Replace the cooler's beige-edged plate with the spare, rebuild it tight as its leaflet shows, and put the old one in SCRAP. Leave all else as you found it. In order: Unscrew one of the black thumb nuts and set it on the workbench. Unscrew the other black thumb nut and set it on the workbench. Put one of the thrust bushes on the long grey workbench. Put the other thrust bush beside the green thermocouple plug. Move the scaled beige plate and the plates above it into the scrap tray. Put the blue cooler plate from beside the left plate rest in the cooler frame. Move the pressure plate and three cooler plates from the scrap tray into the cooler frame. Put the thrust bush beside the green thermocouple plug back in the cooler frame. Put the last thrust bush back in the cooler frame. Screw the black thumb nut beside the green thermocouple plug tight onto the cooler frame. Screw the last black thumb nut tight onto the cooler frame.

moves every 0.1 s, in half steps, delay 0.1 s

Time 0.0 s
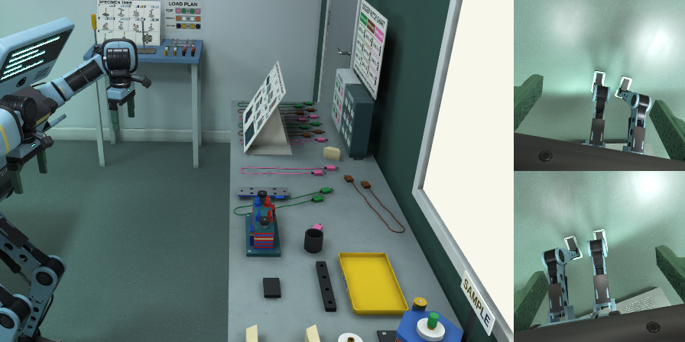C527 R354686573501600501481501402110e333647500 L398678660500600500481500402110e376641732

hold
R500494500e511512502 L500494500e510512498
R500482500e529526504 L500482500e524526495
R500466500499500499500e539528511 L500466500e529524489
R501454501e539520517 L500454500e528516485
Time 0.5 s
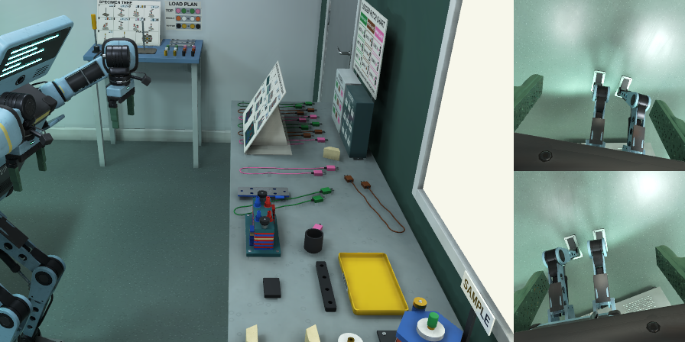C527 R354682573501600500481501402110e338651501 L398674660500600499481499402110e380644730

R499448501e533510520 L499448501501500499500e523506481
R499452501e523500516 L499452501e516496482
R500464500e516494512 L500462500e508488488
R500470500e510490509 L500470500e503480494
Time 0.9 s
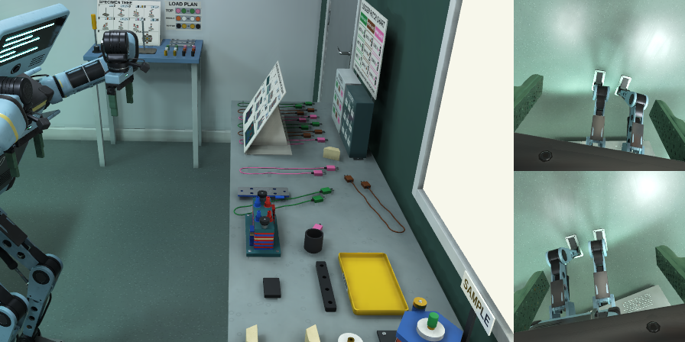C527 R354673573501600500481501402110e343652504 L398664660501600500481500402110e383644727

R500466500e505482507 L499468499e497468497
R500464500e499472504 L500464500e496464499
R500466500e494468503 L500466500e494466500
R500474500e492472500 L501476499499500501500e497474500
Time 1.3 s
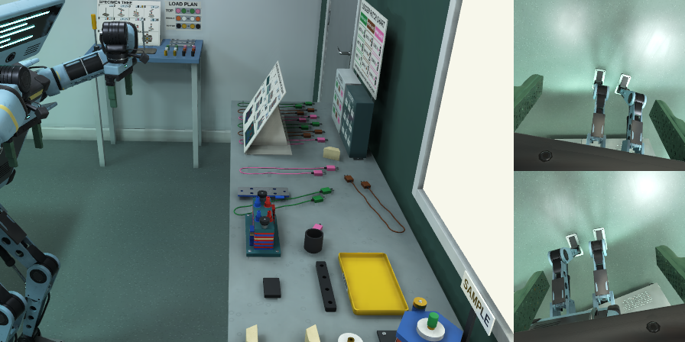C527 R354664573501600500481500402110e344646506 L398656660501600500481500402110e382636726

Re491482498 Le497484503
R503500500 L503500500
L501504501501500501500
hold
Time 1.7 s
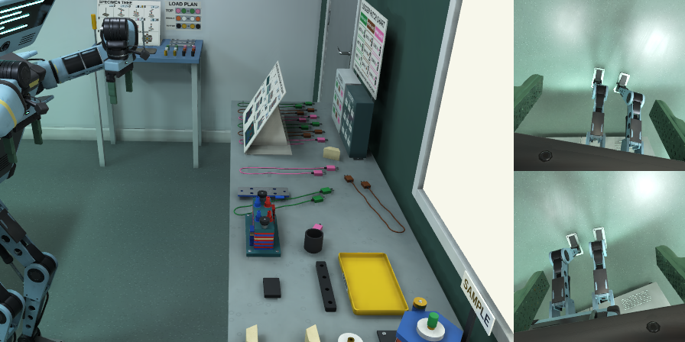C527 R354664573501600500481500402110e343644506 L398655660500600500481500402110e382635727

hold
hold
B503499501
B508498502
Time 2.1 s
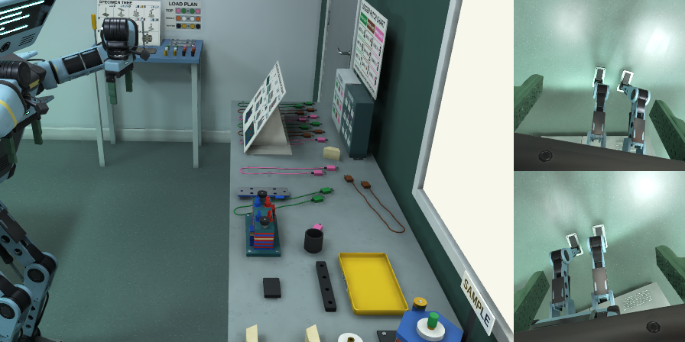C527 R354663573501600500481500402110e343644506 L398655660500600500481500402110e382635726

B515496504
B523494505
B530493507
B537491508
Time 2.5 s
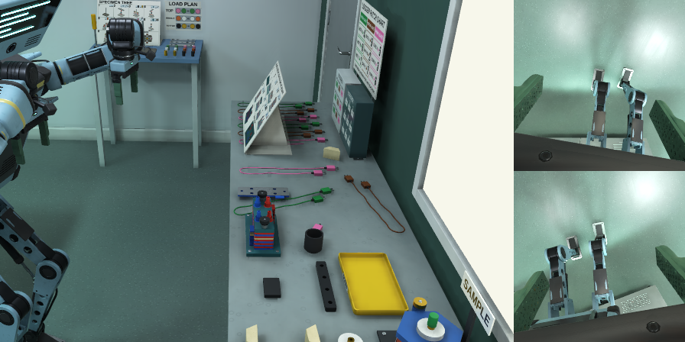C527 R363663570501600500482500402110e354644503 L406655658500600500482500402110e389634724

B542489510
B548488511
B553487513
B557486514
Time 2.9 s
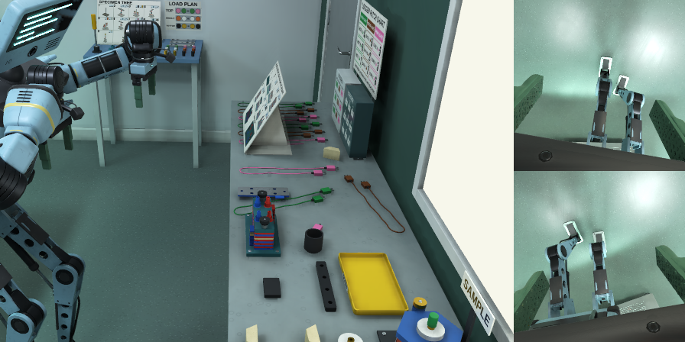C527 R384663564501600500485500401110e377644496 L424655653500600500486500401110e405634719

B561486515
B565485515
B567484515
B569483516
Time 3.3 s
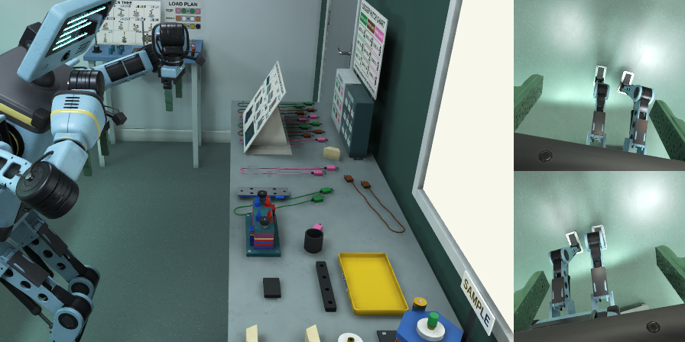C527 R410663559501600500489500401110e401644491 L446655649500600500489500401110e421634715

B570483517
B571483517
B570483517
B569483516
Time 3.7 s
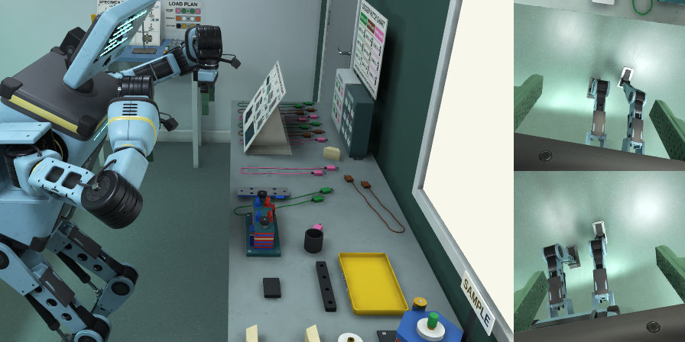C527 R442663553501600500494500400110e436644485 L474655644500600500494500400110e445634709

B568484516
B565485515
B562485515
B558486514
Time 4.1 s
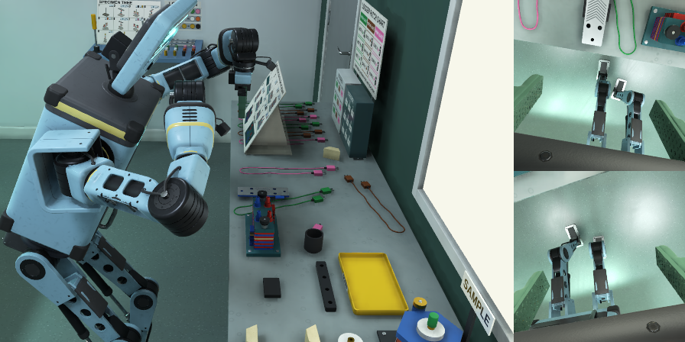C527 R477663548501600500500500400110e478644480 L503655641500600500500500400110e474634704

B554487513
B548488511
B543489510
B537491509
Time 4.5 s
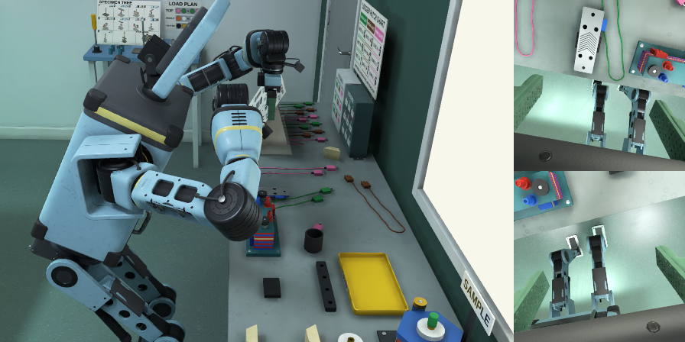C527 R500663546501600500503500400110e504644478 L523655640500600500503500400110e492634702

B531492508
B524494506
B517496504
B510497502
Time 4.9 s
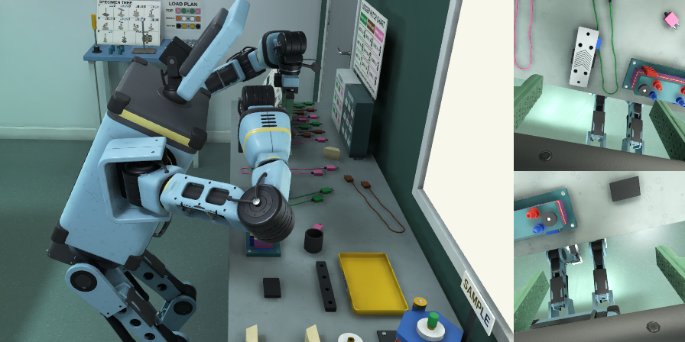C527 R511663545501600500505500400110e515644477 L533655640500600500505500400110e500634701

hold
hold
hold
hold
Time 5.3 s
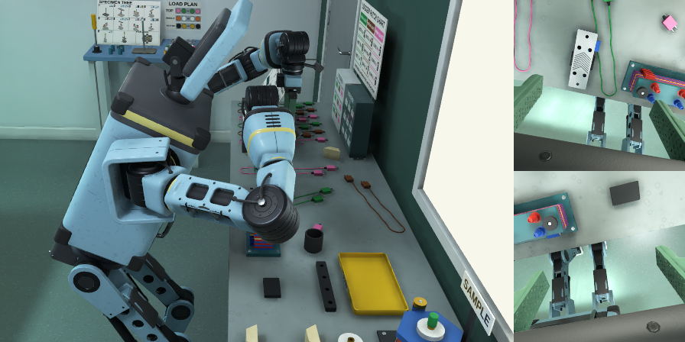C527 R512663545501600500505500400110e518644477 L533655640500600500505500400110e502634700

hold
hold
hold
R500480503500504500460e497478500
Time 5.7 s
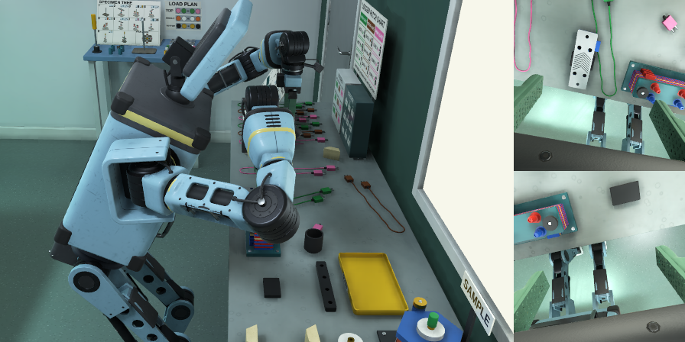C527 R512663545501600500505500400110e518644477 L534655640500600500505500400110e502634700

R502468507500516500460e490450499
R504490520500548500460e478428491 Le499500499
R509524532500578500460e470418489
R512544538500594500462e480434504
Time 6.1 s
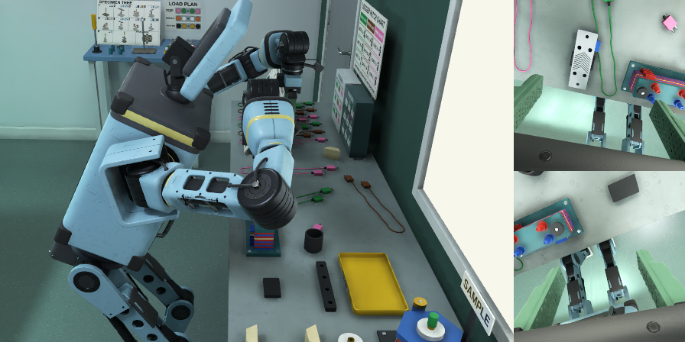C527 R513662549501600499473500404060e514630476 L534655640500600500505500400110e502634701

R513552539500600500500e499466516
R512558541501600499500e514492523
R512558541501598499500e518498530
R510560539501598499500e519498533
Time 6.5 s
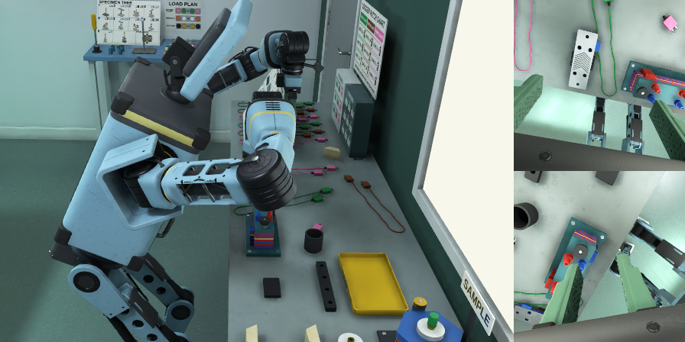C527 R516674558500600499415500447036e516626481 L534655640500600500505500400110e502634700

R510558539501598499500e523510534
R510558539500598500500
R510560536500598500500
R508560529501598499500
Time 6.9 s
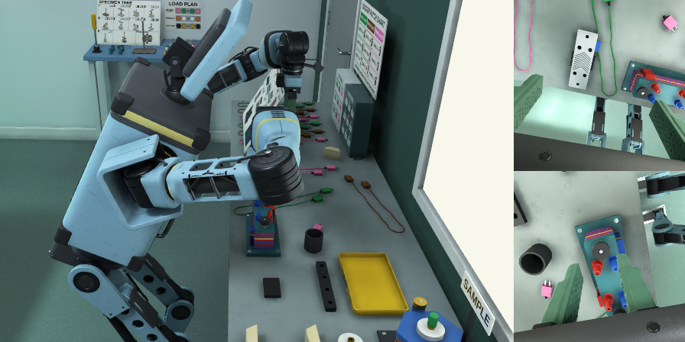C527 R518687566499600499402500518036e521628489 L534655640500600500505500400110e502634700

R507558522501592499500
R503548511501574499500e508508518
R502536504500552500500
R500518500500528500500
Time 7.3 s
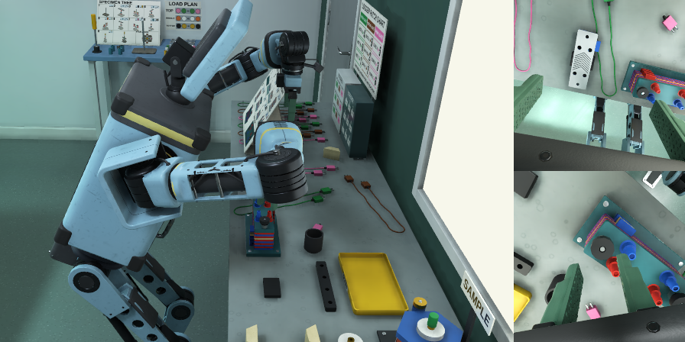C527 R519697569499600500426500567036e523630493 L534655640500600500505500400110e502635700

hold
hold
hold
R496516502
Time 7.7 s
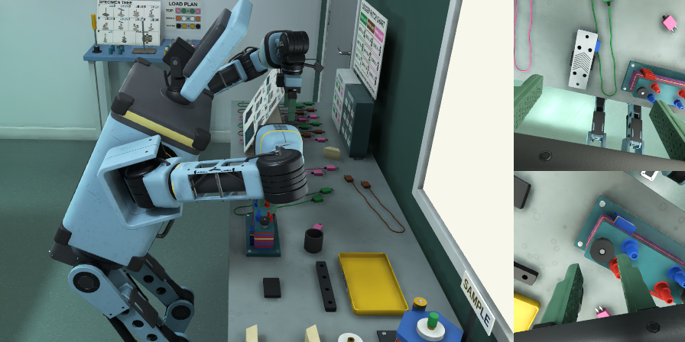C527 R519698569499600500428500570036e523630493 L534655640500600500505500400110e502635700

R493532502
R494538500
R497534500
R499530501
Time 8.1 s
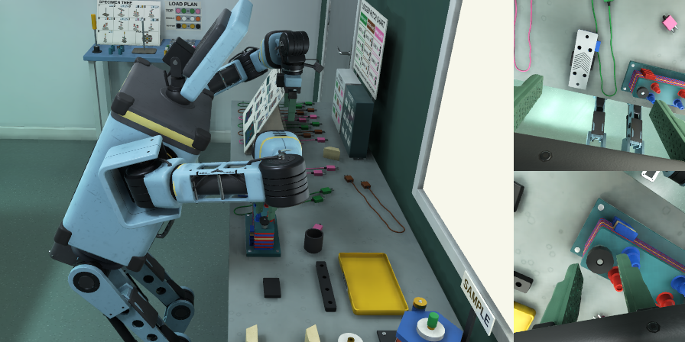C527 R518705570499600500428500570036e524634494 L534655640500600500505500400110e502635700

R499526501
R500516500
hold
R500500500
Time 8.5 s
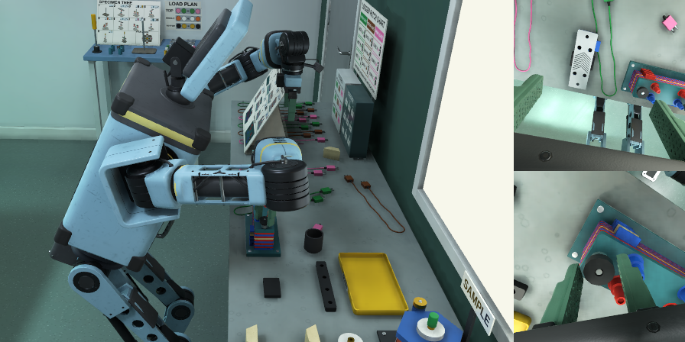C527 R518709570499600500428500570036e525637495 L534655640500600500505500400110e502635700

hold
R500500500501500499464
hold
hold
hold
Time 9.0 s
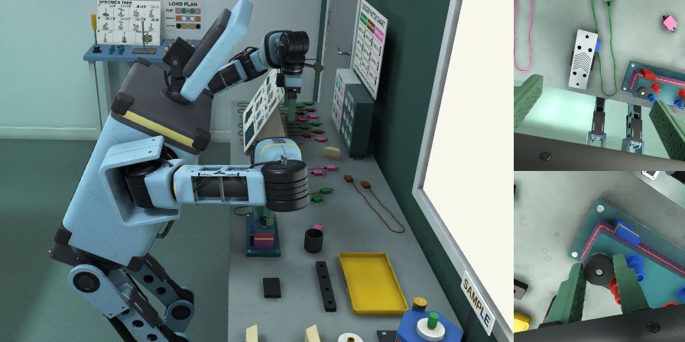C527 R518709570500600501428500570029e525637494 L534655640500600500505500400110e502635700

R500500500500494500500
R500500500500456500500e500498503
R500500500500416500500
R500500500500396500500
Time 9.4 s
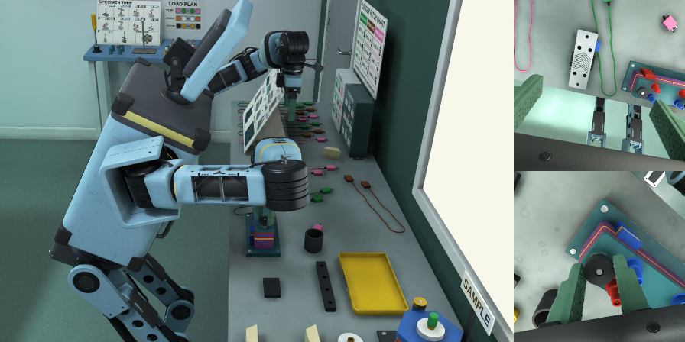C527 R518709570500600500411500545029e525637494 L534655640500600500505500400110e502635700

R500498500500394500500e500502500
R500500500501394501500
R500500500501392501500
R500500500500392500500e501506499
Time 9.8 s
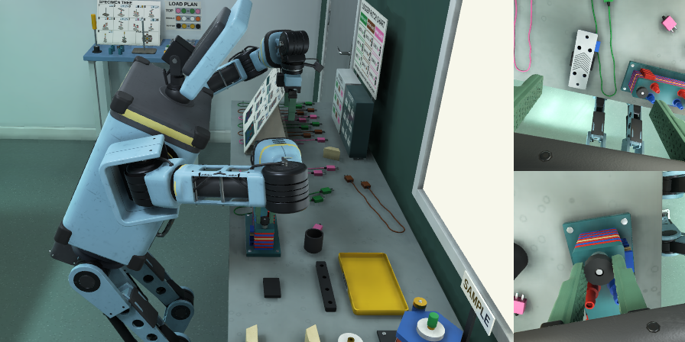C527 R518709570500600500405500469027e525638494 L534655640500600500505500400110e502634701

R500500500500394500500
R500500500500394503500
R500498500500394503500e500502500
R500498500501394501500
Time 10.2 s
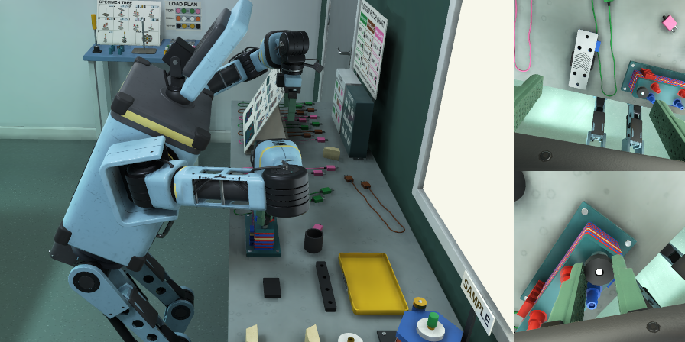C527 R518709570500600500455500411027e525639494 L534655640500600500505500400110e502634700

R500498500501394501500
R500498500501394501500e500508503
R500500500501396501500
R501500501500396503500e501504501
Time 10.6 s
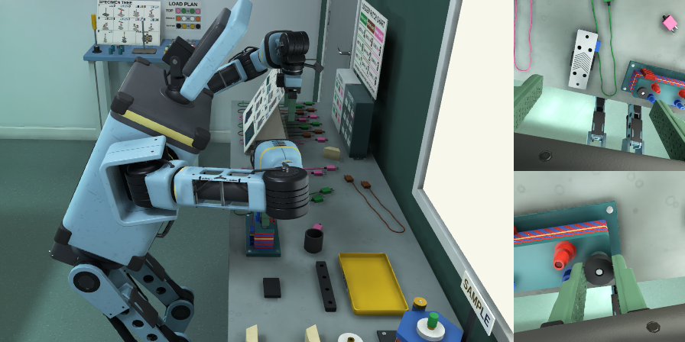C527 R518709570500600500531500405027e526641494 L534655640500600500505500400110e502634701

R501498501500394503500
R500498500501394501500e499500501
R499498501501394501500
R499498501501396501500
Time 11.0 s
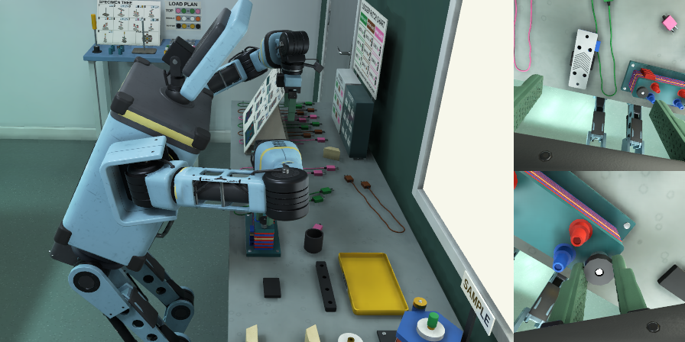C527 R518709570500600500589500455027e526641494 L534655640500600500505500400110e501634701

R499498501501402501500
R499498501500438503500
hold
R499500501500496503500
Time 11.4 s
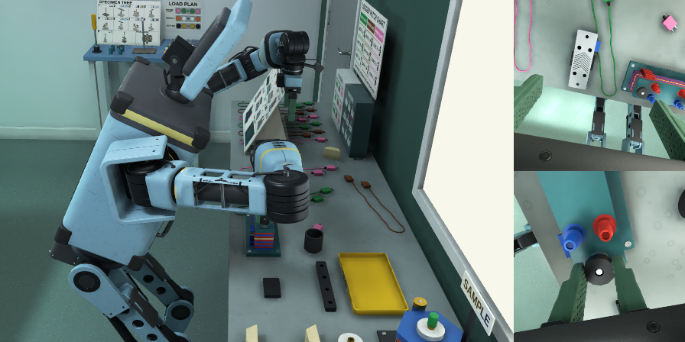C527 R518709570501600500600499500027e526643494 L534655640500600500505500400110e501634701

hold
hold
R499500501501548501510e499490501
R499500501500594500507
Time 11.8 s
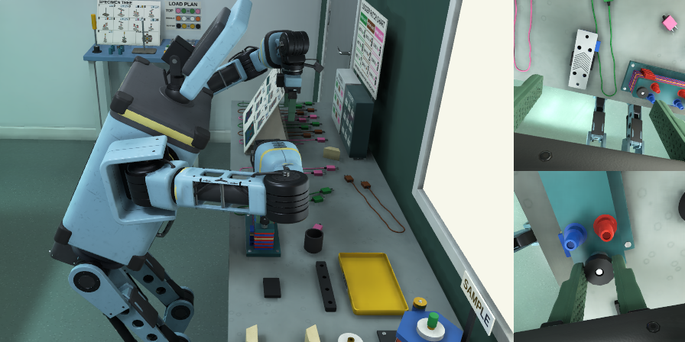C527 R518709570501600500600499497027e526643494 L534655640500600500505500400110e501634701

R499498501499612501500
R500498500500612500500
R501500499500612500500e499494499
R501500499500612500500
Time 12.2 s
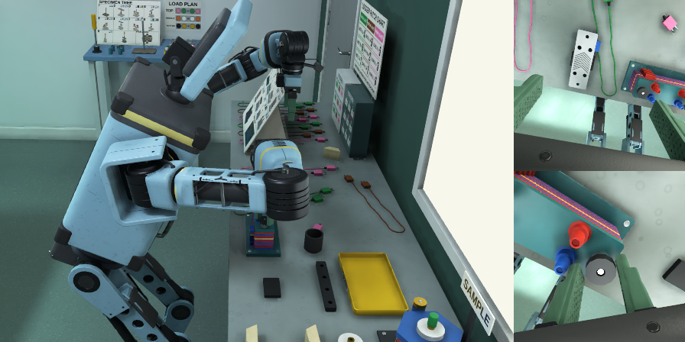C527 R518708570500600500558500418034e526641494 L534655640500600500505500400110e502634701

R500500500500612500500
R500502500500612500500e499494501
R500500500500612500500
R500500500499612499500
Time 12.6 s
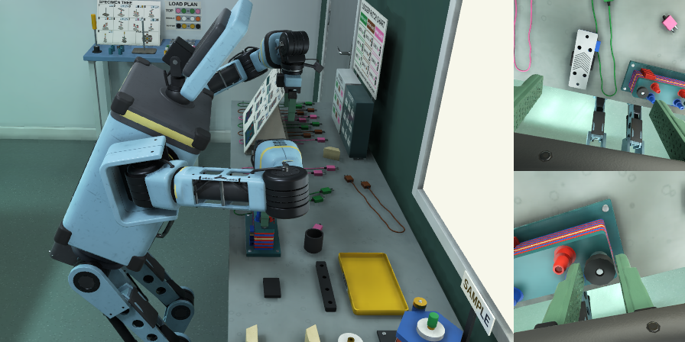C527 R518708570500600500478500402034e525640494 L534655640500600500505500400110e502634700

R500500500499614499500e500494500
R500500500500614500500
R500500500500612500500e499492499
R500500500499612499500
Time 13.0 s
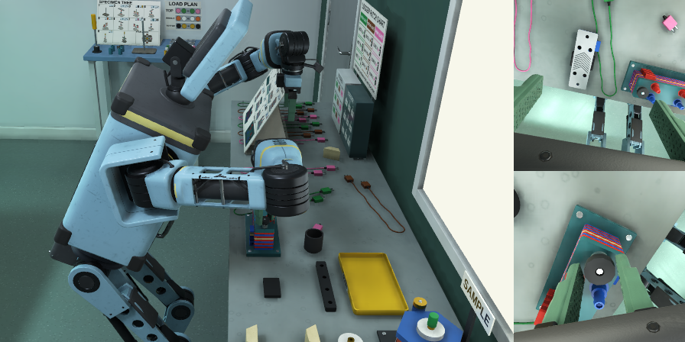C527 R518709570500600500413500451034e525639494 L534655640500600500505500400110e502635700

R500500500499612499500
R500500500499612499500e499488501
R500500500500612500500
R500498500500612497500
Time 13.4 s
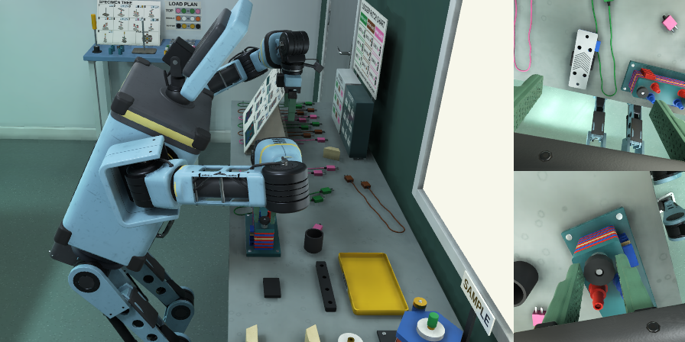C527 R518708570500600500402500522034e525637494 L534655640500600500505500400110e502634700

R499502499499612499500e500494500
R500500500499612499500
R500500500500612500500e499488501
R500500500500612500500
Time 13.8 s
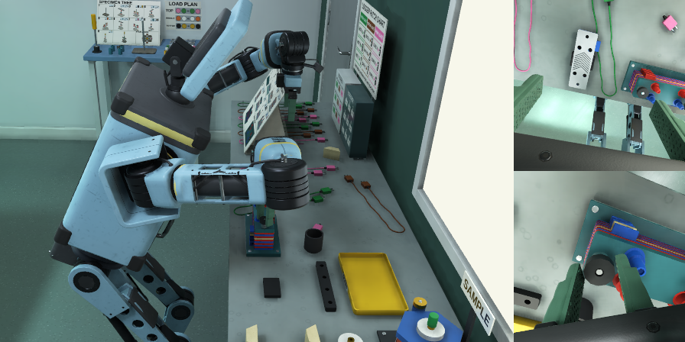C527 R518709570500600500460500592034e525635495 L534655640500600500505500400110e502634701

R500500500499612499500
R500500500499612499500e499488501
R500500500499614499500
R500500500500614500500
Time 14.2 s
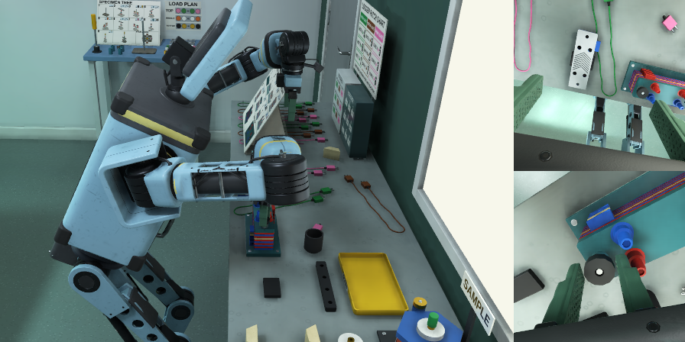C527 R518709570500600499542500591034e525633496 L534655640500600500505500400110e502634701

R500500500500612500500e497488503
R500498500500604500500
R500498500499566499500
R500500500500524500500
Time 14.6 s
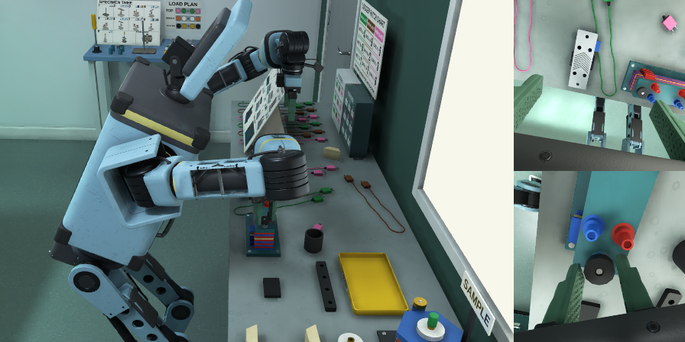C527 R518708570500600500590500543034e524631496 L534655640500600500505500400110e502634701

hold
hold
R500500500500454500466
R500500500500406500500
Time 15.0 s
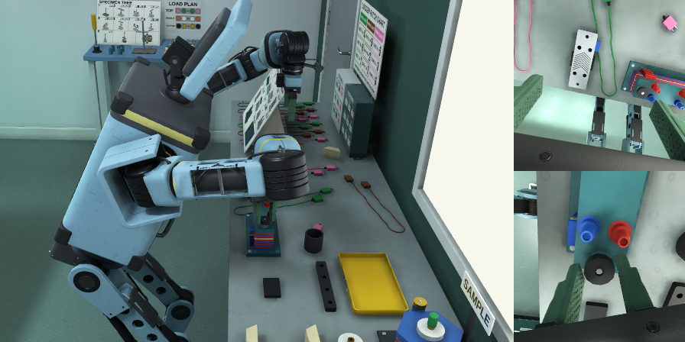C527 R518708570500600500585500552034e524632496 L534655640500600500505500400110e502634701

R500502500500388500500e501506499
R500500500500388500500
R500498500500388500500
R500498500501388501500e501510496
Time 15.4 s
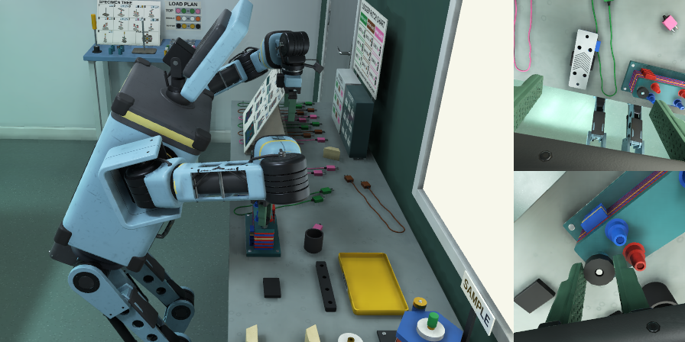C527 R518709570500600500518500598029e525634495 L534655640500600500505500400110e502635700

R500498500501388501500
R500498500501388501500
R500498500501386501500e500506500
R500498500501386501500
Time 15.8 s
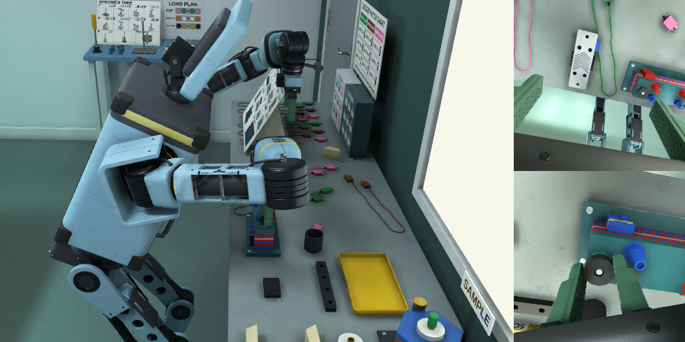C527 R518709570501600500439501579029e525636495 L534655640500600500505500400110e502634701

R500498500501388501500
R500498500501388501500e500508497
R500498500500388503500
R500498500500388503500
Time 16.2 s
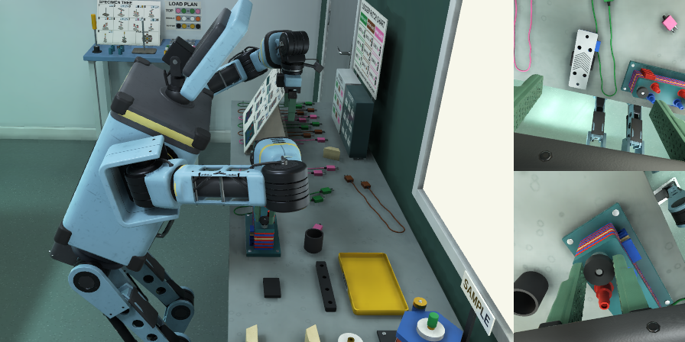C527 R518709570501600500400501508029e525637494 L534655640500600500505500400110e502634701

R500498500500388503500e500502497
R500498500500388503500
R500498500500388503500
R500498500500388503500e501510496
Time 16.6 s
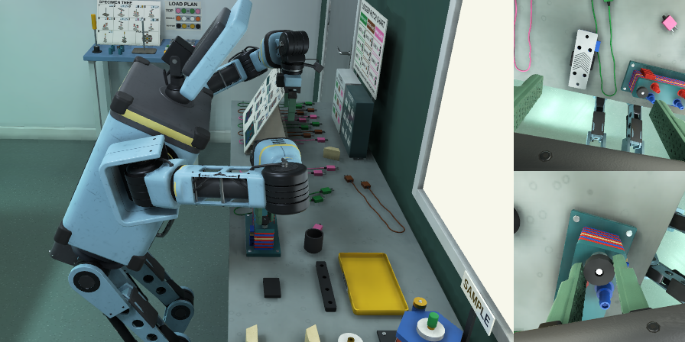C527 R518709570501600500420501440029e525638494 L534655640500600500505500400110e502634701

R500498500500386503500
R500498500500386503500e500502500
R500498500499388501500
R500498500500388500500
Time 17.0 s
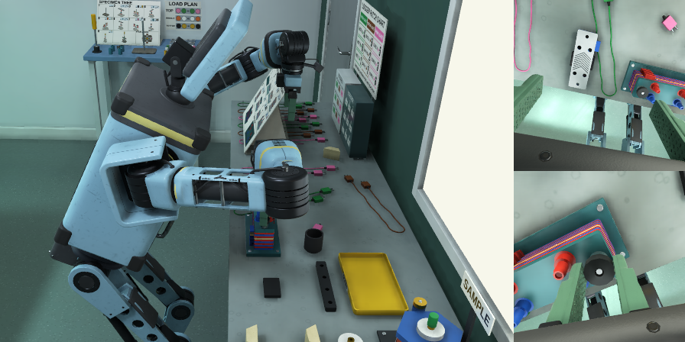C527 R518709570500600500502500400029e525640494 L534655640500600500505500400110e502634700

R500498500500388500500e500502500
R500498500500388500500
R500498500500388503500
R500498500500388503500
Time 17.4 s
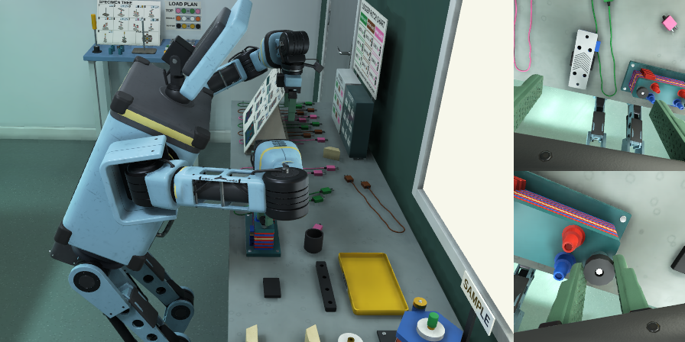C527 R518709570500600500575500434029e526642493 L534655640500600500505500400110e502634701

R500498500501386501500e500502500
R500498500501394501500
R500498500501434501500
R500498500501476501500
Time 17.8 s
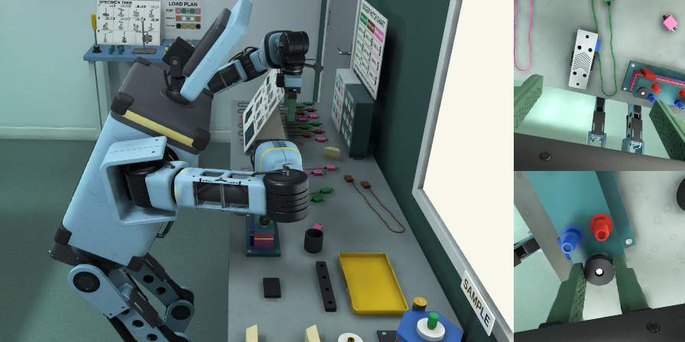C527 R518708570500600500600500496029e526642494 L534655640500600500505500400110e502635701

hold
hold
R500498500500546500510
R500498500500594500505e499492501
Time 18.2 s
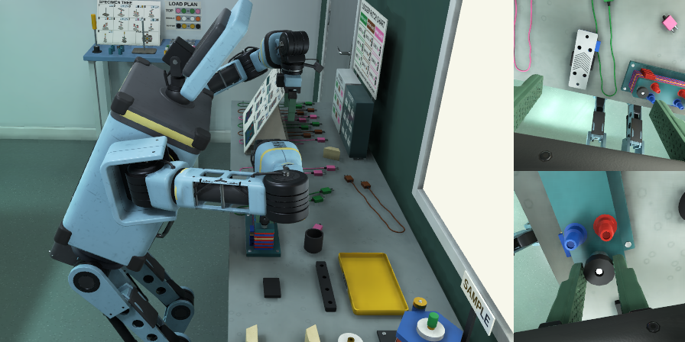C527 R518708570500600500599500488037e526643493 L534655640500600500505500400110e502634700

R499500501500612500500
R499500501500612500500
R500500500500612500500e500496500
R501500499500612500500
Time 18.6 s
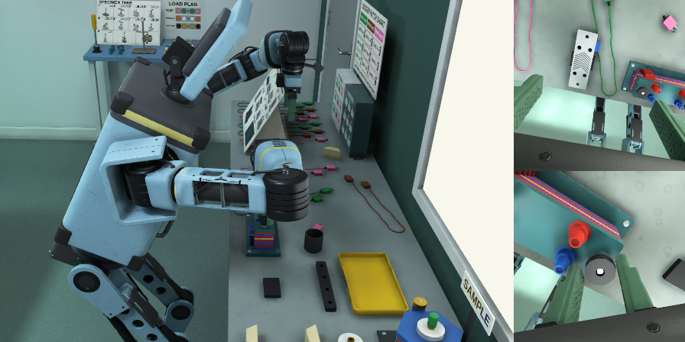C527 R518708570500600500557500418034e526641494 L534655640500600500505500400110e502635701

R500500500500612500500e499492501
R500498500500612500500
R500500500500612500500
R500502500500612500500e499492501
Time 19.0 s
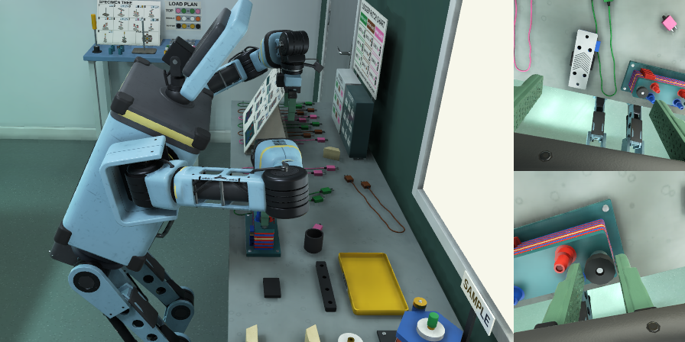C527 R518708570500600500478500402034e525640493 L534655640500600500505500400110e502634700

R500500500499612499500
R500500500499612499500
R500500500500614500500e499492501
R500500500500614500500
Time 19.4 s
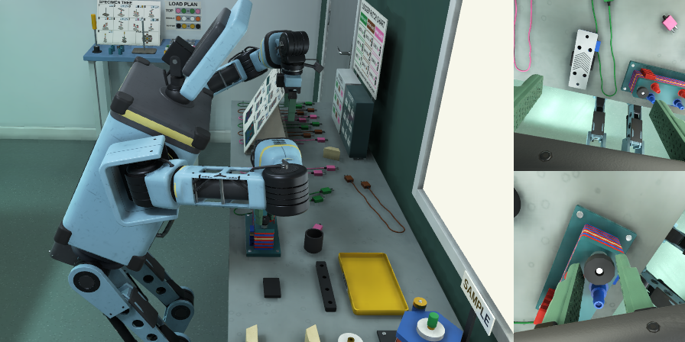C527 R518708570500600500413500451034e525638494 L534655640500600500505500400110e502634701

R500500500499612499500
R500500500499612499500e500492500
R500500500500612500500
R500500500500612500500
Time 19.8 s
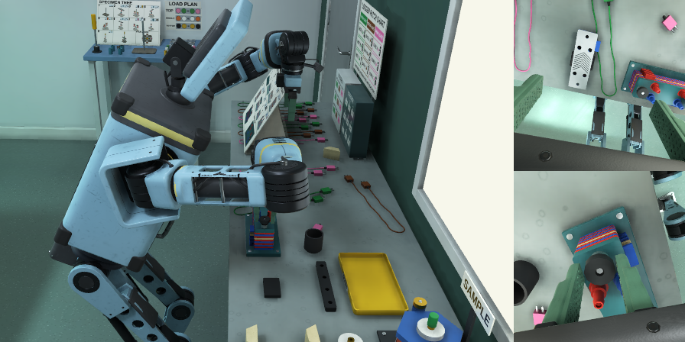C527 R518708570500600500405500532034e525637494 L534655640500600500505500400110e502635700

R500498500499612499500e499488501
R500500500499612499500
R500500500499612499500e499486504
R500502500500612500500
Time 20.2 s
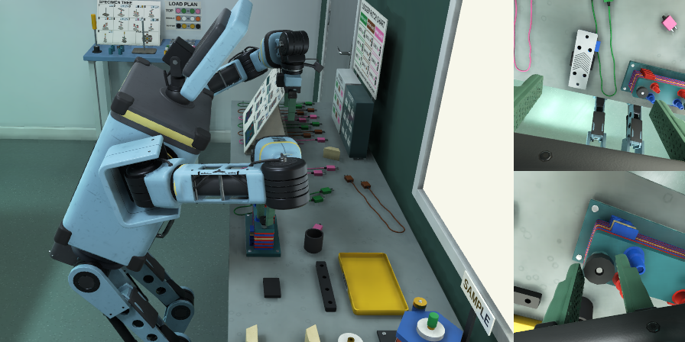C527 R518708570500600500461500592034e525635495 L534655640500600500505500400110e502634700

R500498500499612499500
R500500500499612499500e499488501
R500500500499612499500
R500500500500614500500
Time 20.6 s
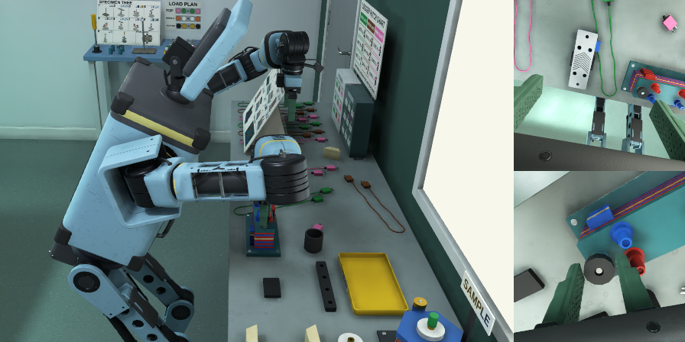C527 R518708570500600500542500591034e525633496 L534655640500600500505500400110e502635700

R500500500500614500500e497488503
R500500500500604500500
R500500500500566500500
hold
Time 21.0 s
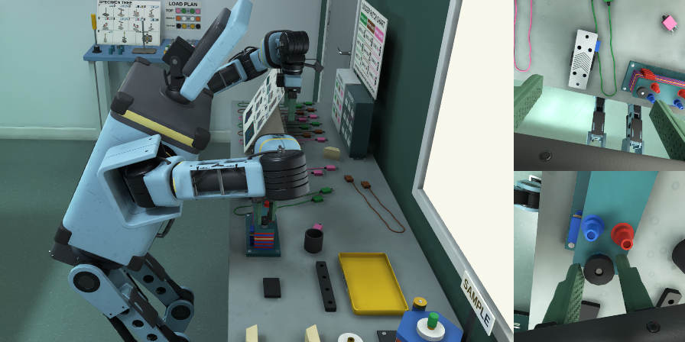C527 R518708570500600500590500543034e524631496 L534655640500600500505500400110e502634700

hold
hold
R500498500500454500466
R500500500500406500500e501506501
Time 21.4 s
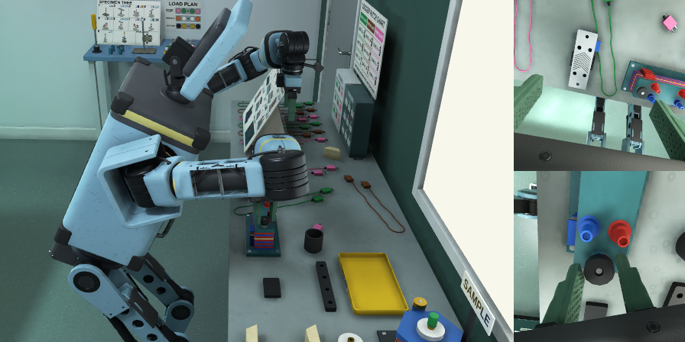C527 R518708570500600500585500552029e524632495 L534655640500600500505500400110e502634701

R500500500500388500500
R500500500500388500500
R500500500501388501500e501510499
R500500500501388501500
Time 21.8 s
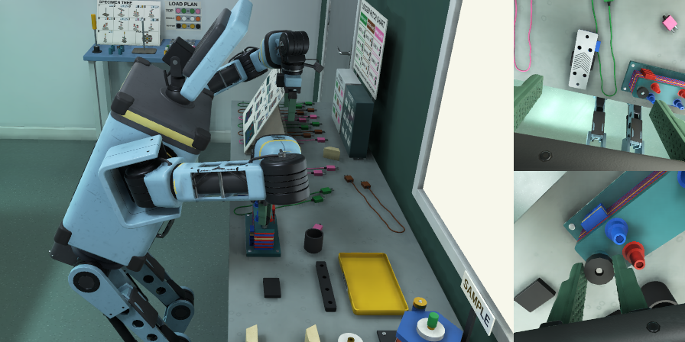C527 R518708570500600500529500596028e525633495 L534655640500600500505500400110e502635700

R500500500500388500500
R500500500501388501500e501508499
R500500500501386501500
R500500500501386501500
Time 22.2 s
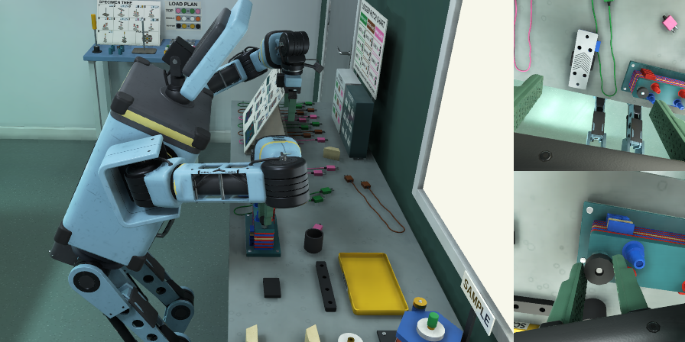C527 R518708570500600500439501579028e525635495 L534655640500600500505500400110e502635701

R500500500501388501500e500506497
R500500500501388501500
R500500500501388501500
R500500500501388501500
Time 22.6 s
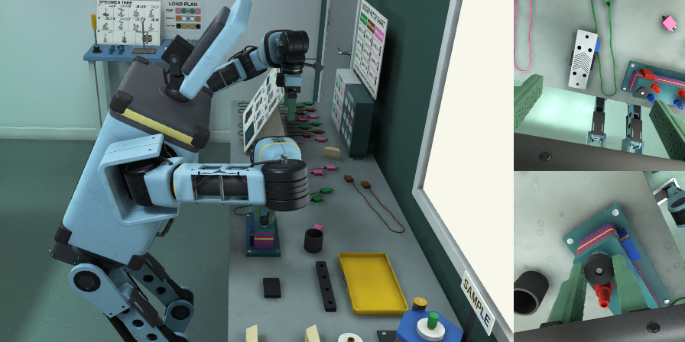C527 R518708570501600500400501508028e525637494 L534655640500600500505500400110e501634701

R500500500500388503500e501506496
R500500500500388503500
R500500500500388503500e500502500
R500500500500386500500
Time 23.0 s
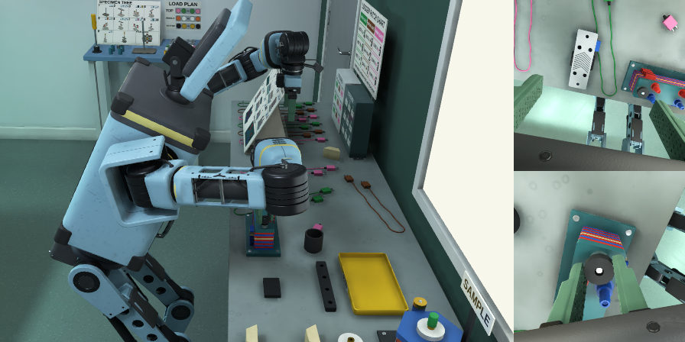C527 R518708570500600501427500432028e525639494 L534655640500600500505500400110e502634701

R500500500500386500500
R500500500499388501500
R500500500500388503500e501506501
R500500500501388501500
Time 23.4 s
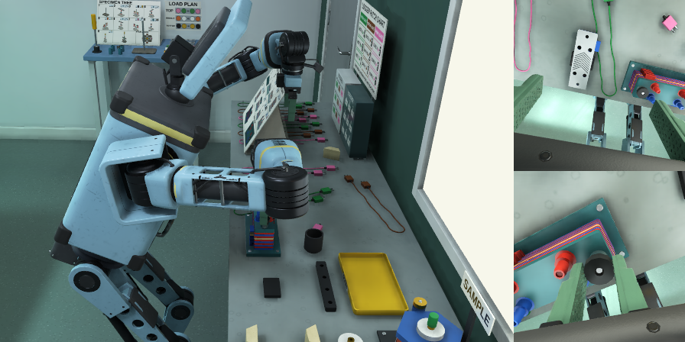C527 R518708570500600500492500400028e525640494 L534655640500600500505500400110e501634701

R500500500500388500500
R501500501500388500500e501502501
R501500501501386501500
R501500501501386501500
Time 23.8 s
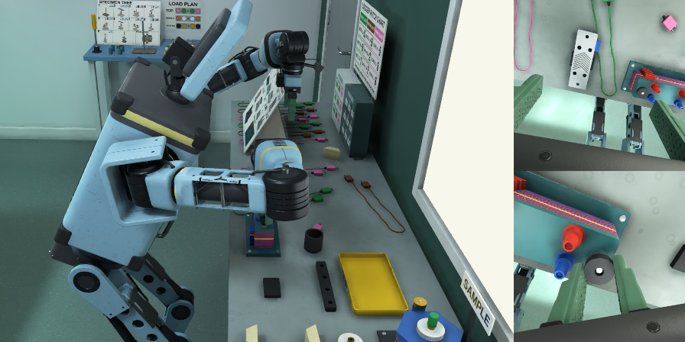C527 R518708570500600500568500427028e526641494 L534655640500600500505500400110e502634700

R500500500501388501500e500504497
R500500500501396501500
R500500500501434501500
R500500500499476501500
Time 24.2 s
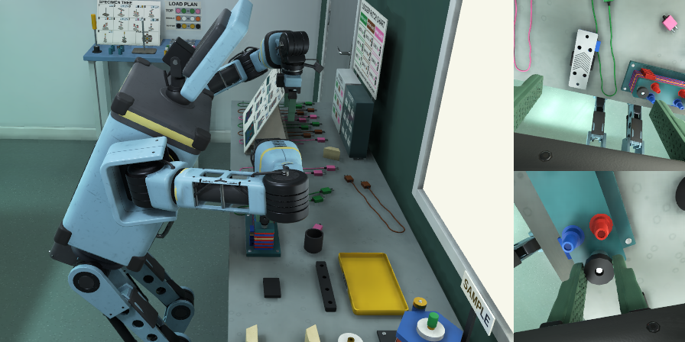C527 R518708570500600500600500498028e526643493 L534655640500600500505500400110e502635700

R500500500499496501500
hold
R500500500500508500510
R500500500500546500506
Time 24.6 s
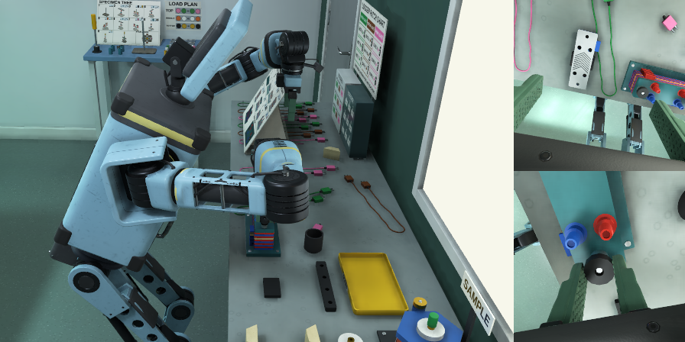C527 R518708570500600500600500498030e526643493 L534655640500600500505500400110e502635700

R500500500500588500500e499492501
R500500500500608500500
R499500501500612500500
R499502501500614500500e500494500
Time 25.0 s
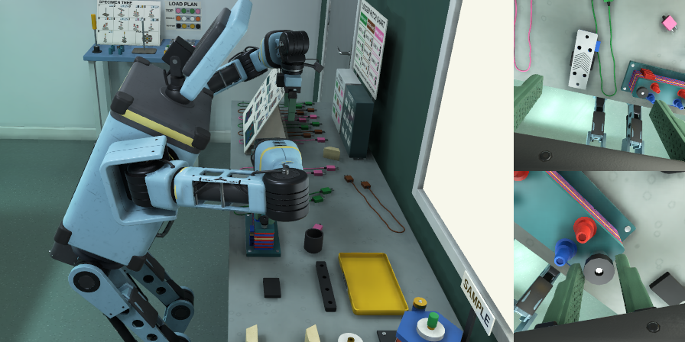C527 R518708570500600500573500432034e526642493 L534655640500600500505500400110e502634701

R500500500500612500500
R500500500500612500500
R500500500500612500500e499492501
R500500500499612499500
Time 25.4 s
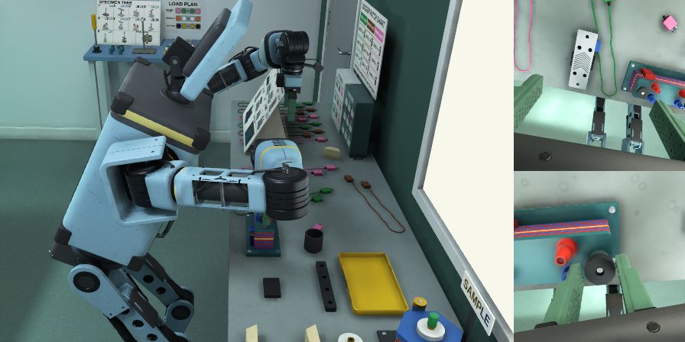C527 R518708570500600500498500400034e525640494 L534655640500600500505500400110e502634700

R500500500499612499500
R500500500500612500500e499494499
R501500499500612500500
R501500499500614500500e497488503
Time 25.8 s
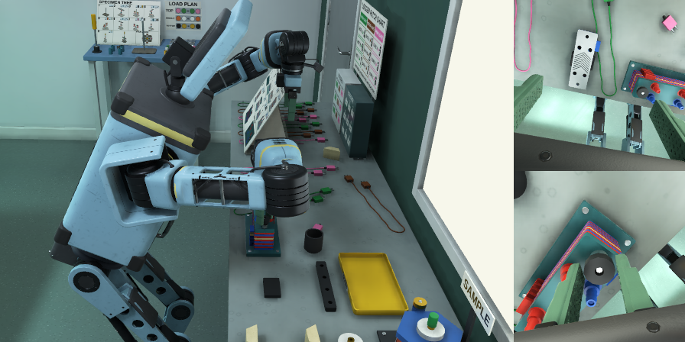C527 R518708570500600500425500434034e525639494 L534655640500600500505500400110e502634700

R500500500499614499500
R499498501499612499500
R500500500500612500500
R500500500500612500500e499492501
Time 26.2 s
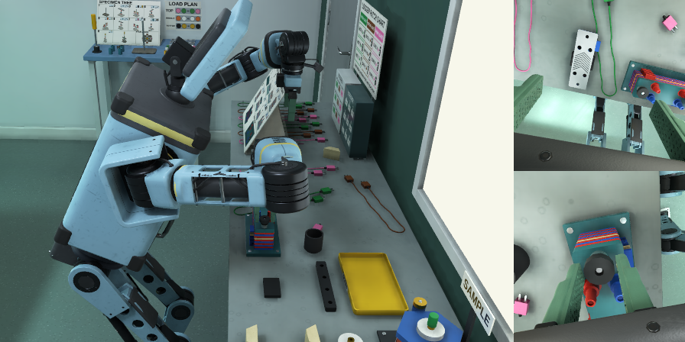C527 R518708570500600500401500512034e525637494 L534655640500600500505500400110e502634701

R500500500499612499500
R500500500499612499500
R500500500499612499500e499488501
R500500500499612499500
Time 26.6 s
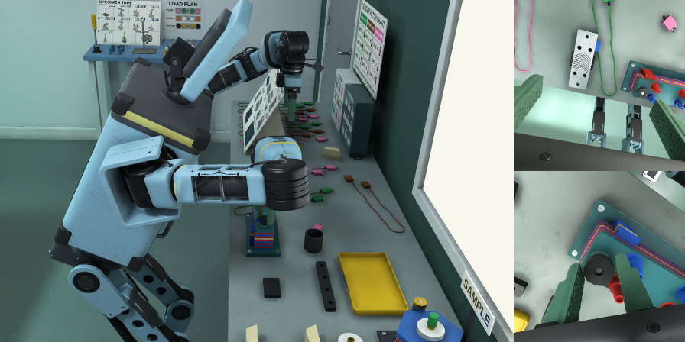C527 R518708570500600500434500575034e525636494 L534655640500600500505500400110e502635700

R500500500499612499500
R500502500500612500500e497488500
R500500500500612500500
R500498500499612499500
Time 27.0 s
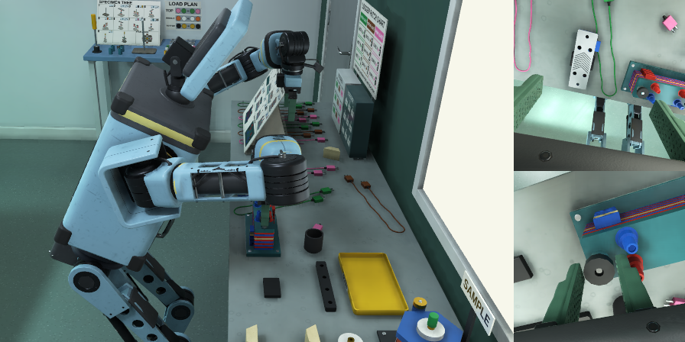C527 R518708570500600500512500599034e525634495 L534655640500600500505500400110e502634701

R500498500499612499500
R500500500499612499500e499490504
R500502500500606500500
R500500500500566500500
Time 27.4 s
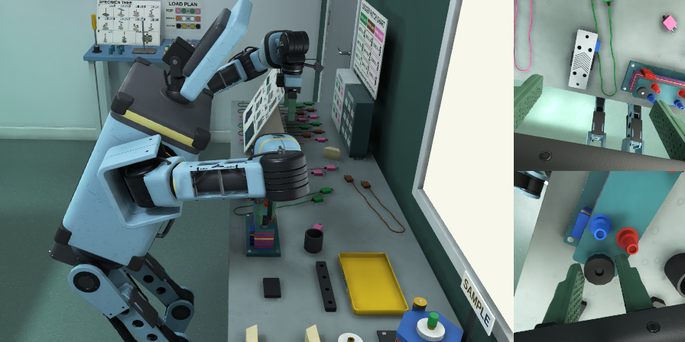C527 R518708570500600500586500551034e524631496 L534655640500600500505500400110e502634700

R501500499500524500500
hold
R500500500
R500500500500492500466
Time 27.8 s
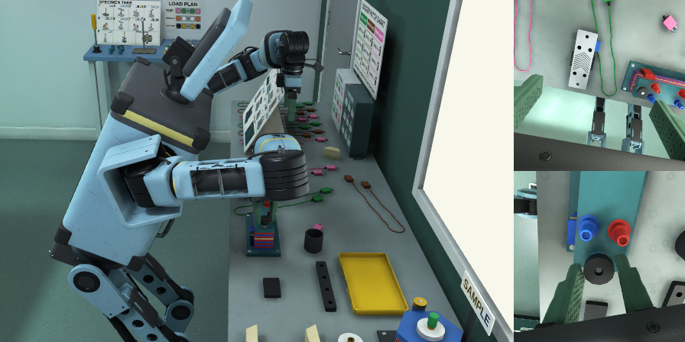C527 R518708570500600500591500541034e524631496 L534655640500600500505500400110e502634701

R500500500500454500500e500500503
R500500500500412500500
R500500500501392501500
R500500500501388501500e500506500
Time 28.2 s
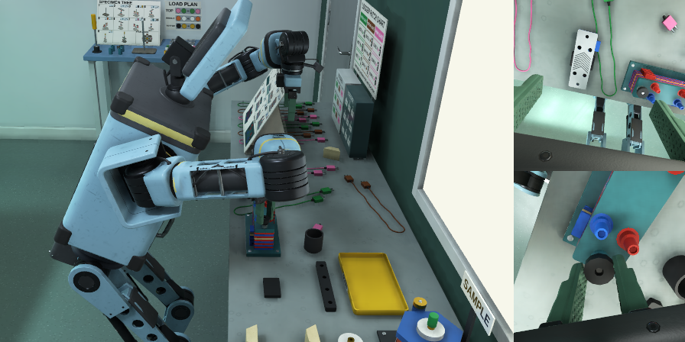C527 R518708570500600500557500582028e524633495 L534655640500600500505500400110e502634701

R500500500500386500500
R500500500500386500500
R500500500501388501500
R500500500501388501500e501508499
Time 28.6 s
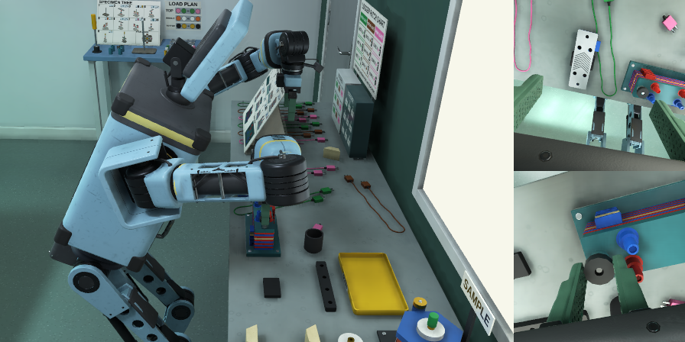C527 R518708570500600500477500597028e525635495 L534655640500600500505500400110e502635700

R500500500501388501500
R500500500501388501500
R500500500501388501500e501510496
R500500500501386501500
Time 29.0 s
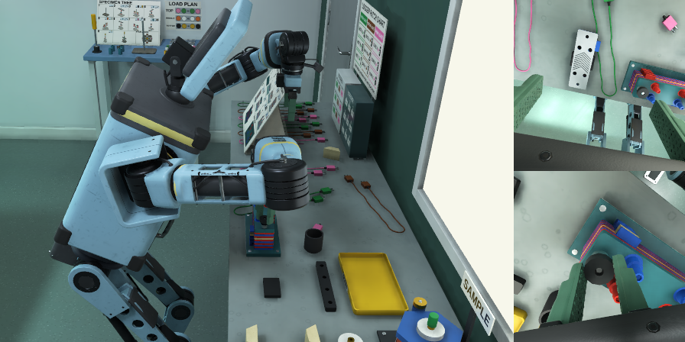C527 R518708570500600500412501548028e525636495 L534655640500600500505500400110e502635700

R500500500501386501500e500506497
R500500500501388501500
R500500500501388501500
R500500500500388503500e501508496
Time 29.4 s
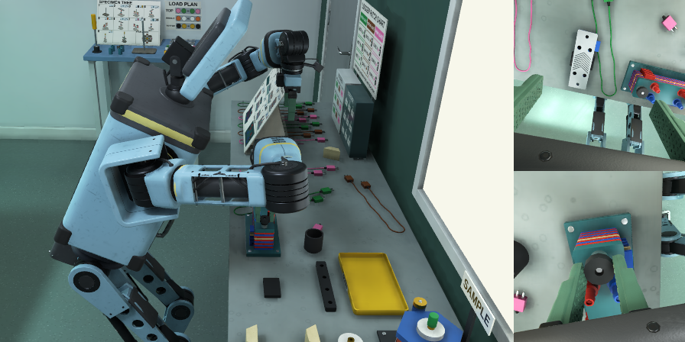C527 R518708570501600500406501467028e525638494 L534655640500600500505500400110e502634701

R500500500500388503500
R500500500500388503500e500502500
R500500500500388503500
R500500500500388503500
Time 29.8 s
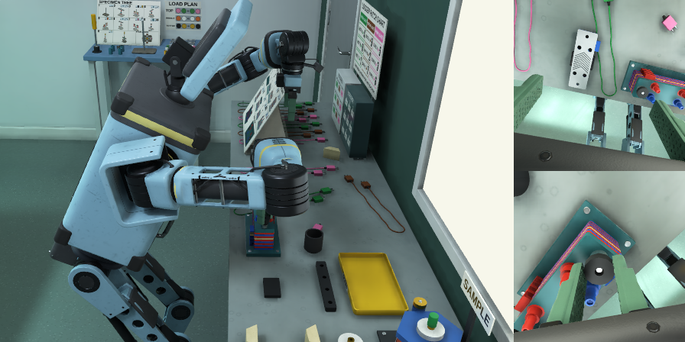C527 R518708570500600501461501408028e525639494 L534655640500600500505500400110e502634701

R500500500499388501500
R500500500500386500500e501506501
R501500501500386500500
R501500501500388500500e501504501
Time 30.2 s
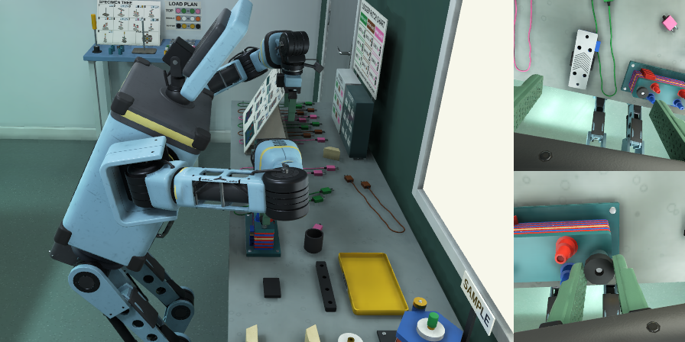C527 R518708570500600500533500406028e525641493 L534655640500600500505500400110e502635701

R501500501501388501500
R501500501500388500500e500500503
R501500501501388501500
R500500503501394501500
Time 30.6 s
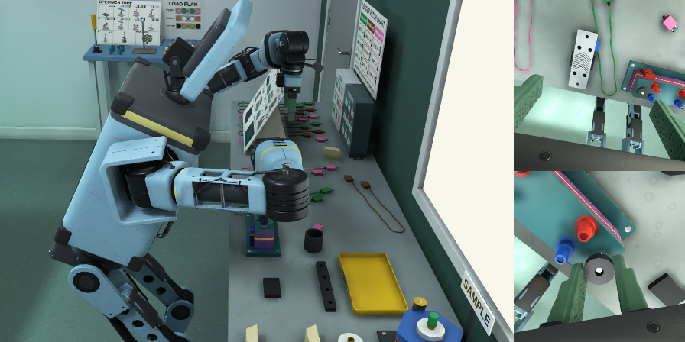C527 R518708570500600500596500471028e526642493 L534655640500600500505500400110e502634701

R500500503500434500500
R499500501500476500500
hold
hold
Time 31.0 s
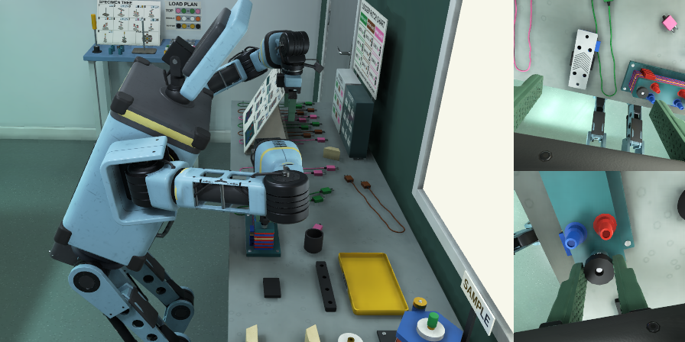C527 R518708570500600499600500500028e526643494 L534655640500600500505500400110e502634701

R500500503500546500510e500492500
R500500503500594500506
R500500500500612500500
R499500499500612500500e499494499
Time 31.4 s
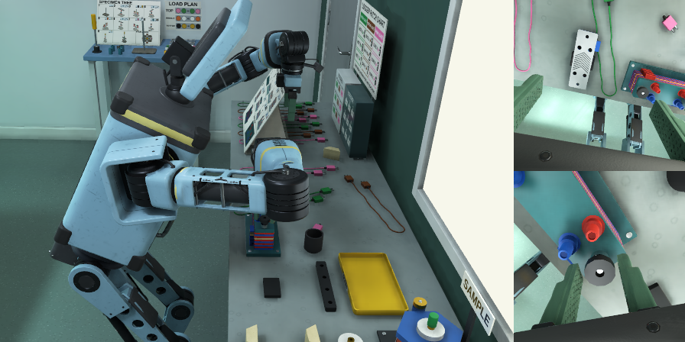C527 R518708570500600500586500448034e526642494 L534655640500600500505500400110e502634701

R499500499500612500500
R500500500499612499500
R500500500499612499500e499488501
R500500500500612500500
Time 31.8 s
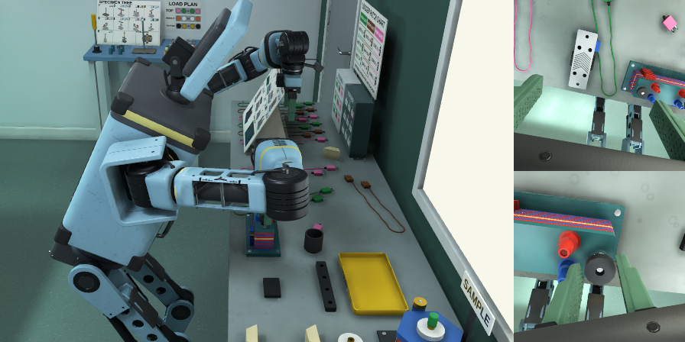C527 R518708570500600500519500402034e526640494 L534655640500600500505500400110e502634701

R500500500500612500500
R500502500500614500500
R500500500499614499500e500492500
R500500500499612499500
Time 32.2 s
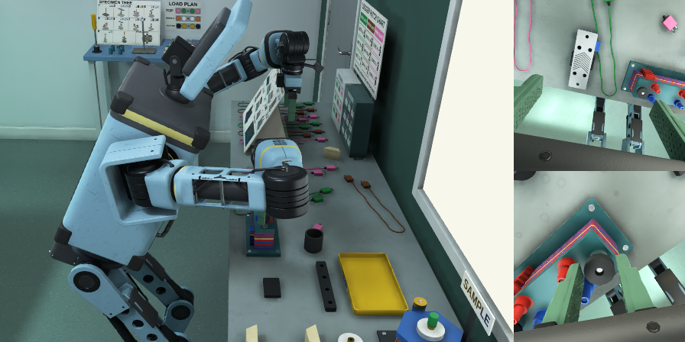C527 R518708570500600500440500420034e525639494 L534655640500600500505500400110e502634701

R500498500499612499500e499488504
R500498500499612499500
R501500499500612500500
R500502500500612500500e499492499
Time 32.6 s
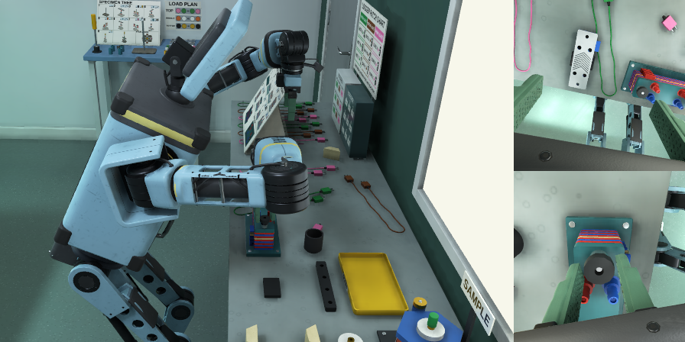C527 R518708570500600500400500491034e525638494 L534655640500600500505500400110e502634700

R500500500499612499500
R500500500499612499500
R500500500499612499500e500486503
R500500500499612499500
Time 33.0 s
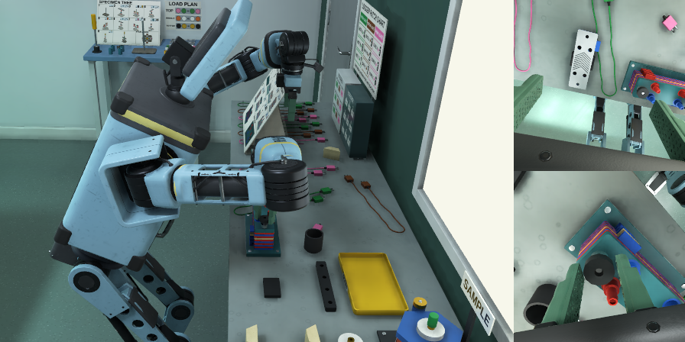C527 R518708570500600500427500568034e525635495 L534655640500600500505500400110e502634701

R500500500499612499500
R500500500501612499500
R500500500501612499500e497490500
R500500500499612499500
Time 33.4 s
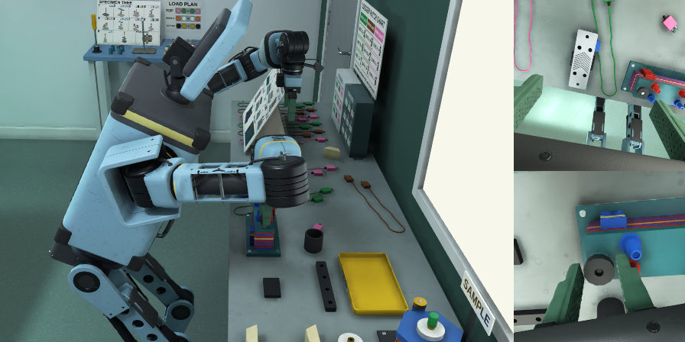C527 R518708570500600500501500600034e524634495 L534655640500600500505500400110e502634701

R500498500497612500500e499486504
R500500500500614500500
R500500500500614500500e496484504
R500500500500604500500
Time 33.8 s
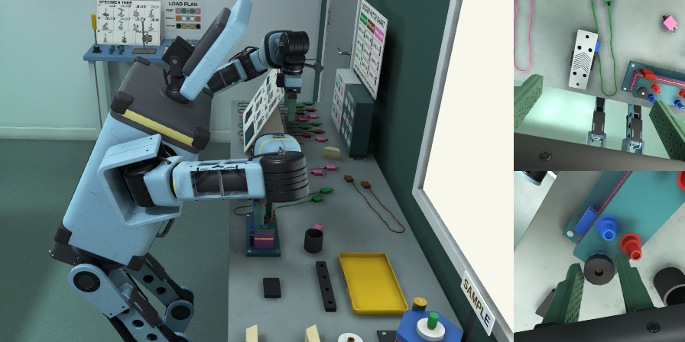C527 R518708570500600500575500566034e524631496 L534655640500600500505500400110e502634701

R500500500499566499500
hold
hold
hold
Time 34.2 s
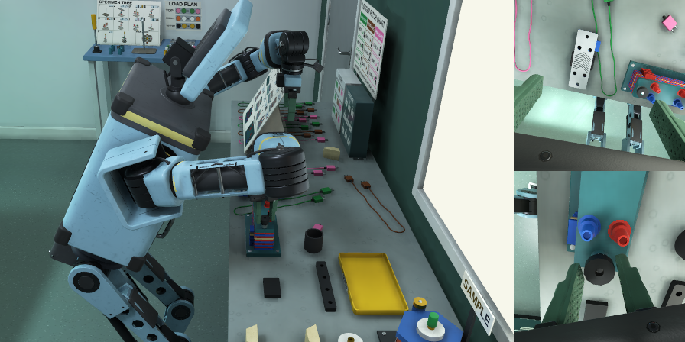C527 R518708570500600500591500541034e524630496 L534655640500600500505500400110e502635700

R500500500501454501466
R500500500501408501500
R500500500501388501500e501508499
R500500500500386500500
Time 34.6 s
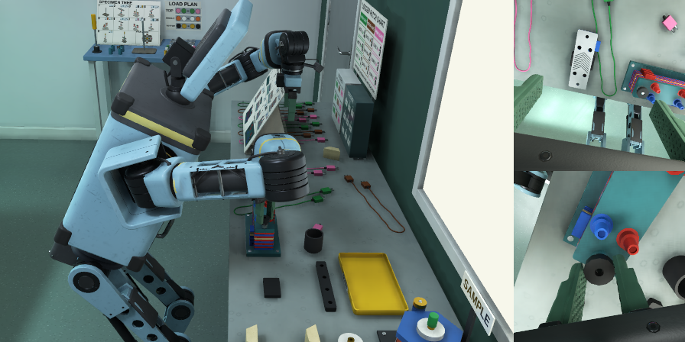C527 R518708570500600500557500582029e524632495 L534655640500600500505500400110e502634700

R500500500500388500500
R500500500501388501500
R500500500501388501500e500512494
R500500500501388501500
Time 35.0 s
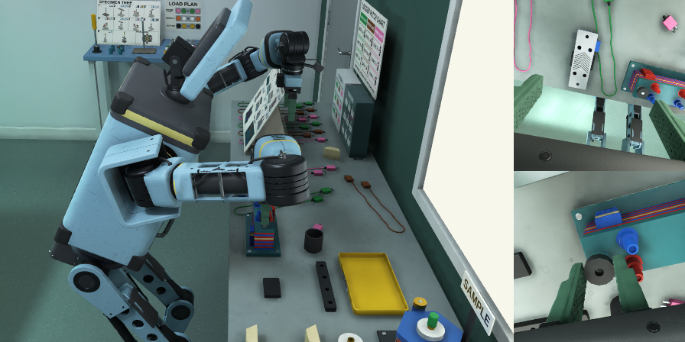C527 R518708570500600500477500597029e525634495 L534655640500600500505500400110e502634701

R500500500501388501500e501506499
R500500500501386501500
R500500500501386501500
R500500500500388503500e501508499
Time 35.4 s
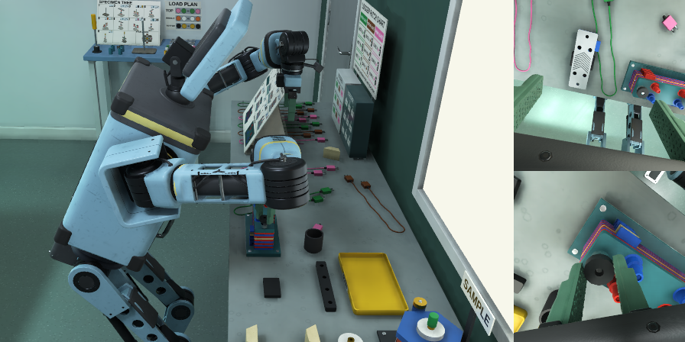C527 R518708570501600500412501548029e525636494 L534655640500600500505500400110e502634700

R500500500500388503500
R500500500500388503500
R500500500500388503500e501510496
R500500500500388503500
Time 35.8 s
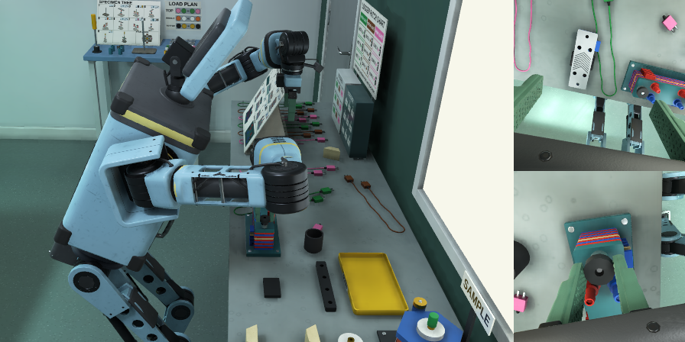C527 R518707570501600500403501477029e525638494 L534655640500600500505500400110e502634700

R500500500500388503500e500504497
R500500500500388503500
R500500500500386503500
R500500500500386503500e501510501
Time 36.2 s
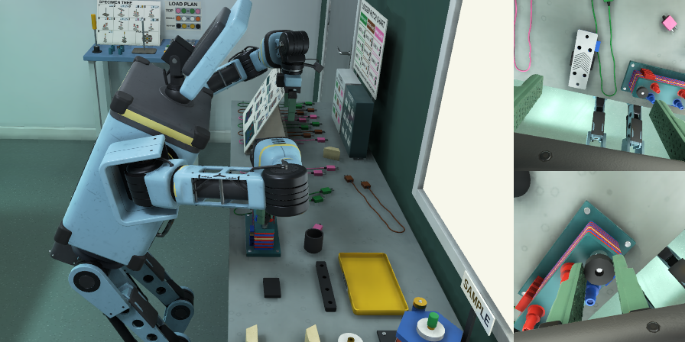C527 R518707570501600501461501408029e525640493 L534655640500600500505500400110e501634701

R500500500499388501500
R500500500499388501500e501502501
R500500500499388501500
R500500500500388500500
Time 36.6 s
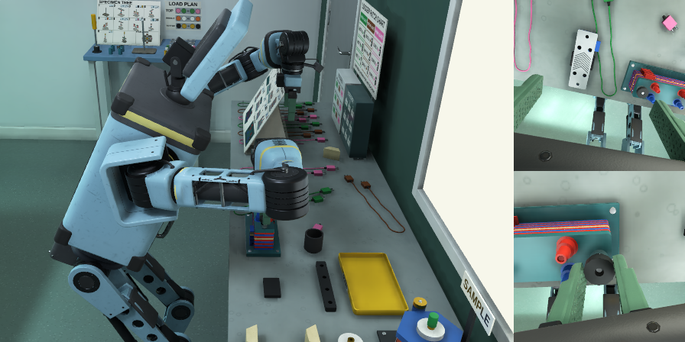C527 R518707570500600500542500409029e525641493 L534655640500600500505500400110e502634700

R500498500500386500500e500502503
R500496500500386500500
R500496500500388500500
R500498500499396501500
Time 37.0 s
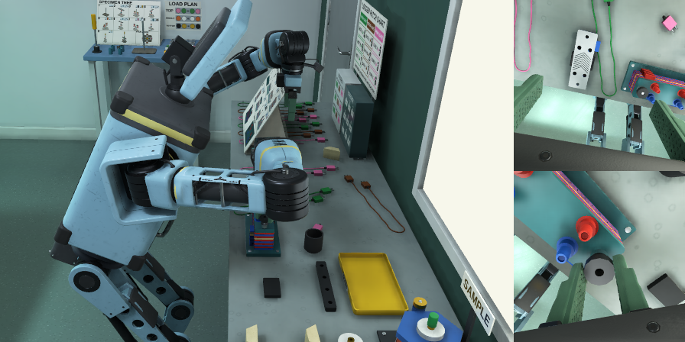C527 R518707570500600500596500471029e526642493 L534655640500600500505500400110e502634701

R500498500499434501500
R500498500500476500500
hold
hold
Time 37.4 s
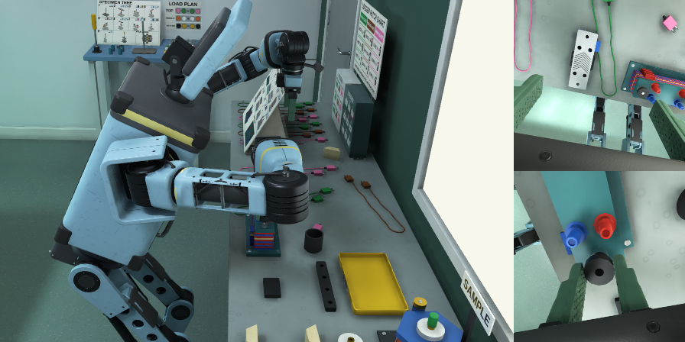C527 R518707570500600500600500500029e526643493 L534655640500600500505500400110e502634701

R500476500e497480500 L495482493500508500460
R501454499500506500500e493468496 L491474483500520500460e497472492
R511454488500540500500e489470485 L478512459500546500460e495464490
R522468479500576500500e486478474 L466564434500570500460e497472492
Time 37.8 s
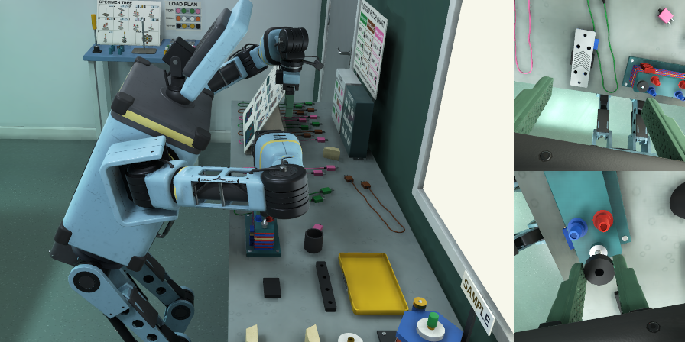C527 R519699569500600500599500488029e524638492 L531654635500600500488500401077e501629699

R528486472500596500500e484486470 L464594424500582500460e512496484
R531498469500604500500e484492470 L464600424500586500473e531524472
R531506469500606500500e487496469 L463604425500586500500e542542463
R531508469500606500500e486498474 L461602427500584500500
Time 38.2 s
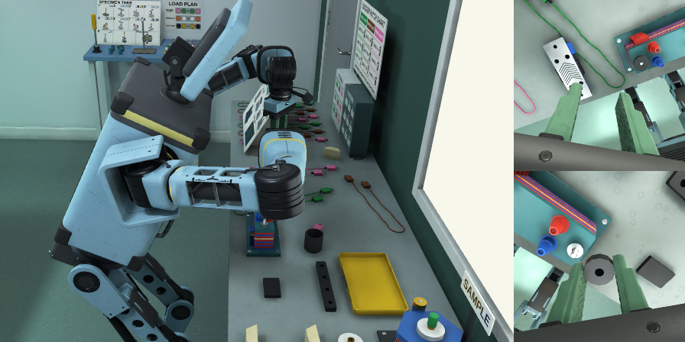C527 R525698562500600500564500423029e521636485 L523675619500600500432500427036e507633693

R530508467500606500500e486500474 L464600432499580501500
R530508467499606499500e486498474 L470598440499576501500
R530510470499606499500e488498478 L483580463500560500500
R530512470499606499500e488500478 L492558485500540500500
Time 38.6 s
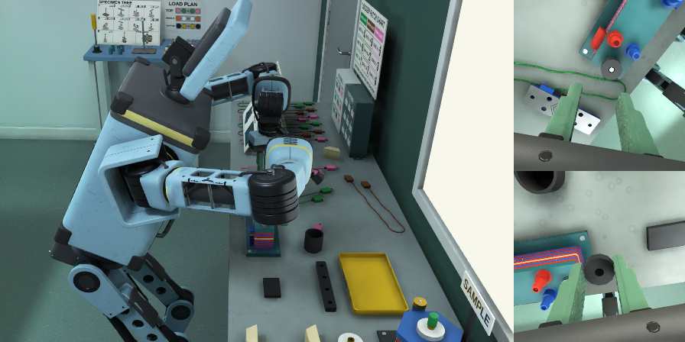C527 R532700555500600500490500400029e518636480 L517695607500600500404500473036e515644684

R528516472500606500500e489504482 L499530499500520500500
R528522472500608500500e491508481 L499512501
R526532472499606499500e492512485 L500500500
R524546473499604499500e497520489
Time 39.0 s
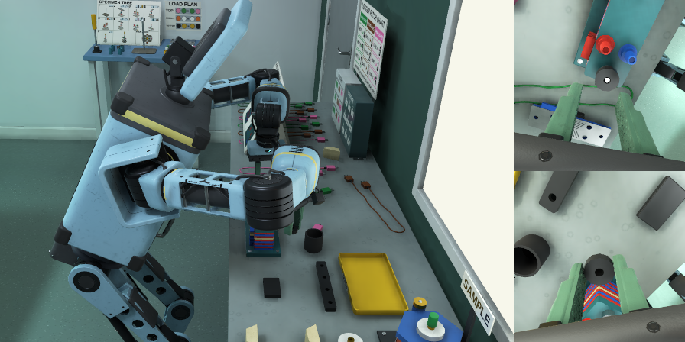C527 R538705549500600500422500437029e516637476 L516699607500600500402500482036e515646683

R516570482500592500500e503532494
R509586490501574499500e507540501
R504578496500552497500e509538505
R500556500499532499500e507526507
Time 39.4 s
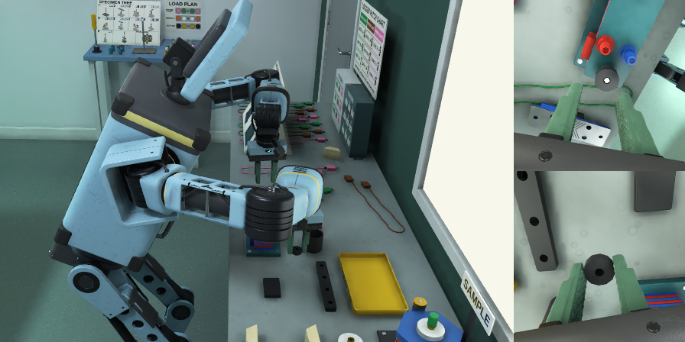C527 R541721546500600500401500489029e517645476 L516698607500600500402500482036e515646683

R499530501500516500500e504512504
hold
hold
hold
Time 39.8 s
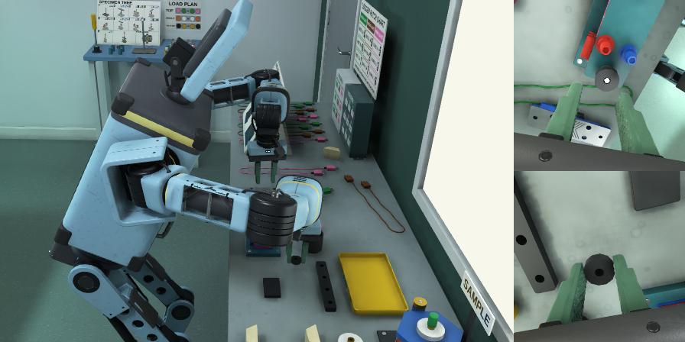C527 R541725547501600500400501496029e518646476 L516698607500600500402500482036e515646683

R500514500 L493516496
R500528500 L487530491
R499530499 L491536492
R501524499 L497534497
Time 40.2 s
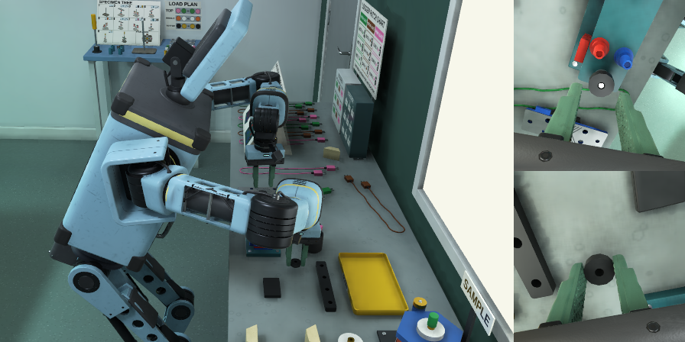C527 R540729546500600500400500496029e518649477 L515703605500600500402500482036e516649682

R500522500 L499534501
R500518500 L500530500
R500510500 L500520500
hold
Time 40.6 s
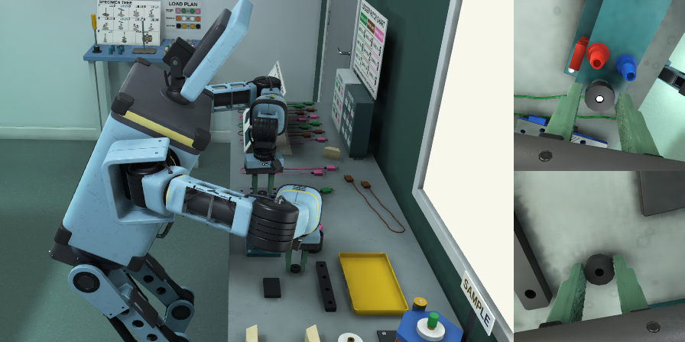C527 R541733546500600500400500496029e519651477 L514710605500600500402500482036e516653682

hold
hold
R500500500
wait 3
R500500500500500500515 L500500500500500500464
hold
hold
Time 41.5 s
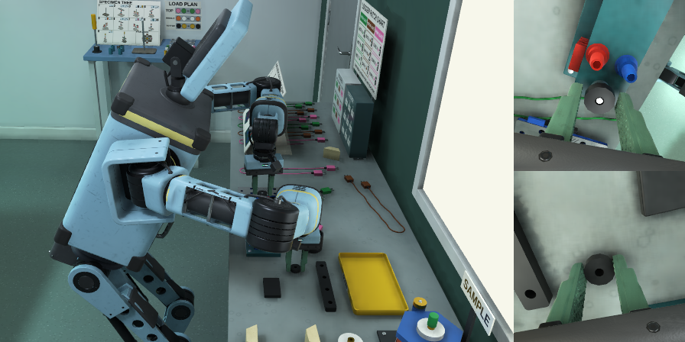C527 R541733546500600500400500496037e519651477 L514710605500600500402500482029e516653682

hold
R500496500 L500500500500482500500
R500482500 L500500500499440499500
R500466500 L500500500499404499500
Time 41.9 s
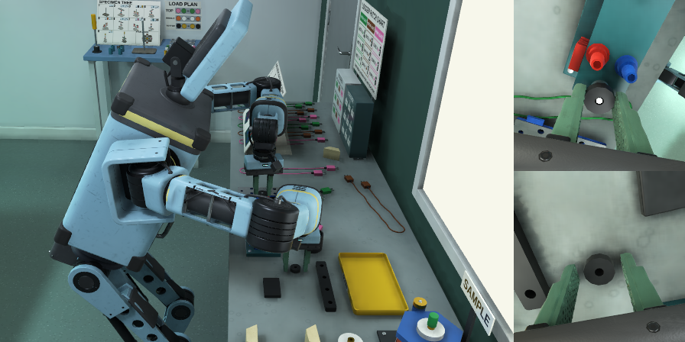C527 R541732546500600500400500496044e518650477 L514710605500600500404500472028e516653682

R500452500 L500500500499392499500
R500442500 L500500500501388499500e501496499
R500430500 L500500500501386499500
R500430500 L500500500500388497500
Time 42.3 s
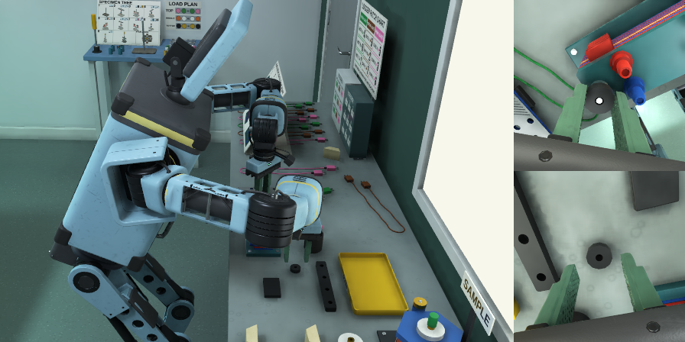C527 R540721546500600500400500496044e517644475 L514710605500600500453500412027e516654682

R500444500 L500500500500388497500
R500466500 L500500500500388497500
R500486500 L500500500500388497500e500496500
L500500500500388497500
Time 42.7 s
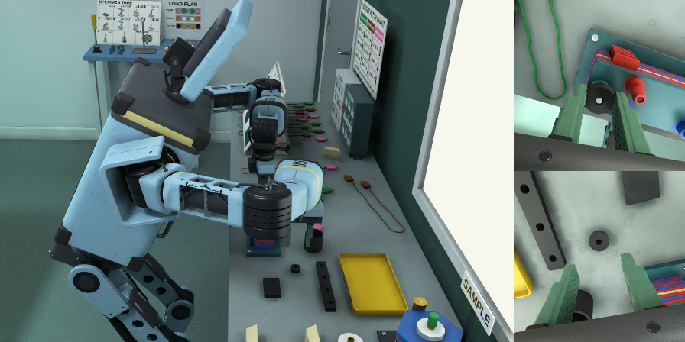C527 R540710546500600500400500496044e516640474 L514710605500600500534500406027e516654682

L500500500501390499500
R500500500 L500500500501390499500
L500500500500388497500e501496496
Re500492503 L500500500500388497500
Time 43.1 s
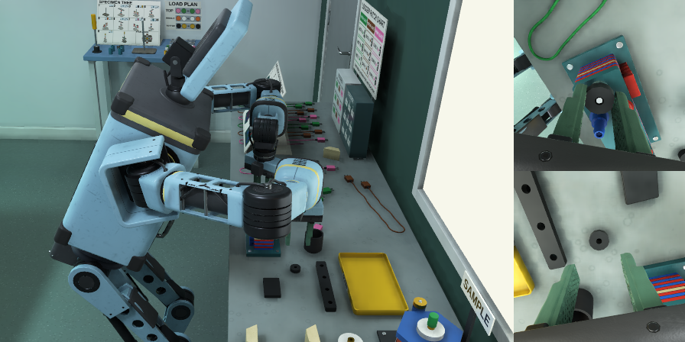C527 R540710546500600500400500496044e516640474 L514710605499600500592501461027e516654682

L500500500500390497500
L500500500500390497500
L500500500500388497500
L500500500503388497500
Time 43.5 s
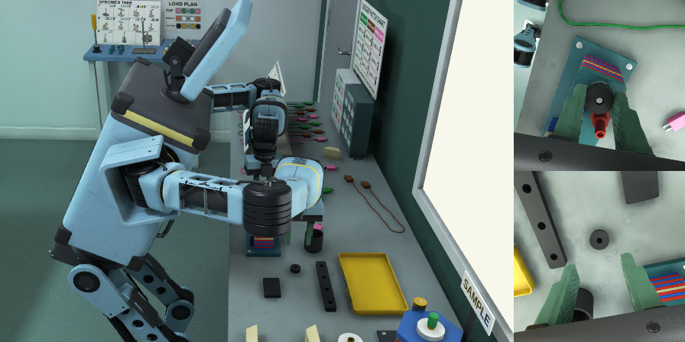C527 R541710546500600500400500496044e516639475 L514709605499600500591501541027e516655683

L500500500503390497500
L500500500501390496500e501494499
L500500500501390496500
L500500500501388499500
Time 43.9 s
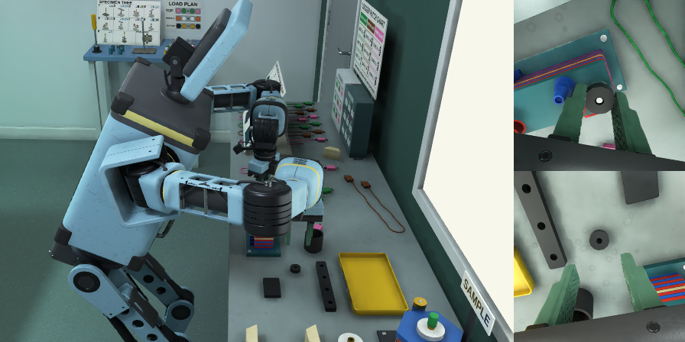C527 R540710546500600500400500496044e516640475 L514709605499600499531501595027e516655683

L500500500501388499500
L500500500501390499500
L500500500501390499500e501496499
L500500500501388499500
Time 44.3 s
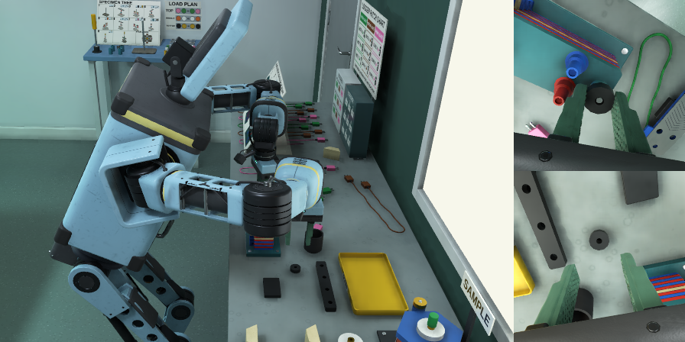C527 R540710546500600500400500496044e516640475 L514709605499600499452500588027e516655683

L500500500501388499500
L500500500501406499500
L500500500501448499500
hold
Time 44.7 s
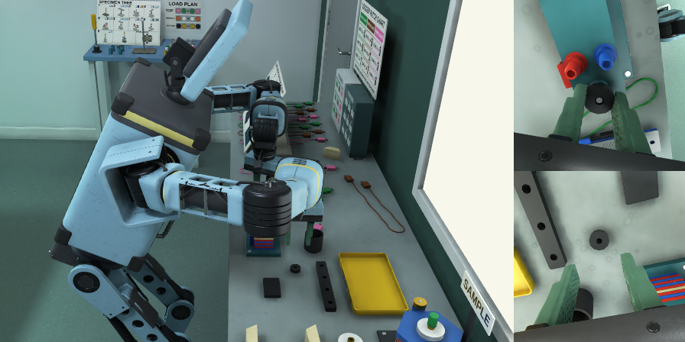C527 R540710546500600500400500496044e516640475 L514709605499600499406500533027e516656683

hold
L500500500501546499510
L500500500501594499507e501492499
L500500500501612501500
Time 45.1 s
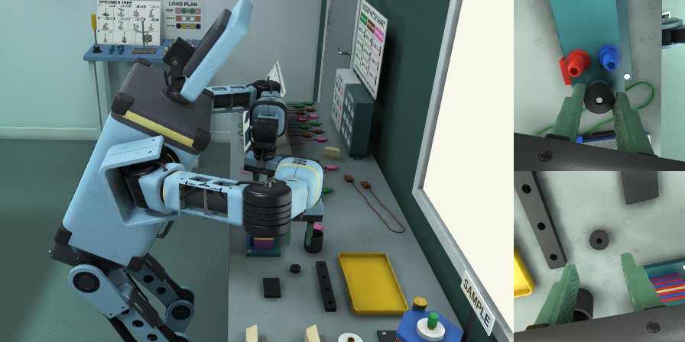C527 R540710546500600500400500496044e516640475 L514709605500600499415500552035e516655683

L499500501501612501500
L500500500500612500500
L500500500500612500500e500494500
L500500500501612501500
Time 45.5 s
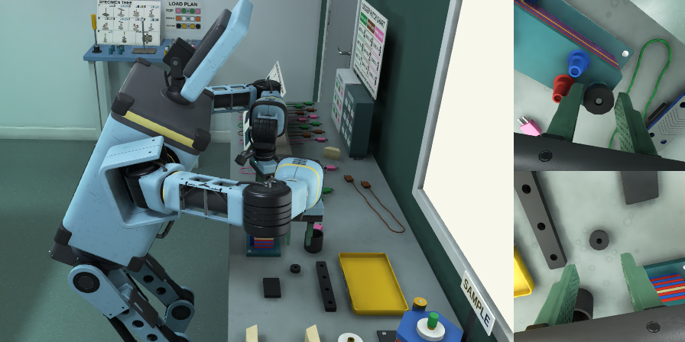C527 R540710546500600500400500496044e516640475 L514709605500600500481500598034e516655682

L500498500501612501500
L500500500500612503500
L500500500499612501500e499496501
L500500500499612501500
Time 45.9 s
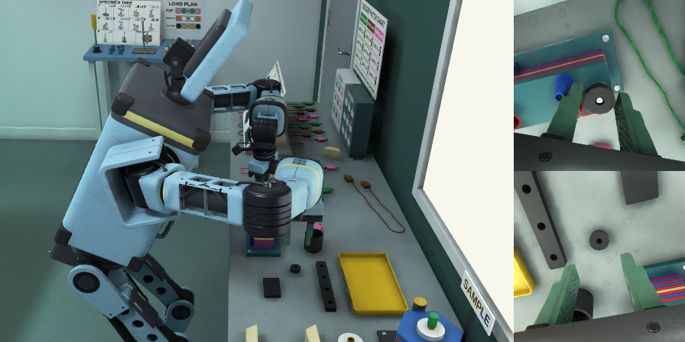C527 R540710546500600500400500496044e516640475 L514709605500600500560500580034e516655682

L500500500501612501500
L500500500501612501500
L500500500499612501500e499496501
L500500500499612501500
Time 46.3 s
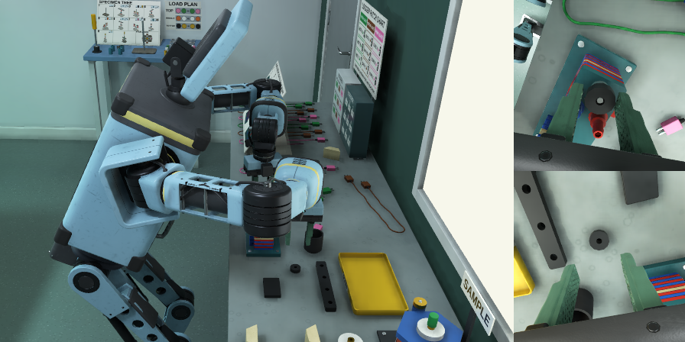C527 R540710546500600500400500496044e516640475 L514709605500600500600500509034e516654682

L500500500501614501500
L500500500501614501500
L500500500500612503500e500496500
L500500500500612503500
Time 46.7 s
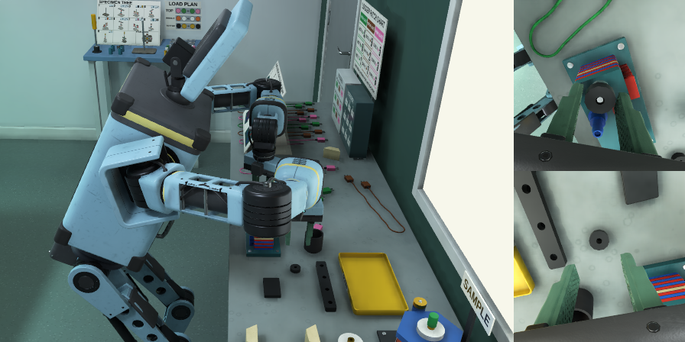C527 R540710546500600500400500496044e516640475 L514709605500600500573500431034e516654682

L500500500500612500500
L500500500500612500500e499496501
L500500500501612501500
L500500500500612503500
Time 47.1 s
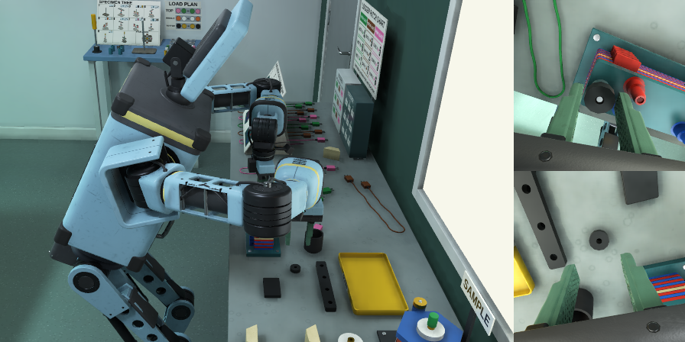C527 R540710546500600500400500496044e516639475 L514709605501600500498500400034e516653682

L500502500500612503500
L501500501501612501500e501496499
L500500500500612500500
L500500500500612500500
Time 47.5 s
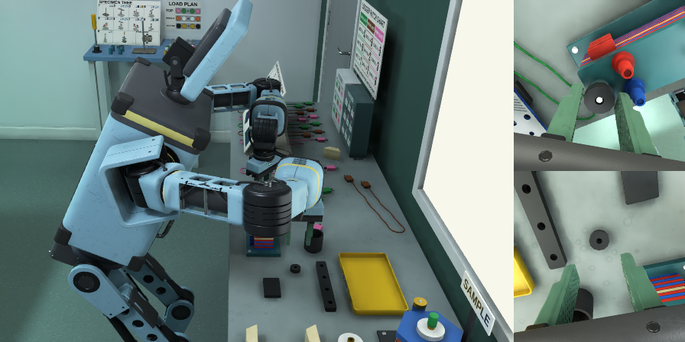C527 R540710546500600500400500496044e516640475 L514709605500600500424500434034e516654682

L500500500501604501500e500496500
L500500500501566501500
L500500500500524500500
L500500500500504500500
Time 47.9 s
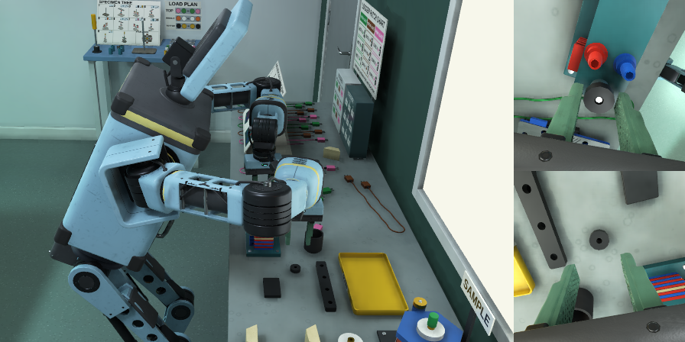C527 R540710546500600500400500496044e516639475 L514709605500600500401500489034e516653682

hold
L500500500500492500466
L500500500500454500500
L500500500500412500500
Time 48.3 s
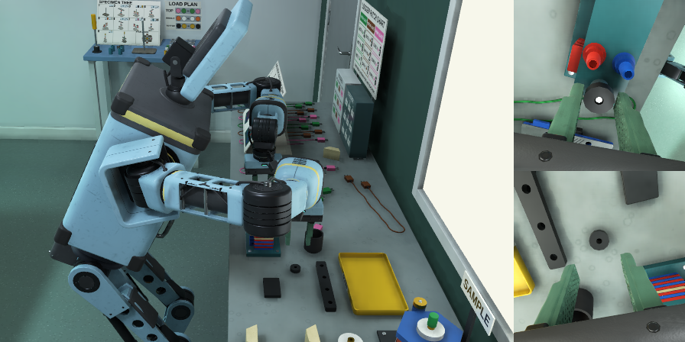C527 R540710546500600500400500496044e516639475 L514709605500600500401500483029e516653682

L500500500499392499500
L500500500500388497500e500496503
L500500500500386497500
L500500500500386497500
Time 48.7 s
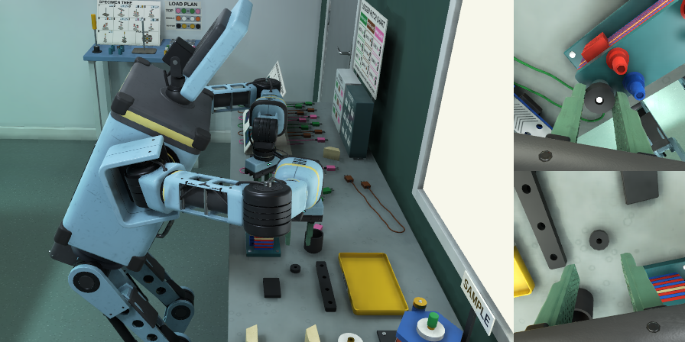C527 R540710546500600500400500496044e516639475 L514709605500600500443500418029e516653682

L500500500500388497500
L500500500501388499500e501496499
L500500500501388499500
L500500500501388499500
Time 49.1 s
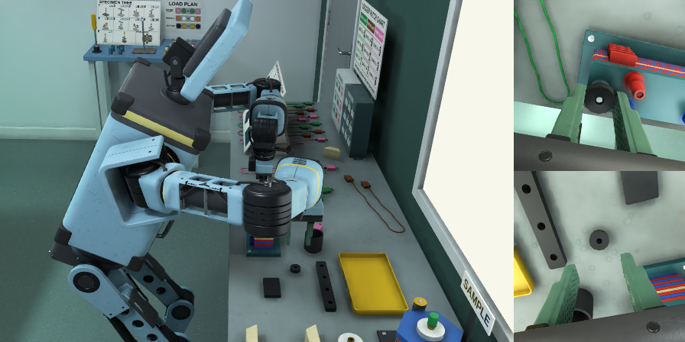C527 R540710546500600500400500496044e516640475 L514709605500600500523500403029e516654682

L500500500501388499500
L500500500500388497500
L500500500500388497500e500496500
L500500500500388497500
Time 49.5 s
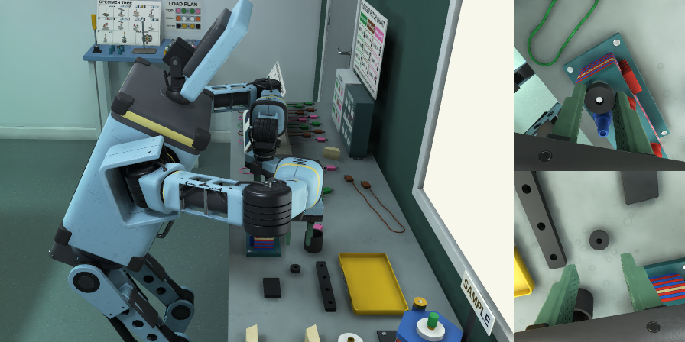C527 R540710546500600500400500496044e516639475 L514709605500600500587500451029e516654682

L500500500500386497500
L500500500500386497500
L500500500500388497500e500498503
L499500501500388497500
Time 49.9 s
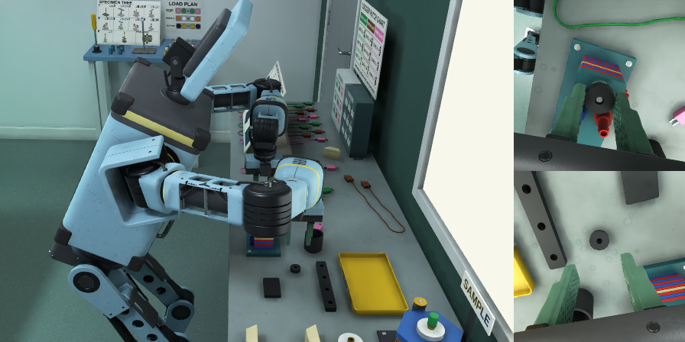C527 R541710546500600500400500496044e516640475 L514709605499600500595501533029e516654682

L499500501500388497500
L499500501501388496500
L499500501503388497500e501496496
L499500501501388499500
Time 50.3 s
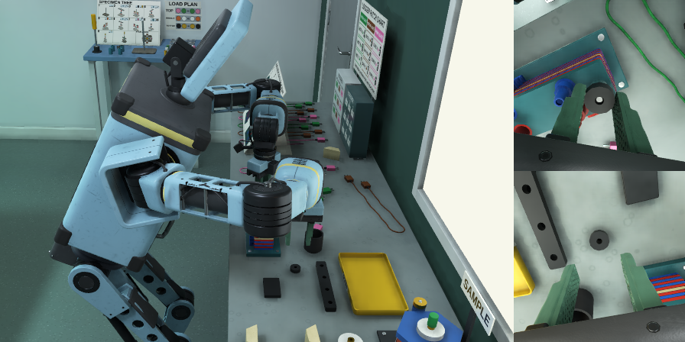C527 R541710546500600500400500496044e516640475 L514709605500600499549501587029e516655683

L499500501501388499500
L499500501501388499500
L500500500501388499500e503496497
L500500500501388499500
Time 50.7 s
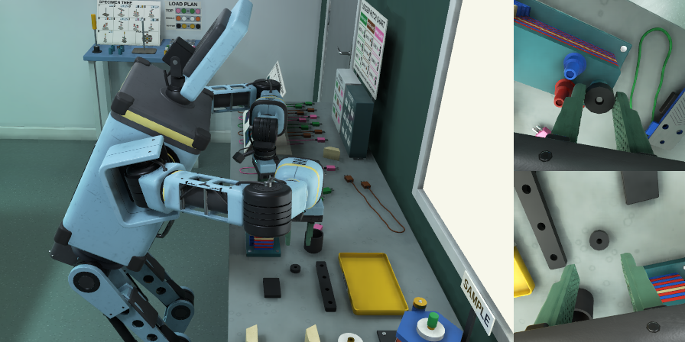C527 R541710546500600500400500496044e516640475 L514709605500600499458501591029e516655683

L500500500501388499500
L500500500501394499500
L500500500500432500500
hold
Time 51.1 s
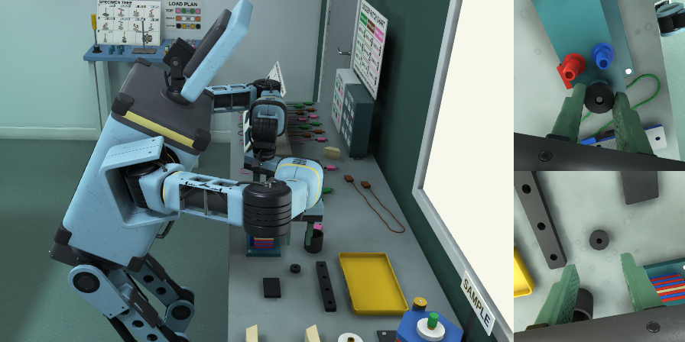C527 R540710546500600500400500496044e516640475 L514709605500600500406500535029e516655682

hold
hold
L500500500500546500510e500492500
L500500500500592500505
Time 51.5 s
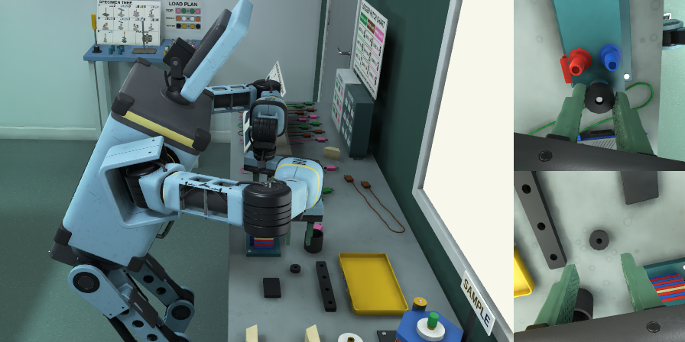C527 R540710546500600500400500496044e516640475 L514709605500600500406500535029e516655682

L500500500501612501500
L500500500501612501500
L500500500500612503500e500496497
L500500500500612503500
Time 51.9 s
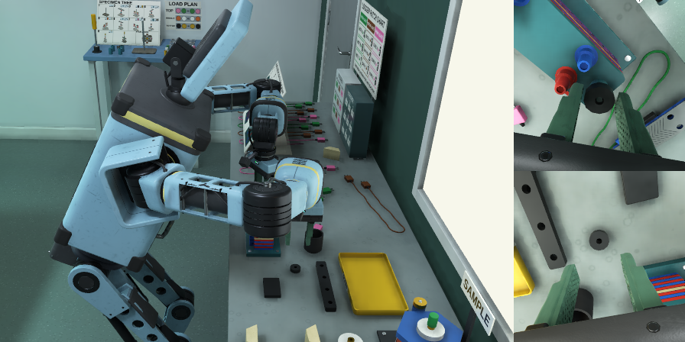C527 R540710546500600500400500496044e516640475 L514709605500600500461500592034e516654682

L500500500500612500500
L500500500500612500500
L500500500499612501500e499496501
L500500500500612503500
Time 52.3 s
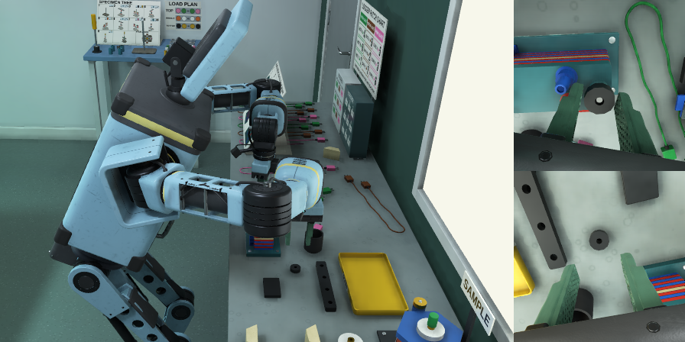C527 R540710546500600500400500496044e516640475 L514709605500600500543500590034e516654682

L500500500501614501500
L500500500500614500500
L500500500499612501500e499496501
L499500501500612503500
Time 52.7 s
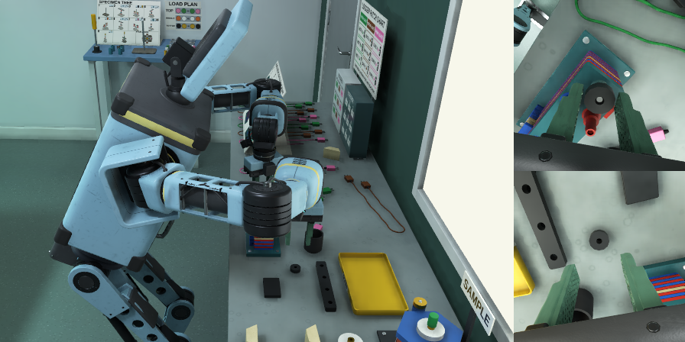C527 R540710546500600500400500496044e516640475 L514709605500600500592500538034e516654682

L500500500501612501500
L500500500500612500500
L500500500499612501500e499496501
L500500500500612503500
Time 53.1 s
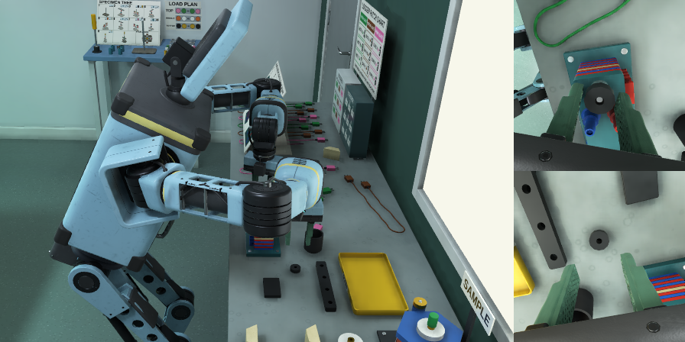C527 R540710546500600500400500496044e516640475 L514709605500600500585500448034e516654683

L500500500501612501500
L500500500501612501500
L500500500501612501500e501496499
L500500500499612501500
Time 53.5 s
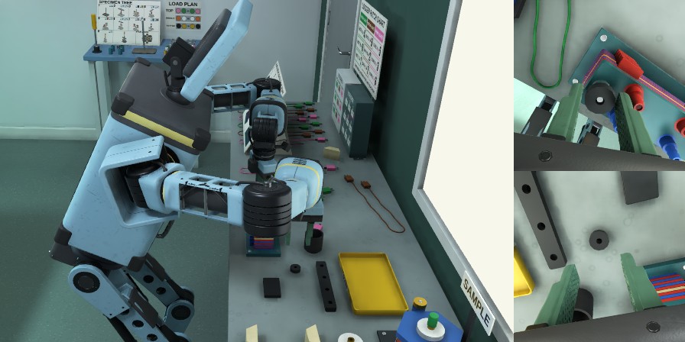C527 R540710546500600500400500496044e516640475 L514709605500600500519500402034e516654682

L500500500499612501500
L500500500501612501500e500496500
L500500500501614501500
L500500500501614501500
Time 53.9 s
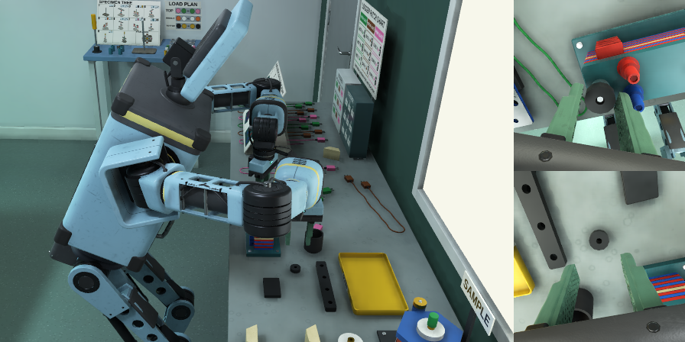C527 R540710546500600500400500496044e516639475 L514709605500600500440500420034e516653682

L500502500501612501500
L500500500500604500500e500496500
L500500500500566500500
hold
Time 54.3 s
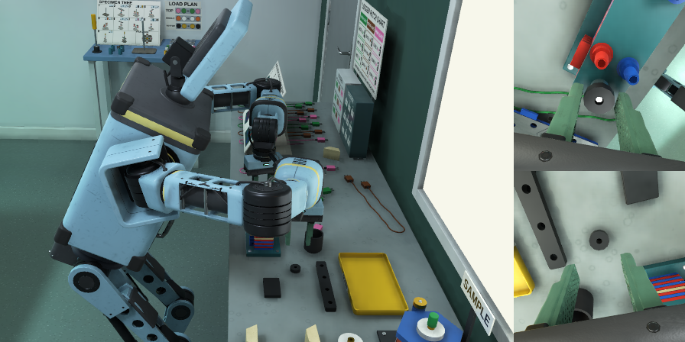C527 R540710546500600500400500496044e516640475 L514709605500600500401500486034e516653682

hold
hold
L500500500500454500466
L500500500500408500500
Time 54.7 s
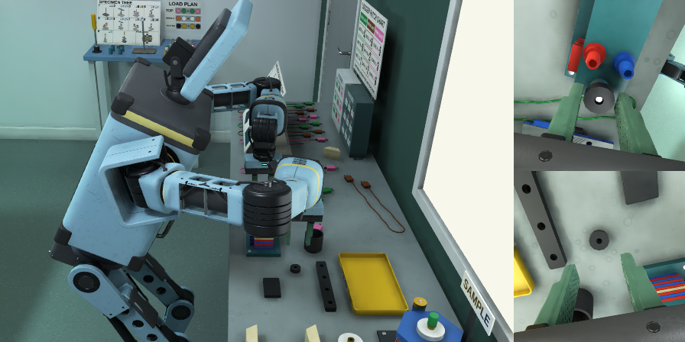C527 R540710546500600500400500496044e516639475 L514709605500600500401500486034e516653682

L500500500499388499500
L500500500499388499500e500496497
L500500500499388499500
L500500500500388497500
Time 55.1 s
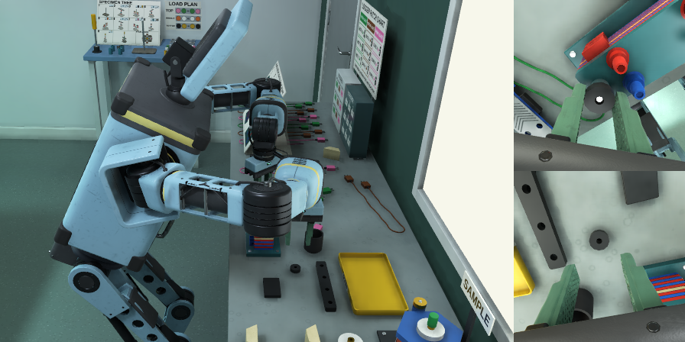C527 R540710546500600500400500496044e516640475 L514709605500600500442500418028e516653682

L500500500500388497500
L500500500499386499500
L500500500500386500500e500496500
L500500500500388497500
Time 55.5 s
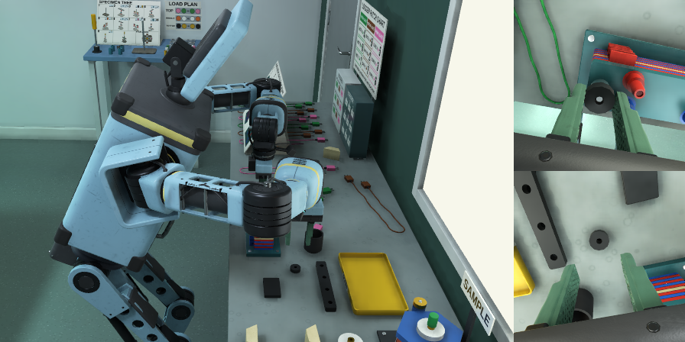C527 R540710546500600500400500496044e516640475 L514709605500600500523500403028e516654682

L500500500500388497500
L500500500499388499500
L500500500499388499500
L500500500500388497500e500496500
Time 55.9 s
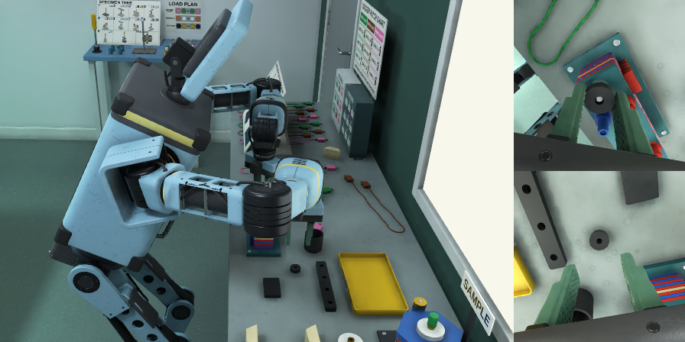C527 R541710546500600500400500496044e516640475 L514709605499600500587500451028e516654682

L500500500500388497500
L500500500500386497500
L499500501500386497500
L499500501501388496500e500496503
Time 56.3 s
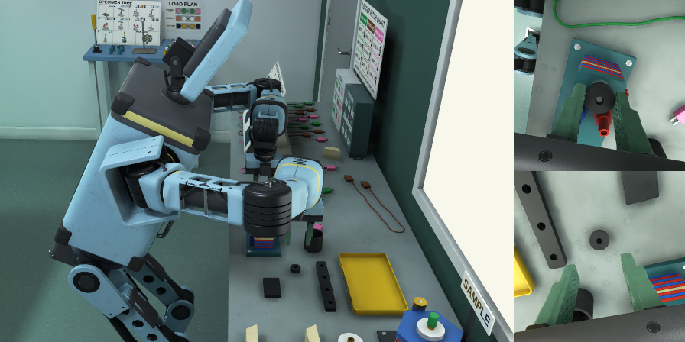C527 R541710546500600500400500496044e516640475 L514709605499600500595501533028e516655683

L499500501501388496500
L499500501501388499500
L499500501501388499500
L499500501501388499500e501494496
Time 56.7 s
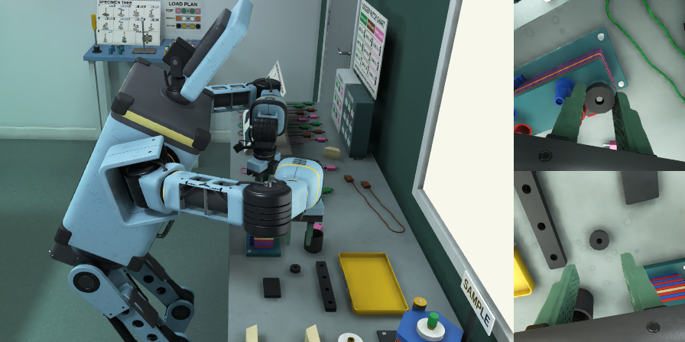C527 R541710546500600500400500496044e516639475 L514709605500600499539501592028e516655683

L499500501501388499500
L499500501501388499500
L499500501501388499500
L500500500501388499500
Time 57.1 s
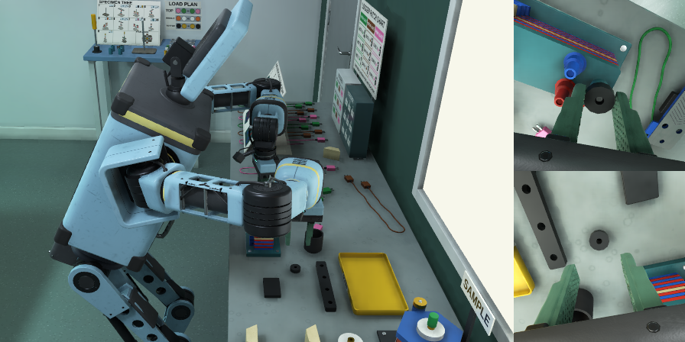C527 R540710546500600500400500496044e516640475 L514709605500600499458500591028e516655683

L500500500501388499500e501496499
L500500500500394500500
L500500500500434500500
L500500500500476500500
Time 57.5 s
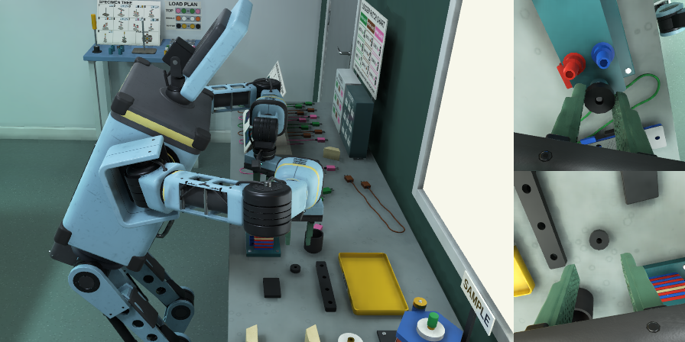C527 R540710546500600500400500496044e516639475 L514709605499600500407500536028e516654683

hold
hold
L500500500500546500510
L500500500500592500505
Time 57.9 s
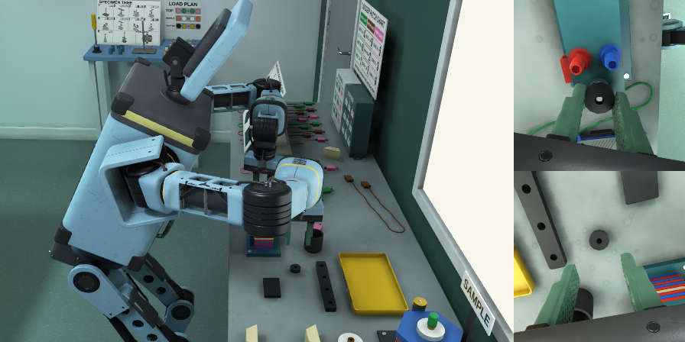C527 R540710546500600500400500496044e516639475 L514709605500600500406500535029e516655683

L500500500500610500500e500494500
L500500500500612500500
L500498500501614501500
L500500500501612501500
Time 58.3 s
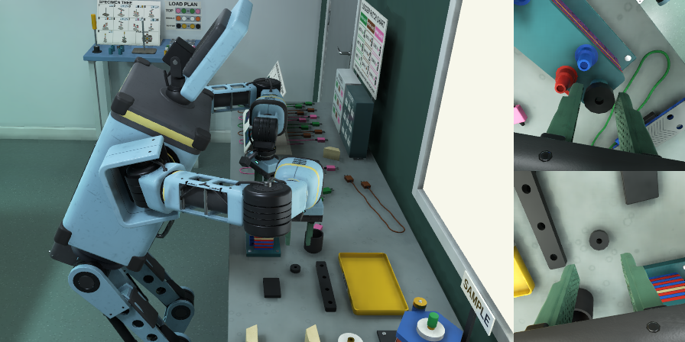C527 R540710546500600500400500496044e516639475 L514709605500600500461500592033e516654682

L500500500500612503500e500496500
L500500500499612501500
L500500500500612500500
L499500499501612501500
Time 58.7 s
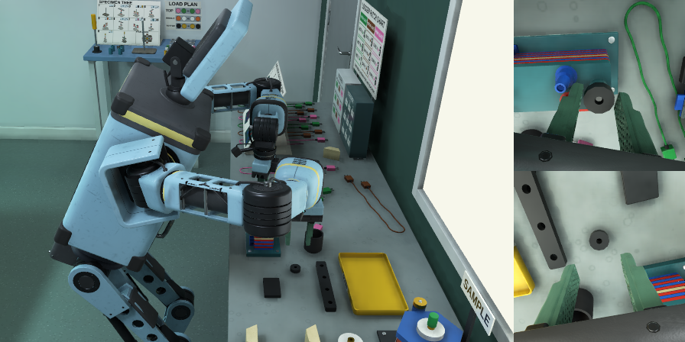C527 R540710546500600500400500496044e516639475 L514709605500600500543500590033e516654682

L500500500501612501500e500496503
L500500500499612501500
L500500500499612501500
L500500500501614501500
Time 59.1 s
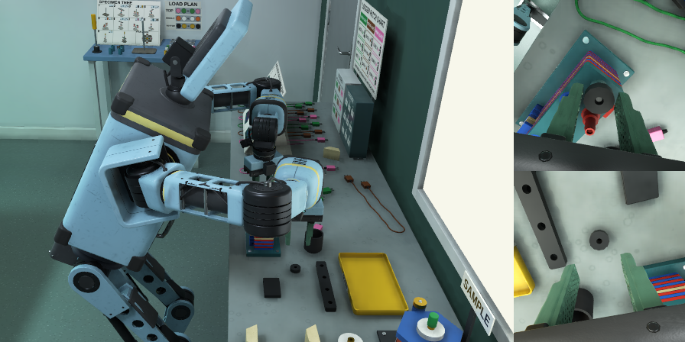C527 R540710546500600500400500496044e516639475 L514709605500600500592500539033e516654682

L500500500501614501500e501494499
L500500500500612503500
L500500500500612503500
L500500500500612500500
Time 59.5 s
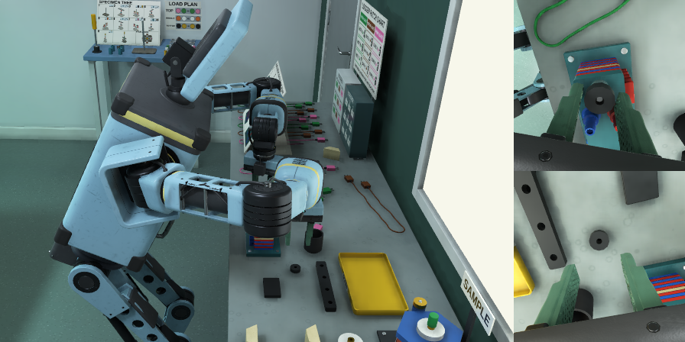C527 R540710546500600500400500496044e516640475 L514709605500600500585500448033e516654682

L500500500500612500500e500496500
L500500500501612501500
L500500500500612503500
L500500500500612503500
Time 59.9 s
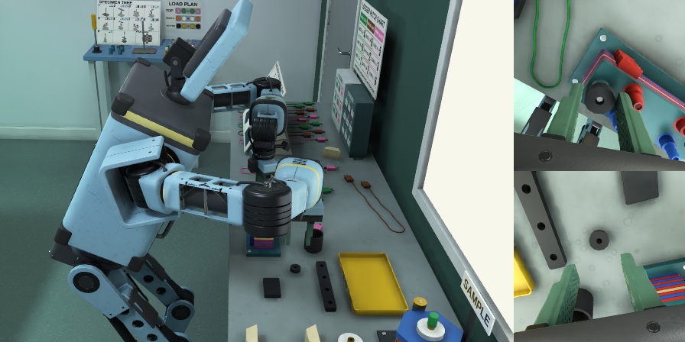C527 R540710546500600500400500496044e516640475 L514709605500600500519500402033e516654682

L500500500501612501500e500494503
L500500500500612500500
L500500500501612501500
L500500500501612501500
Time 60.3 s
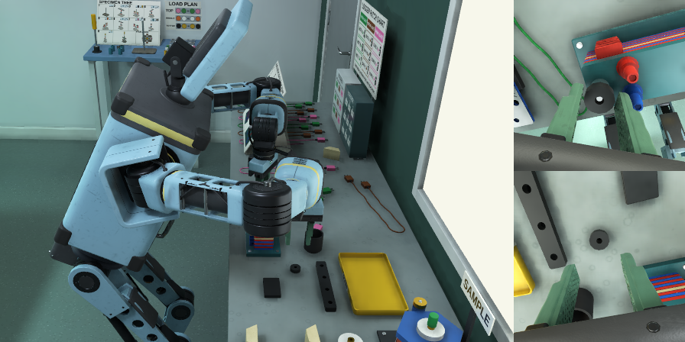C527 R540710546500600500400500496044e516639475 L514709605500600500440500420033e516654682

L500500500500612503500e500496500
L500500500500606503500
L500500500500566500500
L500500500500524500500
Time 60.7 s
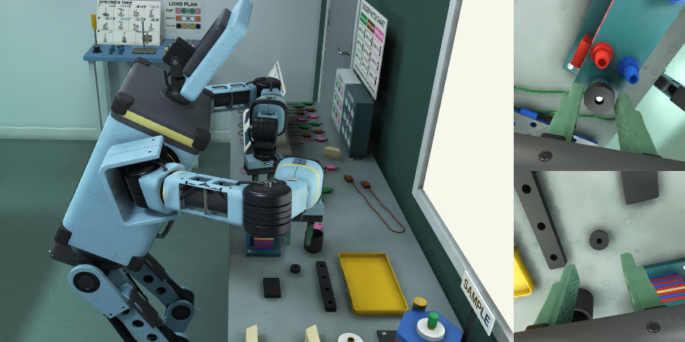C527 R540710546500600500400500496044e516640475 L514709605500600500402500479033e516653682

hold
hold
L500500500499452499466
L500500500500406497500
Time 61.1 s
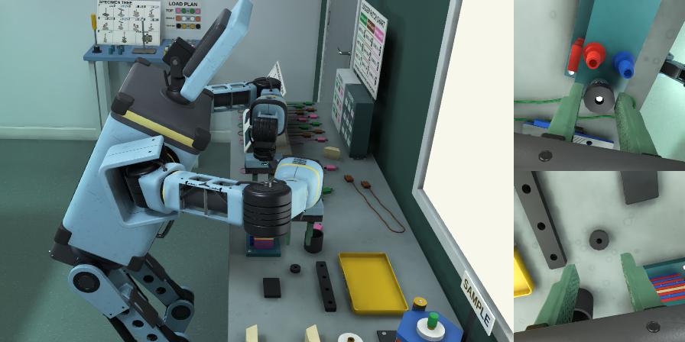C527 R540710546500600500400500496044e516639475 L514709605500600500401500486033e516654683

L500500500501390499500e501496499
L500500500500388500500
L500500500499386499500
L500500500500388497500
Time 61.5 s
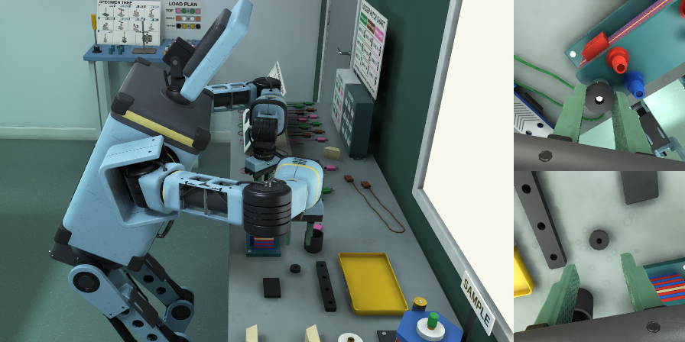C527 R540710546500600500400500496044e516639475 L514709605500600500443500418027e516654682

L500500500500388497500e500498500
L500500500499388499500
L500500500499388499500
L500500500500388497500
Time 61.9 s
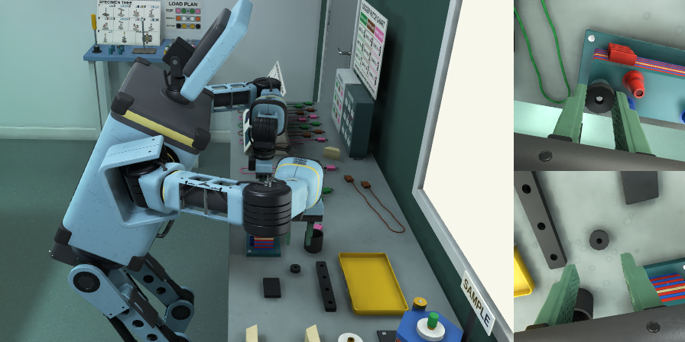C527 R540710546500600500400500496044e516639475 L514709605500600500522500402027e516654682

L500500500500388497500e501496499
L500500500500386497500
L500500500500386497500
L500500500500388497500
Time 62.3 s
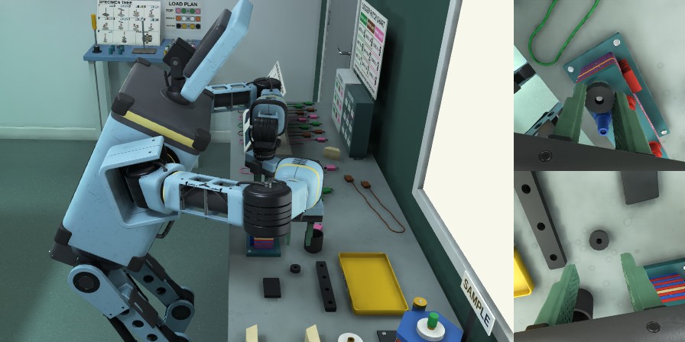C527 R540710546500600500400500496044e516640475 L514709605499600500588501452027e516654682

L500500500500388497500e499496504
L500500500500388497500
L499500501500388497500
L499500501500388497500
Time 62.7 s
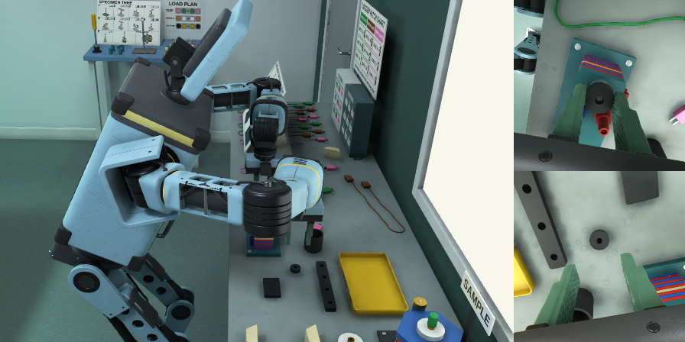C527 R541710546500600500400500496044e516639475 L514709605499600500598501522027e516654682

L499500501501388496500
L499500501503388497500e501494501
L499500501501388499500
L499500501501388499500
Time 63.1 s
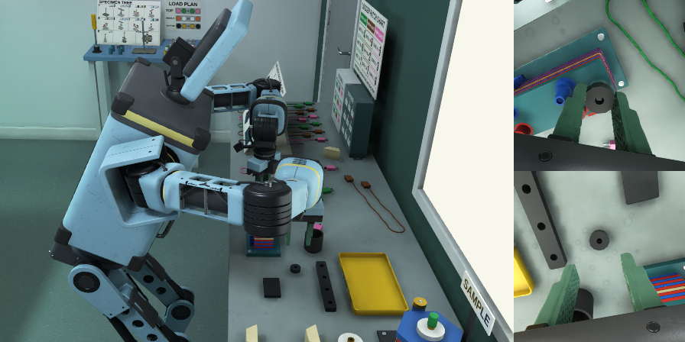C527 R540710546500600500400500496044e516640475 L514709605500600499540501592027e516654683

L499500501501388499500
L499500501501386499500e501494496
L500500500501386499500
L499500499501388499500
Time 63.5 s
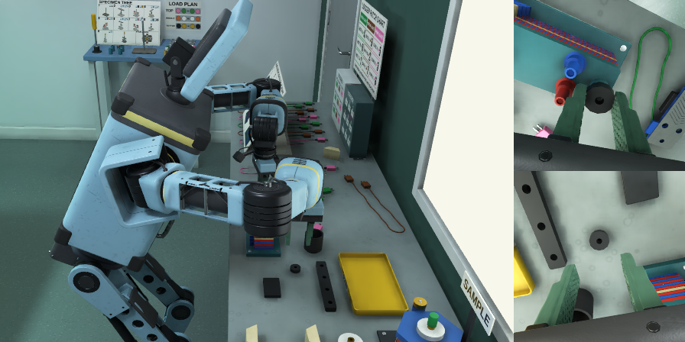C527 R541710546500600500400500496044e516639475 L514708605500600499468501595027e516654683

L499500499501388499500
L499500499500396500500
L500500500499434499500
hold
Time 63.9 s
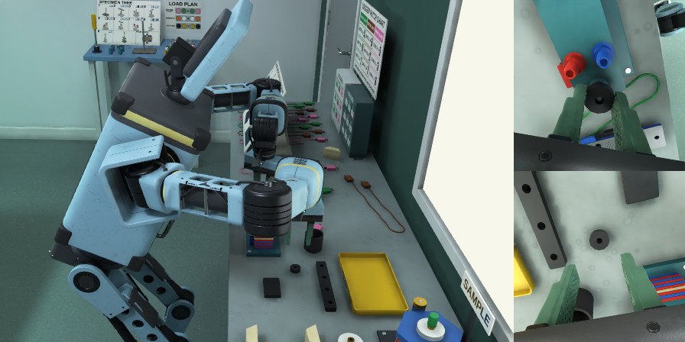C527 R541710546500600500400500496044e516639475 L514708605500600500407500536027e516654683

L500500500500496500500
hold
hold
L499500499500546500510e500492503
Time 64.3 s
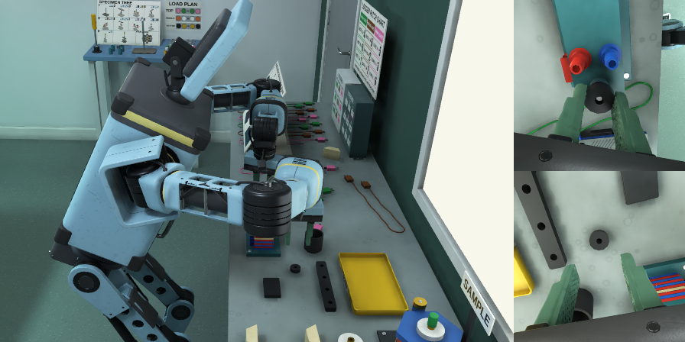C527 R540710546500600500400500496044e516639475 L514708605500600500405500531027e516654683

L499500499500592500507
L500500500500612500500
L500500500501612501500
L500500500501612501500e501496499
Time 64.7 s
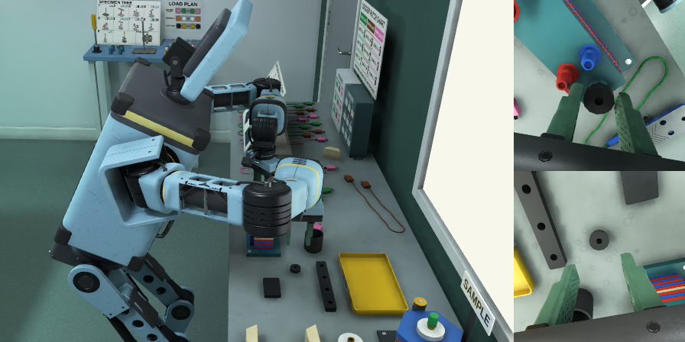C527 R540710546500600500400500496044e516639475 L514708605500600500443500582034e516654682

L500500500499612501500
L500500500499612501500
L500500500500612500500
L500500500501612501500e501494499
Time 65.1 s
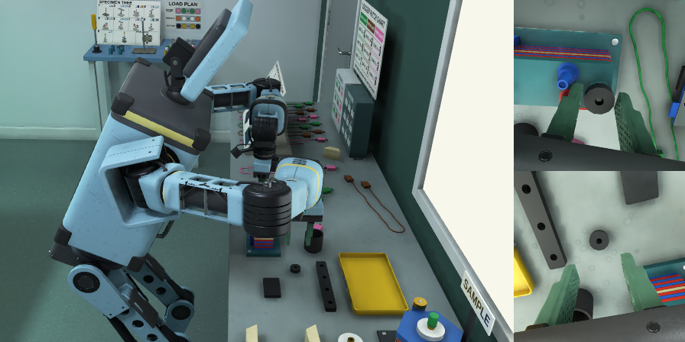C527 R540710546500600500400500496044e516640475 L514708605500600500533500594034e516654683

L500500500501612501500
L500500500500612500500
L500500500499614501500
L500500500500612503500e500496500
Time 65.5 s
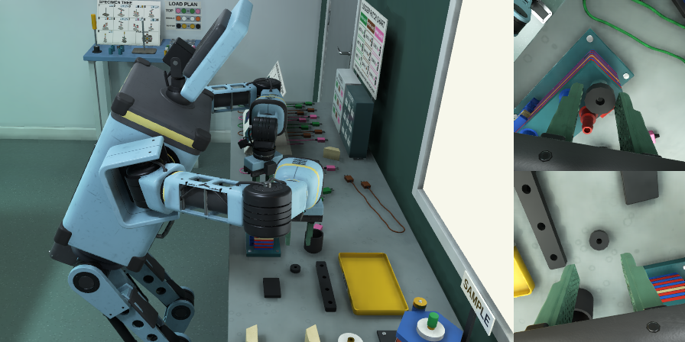C527 R540710546500600500400500496044e516640475 L514708605500600500592500538034e516654683

L500500500501612501500
L500500500500612500500
L500500500500612503500
L501500501501612501500e500496500
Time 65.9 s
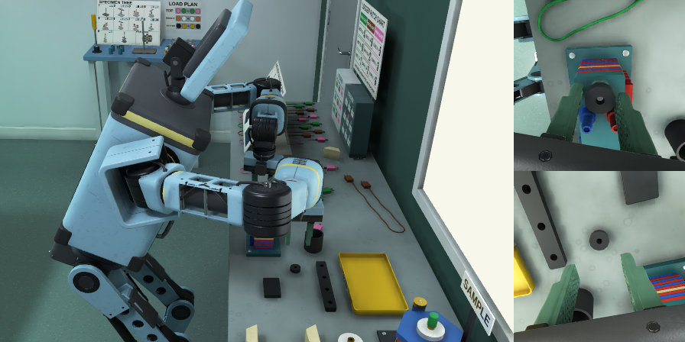C527 R540710546500600500400500496044e516640475 L514708605500600500591500458034e516654682

L500500500500606500500
L500500500500566500500
L500500500501524501500
hold
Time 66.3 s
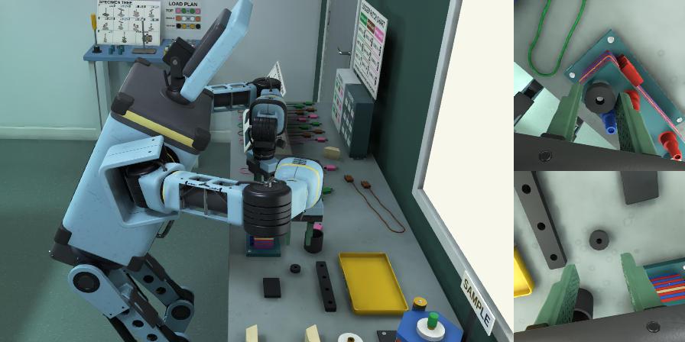C527 R540710546500600500400500496044e516640475 L514708605500600500558500419034e516653682

hold
L500500500499458499466
L500500500499416499500
L500500500499400499500e499498504
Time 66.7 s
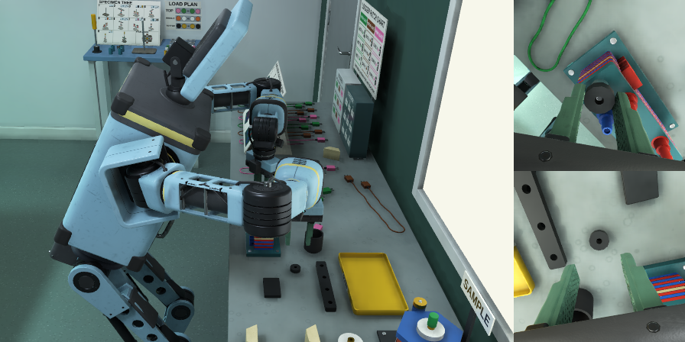C527 R540710546500600500400500496044e516640475 L514708605500600500580500440029e516654682

L500500500499398499500
L500500500499398499500
L500500500500398497500
L500500500500398497500e500496500
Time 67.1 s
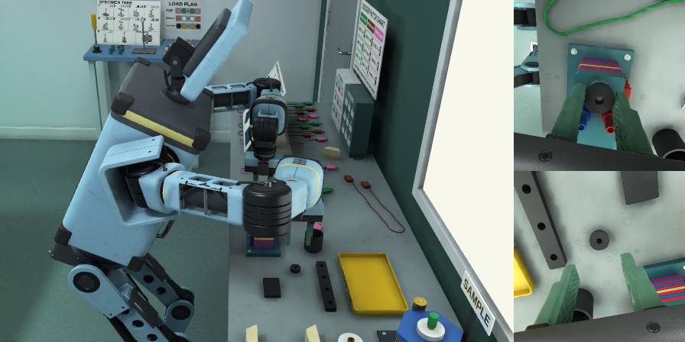C527 R541710546500600500400500496044e516639475 L514708605499600500599501511029e516654682

L500500500500400497500
L500500500500400497500
L499500501500398497500
L499500501500398497500
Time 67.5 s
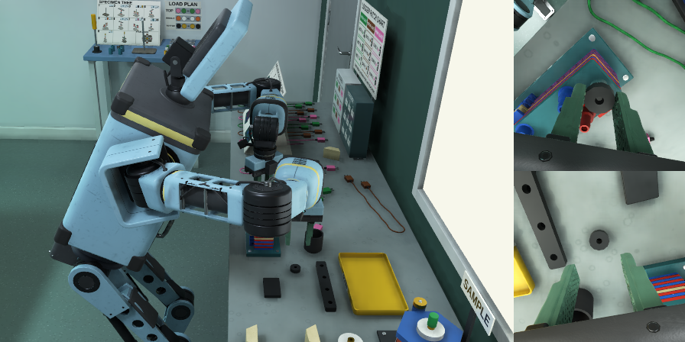C527 R540710546500600500400500496044e516639475 L514708605499600499565501576029e516654683

L499500501501400499500e501494496
L500500500501400499500
L500500500501398499500
L500500500501398499500
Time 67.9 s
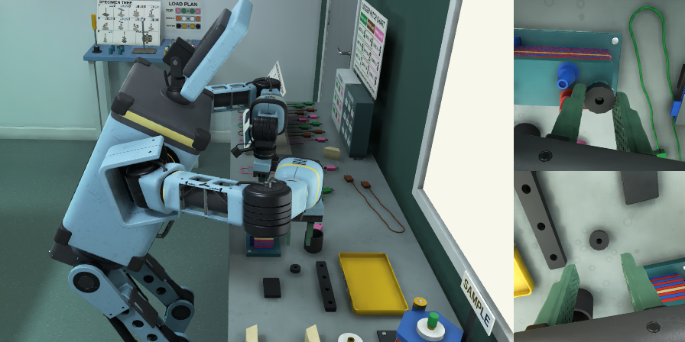C527 R540710546500600500400500496044e516640475 L514708605500600499495501600029e516654683

L500500500501400499500
L500498500501400499500e501494499
L500498500500398500500
L500496500500398500500
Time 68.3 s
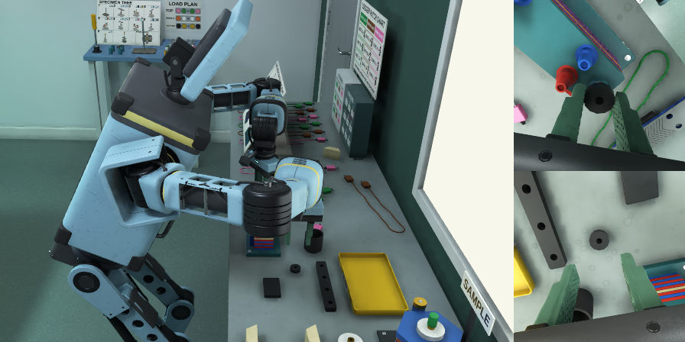C527 R540710546500600500400500496044e516639475 L514708605500600500428500570029e516653682

L499496501500406500500
L500498500500442500500
L500500500500478500500
hold
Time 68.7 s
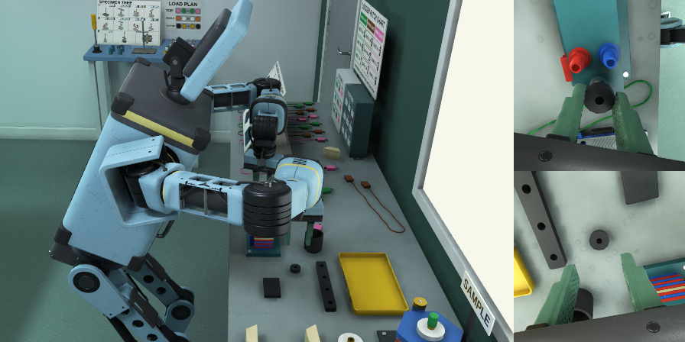C527 R540710546500600500400500496044e516639475 L514708605500600500405500531029e516654682

hold
R500500500500500500490 L500474500
R500498500 L504452501500506500500e499466501
R499482501 L523454510500538500500e495470509
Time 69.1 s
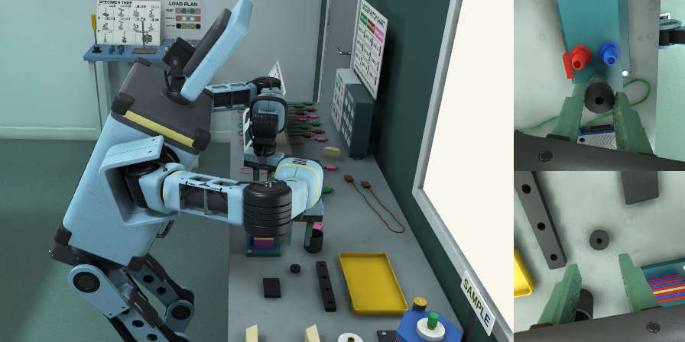C527 R540710546500600500400500496034e516639475 L515702605500600500405500533029e516650682

R496464504 L543470521500574500500e491488519
R481458521 L556488527499590501500e490502520
R461458540 L558500526500592500500e491508519
R449464553 L556508527500592500500e492510515
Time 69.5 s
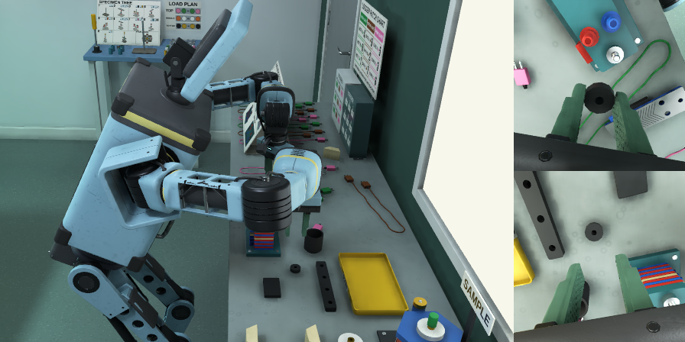C527 R538703549500600500400500496034e515637475 L524699610500600500434500575029e514649686

R442472561 L556510527500592500500
R439478564 L558510526500590500500
R441488562 L556512524500592500500
R445498558 L555514526500592500500
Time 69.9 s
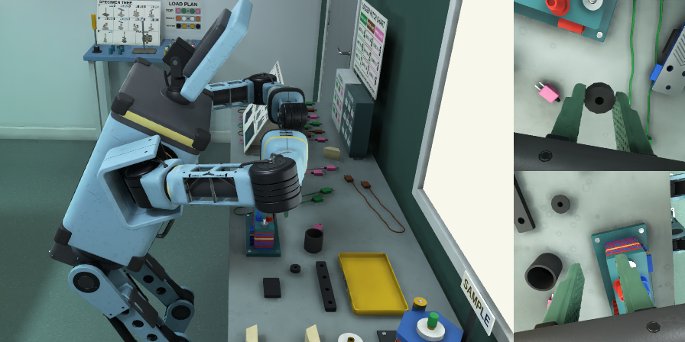C527 R523697564501600500400501496034e521630488 L538701616500600500504500600029e513652689

R459512541e516492547 L554524524500592500500
R481526518 L554536524500594500500e499512501
R496528502 L546554521500588500500
R500516500 L532578513499572499500
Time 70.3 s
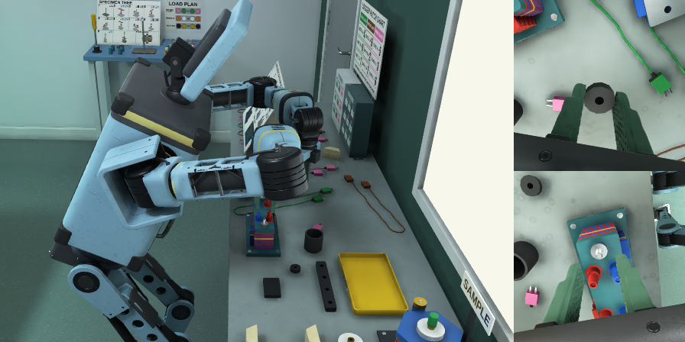C527 R518700570500600500400500496034e523630494 L548707621500600500560500580029e513655689

R500506500 L516594506500552500500
L506578503500532500500
L500550500499518499500
L500524500
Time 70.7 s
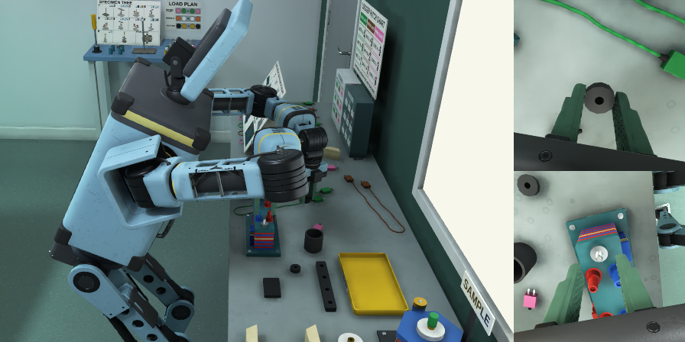C527 R518702570500600500400500496034e523631494 L551725622500600500584500554029e512664688

L500506500500502500500
hold
hold
R500514500499500501497 L500514500
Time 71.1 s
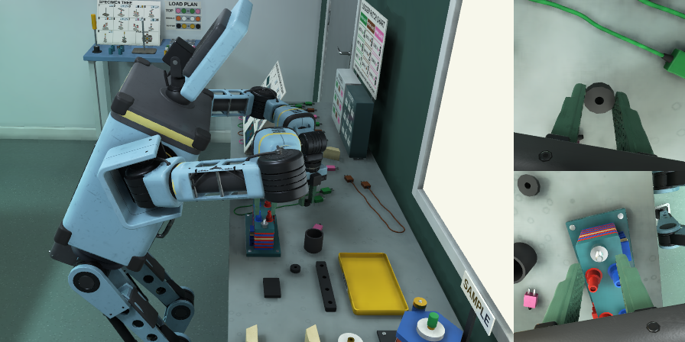C527 R518702570500600500400500496034e523631494 L551726622500600500585500553029e512664688

R499530501 L500528500
R500534503 L500532500
R500532500 L500526500
R500530500 L500522500
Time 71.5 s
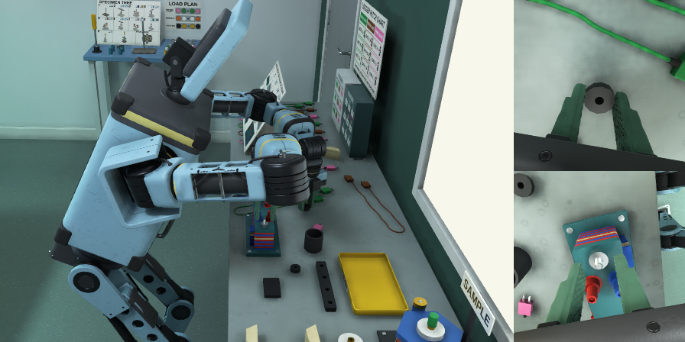C527 R518708570500600500400500496031e525634495 L551732622500600500585500553029e512667688

R499526499 L500516500
R500514500 L500510500
hold
hold
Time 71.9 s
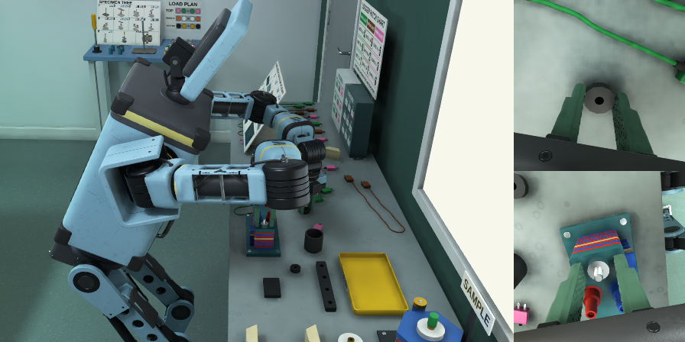C527 R518712570500600500400500496031e525637496 L551734622500600500585500553029e512668688

hold
L500500500
hold
hold
R500500500
R500500500500500500469 L500500500500500500515
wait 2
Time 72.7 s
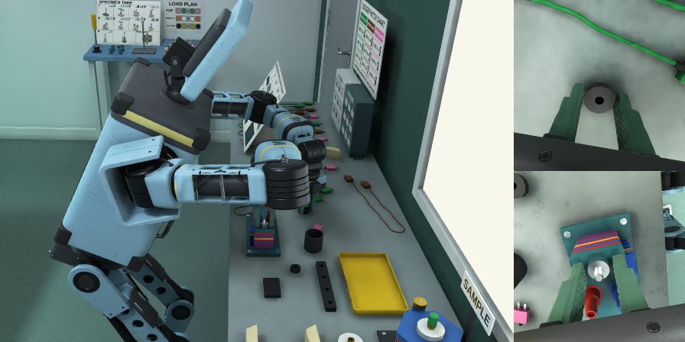C527 R518712570500600500400500496020e525637496 L551734622500600500585500553044e512668688

hold
R500492500 L500494500
R500474500 L499476499
R501454499 L497452500
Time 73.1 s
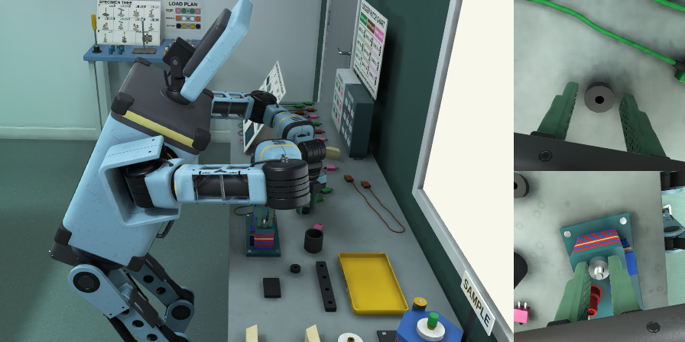C527 R518709570500600500400500496019e525635495 L551732622500600500585500553044e512667688

R505440494 L499426501
R520446481 L490408496500504500500
R551478450 L471404484500510500500
R572512425e471516428 L448414474500518500500
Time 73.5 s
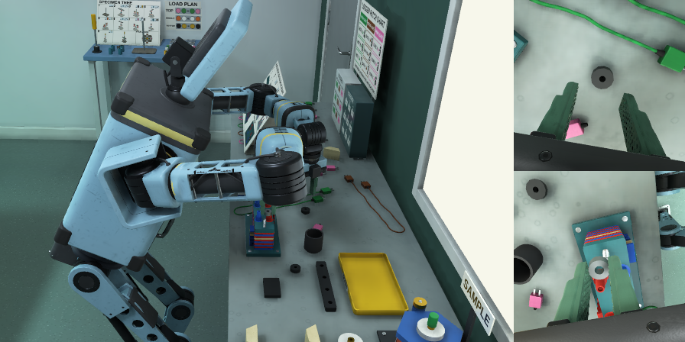C527 R523700565500600500400500496019e521632488 L548714621500600500586500550044e512659689

R581532414 L426434465501528501500
R573546423501500499500 L410450459501534501500
R555564442 L402460456500536500500
R535572464 L402468456500538500500e512476478
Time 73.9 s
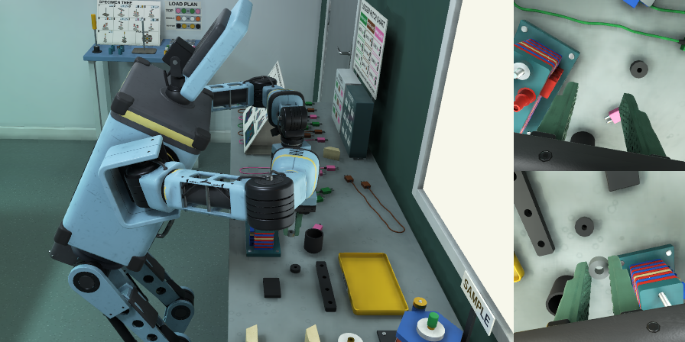C527 R538710548499600500400499496019e516640476 L530701613501600500596499529044e513653688

R516564485 L407482456500538503500
R504544496 L425500464500534503500
R500520500 L457520479500522503500
R499506501 L485530492500512500500
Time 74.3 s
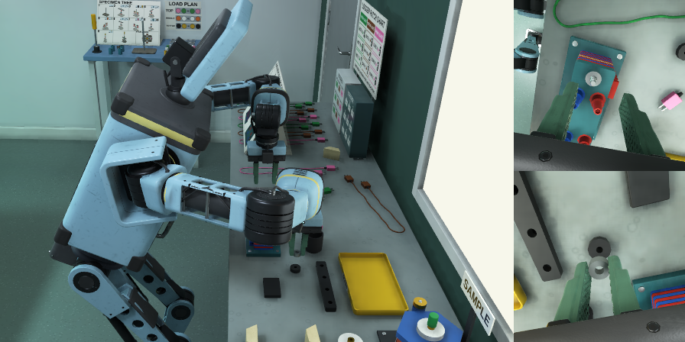C527 R541719546500600500400500496019e517645475 L514700605500600500600500506044e516652682

L499520499
hold
hold
R500518500 L500516500500500503487
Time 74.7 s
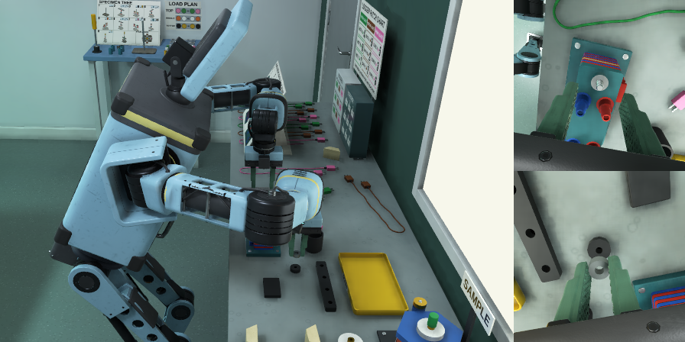C527 R540720547500600500400500496019e517645475 L514703605501600500600499504044e516653682

R500534500e504510504 L501530501
R500540500 L503534500500500500500
R501532499 L501530499
R499528499 L499530499
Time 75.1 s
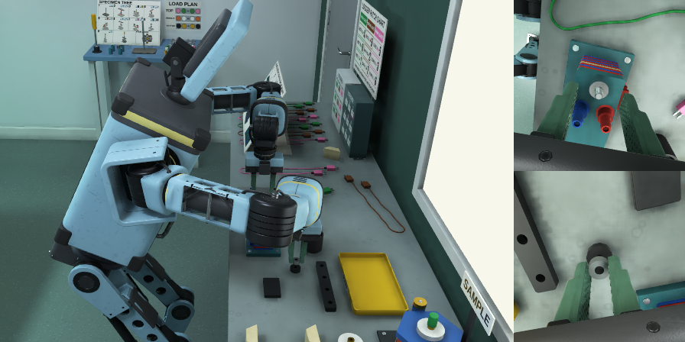C527 R541727546500600500400500496019e518648476 L514709605500600500600500504044e516658682

R500520500 L500526500
R500512500 L501516501
hold
hold
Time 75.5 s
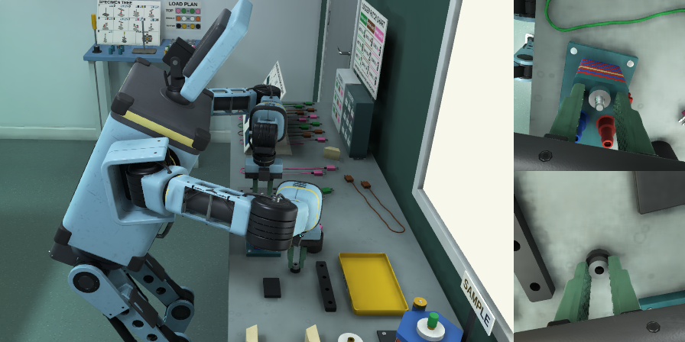C527 R540729546500600500400500496019e518649476 L514713605500600500600500504031e516660682

hold
hold
hold
R500500500
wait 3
R500500500500500500515 L500500500500500500469
hold
hold
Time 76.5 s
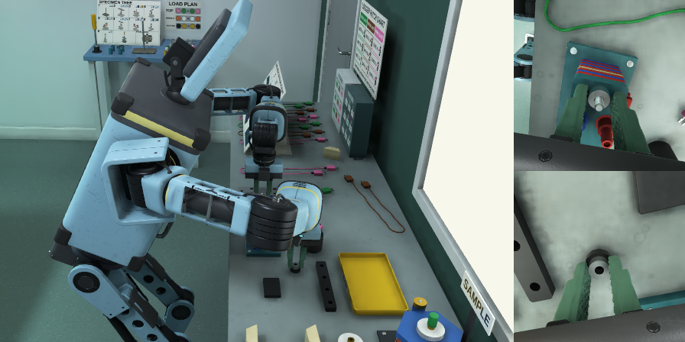C527 R540729546500600500400500496034e518649476 L514713605500600500600500504019e516660682

hold
L500492500
L500476500
R500492500 L499456499
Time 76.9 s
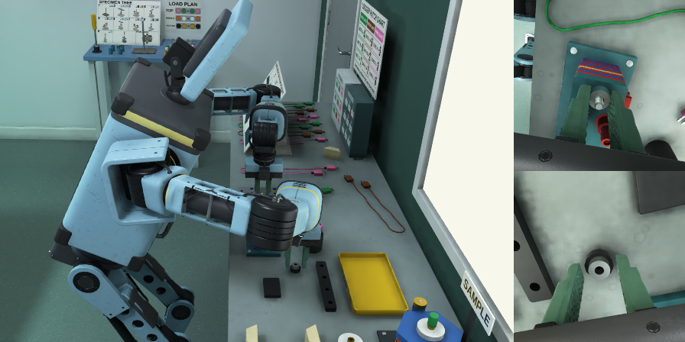C527 R540729546500600500400500496034e518649476 L515711605500600500600500504019e516659682

R500474500 L500442500
R500446500 L515446508500494500500
R499416504 L554468524500480500500
R492400517 L588492540500468500500
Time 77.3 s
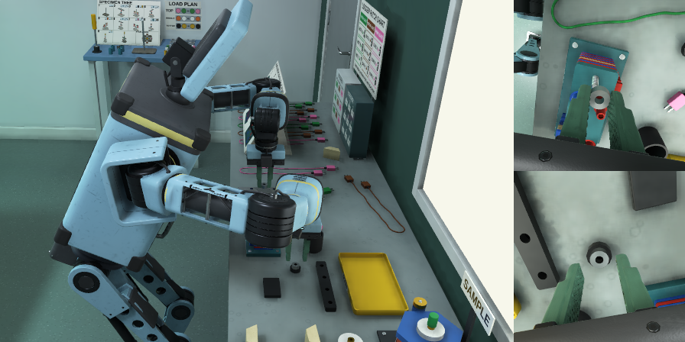C527 R540718547500600500400500496034e517644475 L519701607500600500599500511019e515653684

R477406544e508446527 L600512548499462501500
R462424571e521448551 L601524549500462500500
R450448590e532462575 L600532548501462499500
R445466599e534468588 L590542541500466497500
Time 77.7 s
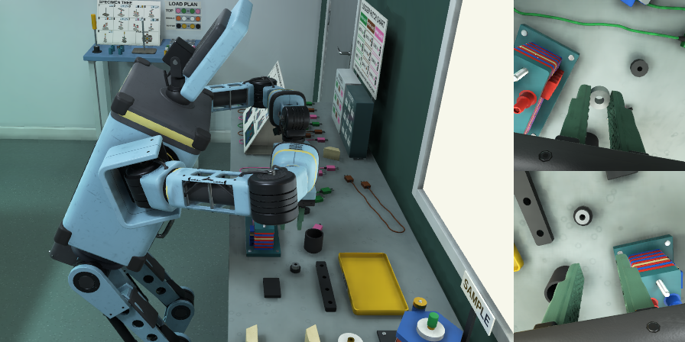C527 R533701560500600500400500496034e520634485 L541705618499600500592501538019e513655689

R444472603 L567562531500472497500
R445476602500500500500 L540570518500478497500
R446486597 L517560508501486499500
R455502578500500500500 L504542501
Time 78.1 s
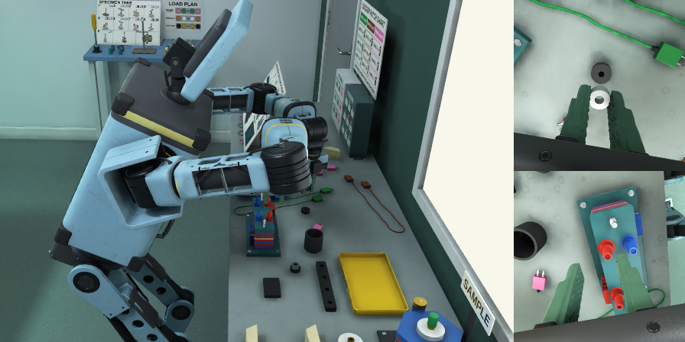C527 R521697582500600500400500496034e526629506 L551718622500600500585500553019e512662689

R474524544 L500520497
R492534515 L500506497499500499500
R500522500
hold
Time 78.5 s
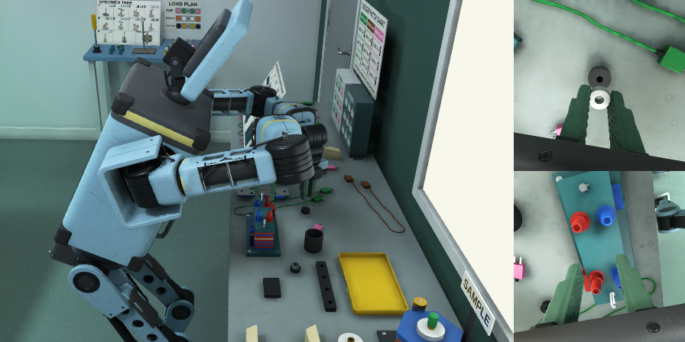C527 R517701588500600500400500496034e528631513 L551721622500600500585500553019e512663689

hold
R499520501500498500540e502504504 L500518500
R497542500 L501534501e500510497
R499550499 L501540501
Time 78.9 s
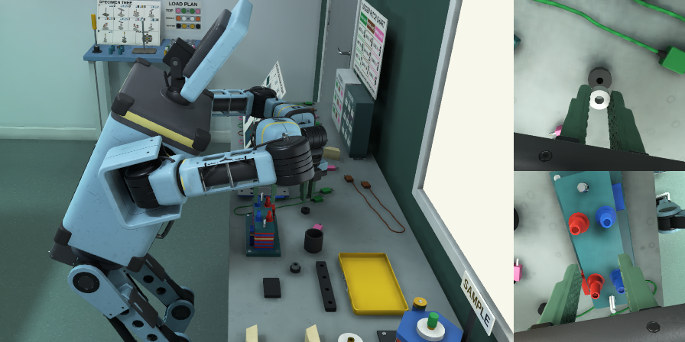C527 R517706588500600500400500495053e528633514 L551724622500600500585500553019e512665688

R500548500 L503532500
R500550500 L499530499
R500546500 L500520500
R500542500 L500512500
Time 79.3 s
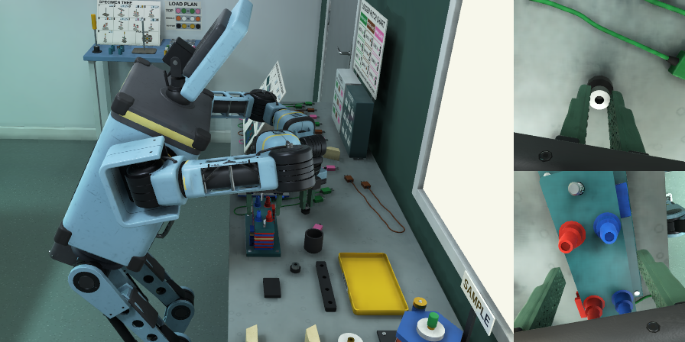C527 R517716588500600500400500495074e530639515 L551730622500600500585500553019e512667688

R500538500
R500522500
hold
hold
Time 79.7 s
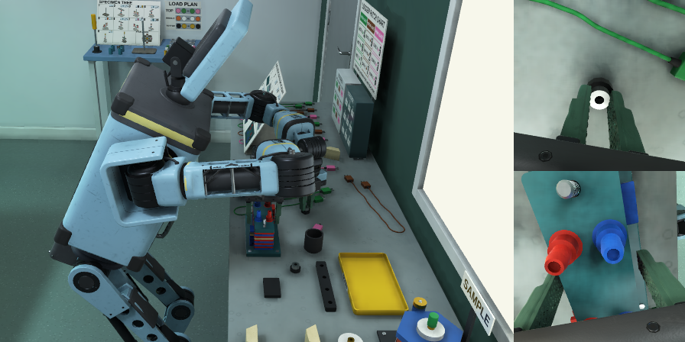C527 R517721588500600500400500495074e530642516 L551731622500600500585500553018e512668688

hold
L500504500
L500506500
L500500500
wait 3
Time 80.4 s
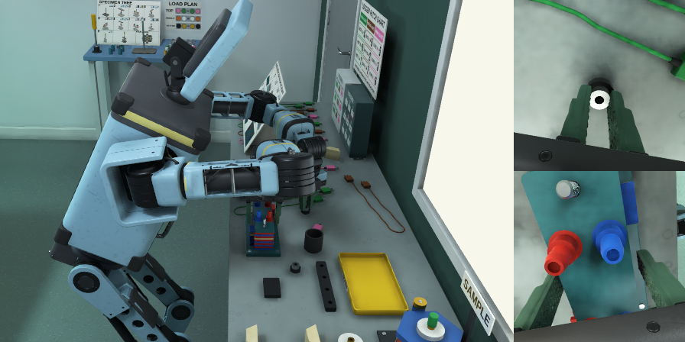C527 R517721588500600500400500495074e530642516 L551731622500600500585500553018e512668688

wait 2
R500500500500500500460
R500500500500500500460
R500500500500500500460
R500500500500500500460
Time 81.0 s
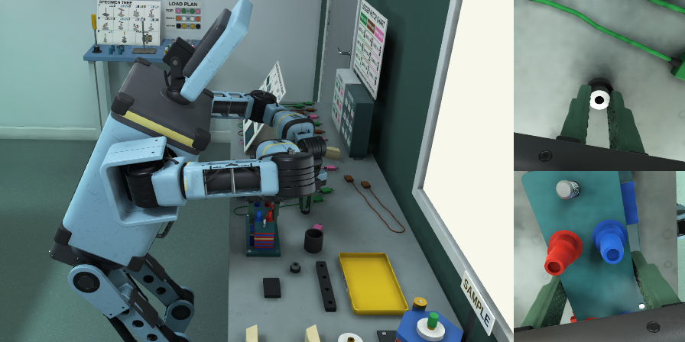C527 R517721588500600500400500495056e530642516 L551731622500600500585500553018e512668688

R500500500500500500490
R500500500500500500490
R500500500500500500490
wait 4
L500500500500500500516
hold
hold
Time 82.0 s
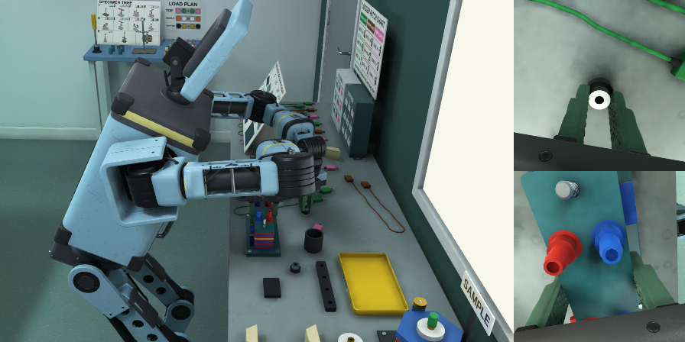C527 R517721588500600500400500495056e530642516 L551731622500600500585500553028e512668688

hold
R500490500 L500488500
R500470500 L500466500
R501448501 L490440508500492500500
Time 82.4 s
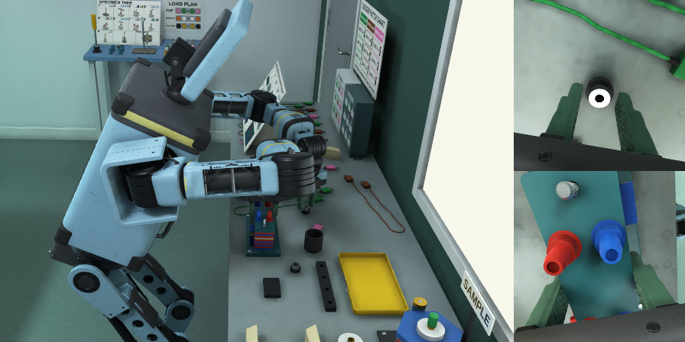C527 R517719588500600500400500495056e530640516 L551728622500600500585500553034e512666688

R500434500 L473424521500478500500
R500432503 L449430541500460500500
R500434503 L426452560500440500500
R514440491 L411472573501428501500
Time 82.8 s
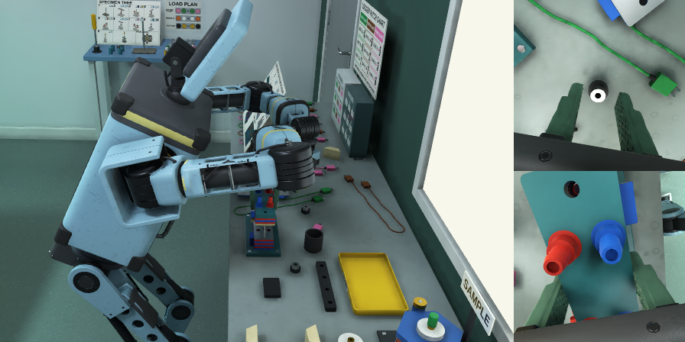C527 R517707588500600500400500495056e529635514 L544715628501600499571500570034e509661695

R538448473 L407482578501424501500
R566468452e485490445 L410492575500424500500e418490575
R586492438e489506435 L414502570499422501500e414492568
R596512430e490520440 L433516553500434503500
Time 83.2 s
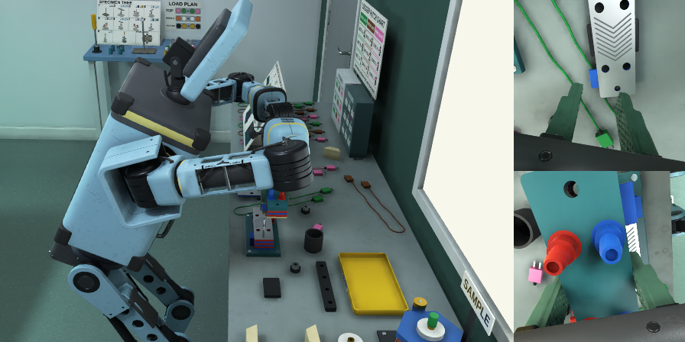C527 R530699579500600500400500495056e526632503 L522711646501600500515500599034e488659716

R597520429500500500500e490524442 L464534527500458503500
R600518429e491520454 L489534509501478501500
R600518429e490522461 L499518501
R599518430e493524469
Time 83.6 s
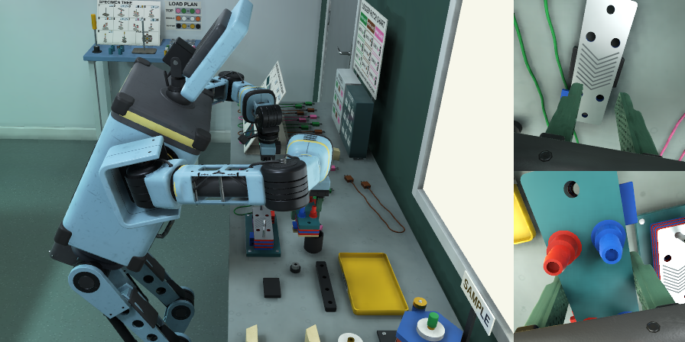C527 R551704564499600500400499495056e524637492 L517717650500600500494500600034e483661718

R599516430e495518479
R597518429e498520487
R599516430e501522496
R599516430e504524504
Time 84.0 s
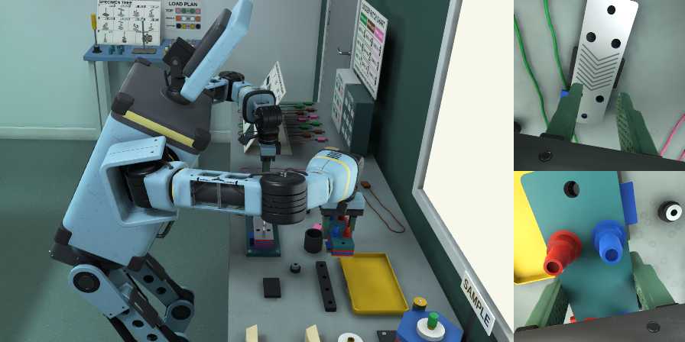C527 R570708550499600500400499495056e524641489 L517717650500600500494500600034e483661718

R595518435500500497500e511524515
R577516448e512518522
R551518468e509516519
R528512485e505508513
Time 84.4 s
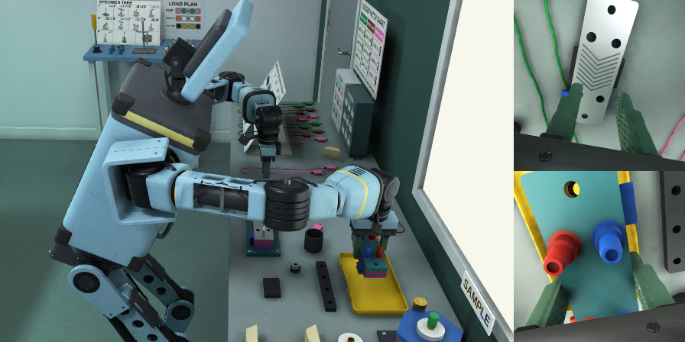C527 R589714536500600500400500495056e526647492 L518716649500600500494500600034e483660718

hold
R503494503
hold
hold
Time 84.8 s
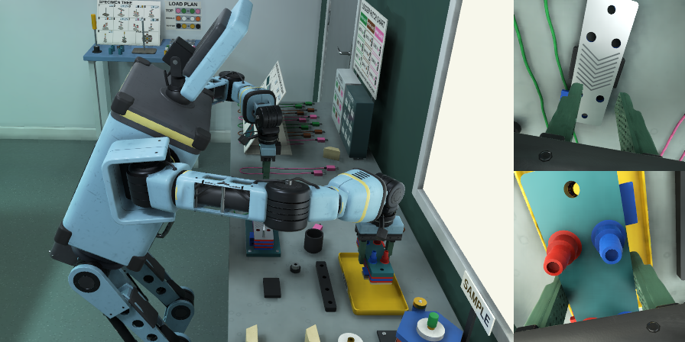C527 R590716535500600500400500495056e526648493 L518717650500600500494500600034e483660718

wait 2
R500492503
hold
R499494501
hold
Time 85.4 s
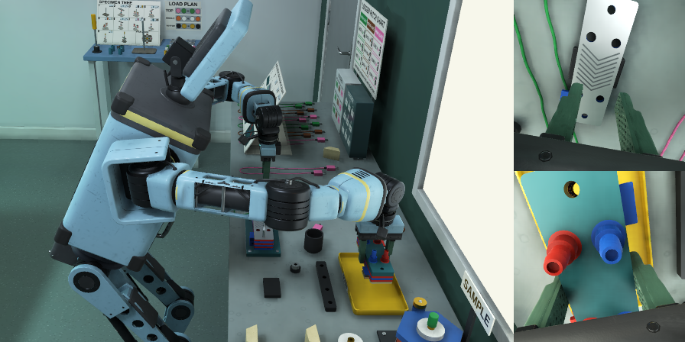C527 R590715536500600500400500495056e526648493 L518717650500600500494500600034e483660718

hold
R500514500 L494514495499502499535
R497534500 L491528489
R497552500 L493536493500502500500
R497554500 L497536497
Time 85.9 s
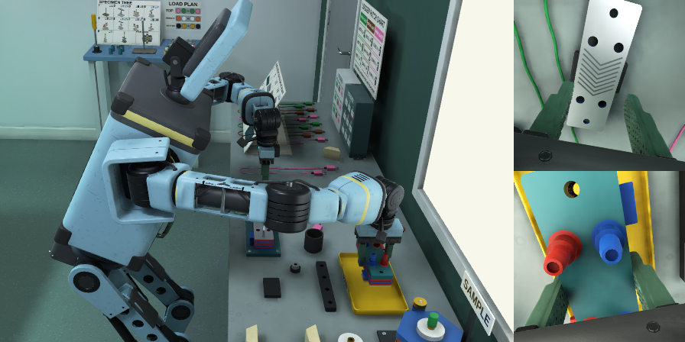C527 R590721536500600500400500495056e526651493 L516721648500600500495500600066e483663718

R497548500 L499536499
R497536500 L500536500
R497524500 L499534501
R500516500 L499530501
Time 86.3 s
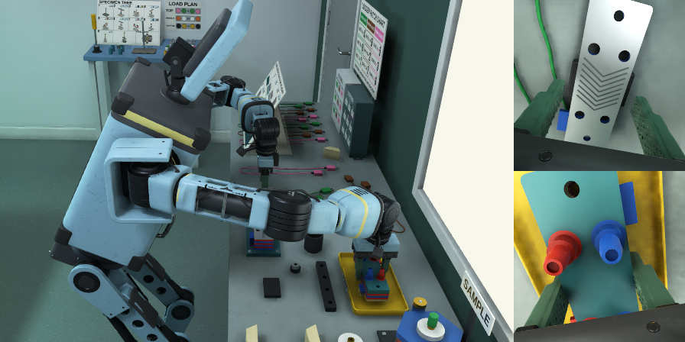C527 R589731536500600500400500495056e527656494 L516728648500600500496500600069e483666717

R500508500 L500518500
hold
hold
hold
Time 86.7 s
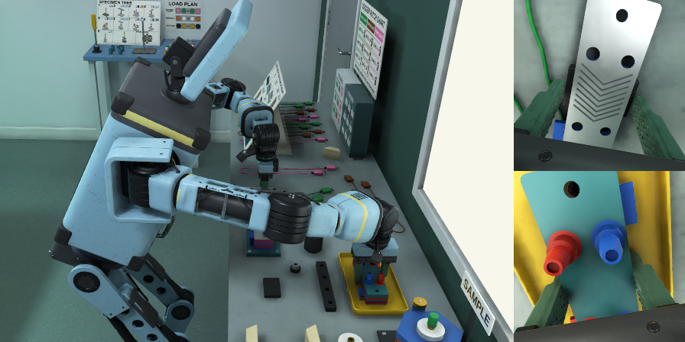C527 R589733536500600500400500495056e527657495 L516732648500600500496500600069e483668717

R500500500500500500510 L499500501500500500460
L499500501500500500460
L500500500500500500460
L500500500500500500490
R500498500 L500486500500500500490
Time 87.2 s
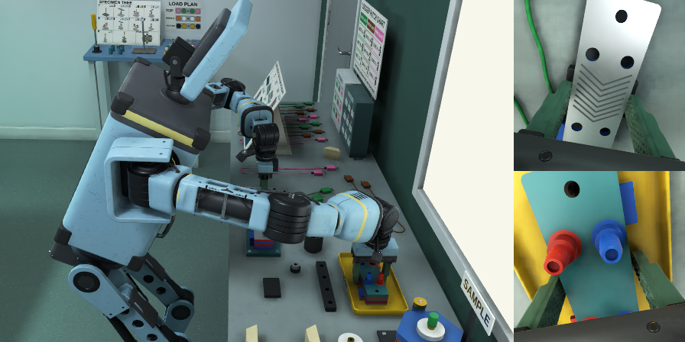C527 R589733536500600500400500495066e527657495 L516732648500600500496500600055e483668717

R500492500 L500460500500500500490
R500490500 L500426497500502500500
L498396493500504500500e511452499
L499392469500520500500e535450483
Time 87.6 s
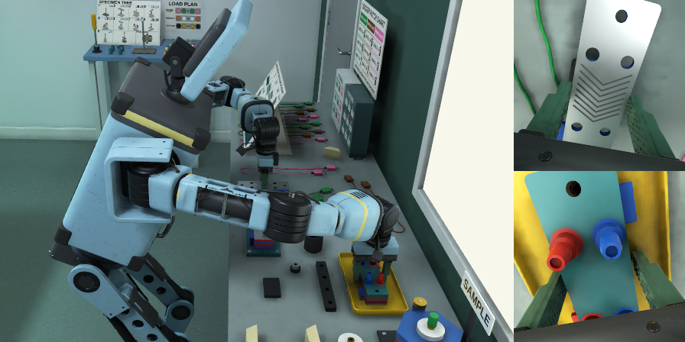C527 R589732536500600500400500495066e527657495 L516721648500600500497500600055e484661718

L498408428501548501500e570462456
R500500500 L498434395501570501500e597474423
L500460378501580501500e603482402
L498474371499584501500e597488385
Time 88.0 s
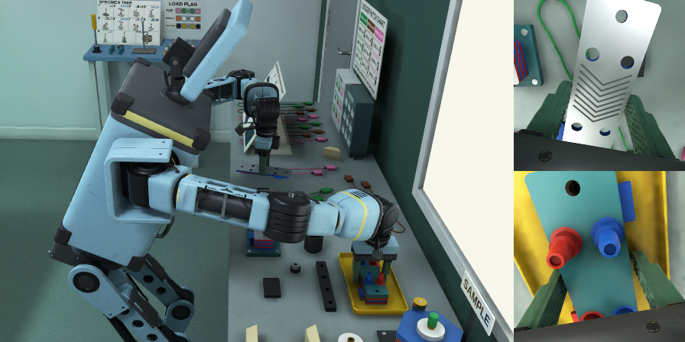C527 R589732536500600500400500495066e527657494 L516703631500600500535500594055e502655703

R500498500 L500478370499586501500e585488380
L497480373500586500500e572488376
L497480373500586500500e558488374
L498490387499580501500e540494391
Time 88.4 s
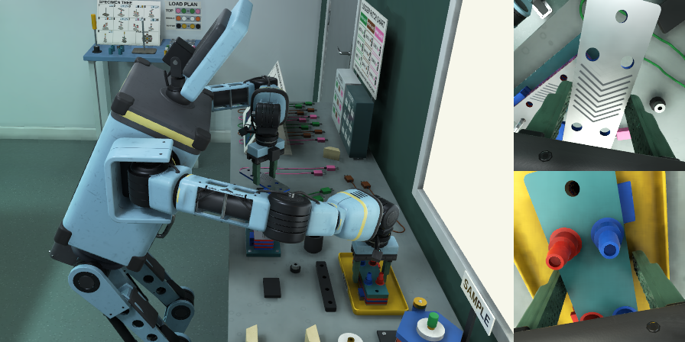C527 R589732536500600500400500495066e527657494 L515699604500600501584500554055e519652676

L499504409497568500500
L500524441497552500500
L502538474500534500500
L501536496500520500500
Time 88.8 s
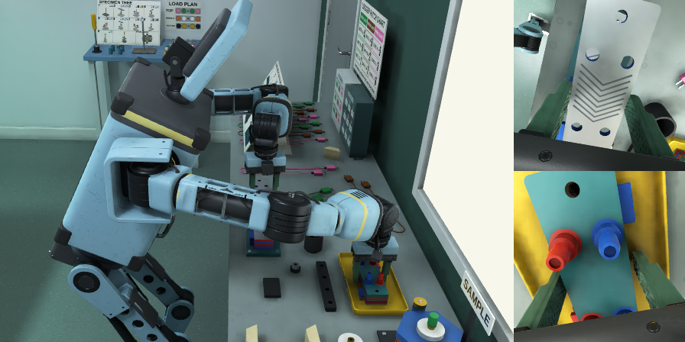C527 R589732536500600500400500495066e527657495 L515701586500600500599500510055e522655662

L501518501
hold
hold
hold
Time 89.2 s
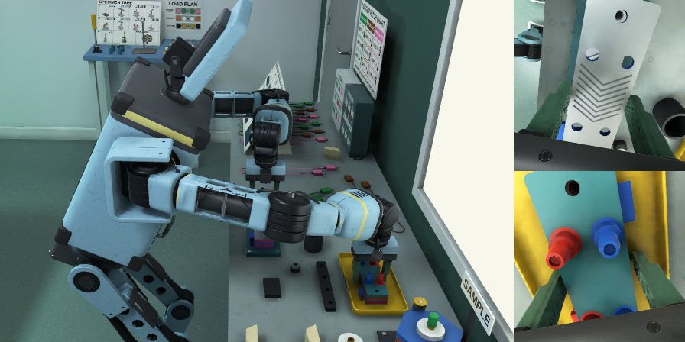C527 R589732536500600500400500495066e527656494 L515705586500600500600500504055e522656663

hold
hold
R501502499
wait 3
L499502501
L499506501
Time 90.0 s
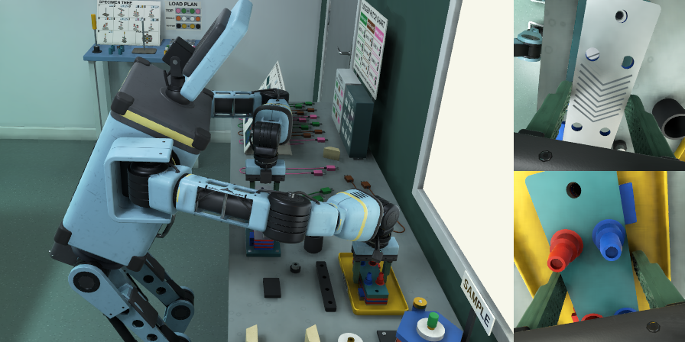C527 R589732536500600500400500495066e527657495 L515705586500600500600500504055e522656663

L500510500
L500510500
L500510500
L500510500
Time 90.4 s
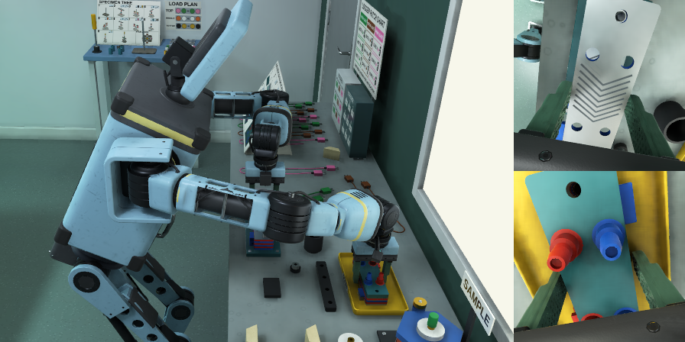C527 R589732536500600500400500495066e527657495 L515707587500600500600500504055e522657663

L500510500
L500510500
L500510500
L500510500
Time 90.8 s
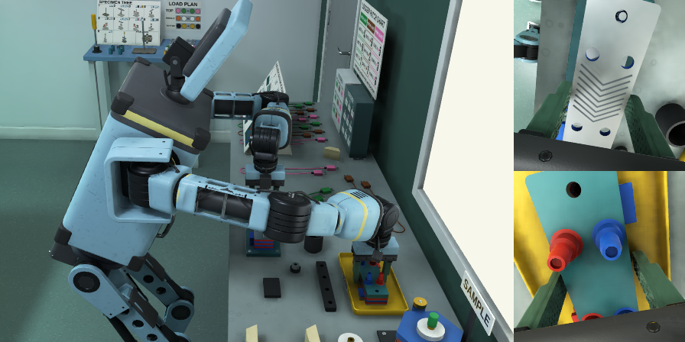C527 R589732536500600500400500495066e527657495 L515709587500600500600500504055e522659663

L500510500
L500510500
L500510500
L500510500
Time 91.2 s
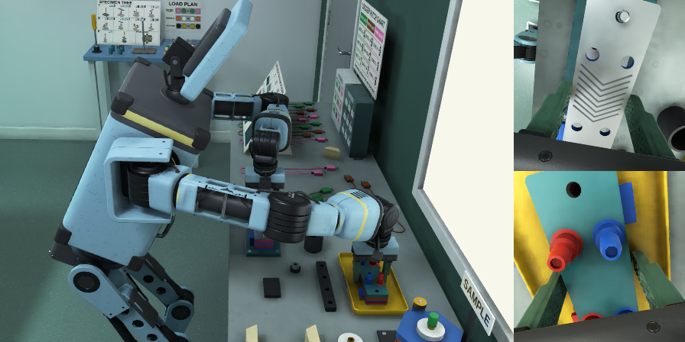C527 R589732536500600500400500495066e527657495 L515712587500600500600500504055e522660663

L500510500
L500508500
L500508500
L500510500
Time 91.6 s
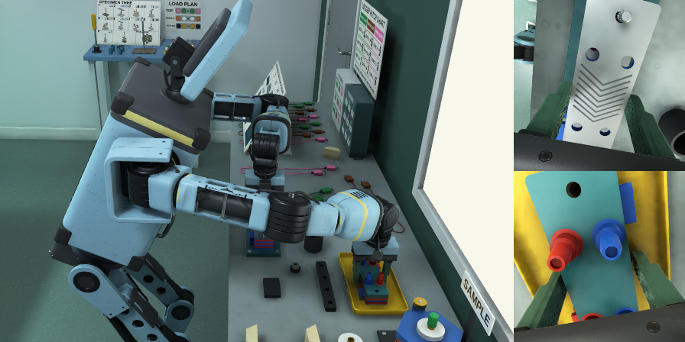C527 R589732536500600500400500495066e527657495 L515714587500600500600500504055e522661663

L500512500
L500510500
L500510500
L500510500
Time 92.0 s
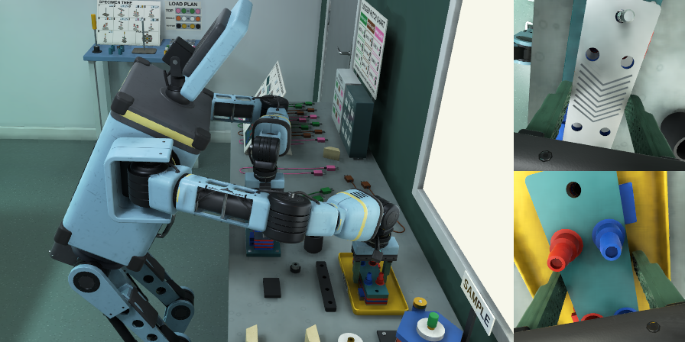C527 R589732536500600500400500495066e527657495 L515716586500600500600500504055e522662663

L501510501
L500510500
R500500500 L500512500499500499500
L500510500
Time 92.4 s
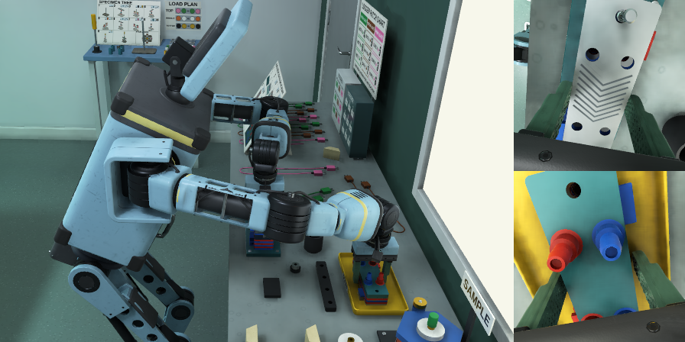C527 R589732536500600500400500495066e527657495 L515718587500600500600500504055e521664663

L500510500
L500510500
L500510500
L500510500
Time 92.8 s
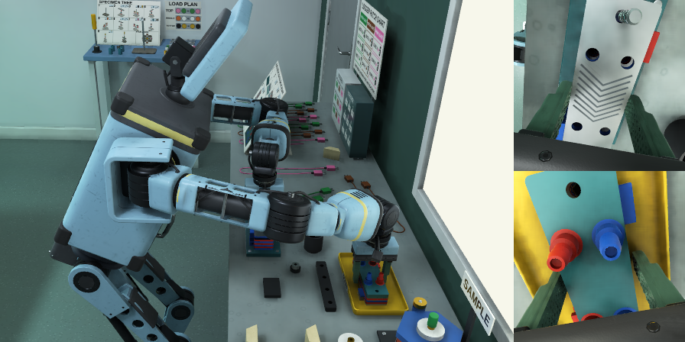C527 R589732536500600500400500495066e527657495 L515721587500600500600500504055e521665663

L500510500
L500508500
L500508500
hold
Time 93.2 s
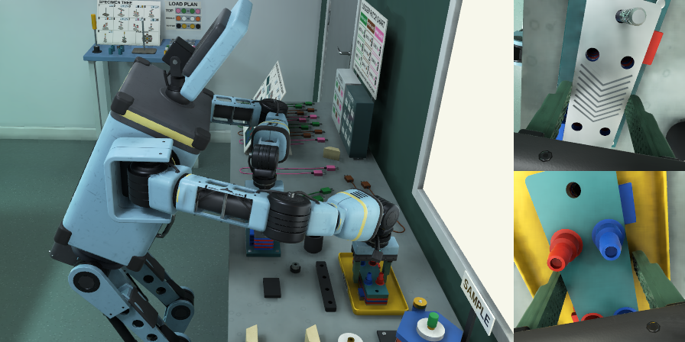C527 R589732536500600500400500495066e527657495 L515722586500600499600500504055e521666664

hold
L500500500500500500500
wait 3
R500500500500500500460 L500500500500500500513
R500500500500500500460
R500500500500500500460
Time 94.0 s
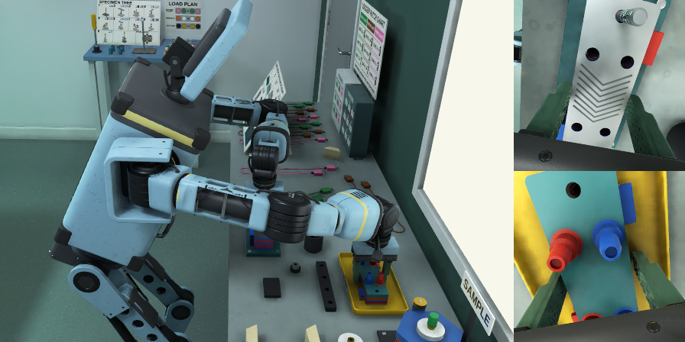C527 R589732535500600500400500495056e527657495 L515722587500600499600500504066e521666664

R500500500500500500490
R500500500500500500490 L500498500
R500500500500500500490 L500484500
L500462500501500501500
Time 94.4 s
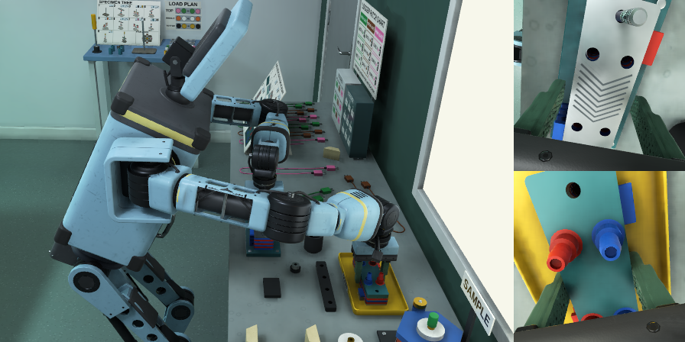C527 R589732535500600500400500495056e527657494 L515721587500600499600500504068e521666664

L500446500
R500498500 L500440500
R500480500 L500434500
R499452501 L501432501
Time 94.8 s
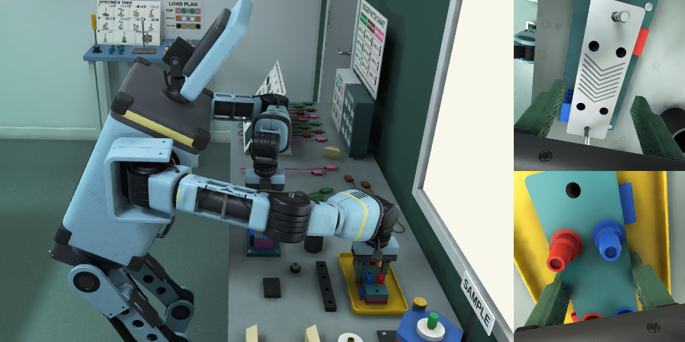C527 R589731535500600499400500495056e527656494 L515708587500600500600500505068e522659663

R489418509 L527450527500490500500
R471398520 L559476562500476500500
R445410542 L582502585500468500500
R417436565 L589522589500466500500
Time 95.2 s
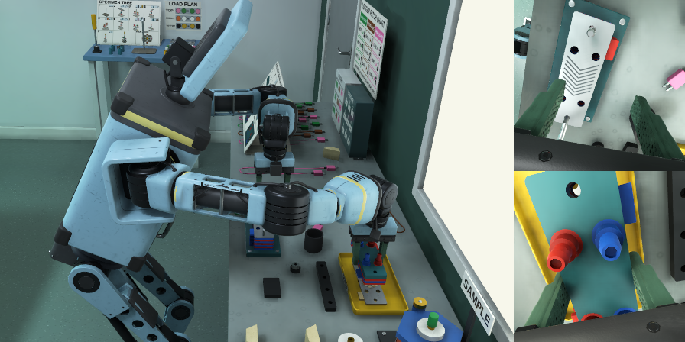C527 R583713540501600500400501495056e525646490 L526702598500600500598500519068e519656674

R399460573 L589530589500464500500
R394466574e494466497 L589530589500464500500
R393468576e497468506 L580542581500468497500
R393470579e504474520 L568556570500470497500
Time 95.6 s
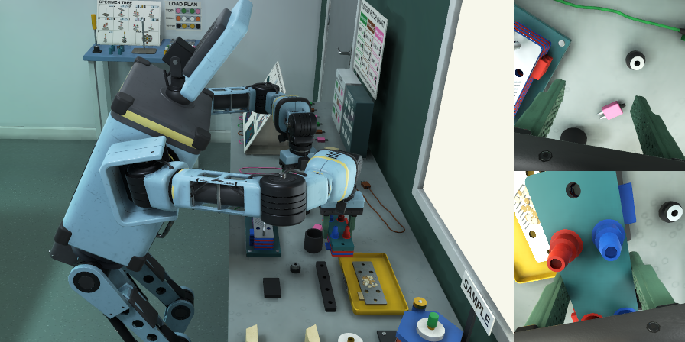C527 R561706556501600500400501495056e524640489 L545710616500600500590500544068e514660686

R395470577500500503500e505472527 L543560545500478500500
R395468577e509472538 L518554516500488500500
R395468577e509472546 L503536500
R393472576e511474556 L499514499501498499500
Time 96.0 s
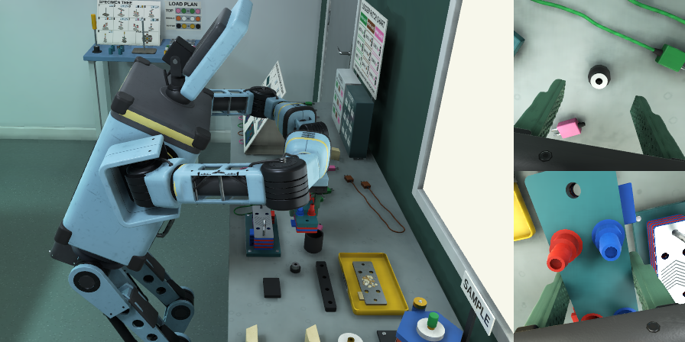C527 R539700572500600500400500495056e525634497 L551721622499600500585501553068e512665688

R397470574e509468565
R403478571500500500500e508472572
R427496553e506484562
R458516532
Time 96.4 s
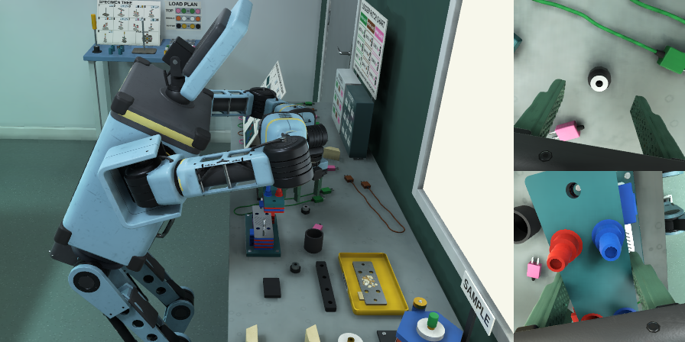C527 R519696587501600499400501495056e527629511 L551721622500600500584500554068e512665688

R484516512
R496508502
hold
hold
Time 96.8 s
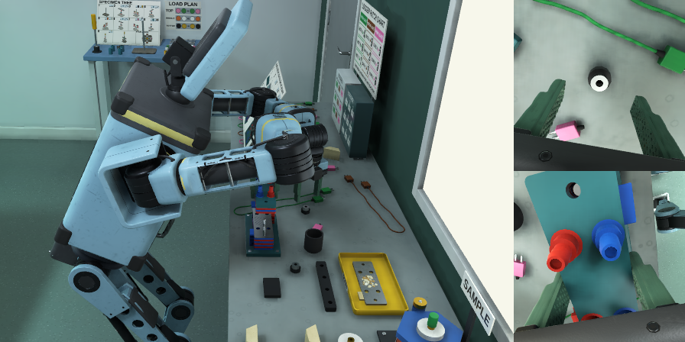C527 R517699588500600500400500495056e528630513 L551721622500600500584500554068e512664688

R499506501 L500516500500500500466
R500518500 L501530499
R500524500 L500536500
R500520500 L500532500
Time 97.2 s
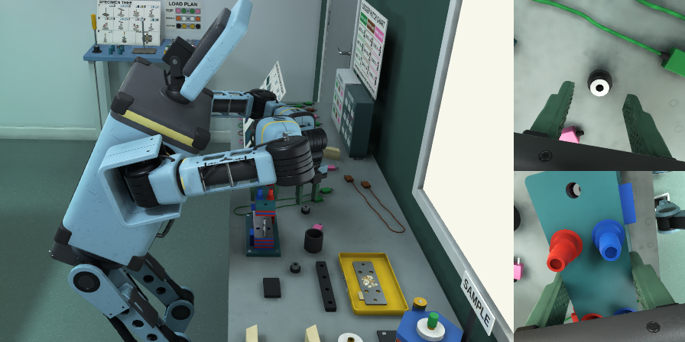C527 R517703588500600500400500495056e528632513 L551726622500600500584500553036e512667688

R499512499 L500528500
L500524500
R500496500 L500514500
hold
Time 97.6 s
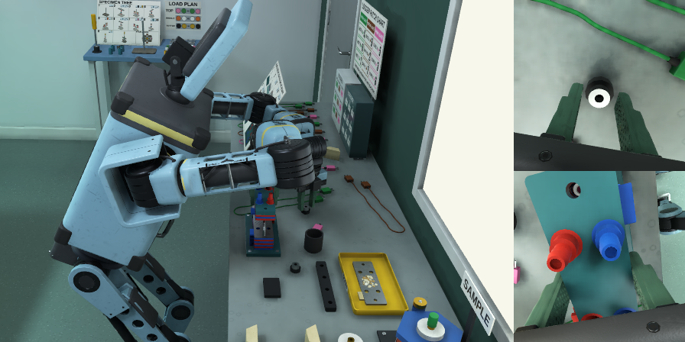C527 R517705588500600500400500495056e528633513 L551731622500600500584500554034e511669688

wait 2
R500502500
R500506500
R500508500497500500500
R500506500
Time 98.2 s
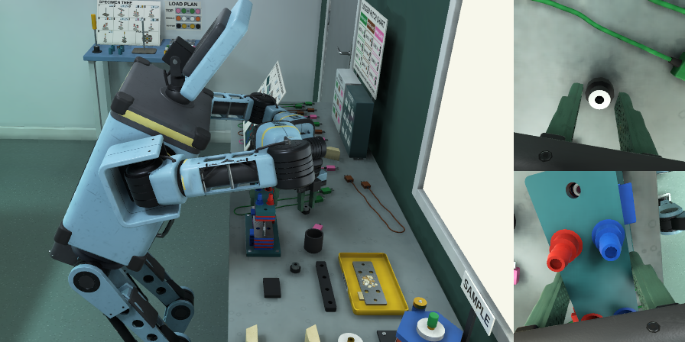C527 R517706588500600500400500495056e529634514 L551731622500600500584500554034e511669688

R499508501500500500500
R500508500
R500508500
R500508500
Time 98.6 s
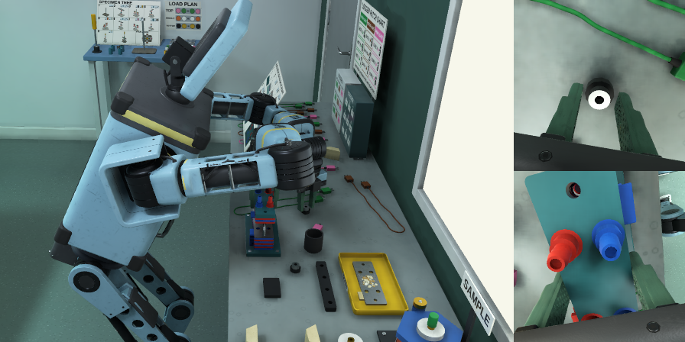C527 R517708588500600499400500495056e529636514 L551731622500600500584500554034e511669688

R500508500
R500506500
R500506500
R500506500
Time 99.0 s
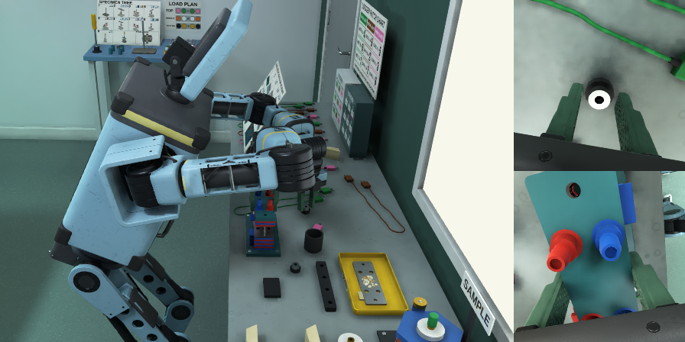C527 R517711588500600499400500495056e529637515 L551731622500600500584500554034e511669688

R500508500
R500508500
R500508500
R500508500
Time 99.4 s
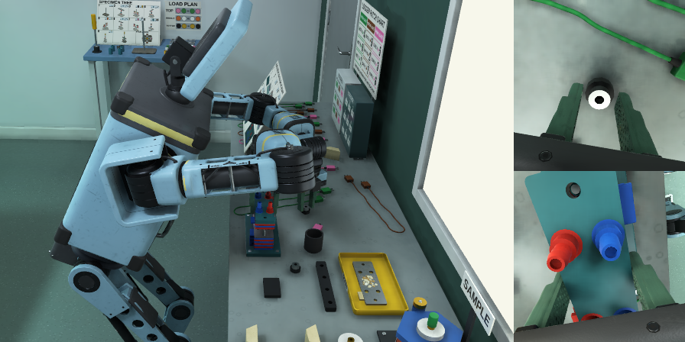C527 R517713588500600499400500495056e530638515 L551731622500600500584500554034e511669688

R500508500
R500506500
R500506500
R500508500
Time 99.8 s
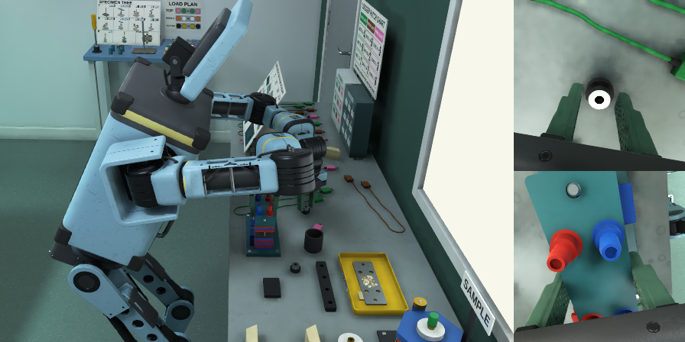C527 R517715588500600499400500495056e530640515 L551731622500600500584500554034e511669688

R500510500
R500512500
R500512500
R500496500500500500500
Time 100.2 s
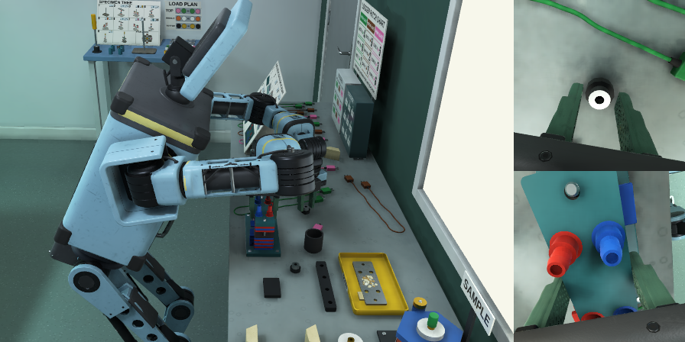C527 R517717588500600498400500495056e530640516 L551731622500600500584500554034e511669688

R500494500500500500500
hold
hold
hold
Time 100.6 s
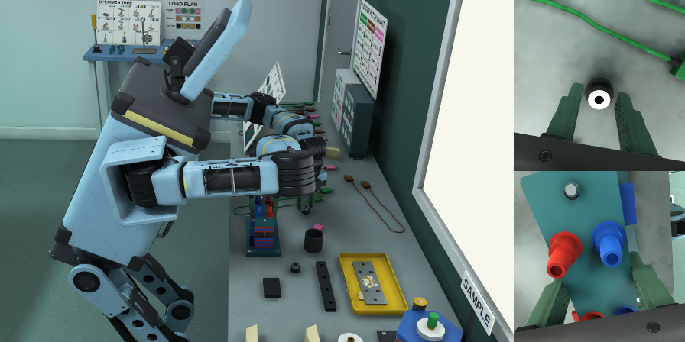C527 R517717588500600499400500495056e530640516 L551731622500600500584500554034e511669688

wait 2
R499496501
R497498500501498501500
hold
R503498500
hold
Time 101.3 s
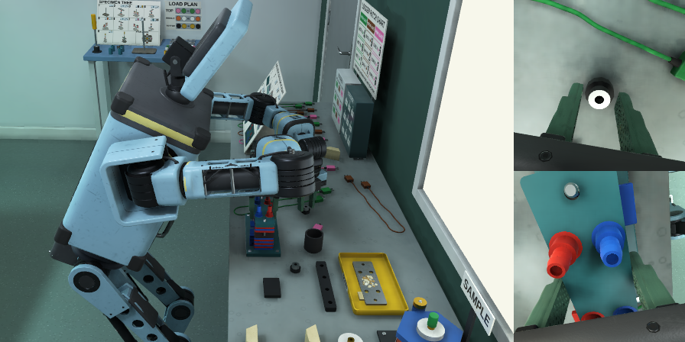C527 R517717588500600499400500494056e530641515 L551731622500600500584500554034e511669688

R500496503500502497500
R499496501
R499496499500500500500
hold
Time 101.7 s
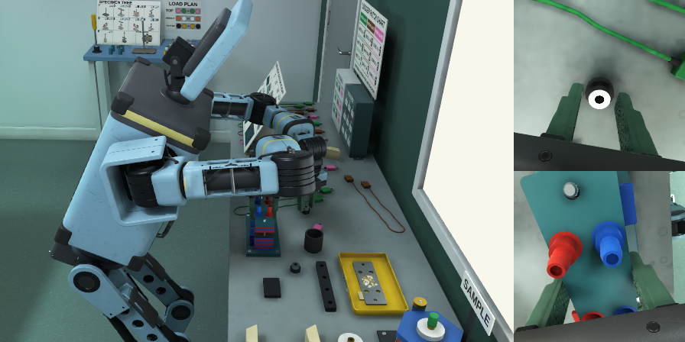C527 R517717588501600499400501495056e530641515 L551731622500600500584500554034e511669688

R503498503
R503500503
R500504500
R500506500
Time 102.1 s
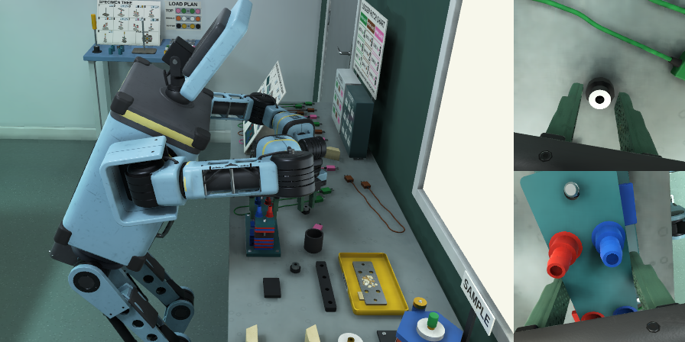C527 R517718588500600499400500495056e530641515 L551731622500600500584500554034e511669688

R500508500
R500508500
R500512500
R500512500
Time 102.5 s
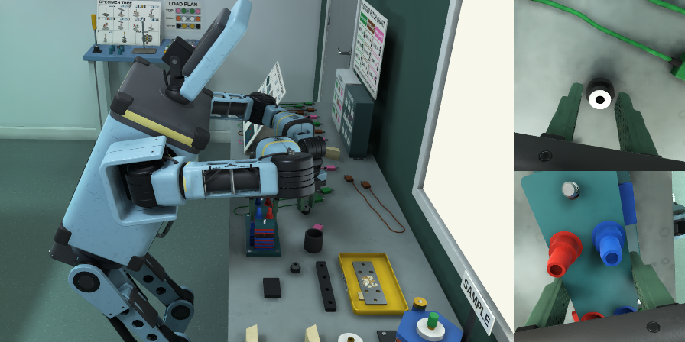C527 R517719588500600500400500495056e530642515 L551731622500600500584500554034e511669688

hold
hold
R500496500500500500500
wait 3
R500500500500500500514 L500500500500500500466
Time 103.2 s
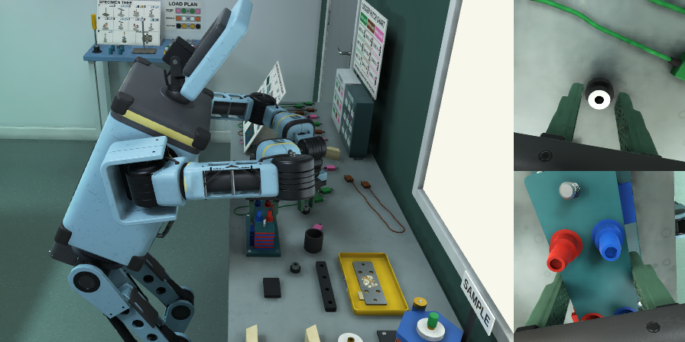C527 R517720588500600500400500495056e530643515 L551731622500600500584500554034e511669688

hold
hold
hold
R500498500
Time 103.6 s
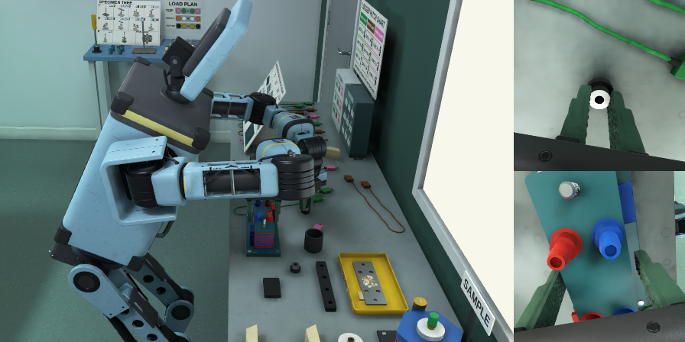C527 R517720588500600500400500495070e530643515 L551731622500600500584500554018e511669688

R500480500497498500500
R500460500
R500446500
R499440499 L500496500
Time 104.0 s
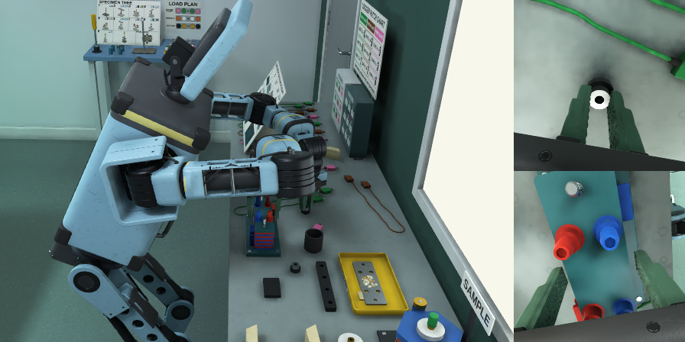C527 R517715588500600499400500495070e530640515 L551731622500600500584500554018e511669688

R501434496 L500476500
R509432484 L496448499
R530454449500502500500 L483420492500506500500
R551484411e479494402 L464404483500514500500e503474503
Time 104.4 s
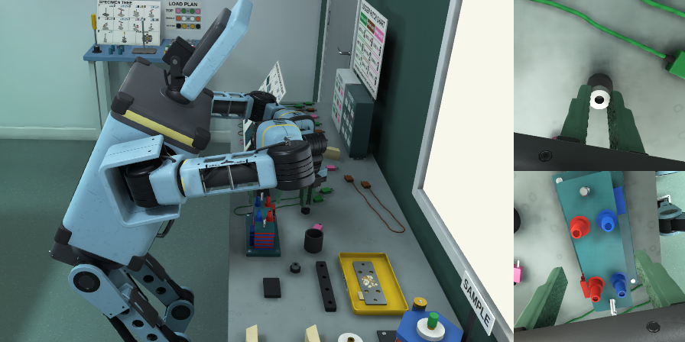C527 R518700586501600499400501494070e527632507 L550723622500600500585500553018e512665688

R561504388501500501500e469508385 L439408469500524500500e504456501
R563512387501500501500 L416422461501530501500
R560520390 L403430458501534501500
R558530395 L397438455500538503500
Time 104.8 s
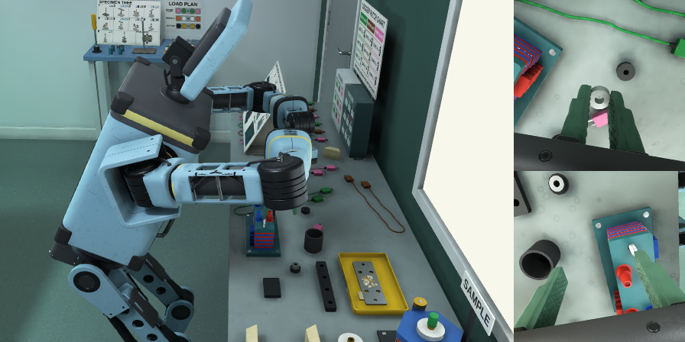C527 R532701562500600500400500495070e520636484 L536705615501600500593499537018e513657688

R546552420 L400446455500540503500
R529576448500502500500e486536468 L409460457501538501500e517460467
R513574477 L439494472501528501500e512466475
R505556494 L473524489499518501500e503492494
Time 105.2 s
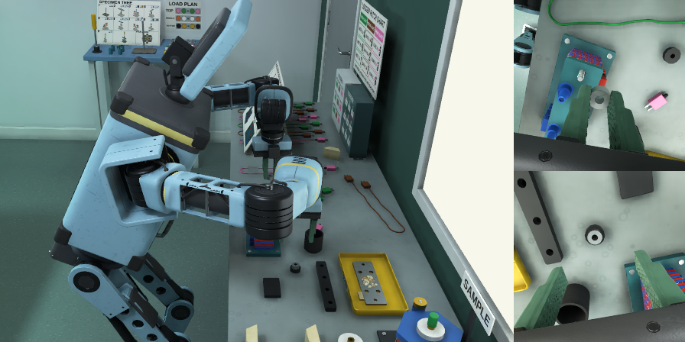C527 R540714547499600500400499496070e516644475 L516694606501600500600499510018e516649682

R501532501 L491526498499508501500e500506500
L500510500
hold
hold
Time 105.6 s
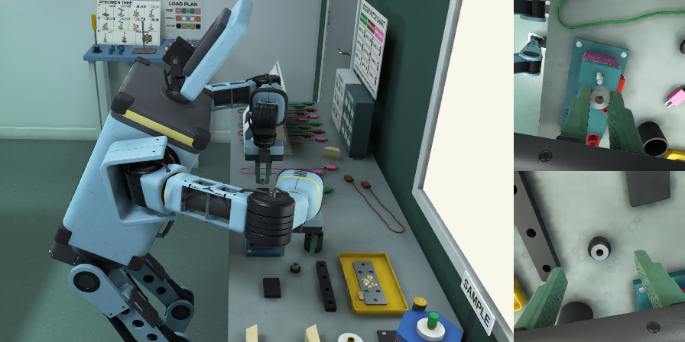C527 R541719547500600500400500496070e517645475 L514698605500600500600500504018e516650682

R499514501500500500464 L500516500
R500530500 L503534500
R499536499 L503538500
R500530500 L501530499
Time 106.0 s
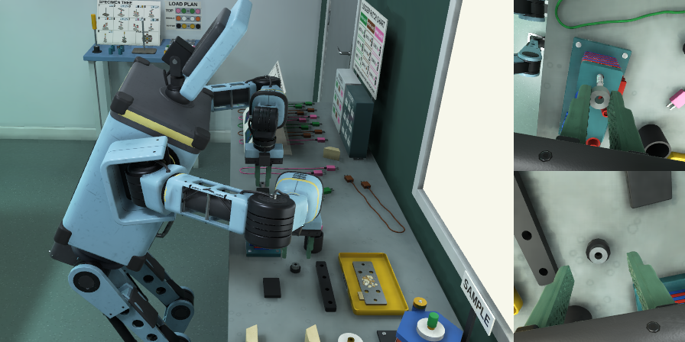C527 R540723546500600500400500496041e517648476 L515703605500600500600500505018e516654682

R500528500 L499516499
R500524500 L500504500
R500516500
hold
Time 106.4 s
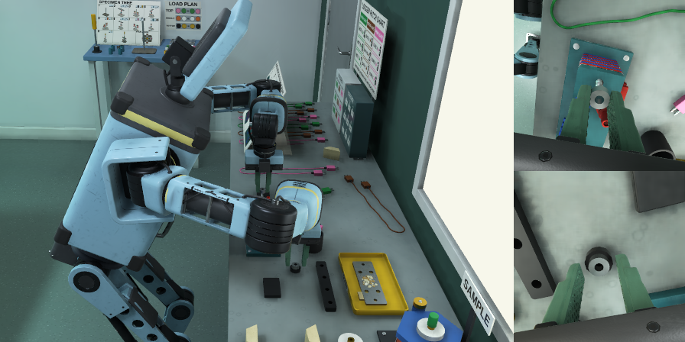C527 R540729546500600500400500496034e518651476 L515706605500600500600500505018e516655682

hold
hold
L500502500
L500506500
L500510500
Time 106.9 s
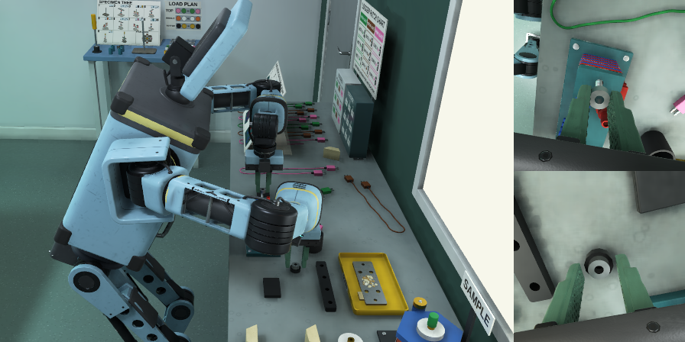C527 R540729546500600500400500496034e518651476 L515706605500600500600500505018e516655682

L500510500
L500510500
L500510500
L500510500
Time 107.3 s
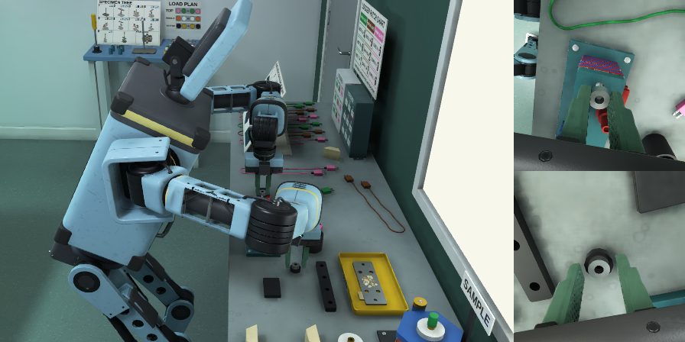C527 R540729546500600500400500496034e518651476 L515709605500600500600500505018e516656682

L500510500
L500510500
L500510500
L500510500
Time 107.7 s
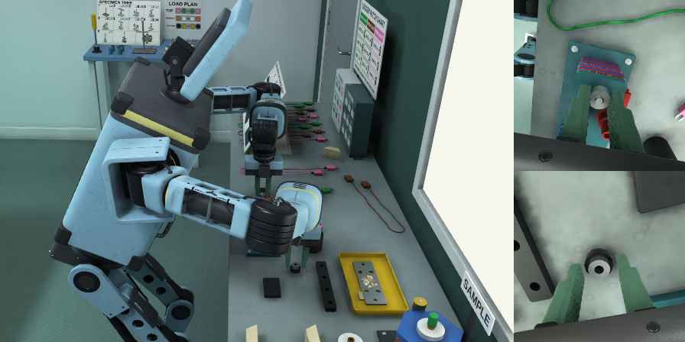C527 R540729546500600500400500496034e518651476 L514710605500600500600500505018e516657682

L500510500
L500510500
L500510500
L500508500
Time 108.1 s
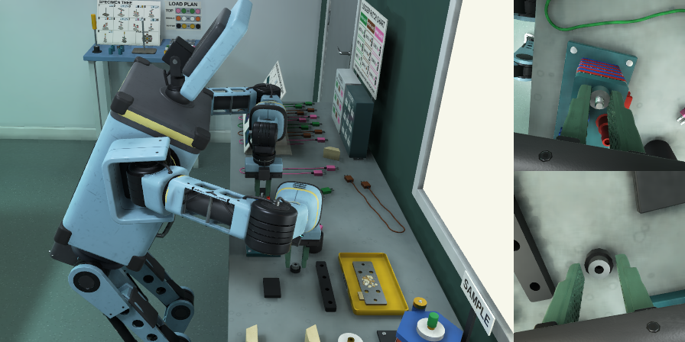C527 R540729546500600500400500496034e518651476 L514713605500600500600500504018e516659682

hold
L500500500
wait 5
R500500500500500500466 L500500500500502500515
hold
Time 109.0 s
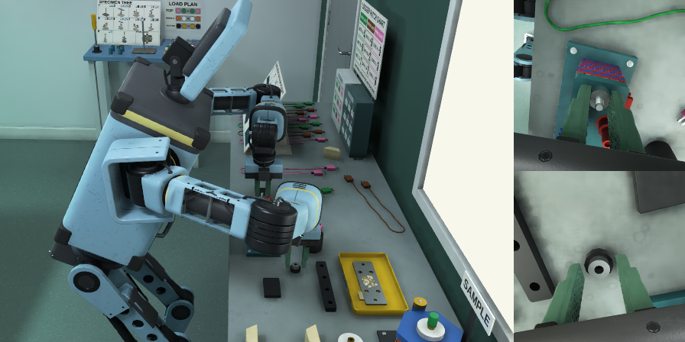C527 R540729546500600500400500496031e518651476 L514713605500600500600500504021e516659682

hold
hold
R500490500 L500490500
R500470500 L500468500
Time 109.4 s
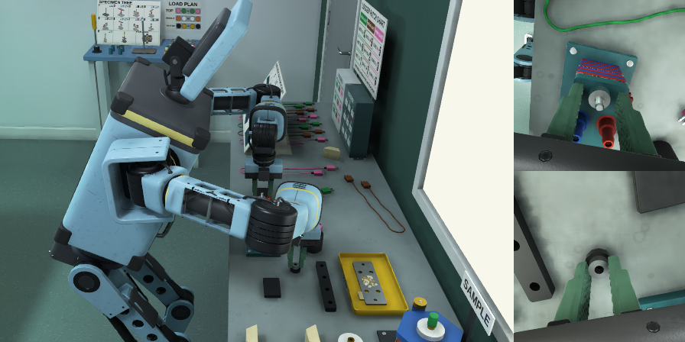C527 R540729546500600500400500496019e518651476 L514713605500600500600500504033e516659682

R499442501 L509450502500496500500
R493416507 L525442512500490500500
R480404522 L551458525499480501500
R459410541e507450522 L585492540499468501500
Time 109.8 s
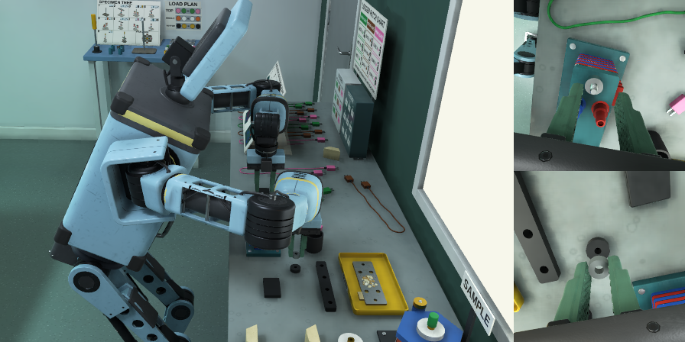C527 R540718547500600500400500496019e517646475 L517704606500600500600500507033e516654683

R445420558e514448538 L610522552500460500500
R438430568e520450556 L617538556500458500500
R434442570 L606550550500460500500
R434452570500498500500 L585568540501464499500
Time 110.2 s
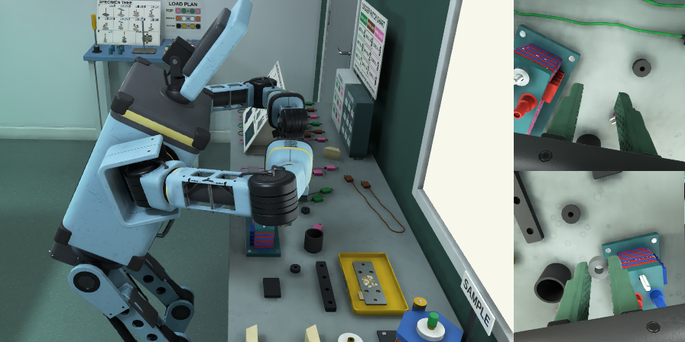C527 R527698561500600500400500496019e520633486 L541708617499600500593501537033e512657689

R446476556 L558576526501472499500
R472512528 L527570511500484497500
R490528508 L507550501500492497500
R500518500 L500524497
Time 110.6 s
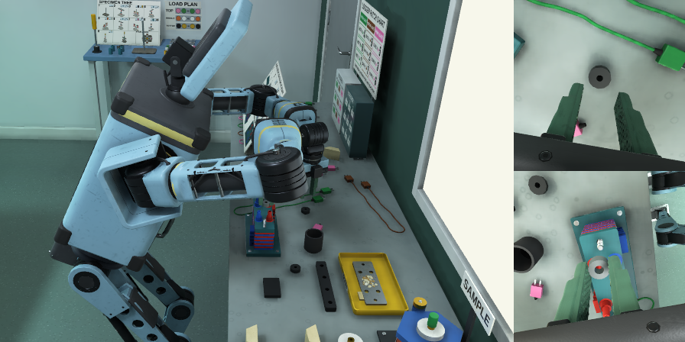C527 R518696570500600500400500495019e523631493 L551722622500600500585500553033e512664688

hold
hold
hold
R500516500 L500516500500500500511e499498501
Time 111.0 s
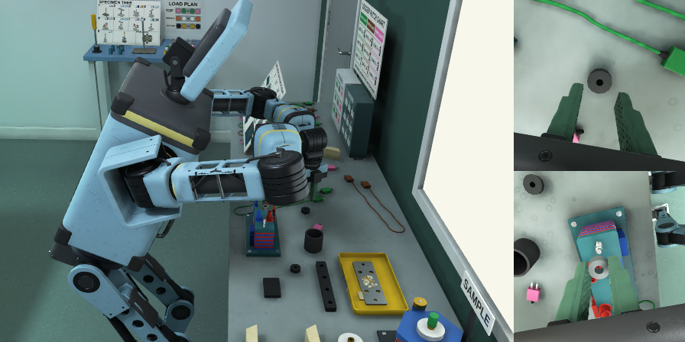C527 R518697570500600500400500495019e523632493 L551724622500600500585500553033e512664688

R499532499 L500530500e499508499
R499536499 L501536501e497514500
R500530500 L500534500
R500518500 L500528500
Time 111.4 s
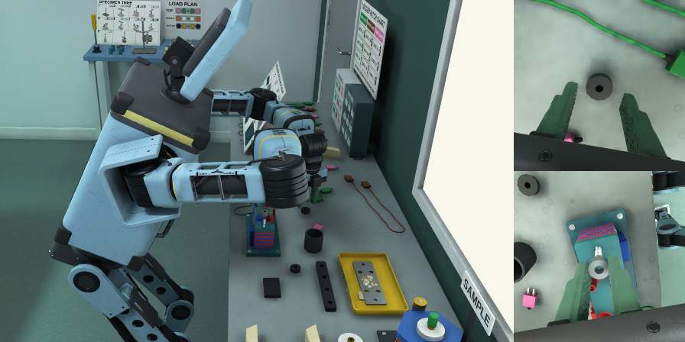C527 R518703570500600500400500495019e525635494 L551730622500600500585500553044e512667688

L500524500
L500514500
hold
L500500500
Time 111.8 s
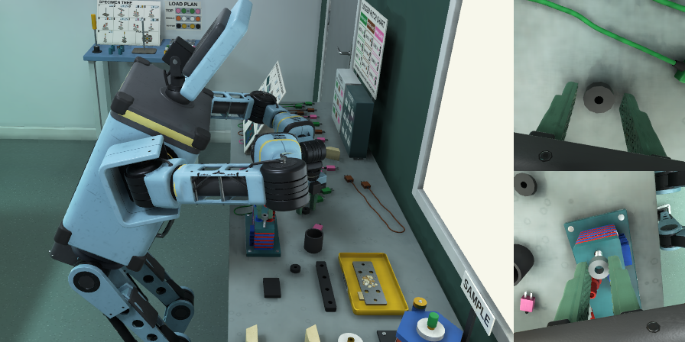C527 R518705570500600500400500495019e525636494 L551734622500600500585500553044e512668687

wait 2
R500504500
R501508499
R500510500
R500510500
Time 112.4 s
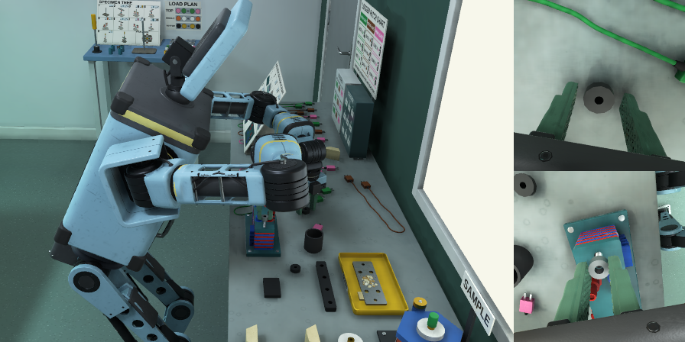C527 R518706570500600500400500495019e525637494 L551734622500600500585500553044e512668688

R500510500
R500510500
R500510500
R500510500
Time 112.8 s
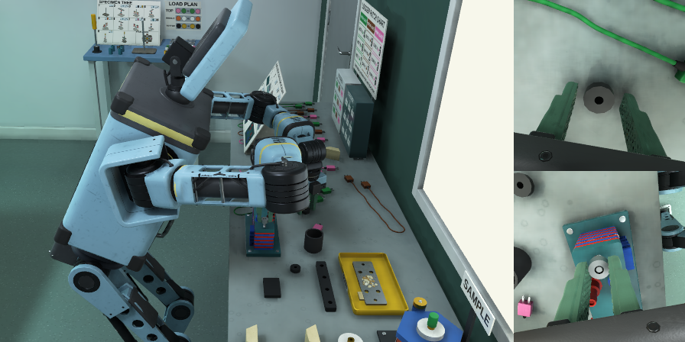C527 R518708570500600500400500495019e525638494 L551734622500600500585500553044e512668688

R500508500
R500508500
R500510500
R500510500
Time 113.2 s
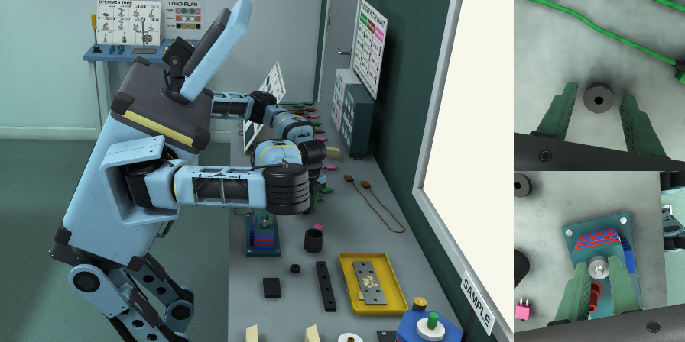C527 R518710570500600500400500495019e525639494 L551734622500600500585500553044e512668688

R500510500
R500508500
R500506500
hold
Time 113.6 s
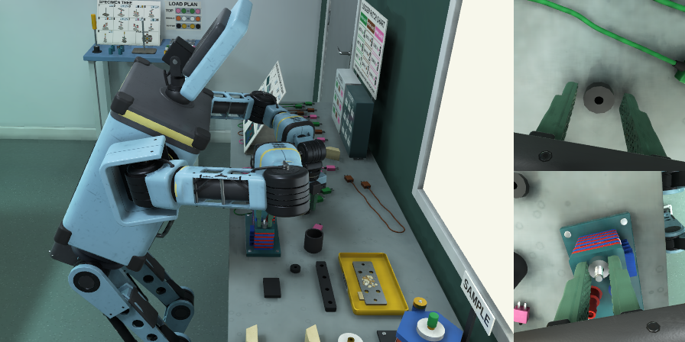C527 R518712570500600500400500495019e526640495 L551734622500600500585500553044e512668688

hold
R500500500
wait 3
R500500500500500500514 L500500500500500500460
L500500500500500500460
L500500500500500500464
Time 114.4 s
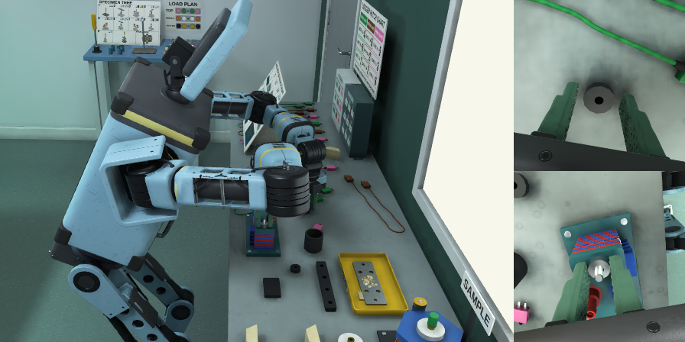C527 R518712570500600500400500495033e526640495 L551734622500600500585500553030e512668688

hold
R500492500 L500490500
R500474500 L500468500
R504456498 L499440499
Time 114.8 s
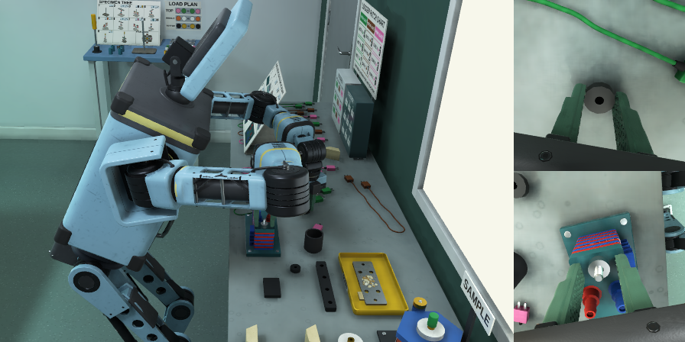C527 R518710570500600500400500495033e525639494 L551732622500600500585500553029e512667688

R511444491 L499412499
R526450472 L488398495500484500500
R553482445 L468402484500450500500
R573512426 L451422477501422501500
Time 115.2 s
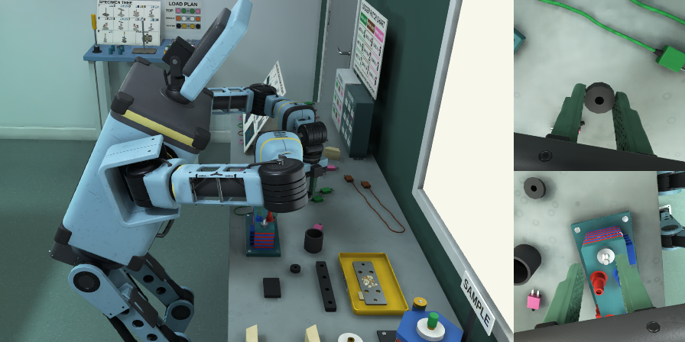C527 R522700566500600500400500495033e522636487 L549713621501600499579500561029e512658689

R573532423e470524438 L446446476501410501500e503472497
R566540430500502500500e475522450 L445464474500408500500e504478493
R549552450 L445474474500408500500e505484491
R532568467 L445478474500410500500e505486491
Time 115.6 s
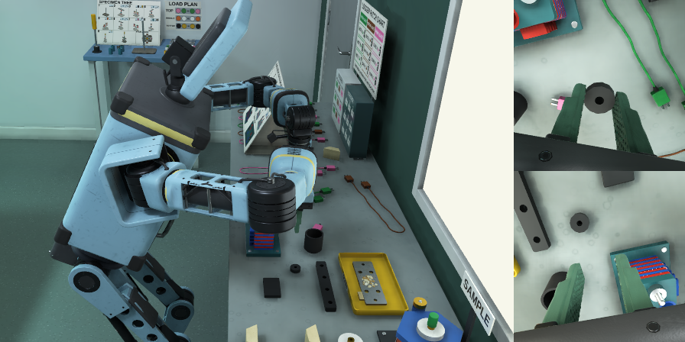C527 R537707550500600500400500496033e517641476 L538702616500600500525500597029e513653688

R519570482 L446476476500410500500
R508556491 L445478474500408500500e505464488
R501542499 L445480474500408500500e504446487
R499522501 L445478474500406500500e499422483
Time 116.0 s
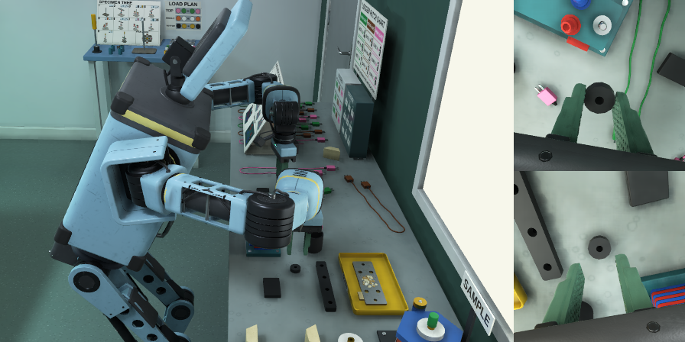C527 R541721546500600500400500496033e517648475 L526697610500600500459500591029e514646686

R499508501e500504500 L445480474500404500500e490396478
L457492479500418500500e491416481
L472504486499436499500e495458485
L487510494499462501500e501494493
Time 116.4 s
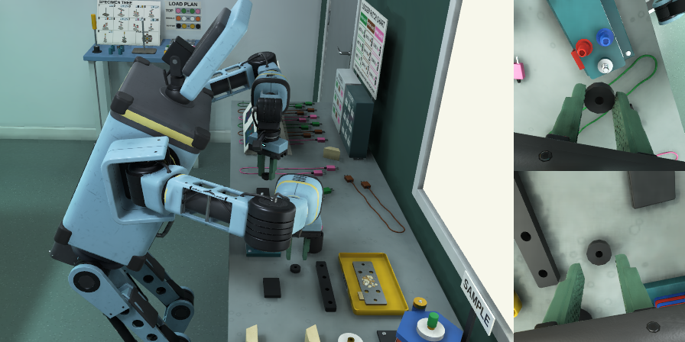C527 R540723546500600500400500496033e517649475 L515695605500600500413500549029e513630682

L497504500500486500500
L501500501500498500500
L500500500
R500500500500500500511
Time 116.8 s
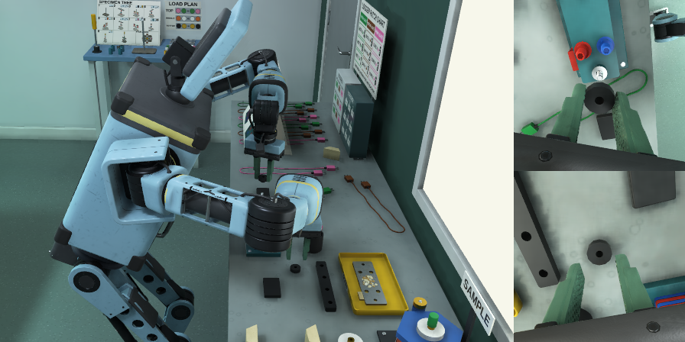C527 R541723547500600500400500496033e517649475 L515695605500600500408500539029e513630681

R500512500 L500516500
R500526500 L500536500
R500534500 L500544500
R500534500 L503540500
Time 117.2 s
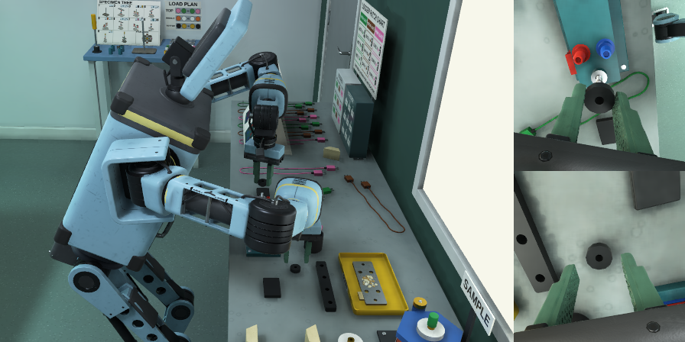C527 R541727547500600500400500496044e518651476 L514701605500600500408500539029e514633681

R500530500 L501526501
R500526500 L500510500
R500516500
hold
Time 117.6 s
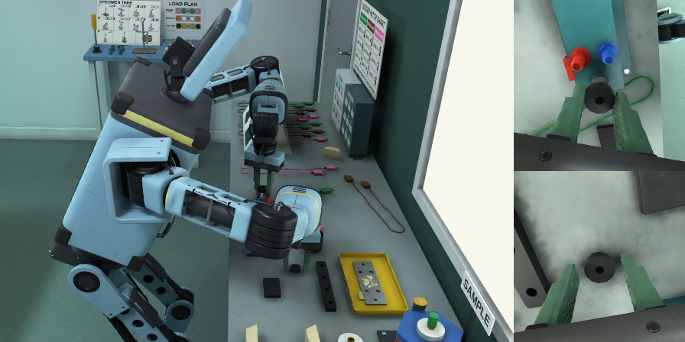C527 R541733547500600500400500496044e518654476 L515705605500600500408500539029e514635681

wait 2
L500502500
L500506500
L500508500
L500510500
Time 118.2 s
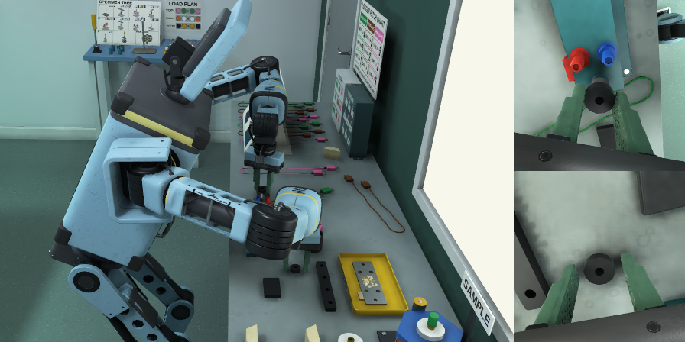C527 R541733547500600500400500496044e518654476 L515706605500600500408500539029e515636681

L500510500
L500500500
hold
hold
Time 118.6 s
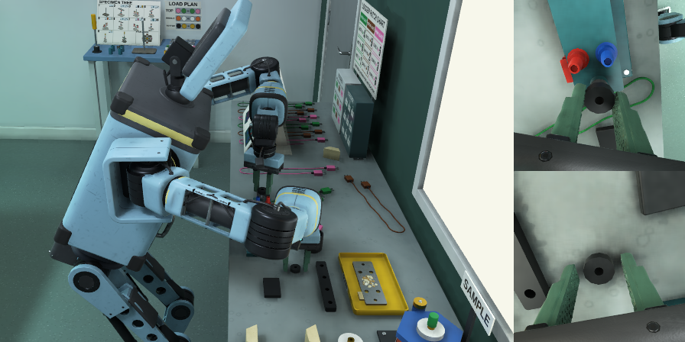C527 R541733547500600500400500496044e518654476 L514706605500600500408500539029e515636681

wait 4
L500500500
L499502501
L500502500
L501502496
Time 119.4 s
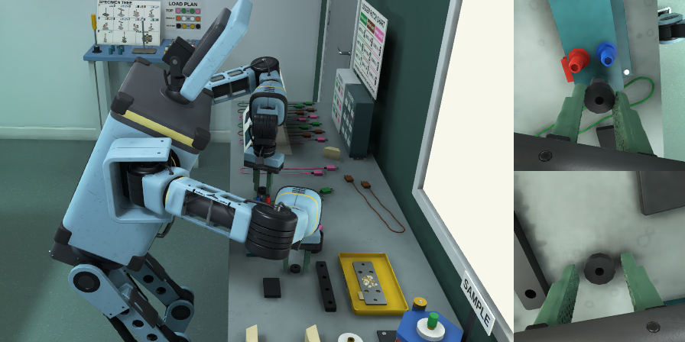C527 R541733547500600500400500496044e518654476 L514706605500600500408500539029e515636681

L503500497
L501500501
L500500500
L499500499
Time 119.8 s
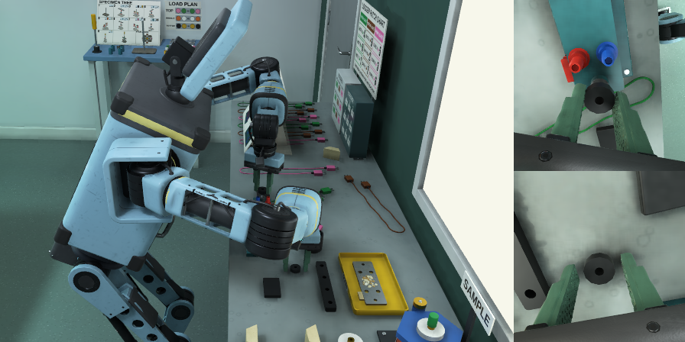C527 R541733547500600500400500496044e518654476 L515706605500600500408500539029e515636681

L500500497
L503500497
L503502500
L501506499
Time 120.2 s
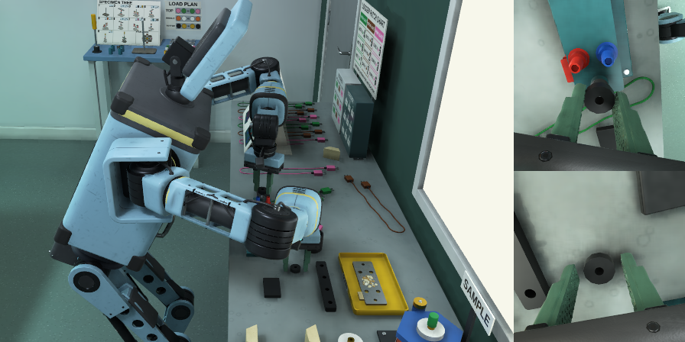C527 R541733547500600500400500496044e518654476 L514706605500600500408499539029e515636681

L501510499
L501512499
L501510499
hold
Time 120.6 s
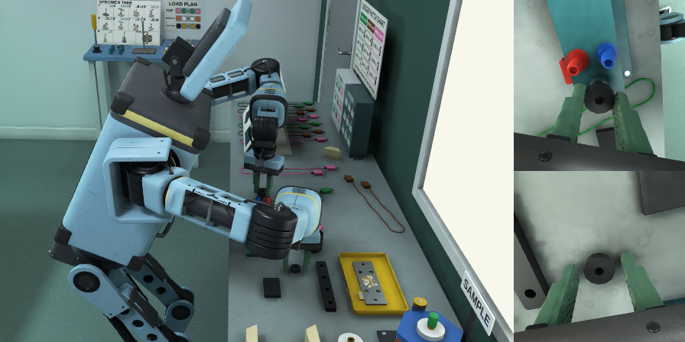C527 R540733547500600500400500496044e518654476 L514708605500600500408500539029e515638681

hold
L501502499500546500500
L503502497500592500500
L501502499499610501500e500506500
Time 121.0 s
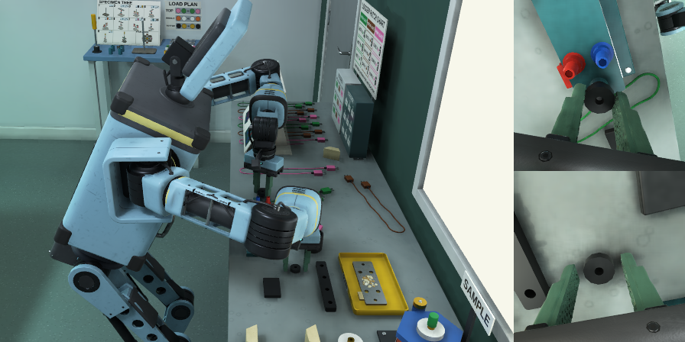C527 R541733547500600500400500496044e518654476 L514708605500600500425500566029e515639681

L501502499500612503500
L501502499501612501500
L501502499501612501500e501506501
L501502499501612501500
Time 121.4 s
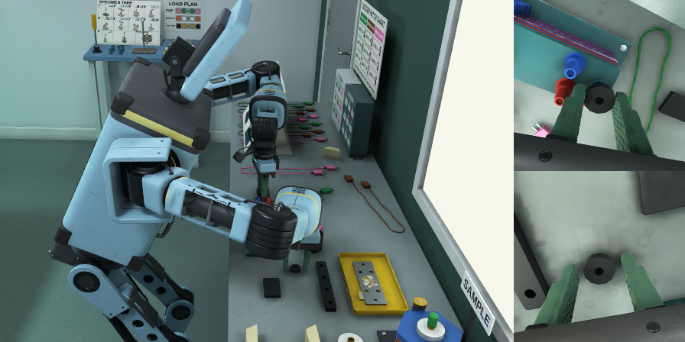C527 R541733547500600500400500496044e518654476 L514708605500600500498500600029e515640681

L501502499501612501500
L501502499501612501500e501502499
L501502499501612501500
L501502499501612501500
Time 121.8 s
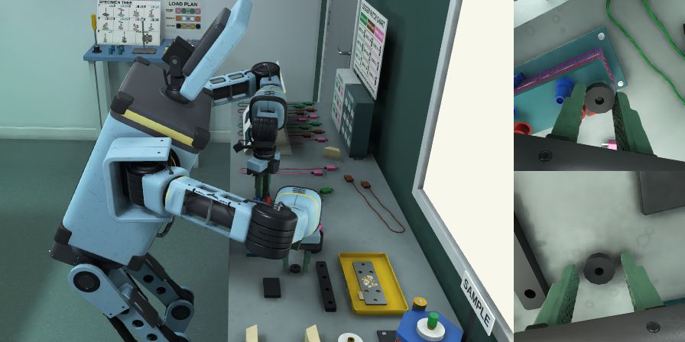C527 R541733547500600500400500496044e518654476 L514709605500600499564500576029e515641682

L501502499501614501500
L501502499501614501500e501502501
L501502499501612501500
L501502499501612501500
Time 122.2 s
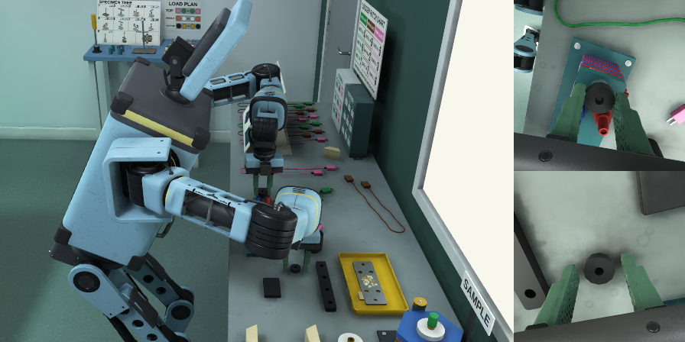C527 R540733547500600500400500496044e518654476 L514709605500600500600500494028e515642681

L501502499501612501500e501506501
L501502499500612503500
L503502500500612503500e500502497
L503502500500612503500
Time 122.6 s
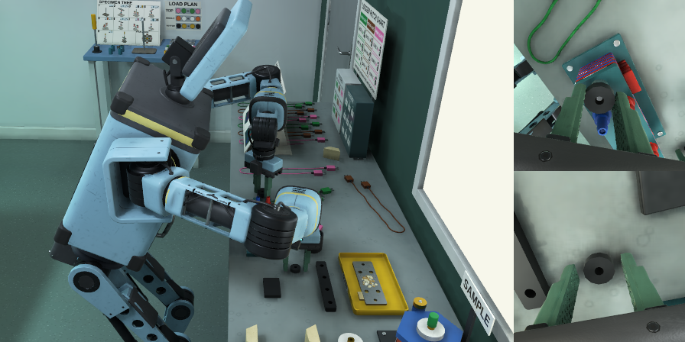C527 R540733547500600500400500496044e518654476 L514709605500600500563500422028e516643682

L503502500501612501500
L503502500501614501500e501504496
L501502499501614501500
L503502497501612501500
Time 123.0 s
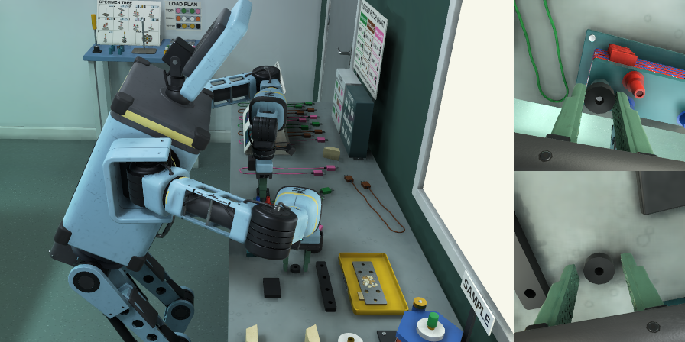C527 R540733547500600500400500496044e518654476 L514709605500600499485499401028e515644682

L503502497501612501500e501500496
L503502497501612501500
L503502497501612501500
L503502497501612501500
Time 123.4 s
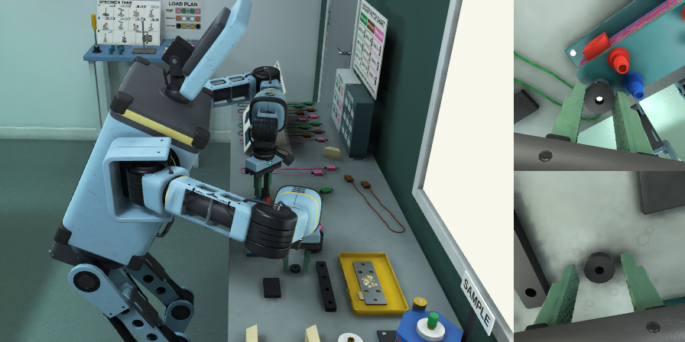C527 R541733547500600500400500496044e518654476 L514709605500600500423499436028e515644682

L503502497500606500500e501500499
L503502497500568500500
hold
hold
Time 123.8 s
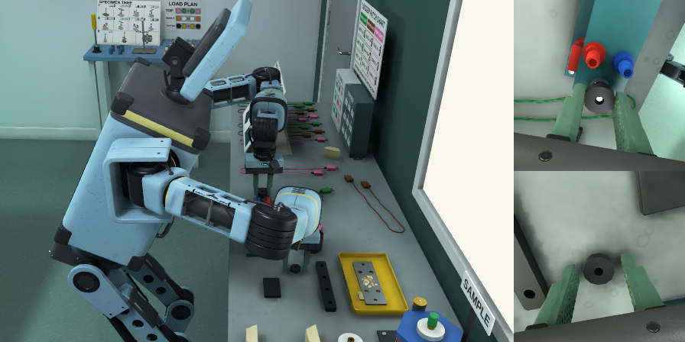C527 R540733547500600500400500496044e518654476 L514709605500600500400500491028e516645682

hold
L501500499
hold
hold
hold
L500500500
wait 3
L500500500500492500510
L501500499499454499505
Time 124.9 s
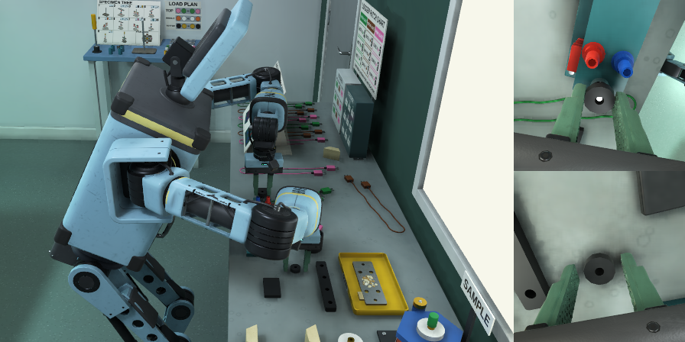C527 R541733547500600500400500496044e518654476 L514709605500600500401500489035e516645682

L501502499499412499500
L501502499499392499500e500498500
L501500499500388500500
L500500500500388500500
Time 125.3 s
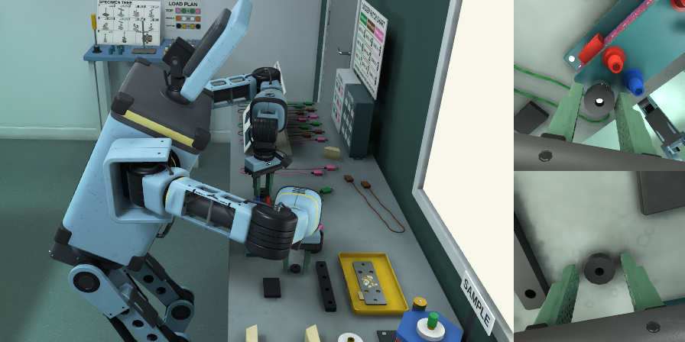C527 R541733547500600500400500496044e518654476 L515709605500600500433500425033e516645682

L500500500500388497500e500490497
L500500500500388497500
L499500499499388499500
L500500500499388499500
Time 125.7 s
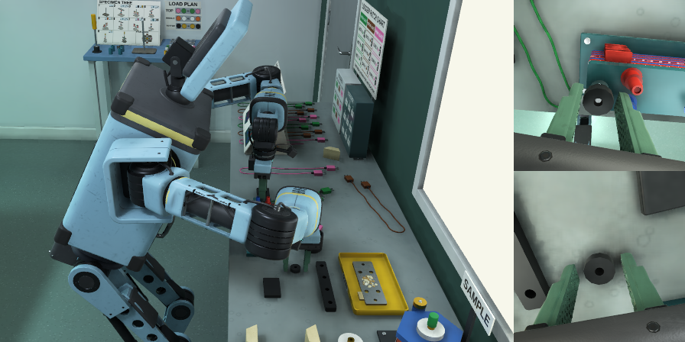C527 R541733547500600500400500496044e518654476 L514709605500600500511500401033e516644681

L500500500499388499500e499490501
L500500500500388500500
L500500500500388500500
L500500500499388499500
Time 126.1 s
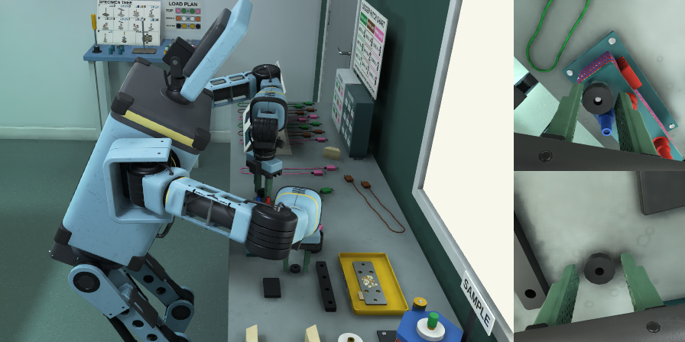C527 R541733547500600500400500496044e518654476 L515709605500600500581500441033e516643681

L500500500499388499500
L500500500499388499500e499490499
L500500500501386499500
L500498500501388499500
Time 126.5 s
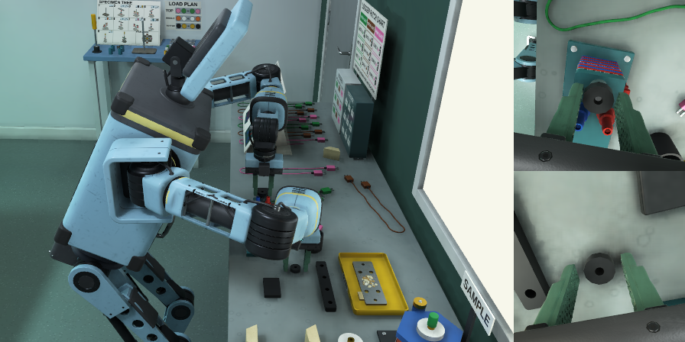C527 R541733547500600500400500496044e518654476 L515709605500600500598500521033e516641681

L500500500499388499500
L500500500499388499500e499494501
L500500500499388499500
L500500500501388499500
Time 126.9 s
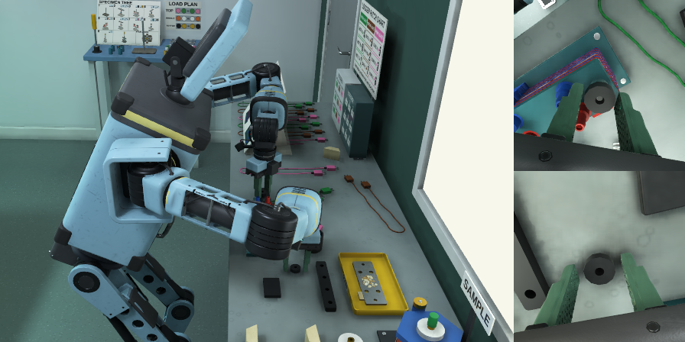C527 R541733547500600500400500496044e518654476 L515709605500600500550500587033e515641681

L500500500501388499500e500490500
L500500500499388499500
L500500500499388499500
L500500500500386500500e500494497
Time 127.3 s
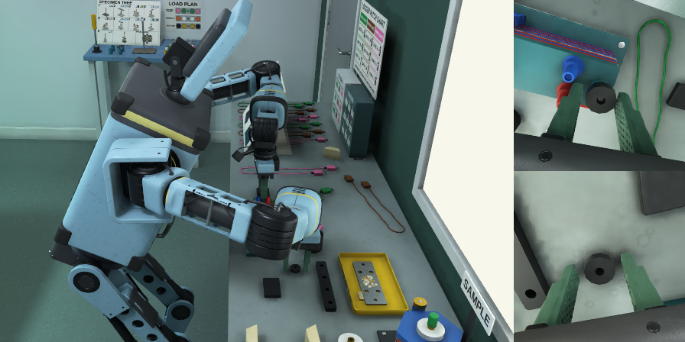C527 R541733547500600500400500496044e518654476 L515709605500600500469500595033e515640681

L500500500501386499500
L500500500500388497500
L499500499499396499500e499490499
L500500500500434500500
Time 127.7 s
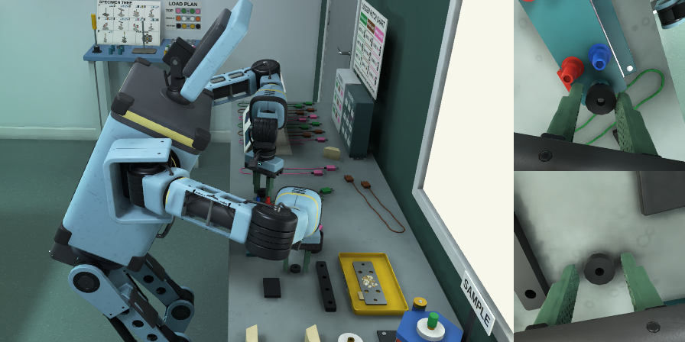C527 R541733547500600500400500496044e518654476 L514709605500600500409500542033e515638681

L500500500500476500500
L500500500
hold
hold
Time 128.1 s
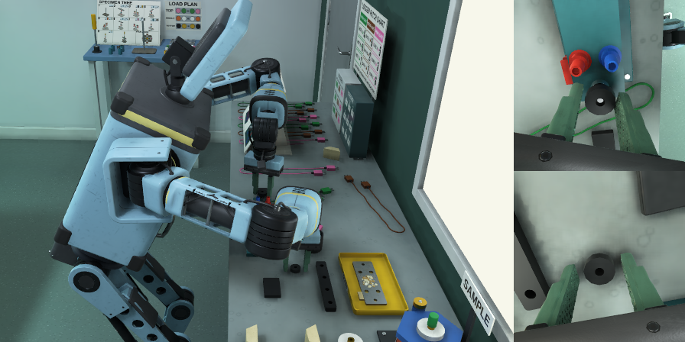C527 R541733547500600500400500496044e518654476 L515709605500600500405500533033e515637680

hold
L500500500500546500466
L500500500501594501500
L503500500501612501500
L503500500500612500500e500504500
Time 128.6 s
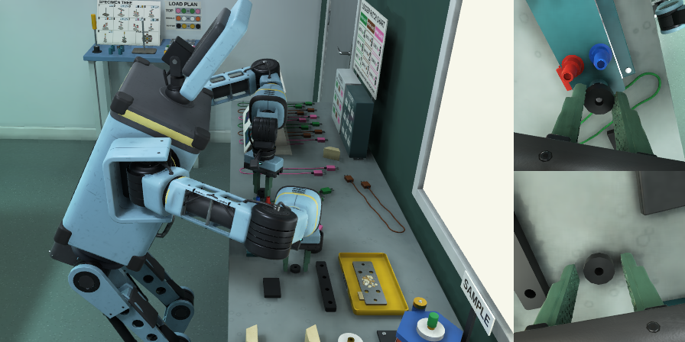C527 R540733547500600500400500496044e518654476 L514709605500600500428500570028e515639681

L503500500500612500500
L504500498501614501500
L504500498501614501500e501504501
L503500497500614500500
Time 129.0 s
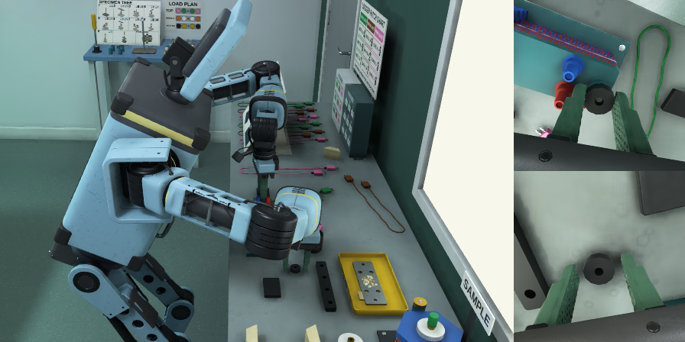C527 R540733547500600500400500496044e518654476 L514709605500600500504500600028e515640681

L503500497500612500500
L503500497500612500500e501504496
L503500497499614501500
L503500497499614501500
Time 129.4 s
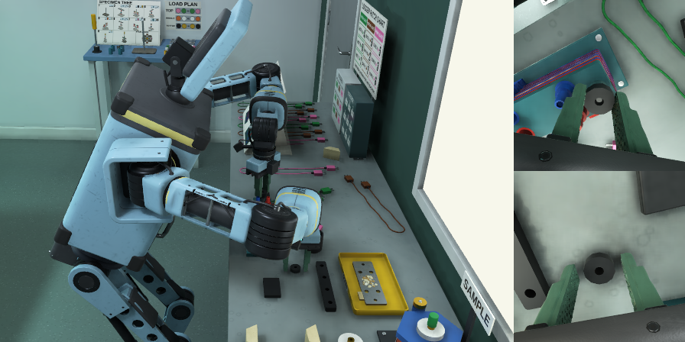C527 R541733547500600500400500496044e518654476 L514709605500600500569500572028e515641681

L503500497499614501500e500502497
L503502497500614503500
L501502496501612501500
L501502496499612501500e500504500
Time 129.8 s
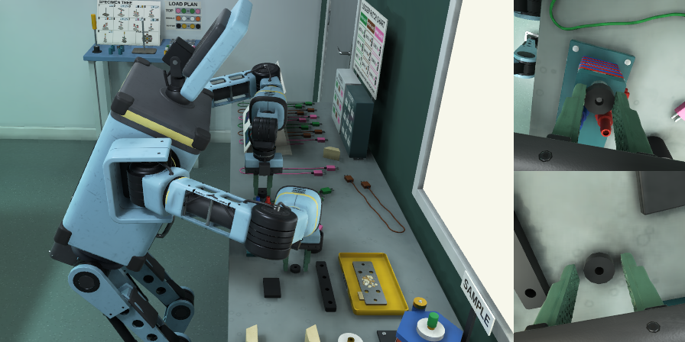C527 R540733547500600500400500496044e518654476 L514709605500600501599500486028e516642681

L501502496500614503500
L501500496500614503500
L501500496500614503500
L500500497500614503500e501504499
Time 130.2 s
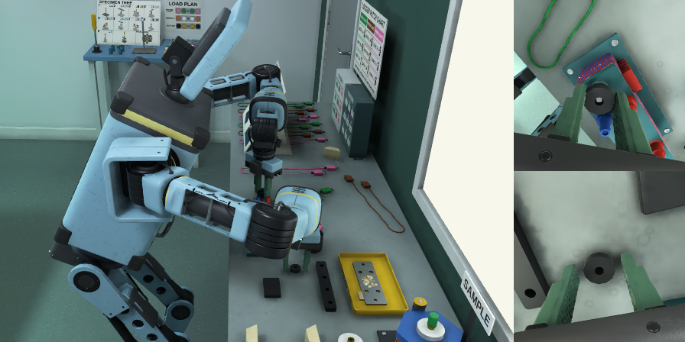C527 R541733547500600500400500496044e518654476 L514709605500600500556500417028e516644682

L500500497501612501500
L500500497500612500500
L500500497501614501500e501502499
L500500497501614501500
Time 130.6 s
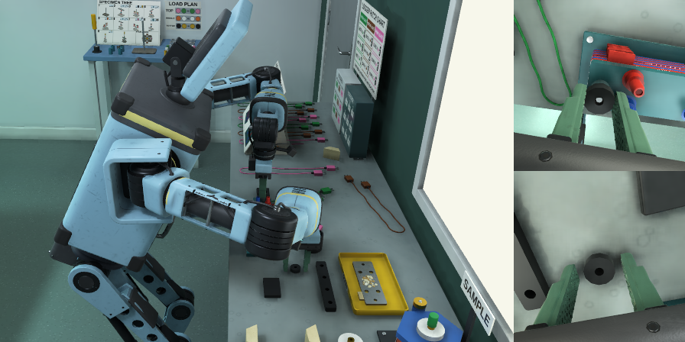C527 R541733547500600500400500496044e518654476 L514709605500600500476500403027e516644682

L500502497501614501500e501500499
L501502499500614503500
L501502499500612503500
L501502499499604501500e500502497
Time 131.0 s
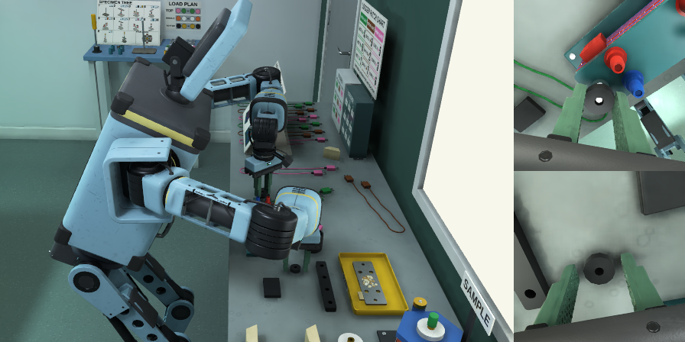C527 R540733547500600500400500496044e518654476 L514709605500600500412500453027e516645682

L501502499500566500500
L500502500500524500500
hold
hold
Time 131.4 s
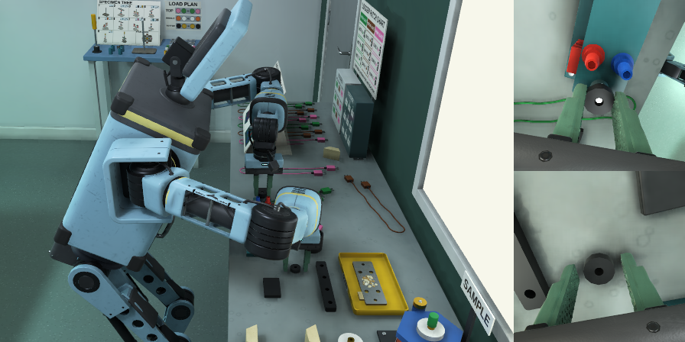C527 R541733547500600500400500496044e518654476 L514709605500600500400500491027e516645682

L501500501500454500510
L501500501499408499507
L500500500500388497500
L500500500499388499500e499492499
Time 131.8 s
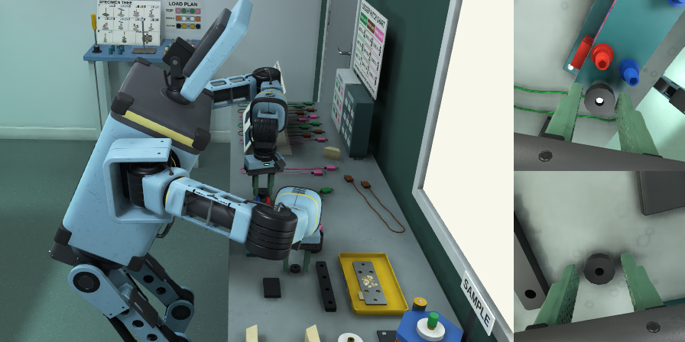C527 R541733547500600500400500496044e518654476 L515709605500600500414500450034e516645682

L500500500499388499500
L500500500500388500500
L499502499500388500500
L501500499499388499500e500494497
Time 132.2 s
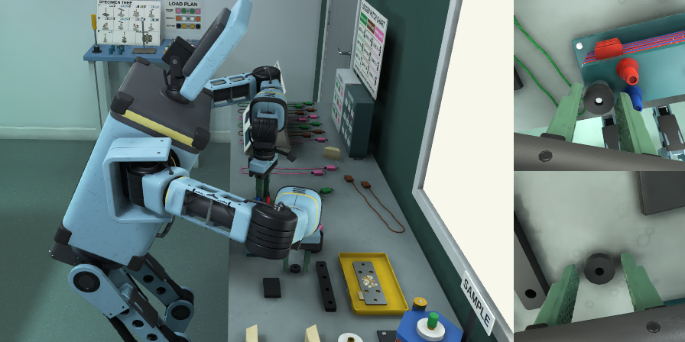C527 R541733547500600500400500496044e518654476 L514709605500600500479500402034e516644681

L500500500499388499500
L500500500499388499500
L500498500501388499500e501496496
L500500500501386499500
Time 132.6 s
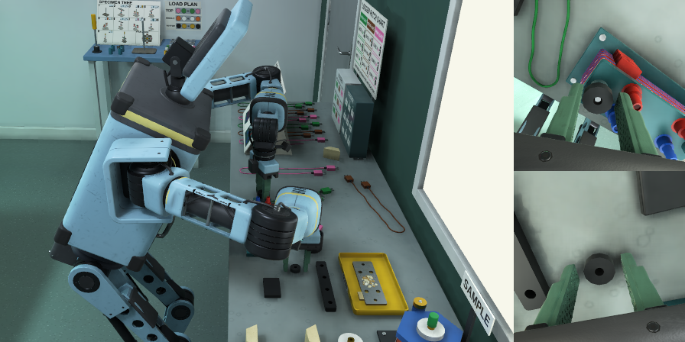C527 R541733547500600500400500496044e518654476 L515709605500600500559500419034e516643681

L500500500499386499500e499492499
L500500500499388499500
L500498500499388499500
L500500500499388499500e499494501
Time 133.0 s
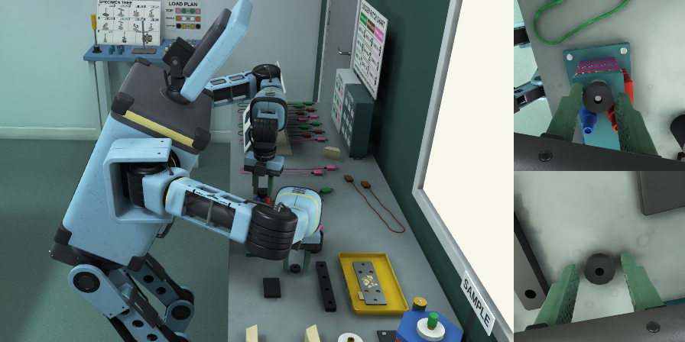C527 R541733547500600500400500496044e518654476 L515709605500600500599500490034e516642681

L500500500499388499500
L500500500501388499500
L500500500501388499500e501494496
L500500500499388499500
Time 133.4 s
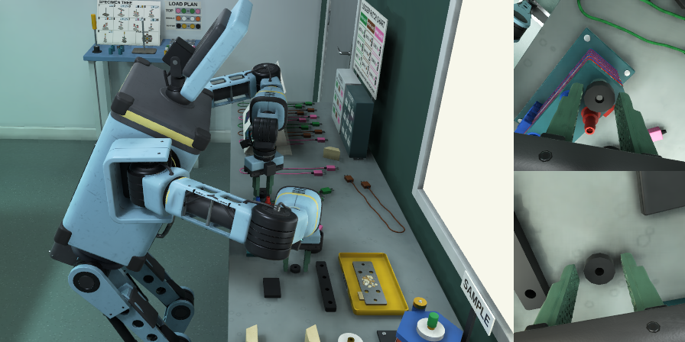C527 R541733547500600500400500496044e518654476 L515709605500600500574500567034e516641681

L500500500499388499500e499492499
L500500500500388500500
L500500500500388500500
L500500500499388499500e499494499
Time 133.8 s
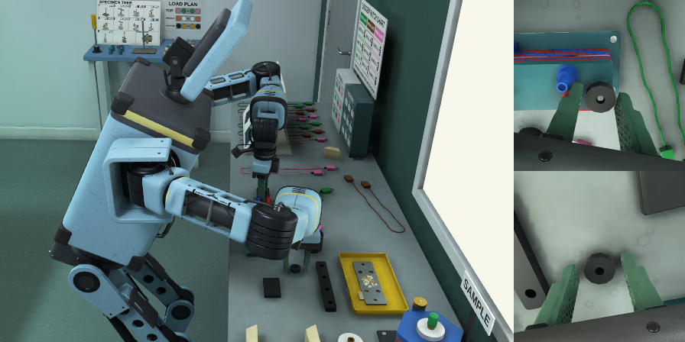C527 R541733547500600500400500496044e518654476 L515709605500600500511500599034e515640681

L500500500500388497500
L500500500501388499500
L500500500500388500500e499488499
L500500500499394499500
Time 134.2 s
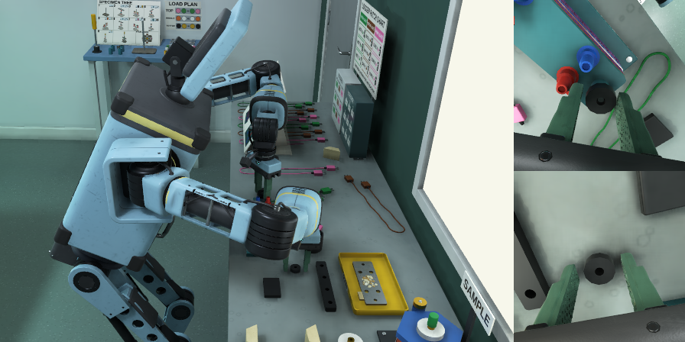C527 R541733547500600500400500496044e518654476 L514709605500600500426500567034e515638681

L500498500499434499500
L500502500500476500500
L500500500
hold
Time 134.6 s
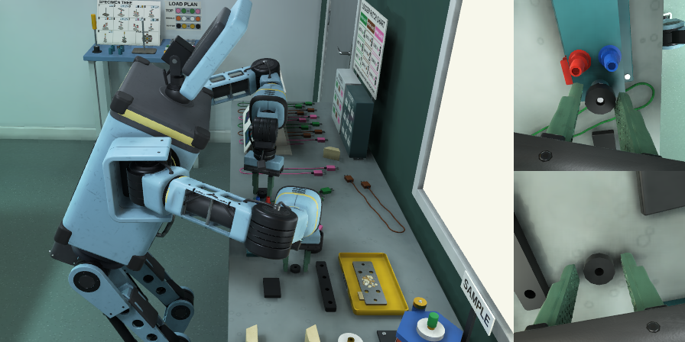C527 R541733547500600500400500496044e518654476 L515709605500600500405500532034e515638681

L500500500500508500466
L500500500500546500500
L501500499500588500500
L503500500501610501500
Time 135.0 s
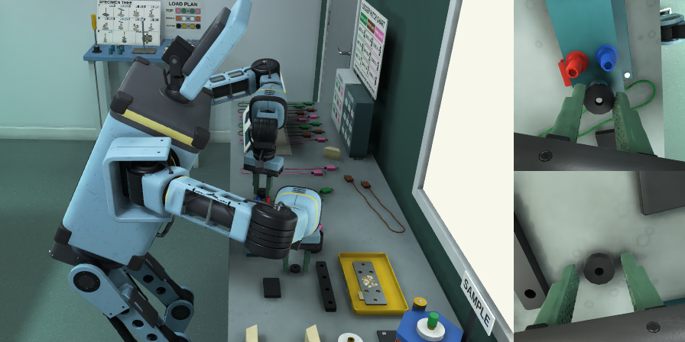C527 R540733547500600500400500496044e518654476 L514709605500600500415500553028e515639681

L503500500501614501500e501504499
L503500500501614501500
L504500498501612501500
L504500498501612501500e501502499
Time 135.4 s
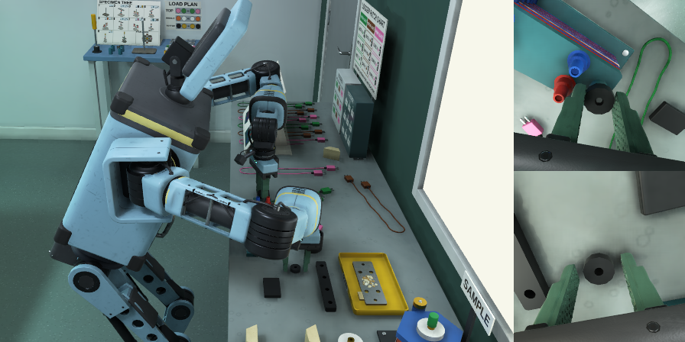C527 R540733547500600500400500496044e518654476 L514709605500600500483500599028e515640681

L504500498501614501500
L503500497501614501500
L503500497501612501500e503506497
L503500497500612500500
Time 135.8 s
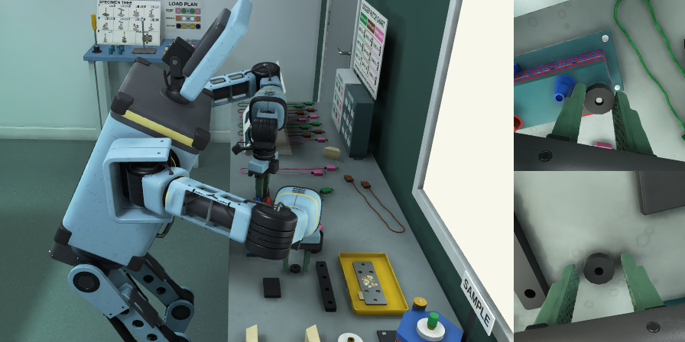C527 R541733547500600500400500496044e518654476 L514709605500600500561500579028e516641681

L503500497500614500500e500500500
L503500497499614501500
L503500497499614501500
L501500496499614501500e500502500
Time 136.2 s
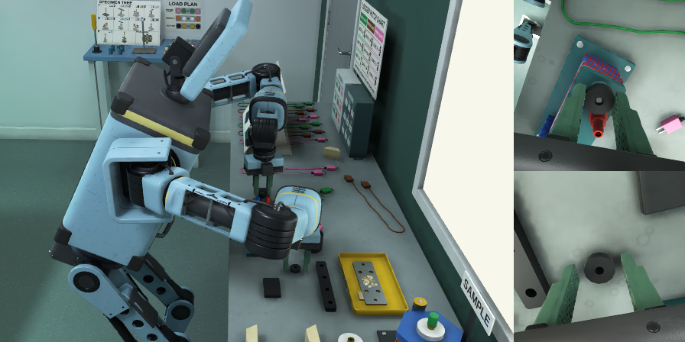C527 R541733547500600500400500496044e518654476 L514709605500600500600500507028e515643682

L501500496500614503500
L501500496500614503500
L501500496500612503500
L500500497500612503500e501504499
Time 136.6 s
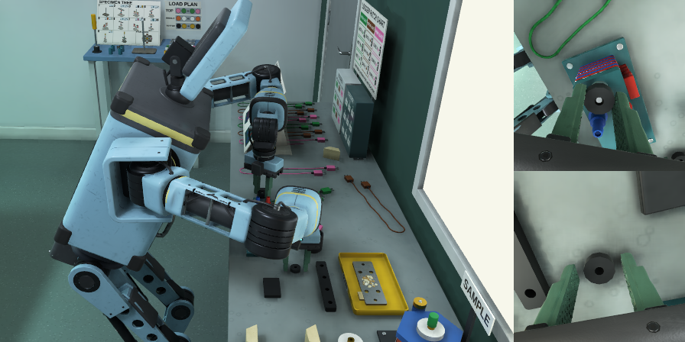C527 R541733547500600500400500496044e518654476 L514709605500600500579500438028e516643681

L500500497500614503500
L500500497500614503500e500502503
L500500497500614503500
L500500497501614501500
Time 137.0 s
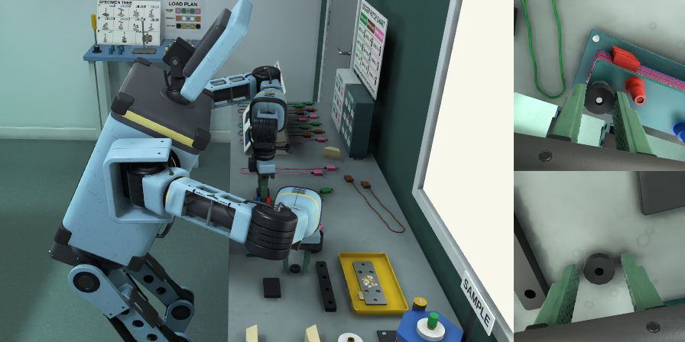C527 R541733547500600500400500496044e518654476 L514709605500600500497500400028e516644682

L500500497501612501500e501500501
L501500499501612501500
L501500499501614501500
L501500499501614501500e501502499
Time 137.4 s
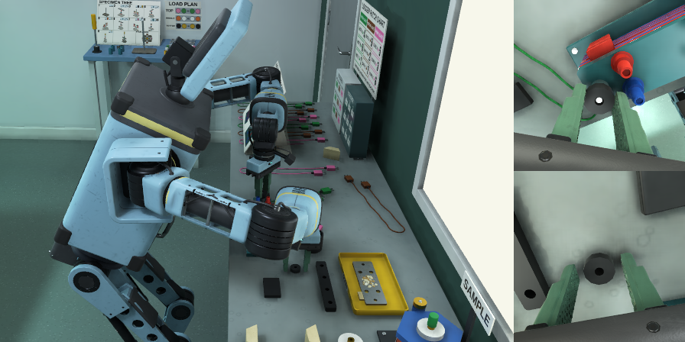C527 R541733547500600500400500496044e518654476 L514709605500600500424500435028e516645682

L501500499501606501500
L501500499500566500500
L501500499500524500500
hold
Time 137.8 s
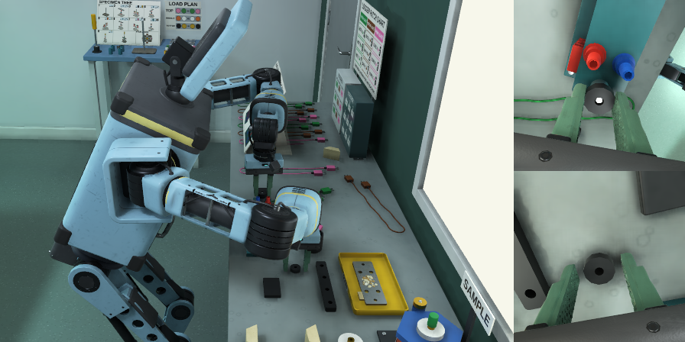C527 R541733547500600500400500496044e518654476 L514709605500600500401500489028e516646682

hold
L501500499499452499510
L501500499499406499506e499492501
L500500500499388499500
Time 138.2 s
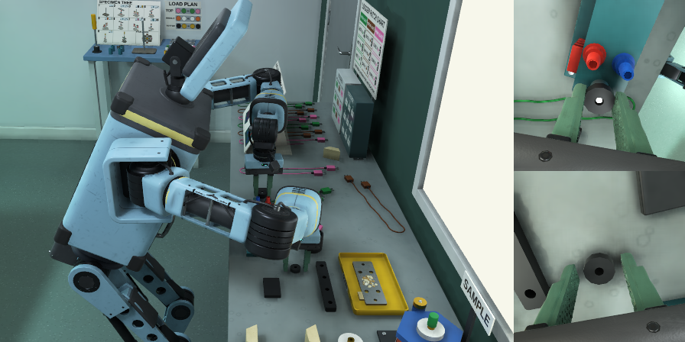C527 R541733547500600500400500496044e518654476 L514709605500600500405500469038e516645682

L500498500499386499500
L500500500500388500500
L500500500500388500500e500492500
L500500500500388497500
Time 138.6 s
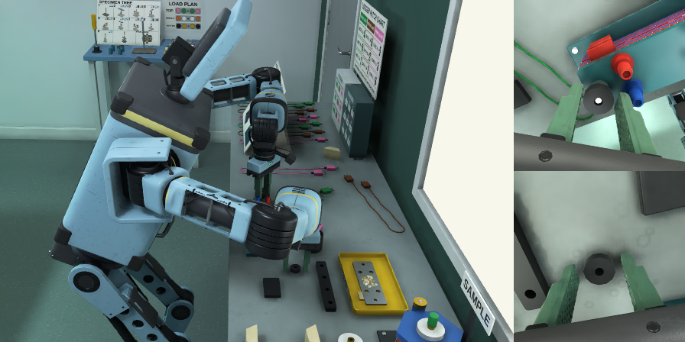C527 R541733547500600500400500496044e518654476 L515709605500600500450500413034e516645682

L500500500500388497500
L500500500499388499500
L500500500499386499500e499492501
L500500500499388499500
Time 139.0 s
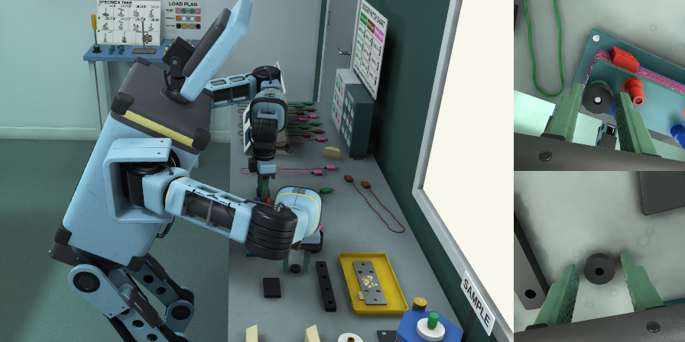C527 R541733547500600500400500496044e518654476 L515709605500600500541500409034e516643681

L500500500500388500500
L500500500500388500500
L500500500500388497500e500492500
L500500500500388497500
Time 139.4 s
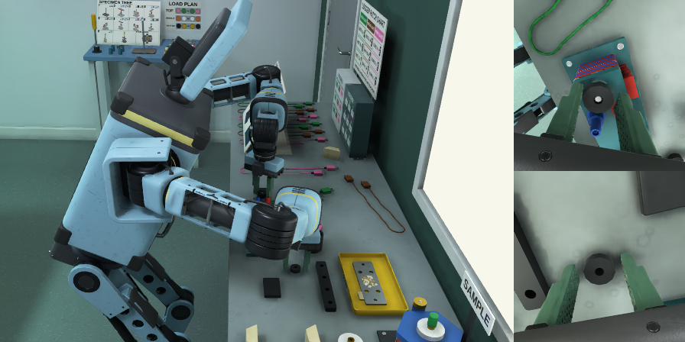C527 R541733547500600500400500496044e518654476 L515709605500600500595500469034e516643681

L500500500499388499500
L500500500499388499500e499492501
L500500500499388499500
L500500500500388500500
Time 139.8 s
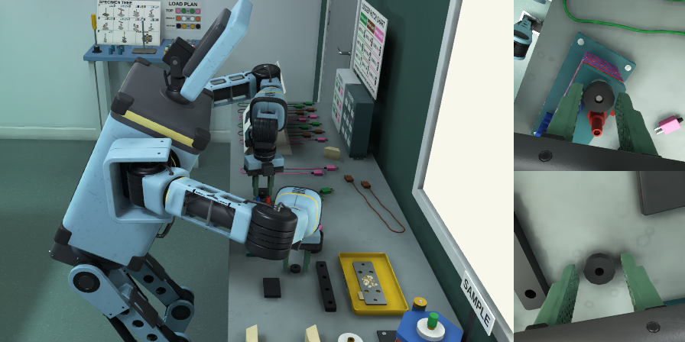C527 R541733547500600500400500496044e518654476 L515709605500600500591500541034e515642681

L500500500500386500500
L500500500500386497500e500492497
L500500500500388497500
L500500500499388499500
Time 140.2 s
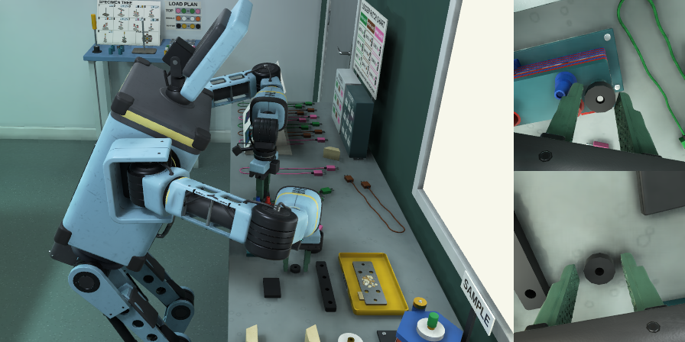C527 R541733547500600500400500496044e518654476 L515709605501600500520500598034e515640681

L500500500500388500500e500490497
L500500500500388500500
L499500499499388499500
L500500500499388499500
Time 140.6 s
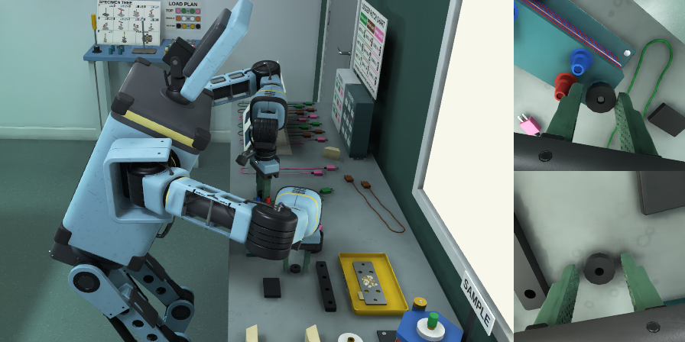C527 R541733547500600500400500496044e518654476 L515709605500600500441500581034e515639681

L500500500501396499500
L500500500500434500500e499488499
L500500500500476500500
hold
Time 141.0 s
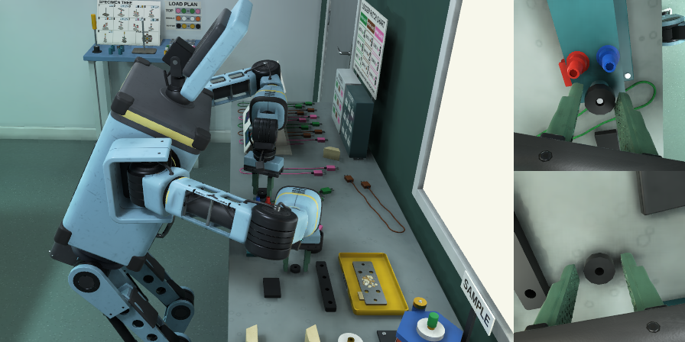C527 R541732547500600500400500496044e518653476 L515709605500600500406500533034e515637681

L500502500
L500498500500508500466
L500498500500546500500
L503500500500588500500
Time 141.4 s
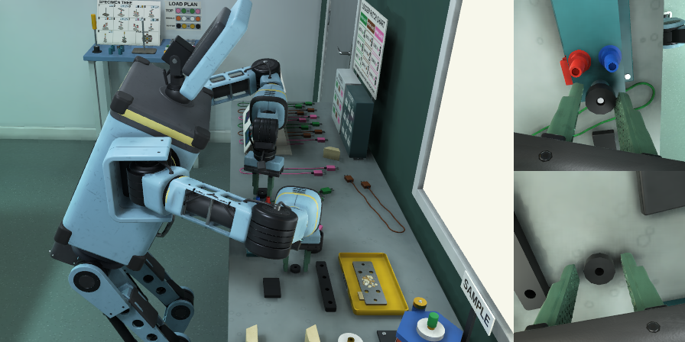C527 R541733547500600500400500496044e518654476 L514709605500600500406499535029e515638680

L503500500500608500500
L503500500501614501500
L503500500500614503500e500500500
L504500498500612503500
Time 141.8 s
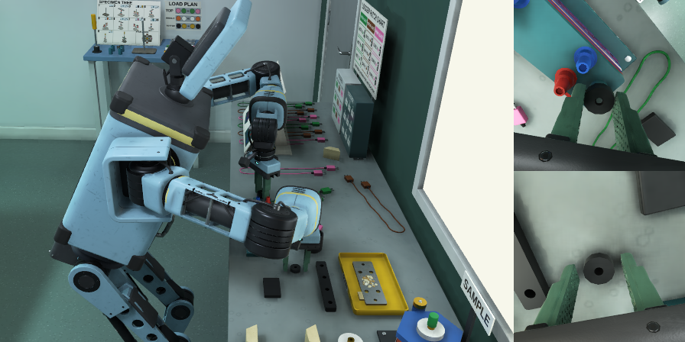C527 R541733547500600500400500496044e518654476 L514709605500600500463500593029e515640681

L503500497501612501500
L503500497500614500500
L503500497500614500500e501504499
L503500497500614500500
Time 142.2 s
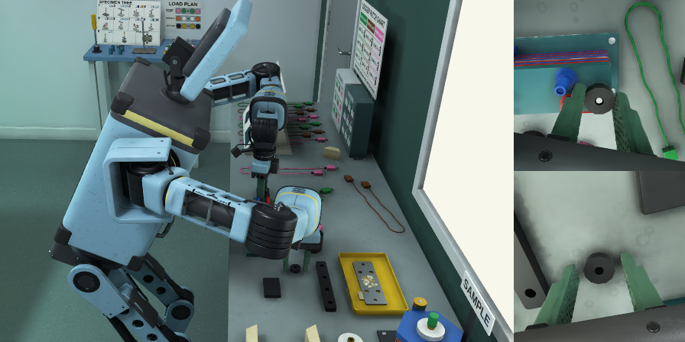C527 R541733547500600500400500496044e518654476 L514709605500600500534500594029e515641681

L503500497500614500500
L503500497500614500500e500500500
L503500497500612500500
L503500497501612501500
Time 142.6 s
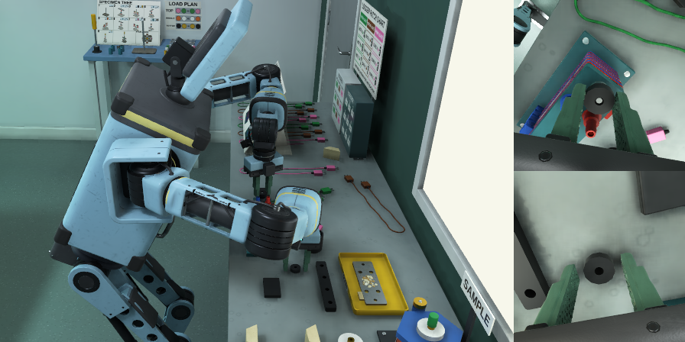C527 R541733547500600500400500496044e518654476 L514709605500600500593500537029e515642681

L503500497500614503500
L501500496500614503500e501504501
L501500496500614503500
L501500496500614503500
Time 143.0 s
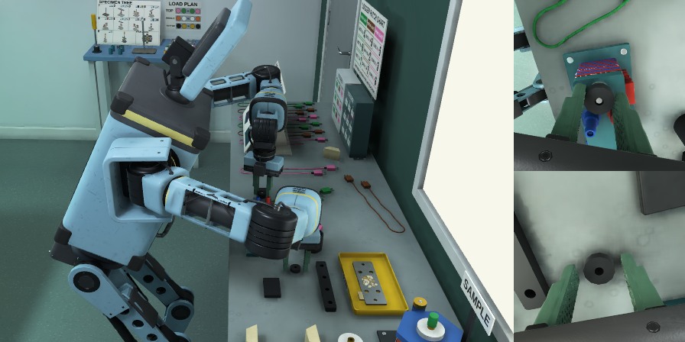C527 R541733547500600500400500496044e518654476 L514709605500600500590500456029e516643682

L501500496500614503500e501502496
L500500497500612503500
L500500497501612501500
L500500497501614501500e501502496
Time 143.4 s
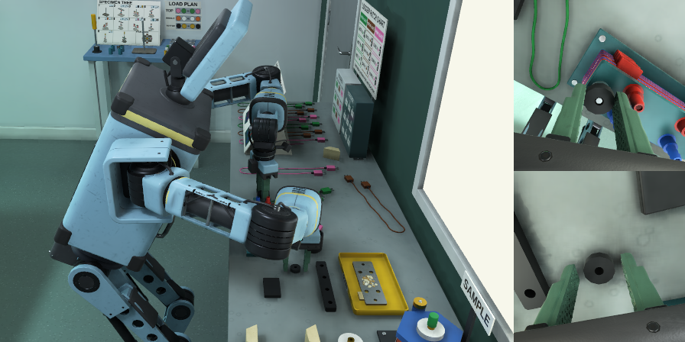C527 R541733547500600500400500496044e518654476 L514709605500600500518500402029e516645682

L500500497501614501500
L500500497503614503500
L501500499503614503500e503500494
L501500499501612501500
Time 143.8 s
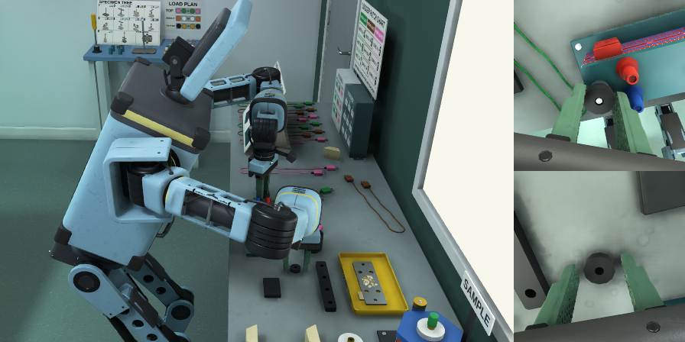C527 R541733547500600500400500496044e518654476 L514709605500600500439500421029e516645682

L501500499500612500500
L501500499500606500500e500500500
L501500499500568500500
hold
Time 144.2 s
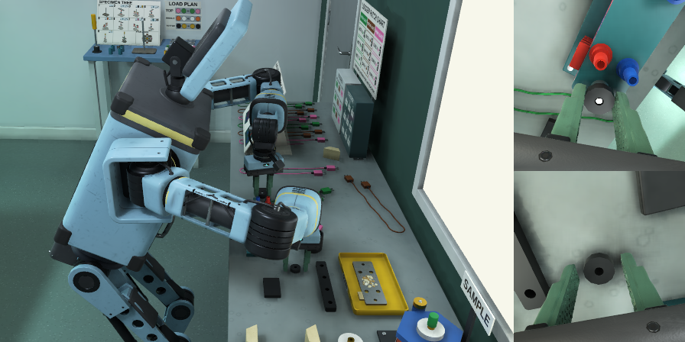C527 R541733547500600500400500496044e518654476 L514709605500600500401500486029e516645682

L501500499500504500500
hold
L501500499500492500510
L501500499500454500505
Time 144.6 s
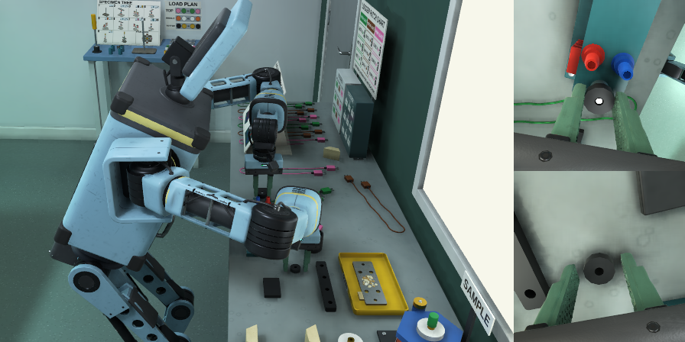C527 R541733547500600500400500496044e518654476 L514709605500600500400500491029e516645682

L501500499500412500500
L500500500500392500500e500496503
L499500501499388499500
L500500500500388497500
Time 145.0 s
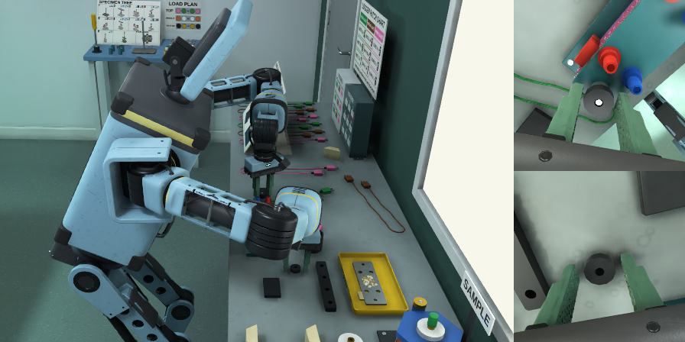C527 R541733547500600500400500496044e518654476 L515710605500600500426500433034e516645682

L500500500499388499500e499494501
L500500500500386500500
L500500500500386500500
L500500500499388499500
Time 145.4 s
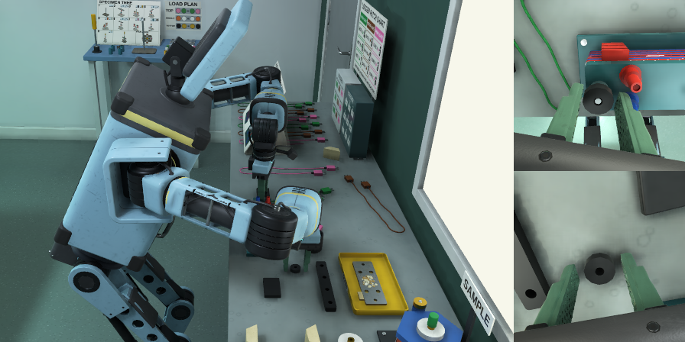C527 R541733547500600500400500496044e518654476 L515709605500600500501500400034e516644681

L500500500499388499500e499492501
L500500500499388499500
L500500500501388499500
L500498500501388499500
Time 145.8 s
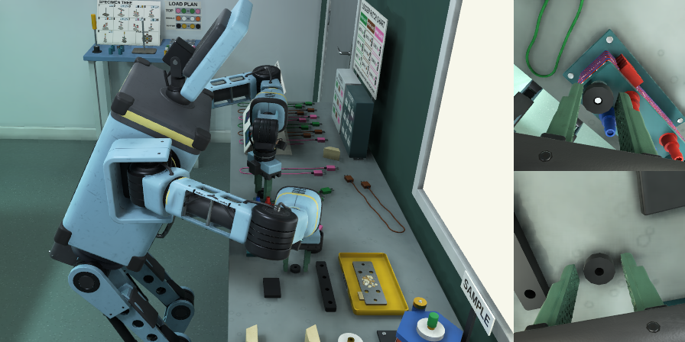C527 R541733547500600500400500496044e518654476 L515710605500600500575500433034e516643681

L500500500499388499500e499496501
L500500500499388499500
L500500500500388497500
L500500500500388497500e500492497
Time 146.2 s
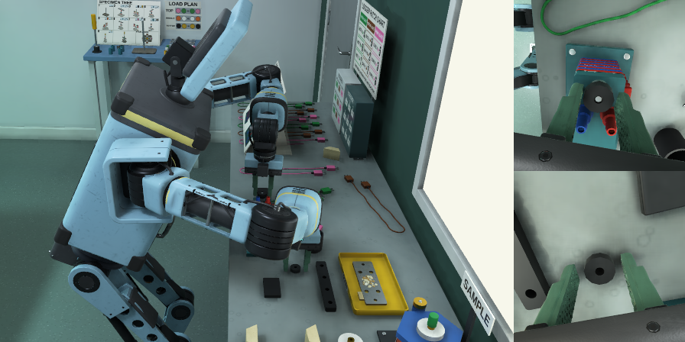C527 R541733547500600500400500496044e518654476 L515709605500600500599500511034e516643681

L500500500499388499500
L500500500499388499500
L500500500500388500500e500490497
L500500500500388500500
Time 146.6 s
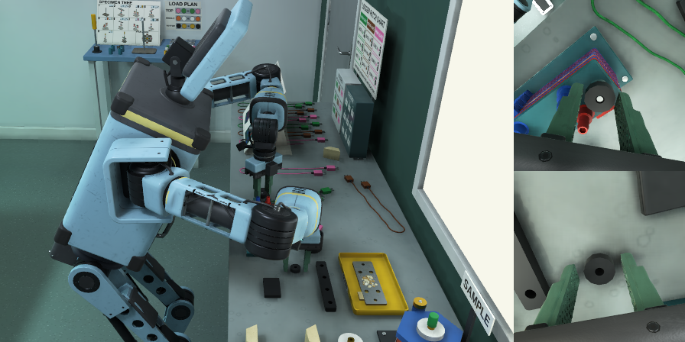C527 R541733547500600500400500496044e518654476 L515709605500600500559500581034e516641681

L500500500499388499500
L500500500499388499500
L500500500501386499500
L500500500501386499500e501490493
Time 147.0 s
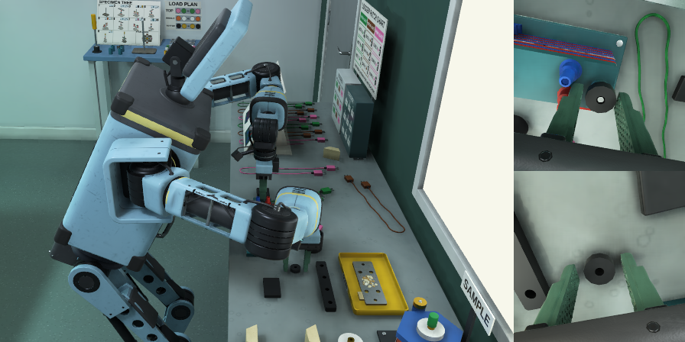C527 R541733547500600500400500496044e518654476 L515709605500600499490501599034e515641681

L500500500499388499500
L500500500499388499500
L500500500499396499500e499490499
L500500500500434500500
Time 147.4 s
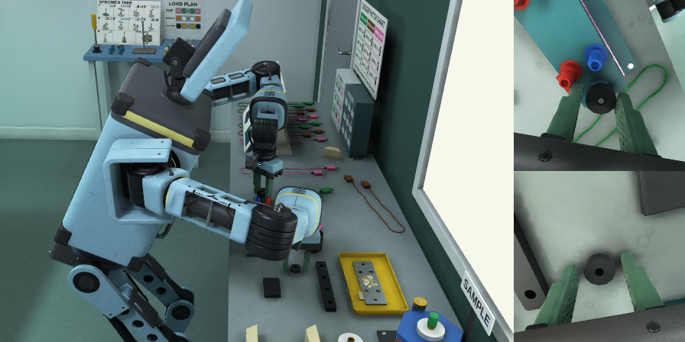C527 R541733547500600500400500496044e518654476 L515710605500600500414500550034e515639681

hold
hold
L500500500500500500500
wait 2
L500500500500548500466
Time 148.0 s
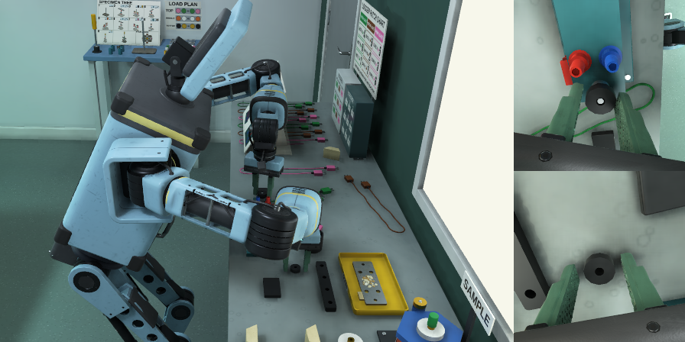C527 R541733547500600500400500496044e518654476 L515709605500600500405500532034e515638681

L500500500500594500500
L503500500500610500500
L501500499501612501500e501502499
L501500499501614501500
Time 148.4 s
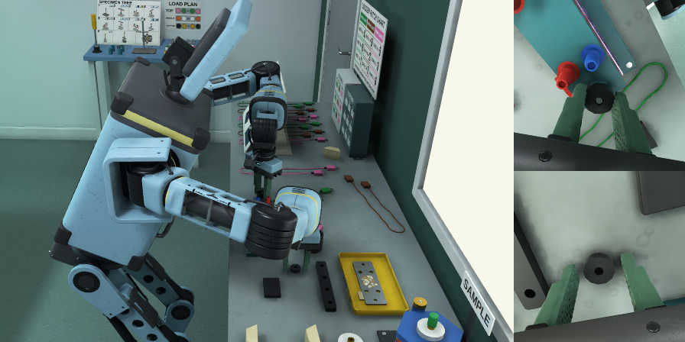C527 R540733547500600500400500496044e518654476 L514709605500600500444500583027e515640681

L503500497501614501500
L503500497501612501500e501502501
L503500497501612501500
L503500497501614501500
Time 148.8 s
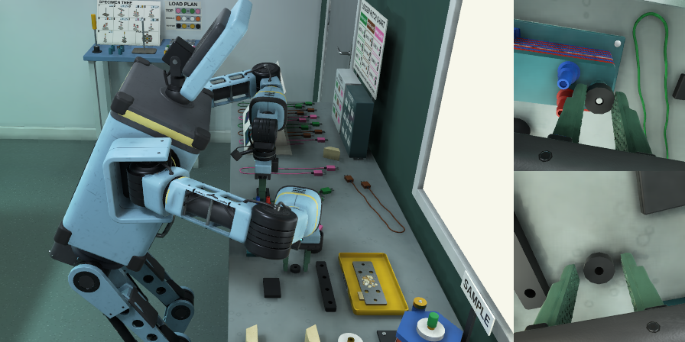C527 R541733547500600500400500496044e518654476 L514710605500600500524500597027e515641681

L503500497500614500500e501504496
L503500497500614500500
L503500497499614501500
L503500497500612503500e500502503
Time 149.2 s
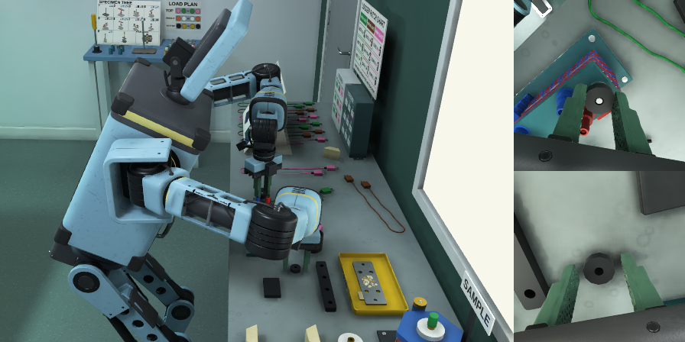C527 R540733547500600500400500496044e518654476 L514710605500600500588500547027e516643681

L503500497500612503500
L503500497500614503500
L501500496500610503500e501504499
L501500496500582503500
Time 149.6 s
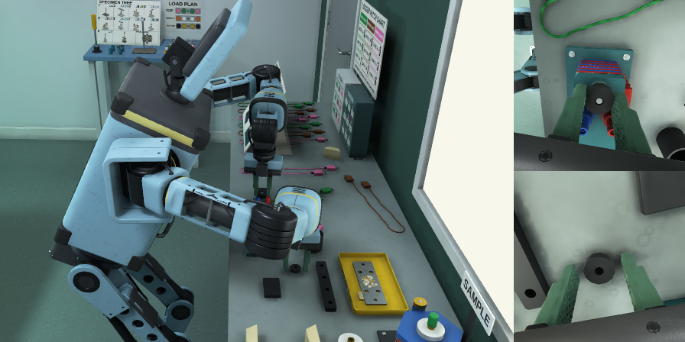C527 R541733547500600500400500496044e518654476 L514710605500600500597500476027e516643682

L501500496500554503500
L501500496500542503500
L501500496501540501500
L500500497501538501500
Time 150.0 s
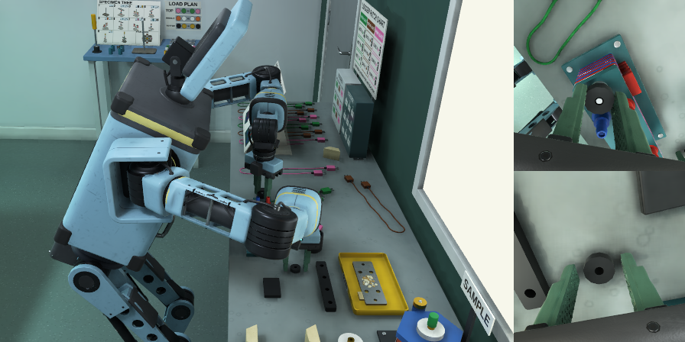C527 R541733547500600500400500496044e518654476 L514710605500600500573500432027e516644682

L500500497501538501500
L500500497500538503500e500496500
L500500497500540503500
L500500497501540501500
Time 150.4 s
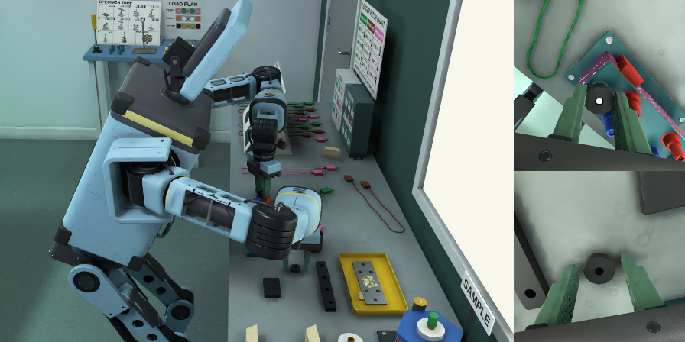C527 R541733547500600500400500496044e518654476 L514710605500600500552500414027e516644682

L500500497501538501500
L500500497501538501500
L500500497501538501500
L500500497501538501500
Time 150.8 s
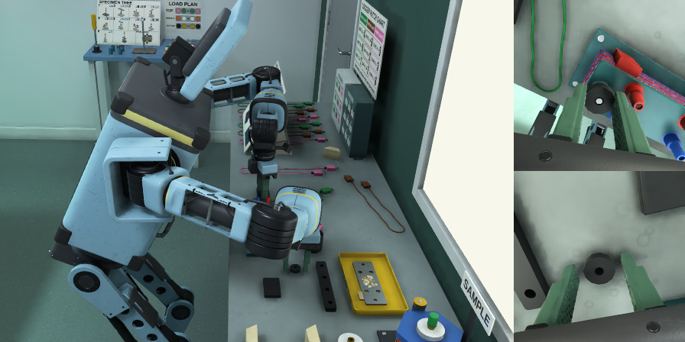C527 R541733547500600500400500496044e518654476 L514710605500600500526500403027e516644682

L500500497501540501500
L500500497501540501500
L500500497501538501500e501494499
L500500497501538501500
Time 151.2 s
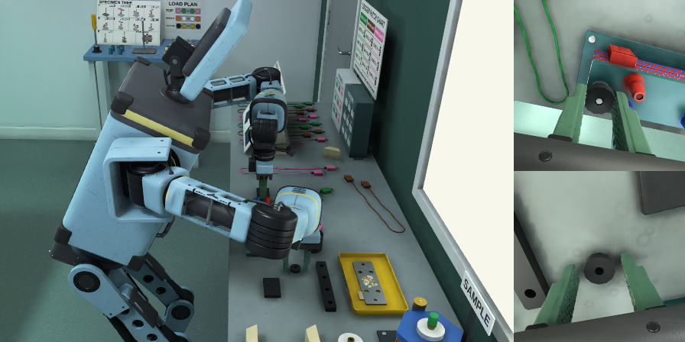C527 R541733547500600500400500496044e518654476 L514710605500600500502500400027e516645682

L500500500500490500500
hold
hold
hold
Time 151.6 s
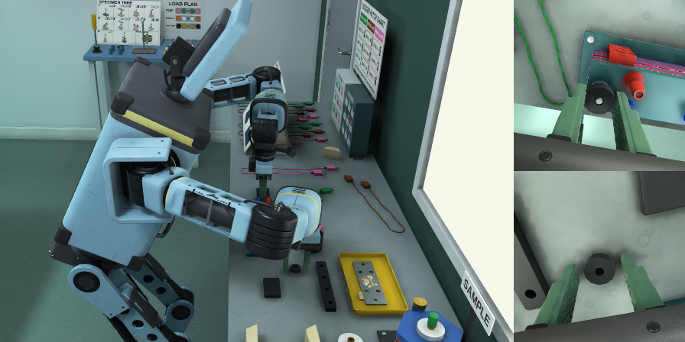C527 R541733547500600500400500496044e518654476 L514710605500600500501500400027e516644682

hold
L500500500500522500500
L500500500500542500500
L500500500500546500500
L499500499500542500500
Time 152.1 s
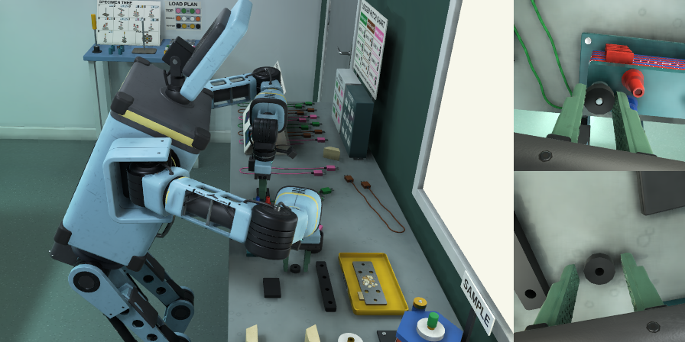C527 R541733547500600500400500496044e518654476 L515710605500600500487500401028e516645682

L500500500500526500500
hold
hold
R500500500500500500460 L500500500500502500510
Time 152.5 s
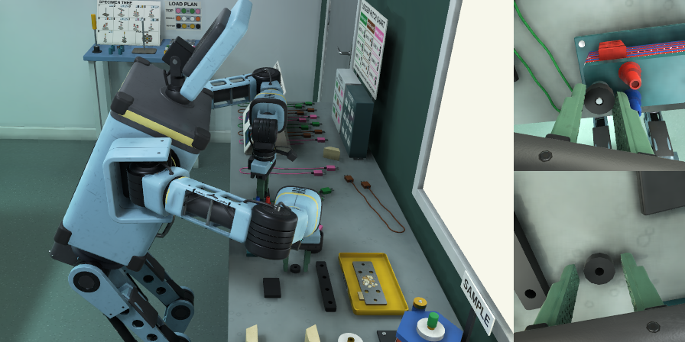C527 R541733547500600500400500496044e518654476 L514710605500600500470500405029e516645682

R500500500500500500460 L500500500500502500507
R500500500500500500461
hold
R500496500 L500496500
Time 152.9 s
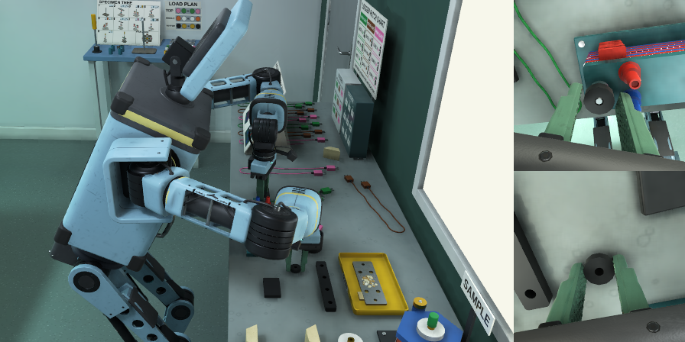C527 R541733547500600500400500496029e518654476 L514710605500600500469500405036e516645682

R500476500 L500480500
R500448500 L499462504500502500500
R500418500 L497448527500512500500
R497400503500494500500 L494446554500522500500
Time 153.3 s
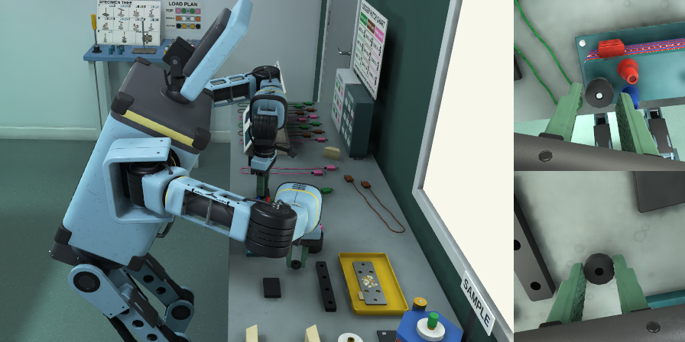C527 R541725546500600500400500496029e517649475 L514704606500600500467500406036e514642685

R491398513500460500500e494444500 L492458582500534500500
R480412522499424501500 L492474604500542503500
R473436530499404501500 L491486608500544503500e422508597
R472458531500396500500 L492492598501542501500e423510584
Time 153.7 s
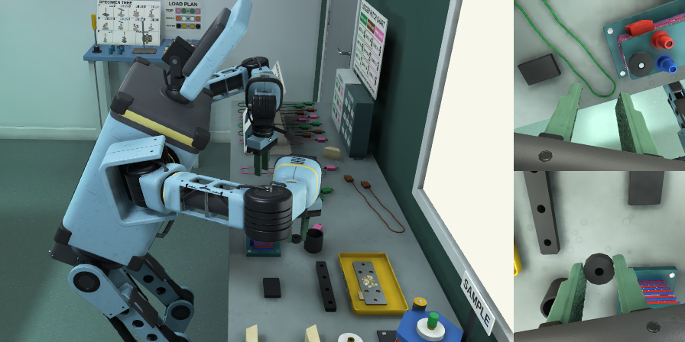C527 R538705550501600500409500459029e517640476 L513696625500600499444499417036e500641704

R470470530500390500500 L493494573503532500500e440504557
R470476530501390501500 L496498545501520501500
R472482528500390503500 L498502523500510500500
R470486530499390501500e514496523 L500502508500504500500
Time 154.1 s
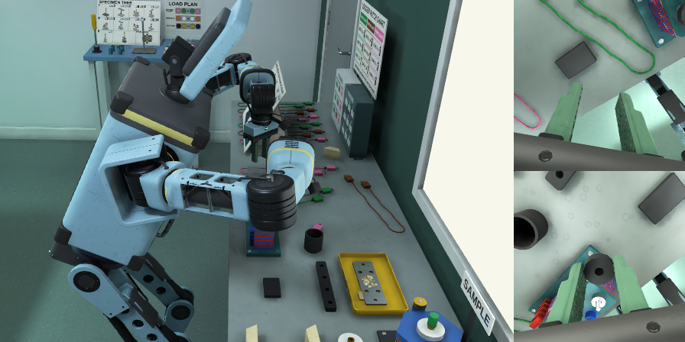C527 R531698556500600500466500406029e519638480 L512695639500600499428499431036e490642713

R469486531500390500500e514496526
R472484531501392501500e513494528
R472484531501392501500
R472484531500392500500
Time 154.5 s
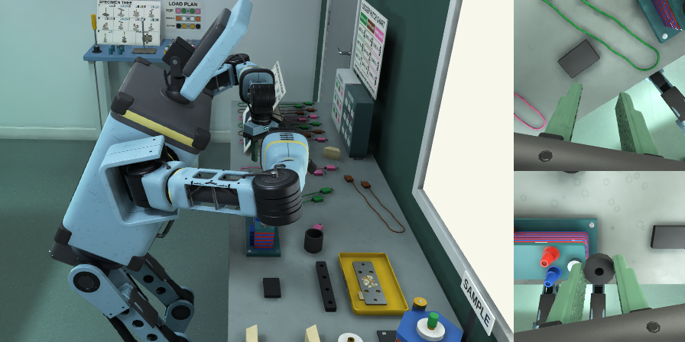C527 R525695563500600500546500411029e522637486 L512695639500600499427500432036e490643713

R472490528500390500500e514504529
R474494525501394501500e511504529
R481502518501414501500e508506521
R491510510500440500500
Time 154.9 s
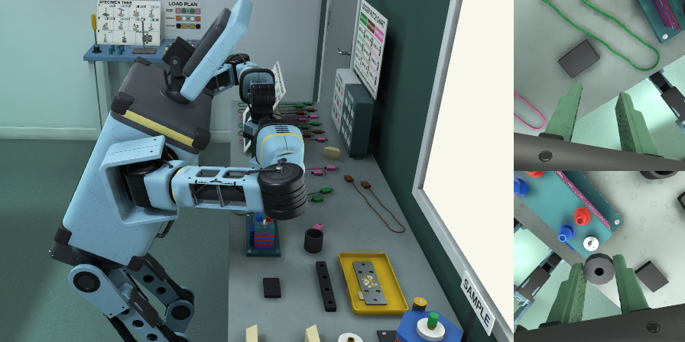C527 R519693569500600501595500470029e524638492 L512695639500600499427500431036e490642713

R496510504500468500500
hold
R500500500500498500500
hold
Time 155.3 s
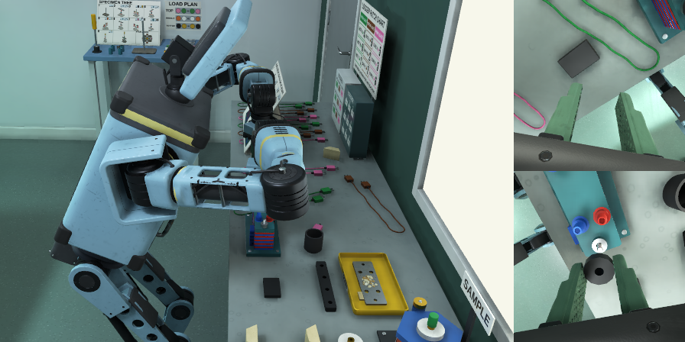C527 R518694570500600500599500490029e525640493 L512695639500600500427500431036e490642713

hold
R500520500
R499538499
R499544499
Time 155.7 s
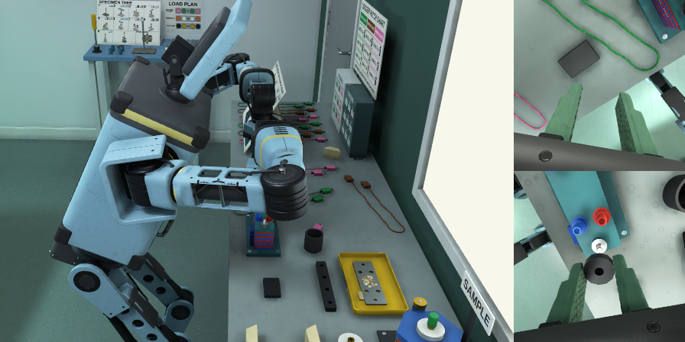C527 R518697570500600500600500490029e525642493 L512695639500600499427500431036e490642713

R501536499
R501522499
R500508500
hold
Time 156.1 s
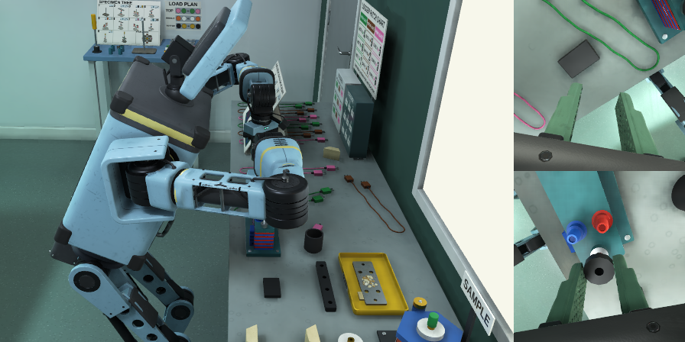C527 R518704570500600500599500490029e526645492 L512695639500600499427500431036e490642713

hold
hold
R500504500
R500506500
R500508500
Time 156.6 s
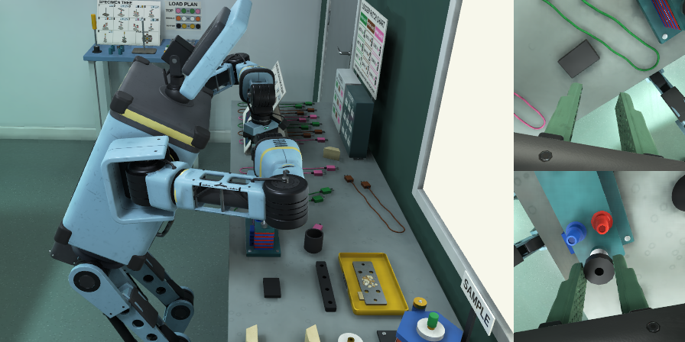C527 R518704570500600500599500490029e526646493 L512695639500600499427500431036e490642713

R500508500
R500510500
R500510500
R500510500
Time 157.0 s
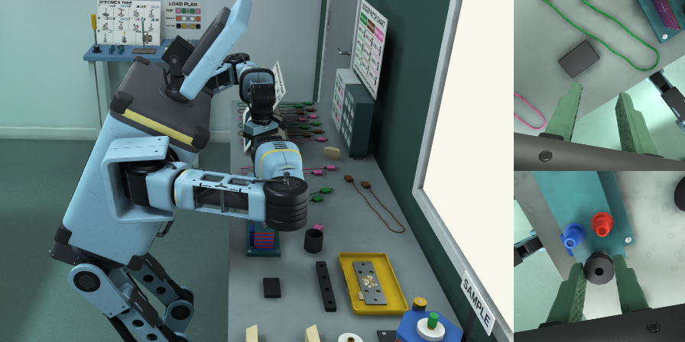C527 R518706570500600500599500490029e526647493 L512695639500600499427500431036e490642713

R500508500
hold
hold
R499502501500546500500e500492503
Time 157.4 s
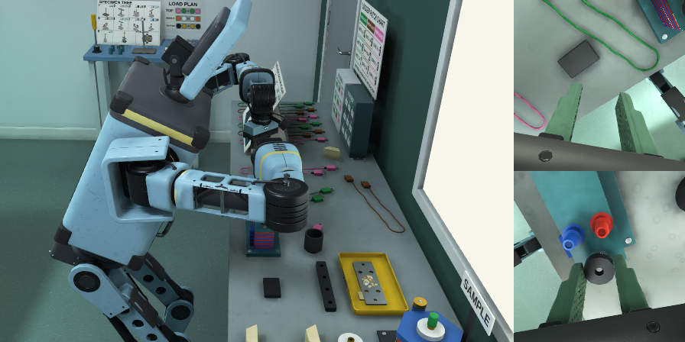C527 R518707569500600500599500490029e526647493 L512695639500600499427500431036e490642713

R499502501499592499500
R499502501499610499500
R500502500499610499500
R500502500499612499500e501498499
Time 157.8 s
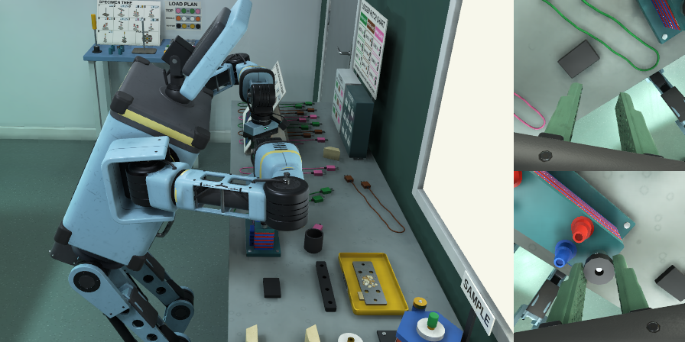C527 R518707570500600500567500426029e526647493 L512695639500600499427500431036e490642713

R500502500499612499500
R500502500499612499500
R500502500499612499500e500494503
R500502500499610499500
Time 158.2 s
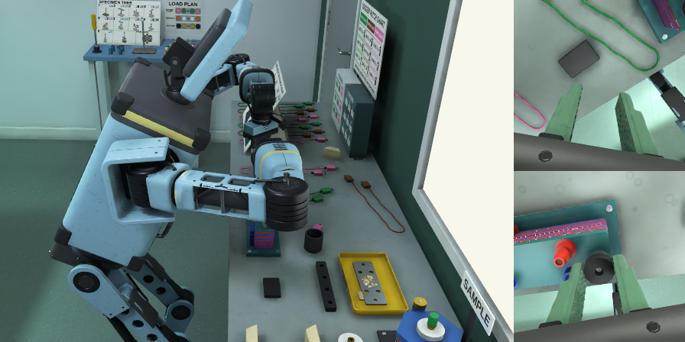C527 R518707570500600501490501400029e526646492 L512695639500600499427500431036e490643713

R500502500499610499500
R500502500497612500500e500492506
R500502500497612500500
R500502500497610500500
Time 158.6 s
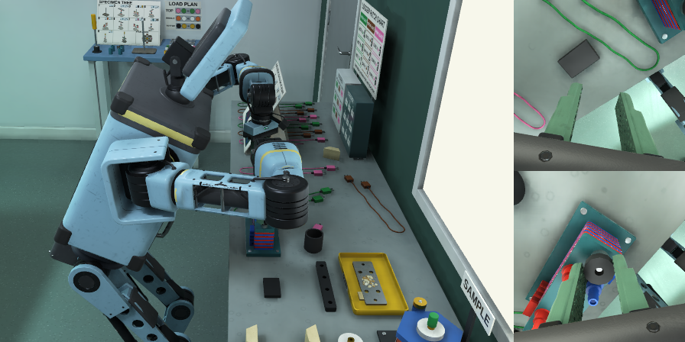C527 R518708570500600501420501440029e526645493 L512695639500600499427500431036e490642713

R500502500497610500500
R499502499499612501500e500494503
R499502499499612501500
R499502499499610501500
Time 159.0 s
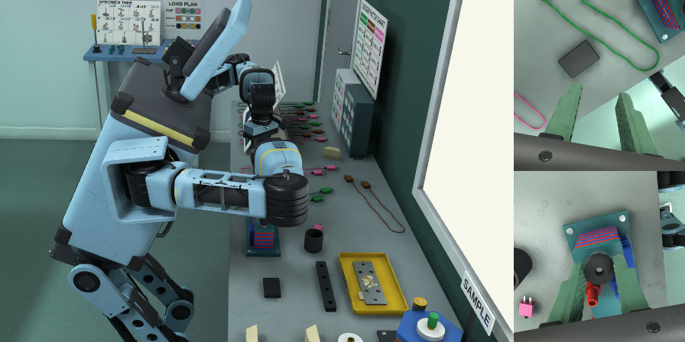C527 R518708570500600500402500518029e526644493 L512695639500600499427500431036e490643713

R499502499500610500500
R499502499499612499500e500494503
R499502499499612501500
R499502499499610501500
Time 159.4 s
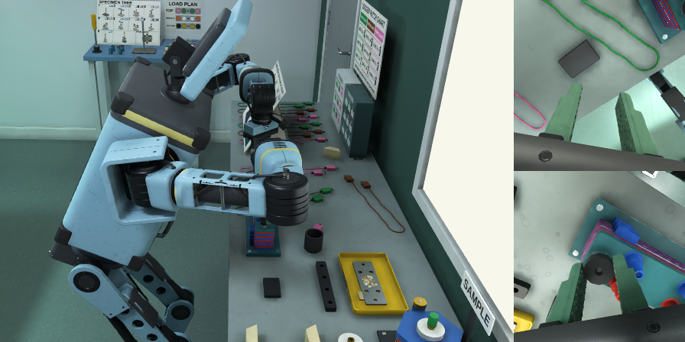C527 R518708570500600501446499584029e526644493 L512695639500600499427500431036e490642713

R499502499497610500500e501496501
R499502499499612499500
R499502499497612500500e500492503
R499502499499610501500
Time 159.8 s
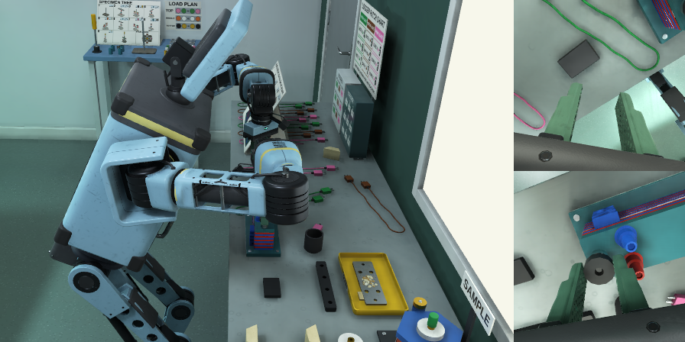C527 R518708570500600501526499597029e526643493 L512695639500600499427500431036e490643713

R497502500497610500500
R497502500497612500500e502492504
R497502500499604501500
R499502501499566501500
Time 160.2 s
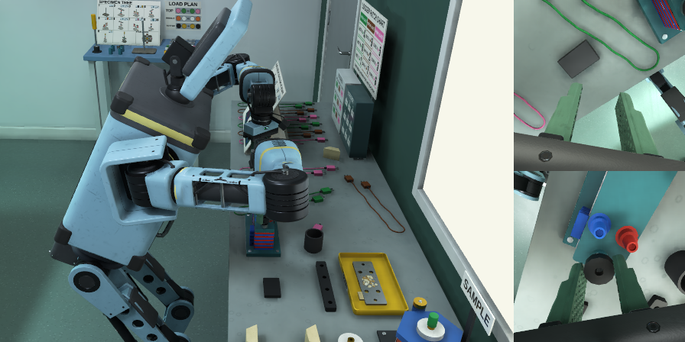C527 R518708570501600500587499549029e525641493 L512695639500600499427500431036e490643713

hold
hold
hold
R500500500500500500500
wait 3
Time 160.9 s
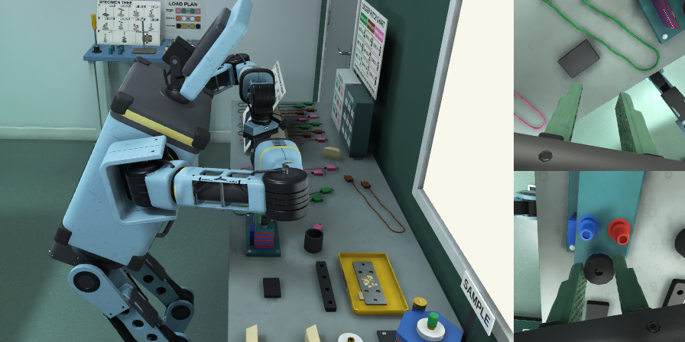C527 R518708570501600500592499539029e525641493 L512695639500600499427500431036e490643713

R499502501499452501510
R499502501500406503505
R500502500501388501500e500506497
R501500499501388501500
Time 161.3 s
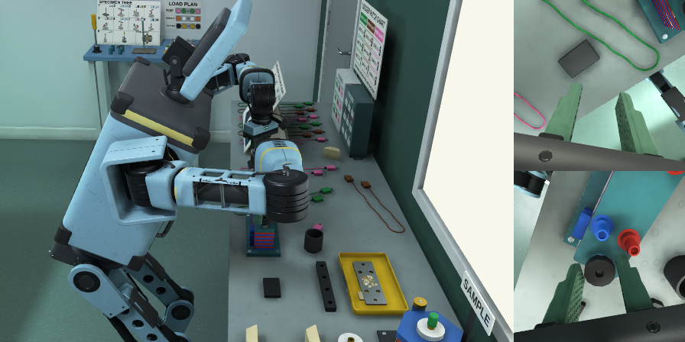C527 R518708570500600500558500581034e526643493 L512695639500600499427500431036e490643713

R500500500500388500500
R499500501500388500500e501504499
R500500500501388501500
R500500500501388501500e500502497
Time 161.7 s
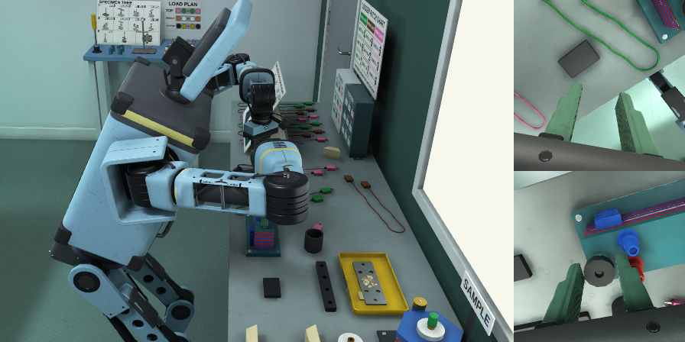C527 R518708570500600500479500598034e526644493 L512695639500600499427500431036e490642713

R500500500501388501500
R500498500500388500500e500498500
R501498501500388500500
R501500501501388501500
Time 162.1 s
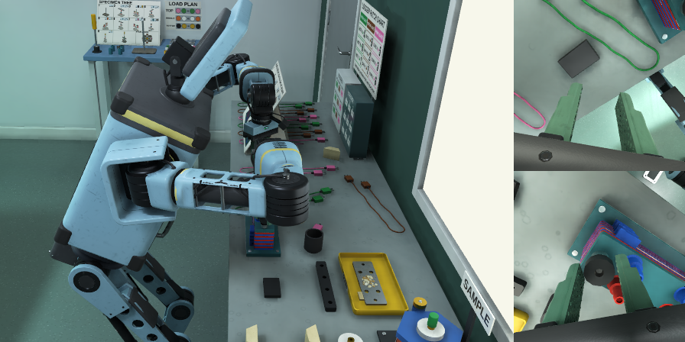C527 R518708570500600500419500559034e526644493 L512695639500600499427500431036e490643713

R500502500501388501500e500504497
R500500500501388501500
R500500500501386501500
R500500500501386501500e500504500
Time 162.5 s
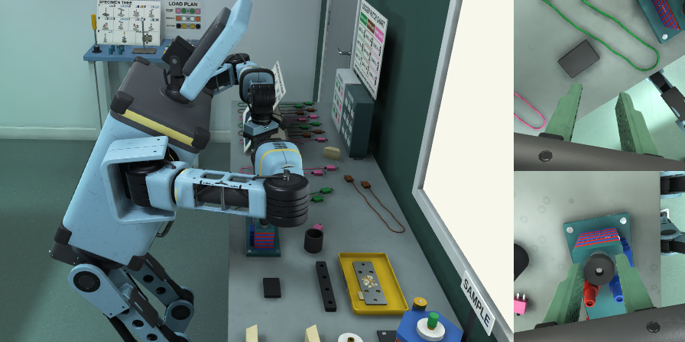C527 R518708570499600500405499469034e526646493 L512695639500600499427500431036e490642713

R500500500500388500500
R500500500500388500500
R500500500501388501500e500502500
R500500500501388501500
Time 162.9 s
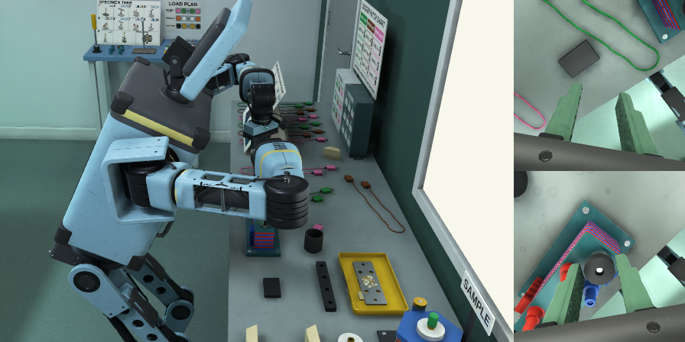C527 R518708570500600500459500409034e526646493 L512695639500600499427500431036e490643713

R500500500500388500500
R500500500500388500500e500500500
R500500500501388501500
R500500500501388501500
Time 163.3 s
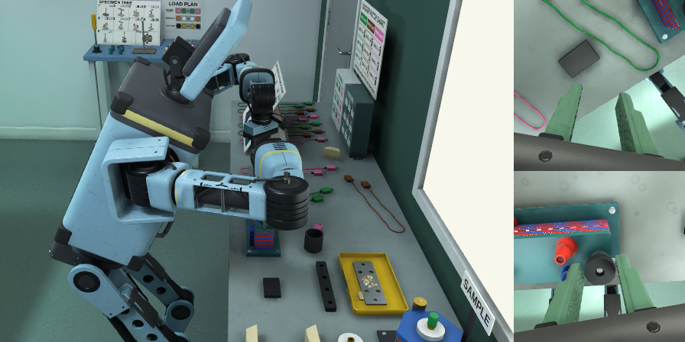C527 R518708570500600500541500409034e526646493 L512695639500600499427500431036e490642713

R500502500500388500500e501504501
R500500500500388500500
R499498501500388500500e500496503
R500498500501394501500
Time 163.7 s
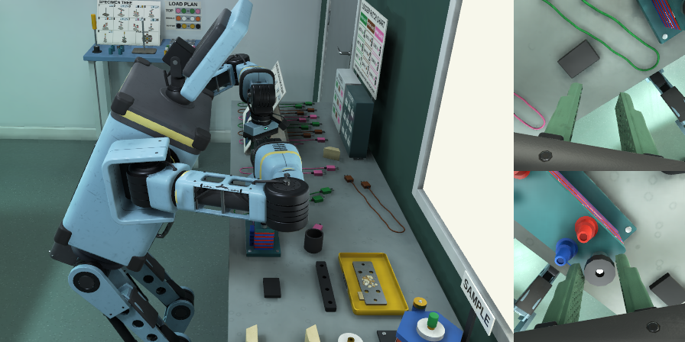C527 R518708570500600500595500469034e526647493 L512695639500600499427500431036e490643713

R500500500500434500500
R500502500500476500500
hold
hold
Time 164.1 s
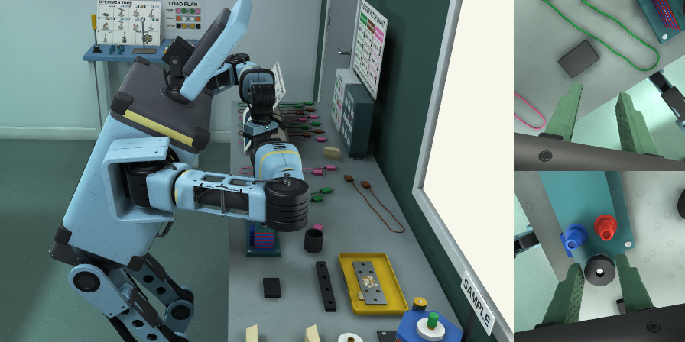C527 R518708570500600500600500498034e526647493 L512695639500600499427500431036e490643713

R500500500500548500466
R500500500500594500500
R500500500499610501500e500494503
R499500499499612501500
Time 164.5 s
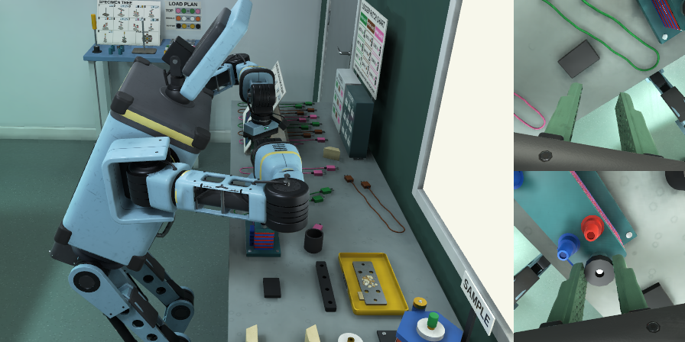C527 R518708570500600500585500447028e526647493 L512695639500600499427500431036e490643713

R497500500499614499500 L500500500
R497500500499612499500
R497500500500612500500e499492504
R497500500500612500500
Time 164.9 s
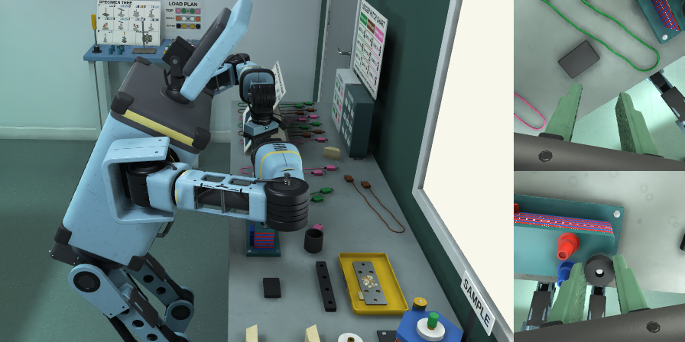C527 R518708570500600500517500401028e526646493 L512695639500600500427500431036e490642713

R499500501500612500500
R497500503500612500500
R497500503500612500500e500492506
R497500503500612500500
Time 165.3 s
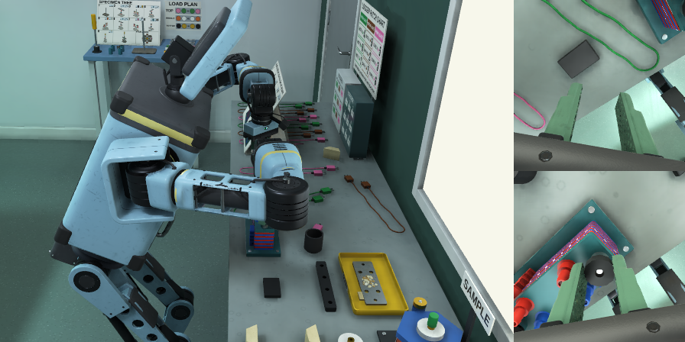C527 R518708570500600500447500415028e526646493 L512695639500600500427500431036e490642713

R497500503500612500500
R497500503500612500500
R499500504500612500500e501496501
R499500504500614500500
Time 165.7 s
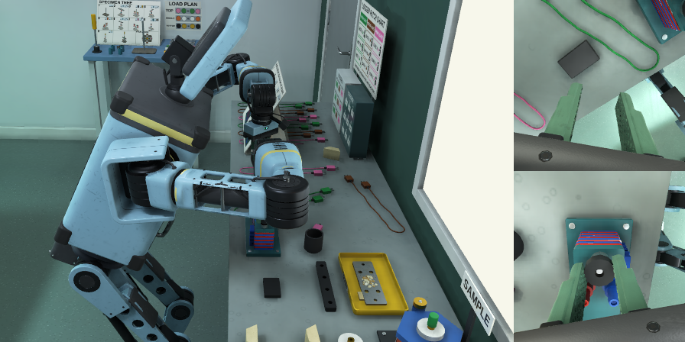C527 R518708569500600500400500493028e526645493 L512695639500600500427500431036e490643713

R499500504500614500500
R500500503500612497500e500496500
R500500503500612497500
R500500503499612499500e500490503
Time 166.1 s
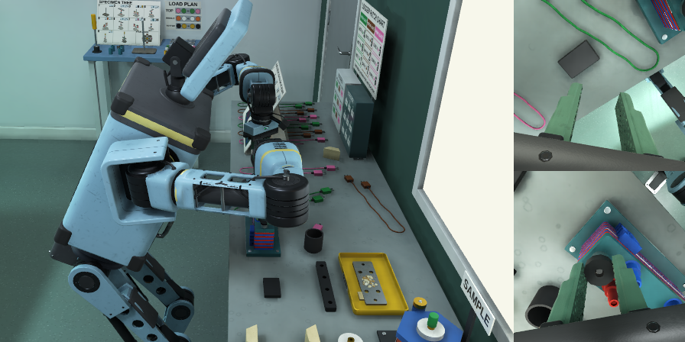C527 R518708570500600500428500570027e526644493 L512695639500600499427500431036e490643713

R500500503500612500500
R500500503500612500500
R500500503499614499500
R501500501499614499500e500492503
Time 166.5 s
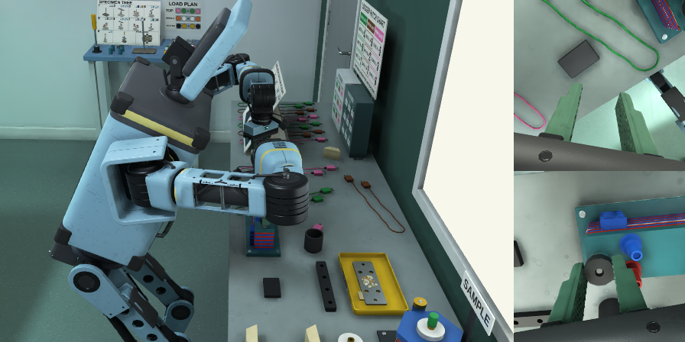C527 R518708570500600500493500600027e526644493 L512695639500600500427500431036e490643713

R501500501499612499500
R500500500499612499500
R500500500499612499500e500492503
R500500500500604500500
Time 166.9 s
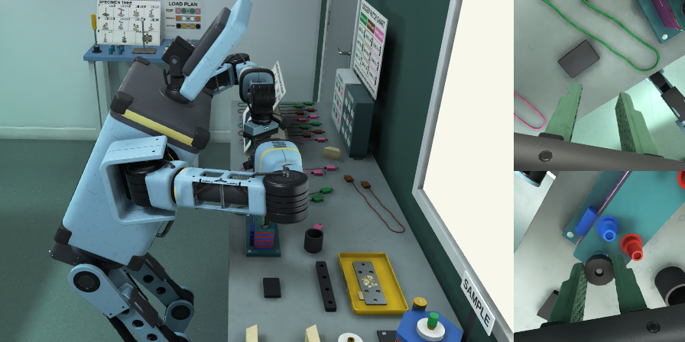C527 R518708570500600500577500564027e526642493 L512695639500600499427500431036e490642713

R500500500500566500500
R500500500500526500500
hold
hold
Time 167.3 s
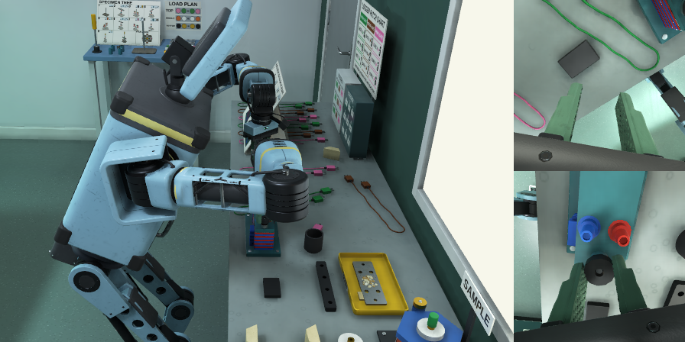C527 R518708570500600500592500539027e526642493 L512695639500600499427500431036e490642713

R500500500500452500510
R500500500500406500507e500498503
R500500500500388500500
R500500500500388500500
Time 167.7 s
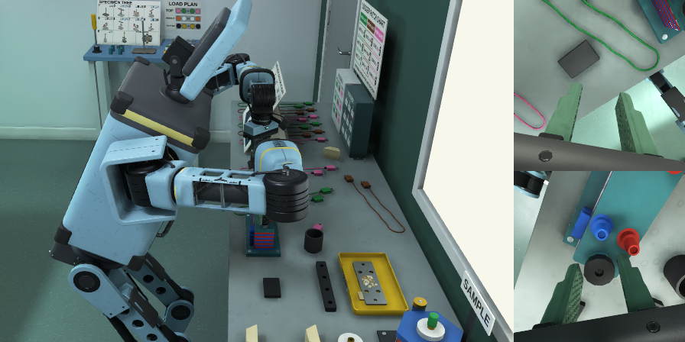C527 R518708570500600500558500581034e526642493 L512695639500600499427500431036e490642713

R500500500501388501500
R500500500501388501500e500506500
R500500500500388500500
R500500500500388500500e500498503
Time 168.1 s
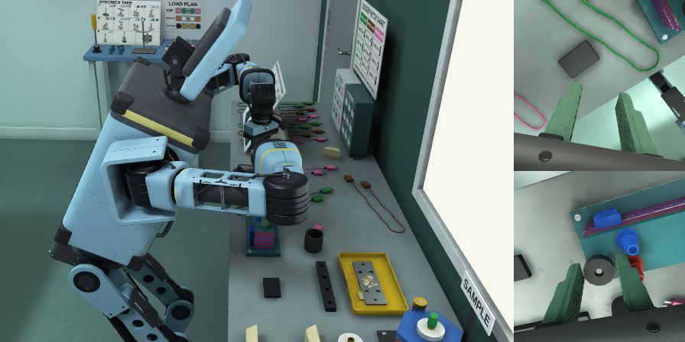C527 R518708570500600500490500599034e526644493 L512695639500600499427500431036e490643713

R501500501500388500500
R501500501501388501500
R500500500501386501500
R500500500501388501500e500502497
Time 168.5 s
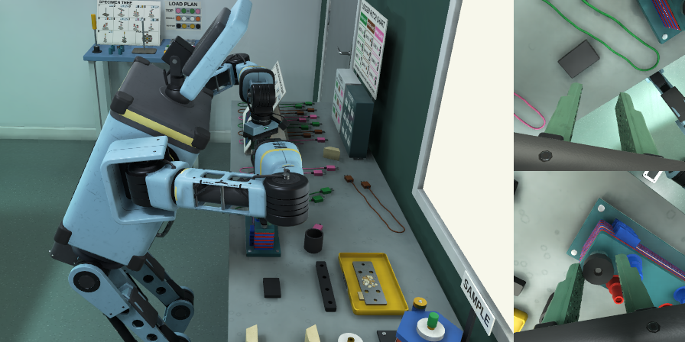C527 R518708570500600500413500550034e526645493 L512695639500600499427500431036e490642713

R500500500500388500500
R500500500500388500500
R499500501501388501500e500502500
R500500500501388501500
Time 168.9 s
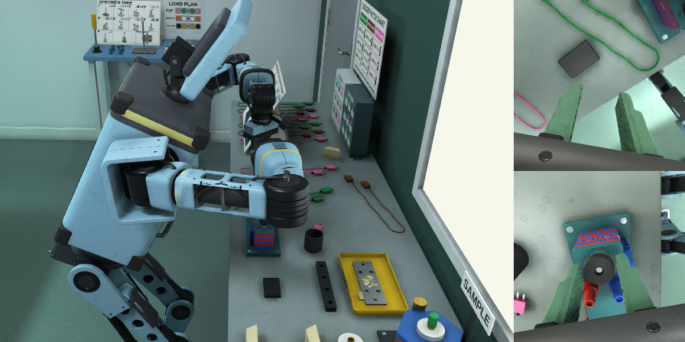C527 R518708570500600500402500479034e526645493 L512695639500600499427500431036e490643713

R500500500500388500500
R500500500500388500500e501504499
R500500500501388501500
R500500500501388501500e499498499
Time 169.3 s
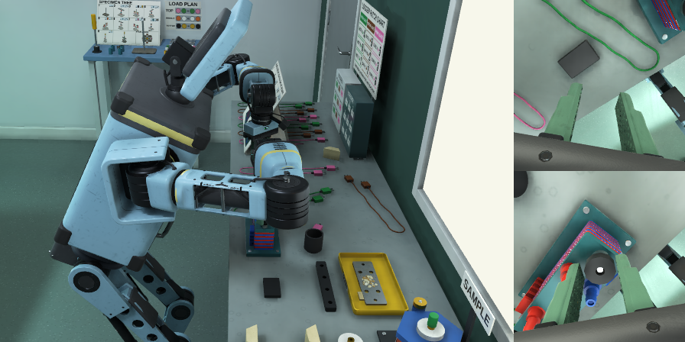C527 R518708570500600500459500409034e526646493 L512695639500600499427500431036e490643713

R500500500500386500500
R500500500500386500500
R499502499499388501500
R500500500500388500500e501502499
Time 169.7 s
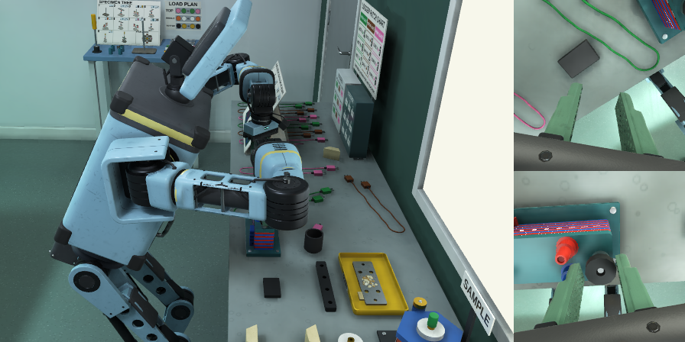C527 R518708570500600500541500409034e526647493 L512695639500600499427500431036e490642713

R500500500501388501500
R500500500501388501500e499496501
R500498500500388500500
R500500500500396500500
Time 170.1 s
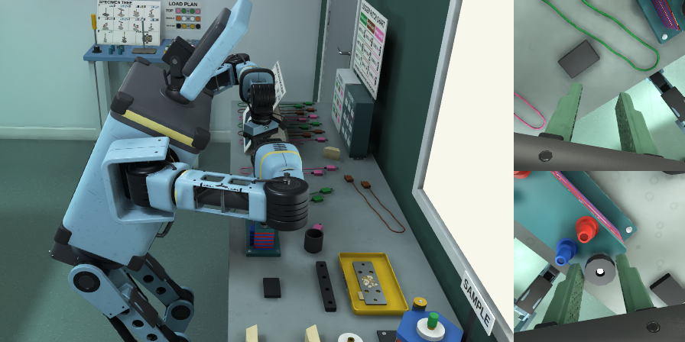C527 R518708570500600500595500469034e526646493 L512695639500600499427500431036e490642713

R500502500499434501500
R500500500500476500500
R500500500
hold
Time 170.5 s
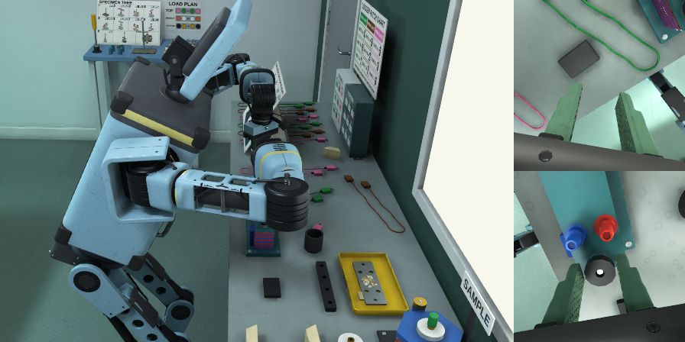C527 R518708570500600500600500498034e526647493 L512695639500600499427500431036e490642713

R500500500500508500466
R500500500500546500500
R500500500500588500500
R500500500500608500500e500496500
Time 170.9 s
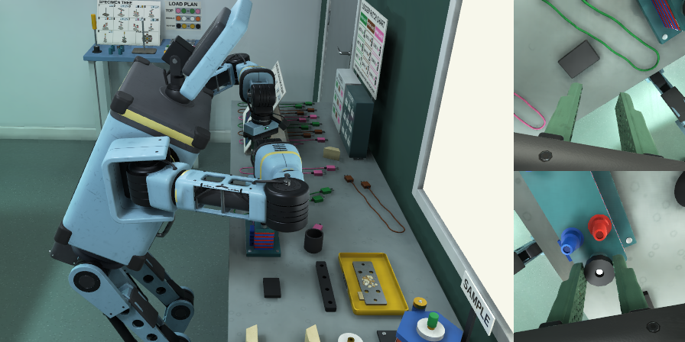C527 R518708570500600500597500475028e526648493 L512695639500600499427500431036e490642713

R500500500499612499500
R499500501499614499500
R499500501499612499500e500492503
R499500501499612499500
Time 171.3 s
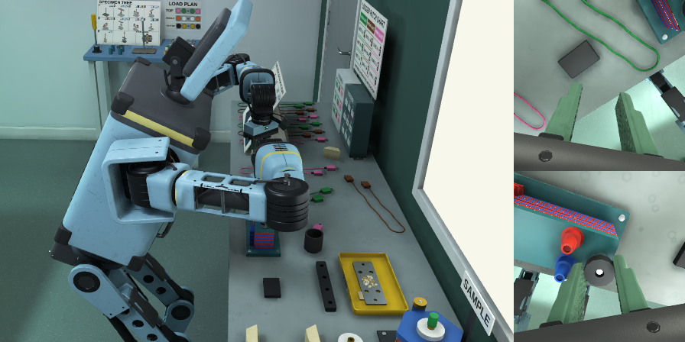C527 R518708570500600500537500407028e526647493 L512695639500600500427500431036e490642713

R499500501499612499500
R499500501499612499500
R499500501499612499500e501494501
R499500501499612499500
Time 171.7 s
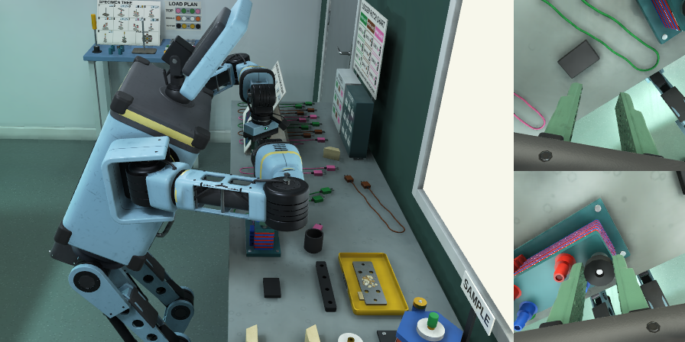C527 R518708570500600500456500410028e526646493 L512695639500600499427500431036e490643713

R499500501499612499500
R499500501500612500500e499494501
R499500501500614500500
R500500503500612500500
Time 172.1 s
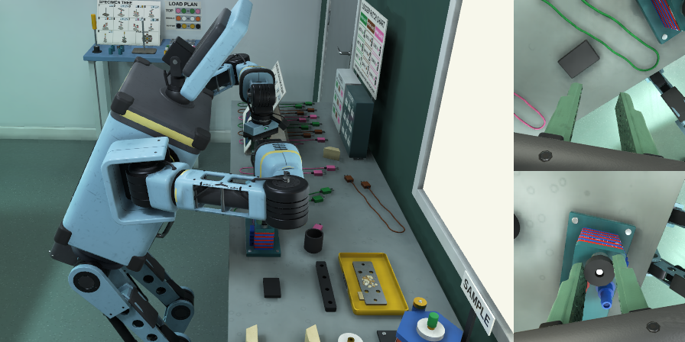C527 R518708569500600500407500463028e526646493 L512695639500600500427500431036e490643713

R500500503500612500500e500496503
R500500503499612499500
R500500503499612499500
R500500503500612500500e500496503
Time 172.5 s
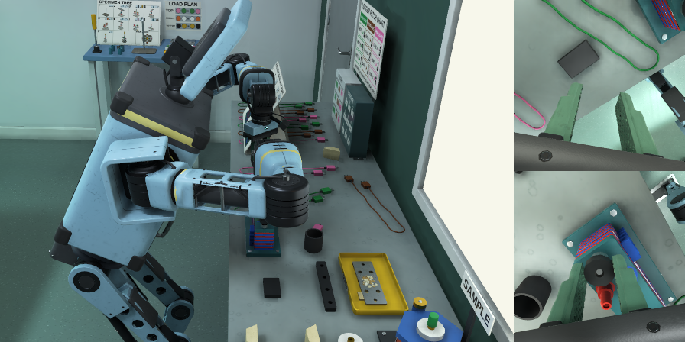C527 R518708570500600500415500553028e526645493 L512695639500600500427500431036e490643713

R500500503501614499500
R500500503500614497500
R501500501499612499500e500494503
R501500501499612499500
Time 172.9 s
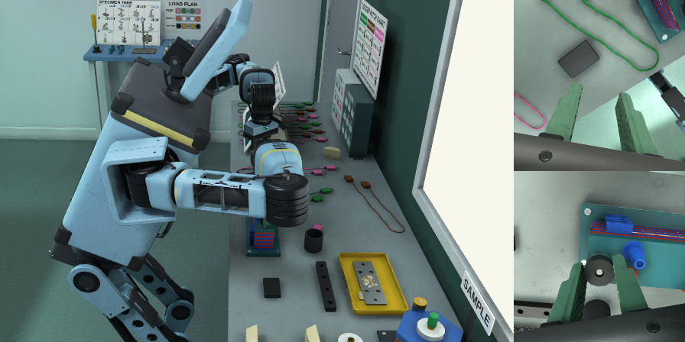C527 R518708570500600500483500598028e526644493 L512695639500600500427500431036e490643713

R501500501499612499500
R501500501499612499500e500490503
R501500501499612499500
R501500501499612499500
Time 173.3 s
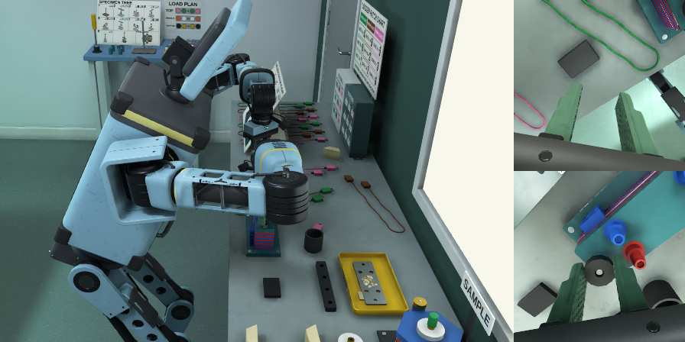C527 R518708570500600501561499579028e526643493 L512695639500600500427500431036e490642713

R500500500497606500500
R500500500497566500500
R500500500499524501500
hold
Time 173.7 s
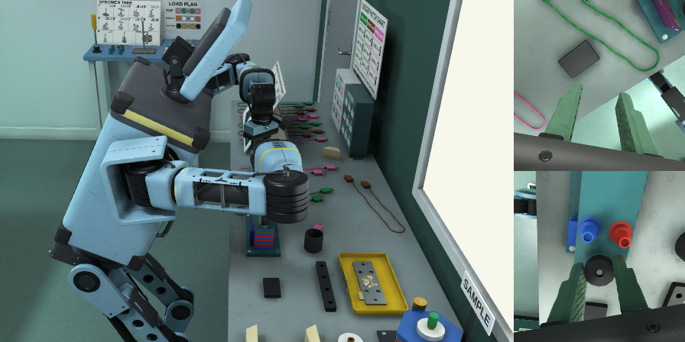C527 R518708570501600500592499540028e526643494 L512695639500600499427500431036e490642713

hold
R500500500500454500510
R500500500500408500506e500498500
R500500500499388501500
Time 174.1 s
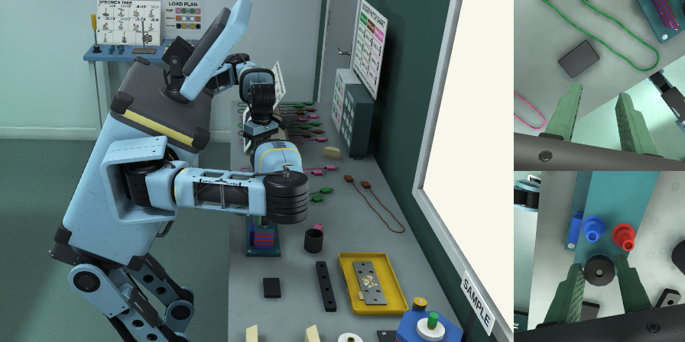C527 R518709570501600500574499567034e526643493 L512695639500600499427500431036e490643713

R500498500499388501500
R500500500501388501500e500506497
R501500499501388501500
R500500500500388500500e500500500
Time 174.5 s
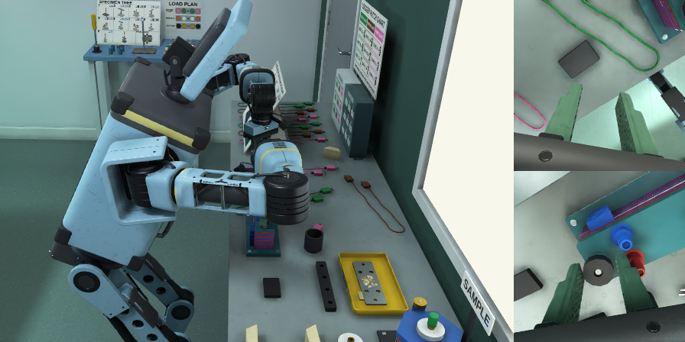C527 R518708570500600500500500600034e526644493 L512695639500600499427500431036e490643713

R500500500500388500500
R500500500501386501500
R500500500501388501500e500504497
R500500500500388500500
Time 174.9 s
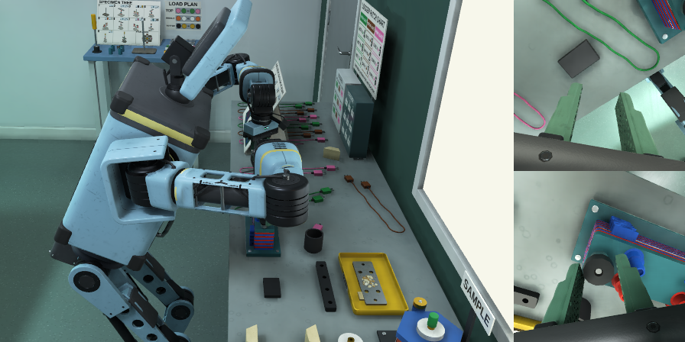C527 R518708570500600500426500567034e526645493 L512695639500600499427500431036e490643713

R500500500500388500500
R500500500501388501500e499500501
R500500500501388501500
R500500500501386501500
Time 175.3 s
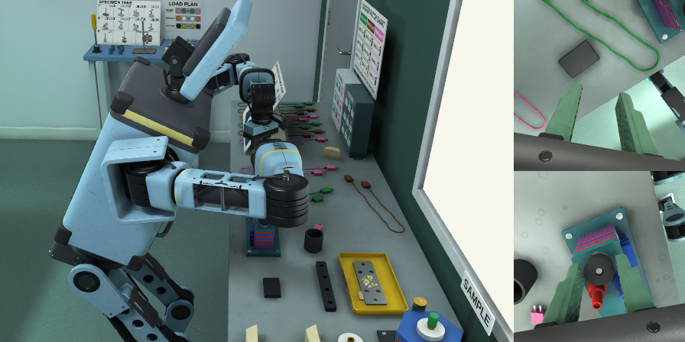C527 R518708570500600500401500490034e526645493 L512695639500600499427500431036e490642713

R500502500500388500500
R500500500500388500500e501502501
R499500501500388500500
R500500500501388501500e499496499
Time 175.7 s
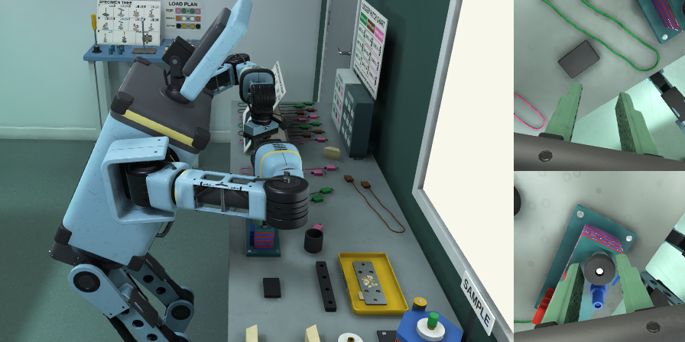C527 R518709570500600500441500419034e526646493 L512695639500600499427500431036e490643713

R500498500501388501500
R500500500500388500500
R500502500500388500500
R500500500500386500500
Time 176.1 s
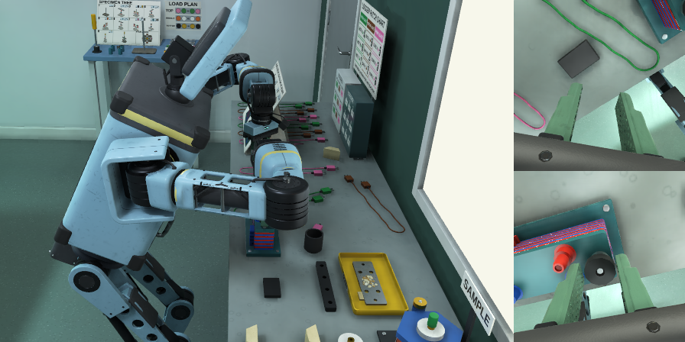C527 R518708570500600500521500402034e526647493 L512695639500600499427500431036e490642713

R500500500500388500500e500496500
R500500500500388500500
R500500500499388501500
R500500500500388503500
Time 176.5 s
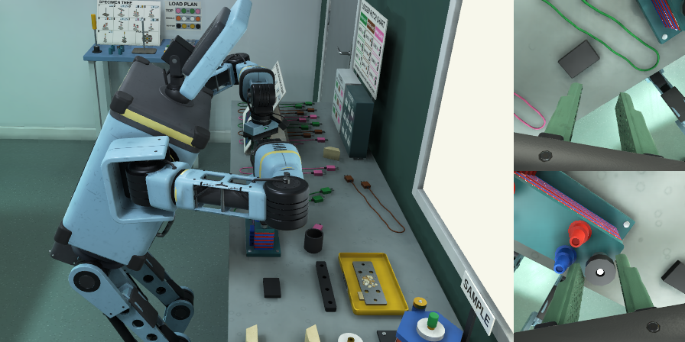C527 R518708570500600500587500450034e526647493 L512695639500600499427500431036e490642713

R500500500501396501500
R500500500500434500500e501498499
R500500500500474500500
R500498500500496500500
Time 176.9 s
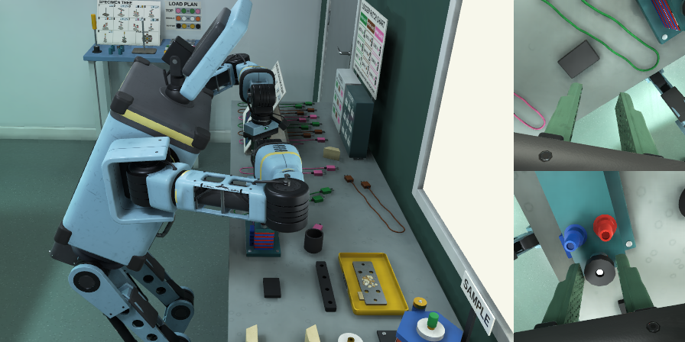C527 R518709570500600500600500499034e526648493 L512695639500600499427500431036e490643713

hold
R500500500500508500466
R500502500500546500500
R500502500500588500500
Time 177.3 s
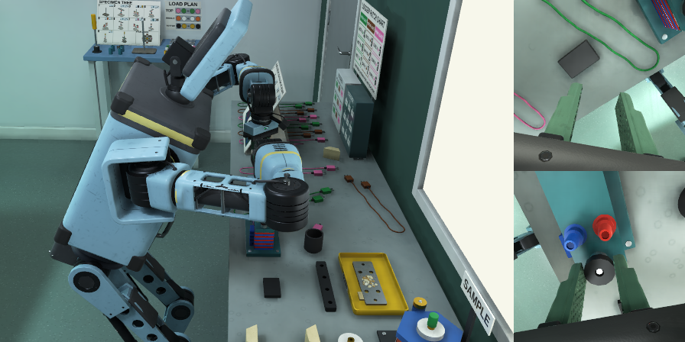C527 R518708570500600500599500485029e526647493 L512695639500600499427500431036e490643713

R500502500499610499500e500494503
R500502500499614499500
R500502500499614499500
R499502501499612499500e501498501
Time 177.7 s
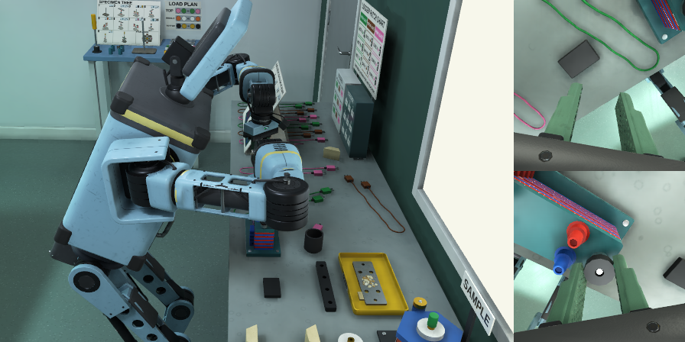C527 R518708570500600500564500423029e526647493 L512695639500600500427500431036e490642713

R499502501499612499500
R499502501499612499500
R499502501499612499500e500494503
R499502501499612499500
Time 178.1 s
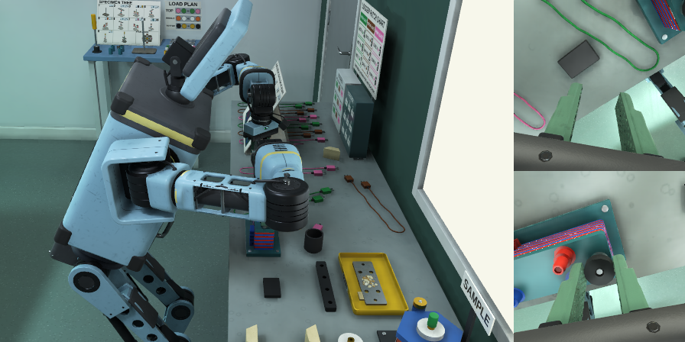C527 R518708570500600501476501403029e526646493 L512695639500600500427500431036e490643713

R499502501497612500500
R499502501499612501500e501498501
R499502501500612500500
R499502501500612500500
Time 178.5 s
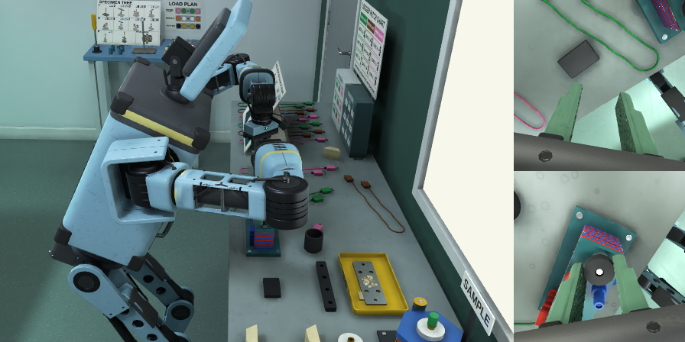C527 R518708570500600500412500453029e526646493 L512695639500600499427500431036e490643713

R499502501500612500500e499492504
R499502501499612499500
R500502503497612500500
R500502503500612500500
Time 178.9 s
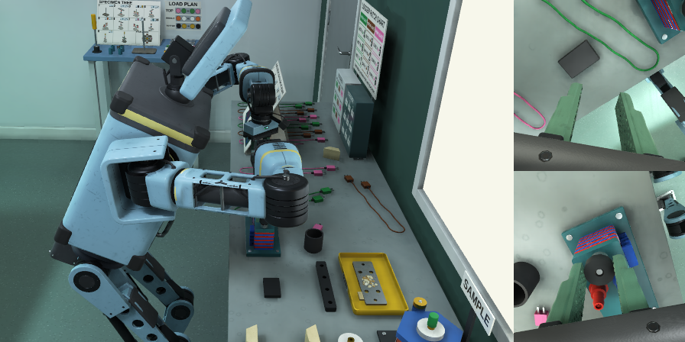C527 R518708570500600500403500524029e526645493 L512695639500600500427500431036e490642713

R500502503500612500500
R500502503499614499500e501494501
R501502501499614499500
R501502501499612499500
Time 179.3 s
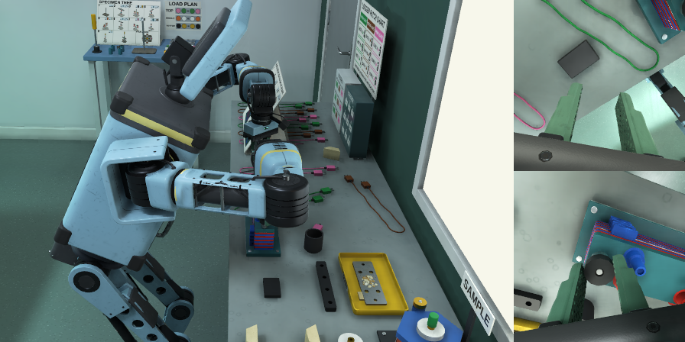C527 R518708570500600500463499593029e526644493 L512695639500600500427500431036e490643713

R501502501499612499500e500494506
R501502501499612499500
R501502501499612499500
R500502500497612500500
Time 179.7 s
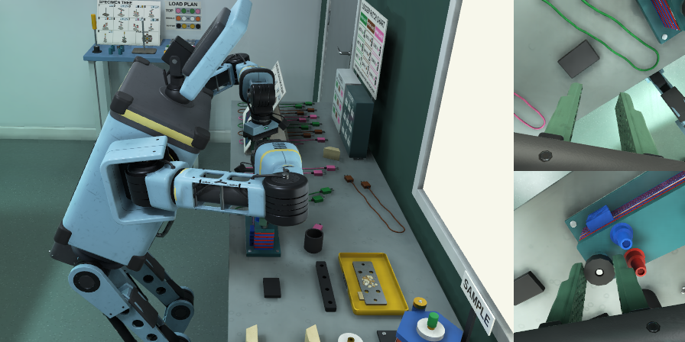C527 R518708570500600501544499590029e526644493 L512695639500600499427500431036e490642713

R500502500497612500500e502494507
R500502500497606500500
R500502500497568500500
hold
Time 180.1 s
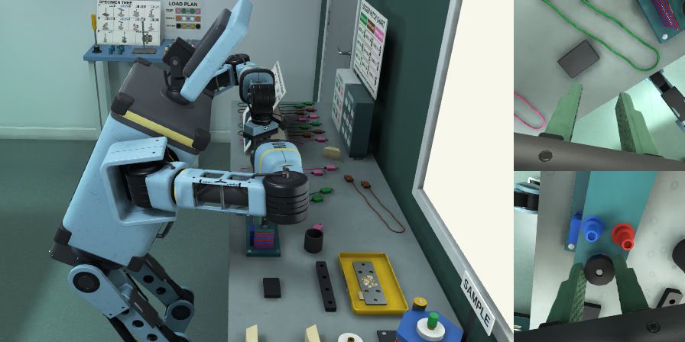C527 R518708570500600501590499543029e526643493 L512695639500600499427500431036e490643713

hold
hold
R500502500499454501510
R500502500499408501505e500498503
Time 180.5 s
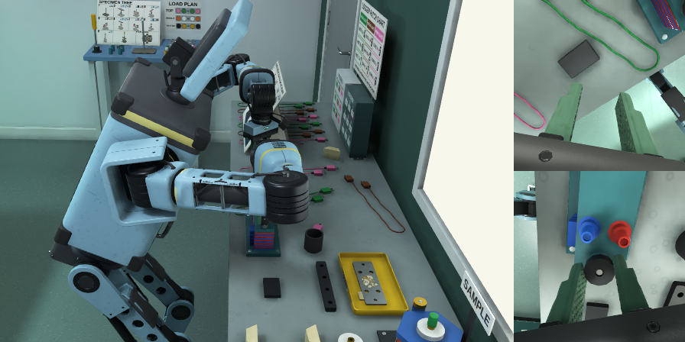C527 R518709570500600500586499551034e526643493 L512695639500600499427500431036e490643713

R500500500499388501500
R500498500501386501500
R500502500501388501500
R501500499500388500500e500498500
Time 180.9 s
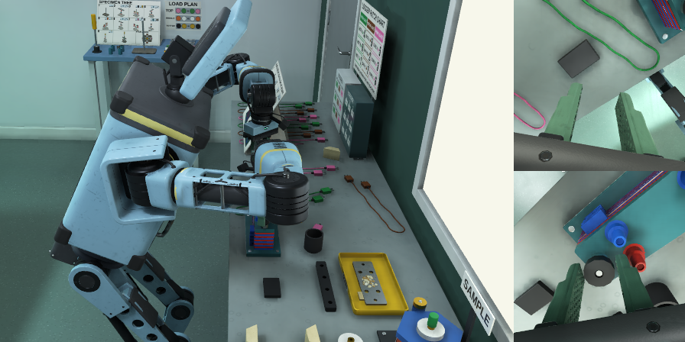C527 R518709570500600500520500598034e526644493 L512695639500600499427500431036e490642713

R500500500500388500500
R500498500501388501500
R500500500501388501500
R500500500500388500500e501502499
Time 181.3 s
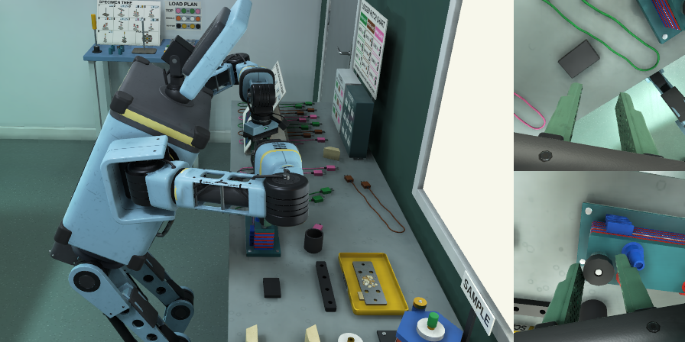C527 R518709570500600500441500581034e526645493 L512695639500600499427500431036e490642713

R500500500500388500500
R500500500501386501500e500502500
R500500500501388501500
R500500500501388501500e500502500
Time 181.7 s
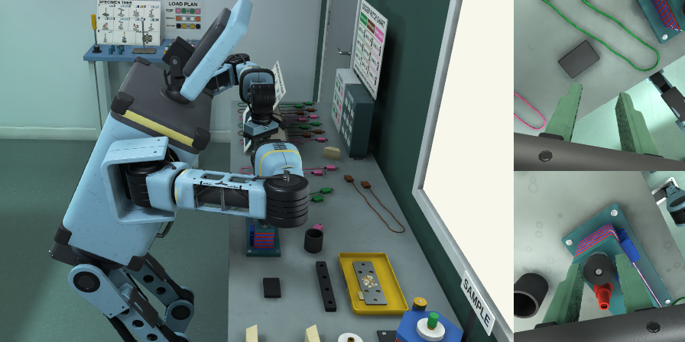C527 R518709570500600500401500510034e526646493 L512695639500600499427500431036e490643713

R500500500501388501500
R500500500500388500500
R500500500500388500500e500500500
R500500500501388501500
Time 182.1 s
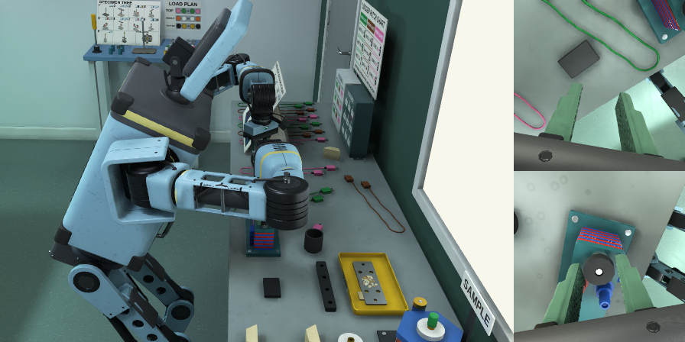C527 R518709570500600500426500433034e526646493 L512695639500600500427500431036e490643713

R500500500501388501500
R500500500500388500500e501502501
R500500500500386500500
R500500500500386500500e500498500
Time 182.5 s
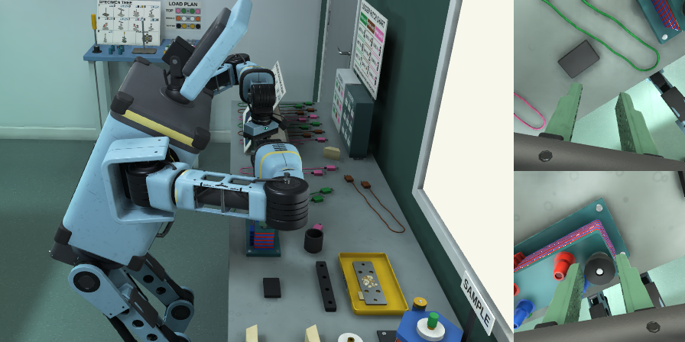C527 R518709570500600500500500400034e526647493 L512695639500600499427500431036e490643713

R500500500501388501500
R500500500501388501500
R500500500500388500500e500498503
R500500500500396500500
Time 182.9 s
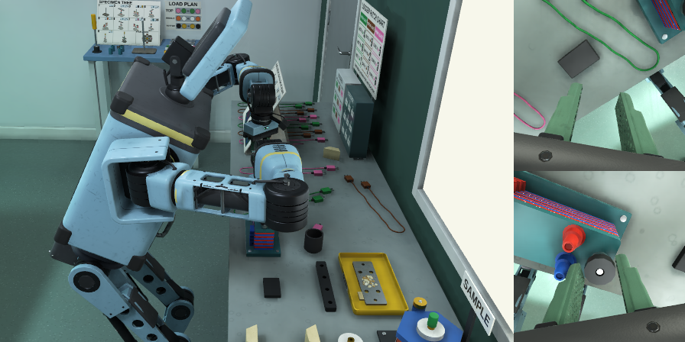C527 R518709570500600500574500433034e526647493 L512695639500600500427500431036e490642713

R500500500500434500500
R500500500500476500500
hold
hold
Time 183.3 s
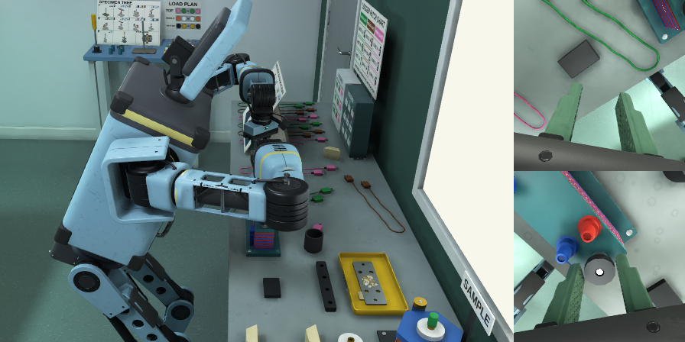C527 R518708570500600500591500458034e526647493 L512695639500600499427500431036e490642713

R500500500500544500466
R500500500500586500500
R500502500500604500500e500496500
R499502499500604500500
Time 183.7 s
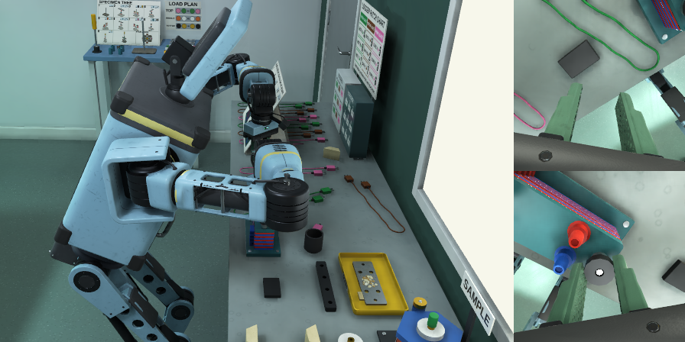C527 R518708570500600500559500419028e526647493 L512695639500600499427500431036e490642713

R497502500499604501500
R499502501499604501500
R500502500499606499500e500494506
R500502500499606499500
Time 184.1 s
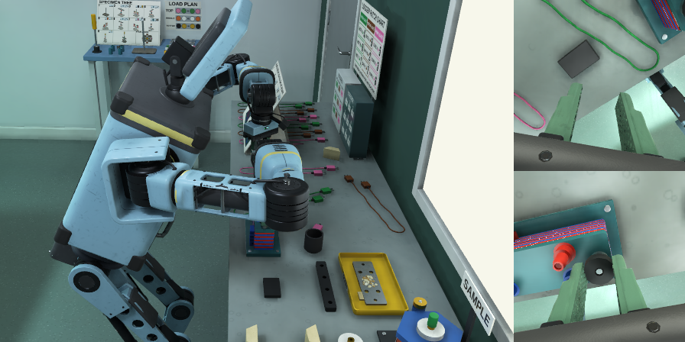C527 R518708570500600500485500401027e526646493 L512695639500600500427500431036e490642713

R500502500499604499500
R500502500499604499500
R500502500499606499500e501496501
R500502500499606501500
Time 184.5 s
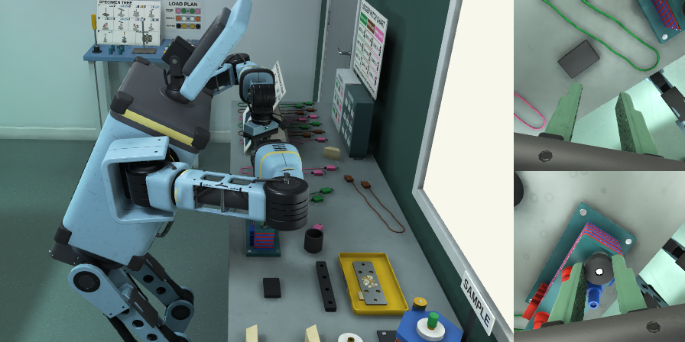C527 R518709570500600500420500440027e526646493 L512695639500600499427500431036e490643713

R500502500499604501500
R500500500497604500500e500492503
R500500500497606500500
R500502500499606499500
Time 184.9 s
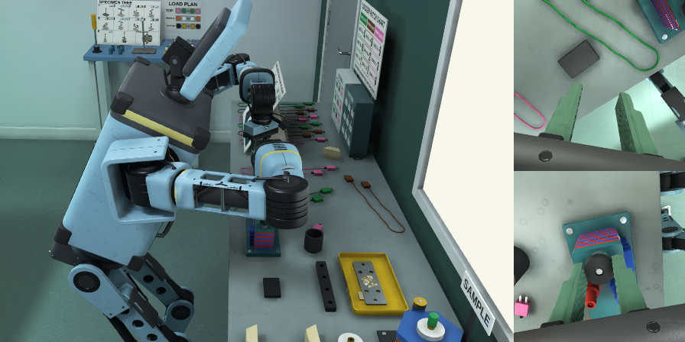C527 R518709570500600500401500513027e526645493 L512695639500600499427500431036e490642713

R500502500500606500500
R500502500500606500500e500496500
R500502500499606499500
R500502500499600499500
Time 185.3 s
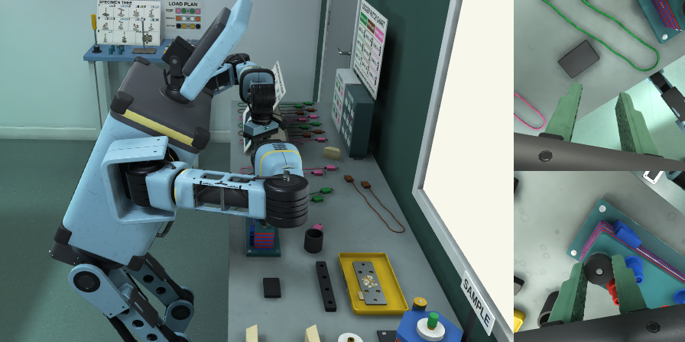C527 R518709570500600500438500579027e526645493 L512695639500600499427500431036e490643713

R500502500500576500500
R500500500500552500500
R499500501500538500500e500494503
R499500501500536500500
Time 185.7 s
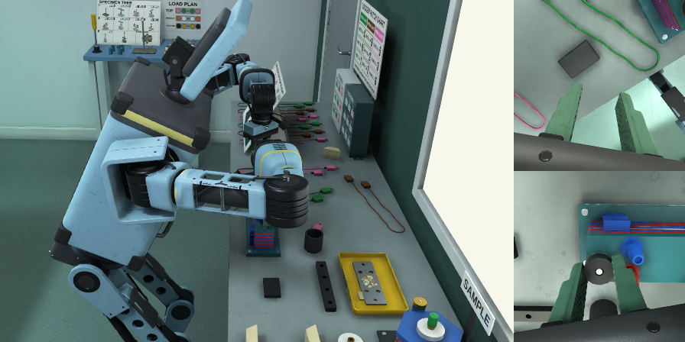C527 R518709570500600500477500597027e526645493 L512695639500600499427500431036e490643713

R499500501500536500500
R500500500500492500500
hold
hold
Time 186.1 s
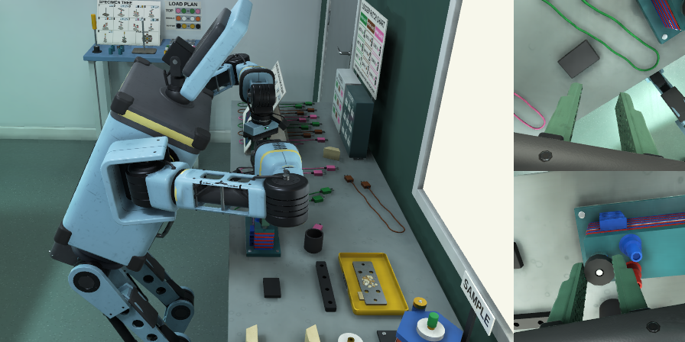C527 R518709570500600500480500598027e526645493 L512695639500600499427500431036e490643713

hold
hold
R501500501500520500500
R501500501499542499500
R500500500499548499500
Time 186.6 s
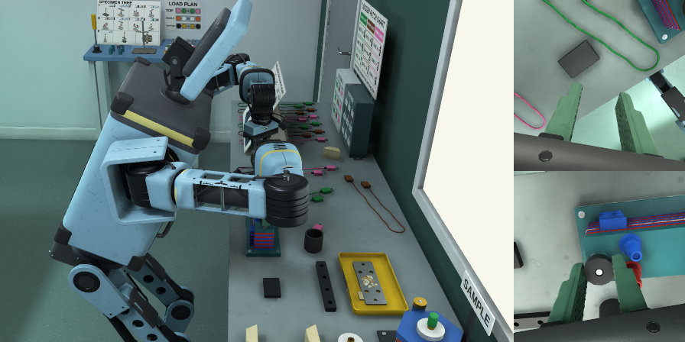C527 R518709570500600500492500600028e526645493 L512695639500600500427500431036e490643713

R500500500500542500500
R500500500500526500500
hold
hold
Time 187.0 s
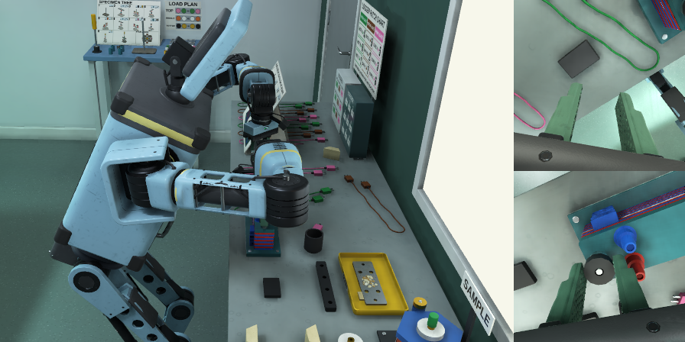C527 R518709570500600500510500599029e526645493 L512695639500600499427500431036e490643713

R500500500500504500510
R500500500500504500507
R500500500500502500500
hold
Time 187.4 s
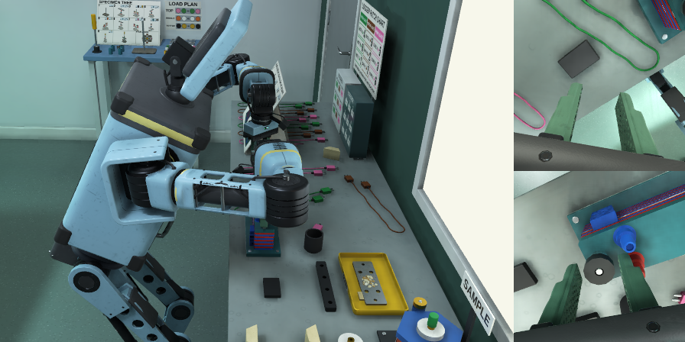C527 R518709570500600500512500599036e526645493 L512695639500600499427500431036e490643713

R500496500
R500476500e497480500
R500454497500506500500e494468495
R502434477500532500500e483460471
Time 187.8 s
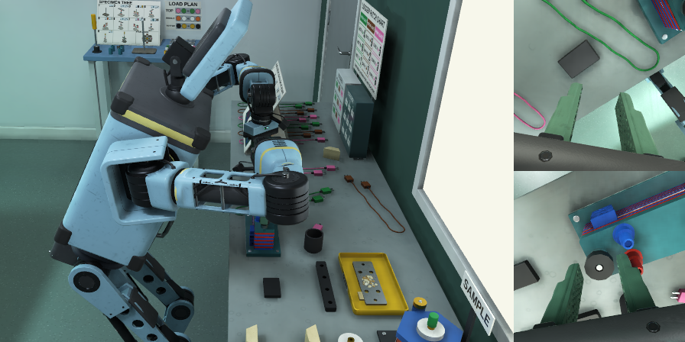C527 R518704569501600500513500599036e525641493 L512695639500600499427500431036e490643713

R502426453500562500500e471456449
R504430433500586500500e456456430
R502448426499596501500
R501466439499582501500
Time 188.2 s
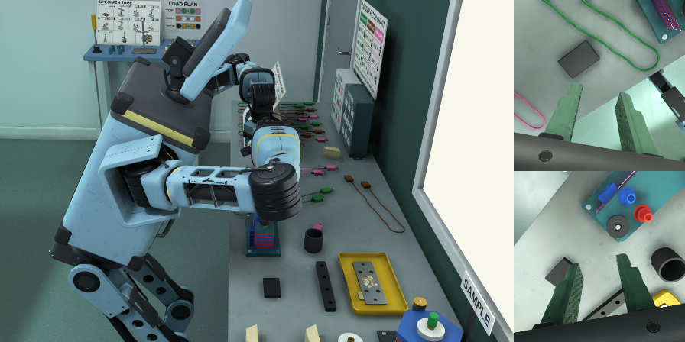C527 R519689557500600500565500576036e517633479 L512695639500600499427500431036e490643713

R504480460500558500500
R502492480497530500500
R500498494497510500500
hold
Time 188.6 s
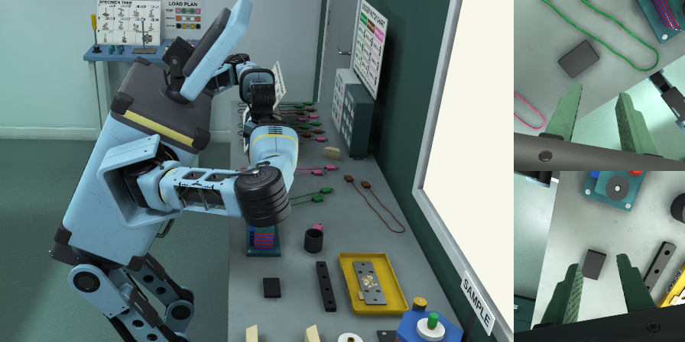C527 R519687551500600499584500555036e513632474 L512695639500600499427500431036e490643713

hold
hold
hold
hold
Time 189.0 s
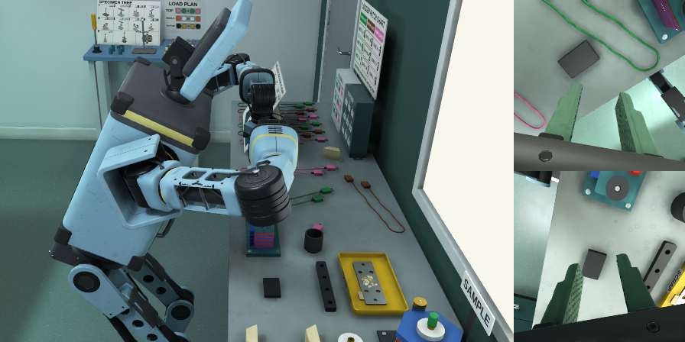C527 R519687551500600499583500555036e513632474 L512695639500600499427500431036e490643713

hold
hold
hold
hold
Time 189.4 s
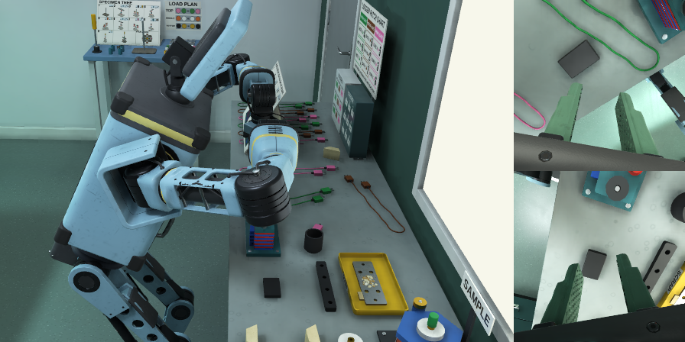C527 R519687551500600499583500555036e513632474 L512695639500600499427500431036e490643713

done
